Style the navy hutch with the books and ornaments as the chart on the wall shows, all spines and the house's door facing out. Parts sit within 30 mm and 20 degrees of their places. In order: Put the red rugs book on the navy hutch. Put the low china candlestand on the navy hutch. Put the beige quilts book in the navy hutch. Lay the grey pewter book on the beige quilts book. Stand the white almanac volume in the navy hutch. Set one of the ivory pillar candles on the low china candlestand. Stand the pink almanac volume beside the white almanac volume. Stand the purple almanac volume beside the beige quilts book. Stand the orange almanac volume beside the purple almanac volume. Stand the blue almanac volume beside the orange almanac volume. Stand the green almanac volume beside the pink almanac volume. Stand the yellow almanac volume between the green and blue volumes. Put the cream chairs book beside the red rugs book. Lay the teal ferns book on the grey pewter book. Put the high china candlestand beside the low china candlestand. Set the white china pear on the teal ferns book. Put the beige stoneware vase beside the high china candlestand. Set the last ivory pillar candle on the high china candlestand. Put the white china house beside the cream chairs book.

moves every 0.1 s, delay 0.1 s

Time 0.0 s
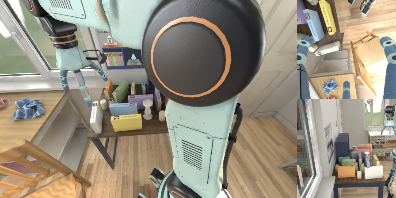C543 R439568329500600499444500417142t500418647i571541647m429541647e510515279 E444543

hold
R500498500
R500492500e500493500
R500485500e500485500
R500479500e500480500
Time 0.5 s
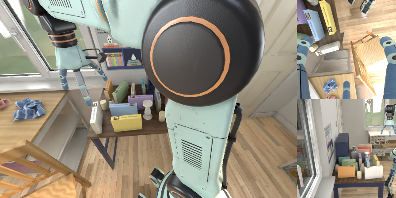C543 R439567329500600500444500417142t500418647i571541647m429541647e509516280 E444543

R500475500e500480500
R500474500e499480500
R499478501e500480500
R499481501e500479500
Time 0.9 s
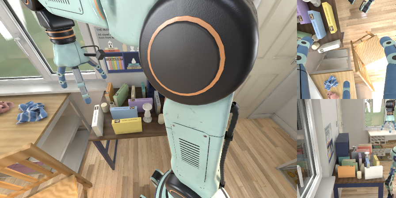C543 R438565329500600500444500417142t500418647i571541647m429541647e509516280 E444543

R500478500e501478500
R500476500e501477499
R499478500e501477499
R499480500e501476499
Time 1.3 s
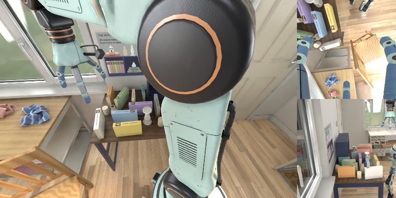C543 R438565329500600500444500417142t500418647i571541647m429541647e508516280 E444543

R500481500e502475499
R500482500e502474499
R500488501500500500500e502476499
R500496500e501486499
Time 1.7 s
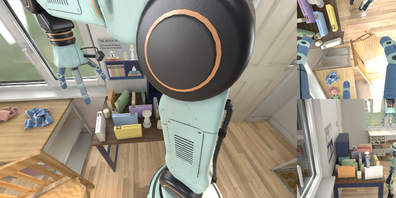C543 R437567330500600500444500417142t500418647i571541647m429541647e508515281 E444543

hold
hold
hold
hold
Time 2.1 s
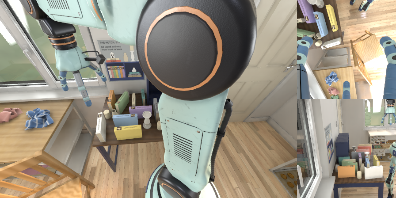C543 R437569330500600500444500417142t500418647i571541647m429541647e508514281 E444543

hold
B501500497
B503501489
B506502478
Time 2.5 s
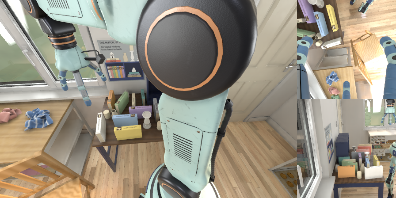C543 R437569330500600500444500417142t500418647i571541647m429541647e508514280 E444543

B510502467
B513502458
B515503449
B517503441
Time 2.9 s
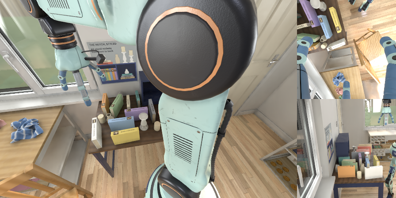C543 R437569330500600500444499417142t500418647i571541647m429541647e509514280 E444543

B518503436
B520503430
R500500501 B521504426
B522504423
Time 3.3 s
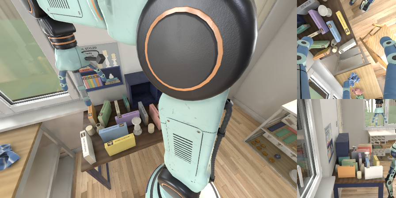C543 R437568330500600499444499417142t500418647i571541647m429541647e509514280 E444543

B523504421
B523504420
B523504422
B522503426
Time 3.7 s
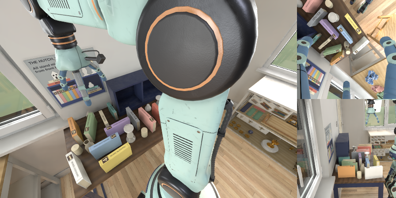C543 R437569330500600499444499417142t500418647i571541647m429541647e509514280 E444543

B520503429
B519503433
B517503441
B515503449
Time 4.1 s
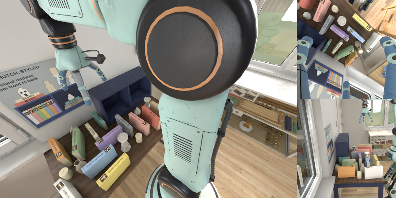C543 R437569330500600499444499417142t500418647i571541647m429541647e509514280 E444543

B512503457
B510502466
B507501476
B504501486
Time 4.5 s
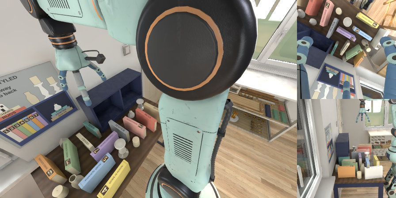C543 R437569330500600499444499417142t500418647i571541647m429541647e509514280 E444543

hold
hold
hold
hold
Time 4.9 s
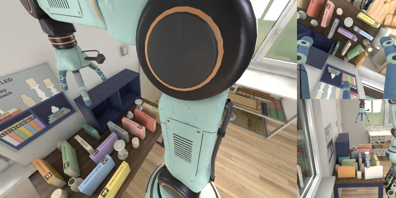C543 R437569330500600500444500417142t500418647i571541647m429541647e508514281 E444543

hold
E505500
E526499
E558497
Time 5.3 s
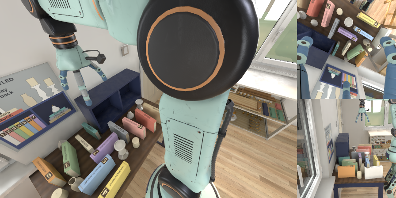C543 R439569331500600500443500418142t500418647i571541647m429541647e509514280 E445543

E591495
E613494
E619494
E607495
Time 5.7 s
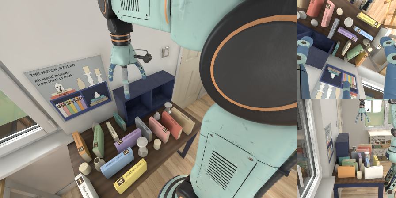C542 R482569344500600500417500445142t500418647i571541647m429541647e528514271 E467542

E577496
hold
hold
hold
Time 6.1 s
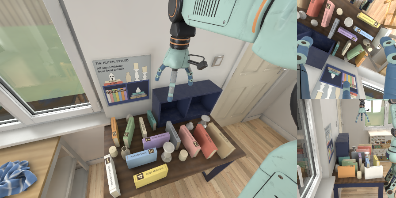C541 R520569342500600500403500474142t500418647i571541647m429541647e541515258 E485541

hold
hold
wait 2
R502503501499503500500t500511500i491495500m509495500
R505507501498507500500t500512500i490494500m510494500
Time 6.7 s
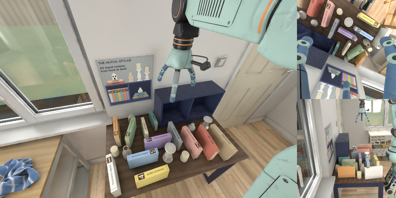C541 R522570342500600500403500476142t500418647i571541647m429541647e541515257 E486541

R509512502498511499500t500511500i490495500m510495500
R512515503497514499500t500507499i491495499m509495499
R513517503496517499500t500506500i491495500m509495500
R514518503496518498500t500505500i491494500m509494500
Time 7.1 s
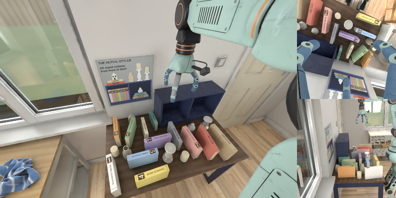C541 R526575342500600495400500494117t500433647i557533647m443533647e541515259 E486541

R515519503497518498500t500506500i490494500m510494500
R515519503497518498500t500507500i490494500m510494500
R515519503497519498500t500508500i491495500m509495500
R515519503497518498500t500508500i496498500m504498500
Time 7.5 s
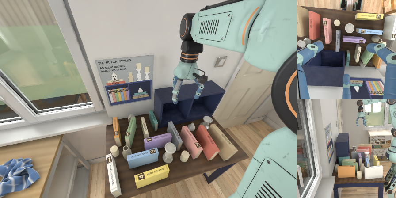C541 R532583343501599490402503522094t500440647i546526647m454526647e542516263 E486541

R515519503497518498500t500508500i497498500m503498500
R515519503497519498500t500508500
R515519503498519498500t500503500i489494499m511494499
R515519502498518497500t500503500i499500500m501500500
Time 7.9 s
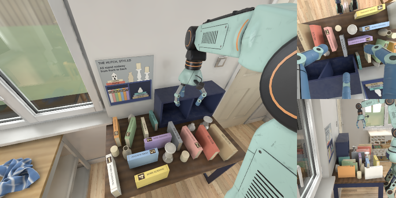C541 R539592345500599485413507548082t500450647i542524647m458524647e542517267 E486541

R515519502498518497500t500509499i490494498m510494498
R514518503498518498500t500502500i504502500m496502500
R515518502498519498500i504502500m496502500
R515519502499519497500
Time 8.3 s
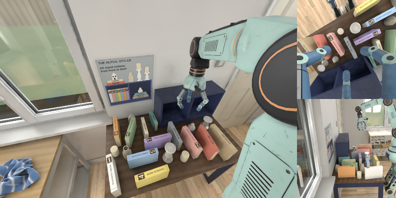C541 R545600345499598482429512570070t500455646i537521646m463521646e543518272 E486541

R515519502499519497500
R515519502499518498500
R516519502499518498500
R516519502499519497500
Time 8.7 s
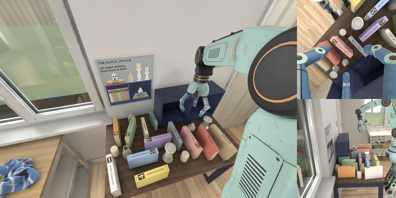C541 R552608346497598480453516587079t500452647i541524646m459524646e545520276 E486541

R515518501499518497500
R515518501499518497500
R515518501500518498500
R515519502500519498500
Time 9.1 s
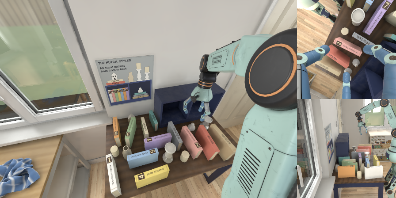C541 R559616347495598480479519596079t500452647i541524646m459524646e548521280 E486541

R515519502500519497500
R515518502500519497500
R515518501500518498500
R515519500500519498500
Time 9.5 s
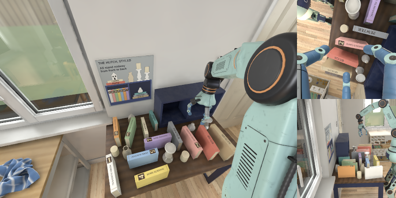C541 R565624348493598481508519598079t500452647i541524646m459524646e551523284 E486541

R515518501500519497500
R515518501500518497500
R515518501500518498500
R515518501501518498500
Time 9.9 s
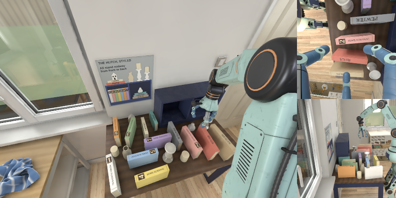C541 R572632348491598483535519592079t500452647i541524646m459524646e554526287 E486541

R515518501501519498500
R515518501501519498500
R515518501501518497500
R515518501501518497500
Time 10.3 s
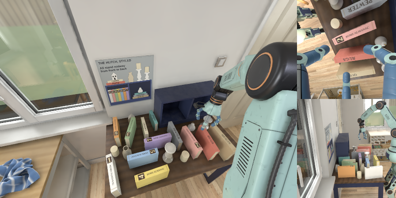C541 R579641349490599487563517576079t500452647i541524646m459524646e559529291 E486541

R515519500501519498500
R515519500501519498500
R516519500501518498500
R516519500501518498500
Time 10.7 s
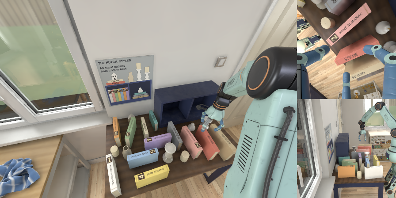C541 R586650349490599491582514555079t500452647i541524646m459524646e563532295 E486541

R517520501502519498500
R517521501502518498500
R517522500502518497500
R517521500502516497500
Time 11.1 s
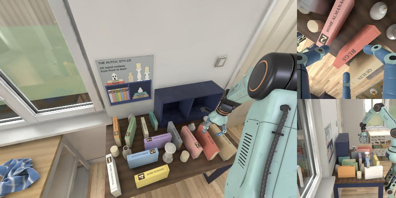C541 R592658349490599495594511533079t500452647i541524646m459524646e567535297 E486541

R516520500502513498500
R513517501502509498500
R507511501
hold
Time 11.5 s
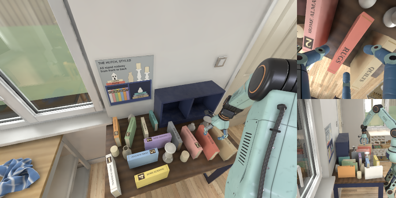C541 R598666349493600499598508517079t500452647i541524646m459524646e571539300 E486541

hold
R500500499500501500500
hold
R500500500500500500500
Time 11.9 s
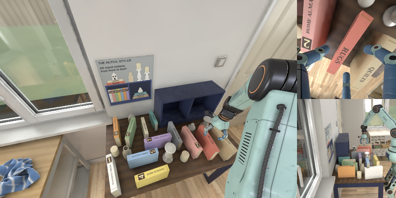C541 R599666349493600499598507516079t500452647i541524646m459524646e572539301 E486541

R500501500
R500508500
R500516499
R499524499
R498528499
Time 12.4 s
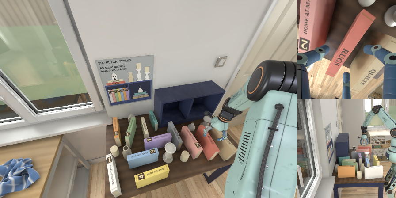C541 R599670349493600499598507516079t500452647i541524646m459524646e573541302 E486541

R497525500
R496519500
R497510499
hold
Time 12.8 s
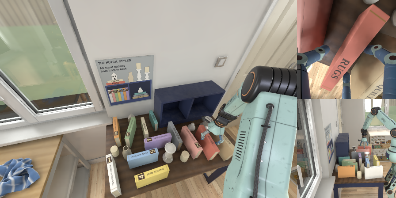C541 R597680349493600499598507516079t500452647i541524646m459524646e575547307 E486541

R500500500
hold
Rt500511500i491495500m509495500
Rt500513503i488493500m512493500
Rt500518500
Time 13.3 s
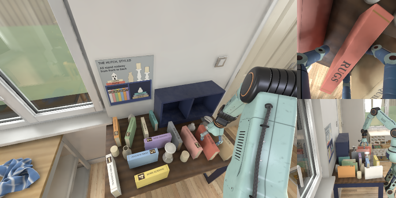C541 R597681349493600499598507516076t500454647i540523647m460523647e575547308 E486541

Rt500520498i491495500m507496500
Rt500522495i490494499
Rt500520495i490494499m501499500
Rt500519496i492493499m501498500
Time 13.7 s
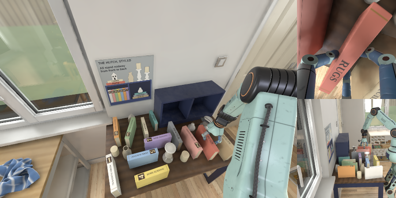C541 R597681349493600499598507516046t500476647i529518647m470518647e575547308 E486541

Rt500518496i493490498m502495499
Rt500518495i495486496m503491498
Rt500521492i498483495m504487497
Ri499483496m505483496
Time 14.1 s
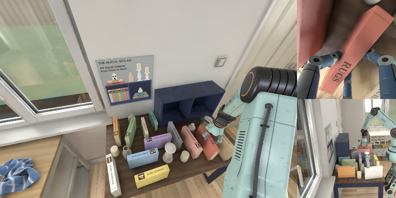C541 R597681349493600499598507516045t500481649i528521648m470521647e575547307 E486541

R501501500500500499500i499483496m506481496
hold
hold
R501492500i500494499m500495499
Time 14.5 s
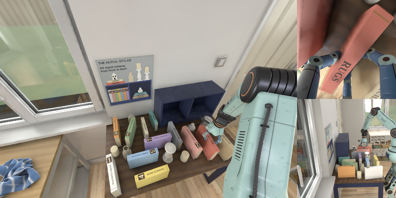C541 R597681349493600499598507516044t500480649i529520647m470520647e575547307 E486541

R500481500i500491499m501493499
R498469498501498498500i500489498m501490498
R496460496502497497500i499484497m501483497
R493451496506495494500i497482496m504482496
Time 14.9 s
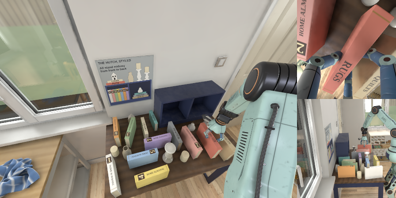C541 R597672348495600500598505518045t500482649i530522647m470523647e572542304 E486541

R491447498509494492500i495481496m506481496
R490451499512494490500
R490457502514494490500
R491462504514493490500
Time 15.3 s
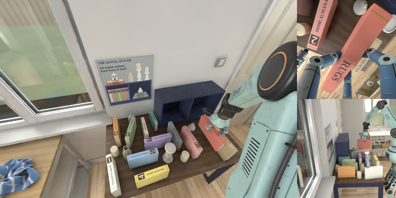C541 R593651348507599515596489526044t500480650i529520647m471520647e562527288 E486541

R492464505514493490500
R492469506514493490500
R492471506514493490500
R493473507514492490500
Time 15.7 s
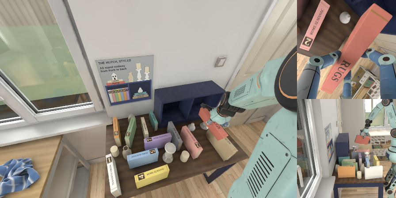C541 R590636351519591537590469531044t500480650i529519647m471520647e553519273 E486541

R493475507513491490500
R493476508513490490500
R492477509513490490500
R492479509512490489500
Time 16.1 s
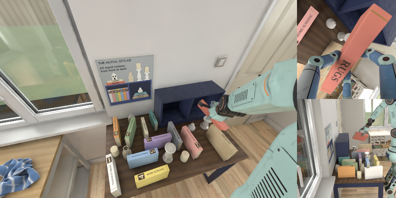C541 R587626355525579556579450535044t500479650i529519647m470519647e548516263 E486541

R491481510512489489500
R491483511511489489500
R490484513511488489500
R489486513510487489500
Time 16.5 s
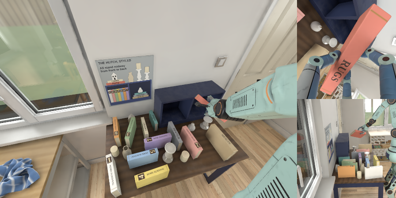C541 R584618360526564572563432537044t500479650i529519647m470519647e546515259 E486541

R489489514509487489500
R488491514508487488500
R488492514508487488500
R487494514508487488500
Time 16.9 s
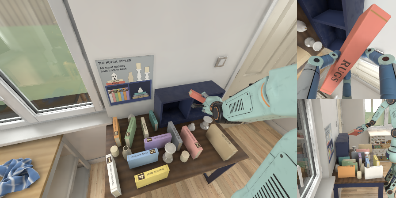C541 R579613367520551584543419539044t500479650i529518647m470519647e546515260 E486541

R486496514508487489500
R485497514509486489500
R483498515510486489500
R482500515510486490500
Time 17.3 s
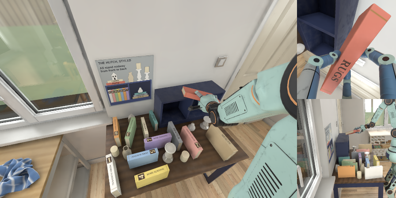C541 R572611374510538592521409535044t500479650i529518647m471519647e548517267 E486541

R480502515511486491500
R477505515511486493500
R474509516512486495500
R472513517512486497500
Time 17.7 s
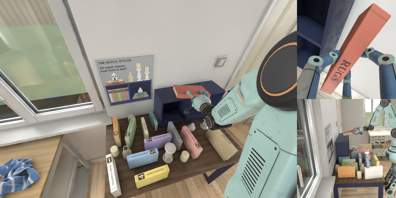C541 R562613381494524597503403524044t500478650i529518647m471519647e551521278 E486541

R472516517511487498500
R475516514508489499500
R481514510506492501500
R489508505504496501500
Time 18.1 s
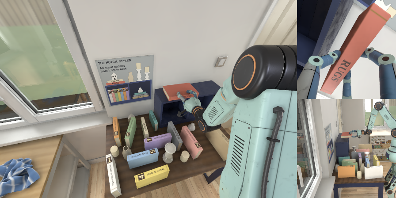C541 R550619388477512597497401511044t500478650i529518647m471519647e554530294 E486541

hold
R500499499
hold
R500501500
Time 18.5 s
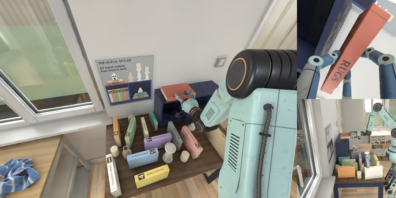C541 R548621388475510596498400509044t500478650i529518647m471519647e554533299 E486541

R500506504500499500500
R501513507499498500500
R501517508499498501500
R501518507498498501500
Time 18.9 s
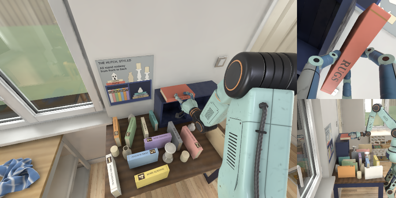C541 R548625391474511596497401511044t500478650i529518647m471519647e555535301 E486541

R500516505
R500513501
R500507500
hold
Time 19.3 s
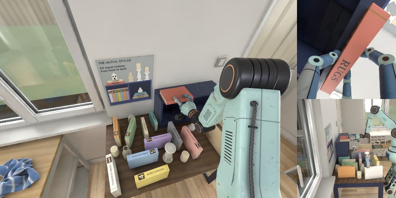C541 R548631392472512595498401512044t500478650i529518647m471519647e557541307 E486541

hold
Rt500489499i516509501m484509501
Rt500490497i518510501m482510501
Ri518510501m482510501
R500501500499500499500t500487498i517510499m483510499
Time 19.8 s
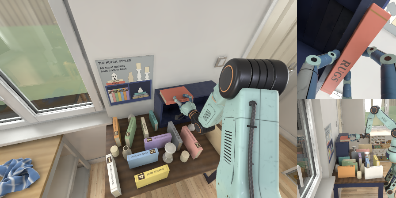C541 R548631392472512595498401512061t500473649i538523648m462523648e557541307 E486541

Rt500482499i509505498m491505498
Rt500485500i503501499m496501499
Rt500493500m501498499
hold
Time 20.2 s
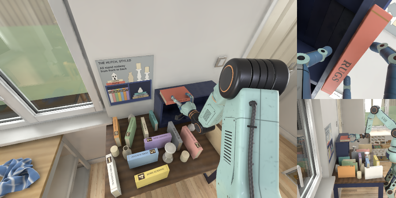C541 R548632392472513595497401513094t500455647i552531647m448531647e557541307 E486541

hold
R500498500t500498500i491494500m509494500
R500496498t500502499i495497500m506496500
R502497492t500512498i483490499m518490499
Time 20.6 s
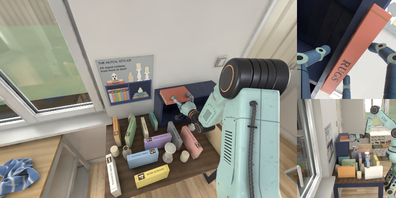C541 R548631392472513595497401513087t500453647i547527647m453527646e556540307 E486541

R504499485t500498500i496498500m504498500
R505500479
R505501477
R505506483500501500500t500497500
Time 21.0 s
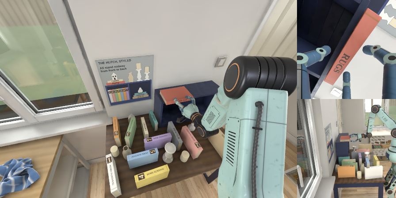C541 R550631385472514595497401513077t500453647i541523647m460523646e558539305 E486541

R503512492
R501516500500502500500
R499516505500502500500
R497511513
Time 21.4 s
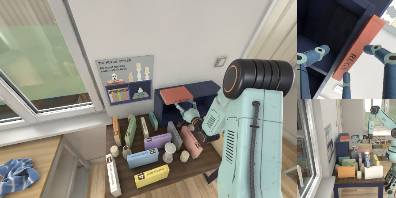C541 R551636382475514596497401513079t500452647i542524647m459524646e559541307 E486541

R495504519
R495501520
R495500518
R496500516499501500500
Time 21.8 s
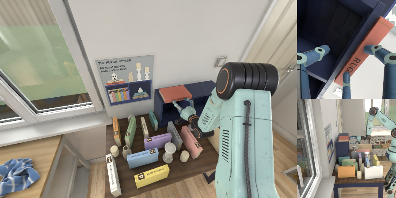C541 R549638390475513596498401513080t500452646i542524647m459524646e557545311 E486541

R496499514
R497499509
hold
hold
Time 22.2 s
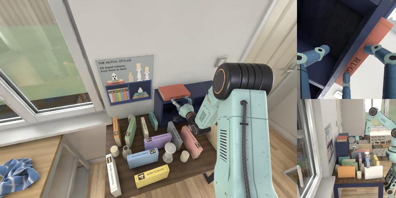C541 R548638394476514596498401514080t500452646i542524647m459524646e556545311 E486541

hold
R503501492
R505501482
R506500476
R507500477
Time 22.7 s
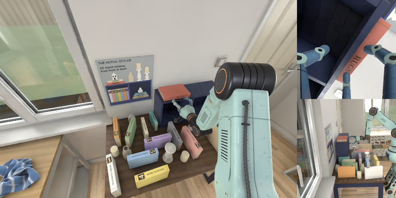C541 R549638390476514596498401514080t500452646i542524647m458524646e557544311 E486541

R508504484499500498500
R509508493496500496500
R513512498493499493500
R515515501491498489500
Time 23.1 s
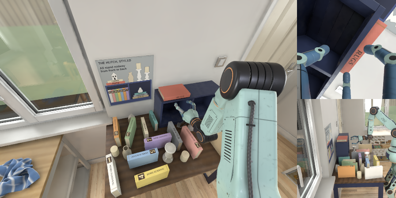C541 R553640383476518596495402517080t500452646i542524647m458524646e560543309 E486541

R516517502490498487500
R515517503489497486500
R514515503488496485500
R515514502488496485500
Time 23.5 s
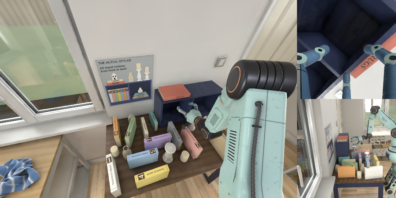C541 R559647384477535591477407530080t500452646i542524647m458524646e562541307 E486541

R514513502489495485500
R513512502489495485500
R512512502490495485500
R512511502490494485500
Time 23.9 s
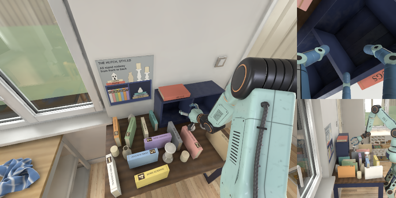C541 R565654385481554582454421541080t500452646i542524647m458524646e563539304 E486541

R512510502490494485500
R512510501490494484500
R511510501490494485500
R510509501490493485500
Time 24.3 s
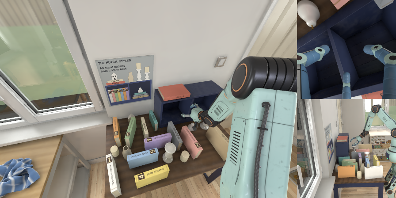C541 R571659385488569571434441546080t500452646i542524647m458524646e562539304 E486541

R510508501491493485500
R511508501491494485500
R511508501491494485500
R510508501491493485500
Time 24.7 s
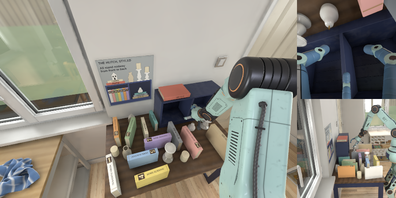C541 R576663385497580560418463545080t500452646i542524647m458524646e561539305 E486541

R510509500491493485500
R510508500491493485500
R510507501491493485500
R510507501491493485500
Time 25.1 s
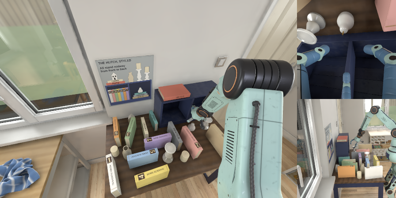C541 R580667385510586549408489538080t500452646i542524647m458524646e559541307 E486541

R510507501491494485500
R510507501491494485500
R510506501491494484500
R510507500491493484500
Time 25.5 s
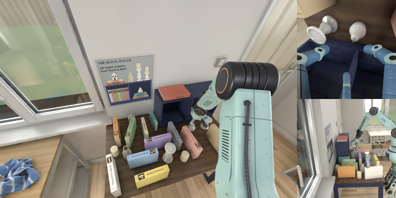C541 R585671385525589539405514528080t500452646i542524647m458524646e557545311 E486541

R510506501491493485500
R510507501491494485500
R509507502491494484500
R509507502491495484500
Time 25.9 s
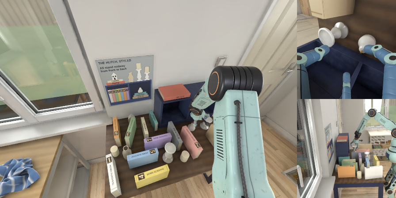C541 R590674384541586530409539514080t500452646i542524647m458524646e554549315 E486541

R510507502491495484500
R510507502491495484500
R510507503492495484500
R510508505492495483500
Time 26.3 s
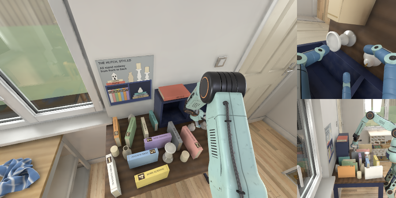C541 R595676385558578523420560500080t500452646i542524647m458524646e551557321 E486541

R510508507494496484500
R509507508495497485500
R508507510497498487500
R507506511498498490500
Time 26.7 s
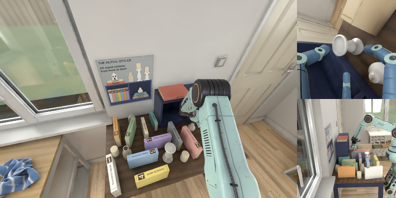C541 R600679388574564520437576488080t500452646i542524647m458524646e549567326 E486541

R505504507499499494500
hold
hold
hold
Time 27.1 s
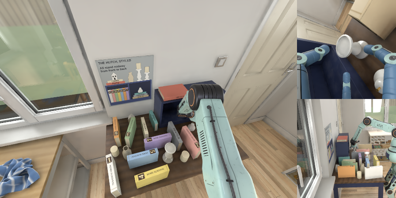C541 R603681391579557520444582485080t500452646i542524647m458524646e548573329 E486541

R507506501
R516512503501499500500
R523516504
R526518505
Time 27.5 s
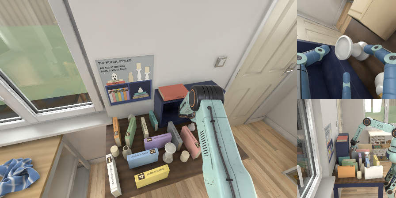C541 R606683391579557521445582486080t500452646i542524647m458524646e551575330 E486541

R524517505
R517513504
R509506502
R503502501
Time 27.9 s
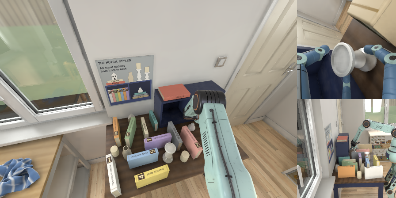C541 R615690393579557521444582486080t500452646i542524647m458524646e556583332 E486541

hold
hold
Ri491495500m509495500
Ri492495503m508495503
Ri492495503
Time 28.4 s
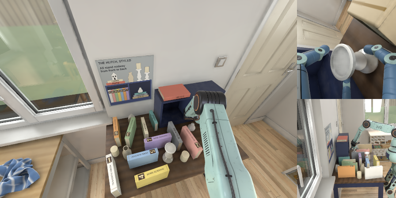C541 R616691393579557521445582486078t500452646i541524647m460524646e557583332 E486541

Ri492495502m507496502
Ri489494500m510494501
Ri488493499m511494500
Ri488493499m512493499
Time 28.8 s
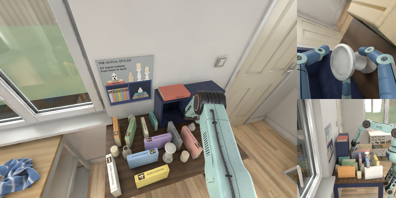C541 R616691393579557521445582486062t500452646i530517649m469518649e557583332 E486541

Ri488493498m512493498
Ri489494498m512493497
Ri491495498m512493497
Ri487493496m513494496
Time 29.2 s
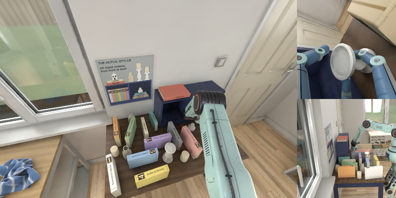C541 R616691393579557521445582486045t500452646i519510648m480511649e557583332 E486541

hold
R500498500i487496495m511497496
R500490500i487498496m511498497
R500480500i488498496
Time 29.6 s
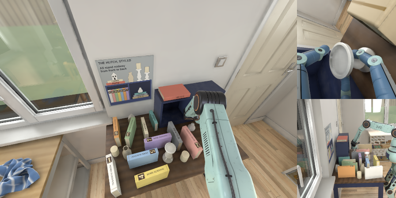C541 R616691393579557521444582486042t500452646i518507649m481508649e557583332 E486541

R500468500m512498496
R500458500
R503454500500501500500
R507455500500502499500
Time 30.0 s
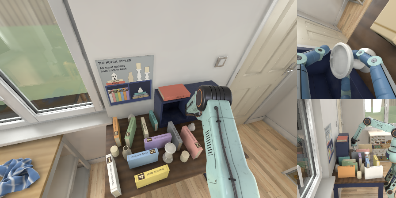C541 R616678394579557522445582486042t500452646i517508649m481508650e557573328 E486541

R512454502500504499500
R515450503500505499500
R516447504499505499500
R515448505499504500500
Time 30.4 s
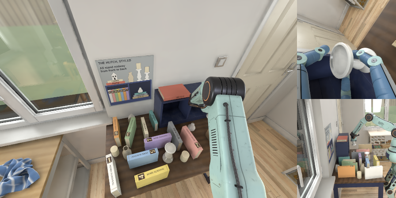C541 R621658394581557518445582489042t500452646i517508649m481508650e557561322 E486541

R515448507499503500500
R515448509499501500500
R514448512498498501500
R512450515497496501500
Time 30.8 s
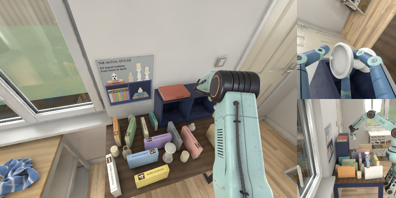C541 R628635397581557514444582489042t500452646i517508649m481508650e559553317 E486541

R509454522497492501500
R507459529498488502500
R503468534499485503500
R499478538500483503500
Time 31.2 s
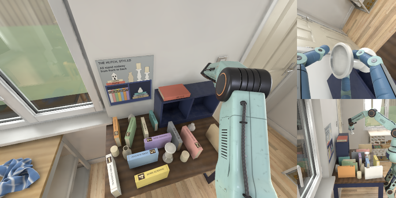C541 R632615407577560521443580480042t500452646i517508649m481508650e561550315 E486541

R496489540501481501500
R494496541502480500500
R493501539503482499500
R493503535504483498500
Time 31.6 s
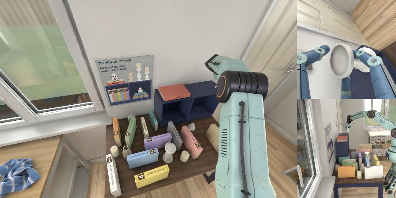C541 R630609425567562540449578465042t500452646i517508649m481508650e564555317 E486541

R493505528504486498500
R494505521504490498500
R496504511502494499500
R498501504
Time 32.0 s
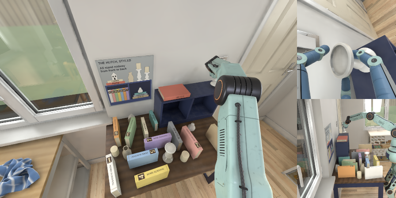C541 R627610438560558556458582460042t500452646i517508649m481508650e566560320 E486541

hold
hold
hold
hold
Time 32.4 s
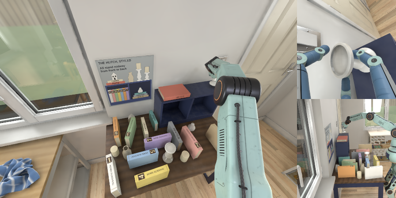C541 R627611439558557557459582460042t500452646i517508649m481508650e566560320 E486541

R499503499501500500500
R498506498502500500500
R498508498502500500500
R498509499
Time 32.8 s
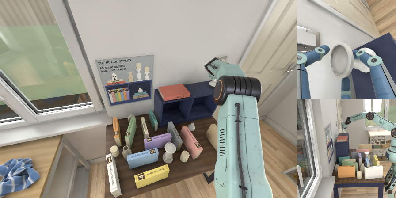C541 R626612438558557558459582461042t500452646i517508649m481508650e565560320 E486541

R499510499501500500500
R499509500
R500505499
R500502499
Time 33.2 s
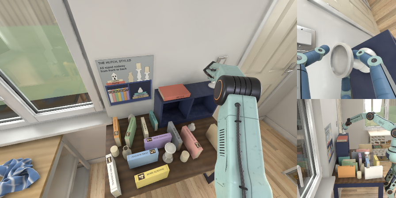C541 R626616438558556559459583462042t500452646i517508649m481508650e565560320 E486541

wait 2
Ri494499498m506499498
Ri500501500m500501500
Rt500498500i502502500m498502500
Rt500495500i504503500m497503500
Rt500489500i513509498m488509498
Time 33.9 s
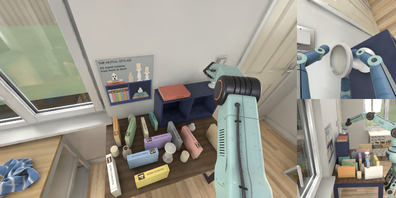C541 R626616438558556559459583462044t500451646i518507649m479507649e565560320 E486541

Rt500485500i528519496m472520495
Rt500491500i523516498m478516497
Rt500499500i514510499m487510498
R499499500t500506500m498502500
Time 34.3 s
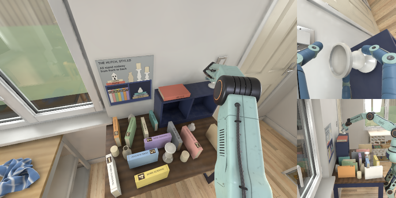C541 R626617438558556559459583462089t500438647i541523647m457524646e565560320 E486541

R495494495t500509500
R489489489t500510500i499500500m502499500
R483483483t500508500
R480480481m501500500
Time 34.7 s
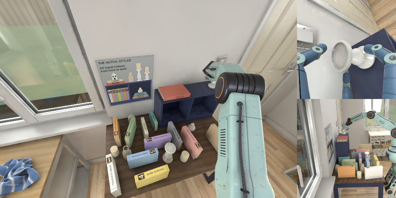C541 R622612434558555559459583462082t500449647i542524647m458524646e562553316 E486541

R482482483
R487488486t500501500
R494497487500503503500
R499505486501506506500
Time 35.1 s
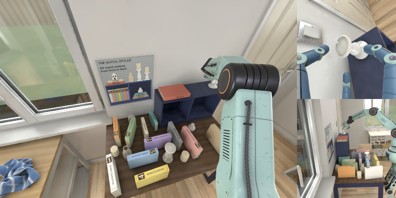C541 R616607428558556559459583462080t500451647i542524647m458524646e559545311 E486541

R501510485502509509500
R502512484503512511500
R502512484504513512500
R502512485505513512500
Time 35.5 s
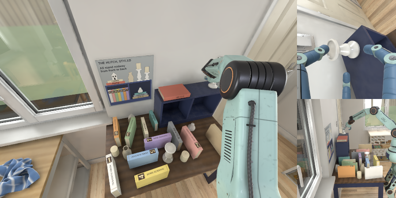C541 R616611421558562553443577473080t500452647i542524647m458524646e559543309 E486541

R503511485506514512500
R502511485506514512500
R502510487505514511500
R502510487505514512500
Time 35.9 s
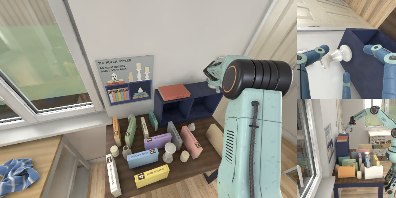C541 R617616414557567547426567493080t500452647i542524647m458524646e559541307 E486541

R502510487506514512500
R502510488506514511500
R502510488505515511500
R502510487505515510500
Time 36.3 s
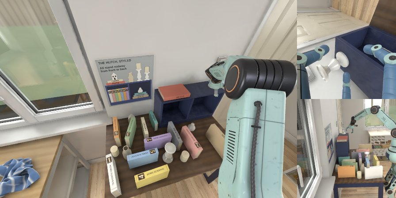C541 R618620409555573541417553516080t500452647i542524647m458524646e560541307 E486541

R502509487505515510500
R502509488505515510500
R502509488505515510500
R502510488505515510500
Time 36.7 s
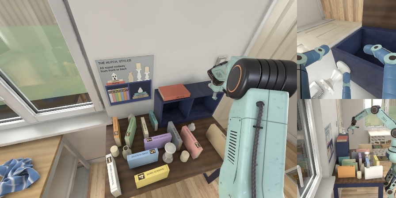C541 R619625403552578534416538539080t500452647i542524647m458524646e561540306 E486541

R502509488505515510500
R502509488505516510500
R502509488505516509500
R501509488505516509500
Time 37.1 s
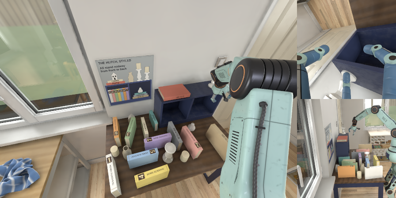C541 R620629397548583529424522561080t500452647i542524647m458524646e563540305 E486541

R501509488504516509500
R502509487504516509500
R502510488504516509500
R502509488504517508500
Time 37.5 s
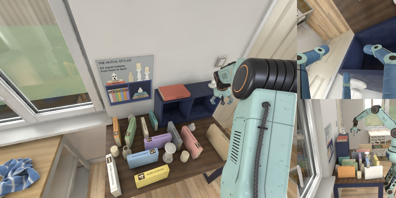C541 R620633392543587524439509579080t500452647i542524647m458524646e564540304 E486541

R502509488504517508500
R502509488504517508500
R502509488503516508500
R501509488503517508500
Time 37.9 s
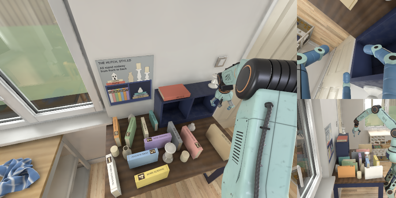C541 R621637386538591519461497592080t500452647i542524647m458524646e566540304 E486541

R501509488503517508500
R502509487503517507500
R502509487503517507500
R502509488503517507500
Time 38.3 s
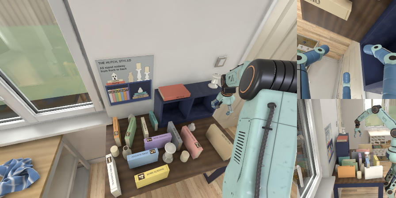C541 R621641381531594514487490599080t500452647i542524647m458524646e568540303 E486541

R502509488502517507500
R502509488502518507500
R501509488502517507500
R501509488502517507500
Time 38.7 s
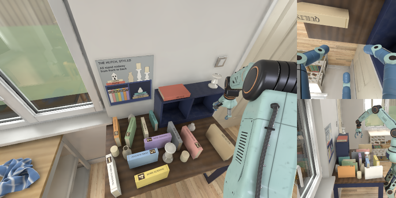C541 R622645376525596510514486598080t500452647i542524647m458524646e570541303 E486541

R502509488502518506500
R502509487501518506500
R501509487501518507500
R501509488501518506500
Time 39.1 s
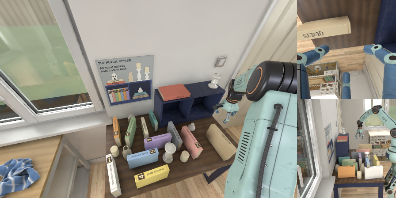C541 R622649370518598507541487590080t500452647i542524647m458524646e573541302 E486541

R502509488501518506500
R501509487500517506500
R501510487500518506500
R502510487500518506500
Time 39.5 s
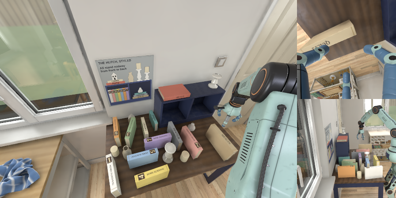C541 R622653364510599504565491575080t500452647i542524647m458524646e576542302 E486541

R502510487500518506500
R502510486500518505500
R501511485499518505500
R501512485499518506500
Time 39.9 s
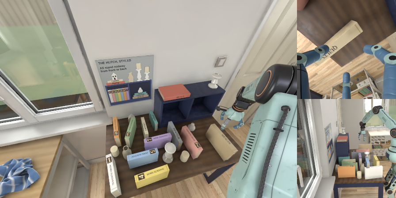C541 R623657358503600502584497555080t500452647i542524647m458524646e579543301 E486541

R502512485498518506500
R502512486498516505500
R501512487498512504500
R501510489498509503500
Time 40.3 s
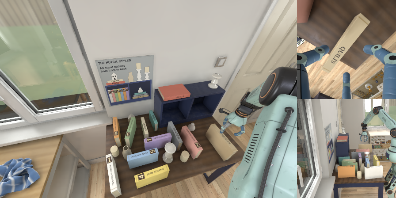C541 R623662352495600500595505532080t500452647i542524647m458524646e583545301 E486541

R501506493499505501500
hold
hold
hold
R497498508499500500500
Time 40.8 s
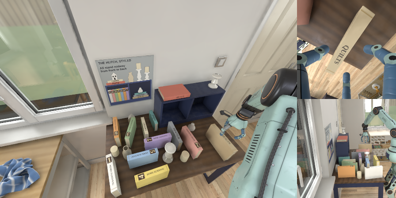C541 R624665350493600499596507526080t500452647i542524647m458524646e584545301 E486541

R494496518
R491494528499500500500
R488494533
R489496531
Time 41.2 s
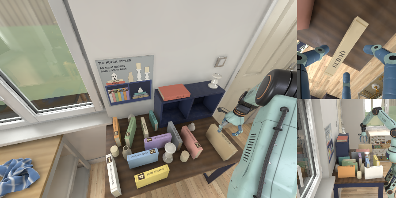C541 R621663357493600497596507526080t500452647i542524647m458524646e583548304 E486541

R492497525501500500500
R496499513
R499499504
R500499500501500500500
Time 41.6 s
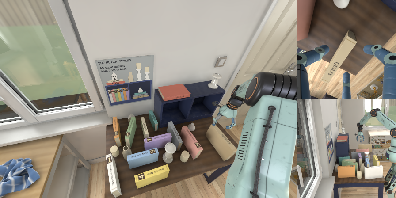C541 R618662367493600497596507526080t500452647i542524647m458524646e581551308 E486541

R500500500
hold
R500500499
R502499492
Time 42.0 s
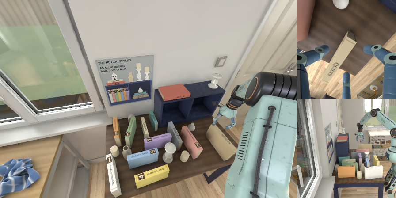C541 R618662367493600498596507526080t500452647i542524647m458524646e581551308 E486541

R505499483
R507499473
R509500468
R509501469
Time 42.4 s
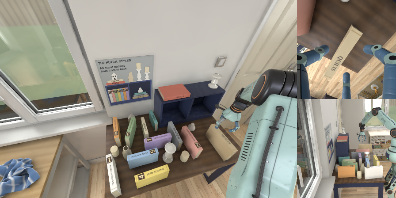C541 R621661356493600499596507526080t500452647i542524647m458524646e582546303 E486541

R507502476
R504502487
R501501496
hold
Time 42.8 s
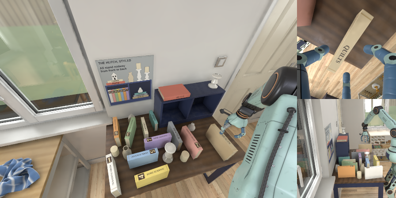C541 R622662350493600499596507526080t500452647i542524647m458524646e583544300 E486541

hold
R499507503
R497516506500499500500
R496524508
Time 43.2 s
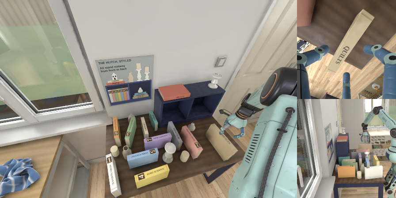C541 R622664351493600498596507526080t500452647i542524647m458524646e583545301 E486541

R495527507500499500500
R495525504
R496518500
R498510499
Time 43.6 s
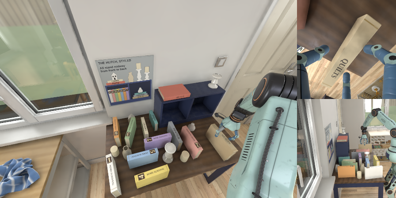C541 R620675353493600498596507527080t500452647i542524647m458524646e585551305 E486541

hold
hold
hold
Rt500519500i501500500m512493500
Rt500511504
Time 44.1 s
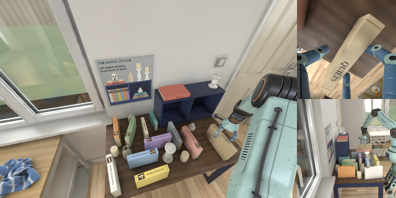C541 R620676352493600498596507527080t500452647i541525647m458524646e585552306 E486541

Rt500519500i496497500m512493500
Rt500520497i488492500m504497500
Rt500523494m507496499
Rt500521494m507495499
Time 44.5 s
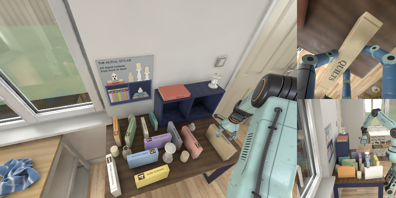C541 R620676352493600498596507527051t500477647i535521647m469520647e585552306 E486541

Rt500520495i490493499m508491499
Rt500519495i488490498m508487498
Rt500520494m508482496
Rt500521492i490489498m508479495
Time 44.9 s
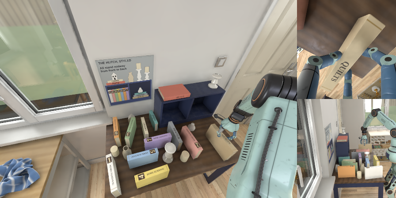C541 R620676353493600498596507527049t500481648i533524648m470522648e585552306 E486541

Rt500521491i492489498
Rm509479495
R500500500
R500493500
R500484500
R501479501500500499500
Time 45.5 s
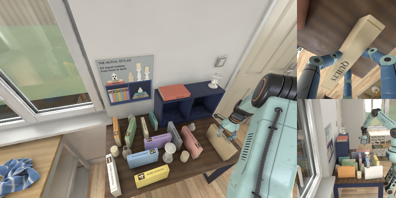C541 R620675352493600498596507527048t500480649i532525648m469521648e585551306 E486541

R503478502501498497500
R506482505502496494500
R508487507503493492500
R509492508504490489500
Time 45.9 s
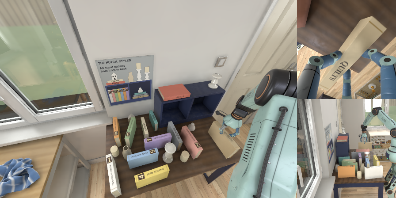C541 R621667354498600500595502530048t500480649i531525648m468520648e582547303 E486541

R510494509506489487500
R509496509506488487500
R509498508506488488500
R509499508506487488500
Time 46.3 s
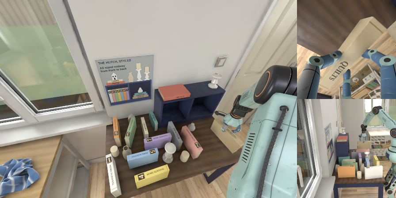C541 R626666358514599508588484545048t500480649i530526648m468519648e579544302 E486541

R508500508506487488500
R507501508507487489500
R506501508508486489500
R507502507508486490500
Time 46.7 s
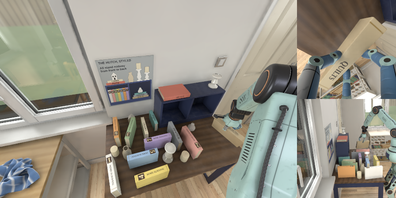C541 R630666362527594522574465558048t500480649i530526648m468519648e578543302 E486541

R507503506508486491500
R507504506509486491500
R506503506510486492500
R506503506511486493500
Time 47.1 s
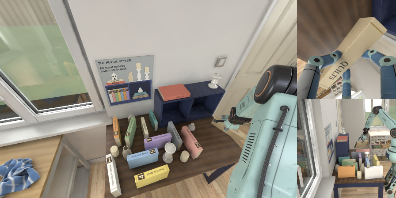C541 R632669365533586539555449566048t500480649i530526648m468519648e580544302 E486541

R506503506511486494500
R505504505512487495500
R504504505514487496500
R502505504515488497500
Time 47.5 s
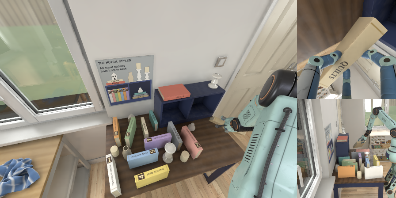C541 R634670369529576558536435566047t500480649i530526648m469518648e585547302 E486541

R501504504515489498500
R501504504516489499500
R500504503516489500500
R498504503516489500500
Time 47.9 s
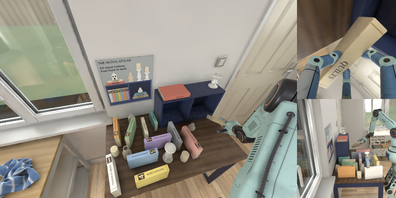C541 R635673372519561577524421556047t500480649i529526648m469518648e595555302 E486541

R496503503516489500500
R494503503516488499500
R491504504515487498500
R488505504513486497500
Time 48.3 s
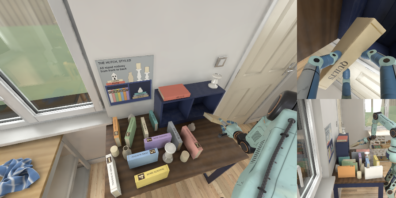C541 R632674374504543590516410541047t500480649i529526648m469518648e604566302 E486541

R486505504511486496500
R484506505509486495500
R484505505507486494500
R486504504505489494500
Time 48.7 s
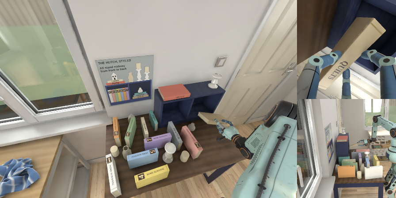C541 R625676376486529595504405530047t500480649i529526648m469518648e609576303 E486541

R490503503503492495500
hold
R499499500502499499500
hold
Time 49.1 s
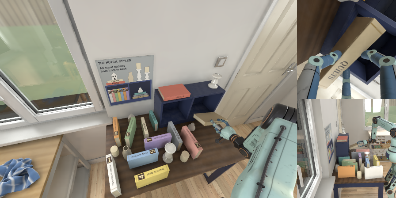C541 R621678378476527593494404527047t500479649i528526648m469518648e609579304 E486541

R500499499502500500500
hold
R500498500502500501500
R500496499501501503500
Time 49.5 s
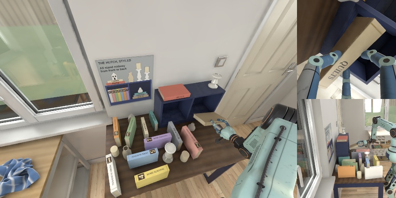C541 R621678378476527593493404526047t500479649i528526648m469518648e609580304 E486541

R500494498500503505500
R500489496499506507500
R500484495496508508500
R501481493492509506500
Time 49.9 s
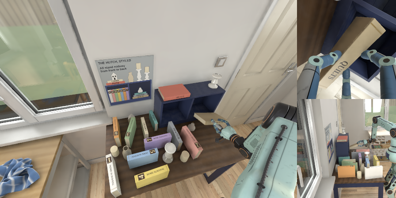C541 R621676377479527594502404528047t500479649i528526648m469517648e608577304 E486541

R501481491489509502500
R501484490487506496500
R501487490486504493500
R502492492486503491500
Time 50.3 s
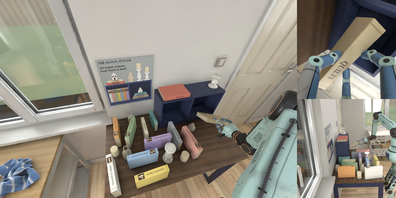C541 R621669373489543590508410544047t500479649i528526648m469517648e602561301 E486541

R501494493487502489500
R500495494487501489500
R500496494487501489500
R500496495486501489500
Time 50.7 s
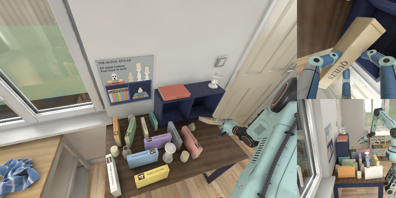C541 R622668370499562579498421562047t500479649i528526648m469518648e593550299 E486541

R500497495486501489500
R499498495486501489500
R499498495486502490500
R499498495486503490500
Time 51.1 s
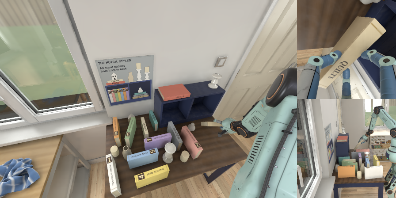C541 R622668367512577563487438578047t500479649i528526648m469518648e584544299 E486541

R498499495486503490500
R497499494485504491500
R498498495485505492500
R498498495485505493500
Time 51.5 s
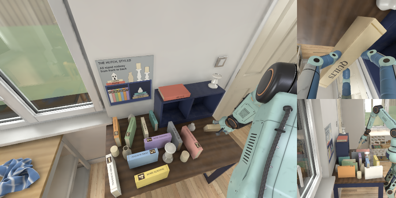C541 R622669364525587543484459590047t500479649i528526648m469518648e577541300 E486541

R497498494485506493500
R497498494486506494500
R497498494487506495500
R497499495490506496500
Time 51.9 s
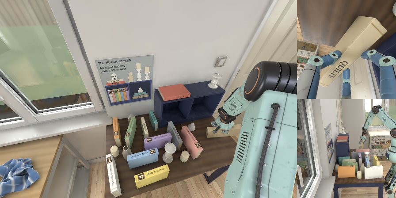C541 R621669360535591520489482598047t500479649i528526648m469518648e572542304 E486541

R497499495493504496500
R498499497496502498500
R499499499498501499500
hold
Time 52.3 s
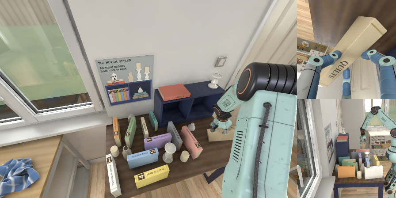C541 R620670358540591507495494600047t500479649i528526648m469518648e570544306 E486541

hold
R504499500499500501500
R509500500499500505500
R513501501499500508500
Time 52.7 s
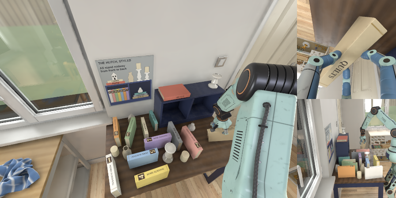C541 R621670358539592506495496600047t500479649i528526648m469518648e570544307 E486541

R516502501499500509500
R517503501499501510500
R517503501498501511500
R516504502499500510500
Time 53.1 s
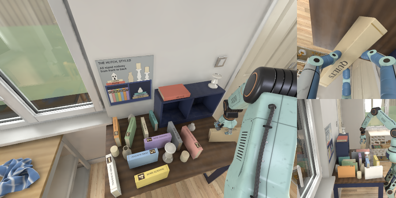C541 R628672359523597504497497600047t500479649i528526647m469518648e580549307 E486541

R514504502499500509500
R511503501499500507500
R509503500500500506500
R507502500500500505500
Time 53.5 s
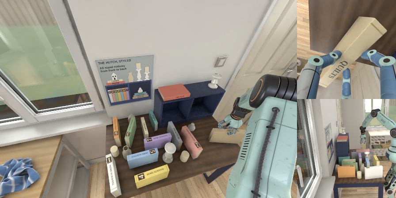C541 R633674359509600502497498600047t500479649i528526647m469518648e587554307 E486541

R505501500500500503500
R503499500500500501500
hold
hold
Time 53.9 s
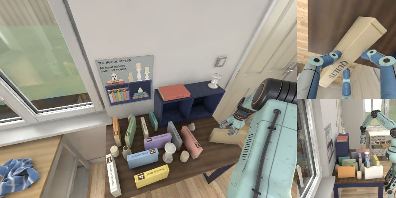C541 R634675359504600502498498600047t500479649i528526647m469518648e589556307 E486541

hold
R499499500
R499500500
R500501500
R500498500
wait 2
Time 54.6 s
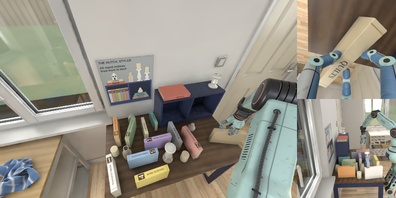C541 R635675359504600502498498600047t500479649i528526647m469518648e589556307 E486541

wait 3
Rt500519492i496490499m502499499
R500501500499500500500t500508497i499495499m501500499
Rt500499500i501500500m499500500
Rt500496500i503500500m498499500
Rt500494500i504501500m496500500
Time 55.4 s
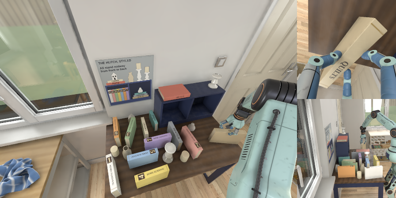C541 R635675360504600501498499600049t500480649i528527647m469521648e589557308 E486541

R501500500499501500500t500480498i514503500m489504499
R502500500499502500500t500472497i526507499m479510498
R503500501499503501500t500478497i527506497m485508498
R504500502498504501500t500490498i514501498m494504499
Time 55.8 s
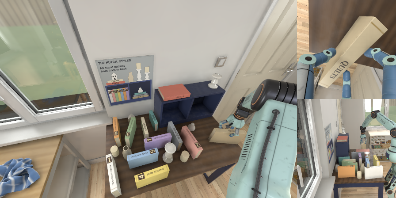C541 R635675360504600500499500600074t500461648i540530648m459524648e589557308 E486541

R506500503497505502500i499496500m503498500
R506501503496506502500t500501500i490494501m507496500
R507501502496506502500i488493501
R505500502497504501500i491495500
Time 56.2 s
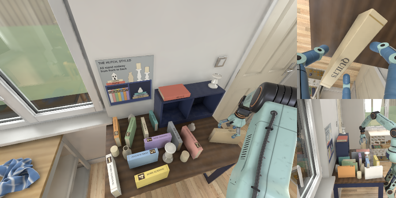C541 R637676360501600496507504600090t500451646i551529646m454526647e591561309 E486541

R504500502498503501500m502499500
hold
hold
hold
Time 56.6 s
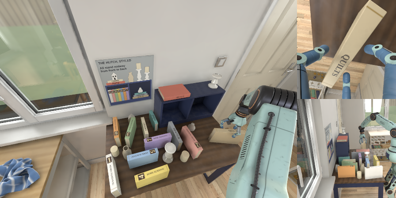C541 R639676361499600492511508599081t500452647i542525646m458524647e593565311 E486541

R500505499
R501509498500499500500
R501511497
R501510498501499500500
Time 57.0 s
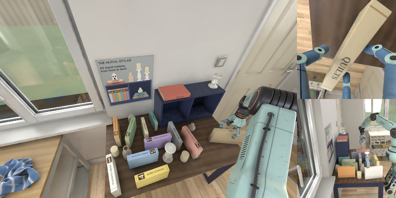C541 R639678361499600492510508599081t500452647i542525646m458524647e593566311 E486541

R501506499
R500502499
hold
R500500500
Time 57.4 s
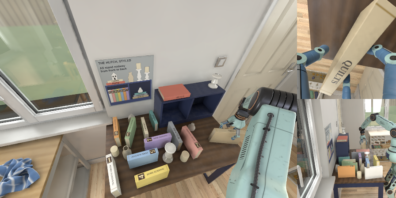C541 R639681360499600493510507599081t500452647i542525646m458524647e594567311 E486541

Rt500511500i492495500m509495500
Rt500514503i487493500m513493500
Rt500517501i488493500
Rt500519498i492495500m511493499
Rt500522495m511492498
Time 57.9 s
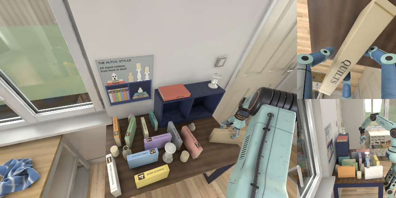C541 R639680360499600493510507599058t500464648i533519647m468519647e594567311 E486541

Rt500521495m511492498
Rt500518496m509491498
Rt500518496i498494499m507488497
Rt500518495i497490498m506485495
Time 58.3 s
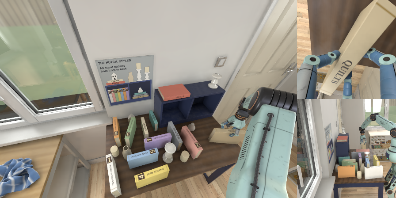C541 R639680360500600493510507599046t500478648i530521647m472521648e594566311 E486541

Rt500520494i496486497m503482495
Ri495483496m502483495
Ri494481495
hold
R500499501
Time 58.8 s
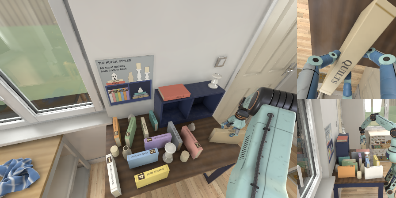C541 R639680360499600492510508599046t500478650i530519647m471520647e594567311 E486541

R500492501
R500482501
R501469503503502498500
R503459506506504496500
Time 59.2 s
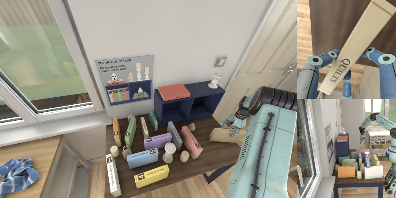C541 R639677360499600493510508599046t500476651i530518647m471518646e593565310 E486541

R504462509508506493500
R505472510510506489500
R504482511511505487500
R504488510512504487500
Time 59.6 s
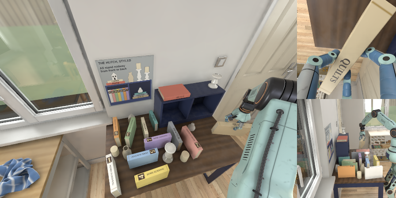C541 R641663364510599504517495598046t500476651i530518647m471518646e588553306 E486541

R503493509514503487500
R503497508515501487500
R502500508515499488500
R501503507516498490500
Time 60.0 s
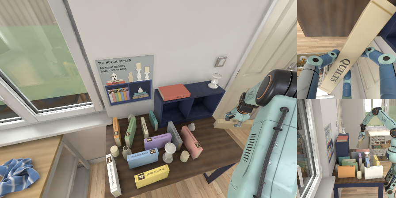C541 R644660369529593522518472594046t500475651i530517647m472518646e583547303 E486541

R500505506517496492500
R500506505518494494500
R499507503518493496500
R496508503518492499500
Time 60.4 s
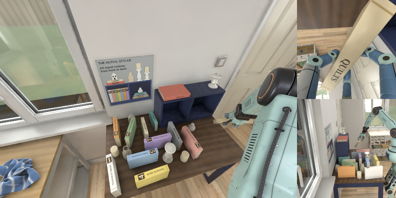C541 R644663372538579548507446584046t500475651i531516646m472518646e584546301 E486541

R495509502518491501500
R495509501517491502500
R494509500517491504500
R493509499517491506500
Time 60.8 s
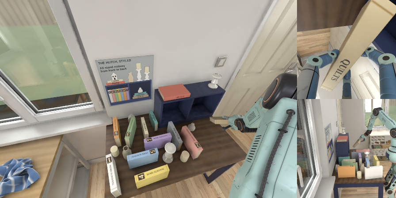C541 R642666374531566568500429570046t500475651i531516646m472518646e589550301 E486541

R492509499517491507500
R490509499516491507500
R488509499515490507500
R487509499515489507500
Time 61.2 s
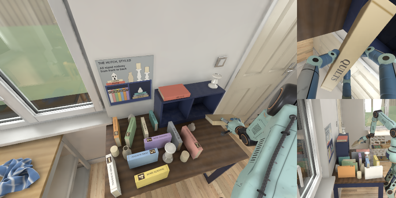C541 R637670375515551585500414551046t500475651i530516646m472517646e599559302 E486541

R484510500514487507500
R481511501513486505500
R479511503510485503500
R478511504508484500500
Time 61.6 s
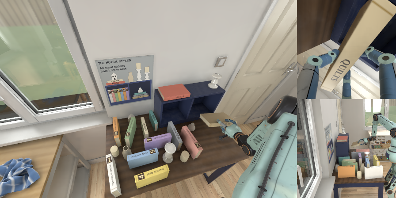C541 R628675376492533594501406533045t500475651i530516646m472517646e608573303 E486541

R482508504506487498500
R486506503504491498500
R492502501502495499500
R498500500501498499500
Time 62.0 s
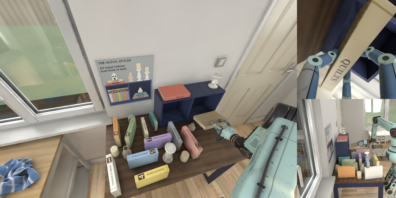C541 R621678377477528593494404527045t500475651i530516646m472517646e609579304 E486541

hold
hold
R498500508502500501500
R495502517502501501500
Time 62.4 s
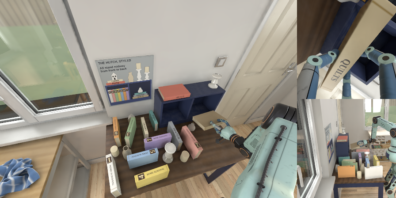C541 R621678377476528593493404527045t500475651i530516646m472517646e609579304 E486541

R493504526502502501500
R492504532502502501500
R491505534502502501500
R491505534502502501500
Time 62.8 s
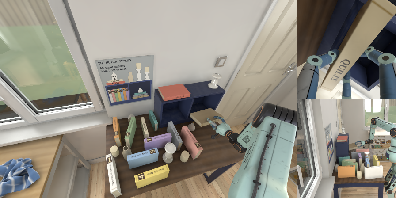C541 R618680388477526594494404526045t500475651i530516646m472517646e605583310 E486541

R490504534502503501500
R490505533
R492506529
R494509523501502500500
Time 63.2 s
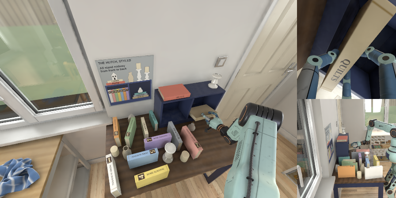C541 R614683403480525595496403525045t500475651i530516646m472517646e599589316 E486541

R497514513
R499517505
R500516501
R500514499i500501501m499501502
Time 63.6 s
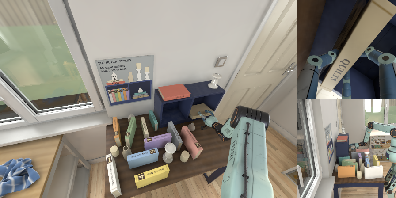C541 R612690410481525595496403525045t500474651i530516646m471516645e597598320 E486541

R500510499i500503502m498502503
R500504500
R500500500i500496502m497495503
Ri501489500m497487500
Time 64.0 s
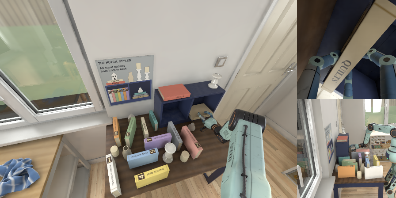C541 R612693410481524595496403523047t500480650i529523647m471524648e597601320 E486541

Rt500500498i510501501m489500501
Rt500489499i519508501m481507501
Rt500491497i518510501m481509501
Rt500491496i516512499m484513499
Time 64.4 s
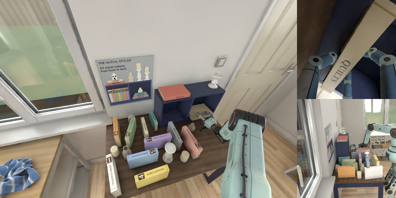C541 R612693410481524595496403524058t500476650i536524649m463524649e597601320 E486541

R500500499499500500500t500491496i506506498m494507498
R500501500t500484499i500502499m501503499
Rt500483501i499497499m502497499
Rt500490501i500496499m501495499
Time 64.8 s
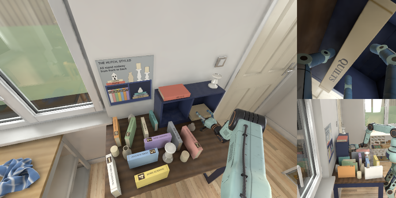C541 R612693410481525595496403525089t500463646i549534648m450535648e597600320 E486541

Rt500498500i501496499
Rt500502500i502497499m498497499
hold
hold
hold
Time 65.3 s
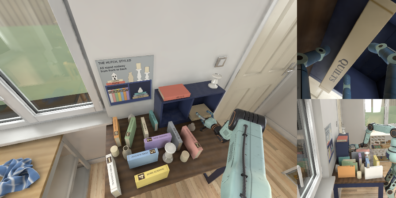C541 R612693410481525595496403525091t500454647i550529647m450529647e597600320 E486541

R500498499499500500500t500498500i496497500m508495499
R500496497498500500500
R502497490i496497500m504498500
R505499483i495498500m503498500
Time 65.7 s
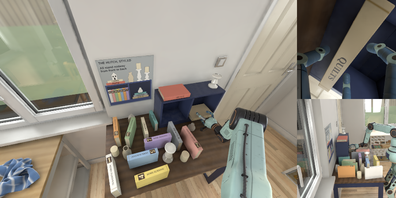C541 R612692409481526595496404526085t500453647i547527647m456525646e597599320 E486541

R507500477t500499500i495498500
R506499476500499500500t500501500i498499500
R504495484t500506499i493496499m508495499
R502490495500498500500t500499500i499499500m501500500
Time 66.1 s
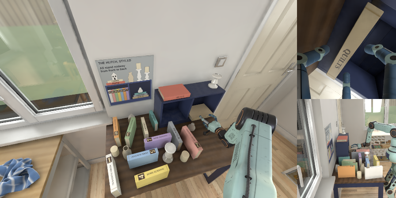C541 R615691399481527594496404526081t500453647i543525647m458524647e601595317 E486541

R500484505500497500500t500498500
R498479513500496500500
R496482518500497500500
R495489521500498500500
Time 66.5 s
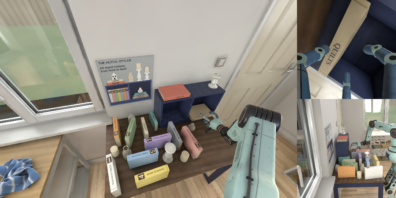C541 R614684402477527594495404526079t500452647i541524647m459524647e601591316 E486541

R495495521
R495499520
R495500518
R495500516
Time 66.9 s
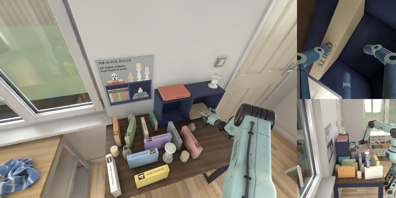C541 R612682411476527593494404526080t500451646i542524647m459524647e598591318 E486541

R497500509t500502500
hold
hold
R502500492
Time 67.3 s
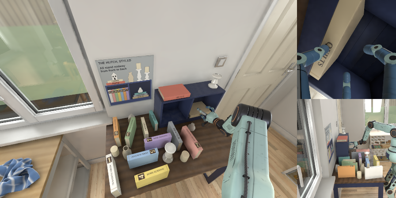C541 R611682414476527593494404526080t500451647i542524647m459524647e596592319 E486541

R505500483
R507500477
R505500477t500499500
R501498482498500500500
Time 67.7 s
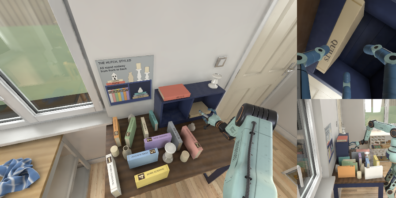C541 R614682406476527593495404526079t500453646i542524647m459524647e598590317 E486541

R495497488495501501500
R489496492492503502500
R485494493489505502500
R484492493486507502500
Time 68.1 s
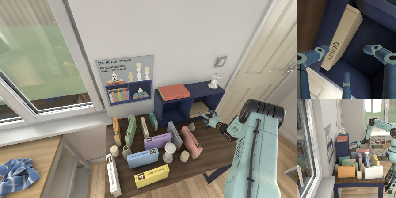C541 R611681401478534591497406535080t500452646i542524647m459524647e598583316 E486541

R483492492484509503500
R483492492484510503500
R484492492485511502500
R484492491486511502500
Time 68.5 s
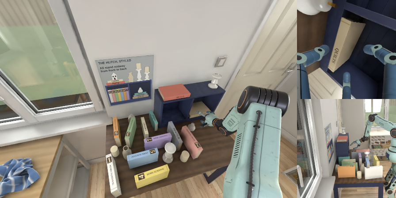C541 R603678397490556583508418556080t500452646i542524647m459524647e585565315 E486541

R484491491486512503500
R483491491486513503500
R483491491487514503500
R483491491488514503500
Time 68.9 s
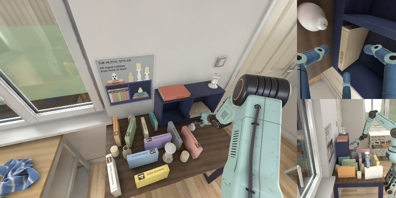C541 R597675393501569572522429567080t500452646i542524647m459524647e577556314 E486541

R482491491488514504500
R481491491489515504500
R481491491490515505500
R480492491491515505500
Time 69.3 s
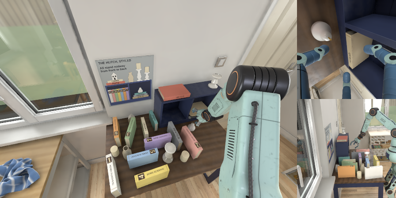C541 R589672388511581558541443571080t500452646i542524647m459524647e566547311 E486541

R480492491491516506500
R478492491491516507500
R478493491492515507500
R477495491492515507500
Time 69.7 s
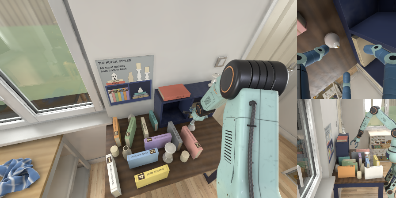C541 R581668384515588544562457565080t500452646i542524647m459524647e558542308 E486541

R477495491491515507500
R475496490491514508500
R474497489491514508500
R474498489491514508500
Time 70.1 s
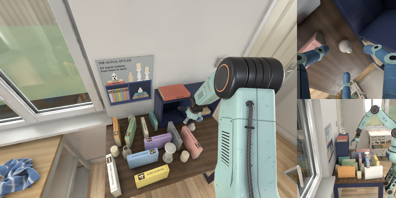C541 R570666379513595530579472554080t500452646i542524647m459524647e553540306 E486541

R472499488490514509500
R471501487489513509500
R470502487489512509500
R469503487490511509500
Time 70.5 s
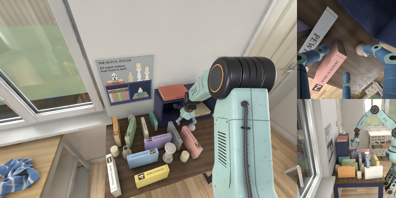C541 R558666373505599513591490539080t500452646i542524647m459524647e549539307 E486541

R469503487490509508500
R473504488491507507500
R478504491493505506500
R487503495
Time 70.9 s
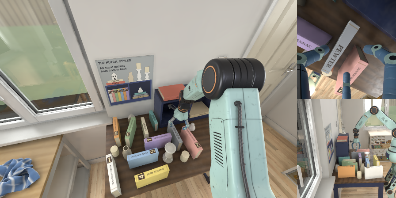C541 R545668367496600499596504527080t500452646i542524647m459524647e545541308 E486541

R496501498499501501500
hold
hold
R501508500
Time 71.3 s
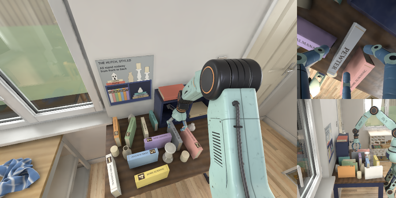C541 R543668366494600498596507526080t500452646i542524647m459524647e545542309 E486541

R501518500
R500525500500500501500
R499528499501500501500
R498526498
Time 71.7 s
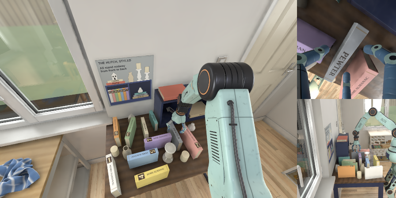C541 R543676366493600498596507526080t500452646i542524647m459524647e545545312 E486541

R497520499
R498510500
hold
hold
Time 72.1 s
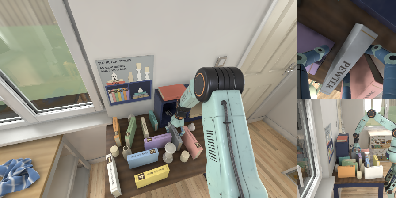C541 R542683366493600498596507526080t500452646i542524647m459524647e545550316 E486541

Rt500510500i491495500m509495500
Rt500514503i488493500m512493500
Rt500517501
Rt500519499
Rt500522496i492496500
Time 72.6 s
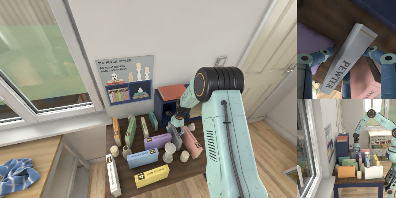C541 R542683366493600498596507526054t500467648i532518647m469518647e545550316 E486541

Rt500521495i492495499
Rt500520494i492495499
Rt500519495i492492498m501496500
Rt500519494i493488497m501492499
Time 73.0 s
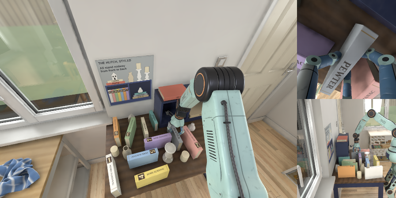C541 R542683366493600498596507526044t500482646i529521647m470521647e545550316 E486541

Rt500520493i495483496m502487499
Rt500521491i496482495m503483497
Rm505481496
R500500500
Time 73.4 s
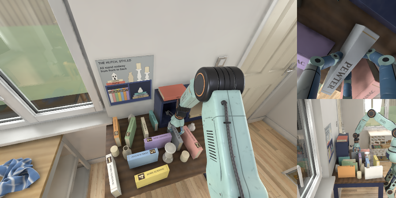C541 R542683366493600498596507526043t500483648i529521647m470521647e545550316 E486541

R500492500
R501481500
R502466502501500500500
R504453503501501500500
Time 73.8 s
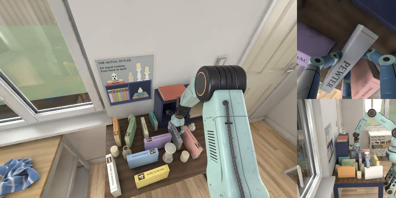C541 R542680366493600498596507526043t500482649i529520646m470519647e545548314 E486541

R507447502501503500500
R509446500501504501500
R513446498501503501500
R517450497501502499500
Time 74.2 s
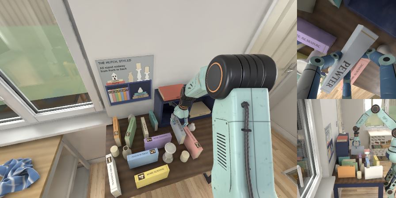C541 R545658367492600501597508522043t500482649i529520646m470519647e546536303 E486541

R522459497503497495500
R525472498504492492500
R527483500505488490500
R528491501505486489500
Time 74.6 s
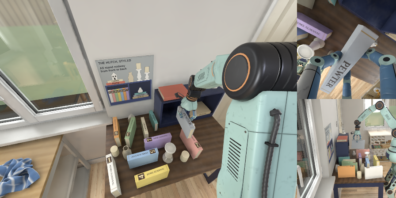C541 R554641366497600505596501527043t500482649i528520646m470519647e547528292 E486541

R528498501505486489500
R528502502506485489500
R527506503506485489500
R527509503506485489500
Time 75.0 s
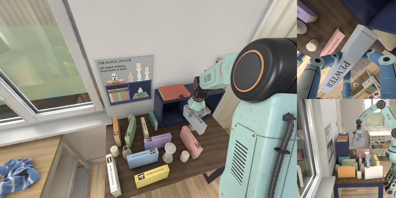C541 R567640367511598515587483546043t500481649i528520646m470519647e549526288 E486541

R528511503506485489500
R528513503506484490500
R527514504506484491500
R527515504507484491500
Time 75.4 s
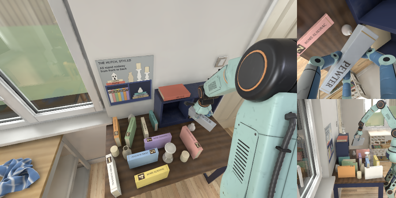C541 R579645368520594527571467562043t500481649i528520646m470519647e551526289 E486541

R527516504507484492500
R525516504507484493500
R525516505509484494500
R525516505510484495500
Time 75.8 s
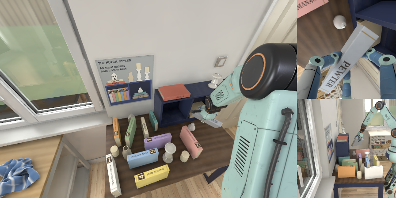C541 R590652371522588542550453573043t500481649i528520646m469518647e557529293 E486541

R525516505510484495500
R524515506511484496500
R521515505512485497500
R518515504513485498500
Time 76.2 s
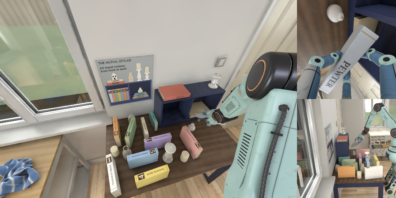C541 R600659374515579559528439574043t500481649i528520646m469518647e567535298 E486541

R517515504514486498500
R516514504515487499500
R514513503515487499500
R513513502516488499500
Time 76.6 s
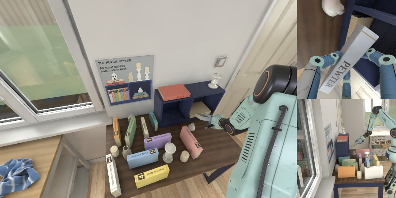C541 R607665376503566575512425565043t500481649i528520646m469518647e580545302 E486541

R512513502517489500500
R511512502517490500500
R509512501518490500500
R508512501518491500500
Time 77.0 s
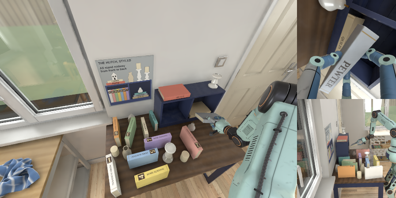C541 R612670378489547588502412547043t500481649i528520646m469518647e595559305 E486541

R507512501517492499500
R506511501516493499500
R504511501514495500500
R503509501511497500500
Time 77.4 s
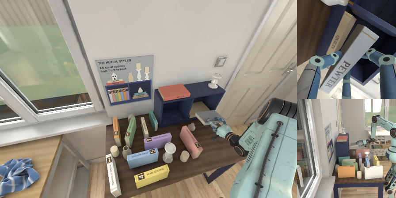C541 R615675379478524594497403524043t500481649i528520646m469518647e606577307 E486541

R502505501
hold
R499499500501500500500
hold
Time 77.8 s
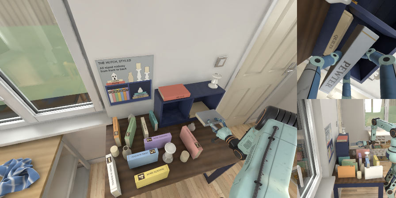C541 R615677380475516596496401515043t500481649i528520646m469518647e609584307 E486541

R500500501
R498500507502500500500
R496501516502500499500
R494503525
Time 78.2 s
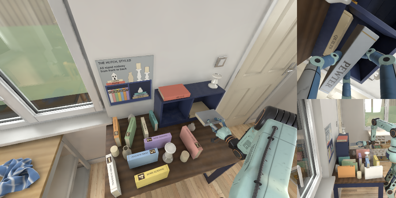C541 R615678381475515596496401514043t500481649i528520646m469518647e608585308 E486541

R492504530500500498500
R491504533
R491504533501500498500
R491504533
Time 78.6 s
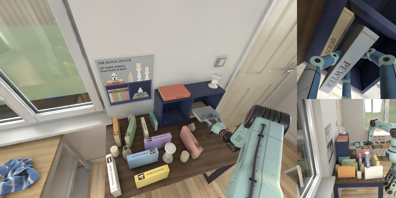C541 R612680393475515596494401514043t500481649i528520646m469518647e603589313 E486541

R492504531501501498500
R494507525
R495509518
R497510510
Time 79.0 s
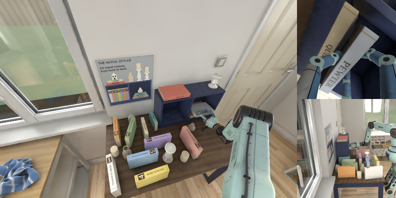C541 R609682406475515596492401514043t500481649i528520646m469518647e598595318 E486541

R499510503
R501507500i502495500m502498499
R500506500i503490501m503496499
Ri504486500m504495498
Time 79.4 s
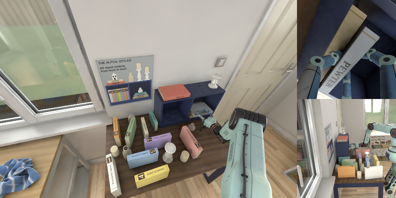C541 R608686409475515596492401514043t500482649i528522646m469519647e597599320 E486541

Ri501485500m505490498
Rt500503497i511497501m493501500
Rt500489498i520506501m481509501
R500500501500500499500t500491497
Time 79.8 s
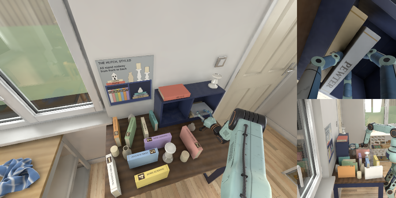C541 R608687409475515596492401513044t500483649i529524647m469521647e597600320 E486541

Rt500491497i518510500m482511500
R500500499499500500500t500487498i510508498m491506498
Rt500482500i503503498m497501498
Rt500482501i499498499m501498499
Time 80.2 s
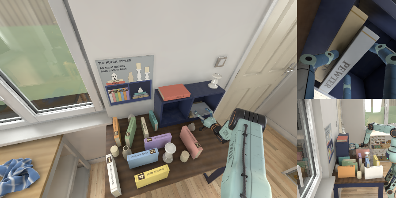C541 R608687409475515596492401514083t500471645i551532648m449532648e597599320 E486541

Rt500489501
Rt500496501i499497500m501498500
hold
hold
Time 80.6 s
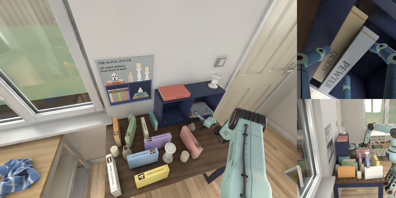C541 R608687409475516596492401514092t500455647i550530647m450529646e597599320 E486541

R501499499499500499500t500497500i491494500m505497500
R502497496
R503497489499500500500i496497500m505497500
R504499482t500499500i497498500m505497500
R506500478i500499500m501499500
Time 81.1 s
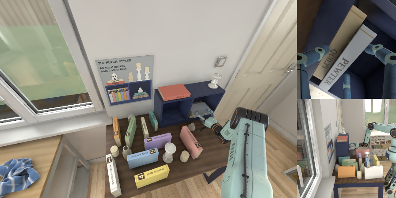C541 R609686407476517596491402515084t500452647i543525647m454527646e598597319 E486541

R507502477499499500500t500505499i493496499m505497500
R509506484496499499500t500501500i499499500m502498500
R510510494493500498500t500499500
R511513500492500498500
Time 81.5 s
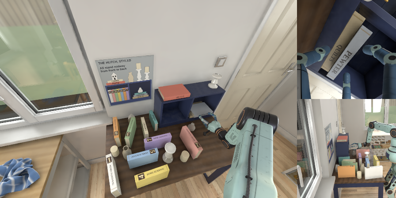C541 R612687398475521595490402519077t500454646i540523647m458524646e602594316 E486541

R509512504492500498500i501501500
R504508512
R497503519497500499500
R495501521
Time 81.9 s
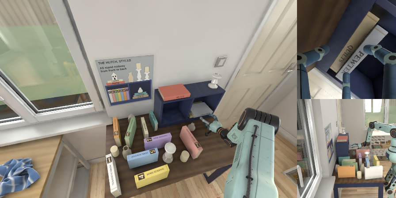C541 R615692400476529593488404527080t500452646i541524647m458524646e602595316 E486541

R495499520
R495500517
R496500514
R498500508m500501500
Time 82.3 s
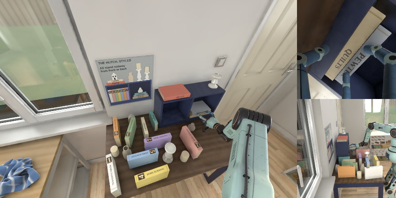C541 R613692409476531592488405529080t500452646i541524647m458523646e599598319 E486541

R499500503
hold
Rm501501501
R500500499t500496500i504503500m497503501
R502500492i505503500m496504501
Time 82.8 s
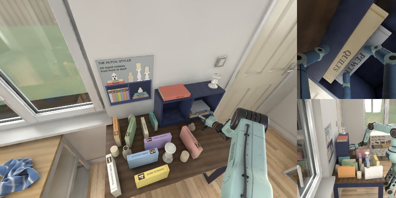C541 R612692411476531592488405529080t500452647i541524647m458524647e598598319 E486541

R504500484i504502500m496503500
R506500477i501501500m498501499
R506499476m500499499
R500495483499499500500
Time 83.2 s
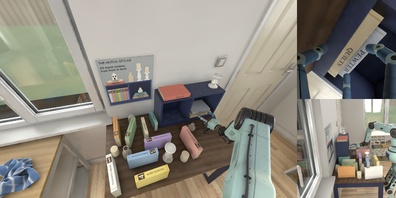C541 R614692402476531592488405529088t500448647i545526647m455527647e601595316 E486541

R491491490497498499500
R480484492494497499500
R472478492490496499500
R466473491485497498500
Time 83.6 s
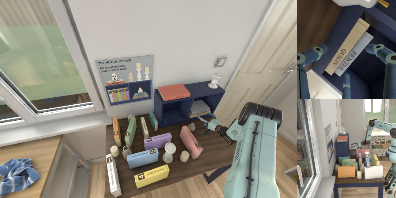C541 R608687398474537589486407534088t500448646i545527647m455526646e599587316 E486541

R463471490482499497500
R462473489482502496500
R461474489482504496500
R460475488483506497500
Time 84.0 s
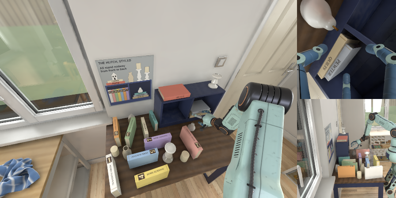C541 R593676393477559577482419556088t500448646i545527647m455526646e586564314 E486541

R458477486483508497500
R456479484484510498500
R456482484485512499500
R455485482486514500500
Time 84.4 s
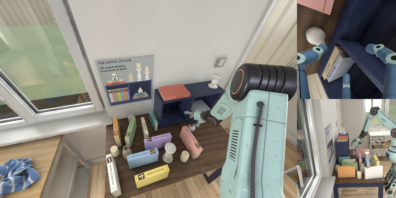C541 R575667386488576563488435575088t500448646i545527647m455526646e567545308 E486541

R456488481488514500500
R456492480489514501500
R455495479489515502500
R455498478490516503500
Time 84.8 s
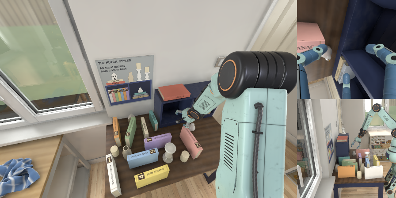C541 R557662377500586550506450586088t500448646i545527647m455526646e551535301 E486541

R455500477490515503500
R453502475490515503500
R453503474491516503500
R453504473491516503500
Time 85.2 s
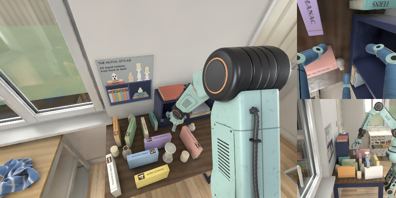C541 R537662367506593536529463588088t500448646i545527647m455526646e539531296 E486541

R454504473491515503500
R454503472491515503500
R454503472491515503500
R455503473491515503500
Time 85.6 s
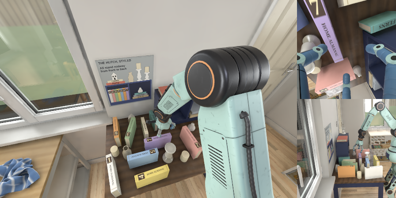C541 R518663354510597522550475583088t500448646i545527647m455526646e529531294 E486541

R454503472491514503500
R455502472492513502500
R455502471492513502500
R456502472493513502500
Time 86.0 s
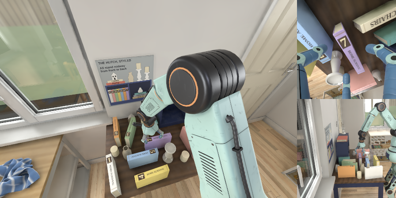C541 R496664340511599507569487571088t500448646i545527647m455526646e518533292 E486541

R456502472493513502500
R455502471493512502500
R456502471493511501500
R456502470493511501500
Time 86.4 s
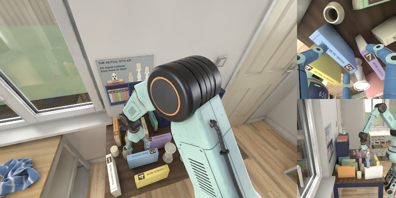C541 R479665328510599497580494560088t500448646i545527647m455526646e511534290 E486541

R456502471494510502500
R456503470495509503500
R456503470495509503500
R459503472495508503500
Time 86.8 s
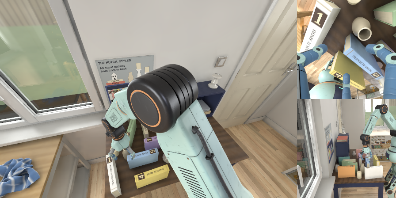C541 R460665315508599488588499547088t500448646i545527647m455526646e502538288 E486541

R462502476495507504500
R469502480496505504500
R478502486498503504500
R487502492
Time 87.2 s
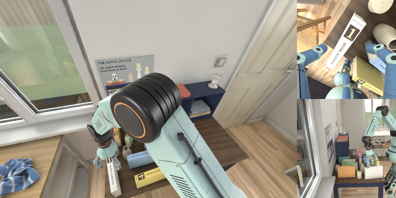C541 R444666304502598481592506539088t500448646i545527647m455526646e494541284 E486541

hold
hold
hold
R501506501
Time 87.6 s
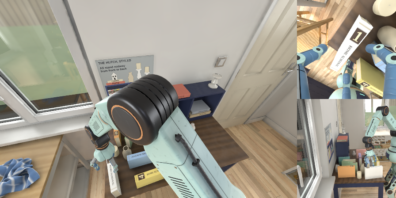C541 R443667303501598481592507538088t500448646i545527647m455526646e493542284 E486541

R502513501
R503521500
R503526500
R501526500500500501500
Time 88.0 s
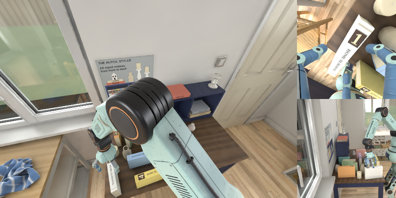C541 R444675303501598481592507538088t500448646i545527647m455526646e490546287 E486541

R499524499
R498519499
R498515499
R498508499
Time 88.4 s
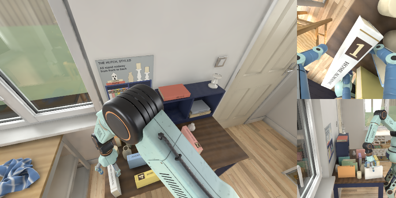C541 R444683303500598481592507538088t500448646i545527647m455526646e487550289 E486541

hold
hold
hold
Rt500520500i487492500m512493500
Rt500510504
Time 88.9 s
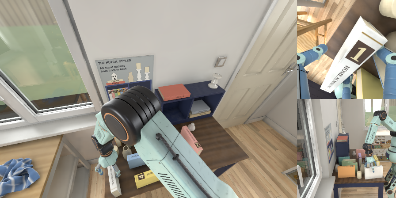C541 R443684303500598481592507538087t500448647i545526647m455526646e486551289 E486541

Rt500520500i489493500m511494500
Rt500520498i492495499m507496500
Rt500523495i492494498m503498500
Rt500521495i492494498m501499500
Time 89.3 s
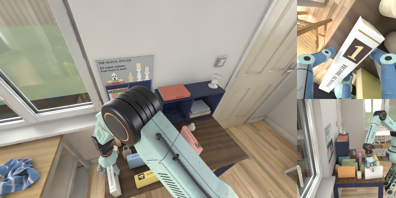C541 R443684303500598481592507538056t500469648i533520647m467519647e486551289 E486541

Rt500519495i494493498
Rt500518496i495491499m500496500
Rt500518496i497488498m501492499
Rt500519495i498484498m501488499
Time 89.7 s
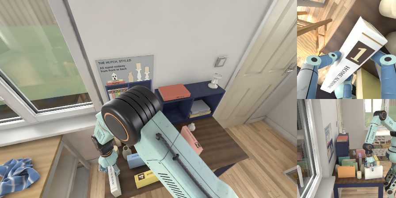C541 R443684303500598481592508538050t500480647i531523647m467523647e486551289 E486541

Rt500520493i497483497m501485498
Ri496482496m503483497
R501499500
R501492500
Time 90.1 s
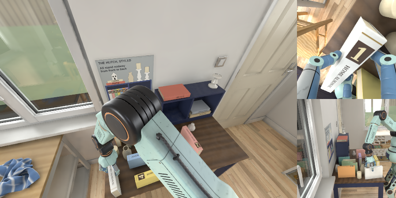C541 R443684303499598481592508538049t500480649i532522647m467522647e487551289 E486541

R501482501
R503470504500501500500
R506461507499503501500
R510455513500504503500
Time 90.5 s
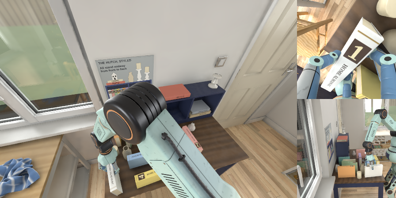C541 R444675304499598481593508537049t500478650i532521647m467521647e493544287 E486541

R513453518501504505500
R516452523502504506500
R518455524504503507500
R520458527507501507500
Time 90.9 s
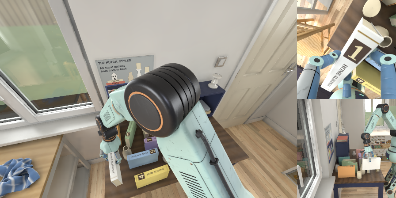C541 R449658311491598483594514532049t500478650i532521647m467521647e503535284 E486541

R523462528510499506500
R525467529513496505500
R526473528515493503500
R525479526516491502500
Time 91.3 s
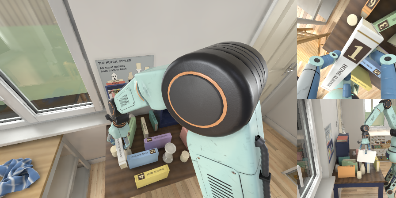C541 R458642323481598497591519536049t500478650i532521647m467521647e518525278 E486541

R523485523516490500500
R521489521515489499500
R520492519515488498500
R520494517514488497500
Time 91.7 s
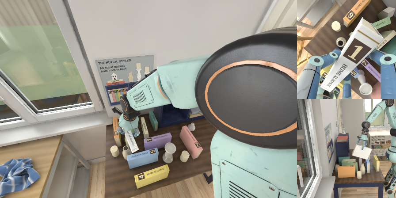C541 R468635335478596517584510553049t500478650i532521647m467521647e526520272 E486541

R519495516514488497500
R519497515514488496500
R519499514513487495500
R520500513513487495500
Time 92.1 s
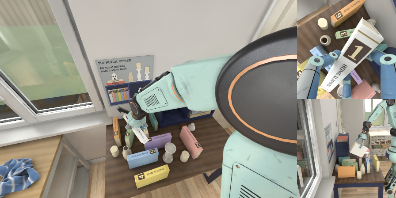C541 R477633342478592533573494568049t500478650i532521647m467520647e530519269 E486541

R521501513513487496500
R522503513512487496500
R524505513512487495500
R526508512512487495500
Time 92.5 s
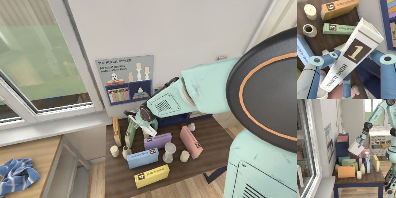C541 R486634349475586545557476578049t500478650i531521647m467520647e533518269 E486541

R529510512511486496500
R533512512511486498500
R537515512511485499500
R542520510510486502500
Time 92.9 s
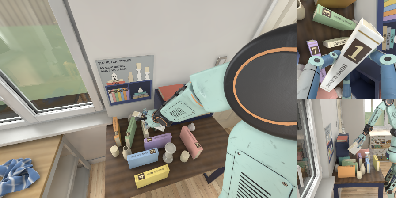C541 R497639354469579553539460583049t500478650i531521647m467520647e535519273 E486541

R543523508509489505500
R543524505508494510500
R541523503507499514500
R535520501505503516500
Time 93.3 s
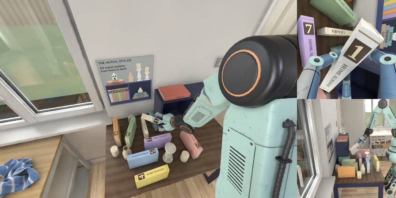C541 R515649357454568557529451582049t500478650i531520647m467519647e543526288 E486541

R529516500504506516500
R523513500504508516500
R519511500503510516500
R517510500502510516500
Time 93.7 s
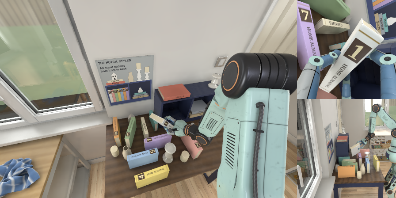C541 R527656358444552564546456577049t500478651i531520647m466519647e555538304 E486541

R515509500502510515500
R513508500502511515500
R512507501501512514500
R511506501501513514500
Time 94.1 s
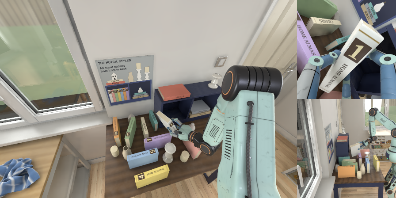C541 R535660359446536576570469565049t500478651i531520647m466519647e565552315 E486541

R510506501501513514500
R509506502501512514500
R508506503501512514500
R507506504501513513500
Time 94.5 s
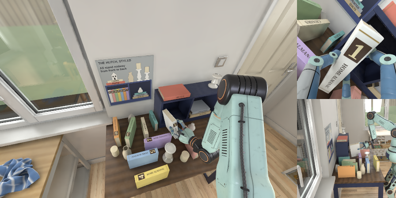C541 R539662360453527584584483552049t500478651i531521647m466519647e567559319 E486541

R506505504501512511500
R504504504501510509500
R503503504501507508500
R502501502501504505500
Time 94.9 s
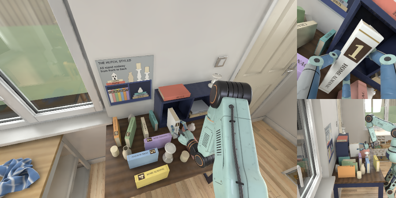C541 R542665362465520591593498536049t500478651i531521647m466519647e565568324 E486541

R501500500
hold
hold
R500499503503498500500
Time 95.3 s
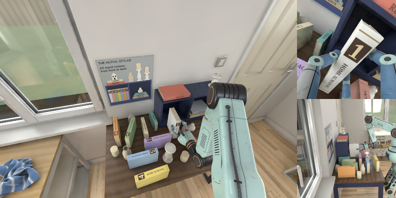C541 R543665362467518593594502533049t500478651i531521647m466519647e565569326 E486541

R501499507504495500500
R500499514504495500500
R497499520504496500500
R494500528503497500500
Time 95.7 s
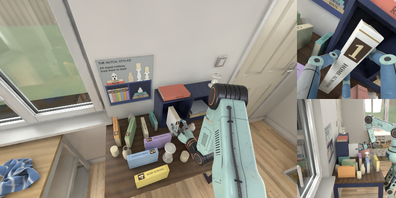C541 R542665367462514591592500538049t500478651i531521647m466519647e566571326 E486541

R492502533
R491504534
R491505531
R489504524
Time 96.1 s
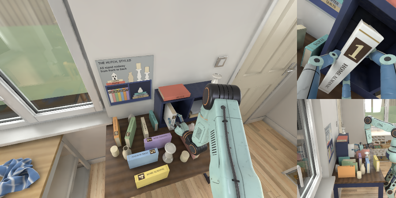C541 R539667381460513591591499541049t500478651i531521647m466519647e562572327 E486541

R486503515
R483503506501499500500
R481503500501498500500
R482502498500498500500
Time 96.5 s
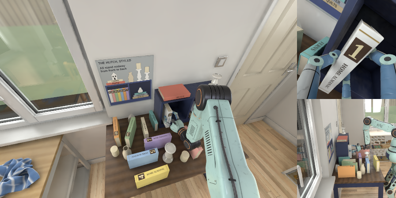C541 R531669387459513590591499542049t500478651i531521647m466519647e554574329 E486541

R486501497500498501500
R492501498i502498500m501499500
Ri504495500m503499500
Ri505492500m503498500
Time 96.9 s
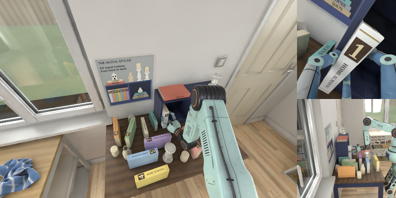C541 R527670386457513589590500543050t500480650i531523647m467522646e552575330 E486541

Ri505487499m504492500
Rt500514494i500493500m504494500
R501501500500499499500t500505498i501497500m501497500
R502500499499499499500t500499500i501501500m499501500
R502500500t500497500i503501500m496502500
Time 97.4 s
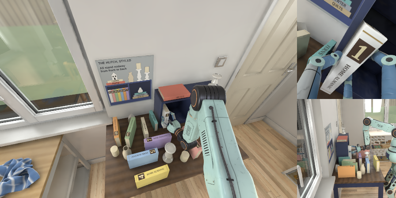C541 R527670386457514589590500544050t500482650i532526647m468524647e552575330 E486541

R502501499t500495499i505502500m494503500
R503500492t500478497i517506500m484506500
R505500484t500461494i523508500m478509500
R506500476t500471497i516504500m484505500
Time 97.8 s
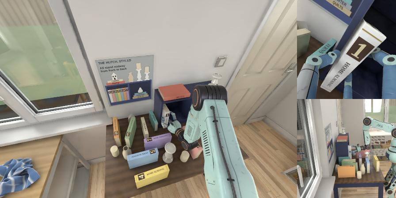C541 R528670385457515589590500544064t500474649i538528647m461527647e553574329 E486541

R506500472t500487498i506500499m494501499
R504498477501500500500t500501500i496496499m503496499
R499496484503500501500t500503501i493495500m507495500
R491492492506500502500i493495500m507495500
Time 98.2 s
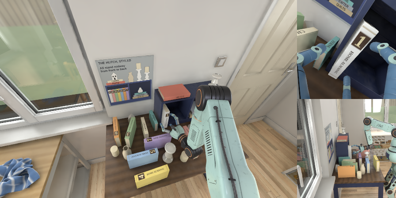C541 R531669374457514589590500544098t500447646i551530646m449530647e556575329 E486541

R485488498508500502500
R484488503508500502500
R486491507507500502500
R489495515
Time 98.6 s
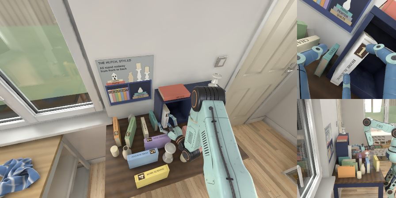C541 R526665373457504590590498543088t500448647i545526647m454526647e552577330 E486541

R491498522
R492499523
R493500520
R494500516
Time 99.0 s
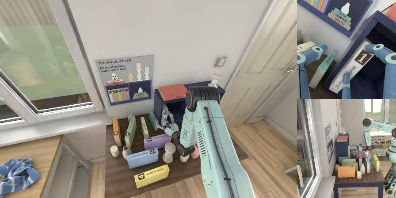C541 R522664381457501590590497543087t500448647i545526647m455526647e547576331 E486541

R495500513
R497500508
hold
hold
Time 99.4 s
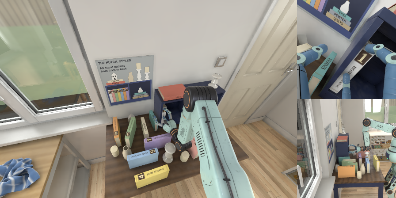C541 R520664386457501590590497543087t500448647i545526647m455526647e545576331 E486541

Rm500501500
R500500499i498499500m503499500
R502500491
R505500483i499499500m501499500
R506500477t500508499i490495499m509495499
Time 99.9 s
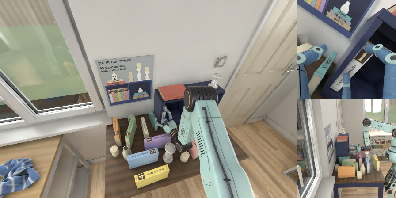C541 R520664383457501590590497543085t500448647i544525647m457525647e545576330 E486541

R505499476t500503500i499500500m501499500
R499496482t500508499i490494499m510494499
R490491489501500499500t500498500i504502500m496502500
R476486491501502499500
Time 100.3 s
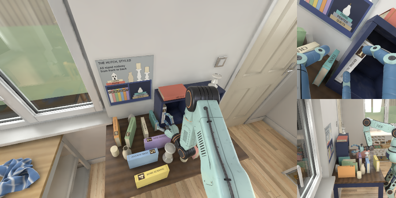C541 R521662375457501590590497543072t500454646i537522646m463522646e546576330 E486541

R466485490500505501500
R461486489500507502500
R460490489500509503500
R462493489500511504500
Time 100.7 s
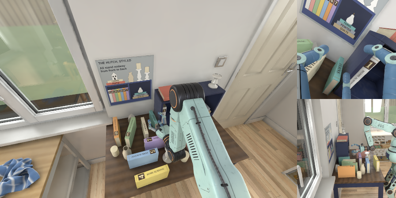C541 R507656371464501593593498536082t500451646i542524646m458524646e530571327 E486541

R463494488501512504500
R464495488503512506500
R465496487503512507500
R466498486503512509500
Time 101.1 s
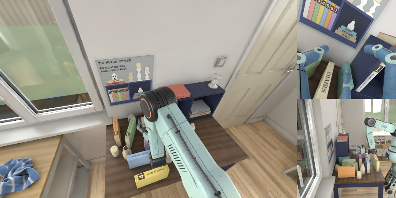C541 R492654366480496598598504520082t500451646i542524646m457524646e503570317 E486541

R466498485504513512500
R468499484503513513500
R471500484503513514500
R474500485503512515500
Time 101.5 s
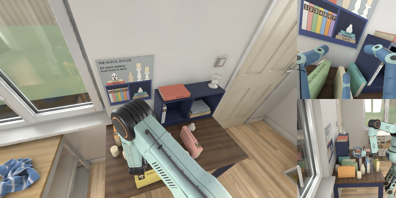C541 R478653359499489599598520503082t500451646i542524646m457524646e483572303 E486541

R476501486502511516500
R477501486502511516500
R478502486502510516500
R480503487502509516500
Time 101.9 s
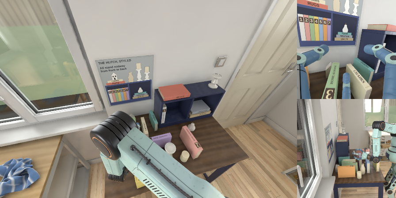C541 R468653353519487597590543488082t500451646i542524646m457524646e472575291 E486541

R481504487502509517500
R481505487501509517500
R481506488501509516500
R482507488500510516500
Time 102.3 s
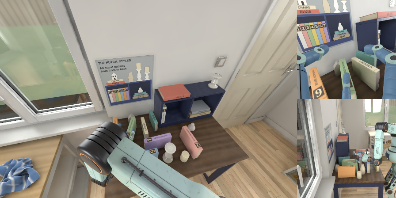C541 R461655347535491593574564479082t500451646i542524646m457524646e466578283 E486541

R482508488500509517500
R482508488500509517500
R483509488500509516500
R483510489500509516500
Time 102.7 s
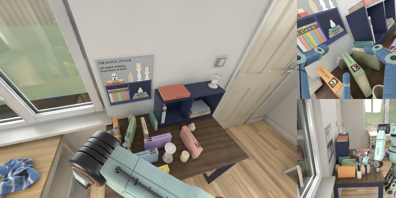C541 R453659341549501587552580470082t500451646i542524646m457524646e463581278 E486541

R483511490499509517500
R483512490499509517500
R483511490499509516500
R483512490499509516500
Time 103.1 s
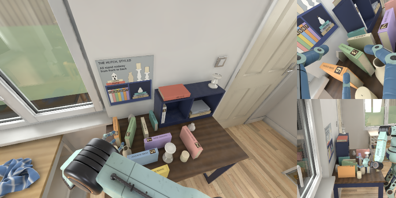C541 R446664336558515580525590464082t500451646i542524646m457524646e460585275 E486541

R483514491498509516500
R483514491498509517500
R483514491498509516500
R482516492498509516500
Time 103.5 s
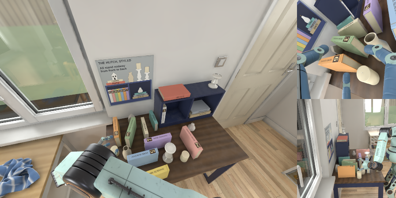C541 R439671332563532571498592461082t500451646i542524646m457524646e459589273 E486541

R481517492498509517500
R481518491497508516500
R482517491497507515500
R485516493497505512500
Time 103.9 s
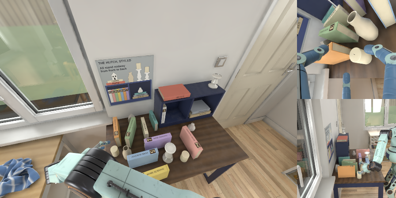C541 R430679328562549561471587460082t500451646i542524646m457524646e457594273 E486541

R487513495498503510500
R493507497499501506500
hold
R500500500
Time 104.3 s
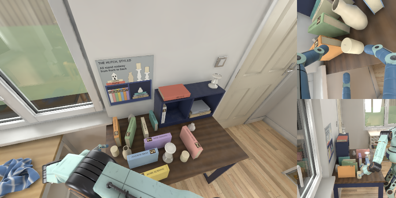C541 R426684326559557557459582460082t500451646i542524646m457524646e457596272 E486541

hold
R501501501
R505503504
R510506508
R515510512
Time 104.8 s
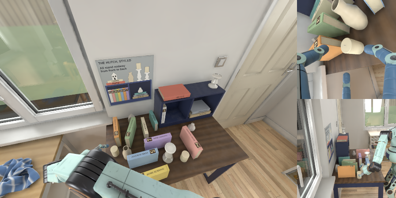C541 R427684326559557557459582459082t500451646i542524646m457524646e457596273 E486541

R519513516
R519515516
R516515515
R513512512
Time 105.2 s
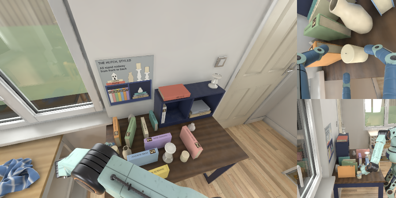C541 R434690332558557557459582459082t500451646i542524646m457524646e459595277 E486541

R509509509
R505505505
hold
hold
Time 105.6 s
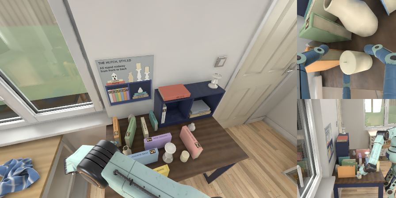C541 R438694336559557557459582459082t500451646i542524646m457524646e460597280 E486541

hold
Ri488493501m512493501
hold
Ri488493501m512493501
Ri489494500m511494500
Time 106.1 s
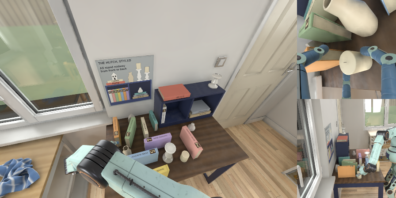C541 R438694336558557557459582459068t500451646i533519647m467519647e460596280 E486541

hold
Ri490494498m513493498
Ri489495498m512495498
Ri489496498
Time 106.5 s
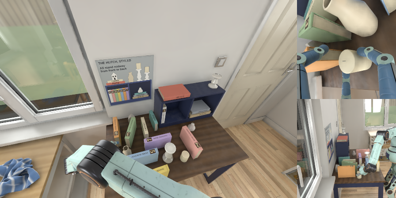C541 R438694336558557557459582459061t500451646i530515648m471515648e460597280 E486541

Ri488498498m510498498
hold
Ri489498497
hold
R500498500
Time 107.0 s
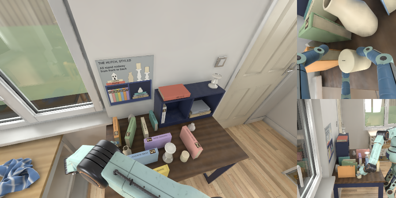C541 R438694336558557557459582459061t500451646i530515648m471514648e460597280 E486541

R500490500
R500481500
R500468500
R500458500
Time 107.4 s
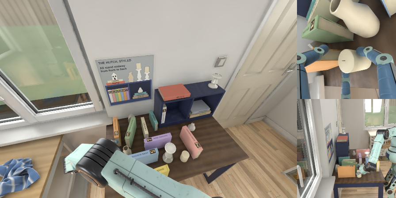C541 R438690336558558557459582459061t500451646i530515648m471515649e461593280 E486541

R500452500
R500451501
R500456501
R501463501
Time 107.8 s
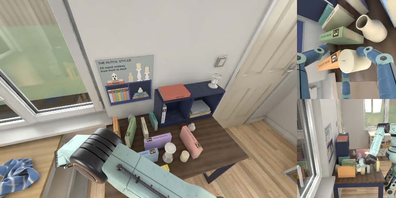C541 R438670337558558557459582459061t500451646i530515648m471515649e464577279 E486541

R507473505500503499500
R514480512500505499500
R523479520500508499500
R529476525500510499500
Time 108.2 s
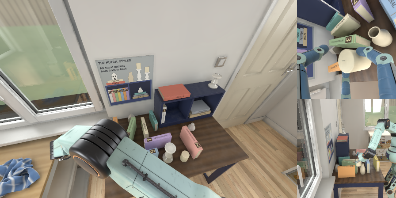C541 R441657339560557555458582461061t500451646i530515648m471515649e469569280 E486541

R534472528500512499500
R535472529500513499500
R536472530500513500500
R537472530500512500500
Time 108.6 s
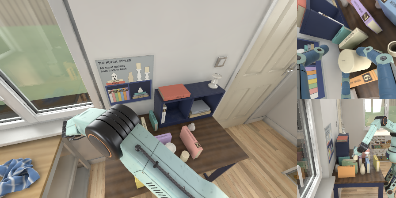C541 R455646350569557544453582468061t500451646i530515648m471515649e476563288 E486541

R537472528500511500500
R537472528501510500500
R538473528501509499500
R539473528500508499500
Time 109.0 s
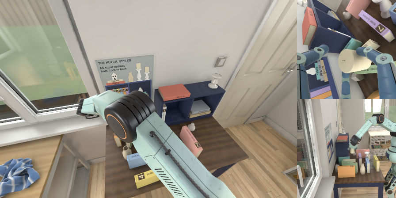C541 R472634363575558532447582476061t500451646i530515648m471515649e486558295 E486541

R538474528500507500500
R539473528500507500500
R539474527500506499500
R540474527501505499500
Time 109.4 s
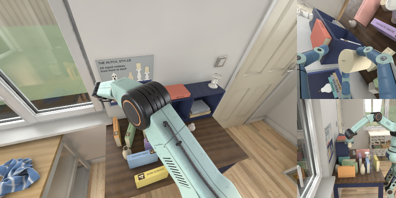C541 R489623374578558522445582482061t500451646i530515648m471515649e495555301 E486541

R541476526501504500500
R541477525501503500500
R541477526501502499500
R542478527500502499500
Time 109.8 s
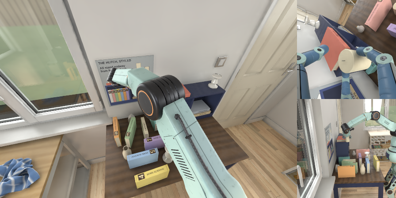C541 R506612386580558517444582486061t500451646i530515648m471515649e504553306 E486541

R543481526
R545482525
R545483525
R545485525501499500500
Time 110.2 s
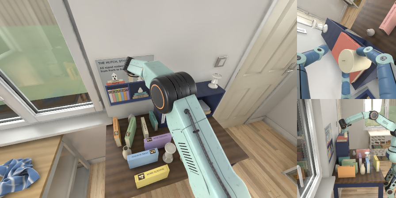C541 R525604397580558515444582487061t500451646i530515648m471515649e513552311 E486541

R545487525501497500500
R546486525500496500500
R547487524500496500500
R547488524500496500500
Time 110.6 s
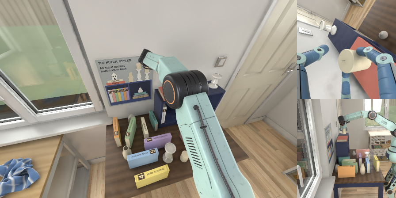C541 R545598408579558518444581486061t500451646i530515648m471515649e522553315 E486541

R547489523500494500500
R547490523500493500500
R547490522500492500500
R547491522499491501500
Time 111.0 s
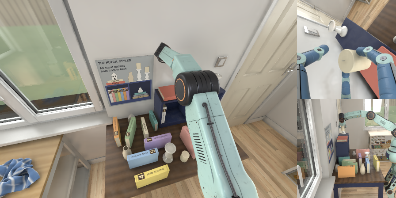C541 R566593419577559523444581481061t500451646i530514648m471515649e532555318 E486541

R549491521499490501500
R550492521499489501500
R550494519500487501500
R551495518500486501500
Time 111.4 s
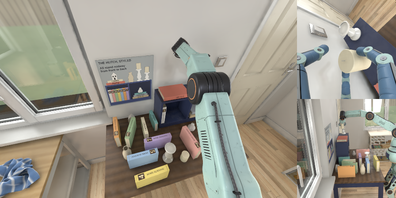C541 R590589430571561534446579470061t500451646i530514648m471515649e546557321 E486541

R552496516500486500500
R552499516501486500500
R549501513502487499500
R545503510503489498500
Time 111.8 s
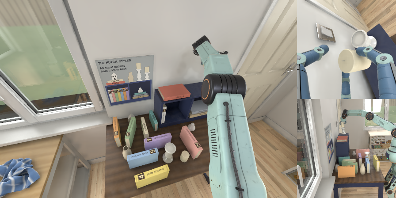C541 R609588436563562546452578461061t500451646i530515648m471515649e556559322 E486541

R536504506504492498500
R527505504504495498500
R514503502
hold
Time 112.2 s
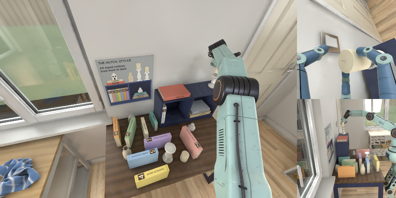C541 R626590439559558556459581459061t500451646i530514648m471515649e565560321 E486541

hold
hold
hold
hold
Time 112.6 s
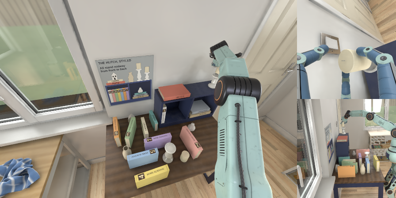C541 R627590439559558557459582459061t500451646i530514648m471515649e566560320 E486541

R500502500501500500500
R499505498503500500500
R499508497505500501500
R499510496505499501500
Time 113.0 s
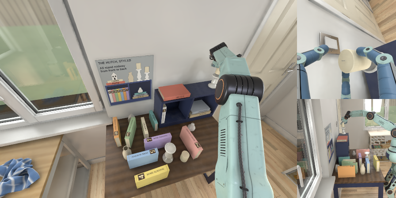C541 R627591439559556559459583462061t500451646i530514648m471515649e566558319 E486541

R499512497
R499512499
R499507500
hold
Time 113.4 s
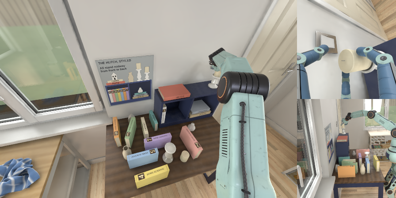C541 R627596438558554561459584464060t500451646i530514648m470514649e565555317 E486541

hold
hold
R500501500501500500500i495499499m505499499
Ri500500501m500501500
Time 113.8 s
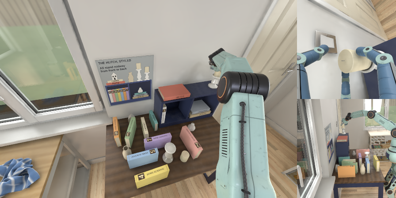C541 R627596438558554561459584465060t500451646i530514648m470514649e565555317 E486541

Rt500498500i502502500m498501500
Rt500495500i504503500m497503500
Rt500490500i513510498m488508498
Rt500495500i513510499m485511498
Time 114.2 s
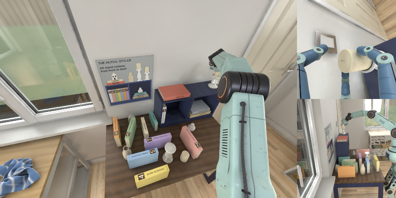C541 R627597438558554561459584465066t500448646i533515648m468516649e565554317 E486541

R500499500t500501500i509508499m490508498
Rt500507500m496504499
Rt500507500
Ri500501500m501500500
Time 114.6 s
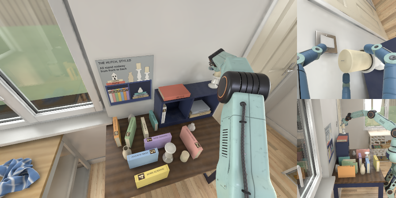C541 R627596438558554561459584465085t500448646i543524647m456524647e565554317 E486541

R497497498t500499500i502502500m498502500
R492493493
R486487487
R481483483499500500500
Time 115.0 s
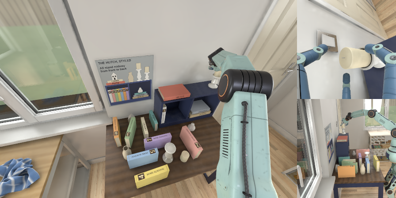C541 R624594436558553561459584465087t500448646i545525647m455526647e564552315 E486541

R480482482
R482484484499501500500
R486494485499501501500
R489507486498501502500
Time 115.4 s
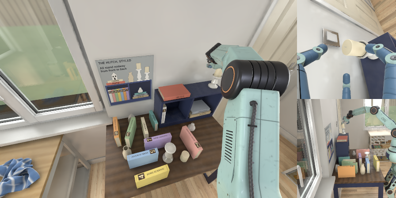C541 R616587429558554561459584465088t500448646i545526647m455526647e559542308 E486541

R489518482497502504500
R486527476497502506500
R483531472497501507500
R481535469498501508500
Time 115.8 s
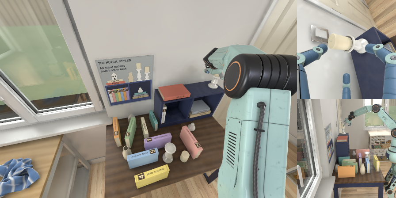C541 R611596420556559558453580463088t500448646i545526647m455526647e556537303 E486541

R481537467499501510500
R481537466499501511500
R481535467499501511500
R480536466500501512500
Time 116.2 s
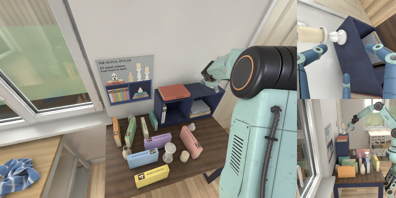C541 R602612405548567556442573463088t500448646i545526647m455526647e554531295 E486541

R481535466500501512500
R481536465500501513500
R480535465499501514500
R480534465499501515500
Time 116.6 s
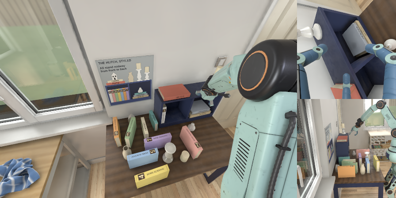C541 R592629388534575556427559465088t500448646i545526647m455526647e553526288 E486541

R481532467499501514500
R484529471498501512500
R485527473498502511500
R483529470497502513500
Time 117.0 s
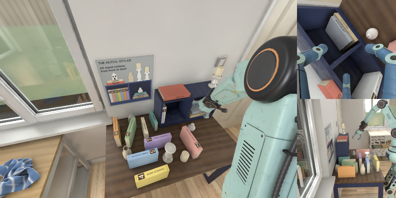C541 R585639377522581554418545466088t500448646i545526647m455526647e553525286 E486541

R481531466496502515500
R479534463495503516500
R479534464495503515500
R480533467495503514500
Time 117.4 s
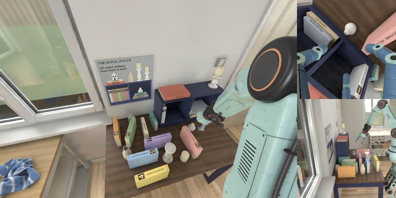C541 R576652362506587550409525468088t500448646i545526647m455526647e554525286 E486541

R482531469495502512500
R485527474496501509500
R488522480497501506500
R493514488
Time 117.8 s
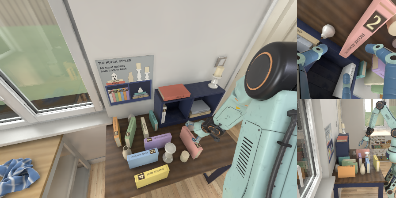C541 R569664350494589544405509470088t500448646i545526647m455526647e557528291 E486541

R497506495499500501500
hold
hold
R500505500
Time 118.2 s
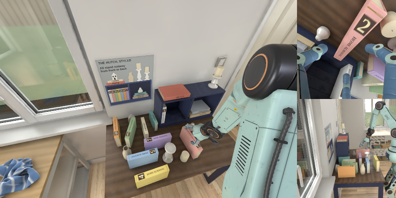C541 R567667348493590543405507470088t500448646i545526647m455526647e558529293 E486541

R501511500
R501520501500501501500
R501528501
R502531501
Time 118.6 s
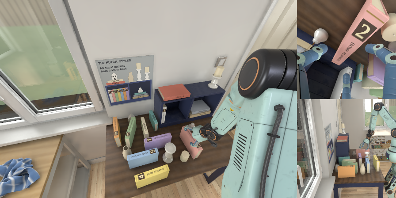C541 R568673348492590543404506471088t500448646i545526647m455526647e560533297 E486541

R503529501
R503524500
R502517500
R502509500
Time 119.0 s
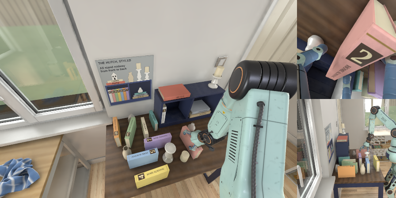C541 R569685348492590543404506471088t500448646i545526647m455526647e564542307 E486541

hold
R500500500
hold
Rt500511500i491495500m508495500
Rt500517502i488493500m513493500
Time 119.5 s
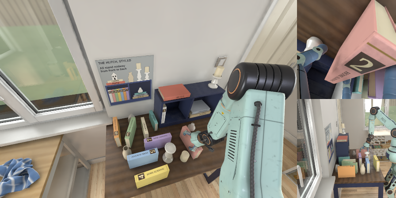C541 R569686348492590543404506471085t500450646i544525647m455526647e565544309 E486541

Rm512493500
Rt500519499i491495499
Rt500521497i489494498
Rt500521496i489493497
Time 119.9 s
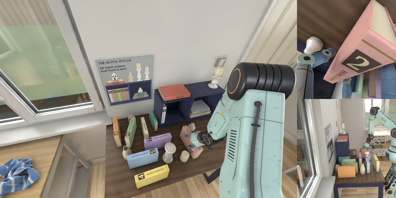C541 R569686348492590543404506471056t500469647i533520647m467519647e565544309 E486541

Rt500519496i491493498
Rt500518496i493491498
Rt500518495i495488497m501494499
Rt500519494i497485497m502490498
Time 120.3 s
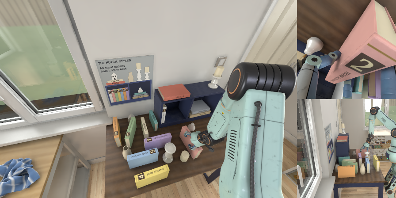C541 R569686348492590543404506471049t500480648i530522647m467523647e565544309 E486541

Rt500520493i499483497m502486498
Ri498483496m502483497
Ri498483496m504482496
R499499500
R499492500
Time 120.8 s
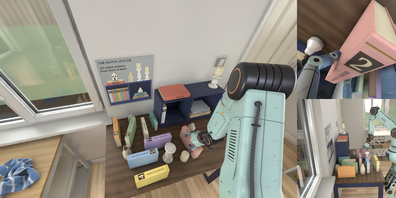C541 R569686348493590543404506472049t500479649i531521646m467521647e565544309 E486541

R500484500
R500479501501499499500
R500478501501496498500
R500482502503492497500
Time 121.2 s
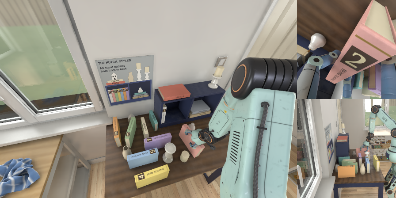C541 R569680348493590544405507470049t500478650i532520646m468521646e563540304 E486541

R500487503504489495500
R500491504505486493500
R499492504506484493500
R499493503507484493500
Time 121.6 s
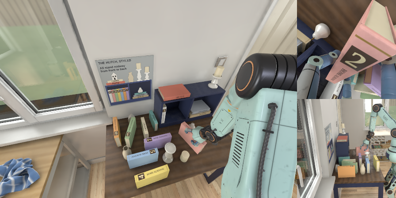C541 R569675350492587548413517454049t500478650i532520646m468521646e562536300 E486541

R500494503507485492500
R500495503506485492500
R499496503506485491500
R499496503507485491500
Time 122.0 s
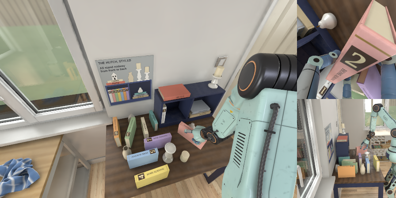C541 R568673352490584554429531437049t500478650i532520646m468521646e563536300 E486541

R499497502507485491500
R500497502507485491500
R500497502507486490500
R499497502507486490500
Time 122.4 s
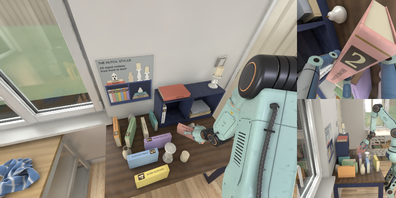C541 R568672353488579560450547427049t500478650i532520646m468521646e564537301 E486541

R499497503507486490500
R499497502507486490500
R499497502507487490500
R499497502508487489500
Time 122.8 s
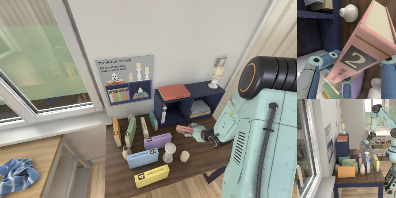C541 R568671355486575565474560425049t500478650i532520646m468521646e566538302 E486541

R500497502508487488500
R500498502507487488500
R499498503507488488500
R499498503507488488500
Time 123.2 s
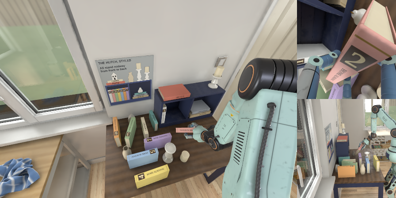C541 R567670356485570569500570429049t500478650i532520646m468521646e567540303 E486541

R499498503507487488500
R499498503507488488500
R499498503507488488500
R499498502507488488500
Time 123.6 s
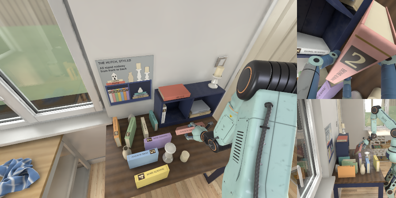C541 R567670358484566573526574438049t500478650i532520646m468521646e568542305 E486541

R499498502507488488500
R498499503507488487500
R497499503507488487500
R497499502508488487500
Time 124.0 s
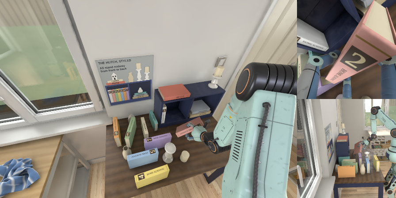C541 R566669359482562577553572455049t500478650i531520646m467521646e569544307 E486541

R497499502508489488500
R496499502507489487500
R496499503507489487500
R496499503508489487500
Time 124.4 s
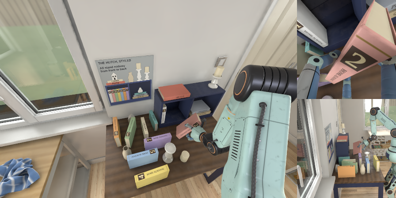C541 R564669361480558579570565470049t500478650i531521646m467520646e570546308 E486541

R496499502508489487500
R496499502508489487500
R495499502508489487500
R495500502508490487500
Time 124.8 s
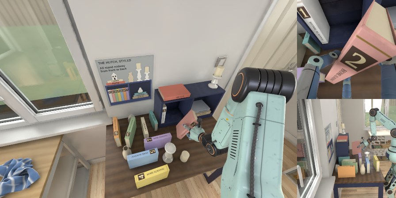C541 R562669362477553582585551490049t500478650i531521646m467520646e571549311 E486541

R495499503509490487500
R495500503509490486500
R495500503508490487500
R494499503509490487500
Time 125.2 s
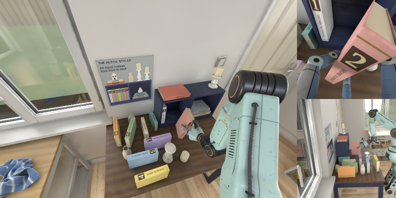C541 R560669364475548584594533509049t500478650i531521646m467520646e571552313 E486541

R494500503509490487500
R494500504509491488500
R493500505508492488500
R493500505507494491500
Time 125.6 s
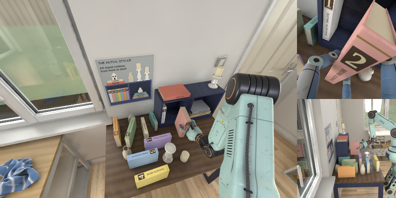C541 R557670366471542586596510528049t500478650i531520646m467520646e571556316 E486541

R495499504506495494500
R498499502503497496500
hold
hold
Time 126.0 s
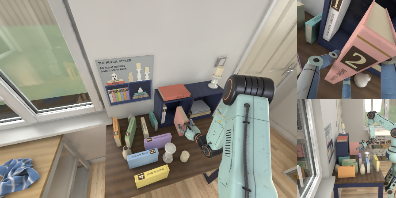C541 R555670367469540586595502533049t500478650i531520646m467520646e571558317 E486541

hold
R500499502499498502500
R500499506498495502500
R499499513497494502500
R497500520497495502500
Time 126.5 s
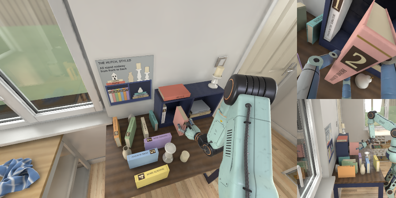C541 R555670368466542584593505536049t500478650i531520646m467520646e572557316 E486541

R494500527
R492501531500499501500
R491503533
R491504533
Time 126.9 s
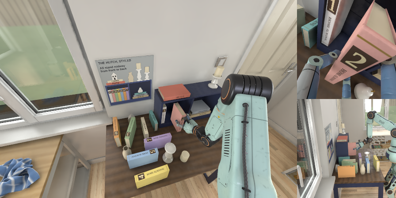C541 R553671380461543581591508540049t500478650i531520646m467520646e569557318 E486541

R490504526
R488503518501500500500
R481503508501499500500
R475502499501498500500
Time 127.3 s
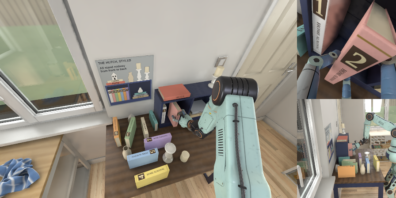C541 R548673391460544581591508540049t500478650i531520646m467520646e564561321 E486541

R475502495
R478501495501499500500
R482501496
R487501497500499501500i503497501m501498501
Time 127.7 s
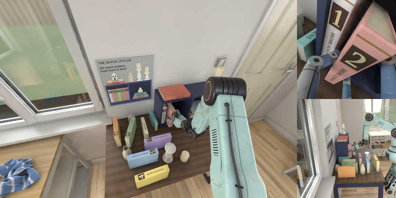C541 R538674391459543580590507542049t500478650i531520646m467520646e558562323 E486541

R492502498i505496502
Ri506494502m501496502
R499501500500499500500i506487502m501490502
Ri503486501m501484501
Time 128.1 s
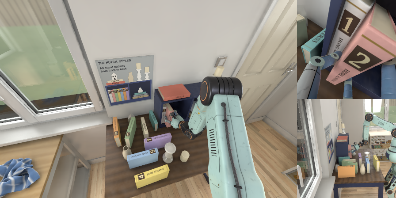C541 R534674390458543580590508543050t500482649i533525647m468525647e555562324 E486541

Ri501484500m502482499
R499502500t500514494i500493499m501493499
R499502500499499499500t500505498i500498499m500498499
R500502500t500499500i501501500m499502500
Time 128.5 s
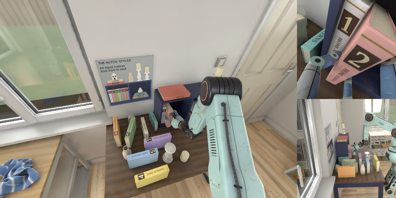C541 R534674390458543580590507543050t500481650i532524648m468524648e555562324 E486541

R501502500t500497499i504502500m497502500
R502502499t500495499i506502500m495503500
R504501492t500475496i516505499m484505499
R505500483t500466496i522508499m478508499
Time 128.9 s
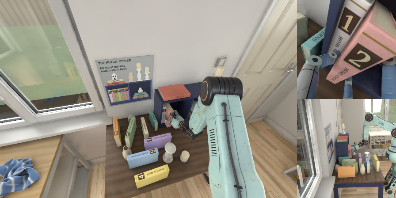C541 R535675389458544579590507543059t500476649i536526648m465526648e555562323 E486541

R507499474t500473497i516505499m484504499
R509500468t500488499i505500499m495500499
R509500469t500499500i496496499m504496499
R507500476t500501501i493495500m507495500
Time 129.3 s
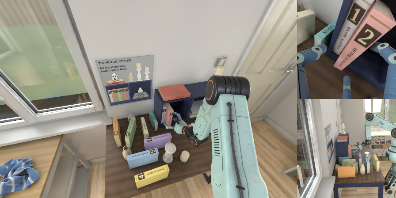C541 R538675377458544579590507543100t500446646i552531647m448531647e559560322 E486541

R508501487i494496500
R510501499
R514501512t500501500m502499500
R518502522
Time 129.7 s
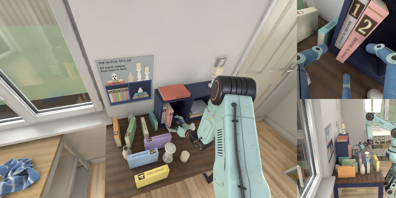C541 R542675374458544579590507543089t500447647i546527647m454527647e563560321 E486541

R517502524
R513502523
R503500524
R495500526
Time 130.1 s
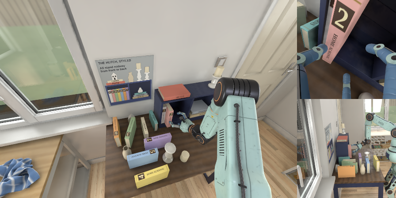C541 R548676384458544579590508544088t500448647i546526647m455526647e567562321 E486541

R491500524
R493500520500500500500
R494500517
R495500514
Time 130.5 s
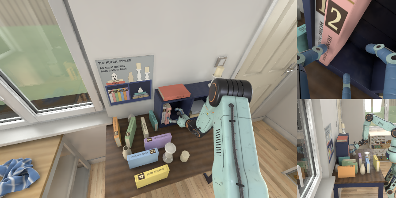C541 R545676393457544579589508544089t500447647i546526647m455526647e564564323 E486541

R497500509
hold
Rt500501500
hold
R500500499
R502500491
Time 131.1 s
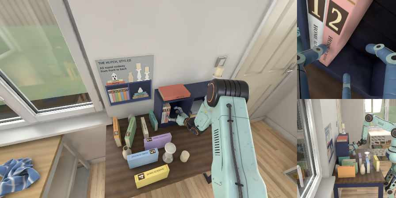C541 R544676396457544579589508544089t500448647i546526647m455526647e562565324 E486541

R504500482
R506500477
R506500477
R501498482498501501500
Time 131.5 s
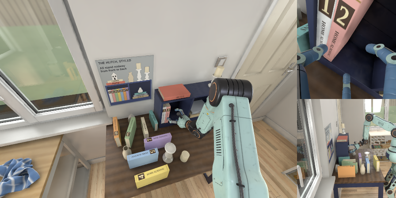C541 R546676389458544579590507544088t500448647i546526647m455526647e565563322 E486541

R495495489495502502500
R490493493491503504500
R488492493488505505500
R487491494486508505500
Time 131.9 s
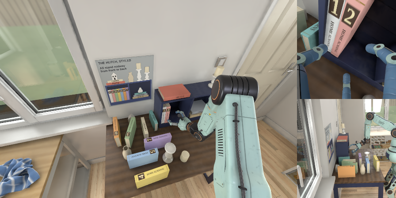C541 R545674384458548577591514540088t500448647i546526647m455526647e563558320 E486541

R487491494485510506500
R487491494485510506500
R487491494485511505500
R487492494486512505500
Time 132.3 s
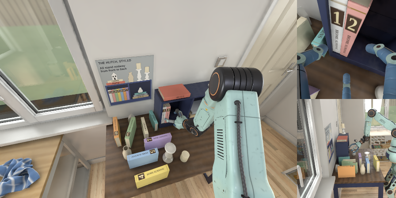C541 R539671381464561571593528523088t500448647i546526647m455526647e555549314 E486541

R487492494486513505500
R487492494486513504500
R486492493487513503500
R486494492488514503500
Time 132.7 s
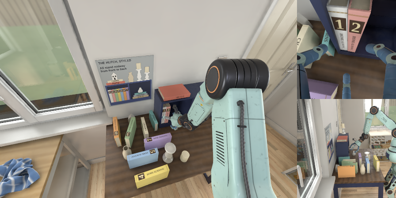C541 R534667378472573563593537498088t500448647i546526647m455526647e547541308 E486541

R487494491488515504500
R487495490488515503500
R487496490488515503500
R486496489489515502500
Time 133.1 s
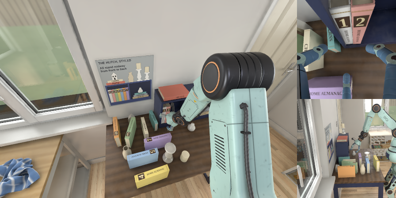C541 R528665374481582554587539471088t500448647i546526647m455526647e541535302 E486541

R487497488489516502500
R487498487490516502500
R487500486490516501500
R486500484490516500500
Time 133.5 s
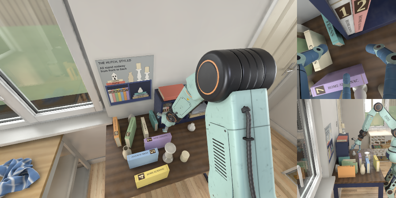C541 R523664368490589544576535445088t500448647i546526647m455526647e536532298 E486541

R485500483490516500500
R485501482490517499500
R486503482491517499500
R485503481491517498500
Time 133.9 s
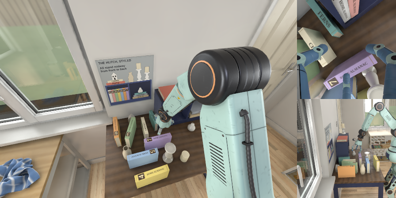C541 R518664361500595532560525424088t500448647i546526647m455526647e531531295 E486541

R485502481491516498500
R484503479492516497500
R485504479493515497500
R486505481494512497500
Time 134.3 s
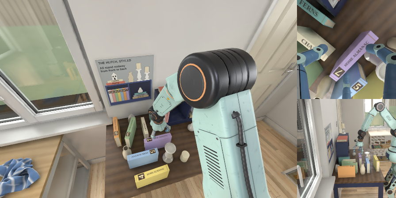C541 R511665352510598519539513409088t500448647i546526647m455526647e525532294 E486541

R488505484495509498500
R493504490498505499500
hold
hold
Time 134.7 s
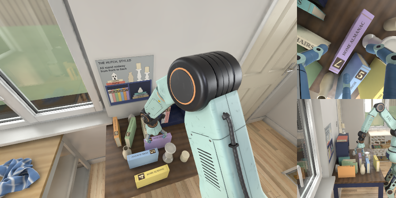C541 R507667345515598511526507404088t500448647i546526647m455526647e521534294 E486541

hold
R501506500
R501513500
R502521499
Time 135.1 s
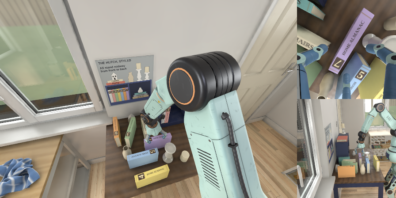C541 R507668345515598511526507404088t500448647i546526647m455526647e520534295 E486541

R501527499
R501527501500499501500
R500524502
R499519502500500500500
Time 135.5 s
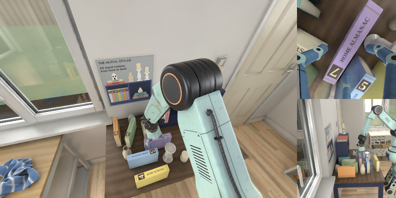C541 R507678344515598511527506404088t500448647i546526647m455526647e518540301 E486541

R499515502
R500508502
hold
hold
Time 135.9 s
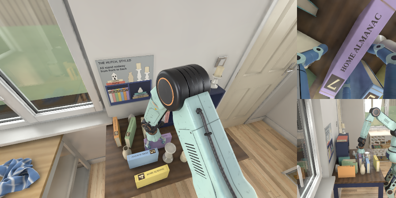C541 R507685345515598511527506404088t500448647i546526647m455526647e516545305 E486541

R500500499
Rt500510500i492495500m509494500
Rt500517502i487493500m513493500
Ri488493500m511493500
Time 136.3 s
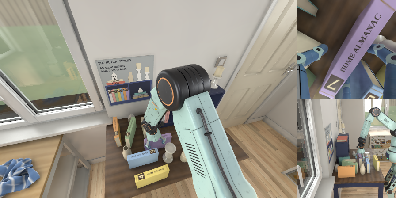C541 R507685345515598511527506404085t500450647i545526647m456525647e516545305 E486541

Rt500519499
Rt500521497
Rt500521496i497498500m503498500
Rt500520495i496498500m503498499
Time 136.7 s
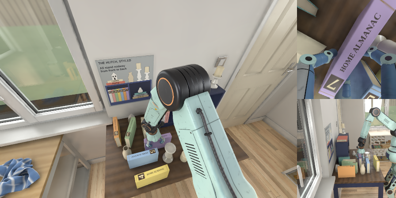C541 R507685345515598511527506404053t500473647i534520647m466519647e516545305 E486541

Rt500519495i496495499m504496498
Rt500519495i495491499m505492498
Rt500519494i495486498m505488497
Rt500520492i495481496m506483496
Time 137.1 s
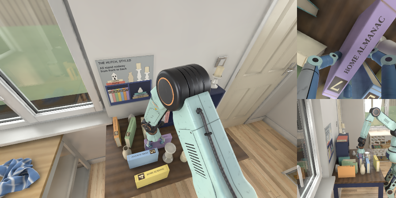C541 R507685345515598511526507404051t500481648i533524647m467524647e516545305 E486541

Ri493480496m507480496
hold
R501500499
R501493499
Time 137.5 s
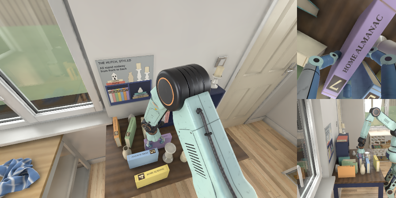C541 R507685345515598511527507404050t500480649i533521647m467522647e516545305 E486541

R501484500
R502479501
R505479502501500500500
R515481505503499501500
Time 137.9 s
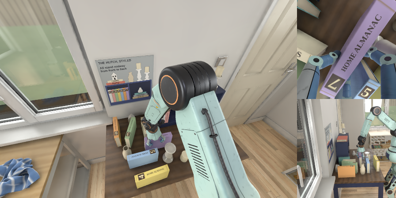C541 R508679345515598511527507404050t500479650i533521647m467520647e519540301 E486541

R527484508505498503500
R535487510508498507500
R538488511511500511500
R536489510512503512500
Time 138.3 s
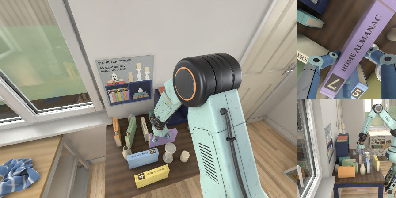C541 R518673349508598518528515405050t500479650i533521647m467520647e526535299 E486541

R530491509511505512500
R524493508510506513500
R522492508510508514500
R521493506509509513500
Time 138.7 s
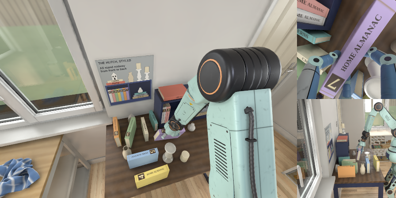C541 R530670353491593535517536408050t500479650i533521647m467520647e538532297 E486541

R519494505509509512500
R518495504508510513500
R517495504508510513500
R516495504507510513500
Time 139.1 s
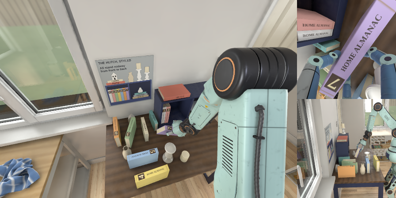C541 R538668356479585548495548413050t500479650i533521647m467520647e547532298 E486541

R516496503506511513500
R515497502506511513500
R514498502506511513500
R514498502506511514500
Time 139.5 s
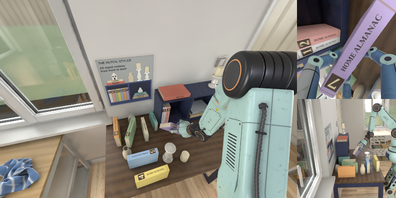C541 R544666358472575560471553420050t500479650i533521647m467520647e554535301 E486541

R514498502506511514500
R514499501505511514500
R514499501505511514500
R513499502505511514500
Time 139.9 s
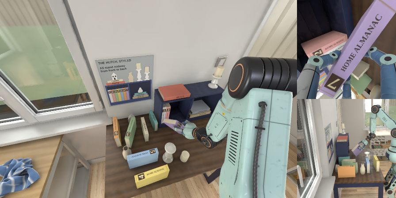C541 R550666359469564570448550431050t500479650i533521647m467520647e562540305 E486541

R512499502505510514500
R512500502505510514500
R513500503505511514500
R513500504505511514500
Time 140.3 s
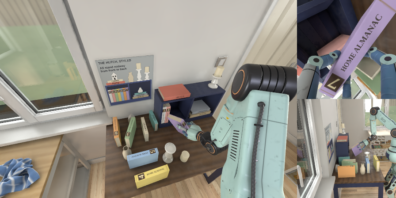C541 R555665361469552580428541444050t500479650i533521647m467520647e569546309 E486541

R513500504505510515500
R512500504506509515500
R512500504506510515500
R513500506506510514500
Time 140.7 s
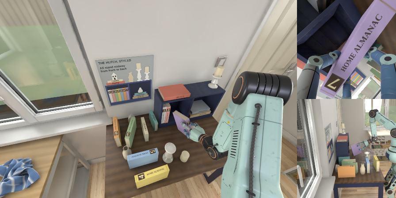C541 R561665363472539587413527459050t500479650i533521647m467520647e575554313 E486541

R513500507506509514500
R513500507507508513500
R514500508507508512500
R512500508506507510500
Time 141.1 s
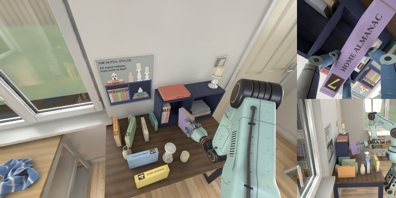C541 R567665366478526594404511474050t500478650i533521647m467520647e579562317 E486541

R510500507504505507500
R505500504503503504500
R502499501
hold
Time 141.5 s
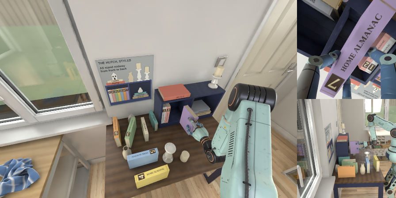C541 R571666370483518597402502482050t500478650i533520647m468520647e581568319 E486541

hold
R499499505502502500500
R497498512502504500500
R493499521502504500500
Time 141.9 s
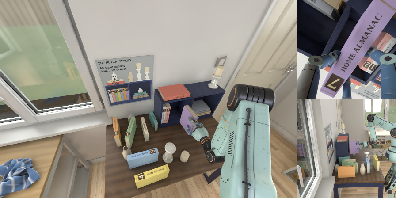C541 R571666370484517597401502483050t500478650i533520647m468520647e580568320 E486541

R491500528
R491502532501501500500
R492503532
R492504530
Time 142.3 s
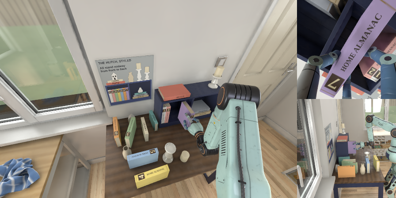C541 R568666384488516598401502487050t500478650i533520647m468520647e570570324 E486541

R493504528
R500503522501501500500
R507503516501502500500
R514503511
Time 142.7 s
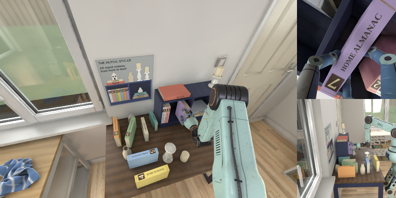C541 R566668394488516598401502488050t500478650i533520647m468520647e567572326 E486541

R517502507500502500500
R516501505500502500500
R512501504501502500500
R507501502i499497500m500498500
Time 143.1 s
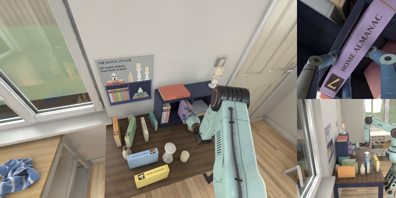C541 R572670398491516598400502490049t500478650i533520647m467520647e570573326 E486541

Ri499496499m500496500
R501501500i499493499m500494500
Ri499487498m501488498
R499502500499500500500t500515494i496492499m504492499
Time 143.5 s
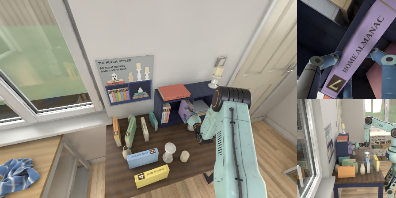C541 R574670399492516598400502491051t500482649i533525646m467524647e571574326 E486541

R498502499t500505498i500496500m501496500
R497502499499500500500t500499500i501501501m499501501
R497502499t500497499i504502500m497502500
R498501498t500496499i505503500m495503500
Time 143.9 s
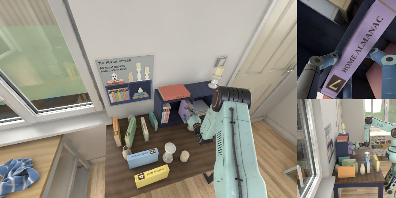C541 R574670399491516598400502491052t500480649i533524646m466524647e571574326 E486541

R501500491t500474497i516506500m484507499
R504500483t500462495i521508500m480508499
R506500476t500469496i515505500m486504499
R508500473t500489499i505500500m496499500
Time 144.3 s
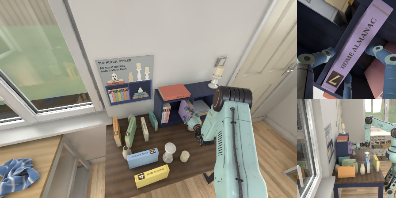C541 R574670394491517598400502491086t500458647i546530647m453530647e572573325 E486541

R509499478502500500500t500502501i497496500m504496500
R508499487504500501500i493495500m507495500
R510499497506500502500i493496500m506496500
R513499505509499502500
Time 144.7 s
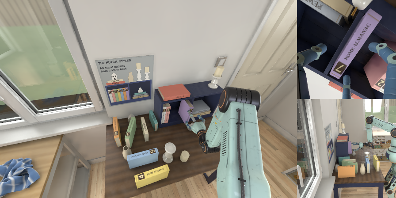C541 R578670385492514599400502491095t500447646i550529647m451529647e577574324 E486541

R512499510509500502500
R508499512507500502500
R502499519504500501500
R498499524
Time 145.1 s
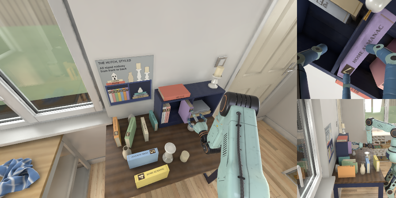C541 R583669390491502600400500491089t500447646i545527647m454526647e581582325 E486541

R495500524
R496500521
R497500517i501500500
R497500515
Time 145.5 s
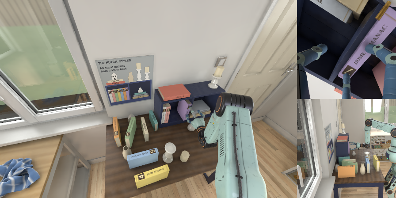C541 R581669399491501600400500491088t500447646i544526647m454526647e578582326 E486541

R498500509i501499500
hold
hold
hold
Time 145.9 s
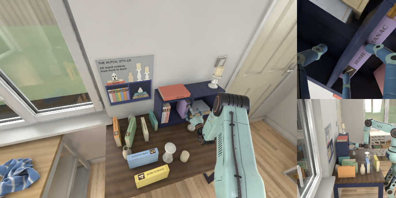C541 R580669402491501600400500491088t500447646i545526647m455526647e576583327 E486541

R502500492
R505500483m501499500
R507500477
R506501476i500501500
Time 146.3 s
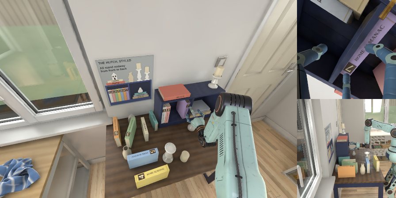C541 R582669398491501600400500491088t500447646i545525647m455526647e578582326 E486541

R498501481499498501500
R488500488498496501500
R475501490495495502500
R465502489491494503500
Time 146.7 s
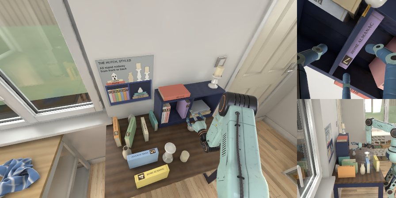C541 R579669390488504599401498488088t500447646i545526647m455526647e580581325 E486541

R457501487487493503500
R453501487485492503500
R451501487483492502500
R452501487483493501500
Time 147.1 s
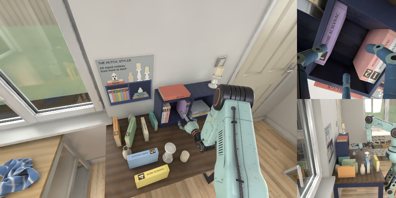C541 R560670384477522595403490479088t500447646i545526647m455526647e571571325 E486541

R451500487482494500500
R451500488482494499500
R449498489482494499500
R449498491483495498500
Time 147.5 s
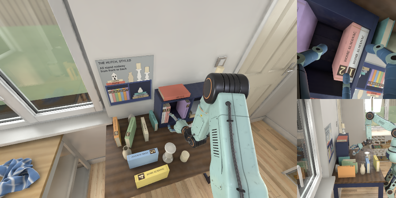C541 R538671378469546583405484474088t500447646i545526647m455526647e556557321 E486541

R448497493483495497500
R447497495483496496500m500501500
R447495497484497496500
R447495498484497495500
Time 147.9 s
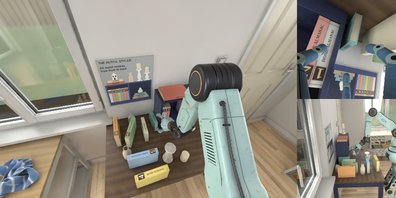C541 R515671375467566568406482472088t500447646i545526647m456526647e539546313 E486541

R447495498485497494500
R447494498486497493500
R447493498487497492500
R448494497488498491500
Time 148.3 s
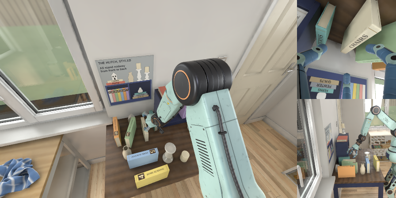C541 R493669374472582551405484472088t500447646i545526647m456526647e526540305 E486541

R446495496488500490500
R447496495490501490500
R447497493492500490500
R447497492493501491500
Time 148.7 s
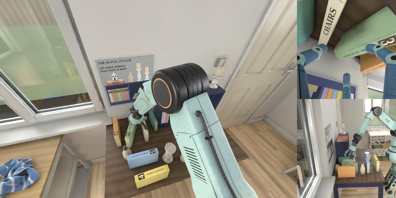C541 R470666372485592537404495474088t500447646i545526647m456526647e513542302 E486541

R448498492494501492500
R449500491496500493500
R451502491499500494500
R456503492500500496500
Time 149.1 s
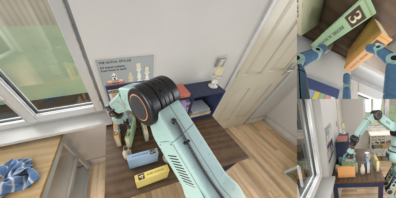C541 R448666368497595530403504475088t500447646i545526647m456526647e498551300 E486541

R463503493501499499500
R474502495
R486501498501499501500
hold
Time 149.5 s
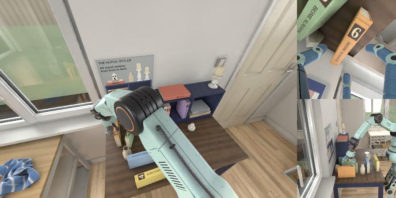C541 R433667365499595531404507474088t500447646i545526647m456526647e489558299 E486541

hold
hold
hold
R502506500
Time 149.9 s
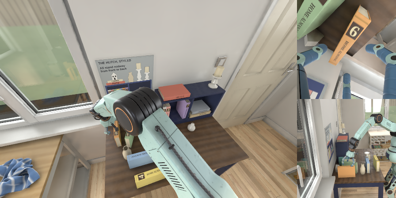C541 R433667365498595531404507474088t500447646i545526647m456526647e488559299 E486541

R503514500
R505522501
R506527501501500500500
R506528500
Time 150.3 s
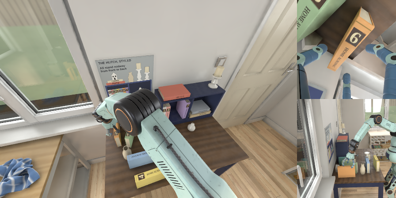C541 R435674366498595531404507474088t500447646i545526647m456526647e488561300 E486541

R504525500
R503520501
R502515501
R502508500
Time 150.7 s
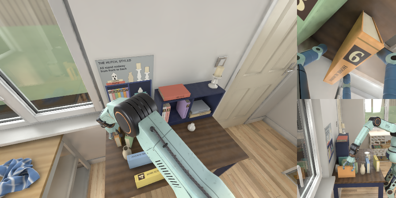C541 R437684366498595532404507474088t500447646i545526647m456526647e486566303 E486541

R501502500
R500500500
hold
Rt500511500i491494500m509494500
Rt500517502i487493500m512492500
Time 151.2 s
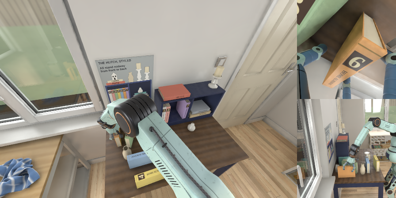C541 R437686366498595532404507474088t500447646i545526647m456526647e486568303 E486541

Rm511493500
Rt500519499i491494499m508495499
Rt500521497i491493499m507496499
Rt500521496i491493498m504497499
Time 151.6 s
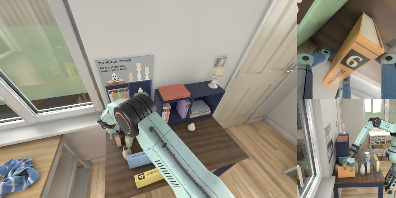C541 R437686366498595532404507474059t500465648i534520647m466520647e486568303 E486541

Rt500519496i493494499m500499500
Rt500518496i495493499m498499501
Rt500518496i496490499m497496501
Rt500519495i498487498m496492500
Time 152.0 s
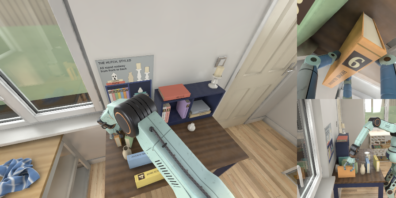C541 R437686366498595532404507474049t500479647i531522647m468522647e486568303 E486541

Rt500520493i499484496m496488499
Rm496486498
Rt500519492i500484496m498485497
R499499500
R499492500
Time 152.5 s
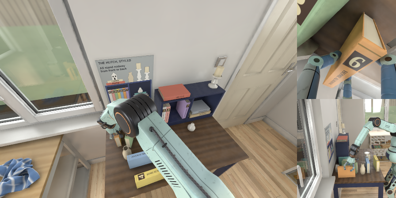C541 R437685366499595532404507474049t500480649i532522647m468522647e486568303 E486541

R499481501500500501500
R499467502502499501500
R500454503505498501500
R500447505509496502500
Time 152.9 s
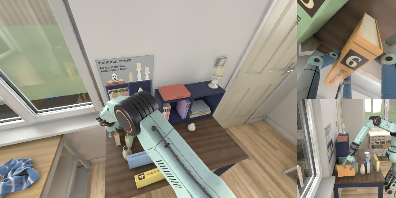C541 R437678366498594533404507474049t500479650i532521646m468521646e488563301 E486541

R500447506513493501500
R501454506514490499500
R502460505514488498500
R505470503512487495500
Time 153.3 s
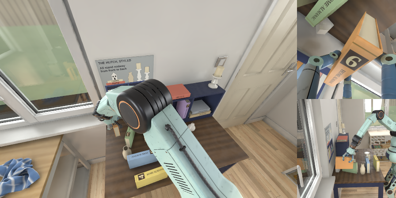C541 R437657370493588548407511465049t500479650i532521646m468521646e494549294 E486541

R507476502511487493500
R508482502510487492500
R508485502509487491500
R509488501509487490500
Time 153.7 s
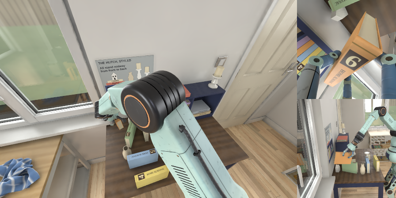C541 R439646371489580560417526450049t500479650i532521646m468522646e498542290 E486541

R510490501509487489500
R510492500508487489500
R511494500508488488500
R511494500508488488500
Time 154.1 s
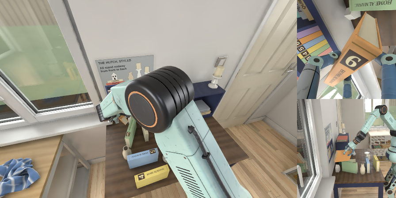C541 R443642372489574567435545439049t500479650i532521646m468522646e501539288 E486541

R510494501508488488500
R511496501507488489500
R512497500507488488500
R511496500508488488500
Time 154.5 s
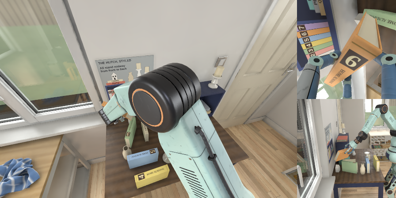C541 R448640373488568572456562434049t500479650i532521646m468522646e503537287 E486541

R511496500508488488500
R511497500507488488500
R512498500507488487500i500497501m500496500
R512498500507489487500i501495502m499493501
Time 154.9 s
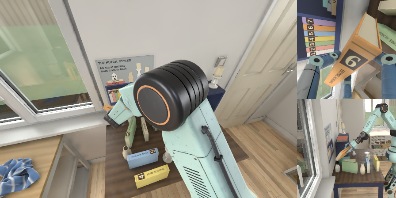C541 R452639373486563576481574436049t500479650i532521646m468522646e505535286 E486541

R512498500507489487500i501492503m499490501
R512498500508488488500i501485502m499484501
R513499499508488488500i499483500m502483499
R513499499507488487500i497482497m504482497
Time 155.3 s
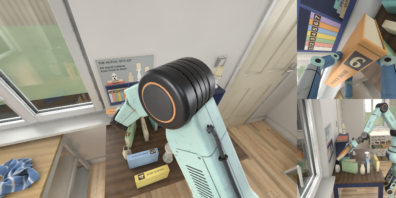C541 R458638374483557580511582444050t500482649i532525649m468525648e508534287 E486541

R513499500507488487500
R514499499507488488500
R514499499507489488500
R514499499508488488500
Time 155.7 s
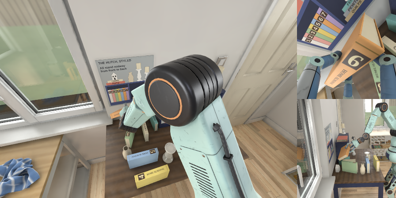C541 R464638373479553582536582456049t500481649i532523648m469524647e511533287 E486541

R514500499508488488500
R515500499508488488500
R515500499508488488500
R516501498508488488500
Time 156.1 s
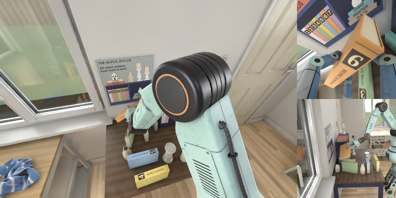C541 R469638373474549583555578471049t500481649i532522648m469523647e514532288 E486541

R517501498508488488500
R517500498508488489500
R517500498508488489500
R518501497508487489500
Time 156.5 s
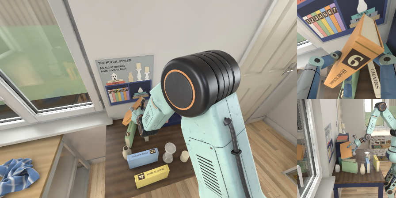C541 R476639372466544583574567494049t500480649i532522648m468523647e519532291 E486541

R520501496508487489500
R521502496508488489500
R522502496509487489500
R523503495509486490500
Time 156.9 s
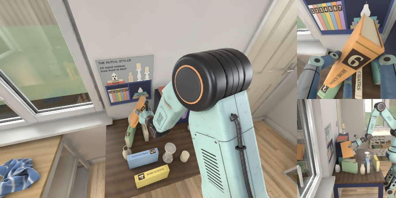C541 R484640371458542581582555514049t500480649i532522648m468523647e524532293 E486541

R524503494509487491500
R526504493509487491500
R528505492509487491500
R531505491509486491500
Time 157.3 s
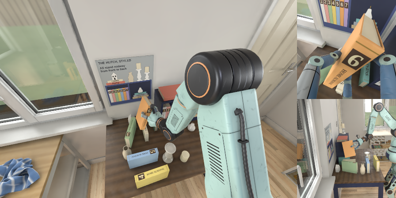C541 R493641368448539576584539537049t500480649i532522648m468522647e531533297 E486541

R534506489510486491500
R539507487511487492500
R544509486511488493500
R549510486510491494500
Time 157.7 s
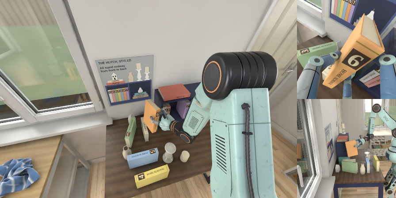C541 R508644363439536570579521558049t500480650i531522648m468522647e544536303 E486541

R551512487508495496500
R551514491507501497500
R551515496505506498500
R551517502504509499500
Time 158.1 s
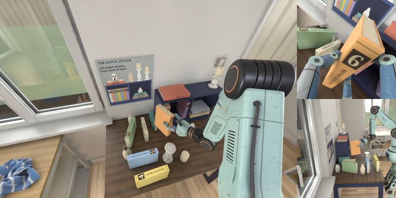C541 R529649358436532569575508566049t500480650i531522648m468521647e562542307 E486541

R550518508503511500500
R548519512502513500500
R546518515502514499500
R544517517501515499500
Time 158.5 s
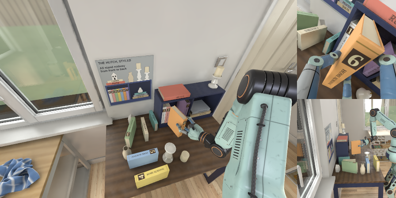C541 R550657361447530580584504554049t500480650i531522648m468521647e577551310 E486541

R539515518500514499500
R530512516500512499500
R522509512500509499500
R512504507500505500500
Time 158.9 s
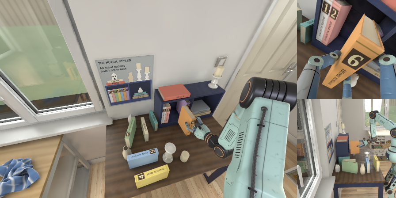C541 R568664368464531588593502537049t500479650i531522648m468521647e583558312 E486541

R504500502500502500500
hold
hold
R498497508501499500500
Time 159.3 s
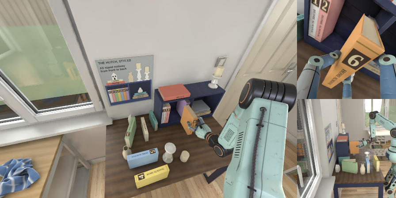C541 R571665370468532589594502533049t500479650i531522648m468521647e583559313 E486541

R496496516502497501500
R494497524
R493500529
R493502532501500500500
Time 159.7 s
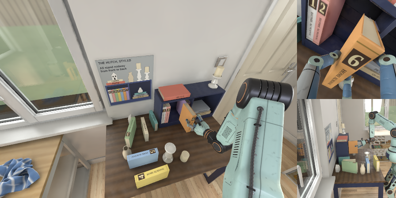C541 R570665377466530589594503535049t500479650i531522648m468521647e581560314 E486541

R494505532
R497505526501501500500
R498505520501502500500
R499505514501503500500
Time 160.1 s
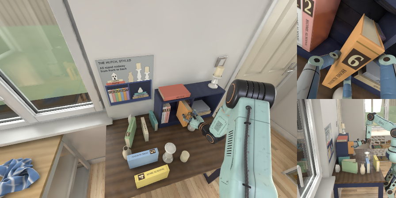C541 R567667390466530589594502535049t500479650i531522648m468521647e576563318 E486541

R499504511501503500500
R500503506
hold
hold
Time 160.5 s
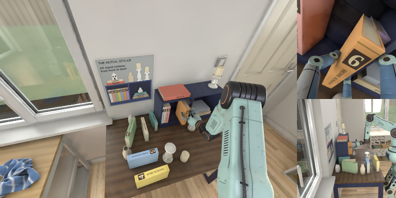C541 R567669395469530590595502532049t500479650i531522648m468521647e574566321 E486541

hold
R501501500499500500500t500515494i501497499m500498500
R502501500t500505498i500499500m500499500
R503501500t500499500i501500500m499500500
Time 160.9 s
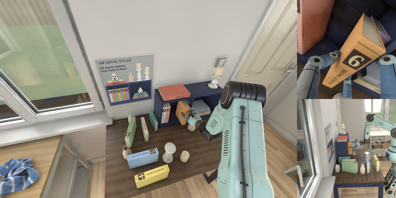C541 R567669395468531590595502533049t500480649i532523648m468522647e575566321 E486541

R503501499500501500500t500496500i502500500m497500500
R504501491t500495500i504502500m495501500
R506500482t500480497i513506499m485506499
R508500473t500469495i520509498m478510499
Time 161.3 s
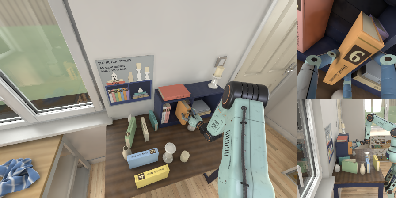C541 R568670392469531590595503532057t500474650i534524648m465523647e575566320 E486541

R508500468t500473497i515505499m484507500
R504501474502500500500t500487498i506501499m494502499
R500503484504499501500t500498500i497497500m503498500
R494507493508499502500i495496500m507496500
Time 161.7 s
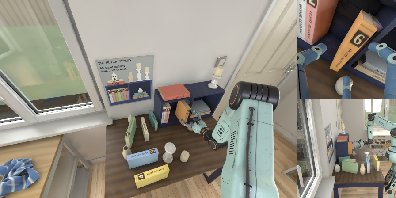C541 R571670381469529591595502532098t500446646i550529647m448530647e580565318 E486541

R488509499512500503500t500502500
R485511502514500504500
R485511503514500504500
R487509505512500503500
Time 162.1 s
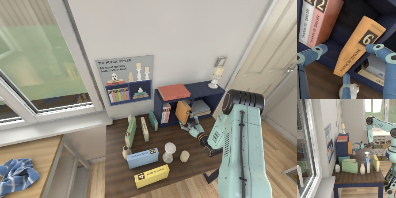C541 R566673381468512594595501532089t500448646i545526647m454527647e581576323 E486541

R490505509509500502500
R492502518
R494501526501500501500
R494500528
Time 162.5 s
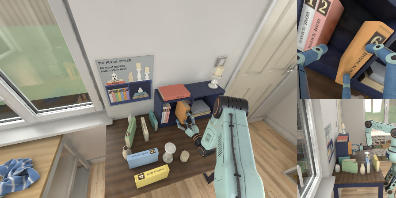C541 R562674387468501595595500532088t500448646i545526647m454526647e578587328 E486541

R495500524
R497500519
R498500515
R498500508i500501500
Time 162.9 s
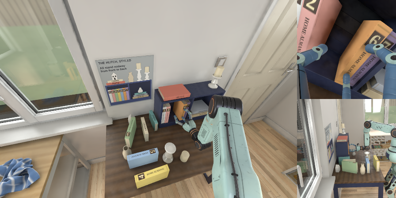C541 R560675396468501595595500532088t500448646i545525647m454526647e574588329 E486541

R499500504
hold
hold
R502500491i501501500
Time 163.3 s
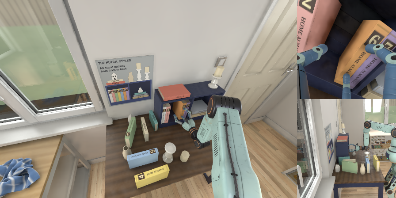C541 R560675398468501595595500532088t500448646i545526647m454526647e573588330 E486541

R505500482
R507500476
R506500475
R499500481499499498500
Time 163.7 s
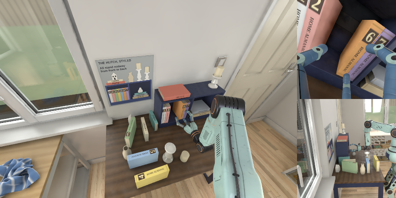C541 R562675390468501595595500532088t500448646i545526647m454526647e576587328 E486541

R491500488497498495500
R484499491495497491500
R480499491493497488500
R478499491491496486500
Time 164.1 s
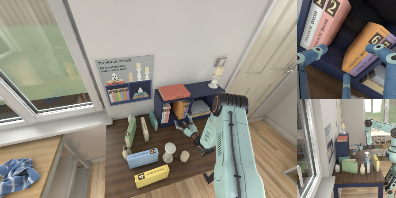C541 R557675384466510593593493535088t500448646i545526647m454526647e575583327 E486541

R479500491491496484500
R480499491491496484500
R481498492491496484500
R480498492491496483500
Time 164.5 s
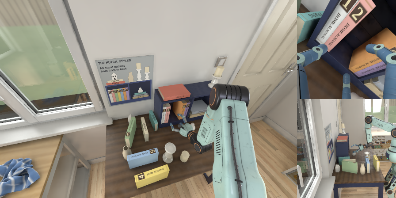C541 R547675379465533588586474543088t500448646i545526647m454526647e565568325 E486541

R481498491491496484500
R482497491491495484500
R482497490491494484500
R482497489492493484500
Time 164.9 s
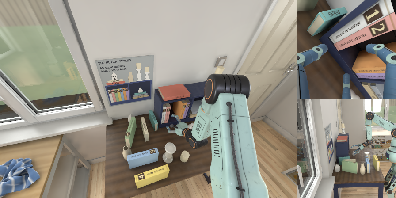C541 R540675376469549581576462552088t500448646i545526647m454526647e557558321 E486541

R482496489492493484500
R481496489491493484500
R481496488491493485500
R482495486491492485500
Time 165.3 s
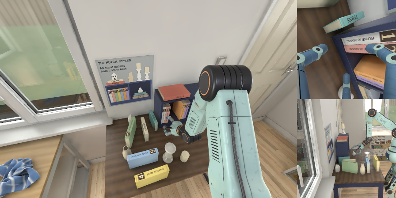C541 R533674370474565571560453565088t500448646i545526647m454526647e547548314 E486541

R481494486491492486500
R480494485490491486500
R480494484490491487500
R480493483490490488500
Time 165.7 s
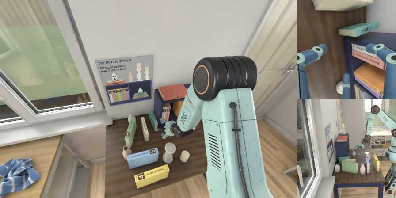C541 R525672363481579558540452578088t500448646i545526647m454526647e538539306 E486541

R479493481489490488500
R478493479488489489500
R477493478487489491500
R478493477486489492500
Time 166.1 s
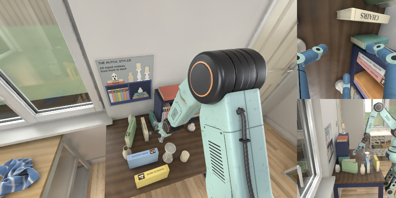C541 R516669354488590542519461590088t500448646i545526647m454526647e532533297 E486541

R478494476486488494500
R477495474486488496500
R475495474486488498500
R475497473486487499500
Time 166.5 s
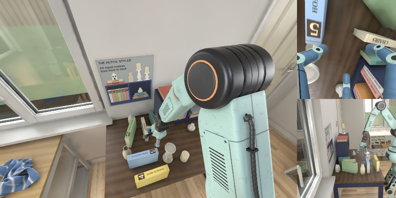C541 R506667343490597521500479598088t500448646i545526647m454526647e528529292 E486541

R476498472486487500500
R477500472486488501500
R478501473487489502500
R481502477489491503500
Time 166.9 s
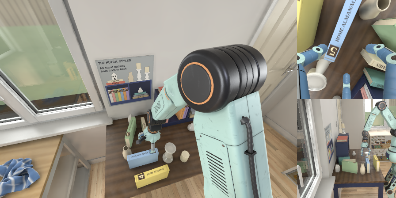C541 R496666330488599499481499598088t500448646i545526647m454526647e525529290 E486541

R486503482492494503500
R492502490495497502500
hold
hold
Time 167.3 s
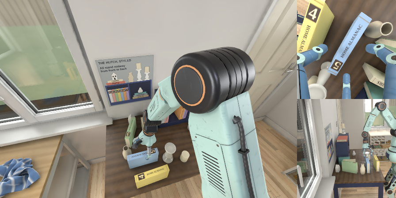C541 R490666323485598488474508596088t500448646i545526647m454526647e522531291 E486541

hold
hold
hold
R501507500
R502514501501500500500
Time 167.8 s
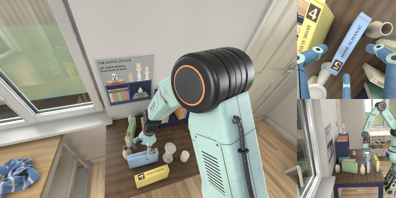C541 R490667323485598488474508596088t500448646i545526647m454526647e522531291 E486541

R503521501
R503525500
R502526499
R502524498
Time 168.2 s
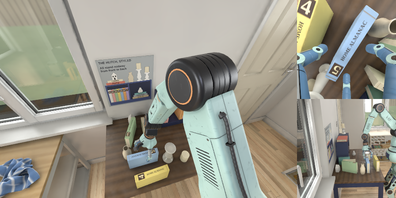C541 R492675323485598489474507596088t500448646i545526647m454526647e520535297 E486541

R501519497
R501514497
R500508498
hold
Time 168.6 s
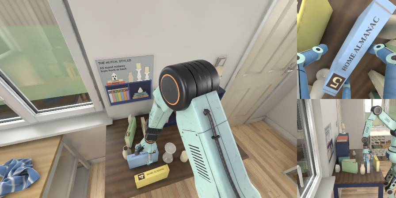C541 R492684322485598489474507596088t500448646i545526647m454526647e517541302 E486541

R500500500
hold
Rt500511501i492495500m508495500
Rt500516502i487492500m513492500
Rt500515503i488493500m512493500
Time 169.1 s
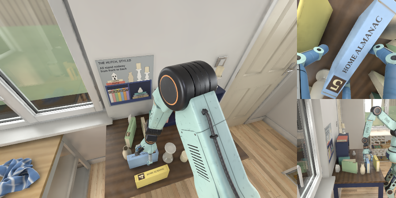C541 R492684322485598489474507596080t500453647i542525647m458525647e517541302 E486541

Rt500519499i489494500m512493499
Rt500521497i495497500m512493498
Rt500522495i498499500m512493498
Rt500520495i501500500m508494498
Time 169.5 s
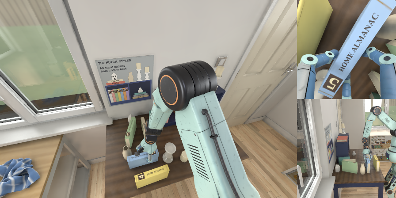C541 R492684322485598489474507596049t500475647i531519647m470519646e517541302 E486541

Rt500519495i502498499m504493498
Rt500519495i503495499m501490498
Rt500519494i503490499m498486497
Rt500520493i503486499m498486497
Ri501485498m498485497
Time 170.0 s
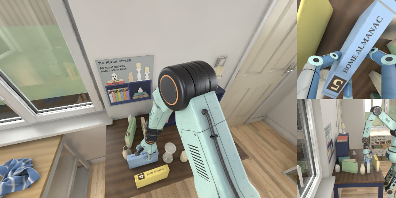C541 R492684322485598489474507596049t500481648i533523647m470523647e517541302 E486541

Ri499484498
R500499501501500500500
R500491501
R499481501
R500468499
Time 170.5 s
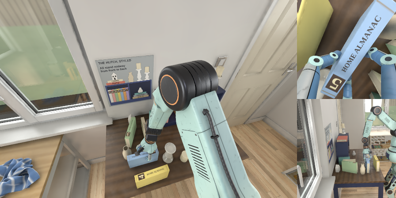C541 R492683322485598489474507596048t500479649i532522647m469522646e517540301 E486541

R500456500
R501453500
R501456500500499500500
R502468502501497500500
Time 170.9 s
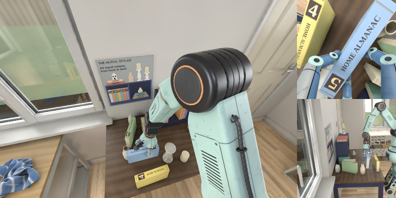C541 R492666322485598490474506596048t500479650i532522647m469521645e523530290 E486541

R503480505503495500500
R506488508505491499500
R508491510507488498500
R509492512509486498500
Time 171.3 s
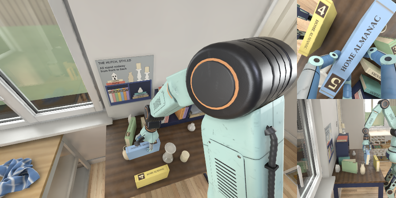C541 R494657324487599493466502594048t500479650i532522647m469521645e527525283 E486541

R509493512510485498500
R509493512510484498500
R508494513510484498500
R508494513510484498500
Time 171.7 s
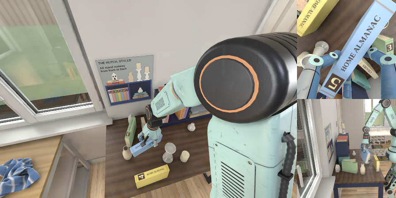C541 R498654330490599504446491583048t500479650i532521647m469521645e529523280 E486541

R508494512510485498500
R508494511510485498500
R508494512510485497500
R508494512510484497500
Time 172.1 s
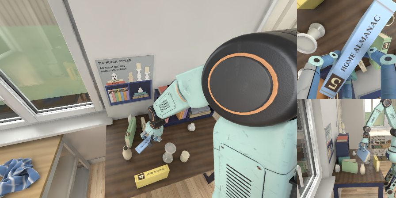C541 R501652336491598517427482566048t500479650i532521647m469521645e530522278 E486541

R507495511509484497500
R507495511509485497500
R508495511510485497500
R508495511510484497500
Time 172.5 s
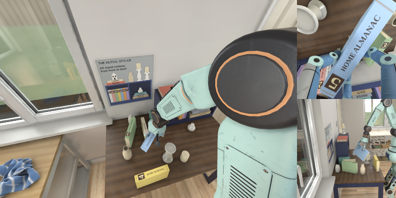C541 R505650342490595530412478541048t500479650i532521647m469521646e533521276 E486541

R507495511509484497500
R508495510509485496500
R508496510509485496500
R508496510510485496500
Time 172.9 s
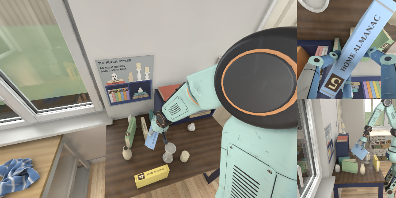C541 R508649346487591539404478519048t500479650i532521647m469521646e534520276 E486541

R508496510510484496500
R509496509509484496500
R509496509509485497500
R509496509509485497500
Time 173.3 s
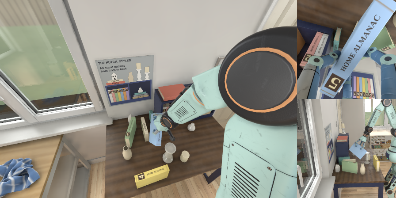C541 R511648351482586548402484492048t500479650i532521647m469521646e536521276 E486541

R509497508509484496500
R510498507509484496500
R510499507510485496500
R511500507510485496500
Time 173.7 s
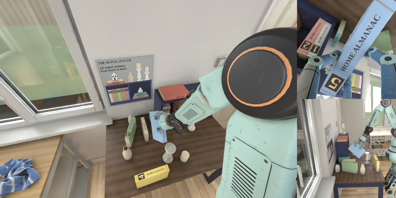C541 R514647355474581553406491467048t500479650i532521647m469521646e538521279 E486541

R513501506510485497500
R514502504510485497500
R515504503510485498500
R518506502511485499500
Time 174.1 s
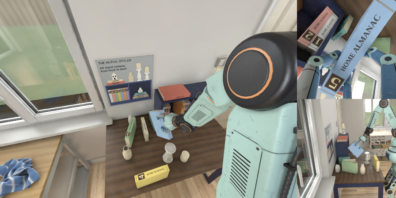C541 R519648358465574558416503446048t500479650i532521647m469521646e542523283 E486541

R521509500512486501500
R526513498513489504500
R530515498514493507500
R532516498513499509500
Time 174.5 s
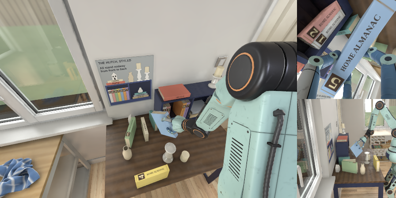C541 R528651358452563561428512431048t500479650i533521647m469521646e551529294 E486541

R531515498512505511500
R528513499510510512500
R525511502507513512500
R523510504506514511500
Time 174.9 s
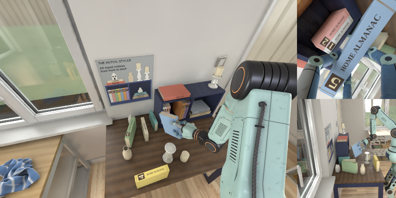C541 R541658358448543574423513438049t500479650i533521647m469521646e566544308 E486541

R522510505506515510500
R522509507506516509500
R523508509506516508500
R523508510507516506500
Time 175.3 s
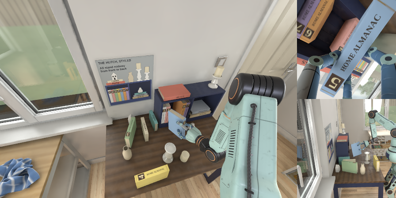C541 R551662361460529587410505457049t500479650i533521646m469521646e574557315 E486541

R522507511506515504500
R518506510505513503500
R514504509504510502500
R508502505
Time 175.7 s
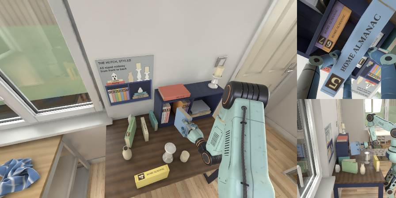C541 R561665366479520596402502478049t500479650i533521646m469521646e575567321 E486541

hold
hold
hold
R498498503502503501500
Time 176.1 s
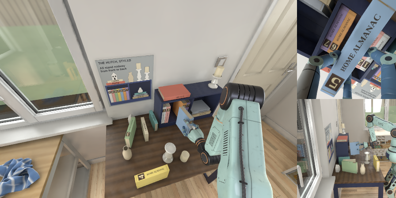C541 R564666367483519597402502482049t500479650i533520646m469521646e575568322 E486541

R497497507504505502500
R494497515504505502500
R493498522503504501500
R492500528503503501500
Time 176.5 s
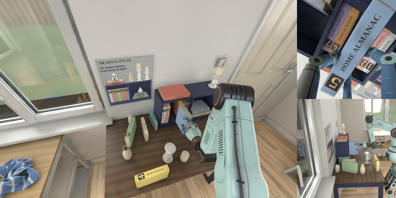C541 R562665372488515598401500488049t500479650i533520646m469521646e570570324 E486541

R492502532
R493503533
R495504532
R496504526500501500500
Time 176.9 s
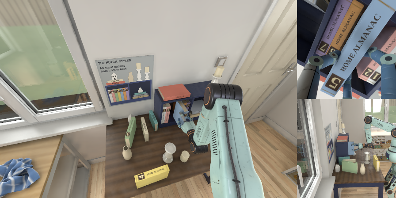C541 R559666386490513599400500490049t500479650i533520646m469521646e563571327 E486541

R498504520
R499505515500502500500
R500505512501503500500
R500502507
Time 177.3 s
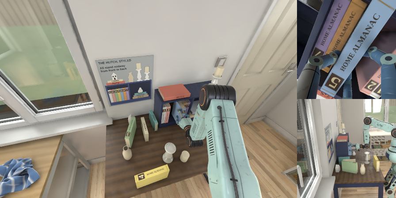C541 R558669395492514599400500492049t500479650i533520646m469522645e559573328 E486541

hold
R501500500500501500500
hold
hold
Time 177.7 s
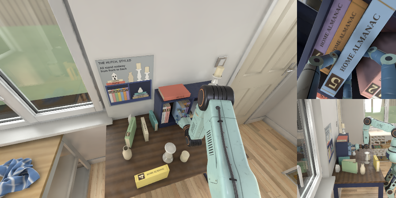C541 R558669396494514599400500494049t500479650i533520646m469522645e558574329 E486541

R500501499499500499500t500517493i500499500m499498501
R499502499t500506498m500499500
R498502499499500500500t500499500i501500500m499500500
R497501498t500495500i504500500m497500500
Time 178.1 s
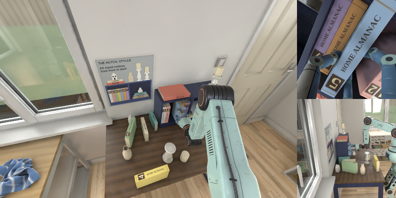C541 R558670396493515599400501493050t500479650i532523646m469524646e558574329 E486541

R500501492t500494500i506501500m495501500
R503501484t500480496i516507500m484507500
R506500477t500470495i521510500m478510500
R507499474t500474496i515507500m484506500
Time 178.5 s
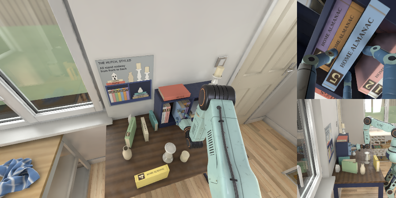C541 R559670391493515599400501493071t500465649i542525647m460526646e559573328 E486541

R508499477501500500500t500487499i505502500m494501500
R508500485503500501500t500498500i496498500m503497500
R511500495506500501500i493496500m506496500
R513499503508500502500m506496500
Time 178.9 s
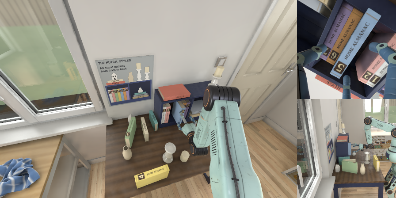C541 R562669383494512599400500494096t500447646i550529647m450529646e563574328 E486541

R512498509508500502500i496498500
R509499512507500502500i498499500
R504499517
R499500521502500500500
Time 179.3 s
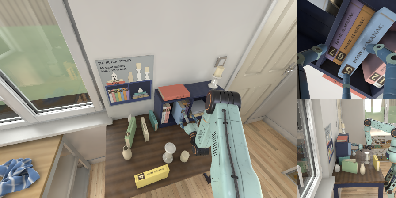C541 R567669387493502600400498493089t500447646i546526647m455526646e568580329 E486541

R497500521
R496500519
R497500516
R498499514t500501501
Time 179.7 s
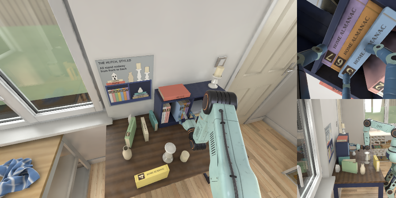C541 R565669395493500600400498493088t500447646i545526646m455526646e566581330 E486541

R499500508
hold
hold
hold
R502500492
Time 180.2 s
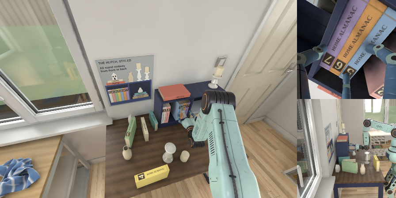C541 R565669398493501600400498493087t500448647i545526646m455526646e564581330 E486541

R504500483i501499501
R506500478
R506500476
R499500481498498501500i499500500
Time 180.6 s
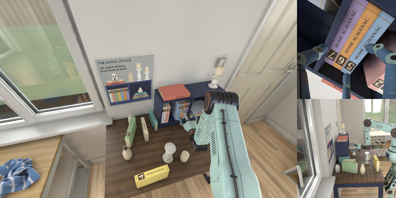C541 R567669390494501600400498494088t500448647i546526647m455526646e567581329 E486541

R489501488496496502500
R478502491493494502500
R470503490490492502500
R465502489487492503500
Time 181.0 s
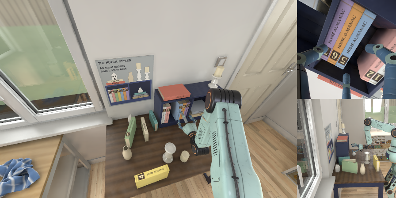C541 R560669384487509599401495487087t500448647i545526647m455526646e567578328 E486541

R464502490484492503500
R464502491483492502500
R464501491483493501500
R464501492482494500500
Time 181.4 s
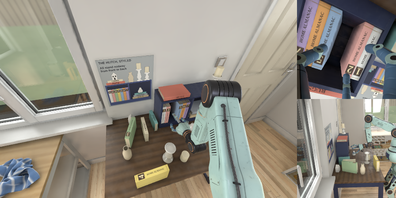C541 R544671380475530592403487478087t500448647i545526647m455526646e558567326 E486541

R463500492481494499500
R463500493482495499500
R463499494482496498500
R463499495481498498500
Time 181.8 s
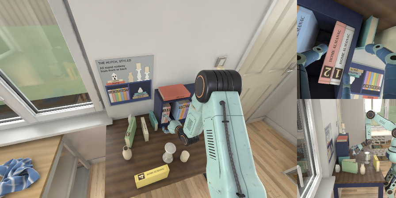C541 R528672376469553579405481475087t500448647i545526647m455526646e547553319 E486541

R462497496481499497500
R463497497482500496500
R463496498482502496500
R463496498482504495500
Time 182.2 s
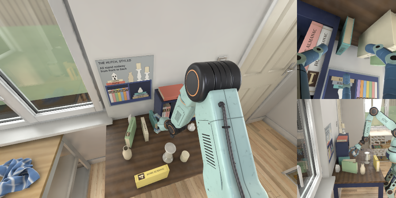C541 R512672374471574561404479480087t500448647i545526647m455526646e535544310 E486541

R464496497483504494500
R463495496483505494500
R462495496484506493500
R460495495485507492500
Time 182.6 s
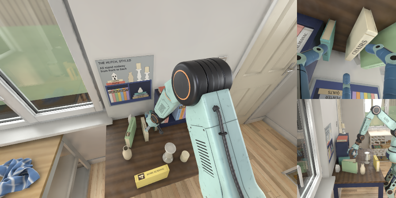C541 R496670373482589543402484492087t500448647i545526647m455526646e525540304 E486541

R458495493486508491500
R456495492487508491500
R455495491488508491500
R454496490490508491500
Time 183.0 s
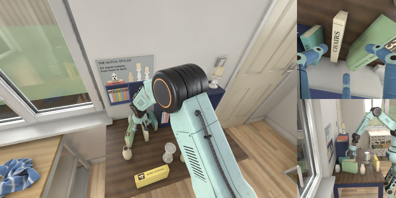C541 R478668369498597525400497506087t500448647i545526647m455526646e513543303 E486541

R457497491493507493500
R464499492496505496500
R473500494498503498500
R486501497
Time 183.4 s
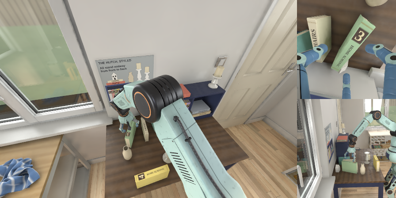C541 R461667365509598515401507515087t500448647i545526647m455526646e501551303 E486541

R496501499
hold
hold
R501506501
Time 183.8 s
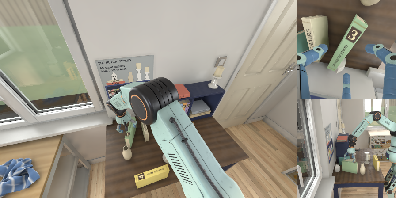C541 R459667365510598515401507515087t500448647i545526647m455526646e498553303 E486541

R502513501501499500500
R503520501
R504525501
R505526500
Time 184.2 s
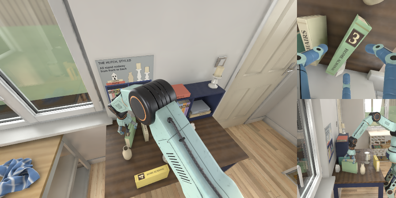C541 R460675365509598516401507515087t500448647i545526647m455526646e497557305 E486541

R504524500
R503519500
R503515499
R502508500
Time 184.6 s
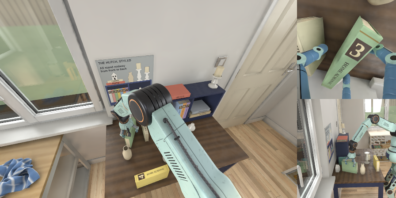C541 R461683365509598516401507515087t500448647i545526647m455526646e496561307 E486541

R501503500
hold
hold
Rt500521500i488493500m512493501
Rt500512504
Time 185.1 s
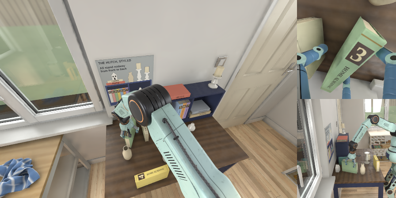C541 R462684365509598516401507515087t500448647i545526647m455526646e496562308 E486541

Rt500521499m511494500
Rt500522497i490494499m507496500
Rt500524494i489493497m503498499
R500500500t500521495i489493497m501499500
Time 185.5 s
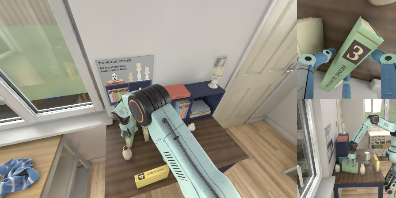C541 R462684365509598516401507515055t500471648i534520647m467519647e496562308 E486541

Rt500520494
Ri493489496m501494499
Rt500520494i495485496m501490499
Rt500520493i497482496m502486498
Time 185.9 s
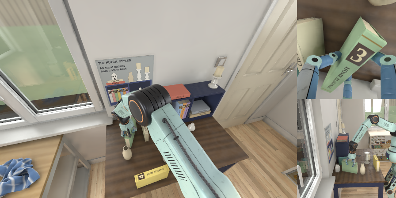C541 R462684365510598516401507515049t500481647i530523647m467523647e496562308 E486541

Ri496482496m502483497
Rm504482496
R500499500
R500491500
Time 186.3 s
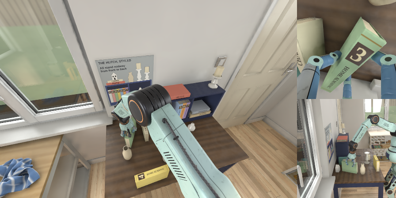C541 R462684365510598516401508515049t500480649i531522646m467522647e496562308 E486541

R500482500501499501500
R502477498
R505474496502497500500
R510474492505493501500
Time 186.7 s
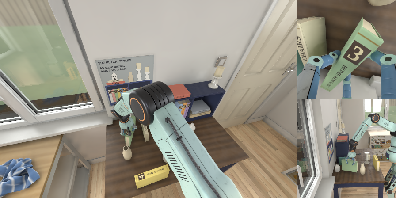C541 R462679365509598517401507514049t500479650i531521646m467521647e498557306 E486541

R514474490508490503500
R519475490510489505500
R522475491511489508500
R524476491510492512500
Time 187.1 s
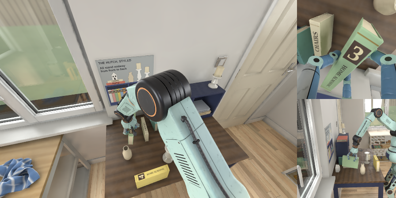C541 R468668361502596528400502501049t500479650i531521646m467521647e505544298 E486541

R524478491507496514500
R519484492504499512500
R512490495502502508500
R508494496500503506500
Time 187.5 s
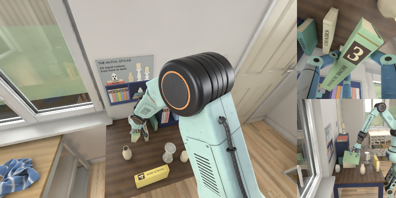C541 R477659358482591538402484493049t500478650i531521646m467520646e517533291 E486541

R508494498501502506500
R510493500502502506500
R511493497501503507500
R516491495499506511500
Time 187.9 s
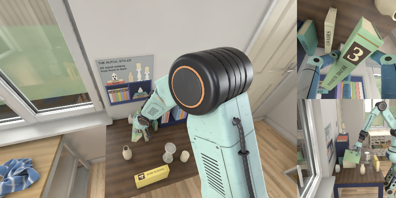C541 R480657357476588540403475496049t500478650i531521646m467520646e521530290 E486541

R521490493497509514500
R523491493495511515500
R522493494495512514500
R521494495495512513500
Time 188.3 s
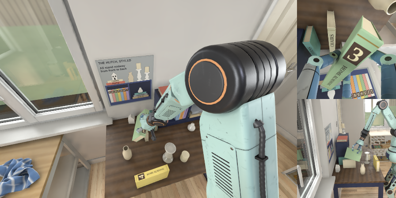C541 R488654354464584540410457510049t500478650i531520646m467520646e528527287 E486541

R520495495495513513500
R521496495494513513500
R520497496494513512500
R520498496494513512500
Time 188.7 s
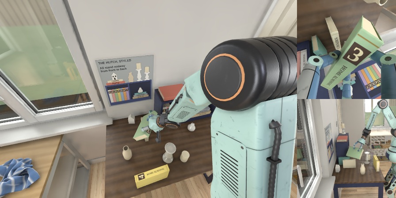C541 R497652352455580541426442533049t500478650i531520646m467520646e535525286 E486541

R519498496494513512500
R519499496493513512500
R518499497493513512500
R518501497493513512500
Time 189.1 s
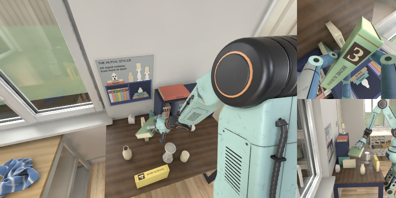C541 R504651351451576542443435550049t500478650i531520646m467519646e539525287 E486541

R518501498493513511500
R517502499493513511500
R517502500494513512500
R517503501494513512500
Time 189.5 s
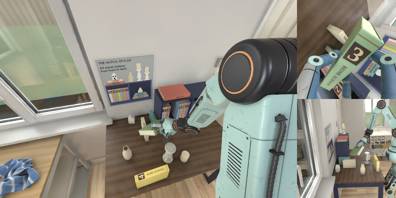C541 R512652350446572544466434567049t500478650i531520646m467519646e543526289 E486541

R517504501494512512500
R516504502494512513500
R515504503495512513500
R515504503495513513500
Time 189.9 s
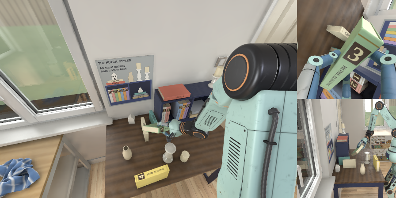C541 R519654351442566548492437577049t500478650i531520646m467519646e549530294 E486541

R515505503495513514500
R515504503496512514500
R515505503496512514500
R515505503496513514500
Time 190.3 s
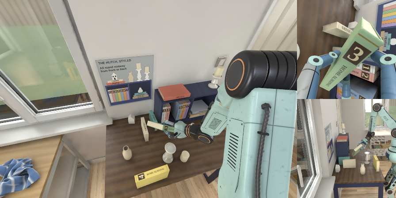C541 R525656352439558554519445581049t500478650i531520646m467519646e555535300 E486541

R514505503497513514500
R514504503498513514500
R515505503498513514500
R515505503498512514500
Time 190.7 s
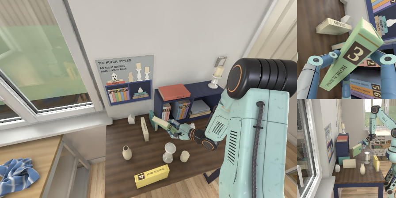C541 R531658354440549563545456578049t500478650i530520646m467519646e562541306 E486541

R515505504498512514500
R514504504499513514500
R514504504500514514500
R515505504500513514500
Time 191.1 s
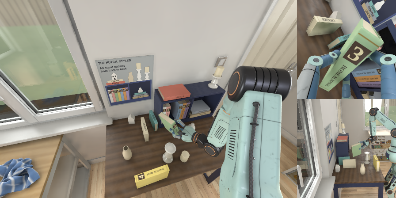C541 R538660356443539573567471568049t500478650i530521646m466519646e568549311 E486541

R517505505500513514500
R517505506501513513500
R518506507502514513500
R518506509503514512500
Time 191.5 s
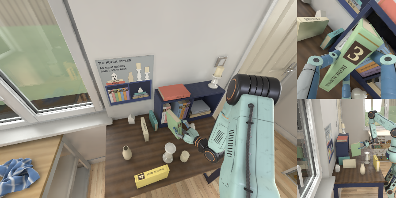C541 R545662359452529583584486553049t500478650i530521646m466519646e573558316 E486541

R518505510503512511500
R515504511503510508500
R512504510502508506500
R506502505
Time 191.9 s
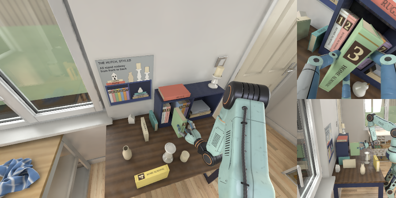C541 R553665364464520591593499537049t500478650i530521646m466519646e576567321 E486541

R502499501501502501500
hold
R499499499501500500500
R499499501501499500500
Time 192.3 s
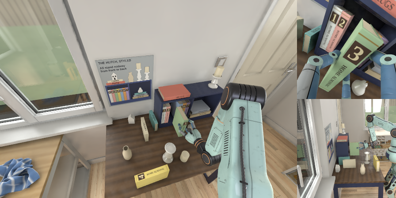C541 R555665365468518593595501533049t500478650i530521646m466519646e576568321 E486541

R500498504501497499500
R500497509502495498500
R497498517501496499500
R494499524501497499500
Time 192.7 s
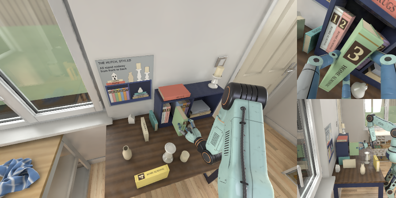C541 R555665367464518592593500537049t500478650i530521646m466519646e576567321 E486541

R490500529
R487502531
R485503529
R484504526
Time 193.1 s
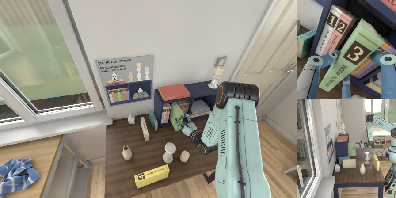C541 R550666379462518590592498539049t500478650i530521646m466519646e570567323 E486541

R486505521501499501500
R488505516501498501500
R490505511500498500500
R492503508500498500500
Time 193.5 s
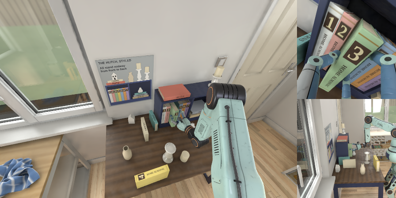C541 R544668389460518590591499541049t500478650i530521646m466519646e564571326 E486541

R495502503
R498501501501499500500
Ri504496501m502500501
Ri506494502m503501502
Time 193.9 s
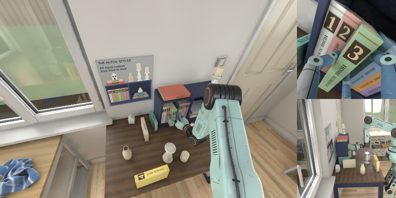C541 R542669391459518589591499542049t500478650i530522646m466519646e562572327 E486541

R499501500499499500500t500516494i504497502m502500502
R501501500t500501500i500496500m500496500
R502500499t500494501i500496498m499497498
R502501500499500499500t500492501i502497499m497498499
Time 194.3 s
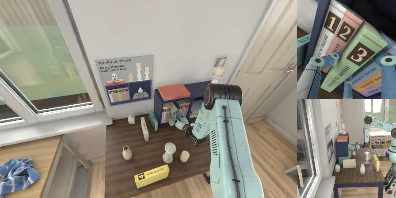C541 R542670391458519589591499542050t500482649i531526647m467524647e563571327 E486541

R502501498t500492499i504499499m494499499
R503500491t500474496i518506500m482506500
R505499483t500471496i528511499m479510500
R506499475t500477497i528510498m484509500
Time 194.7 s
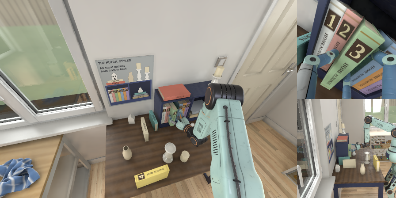C541 R544670390459520589591499542064t500469649i536525646m461523646e564571326 E486541

R507500472t500491499i510503500m495504500
R504500477502499501500t500499500i496497500m503499500
R499500485504499502500i488494501m507496500
R492500493508500502500i488494501m508495500
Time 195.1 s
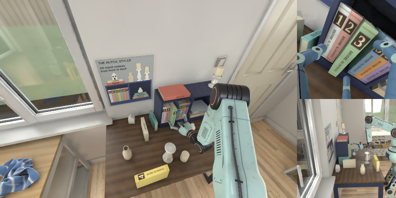C541 R546669379458519589590499543104t500447646i557532646m447531646e568571325 E486541

R486500499510500502500
R485500503510500503500m503498500
R486499506509500503500
R489500513i499499500
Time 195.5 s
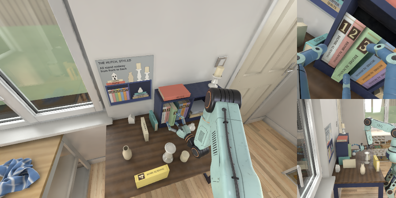C541 R541669378458506590590497542089t500447647i546527647m455526646e566579329 E486541

R490500520502500500500
R492500521501500500500
R493500518
R494500516
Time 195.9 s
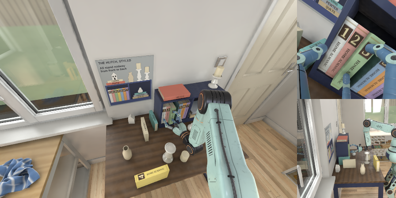C541 R537669385458501591591496542088t500447647i545526647m455526646e560581331 E486541

R495499513
R497500508
hold
hold
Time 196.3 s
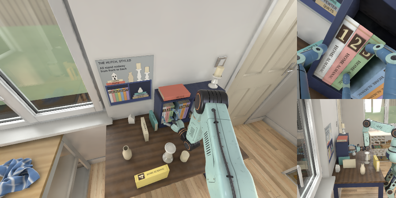C541 R535669390458501591591496542088t500447647i545526647m455526646e558581331 E486541

R500500499
R502500492
R505500483
R507500477
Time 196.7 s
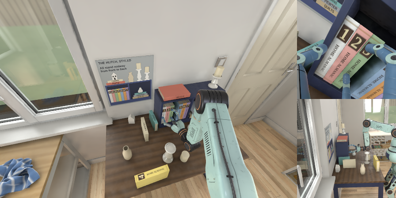C541 R535669388458501591591495542088t500447647i545526647m455526646e558581331 E486541

R505500475
R499501479498498498500
R493502485496497496500
R487502486494495493500
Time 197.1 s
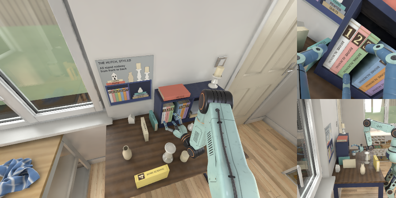C541 R536669378457504590590495543088t500447647i545526647m455526646e561581330 E486541

R483503485491494490500
R482502485490494488500
R482502485489493487500
R483502485490493486500
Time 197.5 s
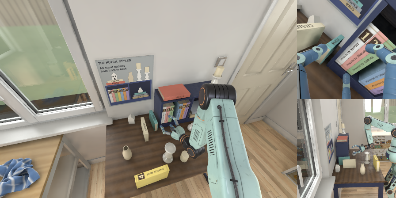C541 R528671371451525583583486553088t500447647i545526647m455526646e557569327 E486541

R484502485490493486500
R484501486491492486500
R486501486491492485500
R486501485491492485500
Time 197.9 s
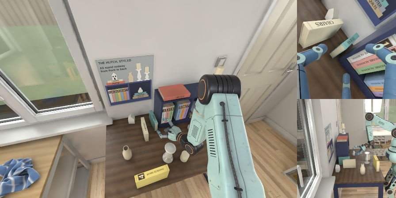C541 R522672365450544574574478563088t500447647i545526647m455526646e552559322 E486541

R486500485492492486500
R487500485493491486500
R487500484493491485500
R487499484493491485500
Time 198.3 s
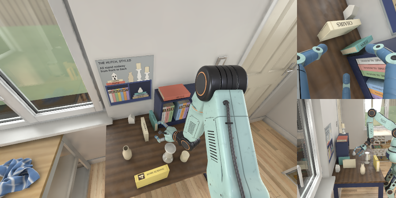C541 R515673356453565561558470576088t500447647i545526647m455526646e543546313 E486541

R487499484493490486500
R488498483493490486500
R489498482493490485500
R488498481494490486500
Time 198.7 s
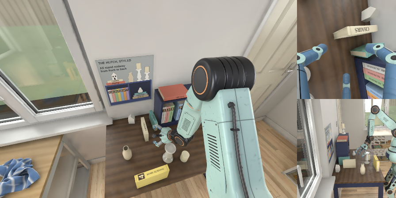C541 R511673349460577549541468585088t500447647i545526647m455526646e538539306 E486541

R488497481494490486500
R488496479493490486500
R489496478493490486500
R489496476493490486500
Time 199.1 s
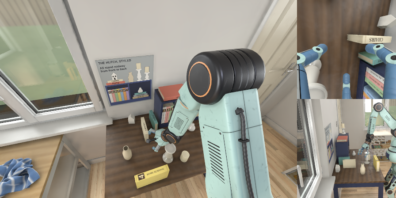C541 R506672340471589536521470593088t500447647i545526647m455526646e531533297 E486541

R489495475493490486500
R490495476494491488500
R491496477494492489500
R491497475493492489500
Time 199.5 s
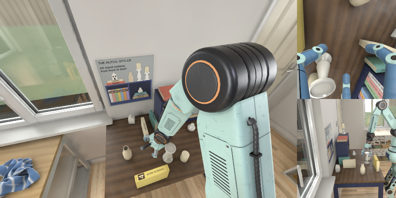C541 R503670330485596524502476597088t500447647i545526647m455526646e526528289 E486541

R490496470492491488500
R489495465491491487500
R489495462490491487500
R490496462490491488500
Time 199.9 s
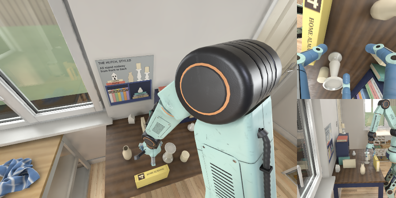C541 R499667316501599511486489598088t500447647i545526647m455526646e522526282 E486541

R490496462491492489500
R491498464492493490500
R493500469493495492500
R495502478495497495500
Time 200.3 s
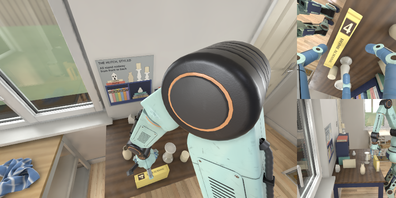C541 R496666300516599501473504596088t500447647i545526647m455526646e516525277 E486541

R498502489
hold
hold
hold
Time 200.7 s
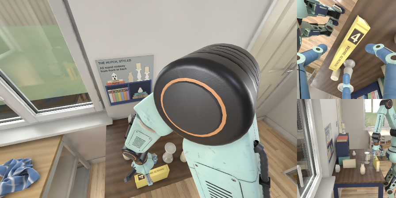C541 R495666295519598498472507596088t500447647i545526647m455526646e513526276 E486541

R501506501
R501513501
R502521501
R503526501500500501500
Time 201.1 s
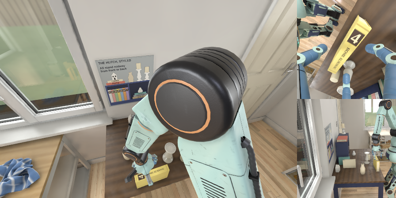C541 R495670296519598498472508596088t500447647i545526647m455526646e511527278 E486541

R503527499
R502524497
R501519497
R500514498
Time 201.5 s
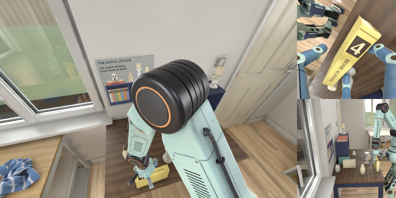C541 R496681295518598497472508596088t500447647i545526647m455526646e504534285 E486541

R500508499
hold
hold
hold
Rt500521500i487493500m512493500
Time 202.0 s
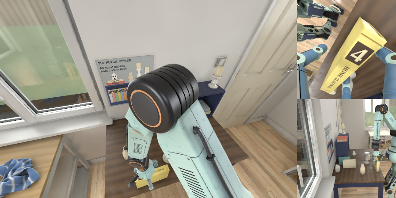C541 R496684295518598498472507596088t500447647i545526647m455526646e502537287 E486541

Rt500511504
Rt500520500m511494500
Rt500520498i490494499m509495500
Rt500523495i490494498m504498500
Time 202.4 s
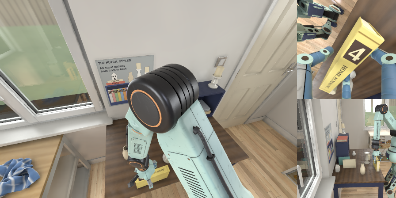C541 R496684295518598498472507596063t500462649i535520647m465520647e502537287 E486541

Rt500521495i491494498m501499500
Rt500519495i494493498
Rt500518495i496491498m499496499
Rt500518495i498488498m499492499
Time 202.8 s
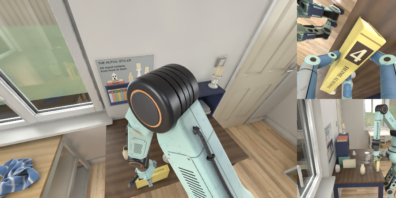C541 R496684295518598498472507596049t500479647i530522647m468522647e502537287 E486541

Rt500520493i500484497m499488498
Ri500484497m499485498
Rm501484498
R500499501
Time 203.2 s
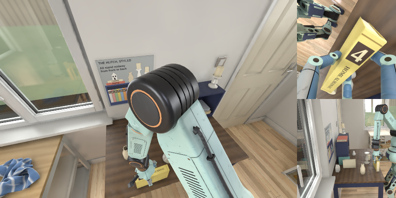C541 R496684295518598497472508596049t500480648i531522647m467522647e502537287 E486541

R500494501
R500487501
R500481501501499501500
R498478502501498501500
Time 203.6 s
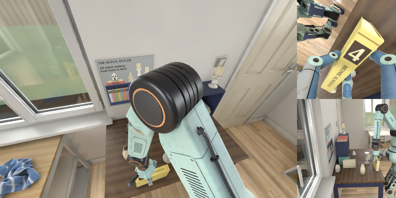C541 R497681295518598497472508596049t500479649i531521646m468521647e504535286 E486541

R496482505501496502500
R493488509502493503500
R492491513503490504500
R492491514504487505500
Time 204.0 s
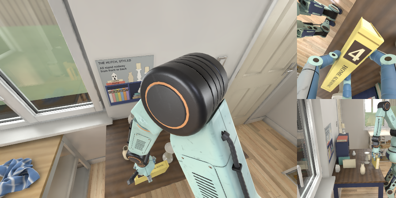C541 R495675297515599500466505594049t500479649i531521646m468521647e509530281 E486541

R492491515505486505500
R493492516505486505500
R495493517504486505500
R497492519505486505500
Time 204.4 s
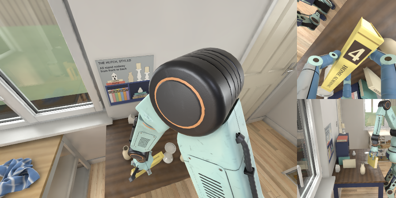C541 R491671305505599509445495584049t500479649i531521646m468521647e513528280 E486541

R501492523506487506500
R505493526506488507500
R511493529505493508500
R516493532505498509500
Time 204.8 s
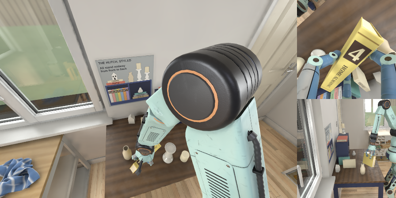C541 R491669314494599516433484572049t500478649i531521646m467521647e518527281 E486541

R517493530505501509500
R516494522503503508500
R514493517501504507500
R514494516500505507500
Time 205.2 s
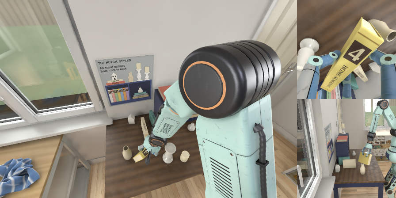C541 R497668326481596522436471571049t500478649i531521646m467521647e525527285 E486541

R517494518500507508500
R521495518500509510500
R522495517500511511500
R522495515500511511500
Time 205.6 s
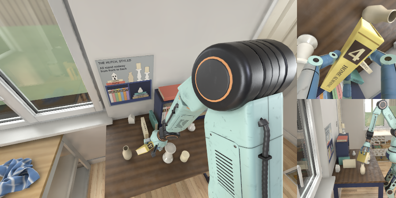C541 R504666333472593524448464577049t500478649i531521646m467520647e531527288 E486541

R520496513500511511500
R519496512499511511500
R519497512499512511500
R518497510499511511500
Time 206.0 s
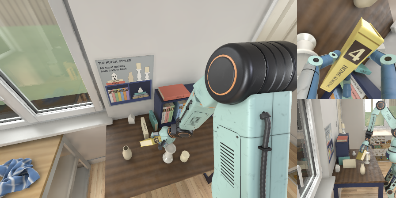C541 R512665339461587528469458585049t500478649i531521646m467520647e539528292 E486541

R518497510499511511500
R518498509499511511500
R517498509499511511500
R517498509499511511500
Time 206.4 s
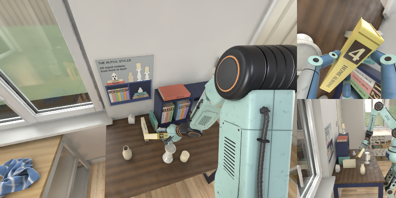C541 R520664344452581534491457590049t500478649i531521646m467520647e546531296 E486541

R518499508498511511500
R518499508498511512500
R518500508499511512500
R518500507499511512500
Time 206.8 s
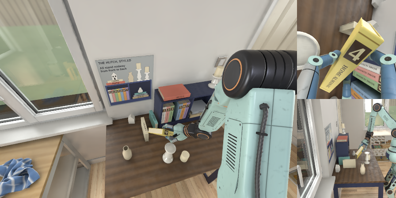C541 R527664348445573540513460591049t500478650i531521646m467520647e553534300 E486541

R517500507499510512500
R517500507500510512500
R518500507500510512500
R519500507499510512500
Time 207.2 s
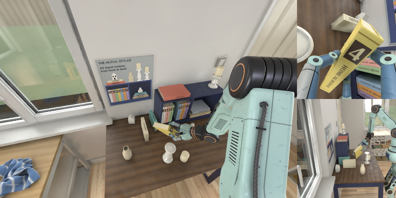C541 R534664352440564548534466588049t500478650i531521646m467520647e562539304 E486541

R519500507500510513500
R518500507500510513500
R518500507500510512500
R519500507501510512500
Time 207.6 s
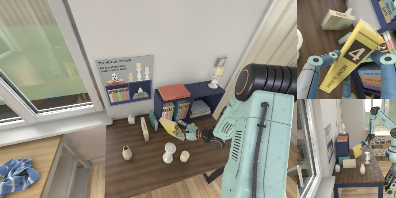C541 R543664356436551558555477581049t500478650i531521646m467520647e573547308 E486541

R520500506501509513500
R521501507501509514500
R522501508502510513500
R522501508502510512500
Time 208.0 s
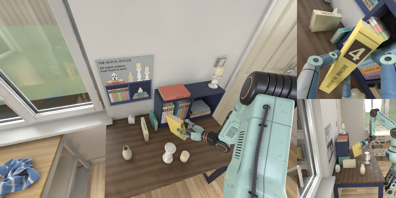C541 R551664359436540566567487573049t500478650i531521646m467520647e580553310 E486541

R522500509502509511500
R520500509502508510500
R518500508502507508500
R515500507501506506500
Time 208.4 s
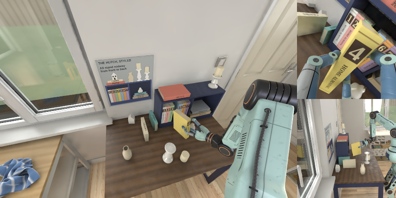C541 R560664363440529575578498563049t500478650i531521646m467520647e587560311 E486541

R509500505501504504500
hold
R500499500
hold
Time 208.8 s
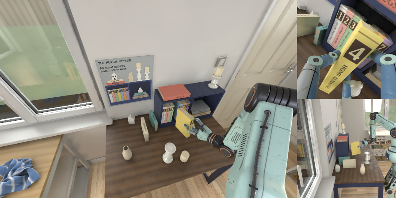C541 R564665365443525579581502558049t500478650i531521646m467520647e589563312 E486541

hold
R501498502501498501500
R501498506502496501500
R501498507502495501500
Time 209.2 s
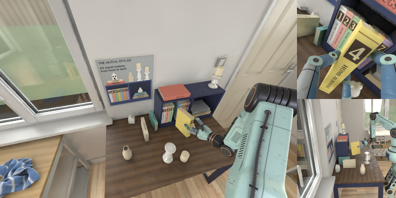C541 R565664366442524578580502560049t500478650i531521646m467520647e589563312 E486541

R501498508502494501500
R500498511502496501500
R497499514
R495500515
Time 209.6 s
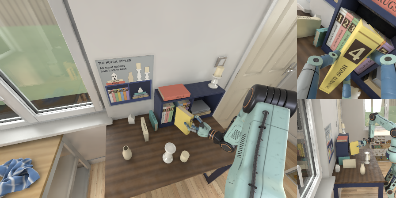C541 R564664371436522574576502565049t500478650i531521646m467520647e590565313 E486541

R495500514
R497500511
R501499507501501501500
R503499503501502501500
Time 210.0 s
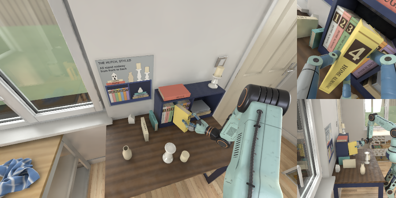C541 R563664376436522574576502565049t500478650i531521646m467520647e587566315 E486541

R502500500501503500500
R497500499501507500500
R490499499501511501500
R485499502501513501500
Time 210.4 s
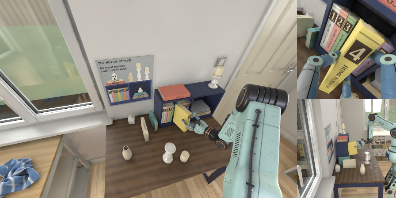C541 R562665377442521579581502559049t500478650i531521646m467520647e586566316 E486541

R484500505500513500500
R489500504500509500500
hold
hold
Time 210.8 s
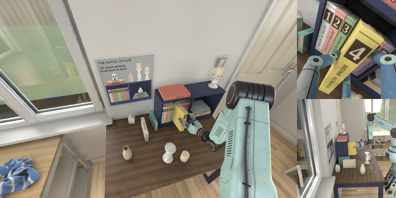C541 R558665378455522586589502546049t500478650i531521646m467520647e578565319 E486541

hold
R496500504502502501500
R493501509503504501500
R489503516503505501500
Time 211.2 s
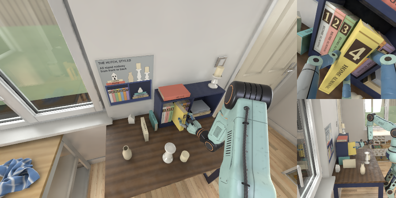C541 R557665380456521588590502544049t500478650i531521646m467520647e577565320 E486541

R488505521504505501500
R489505521504504501500
R492505518504502501500
R495505513
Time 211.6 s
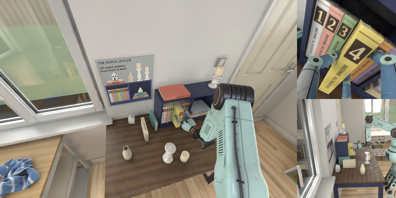C541 R552667388462517591592501539049t500478650i531521646m467520647e570570324 E486541

R497506508
R498503504
hold
hold
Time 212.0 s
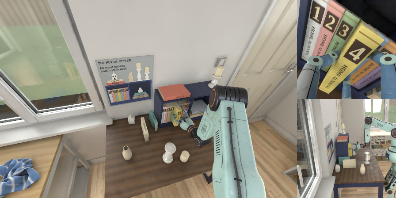C541 R551669391462515591592501539049t500478650i531521646m467520647e568574326 E486541

hold
R500501501500500500500t500511496i501499500m500499500
R501501501499500500500t500500501i499500500m501500500
R502500501t500498500i502501500m498501500
R502500499t500495500i504500500m496501500
R503501493t500486497i511503500m489504500
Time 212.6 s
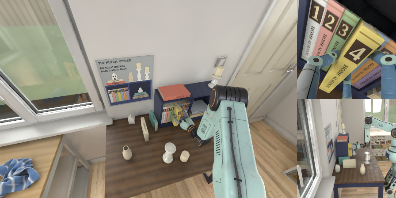C541 R552670392462516591592501539051t500476650i531523646m467521647e569573326 E486541

R505500484t500469495i521509500m481510500
R506500476t500471496m483509500
R507500472t500483498i510504500m491505499
R503500477502500500500t500497500i500499500m500499499
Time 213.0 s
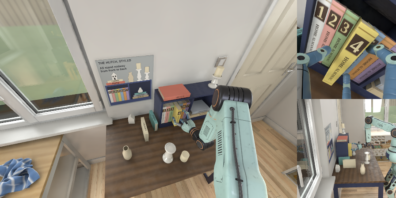C541 R554670384462516591592501538097t500447646i550530647m449530647e573573325 E486541

R498499485504499501500i494496500m506496500
R489499492506499502500m506496500
R484499498509500503500t500501500
R483499504509500502500t500501500m502499500
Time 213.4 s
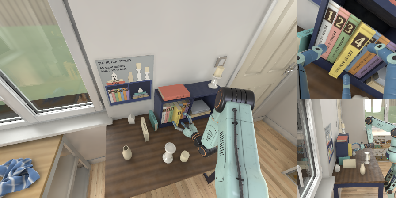C541 R552669378461511592592500539091t500447647i547527647m453527647e573576326 E486541

R485499509507500502500
R489499516
R492500523
R494500524
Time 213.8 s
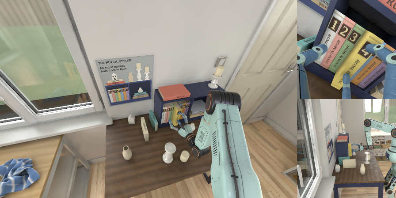C541 R546668383461501592592499539088t500448647i545526646m455526646e566581330 E486541

R495500521
R496500517
R496499514
R498500508
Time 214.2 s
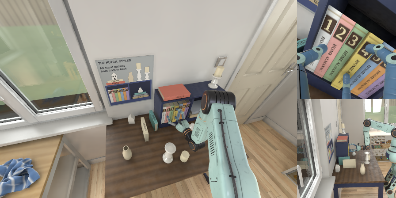C541 R544669392461501592592499539088t500448647i545526646m455526646e563581330 E486541

R499500503
hold
hold
R502500492t500503500i496497500m504498500
R505500483t500513499i483490498m517490498
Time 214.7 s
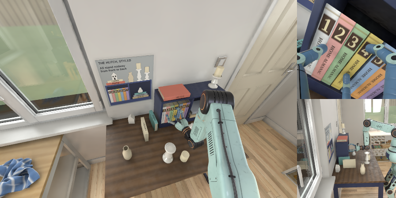C541 R543668393462501592592499538088t500448647i545526646m455526646e563581330 E486541

R507500476t500525495i470482492m530483492
R505500475t500531492i464480487m536479487
R499501481498498498500t500492501i511506502m490506502
R492503489496497496500i522513506
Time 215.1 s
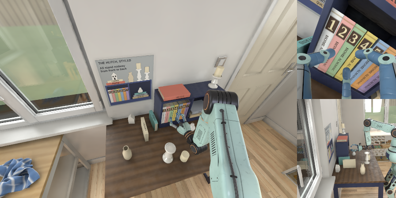C541 R546668384462501592592499538033t500471643i519511641m480511641e566581329 E486541

R485504492493496494500
R480505491490495491500
R478505491488494489500
R478504491488494487500m498501500
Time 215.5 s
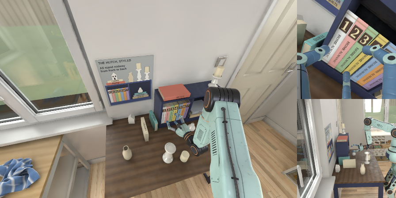C541 R540670379457514589590494544077t500453646i540523647m460523647e564575328 E486541

R480504492488494486500
R480503493488494486500
R481503494488495486500
R481502494488495486500
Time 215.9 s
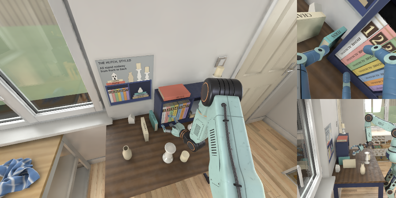C541 R531673375455538581583486553079t500452646i541524647m459524647e556562324 E486541

R480501494488495486500
R480501496489495486500
R481500498488496485500
R481499500487497485500
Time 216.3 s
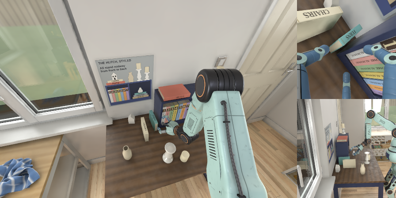C541 R521675372460562568574478564079t500452646i541524647m459524647e543549315 E486541

R481499501487500487500
R480498503486502488500
R481497505485505489500
R483496506486509491500
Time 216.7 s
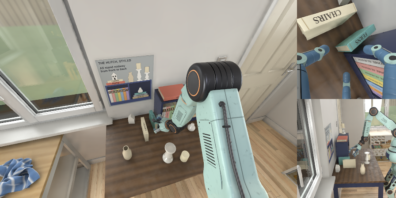C541 R514675373472579555570477568079t500452646i541524647m459524647e535543310 E486541

R483496505486511493500
R483496505486512495500
R484496505486513497500
R485496505487513498500
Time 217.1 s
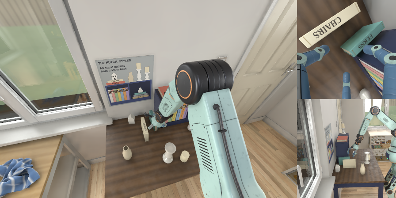C541 R507674375488591540577483561079t500452646i541524647m459524647e527542307 E486541

R485497505487513499500
R484498504486513500500
R483498504486513501500
R482498503487513501500
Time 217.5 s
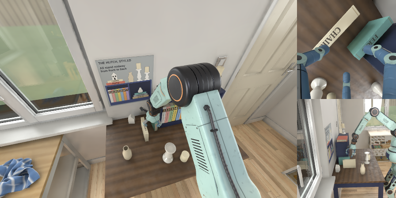C541 R501672376496597522588493547079t500452646i541524647m459524647e523545309 E486541

R482499503488512502500
R481499504488511503500
R482500503490508503500
R485500502493506503500
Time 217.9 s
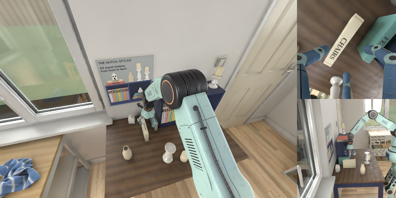C541 R493672377496600504595503530079t500452646i541524647m459524647e519552313 E486541

R491500501496503502500
hold
R500500500500500500500
hold
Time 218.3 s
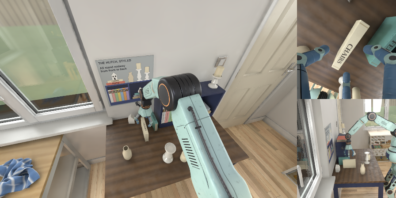C541 R488672377493600497597507525079t500452646i541524647m459524647e518556315 E486541

hold
R501508501
R501517501
R501525501501500500500
R500528501
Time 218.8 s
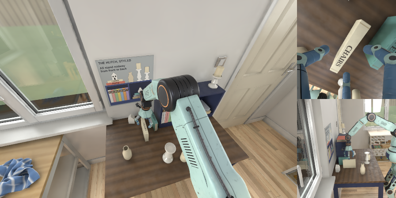C541 R488677378493600498597507525079t500452646i541524647m459524647e517558317 E486541

R498525500
R497518499
R498510499
hold
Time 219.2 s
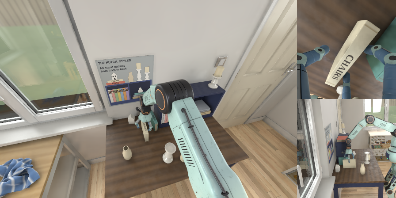C541 R488686378494600498597507525079t500452646i541524647m459524647e516564320 E486541

hold
hold
Rt500518501i488493500m512493500
Rt500511504
Rt500519500
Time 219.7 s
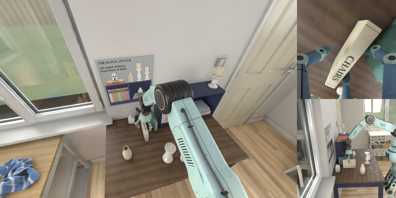C541 R488687378494600498597507525067t500460647i537521647m463521647e516564320 E486541

Rt500521497i493496500
Rt500524494i497498500
Rt500521494
Rt500520494i499498499
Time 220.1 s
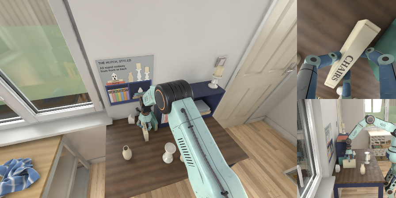C541 R488687378494600498597507525043t500481646i529519647m470519647e516564320 E486541

Rt500519494i500494498m501495499
Rt500518493i500489497m502490498
Rt500520491i499483496m503484497
Ri496482496m505482496
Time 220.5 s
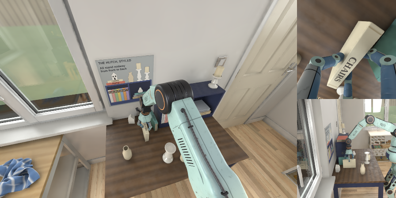C541 R488687377493600498597507525043t500486647i530523646m470522647e516564320 E486541

Ri494481496m507480495
R500499501
R500491501
R500482500
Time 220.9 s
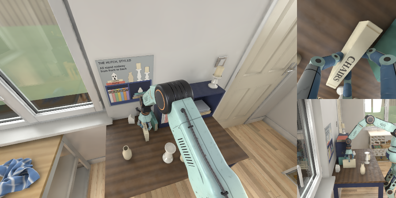C541 R488686378493600498597507525042t500484648i529521646m470520647e516564320 E486541

R503474497501499500500
R507469494501496499500
R512463490503491499500
R516459486505487498500
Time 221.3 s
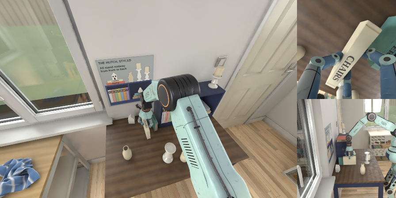C541 R490675376494600500596506529042t500484648i529520646m470520647e517557316 E486541

R518459484506485498500
R518464485507484498500
R517466488509483498500
R517468489510484498500
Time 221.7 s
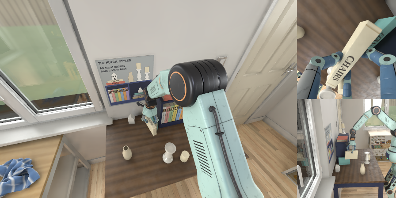C541 R497658370495599509586499551042t500484648i529520646m470520647e523541304 E486541

R517471489510485497500
R516473489510484497500
R515474490510485497500
R515474491510485496500
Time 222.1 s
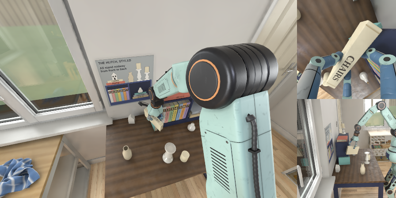C541 R504646366495597524572487569042t500484648i529520646m470520647e529529291 E486541

R515475492511485496500
R516476492512486496500
R516477493512487496500
R515477494512487495500
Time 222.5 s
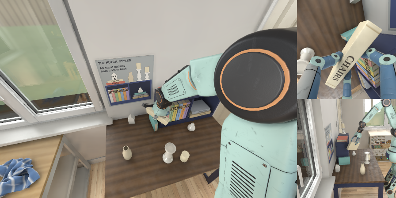C541 R511635363493592539554471579042t500484648i529520646m470520647e534521278 E486541

R515477495512487495500
R515478495512487495500
R515478496513488494500
R516479498514489494500
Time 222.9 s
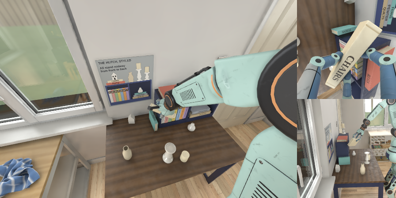C541 R517626361490584554535453581042t500484648i529520646m470519647e539516265 E486541

R516478500515489494500
R517479502515490494500
R517480504515491494500
R518481507516491494500
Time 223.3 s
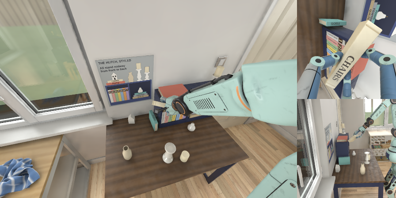C541 R524617362487571569518433572042t500484648i529520646m470519647e542514255 E486541

R519482510516492493500
R519485512516492493500
R519488516517492494500
R520492521517493495500
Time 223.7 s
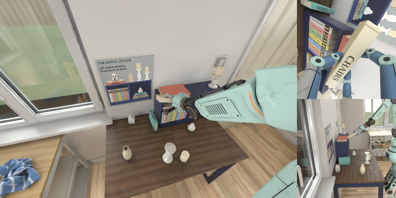C541 R531609367483555582502417556042t500484648i529520646m470519647e543514253 E486541

R521499526517494496500
R523506530518494498500
R524513532517495500500
R523517531515497501500
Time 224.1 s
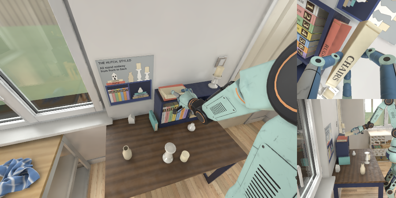C541 R541610379477534591493406533042t500484648i529520646m470519647e545517268 E486541

R519518526512499502500
R514515519508501502500
R507508510504501501500
hold
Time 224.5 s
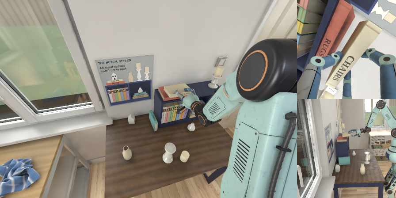C541 R548616389475520595495402519042t500484648i529520646m470519647e551526289 E486541

hold
hold
R500506504501499500500
R500512508502499500500
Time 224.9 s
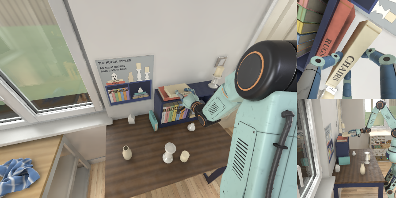C541 R548616390475519595495402519042t500484648i529520646m470519647e552527291 E486541

R500515509502499500500
R499514508502499500500
R500513505
R500511502501499500500
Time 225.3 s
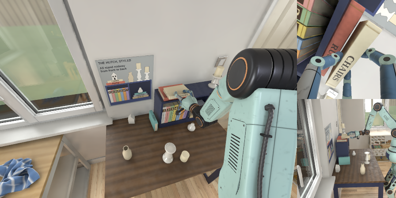C541 R548623393474518595494402517042t500484648i529520646m470519647e554532298 E486541

R500506500
hold
hold
Rt500490499i516509501m484509501
Rt500491497i517510501m482510501
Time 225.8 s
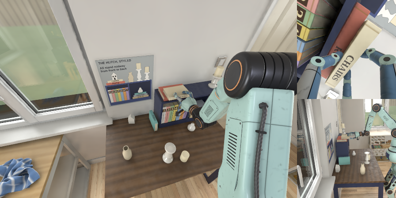C541 R548625394473516595495401515042t500483649i529520646m470519646e555535301 E486541

Rt500491497i518510501
R500501500t500487498i517510499m483510499
Rt500482501i510504499m491505499
Rt500481501i504500499m496501499
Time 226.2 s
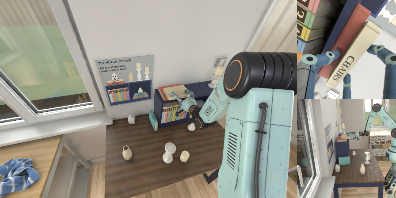C541 R548625394473517595494401516076t500473646i547530647m453529647e555535301 E486541

Ri499497500m501498500
Rt500495500
hold
Rm501499500
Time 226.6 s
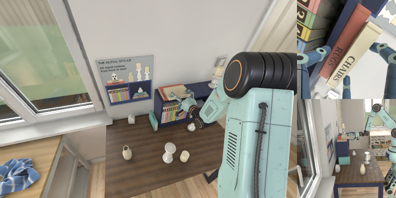C541 R548626394473517595494401516092t500455647i550530647m449530647e555535301 E486541

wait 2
R500498499499500500500t500497500i491494500m509495500
R500497497t500504499
R502498491499500499500t500497500i498498500m503498500
R504500485i497498500m503498500
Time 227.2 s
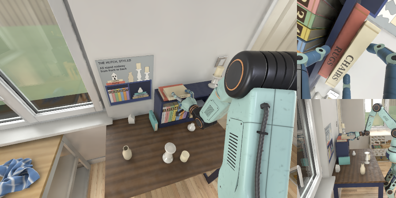C541 R548625393473518595494402517083t500454647i545526647m455526647e554534300 E486541

R506500479
R506501478
R504507484500501500500
R501513492
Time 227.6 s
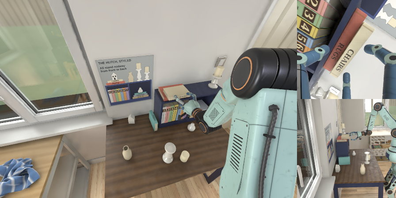C541 R550625385473519595494402517081t500452647i542524647m457525647e556532297 E486541

R498515500500501501500
R497513507500501501500
R495508515500501500500
R494503521
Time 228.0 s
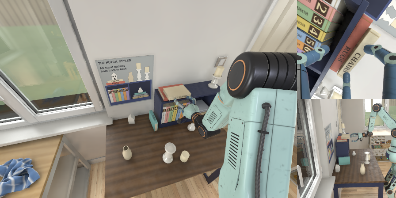C541 R550630384475518595495402518080t500452647i542524647m458524647e556536301 E486541

R494500522
R495500520
R496500516
R497500513
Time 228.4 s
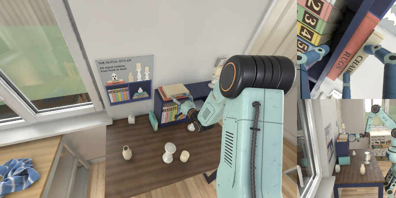C541 R548631393475518595494402517080t500452647i542524647m458524647e554538305 E486541

R498500507
hold
R500499500
hold
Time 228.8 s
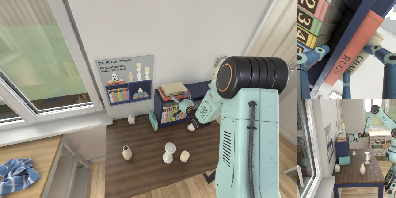C541 R547631396475518595494402518080t500452647i542524647m458524647e554539306 E486541

hold
hold
R502500492t500488500i510506500m490506500
R505500483t500484500i515509500m487508500
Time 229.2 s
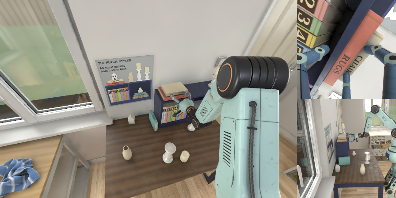C541 R547631396475518595494402517080t500452647i542524647m458524647e554539305 E486541

R506500477i513508500
R505501476i507504499
R499502481498499501500
R491504488496498502500
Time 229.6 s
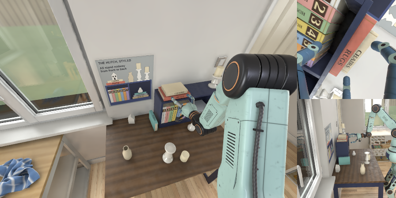C541 R549631386475519595495402518111t500436647i555532647m446532647e555537303 E486541

R482507490492498504500
R476509490488499505500
R472510491485500506500
R472510492484502507500
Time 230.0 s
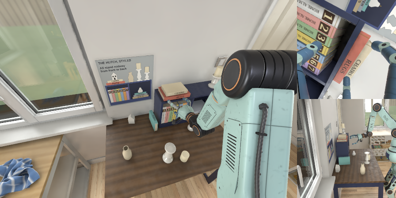C541 R539635381472532590502406534111t500436647i556532646m445532647e550532298 E486541

R473510494483503507500
R475510495483504507500
R476510497483505506500
R478511499483506506500
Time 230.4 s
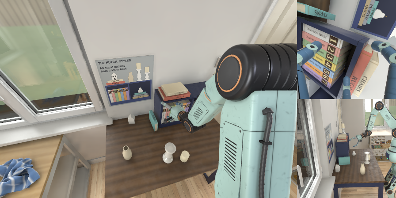C541 R529640379472549583513416553112t500436647i556532646m445532647e545529294 E486541

R480511500483507505500
R482511502483508504500
R484510503484509504500
R485510503485510504500
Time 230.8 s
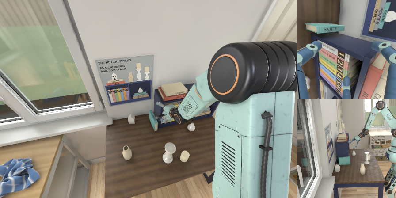C541 R521645379477566571525433570112t500436647i556532646m445532647e539528292 E486541

R486510504486511504500
R488510504487512504500
R488510504487513503500
R488509505487513503500
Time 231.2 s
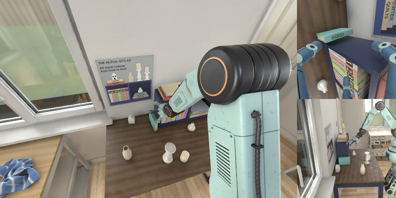C541 R515650380484578560542450576112t500436647i556532646m445532647e535529293 E486541

R489509505487513503500
R489509505487513503500
R489509505488514502500
R489509505488514502500
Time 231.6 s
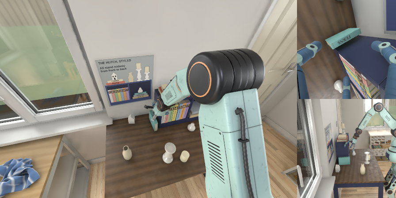C541 R510654382491588546559468574112t500436647i556532646m445532647e531533297 E486541

R490509505489514502500
R490510506489514502500
R489510507489514501500
R489510507489514500500
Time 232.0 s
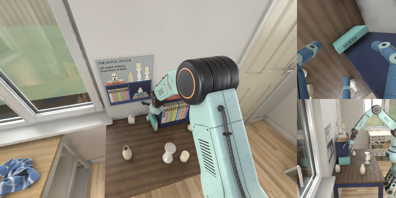C541 R506659384497595531575482564112t500436647i556532646m445532647e527539303 E486541

R490510508489515500500
R490510509489515500500
R490511510490515499500
R491513512490515499500
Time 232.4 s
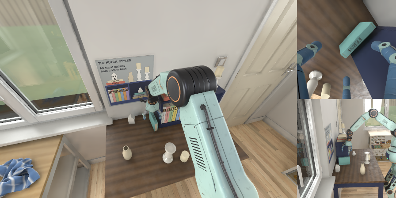C541 R502663387502599515587491548112t500436647i556532646m445532647e523548311 E486541

R495514516492514498500
R499514519494512497500
R503513520497507497500
R507511519500503497500
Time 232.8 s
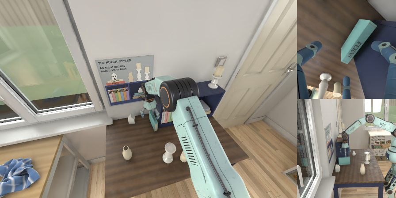C541 R500669394508600502595492531112t500436647i556532646m445532647e520562320 E486541

R506507512
R502503504501500499500
hold
hold
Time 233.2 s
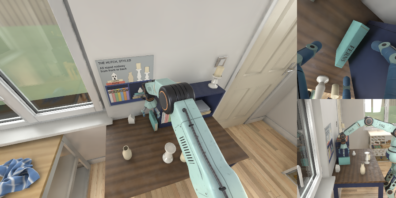C541 R502672398510599502595490530112t500436647i556532646m445532647e519569324 E486541

R501508501
R503518502500499500500
R503527502
R501531501
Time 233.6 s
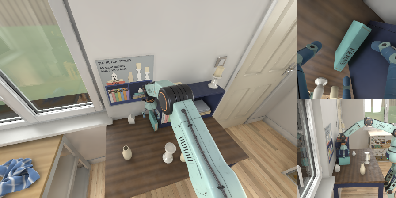C541 R503677399510599503595489530112t500436647i556532646m445532647e519571325 E486541

R500528501501500500500
R500521500
R500510500
hold
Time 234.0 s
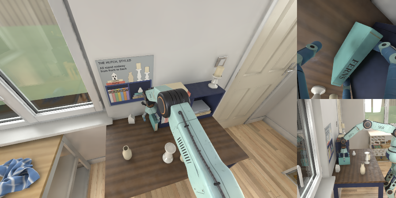C541 R503688399510599503595489530112t500436647i556532646m445532647e519578327 E486541

hold
R500500500
Rt500513500i491495500m508495500
Rt500526501i482490501m518489501
Rt500516504i482490500m518489500
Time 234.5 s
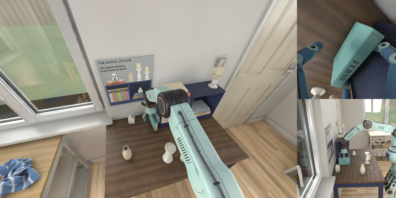C541 R503688399510599503595489530102t500442647i552530646m449530647e519579327 E486541

Rt500522500i492495500m516490500
Rt500522498i487492500m512493499
Rt500525495i490494500
Rt500521495
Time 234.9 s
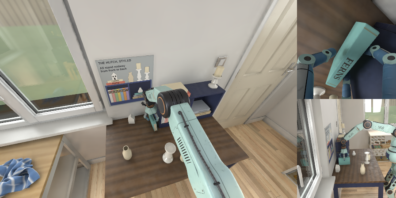C541 R503688399510599503595489530056t500471647i536521647m467519647e519578327 E486541

Rt500519495
Rt500517495i496497499m502498499
Rt500516497i495494499m503495499
Rt500516496i493488497m505490498
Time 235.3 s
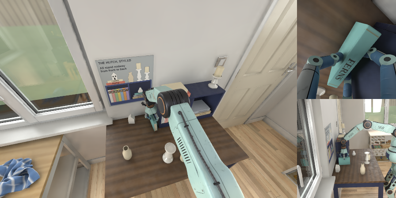C541 R503688399510599503595489530044t500485646i531522647m469522647e519579327 E486541

Rt500517495i492483496m506485497
Rt500519493i491479495m507480496
R500499500t500519492i490479495m509479495
R498492499
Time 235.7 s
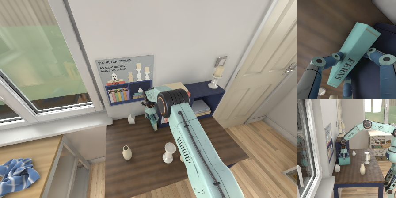C541 R503688399510599503595490530043t500484649i531520647m470520647e519578327 E486541

R494484498
R491476497
R490473496
R495481493498498500500
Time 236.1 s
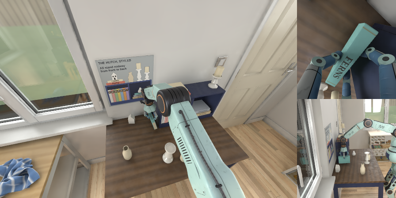C541 R500680398510599503595489530043t500482650i530519647m470518647e518574325 E486541

R500490488497496499500
R504497481496493499500
R507498475495489499500
R510499474495485500500
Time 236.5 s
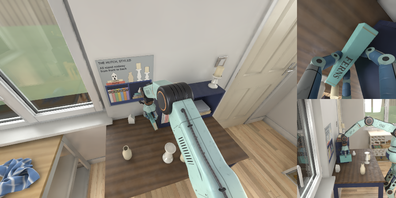C541 R500677391511599500592490539043t500482650i530519647m470518647e518568323 E486541

R512499476496482500500
R513499478498481499500
R513499480499481499500
R513499483500482499500
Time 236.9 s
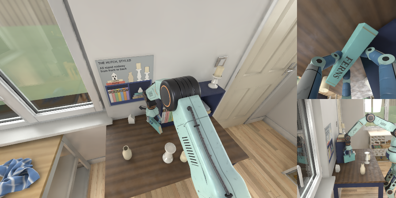C541 R506677381512599499578491562043t500482650i530518647m470518647e520560319 E486541

R514499485500482499500
R515499487501482499500
R515499489502482498500
R516499489502481498500
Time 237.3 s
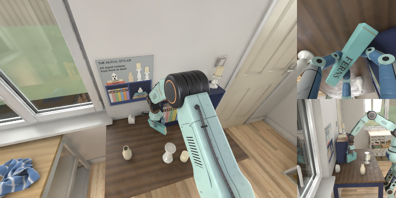C541 R512677375513599504558490581043t500482650i530518647m470518647e522553315 E486541

R516498490502481498500
R517498492503482498500
R518499493504482499500
R520499494504482499500
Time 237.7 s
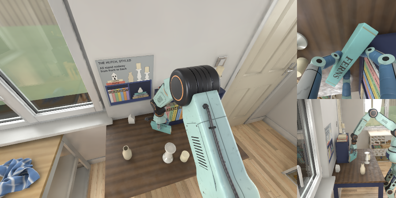C541 R519676371513598512533485593043t500482650i530518647m470518647e525548312 E486541

R521498495505482499500
R521497496506482499500
R522497496506483499500
R524497497507483500500
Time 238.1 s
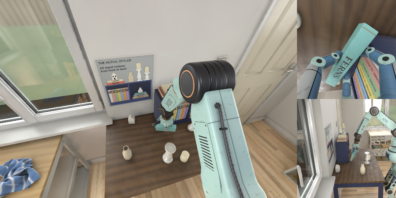C541 R528676369509597523506477597043t500482650i530518647m470518647e531543308 E486541

R526497499508483501500
R528496499509484502500
R530496500510485502500
R533494500511486503500
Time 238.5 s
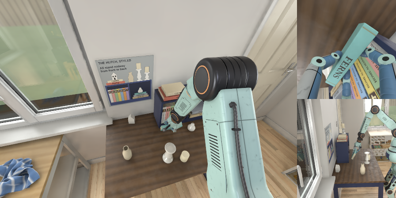C541 R539675369500593536483464592043t500482650i530518647m470518647e539539306 E486541

R534494500512487504500
R535494501513488505500
R537494501514489505500
R539493501515492506500
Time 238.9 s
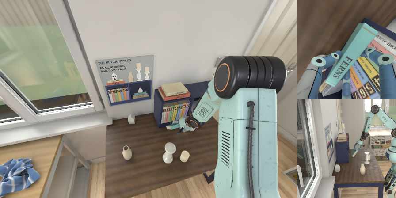C541 R553672370485585551469447579043t500482650i530518647m470517647e552539305 E486541

R541493501516494508500
R541495501517497508500
R543496503517499509500
R544498505517501509500
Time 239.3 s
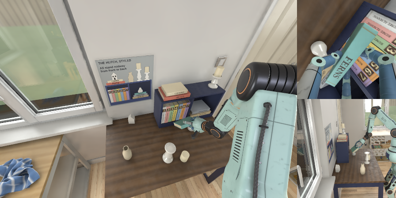C541 R571669371472568568471426561043t500482650i530518647m470517647e569543306 E486541

R545500506517502509500
R544502508517502509500
R545503509517503509500
R546505511517504508500
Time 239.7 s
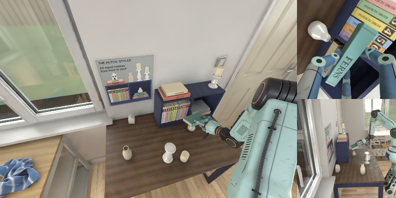C541 R590669375466544583483410541042t500482650i530518647m470517647e588556307 E486541

R545505512517505507500
R543505514516505505500
R541504514515506504500
R534503513512506503500
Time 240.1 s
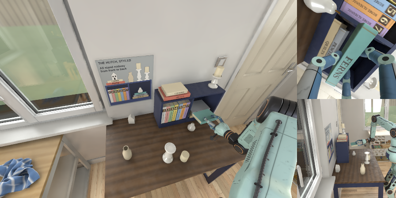C541 R609670381469520593494402519042t500482650i530518647m470517647e603573307 E486541

R526503511508506502500
R514501506504504501500
hold
hold
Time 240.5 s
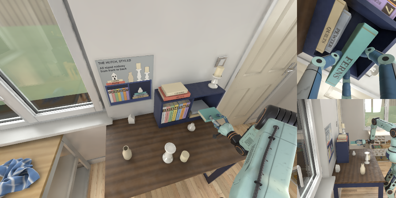C541 R619671384475510596498401510042t500482650i530518647m470517647e608583307 E486541

hold
R498501508
R496502516500500499500
R493503523499500499500
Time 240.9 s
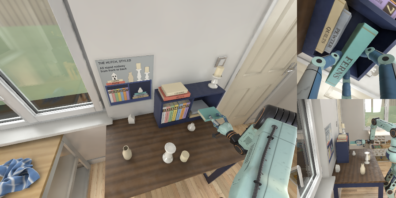C541 R618671387475510596497401510042t500482650i530518647m470517647e608584308 E486541

R492504528498500499500
R492504531497500499500
R491504531497500499500
R491504531498500499500
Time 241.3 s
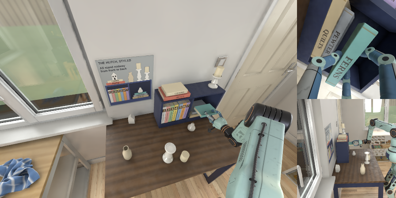C541 R614674401475515596495401514042t500482650i530518647m470517647e601587314 E486541

R493505529498500500500
R494506523
R496508516499500499500
R498510508
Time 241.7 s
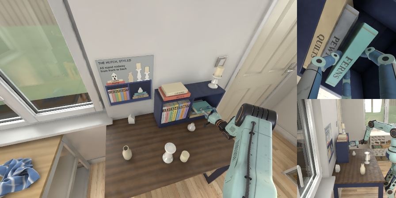C541 R612676410474517595495401516042t500482650i530518647m470517647e598590317 E486541

R499510503
R499507501
hold
hold
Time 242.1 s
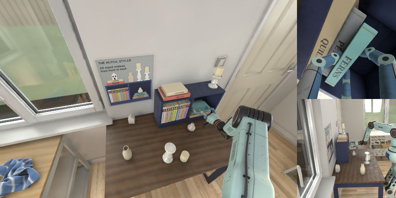C541 R612680412474517595494401516043t500481651i530518647m470517647e598595319 E486541

Rt500506496i510506500m490506500
Rt500489498i518510501m482510501
Rt500491497i518510501
Rt500491497i519509500m482509500
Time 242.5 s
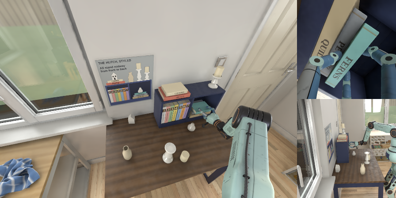C541 R612680412474517595494401516060t500478649i540524648m460523648e598595319 E486541

Rt500486498i512506498m489506498
Rt500483499i504502498m496503498
Rt500483500i499499499m501500499
Rt500491500
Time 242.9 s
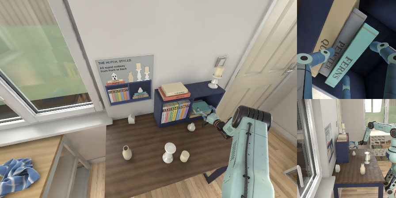C541 R612680412474517595494402516089t500462646i553531647m448530647e598595319 E486541

Rt500486500i498499500
Rt500481500
Rt500494500
Rt500504500
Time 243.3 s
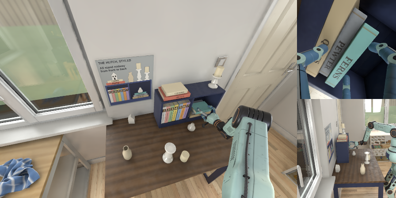C541 R612680412474517595494402517097t500446646i550529647m449529647e598595319 E486541

Rt500506500i495497500m505497500
R501498498499500500500t500501500i499499500m501500500
R501497495t500507500i488493500m512493500
R503497489t500501500i496498500m504498500
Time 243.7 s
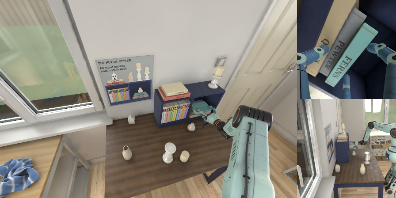C541 R612679412474518595494402517090t500451646i548528647m452527647e598594319 E486541

R504499483i496498500m504498500
R506500478499499500500i499499500m501500500
R506502477
R505506483496500499500
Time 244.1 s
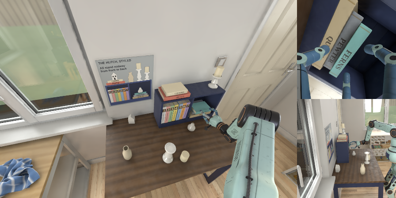C541 R614679404474519595494402518081t500452646i543525647m457525647e600591316 E486541

R502511492493501498500
R499513499492501498500
R498512504492500498500
R497507512495500498500
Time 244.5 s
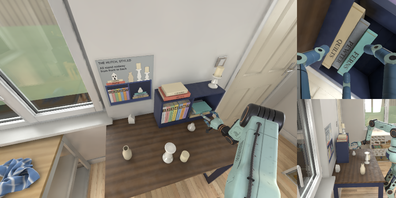C541 R614684401475528593492404527080t500452646i542524647m458525647e601589315 E486541

R495503519
R494502521499501500500
R494500520
R496500517m501499500
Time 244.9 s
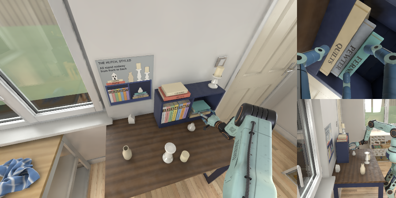C541 R612685409476532592491405531080t500452646i542524647m458524647e597591318 E486541

R497500514
R498500508
hold
hold
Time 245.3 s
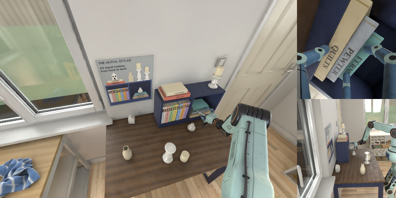C541 R611685413476532592491405531080t500452646i542524647m458524647e596592319 E486541

R502500492
R504500483
R507499476
R506499476
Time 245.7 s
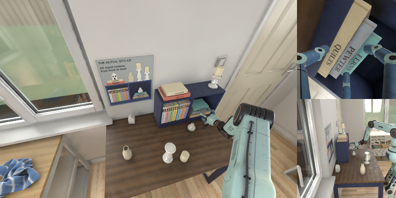C541 R612685408477532592491405531079t500452646i542524647m459524647e597591318 E486541

R500500482498499499500
R493500489495498497500
R487499493492498494500
R483499494489498491500
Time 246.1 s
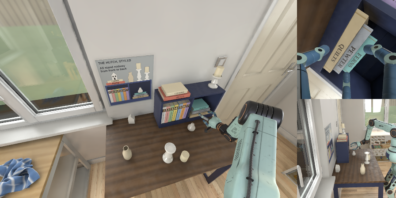C541 R611685401476537590488407535079t500452646i542524647m459524647e598586316 E486541

R481498494487499490500
R481498493486499489500
R481498493485499488500
R482497494485500488500
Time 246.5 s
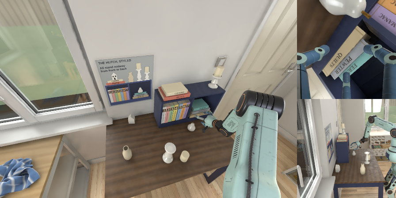C541 R603685398482557580473418551079t500452646i542524647m459524647e591574317 E486541

R482496493486500488500
R482497492486499488500
R482496492485499487500
R481496492486500487500
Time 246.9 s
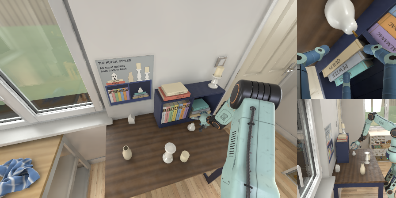C541 R596685394493575566459437566079t500452646i542524647m459524647e579563317 E486541

R480496490486500488500
R479496489485500488500
R479496489485500488500
R477497488485500488500
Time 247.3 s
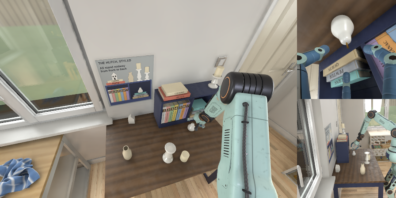C541 R588683389508587549449461577079t500452646i542524647m459524647e567555317 E486541

R475496487485500488500
R473496485485500489500
R471496484484500490500
R470495483484500490500
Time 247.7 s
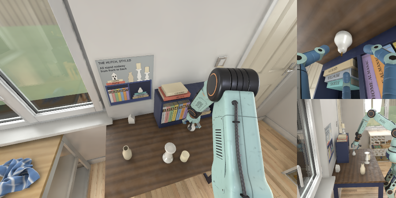C541 R576681381525593526444492583079t500452646i542524647m459524647e552551316 E486541

R469494482484500490500
R469494482484500490500
R468494482483500490500
R468494481483500491500
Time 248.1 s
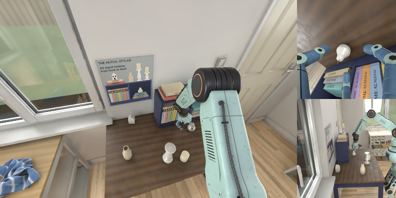C541 R565678374537592507444516582079t500452646i542524647m459524647e543551317 E486541

R467494480483501492500
R466494480483501492500
R466494480483501492500
R466494479483501493500
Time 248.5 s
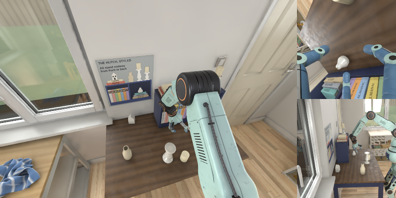C541 R551675364549586485448543574079t500452646i542524647m459524647e532554318 E486541

R466494478482501493500
R467494477482502494500
R466494476482503495500
R466494475482502495500
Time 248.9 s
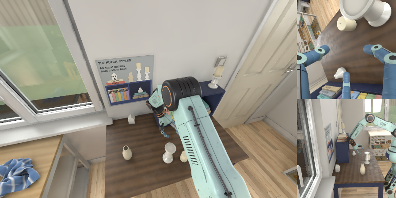C541 R537671353556574463455565561079t500452646i542524647m459524647e521561320 E486541

R466495474483502496500
R467496474484502498500
R473496477488502499500
R481497482492502500500
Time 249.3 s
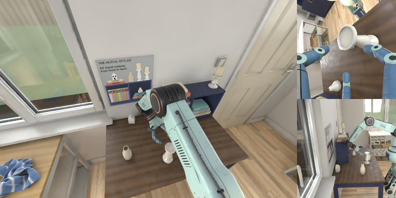C541 R522669342559560445460580544079t500452646i542524647m459524647e512569321 E486541

R490499490
R496501497498501501500
R500501500
R501500500500500500500
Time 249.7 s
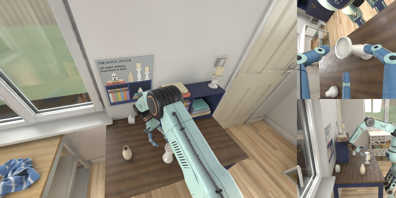C541 R518668338558557441460582540079t500452646i542524647m459524647e509570320 E486541

hold
R500501500
R504504497
R508507494
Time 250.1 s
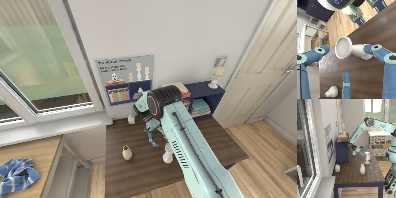C541 R518668338558557441460582540079t500452646i542524647m459524647e509570320 E486541

R513511489
R516514486501500500500
R516514486
R513513487
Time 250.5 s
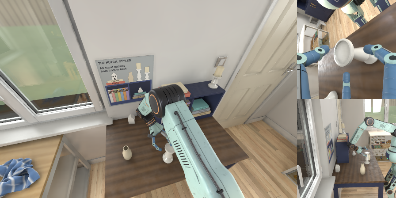C541 R524673333558557442460582541079t500452646i542524647m459524647e511569321 E486541

R511511489
R508508492
R505505495
hold
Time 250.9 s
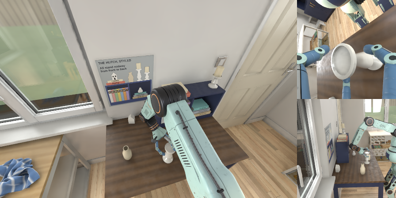C541 R529678328558557442460582541079t500452646i542524647m459524647e512569321 E486541

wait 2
Ri488493500m512493500
Ri492496503m508496503
Ri492496503m508496503
Ri492496502m508495502
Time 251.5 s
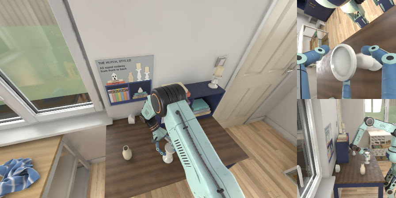C541 R529678328558557442460582541069t500452646i535520647m465520647e512569321 E486541

Ri489494500m511493500
Ri488493499m512493499
Ri488493498m512493498
Ri488493498m512493498
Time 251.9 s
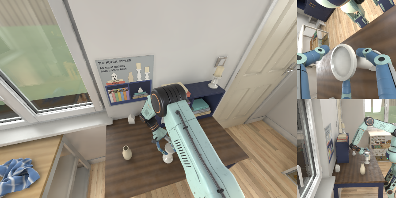C541 R529678328558557442460582541054t500452646i526515649m475514649e512569321 E486541

Ri489494498m510494498
Ri490494497m511494497
Ri486493495m514494495
Ri487494495
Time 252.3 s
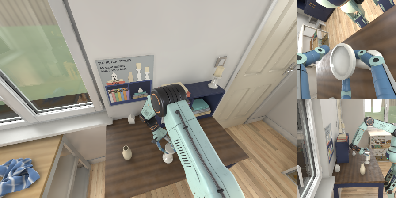C541 R529678328558557442460582541042t500452646i518509649m482509649e512569321 E486541

R500498500i487496495
R500491500i487497496m512497496
R500483501
R502478503
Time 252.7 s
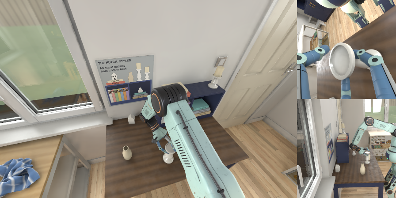C541 R529676328558557442460582541041t500452646i518508649m482507649e513568321 E486541

R505476506500498500500
R511474514500496500500
R517472520500495500500
R522469525500494499500
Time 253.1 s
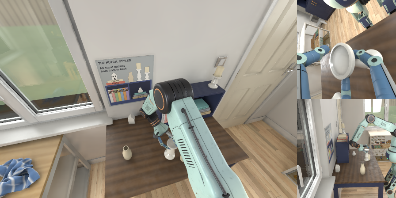C541 R531666332559558444458582540041t500452646i518508649m482508649e515561318 E486541

R525467528499493499500
R526466528499492499500
R527465529499492499500
R526466529499493499500
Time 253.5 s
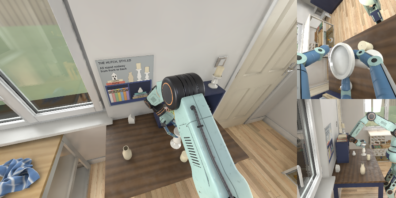C541 R542652343565557450455582535041t500452646i518508649m482508649e521555316 E486541

R526466529500493500500
R527466529500492500500
R527466528500492499500
R527466529500492499500
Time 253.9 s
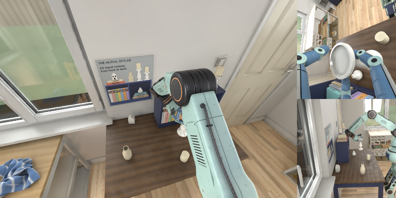C541 R554638356569558456450582529041t500452646i518508650m482508649e527551315 E486541

R527467529500492499500
R527467529500491499500
R527467529500490499500
R527467529500489499500
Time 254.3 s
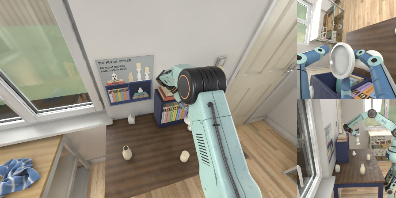C541 R566624369574557465448582523041t500452646i518508650m482508649e532549314 E486541

R527468529500489499500
R527469531499488500500
R528470533499486500500
R527472534499484500500
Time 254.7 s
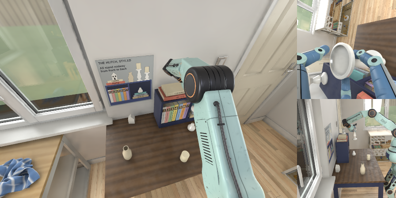C541 R578610383579557477444582514041t500452646i518508650m482508649e537549315 E486541

R526475535499484500500
R524480537500483500500
R523485540501481501500
R521490539501481502500
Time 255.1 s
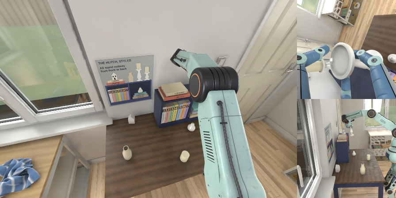C541 R590599399581558495442581499041t500452646i518508650m482508649e541550316 E486541

R519493539501481502500
R517498538501481501500
R515501536501481500500
R513503534502482500500
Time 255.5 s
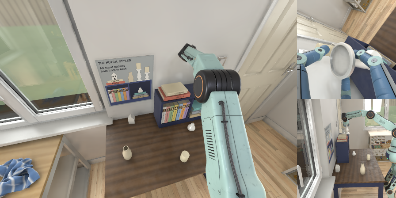C541 R598596416578560517442580483041t500452646i518508650m482508649e546554319 E486541

R512504532502483499500
R510504526503487498500
R507505520503490498500
R503503510502494499500
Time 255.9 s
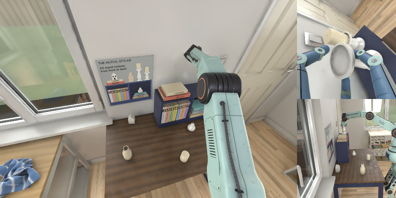C541 R604597430573559535448581472041t500452646i518508650m482508649e550558321 E486541

R500501503
hold
hold
hold
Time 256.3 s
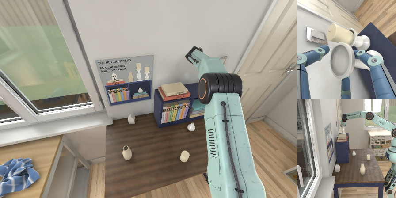C541 R605598433572557540451582471041t500452646i518508650m482508649e551558321 E486541

hold
R498505500501500499500
R497511500
R498514500501500499500
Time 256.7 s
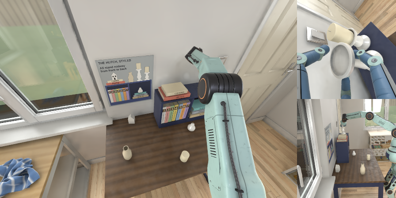C541 R604599433572557540451582471041t500452646i518508650m482508649e551558321 E486541

R500512500500500499500
R500507499
hold
hold
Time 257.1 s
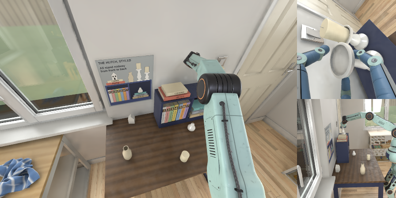C541 R604604433573556540452583472041t500452646i518508650m482507649e551558321 E486541

R500500500
Ri491498497m509498497
Ri497499499m503499499
Rt500499500i501501500m499501500
Rt500496500i503502500m497502500
Rt500494500i504503499m496503499
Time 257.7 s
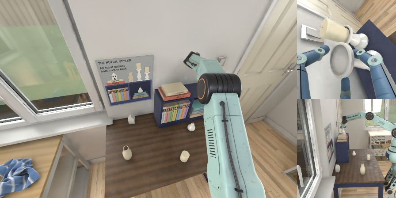C541 R604604433573556540452583471043t500452646i519508650m481507650e551558322 E486541

R500500500t500484500i522515496m478515496
Rt500488500i524516497m476517497
Rt500495500i519513498m481514498
Rt500504500i509506499m492506499
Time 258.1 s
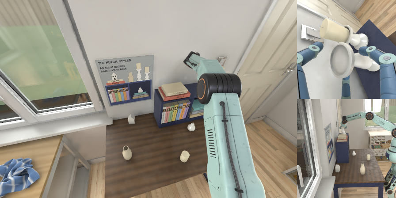C541 R604604433573556540452583471082t500438647i537521647m462521647e551558321 E486541

R499499500t500499500i509506500m492506500
R493495497t500500501
R486489493t500502500
R479484489t500505500
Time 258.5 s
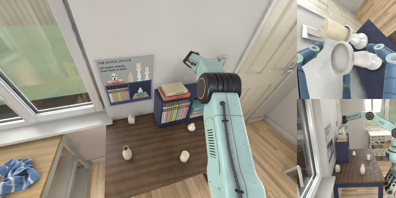C541 R602602432573556540452583471097t500439647i547527647m453527647e550557321 E486541

R475482487499500500500
R477483488
R484488490499500500500
R495498488498500500500
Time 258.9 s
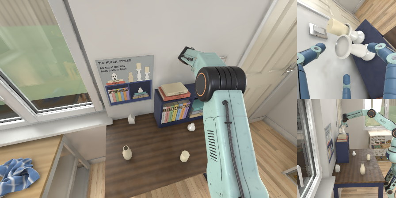C541 R592595427573556540452583471096t500444647i549528647m452528647e546550316 E486541

R506508484496500500500
R515517477494498501500
R520524471492495503500
R522529469491491503500
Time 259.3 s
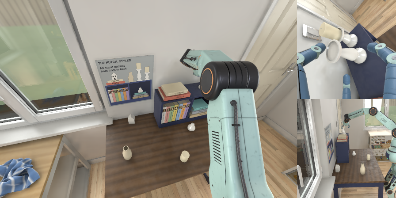C541 R596600418571559538453581464096t500444647i549528647m452528647e546544311 E486541

R522532471491487502500
R519532475492484501500
R515530480493482501500
R512529483494482502500
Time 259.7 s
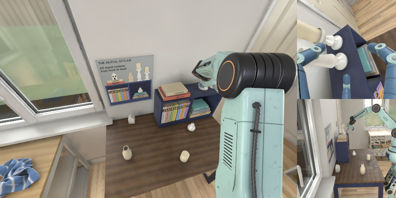C541 R604613407561565545460574446096t500444647i549528647m452528647e551536302 E486541

R510528485494482502500
R509528486495481501500
R508527487497481502500
R507528488498481503500
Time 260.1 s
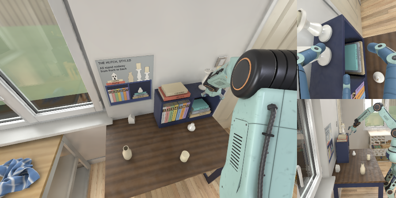C541 R608626401546570554477569431096t500444647i549528647m452528647e556533298 E486541

R506529489498481503500
R506529490499482504500
R504529490499482504500
R502530489500481505500
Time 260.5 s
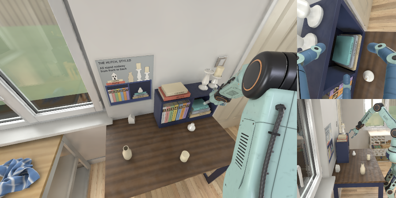C541 R610638396526573563493567426096t500444647i549528647m452528647e563534298 E486541

R501529490501481505500
R501529490502482505500
R501528491502482505500
R500527492503482506500
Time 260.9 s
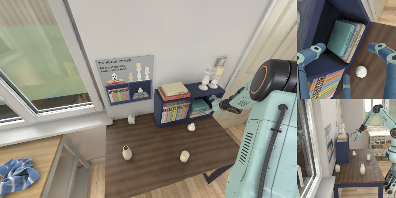C541 R609650392503573569509568427096t500444647i549528647m452528647e573539300 E486541

R499528491504482506500
R498528491506482506500
R498528491507483507500
R497528491507484507500
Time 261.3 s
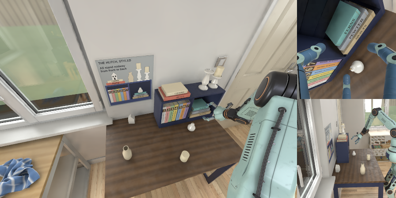C541 R607662389478567571521574437096t500444647i549528647m452528647e585549304 E486541

R496528490508484507500
R496528489509485507500
R495529488510486508500
R494531487512487508500
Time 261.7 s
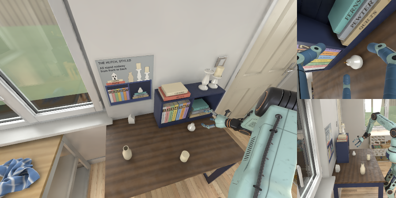C541 R605674384455554571526584452096t500444647i549528647m452528647e597564308 E486541

R493532486512488508500
R491534485512489508500
R491535485512491507500
R491532487509494506500
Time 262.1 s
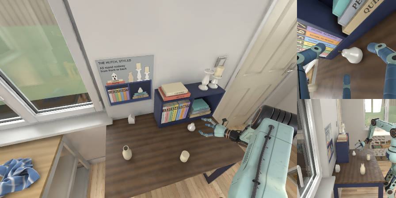C541 R601689377436533569522594475096t500444647i549528647m452528647e609591309 E486541

R492525490505496504500
R495514494503498502500
R498504498501500501500
hold
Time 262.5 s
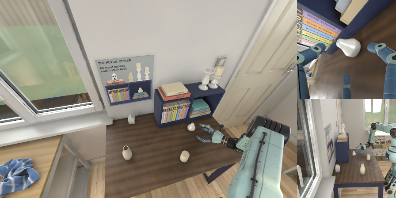C541 R598696374432526568519596481096t500444647i549528647m452528647e610600309 E486541

hold
R496501505
R491502510
R485504516
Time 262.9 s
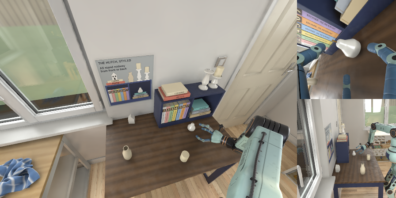C541 R597696376432527569518596481096t500444647i549528647m452528647e610601310 E486541

R482505519501500500500
R481505519
R483506518
R486505514
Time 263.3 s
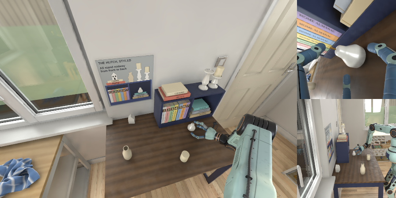C541 R590698384432526568518597482096t500444647i549528647m452528647e605603314 E486541

R489504510
R494502506
hold
hold
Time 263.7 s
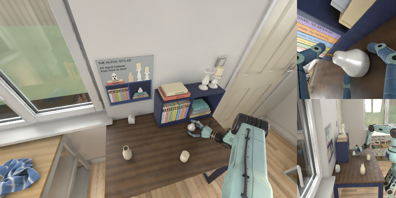C541 R586700387432526569518597481096t500444647i549528647m452528647e601605317 E486541

hold
Ri484491500m515491500
hold
Ri485491500m515491500
Ri488493499m511493499
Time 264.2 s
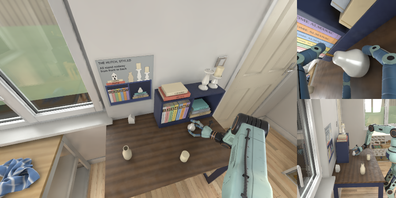C541 R586699387432526569518597481078t500444647i537521647m463522647e601605317 E486541

Ri485492498m514492499
Rm514493498
Ri486495498m514495498
Ri487498498m515497498
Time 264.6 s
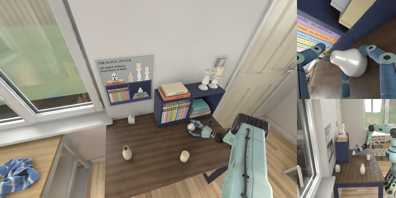C541 R586700387432526569518597481074t500444647i535517648m464517648e601605317 E486541

hold
Rm514498497
hold
hold
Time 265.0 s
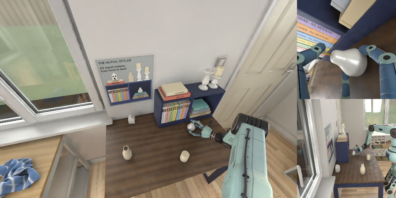C541 R586700387432526569518597481074t500444647i536517648m464517648e601605317 E486541

R500491500
R501483500
R503479501500501500500
R505476503500503500500
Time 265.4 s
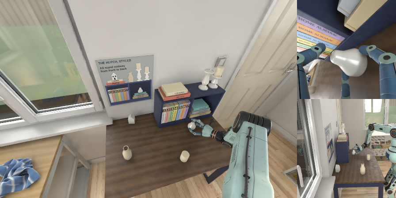C541 R586695387432526569519597481074t500444647i536517648m464517648e601601317 E486541

R512472508500506500500
R519469512499509500500
R524465516500513500500
R526462519500515500500
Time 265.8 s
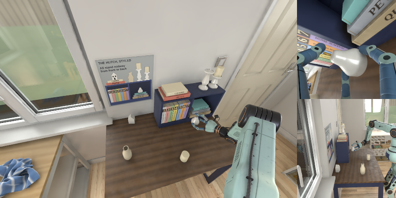C541 R593682392441527576516596479074t500444647i536517648m464517648e601591316 E486541

R527463522500516500500
R526465525501517500500
R523472529501517500500
R519480531501515500500
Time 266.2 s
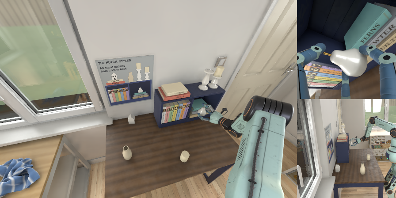C541 R605667402461526588511596476074t500444647i536517648m464517648e598578314 E486541

R514488529500512500500
R509495525500509500500
R504499515500505500500
hold
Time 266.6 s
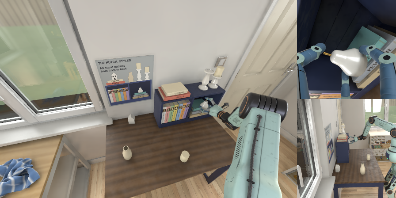C541 R611663414475526593507596475074t500444647i536517648m464517648e594576316 E486541

hold
hold
R498502507
R496503514
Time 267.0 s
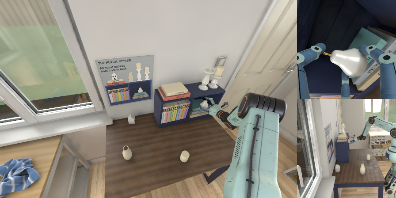C541 R611663415475526593507596475074t500444647i536517648m464517648e593576316 E486541

R494503521501501500500
R493503525
R493504523501500500500
R496504517
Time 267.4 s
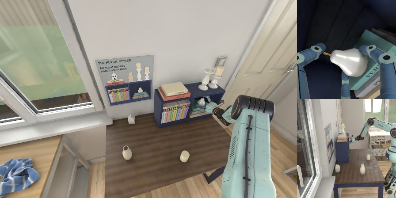C541 R608664424476525594507597475074t500444647i536517648m464517648e591581320 E486541

R497507512
R498508507
R499505503
hold
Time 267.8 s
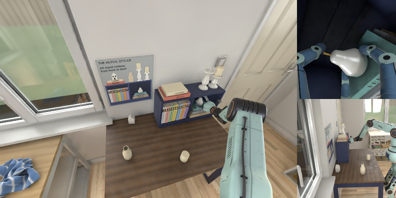C541 R607667429476525594507597476074t500444647i536517648m464517648e590586322 E486541

hold
Ri493499499m507499499
R500500500i499500500m500501500
R500498500t500498500i502501500m498501500
R500497500t500495500i503503500m496503500
Rt500490500i512509499m488509499
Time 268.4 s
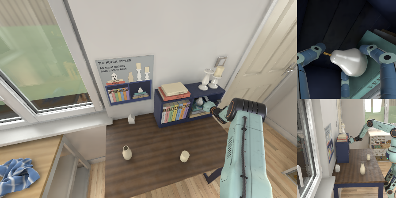C541 R607667429476525594507597476077t500443647i538518648m462517648e590586322 E486541

Rt500495500i515511498m487511499
Rt500501500i510508499m491509499
Rt500507500i504504499
Rt500507500m500501500
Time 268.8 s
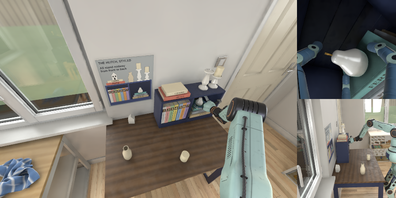C541 R607666429476525594507597476100t500438647i550527647m451527647e590586322 E486541

Ri499500500m501500500
R500500499
R502498493
R504495486
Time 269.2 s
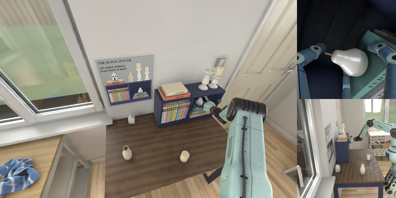C541 R607666428476525594507597476096t500444647i549528647m451528647e590586322 E486541

R506493478
R507493472
R507492471500499500500
R507492474
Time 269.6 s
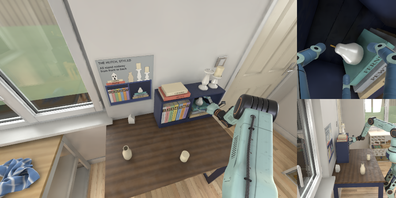C541 R610663418476525594507597476096t500444647i549528647m451528647e592579319 E486541

R504495483
hold
hold
hold
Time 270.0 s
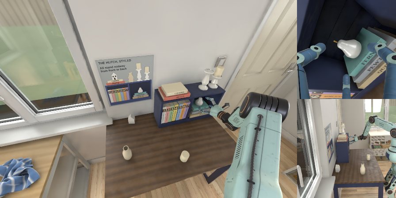C541 R611661412475525594507597476096t500444647i549528647m451528647e594575315 E486541

R493502494499498500500t500503500i496498500m504498500
R485503487498495500500
R476503481496492501500t500503500
R467504475495489501500t500502500i496498500m504498500
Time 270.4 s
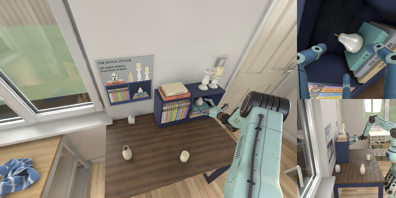C541 R605663407469528591508596473089t500447647i546526647m455526647e593572315 E486541

R461505471494487501500t500502500i496498500m504498500
R458504470494486500500t500503500
R455504471493485500500t500500499i500500499m500500499
R454503473493484499500t500508499i490495498m509494498
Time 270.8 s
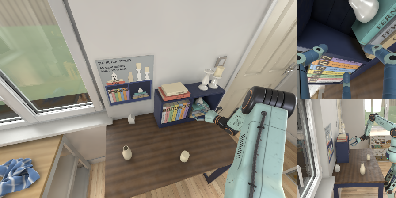C541 R589664396455534583513594468083t500449647i542524647m458525647e591567314 E486541

R453503474493483498500t500503500i499500500m501500500
R452502475493483497500t500509500i490494499m510494499
R452502476493483496500t500499501i504502501m496502501
R452501477493483496500t500498500
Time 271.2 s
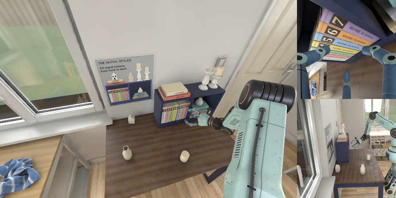C541 R568666384439543566524590463070t500455646i537521646m464521646e584561313 E486541

R452501478494483495500
R451501478495482495500
R451501478495482494500
R451501477496482494500
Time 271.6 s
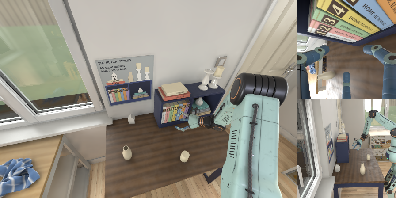C541 R546666374428553545540584464079t500452646i541524647m459524647e574555314 E486541

R452500477497482494500
R451500477497481494500
R452500477498482494500
R452500477499482495500
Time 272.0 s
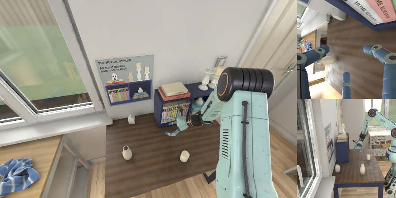C541 R525667363424562522556578474080t500452646i541524647m458524647e562550314 E486541

R451500477500483495500
R451500476500483495500
R451499475501483495500
R452499475501483496500
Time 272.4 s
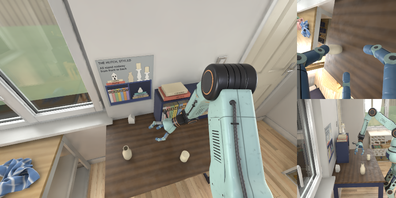C541 R504667352427568503567573490080t500452646i541524647m458524647e548546313 E486541

R452499475502484497500
R451500475502485498500
R454501476502487499500
R458501478502489500500
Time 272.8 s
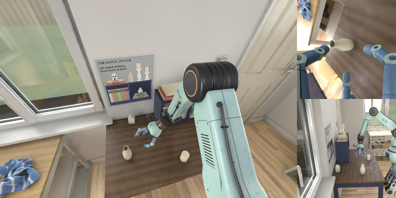C541 R483667340431571488571570508080t500452646i541524647m458524647e534544311 E486541

R466501482501492501500
R475501487500495501500
R487500493500498501500
hold
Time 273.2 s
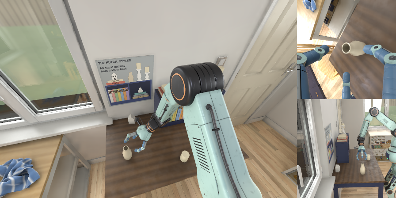C541 R470668333432571482569570517080t500452646i541524647m458524647e525545309 E486541

hold
hold
R494507498500500501500
R488515495
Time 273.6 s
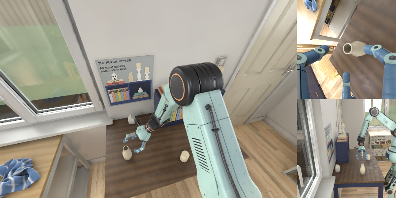C541 R469668333432571482569571517080t500452646i541524647m458524647e524545309 E486541

R483521494
R480522494501500500500
R481520494
R486514496
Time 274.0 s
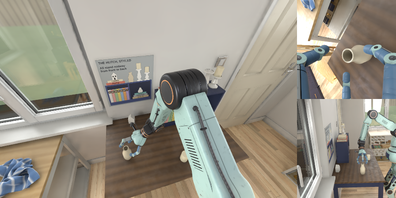C541 R462677330432571482568571518080t500452646i541524647m458524647e519551312 E486541

R493508498
hold
R500500500
hold
Ri491495500m509495500
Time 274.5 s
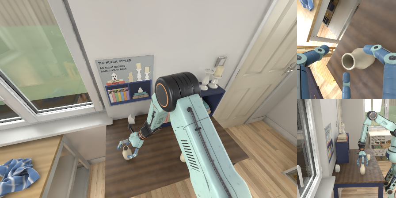C541 R459679329431571482568571518080t500452646i541524647m458524647e515554313 E486541

Ri490495502m510495502
Ri490495502m510495502
Ri490494501m510495501
Ri489493500m511493500
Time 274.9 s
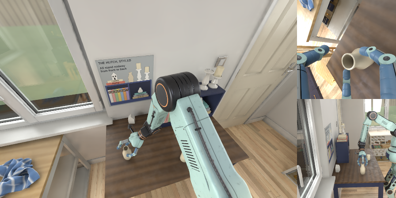C541 R459679329431571482568571518066t500452646i532519649m467519649e515554313 E486541

Ri488493499m512493499
Ri488493498m512493498
Ri489494498m509494498
Ri487493497m513493497
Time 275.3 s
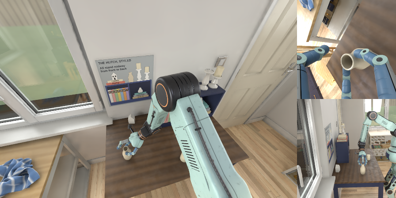C541 R459680329431571482568571518050t500452646i522512648m478512648e515554313 E486541

Ri487494496
Ri488496496m513496496
Rm513498496
hold
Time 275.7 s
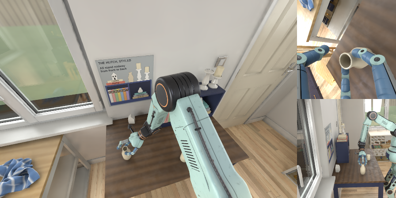C541 R459680329431571482568571518047t500452646i522509649m478509649e515554313 E486541

R500498500m512498496
R500490500
R501482500
R504479502
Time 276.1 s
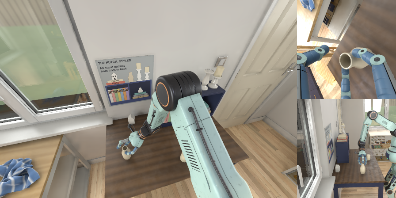C541 R459677329431571482568571518047t500452646i522509649m478509649e516552312 E486541

R508479506500502500500
R517479513500505499500
R526477518500507499500
R534475523499509499500
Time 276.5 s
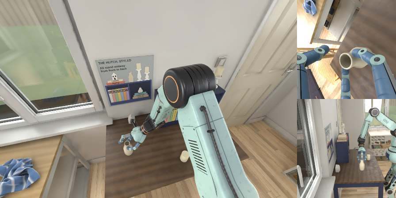C541 R466666335431571487570570513047t500452646i522509649m478509649e523543307 E486541

R538473525499510499500
R539471526499511500500
R540471525500512500500
R540473524500512500500
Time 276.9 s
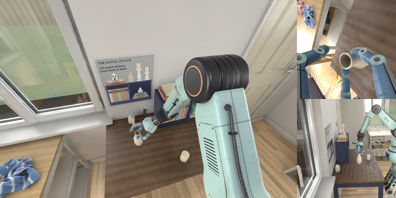C541 R483654346430571498571570501047t500452646i522509649m478509649e534536302 E486541

R541473524500512500500
R540473524500512500500
R541472523500512500500
R541473522500512500500
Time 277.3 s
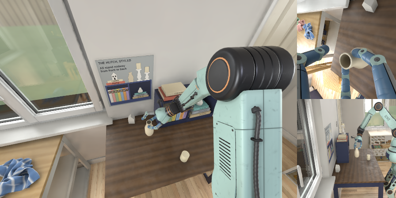C541 R498644355430571509570570489047t500452646i522509649m478509649e541531297 E486541

R542472522500513500500
R542472522500513499500
R542472522500513499500
R542473521499512500500
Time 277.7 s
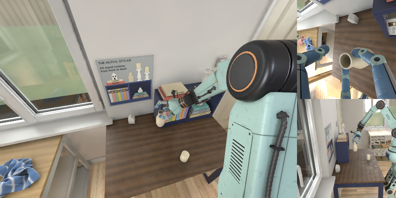C541 R516632365434571522567570476047t500452646i522509649m478509649e548527291 E486541

R542472520499513500500
R542473520500513499500
R543472520500513498500
R542473520499513499500
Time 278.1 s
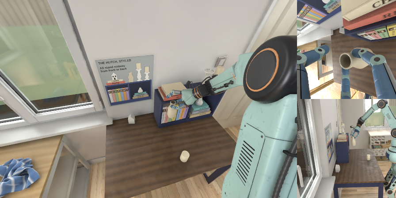C541 R535620375439572533562569463047t500452646i522509649m478509649e552525286 E486541

R542473520498514499500
R542474521498514498500
R542475522498514497500
R542476524498515496500
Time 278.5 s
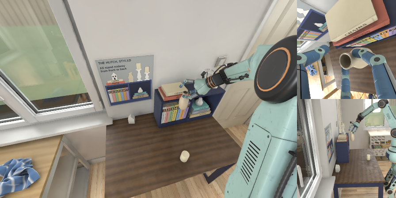C541 R554609384449575543554567449047t500452646i522509649m478509649e556524284 E486541

R541477527498515495500
R537480532499515495500
R534484537500516495500
R528490543502518498500
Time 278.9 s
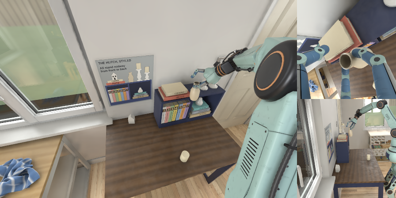C541 R572600397464579550545561436047t500452646i522509649m478509649e560527288 E486541

R521495547504519500500
R514500548505517502500
R508503545506515503500
R504505538507512503500
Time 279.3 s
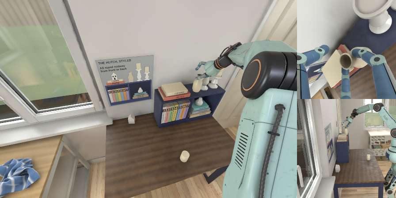C541 R581598417478576560527564429047t500452646i522509649m478509649e563534298 E486541

R502505528507508502500
R500503516505504501500
hold
hold
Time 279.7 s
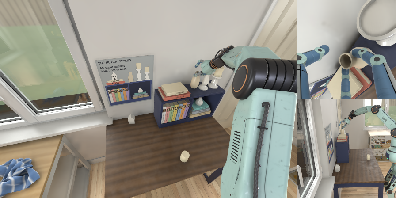C541 R582600427482571568518570431047t500452646i522509649m478509649e564540304 E486541

hold
R501507499500500501500
R502513498499500501500
R502516498
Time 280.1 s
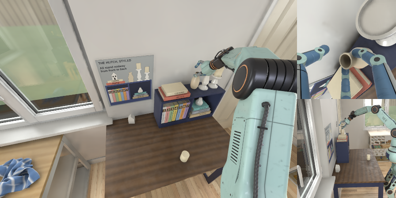C541 R582602427482571568518570431047t500452646i522509649m478509649e564540304 E486541

R500513499
R500507499
hold
hold
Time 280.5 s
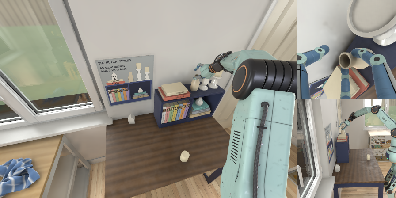C541 R583606426482571568518570431047t500452646i522508649m479508649e564541305 E486541

hold
Ri491499497m509499497
R499501501i497500499m503500499
Rt500499500i501501500m499501500
Rt500496500i503502500m497502500
Rt500494500i504503500m496503500
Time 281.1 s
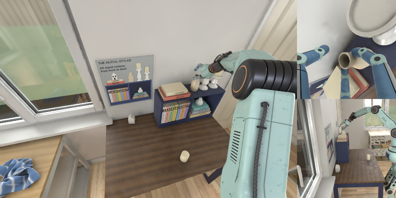C541 R583606427482572567518570431048t500451646i523508649m478508648e564541305 E486541

Rt500486500i521516498m478516498
Rt500492500i520516498m480515498
Rt500498500i515513498m485512498
Rt500506500i505505499
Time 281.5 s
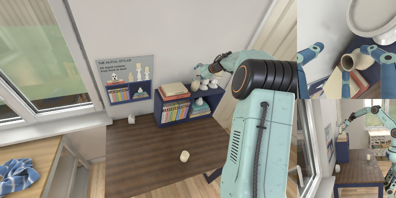C541 R583606427482572567518570431084t500440646i540521647m460521647e564541305 E486541

R501496497t500508500i501502499
R503490491t500508500i500501500
R504483484m500501500
R505478479499500500500
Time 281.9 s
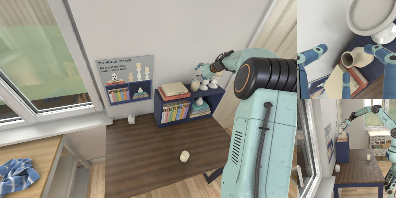C541 R583604424482572567518570431083t500449646i542524647m458524647e564539303 E486541

R506477478
R505482481
R501493485498501501500
R495506487497502503500
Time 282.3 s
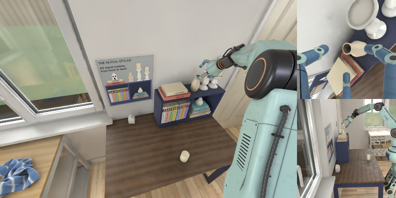C541 R585595415482572567517569430082t500450646i543525647m458524647e563533296 E486541

R490518485496505506500
R486528480495509508500
R484532477495513508500
R484532477495515508500
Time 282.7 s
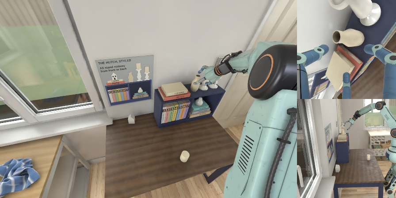C541 R581604407482574564503566425082t500450646i543525647m458524647e561529292 E486541

R485531479496516508500
R486530480497517507500
R486528480497517506500
R486527480497517506500
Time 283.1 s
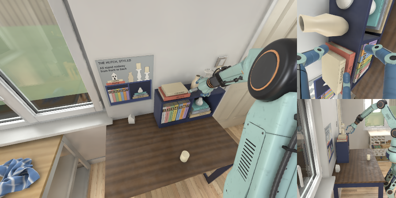C541 R574619397491576564474560425082t500450646i543525647m458524647e555525287 E486541

R487528479497518505500
R487527479498518504500
R487526479498518503500
R487527478497518503500
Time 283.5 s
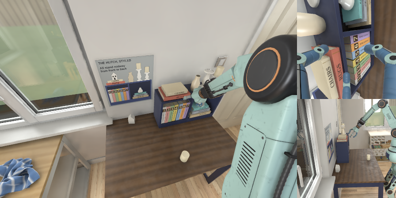C541 R569629389501578563453556432082t500450646i543525647m458524647e552524285 E486541

R488522482498515502500
R492515487499510501500
R496512489498507500500
R497511491498506500500
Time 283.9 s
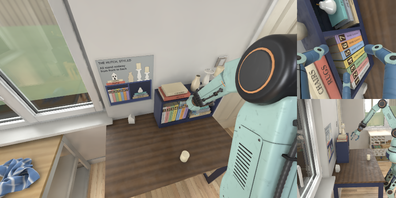C541 R565637382512579560439553441082t500450646i543525647m458524647e548524285 E486541

R496510492498506500500
R496509492498506500500
R494511489498507500500
R490518481497512499500
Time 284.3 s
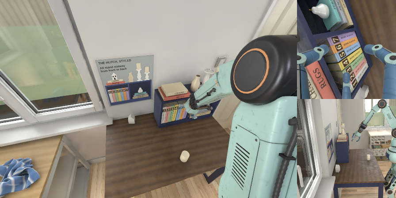C541 R563641378517581557434552446082t500450646i543525647m458524647e546525286 E486541

R487524474497516498500
R485527470497518496500
R484528467496518495500
R483529465496517494500
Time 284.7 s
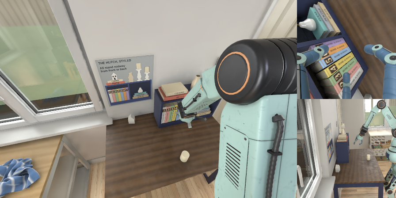C541 R558651366533582547425553461082t500451646i543525647m458524647e541526289 E486541

R483530462496516493500
R483530459495515491500
R483530458495514490500
R483529458496512490500
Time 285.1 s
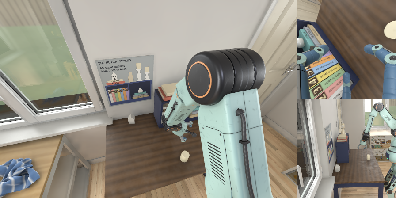C541 R552664349552579532424560475082t500451646i543525647m458524647e530532296 E486541

R485529458496509491500
R488529460496507492500
R491527464497505494500
R494523472497503496500
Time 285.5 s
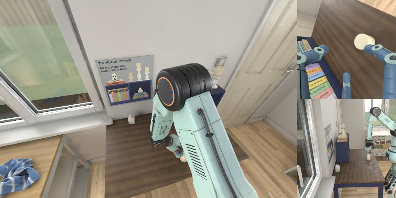C541 R546676330566572521430569482082t500451646i543525647m458524647e516543304 E486541

R497516481498502498500
R499508490
hold
R500500500
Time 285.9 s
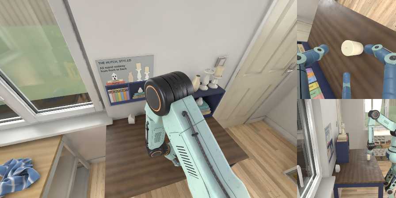C541 R545681323569570518432571482082t500451646i543525647m458524647e508551307 E486541

hold
R501502501
R505505502
R510510503
R516515505500500501500
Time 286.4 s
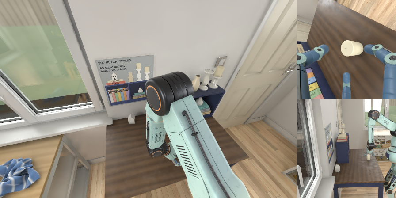C541 R546682324569570518432571482082t500451646i543525647m458524647e509551308 E486541

R520519506
R519519505
R516516504500500500500
R513513504
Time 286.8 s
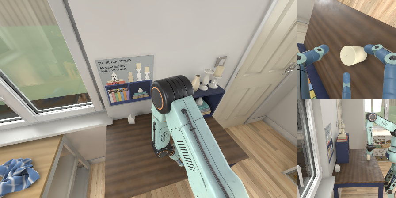C541 R554690326568571517431570482082t500451646i543525647m458524647e513558315 E486541

R510510502
R504505501
hold
hold
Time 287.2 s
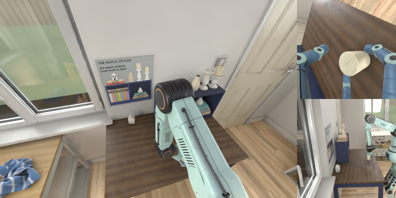C541 R558694327568571517431570482082t500451646i543525647m458524647e515562319 E486541

Ri496498500m503498500
Ri488493500m512493500
Ri488493500
Ri488493500m512493500
Ri488493500m511493500
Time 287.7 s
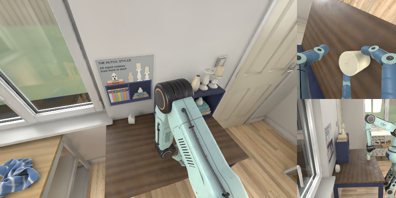C541 R558694327568571517431570482067t500451646i533519647m467519647e515562319 E486541

Rm509495500
Ri488493498m512494499
Ri486494497m514495497
Ri486496497
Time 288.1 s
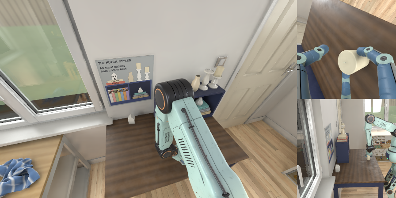C541 R558694327568571517431570482061t500451646i530515648m470515648e515562319 E486541

Rm513497497
Ri487499497
hold
R500498500
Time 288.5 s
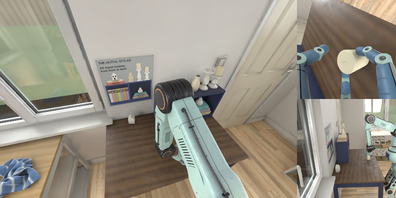C541 R558694327568571517431570482060t500451646i529513649m470514648e515563319 E486541

R500491500
R500483501
R501478504
R503475508501500499500
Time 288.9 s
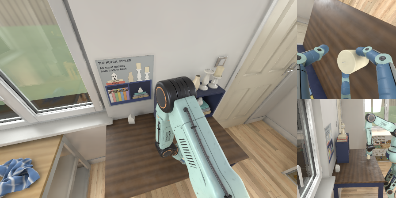C541 R558689327568571517431570482060t500451646i529514649m470514649e517556315 E486541

R506472517501501498500
R508469526501501498500
R510465532501502498500
R512462535501503498500
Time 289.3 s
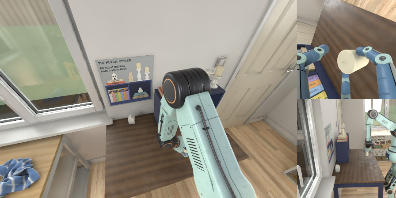C541 R560678334569570518432572483060t500451646i529514649m470514649e522549311 E486541

R512462535500503499500
R513462535500503499500
R513461535500502499500
R513461535500502499500
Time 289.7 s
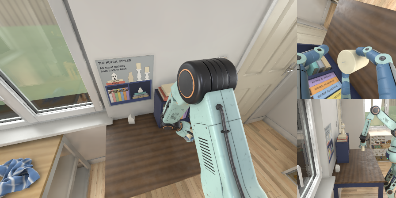C541 R565662349571569515432572486060t500451646i529514649m470514649e530540305 E486541

R514461534500502500500
R514461533
R514460533500500500500
R514461532499500500500
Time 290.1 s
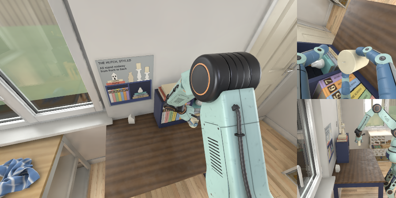C541 R571645365571569513432572488060t500451646i529514649m470514649e535535301 E486541

R514460532499499501500
R514460532500498501500
R514460531500496500500
R515459531500495500500
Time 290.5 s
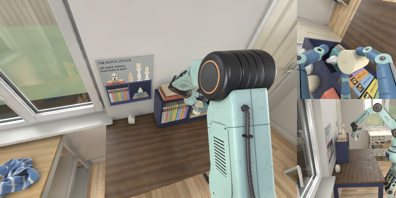C541 R577628379570571513431571486060t500451646i529514649m470514649e539534300 E486541

R515459531499495501500
R515460531499494501500
R515460530499492501500
R515460529499490501500
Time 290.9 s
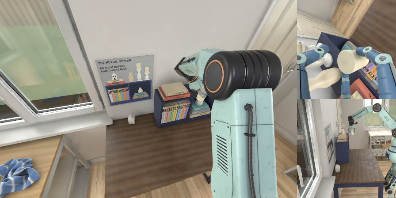C541 R584610393567572517431569479060t500451646i529514649m470514649e542534301 E486541

R516459530499488502500
R515461530499487502500
R516461530500485501500
R516464529500483501500
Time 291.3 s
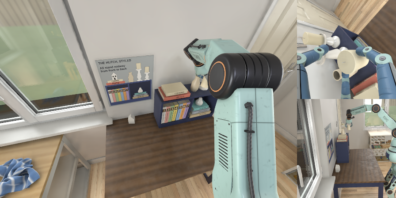C541 R591591408560575527434566465060t500451646i529514649m470514649e548538305 E486541

R516468527500482501500
R515475525500481501500
R515480526501481501500
R515487525502481500500
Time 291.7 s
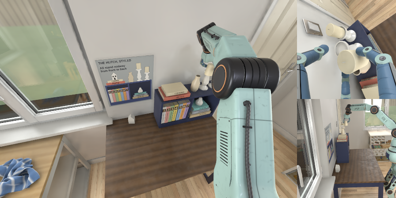C541 R596580419551576540443565449060t500451646i529514649m470514649e552541308 E486541

R515494524503482499500
R515499523504484498500
R513503520504488498500
R510505515504492498500
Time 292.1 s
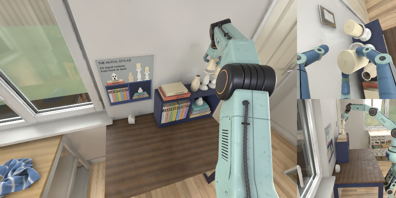C541 R603576430539574554458567439060t500451646i529514649m470514649e559547312 E486541

R506504508503496499500
hold
hold
hold
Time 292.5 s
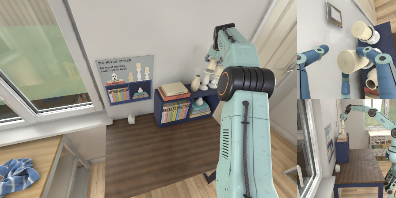C541 R605578434536572560464570438060t500451646i529514649m470514649e562549314 E486541

R500502500502499500500
R500505499504499501500
R500508498505500502500
R500511498504500502500
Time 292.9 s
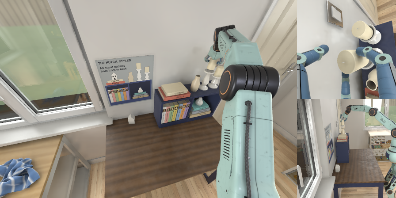C541 R605579434535570562464572440060t500451646i529514649m470514649e561546311 E486541

R500512498503500501500
R500511499
R499507499
hold
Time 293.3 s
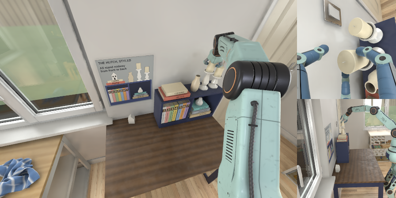C541 R605583433534567566463574444060t500451646i529514649m470514649e561543308 E486541

R500501500500500501500
hold
hold
Ri491499498m510498498
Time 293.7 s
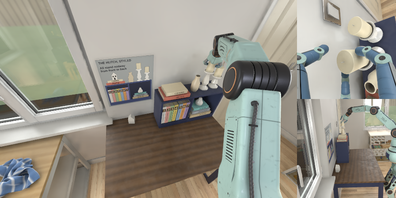C541 R605584433534568566462574444059t500451646i529512648m470513649e561543308 E486541

Ri497500499m503499499
Rt500499500i501501500m499501500
Rt500496500i503503500m497502500
Rt500494500i505504500m496503500
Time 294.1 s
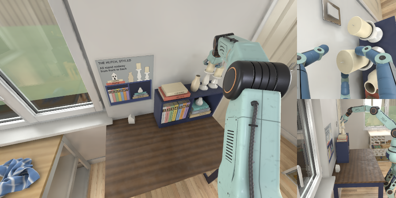C541 R605584433534568566462573444061t500450646i530512648m468513649e561543308 E486541

Rt500492500i517513499m484512498
Rt500497500i513511499m488511498
Rt500502500i508509498m492508498
R500499499i504505499m497504499
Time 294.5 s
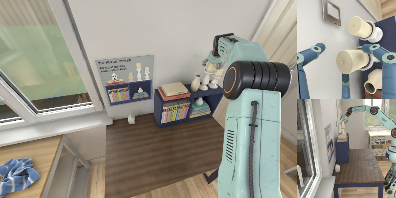C541 R605584433534568566462573444087t500444647i543523648m457523647e561543308 E486541

R497493495t500504500
R493486489
R488480483499500500500
R486476480
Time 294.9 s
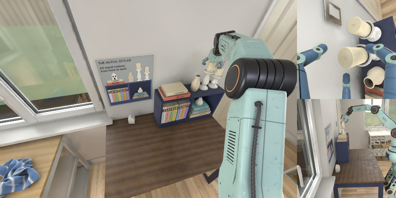C541 R603580430534568566462573444087t500448647i545526647m455526647e560540306 E486541

R487480482499501500500
R487486486499501501500
R482498490498502505500
R477509491496504508500
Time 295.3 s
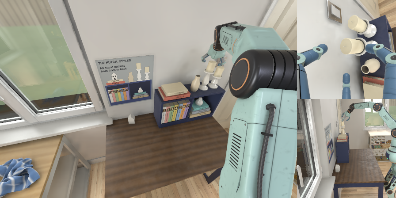C541 R597573423533569564460572443087t500448647i545526647m455526647e556533299 E486541

R471515491496507511500
R466517490496510514500
R466517489496511514500
R466517489497512514500
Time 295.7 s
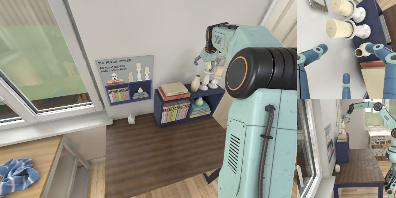C541 R584579418528577557442561446087t500448647i545526647m455526647e552532297 E486541

R467517490497513514500
R469516490496514513500
R470516491496514512500
R470516491497515512500
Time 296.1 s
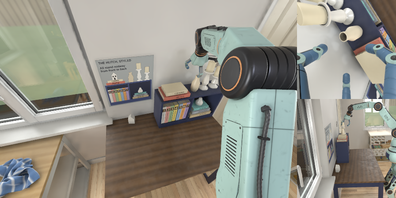C541 R570587414523585548422545457087t500448647i545526647m455526647e548531297 E486541

R470516491497515512500
R470515491496515511500
R470516491496516510500
R471515491497516510500
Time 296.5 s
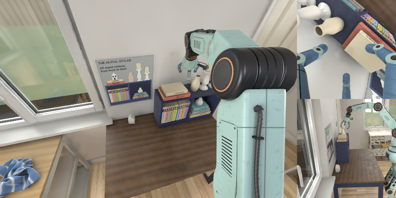C541 R556594409518590539408529476088t500448647i545526647m455526647e545532298 E486541

R471515491497516509500
R472516491497516508500
R471517491497517508500
R470517491496517508500
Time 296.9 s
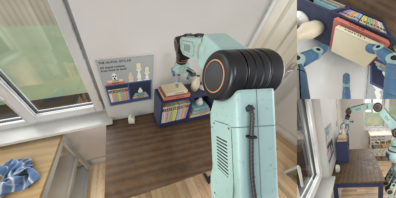C541 R544601405515594531401517499087t500448647i545526647m455526647e541533299 E486541

R470517491496517507500
R470517491497517507500
R470518491498518506500
R470518492498518506500
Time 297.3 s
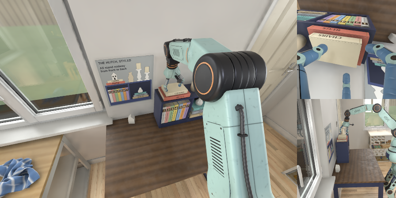C541 R531608401513597523403507524088t500448647i545526647m455526647e536535301 E486541

R470519492497518505500
R470519492497518505500
R470521494499518505500
R469523494499518504500
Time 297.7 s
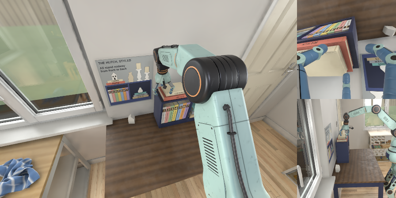C541 R516618397511598516415501553088t500448647i545526647m455526647e530539304 E486541

R469525495499518504500
R468527496500519504500
R468530497501519504500
R468531498502518503500
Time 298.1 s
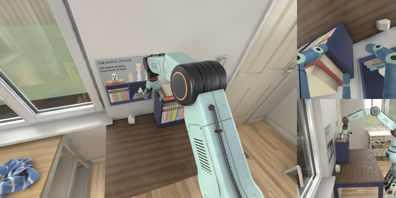C541 R502630395510599513434497575088t500448647i545526647m455526647e523544308 E486541

R467533499502518503500
R466536500503518504500
R466538500504518504500
R466538500504518504500
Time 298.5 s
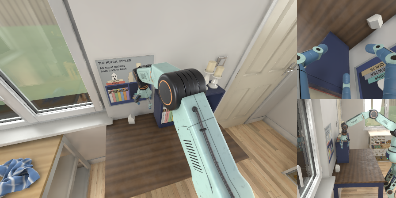C541 R490643395509599514453492588088t500448647i545526647m455526647e517550311 E486541

R465541501505518505500
R465541502506517505500
R465542501505515506500
R465542501505514507500
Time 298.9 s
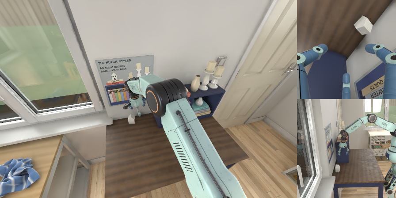C541 R472663395507598519482483597088t500448647i545526647m455526647e506564315 E486541

R468539501505511506500
R471536501505509506500
R476530501504506506500
R482523501503504504500
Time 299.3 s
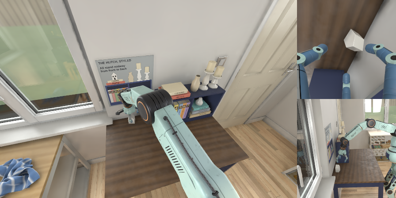C541 R460677396503597524497476597088t500448647i545526647m455526647e501572317 E486541

R490512500
R497503500500500501500
hold
hold
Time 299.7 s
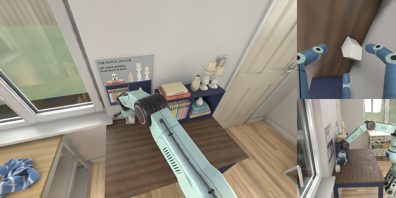C541 R457682396501597525500475597088t500448647i545526647m455526647e498578317 E486541

R502506502
R503513505501500500500
R504521507
R504525509501500501500
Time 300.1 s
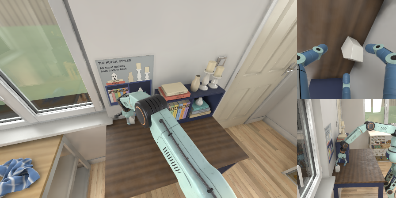C541 R458685397501597525500475597088t500448647i545526647m455526647e498580318 E486541

R503528508
R501525507
R500520505
R500515504
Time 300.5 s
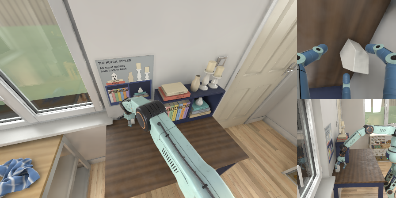C541 R459697400500597526500474597088t500448647i545526647m455526647e498589321 E486541

R500508502
hold
hold
Ri491495500m509495500
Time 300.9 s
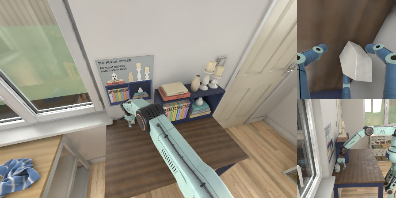C541 R459700401500597526500474597088t500448647i545526647m455526647e498594322 E486541

Ri486492500m514492500
Ri486492500
Ri487493500m513493500
Ri487493499
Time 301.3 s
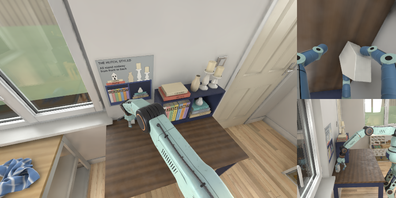C541 R459700401500597526500474597070t500448647i534519647m466519647e498593322 E486541

Ri486493498m513494499
Rm514494498
Ri488497498
Rm513496497
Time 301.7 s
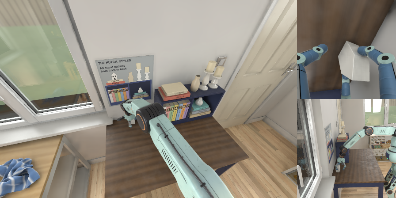C541 R458699401500596526500474596067t500448646i533516648m468516648e498593322 E486541

Ri487498498
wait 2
R500492500
R500484500
R500481500500501500500
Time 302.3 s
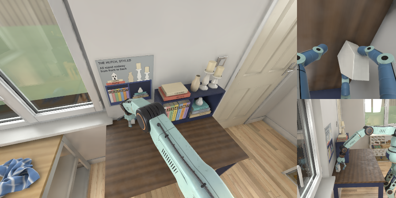C541 R459697401500597526500474597066t500448646i532516648m467515648e498592322 E486541

R500485499500502500500
R499490498499506500500
R499496497499511499500
R499499497499515499500
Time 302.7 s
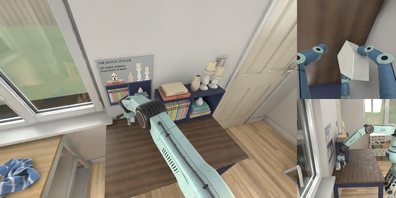C541 R458692401501597525507475597066t500448646i532516648m467515648e498588321 E486541

R499499497499517500500
R499499496500518500500
R500499496500519499500
R500499496500519499500
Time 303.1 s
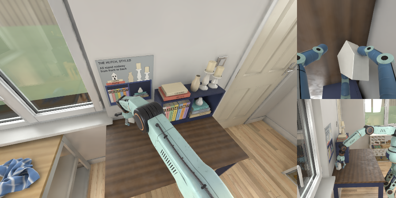C541 R458692399509597523531475592066t500448646i532516649m467515648e496591320 E486541

R500499496500519500500
R500499496500518500500
R500499495501519500500
R500500495501519500500
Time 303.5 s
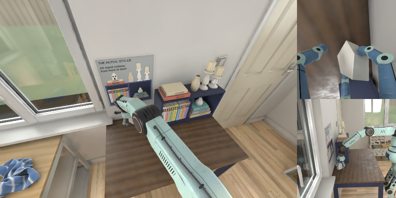C541 R459691397515597520555475580066t500448646i532516649m467515648e494594320 E486541

R500500495500518500500
R501501495500518500500
R501501494501519499500
R501502494501518499500
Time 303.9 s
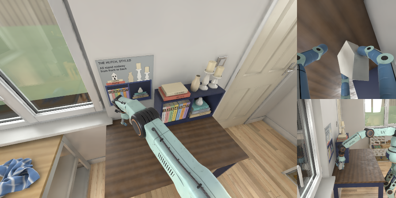C541 R459692394521597515578474557066t500448646i532516649m467515648e493599319 E486541

R500503494501516500500
R501504494500513500500
R501504495499509500500
R500502498500505500500
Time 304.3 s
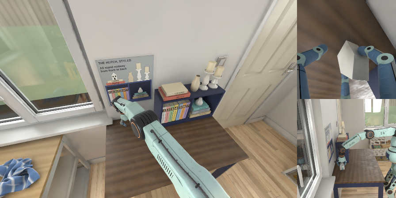C541 R459693392524597511587474542066t500448646i532516649m467515648e492602319 E486541

R500501499500502500500
hold
hold
R499504501501500498500
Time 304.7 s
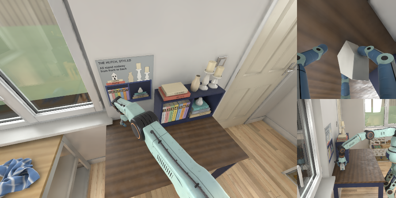C541 R459694392524597510588474539066t500448646i532516649m467515648e492603319 E486541

R498509502502501497500
R498512502502500497500
R500512501
R500507500
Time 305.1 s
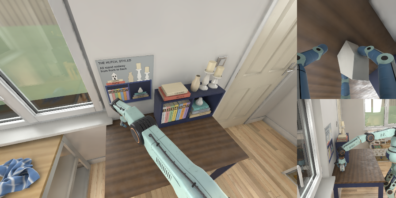C541 R459698392527596512587470539066t500448646i532516649m467515648e491610318 E486541

R500502500
hold
hold
Ri494499499m507499499
Ri499500500m501500500
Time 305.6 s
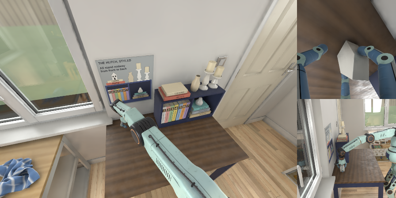C541 R459699392527595512587470539066t500448646i532516649m467515648e491612318 E486541

Rt500498500i502501500m498501500
Rt500495500i503502500m496502500
Rt500490500i512509498m487509498
Rt500494500i515511498m486511498
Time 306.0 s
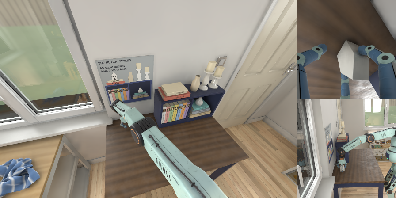C541 R459699392527595512587470539070t500446647i535516649m465515648e491612318 E486541

Rt500501500i510508498m491509498
Rt500507500i504504499m497505499
R500499500t500507500
R498492499i499500500m501500500
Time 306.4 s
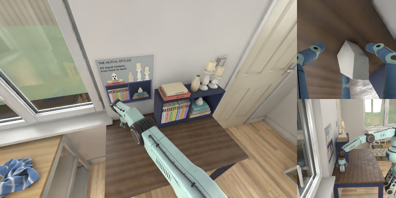C541 R459699392527595512587470539092t500443647i546526647m454526647e491612318 E486541

R495484498500501500500t500502500m501500500
R493475497i499500500
R492470496
R493470496
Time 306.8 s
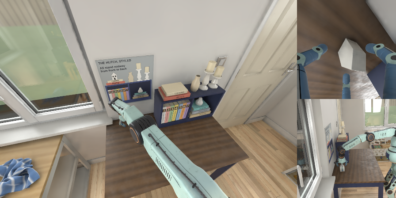C541 R457692392527595512588470538089t500448647i546526647m454526647e490607318 E486541

R494475496499500500500
R498484498498500501500
R502491500497500503500
R506496502495499506500
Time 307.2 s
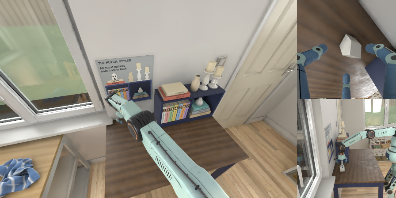C541 R455682390527596511588471538088t500448647i546526647m455526647e489600317 E486541

R508497504493499509500
R510499504492499512500
R510499503491499515500
R511498504492499517500
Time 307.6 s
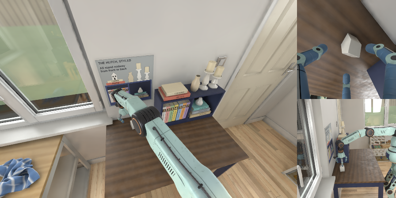C541 R457681391515599502590486542088t500448647i546526647m455526647e495595320 E486541

R511498504493499517500
R510498504494500515500
R510498504495501514500
R509499504496502512500
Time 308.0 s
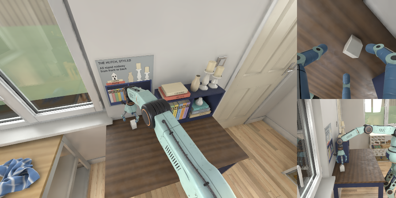C541 R462680393488599491590514542088t500448647i546526647m455526647e506589325 E486541

R508499504498501510500
R505499502
R502499501500501502500
hold
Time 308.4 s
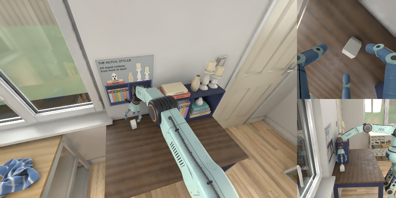C541 R464679394477597489588526540088t500448647i546526647m455526647e510587326 E486541

hold
R498507499
R496514498
R494521498
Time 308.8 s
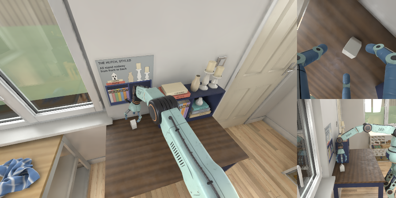C541 R464680394476597489588526540088t500448647i546526647m455526647e510587327 E486541

R493526498
R494528497
R494525497
R495520498
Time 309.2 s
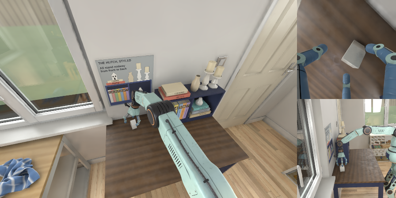C541 R461691393477597489588526540088t500448647i546526647m455526647e508595327 E486541

R497515499
R498508499
hold
hold
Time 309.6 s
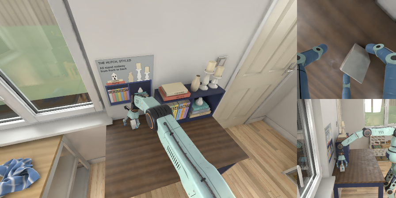C541 R459697392477597489588526540088t500448647i546526647m455526647e507600327 E486541

hold
Ri486492500m513492500
hold
Ri486492500m513493500
Ri488493499m511494500
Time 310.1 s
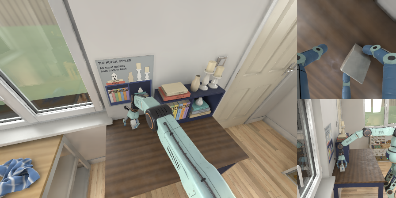C541 R459697392477597489588526540076t500448647i537521647m463521647e507600327 E486541

Ri487493499m510495500
Ri486493498m513494499
Ri487495498m514495498
Ri487497497
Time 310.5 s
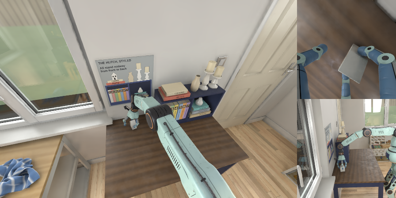C541 R459697392477597489588526540067t500448647i532515648m467517648e507600327 E486541

Ri487499497m514497498
Rm513498498
hold
hold
R500492500
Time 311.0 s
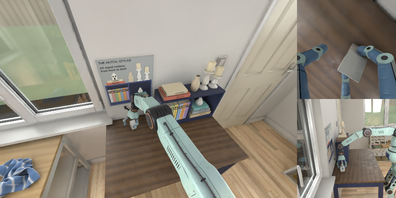C541 R459697392477597489588526540066t500448647i532515648m467516648e507600327 E486541

R501482500
R504472501
R508466503500501499500
R513460504499503499500
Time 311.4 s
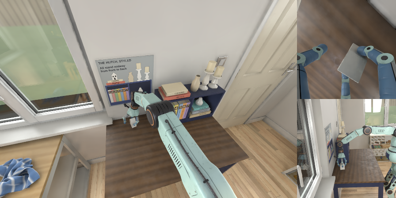C541 R461689392477597489588526540067t500448647i532515648m467516649e508594327 E486541

R518456505499505499500
R521452506499507499500
R522451506499508499500
R523451506499509499500
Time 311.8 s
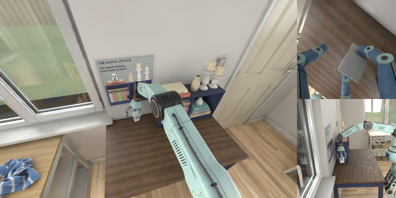C541 R468669395477597490591525532067t500448647i532515648m467516649e512580325 E486541

R522452506499511499500
R522453505499513499500
R523452506500515499500
R524453506500516500500
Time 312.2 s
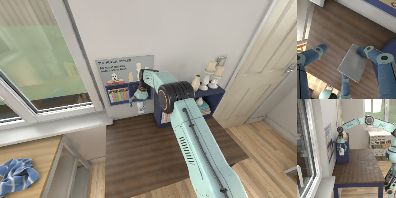C541 R478648397476597494596524515067t500448647i532515648m467516649e519567322 E486541

R524455507500517500500
R524458507499518499500
R523462507499518499500
R522465506500518500500
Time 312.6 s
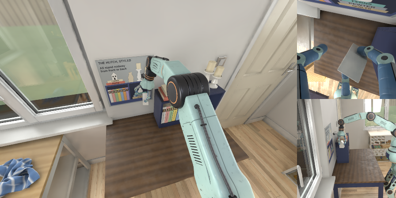C541 R490628401476597500596524486067t500448647i532515648m467516649e526555317 E486541

R522467506500518500500
R522469506500518499500
R522473507499518499500
R522475507499518499500
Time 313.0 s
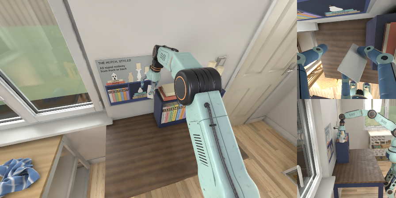C541 R498616404477597506590524463067t500448647i532515648m467516649e530551315 E486541

R523477506500518499500
R524479506500518499500
R524482506500518499500
R525485507500518499500
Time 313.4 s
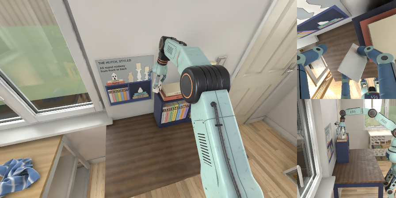C541 R508606407480597511577522440067t500448647i532515648m467516649e533548314 E486541

R526487507500519499500
R528491508499518499500
R529494508499518500500
R530497509500518500500
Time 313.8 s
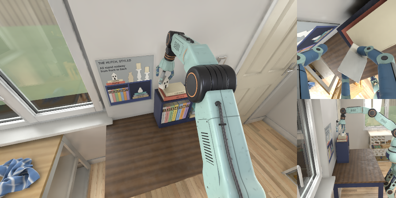C541 R520601410485598515557521421067t500448647i532515648m467516649e537548314 E486541

R530498509501518499500
R530500510502517499500
R529502511503516499500
R525503510503512499500
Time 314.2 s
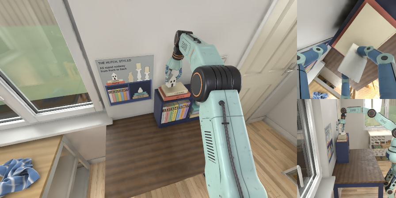C541 R535601415491597521532523408067t500448647i532515648m467516649e543549315 E486541

R520503508503509499500
R511502504
R504500501
hold
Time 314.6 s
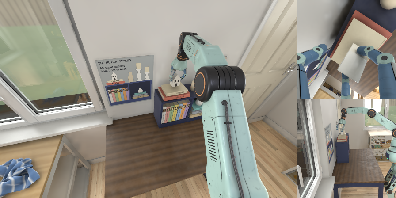C541 R541602418494597524524525406067t500448647i532515648m467516649e544549315 E486541

hold
R500507500500502501500
R502514500500504502500
R502515500
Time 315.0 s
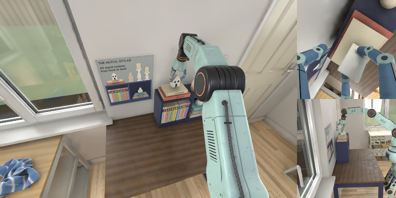C541 R541605418493597525522526406067t500448647i532515648m467516649e544549315 E486541

R501512499500501501500
R500507499
hold
hold
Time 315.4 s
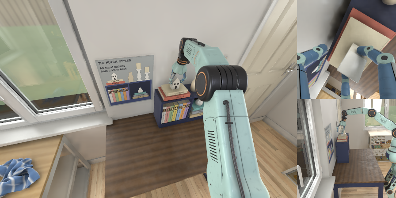C541 R541608418492597525520526406066t500448647i532514648m467515649e545548315 E486541

Ri491499498m510498498
Ri497500500m503500500
Rt500499500i501501500m499501500
Rt500496500i503502500m497502500
Rt500494500i504503500m496503500
Rt500492500i516513498m484512498
Rt500497500i513511499m488510498
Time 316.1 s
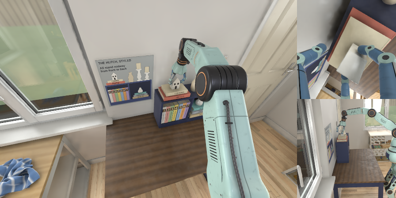C541 R541609417492597525520526406072t500445647i535515648m464516649e545549315 E486541

Rt500503500i508508499m492508498
R500499500t500507500m499503499
R500493499
R501485497t500504500i499500500m501500500
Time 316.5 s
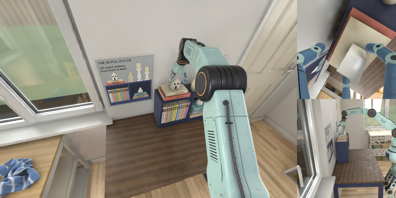C541 R541609417492597525520526406091t500444647i546526647m454526647e545548315 E486541

R502476494
R502471492
R502471491
R503473489
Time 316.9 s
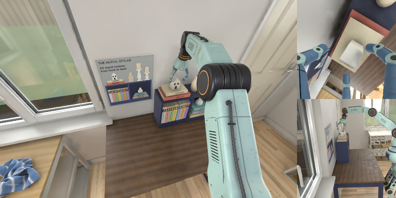C541 R542599415492597525520526406088t500448647i546526647m454526647e545546313 E486541

R505482483
R506490476
R508496467
R510498460
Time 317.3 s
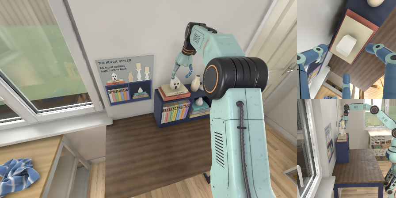C541 R544591408492597525520526406088t500448647i546526647m454526647e546538306 E486541

R511499459
R510500462
R508500469
R506500477
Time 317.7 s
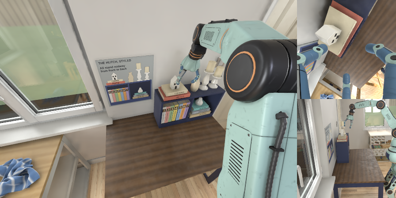C541 R548591391492596525520526406088t500448647i546526647m454526647e546526288 E486541

R503500488
R501500497
R500500500
hold
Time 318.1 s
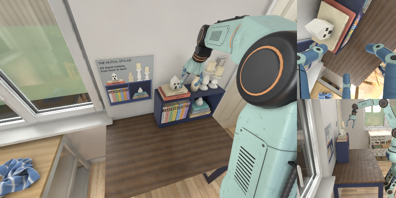C541 R550591384492597525520526406088t500448647i546526647m454526647e546523282 E486541

hold
hold
hold
hold
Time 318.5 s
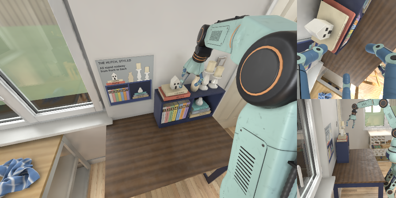C541 R550591384492597525520526406088t500448647i546526647m454526647e546523283 E486541

hold
hold
hold
hold
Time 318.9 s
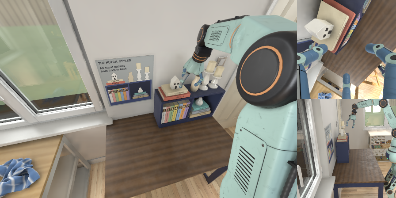C541 R550591384492597525520526406088t500448647i546526647m454526647e546523283 E486541

done
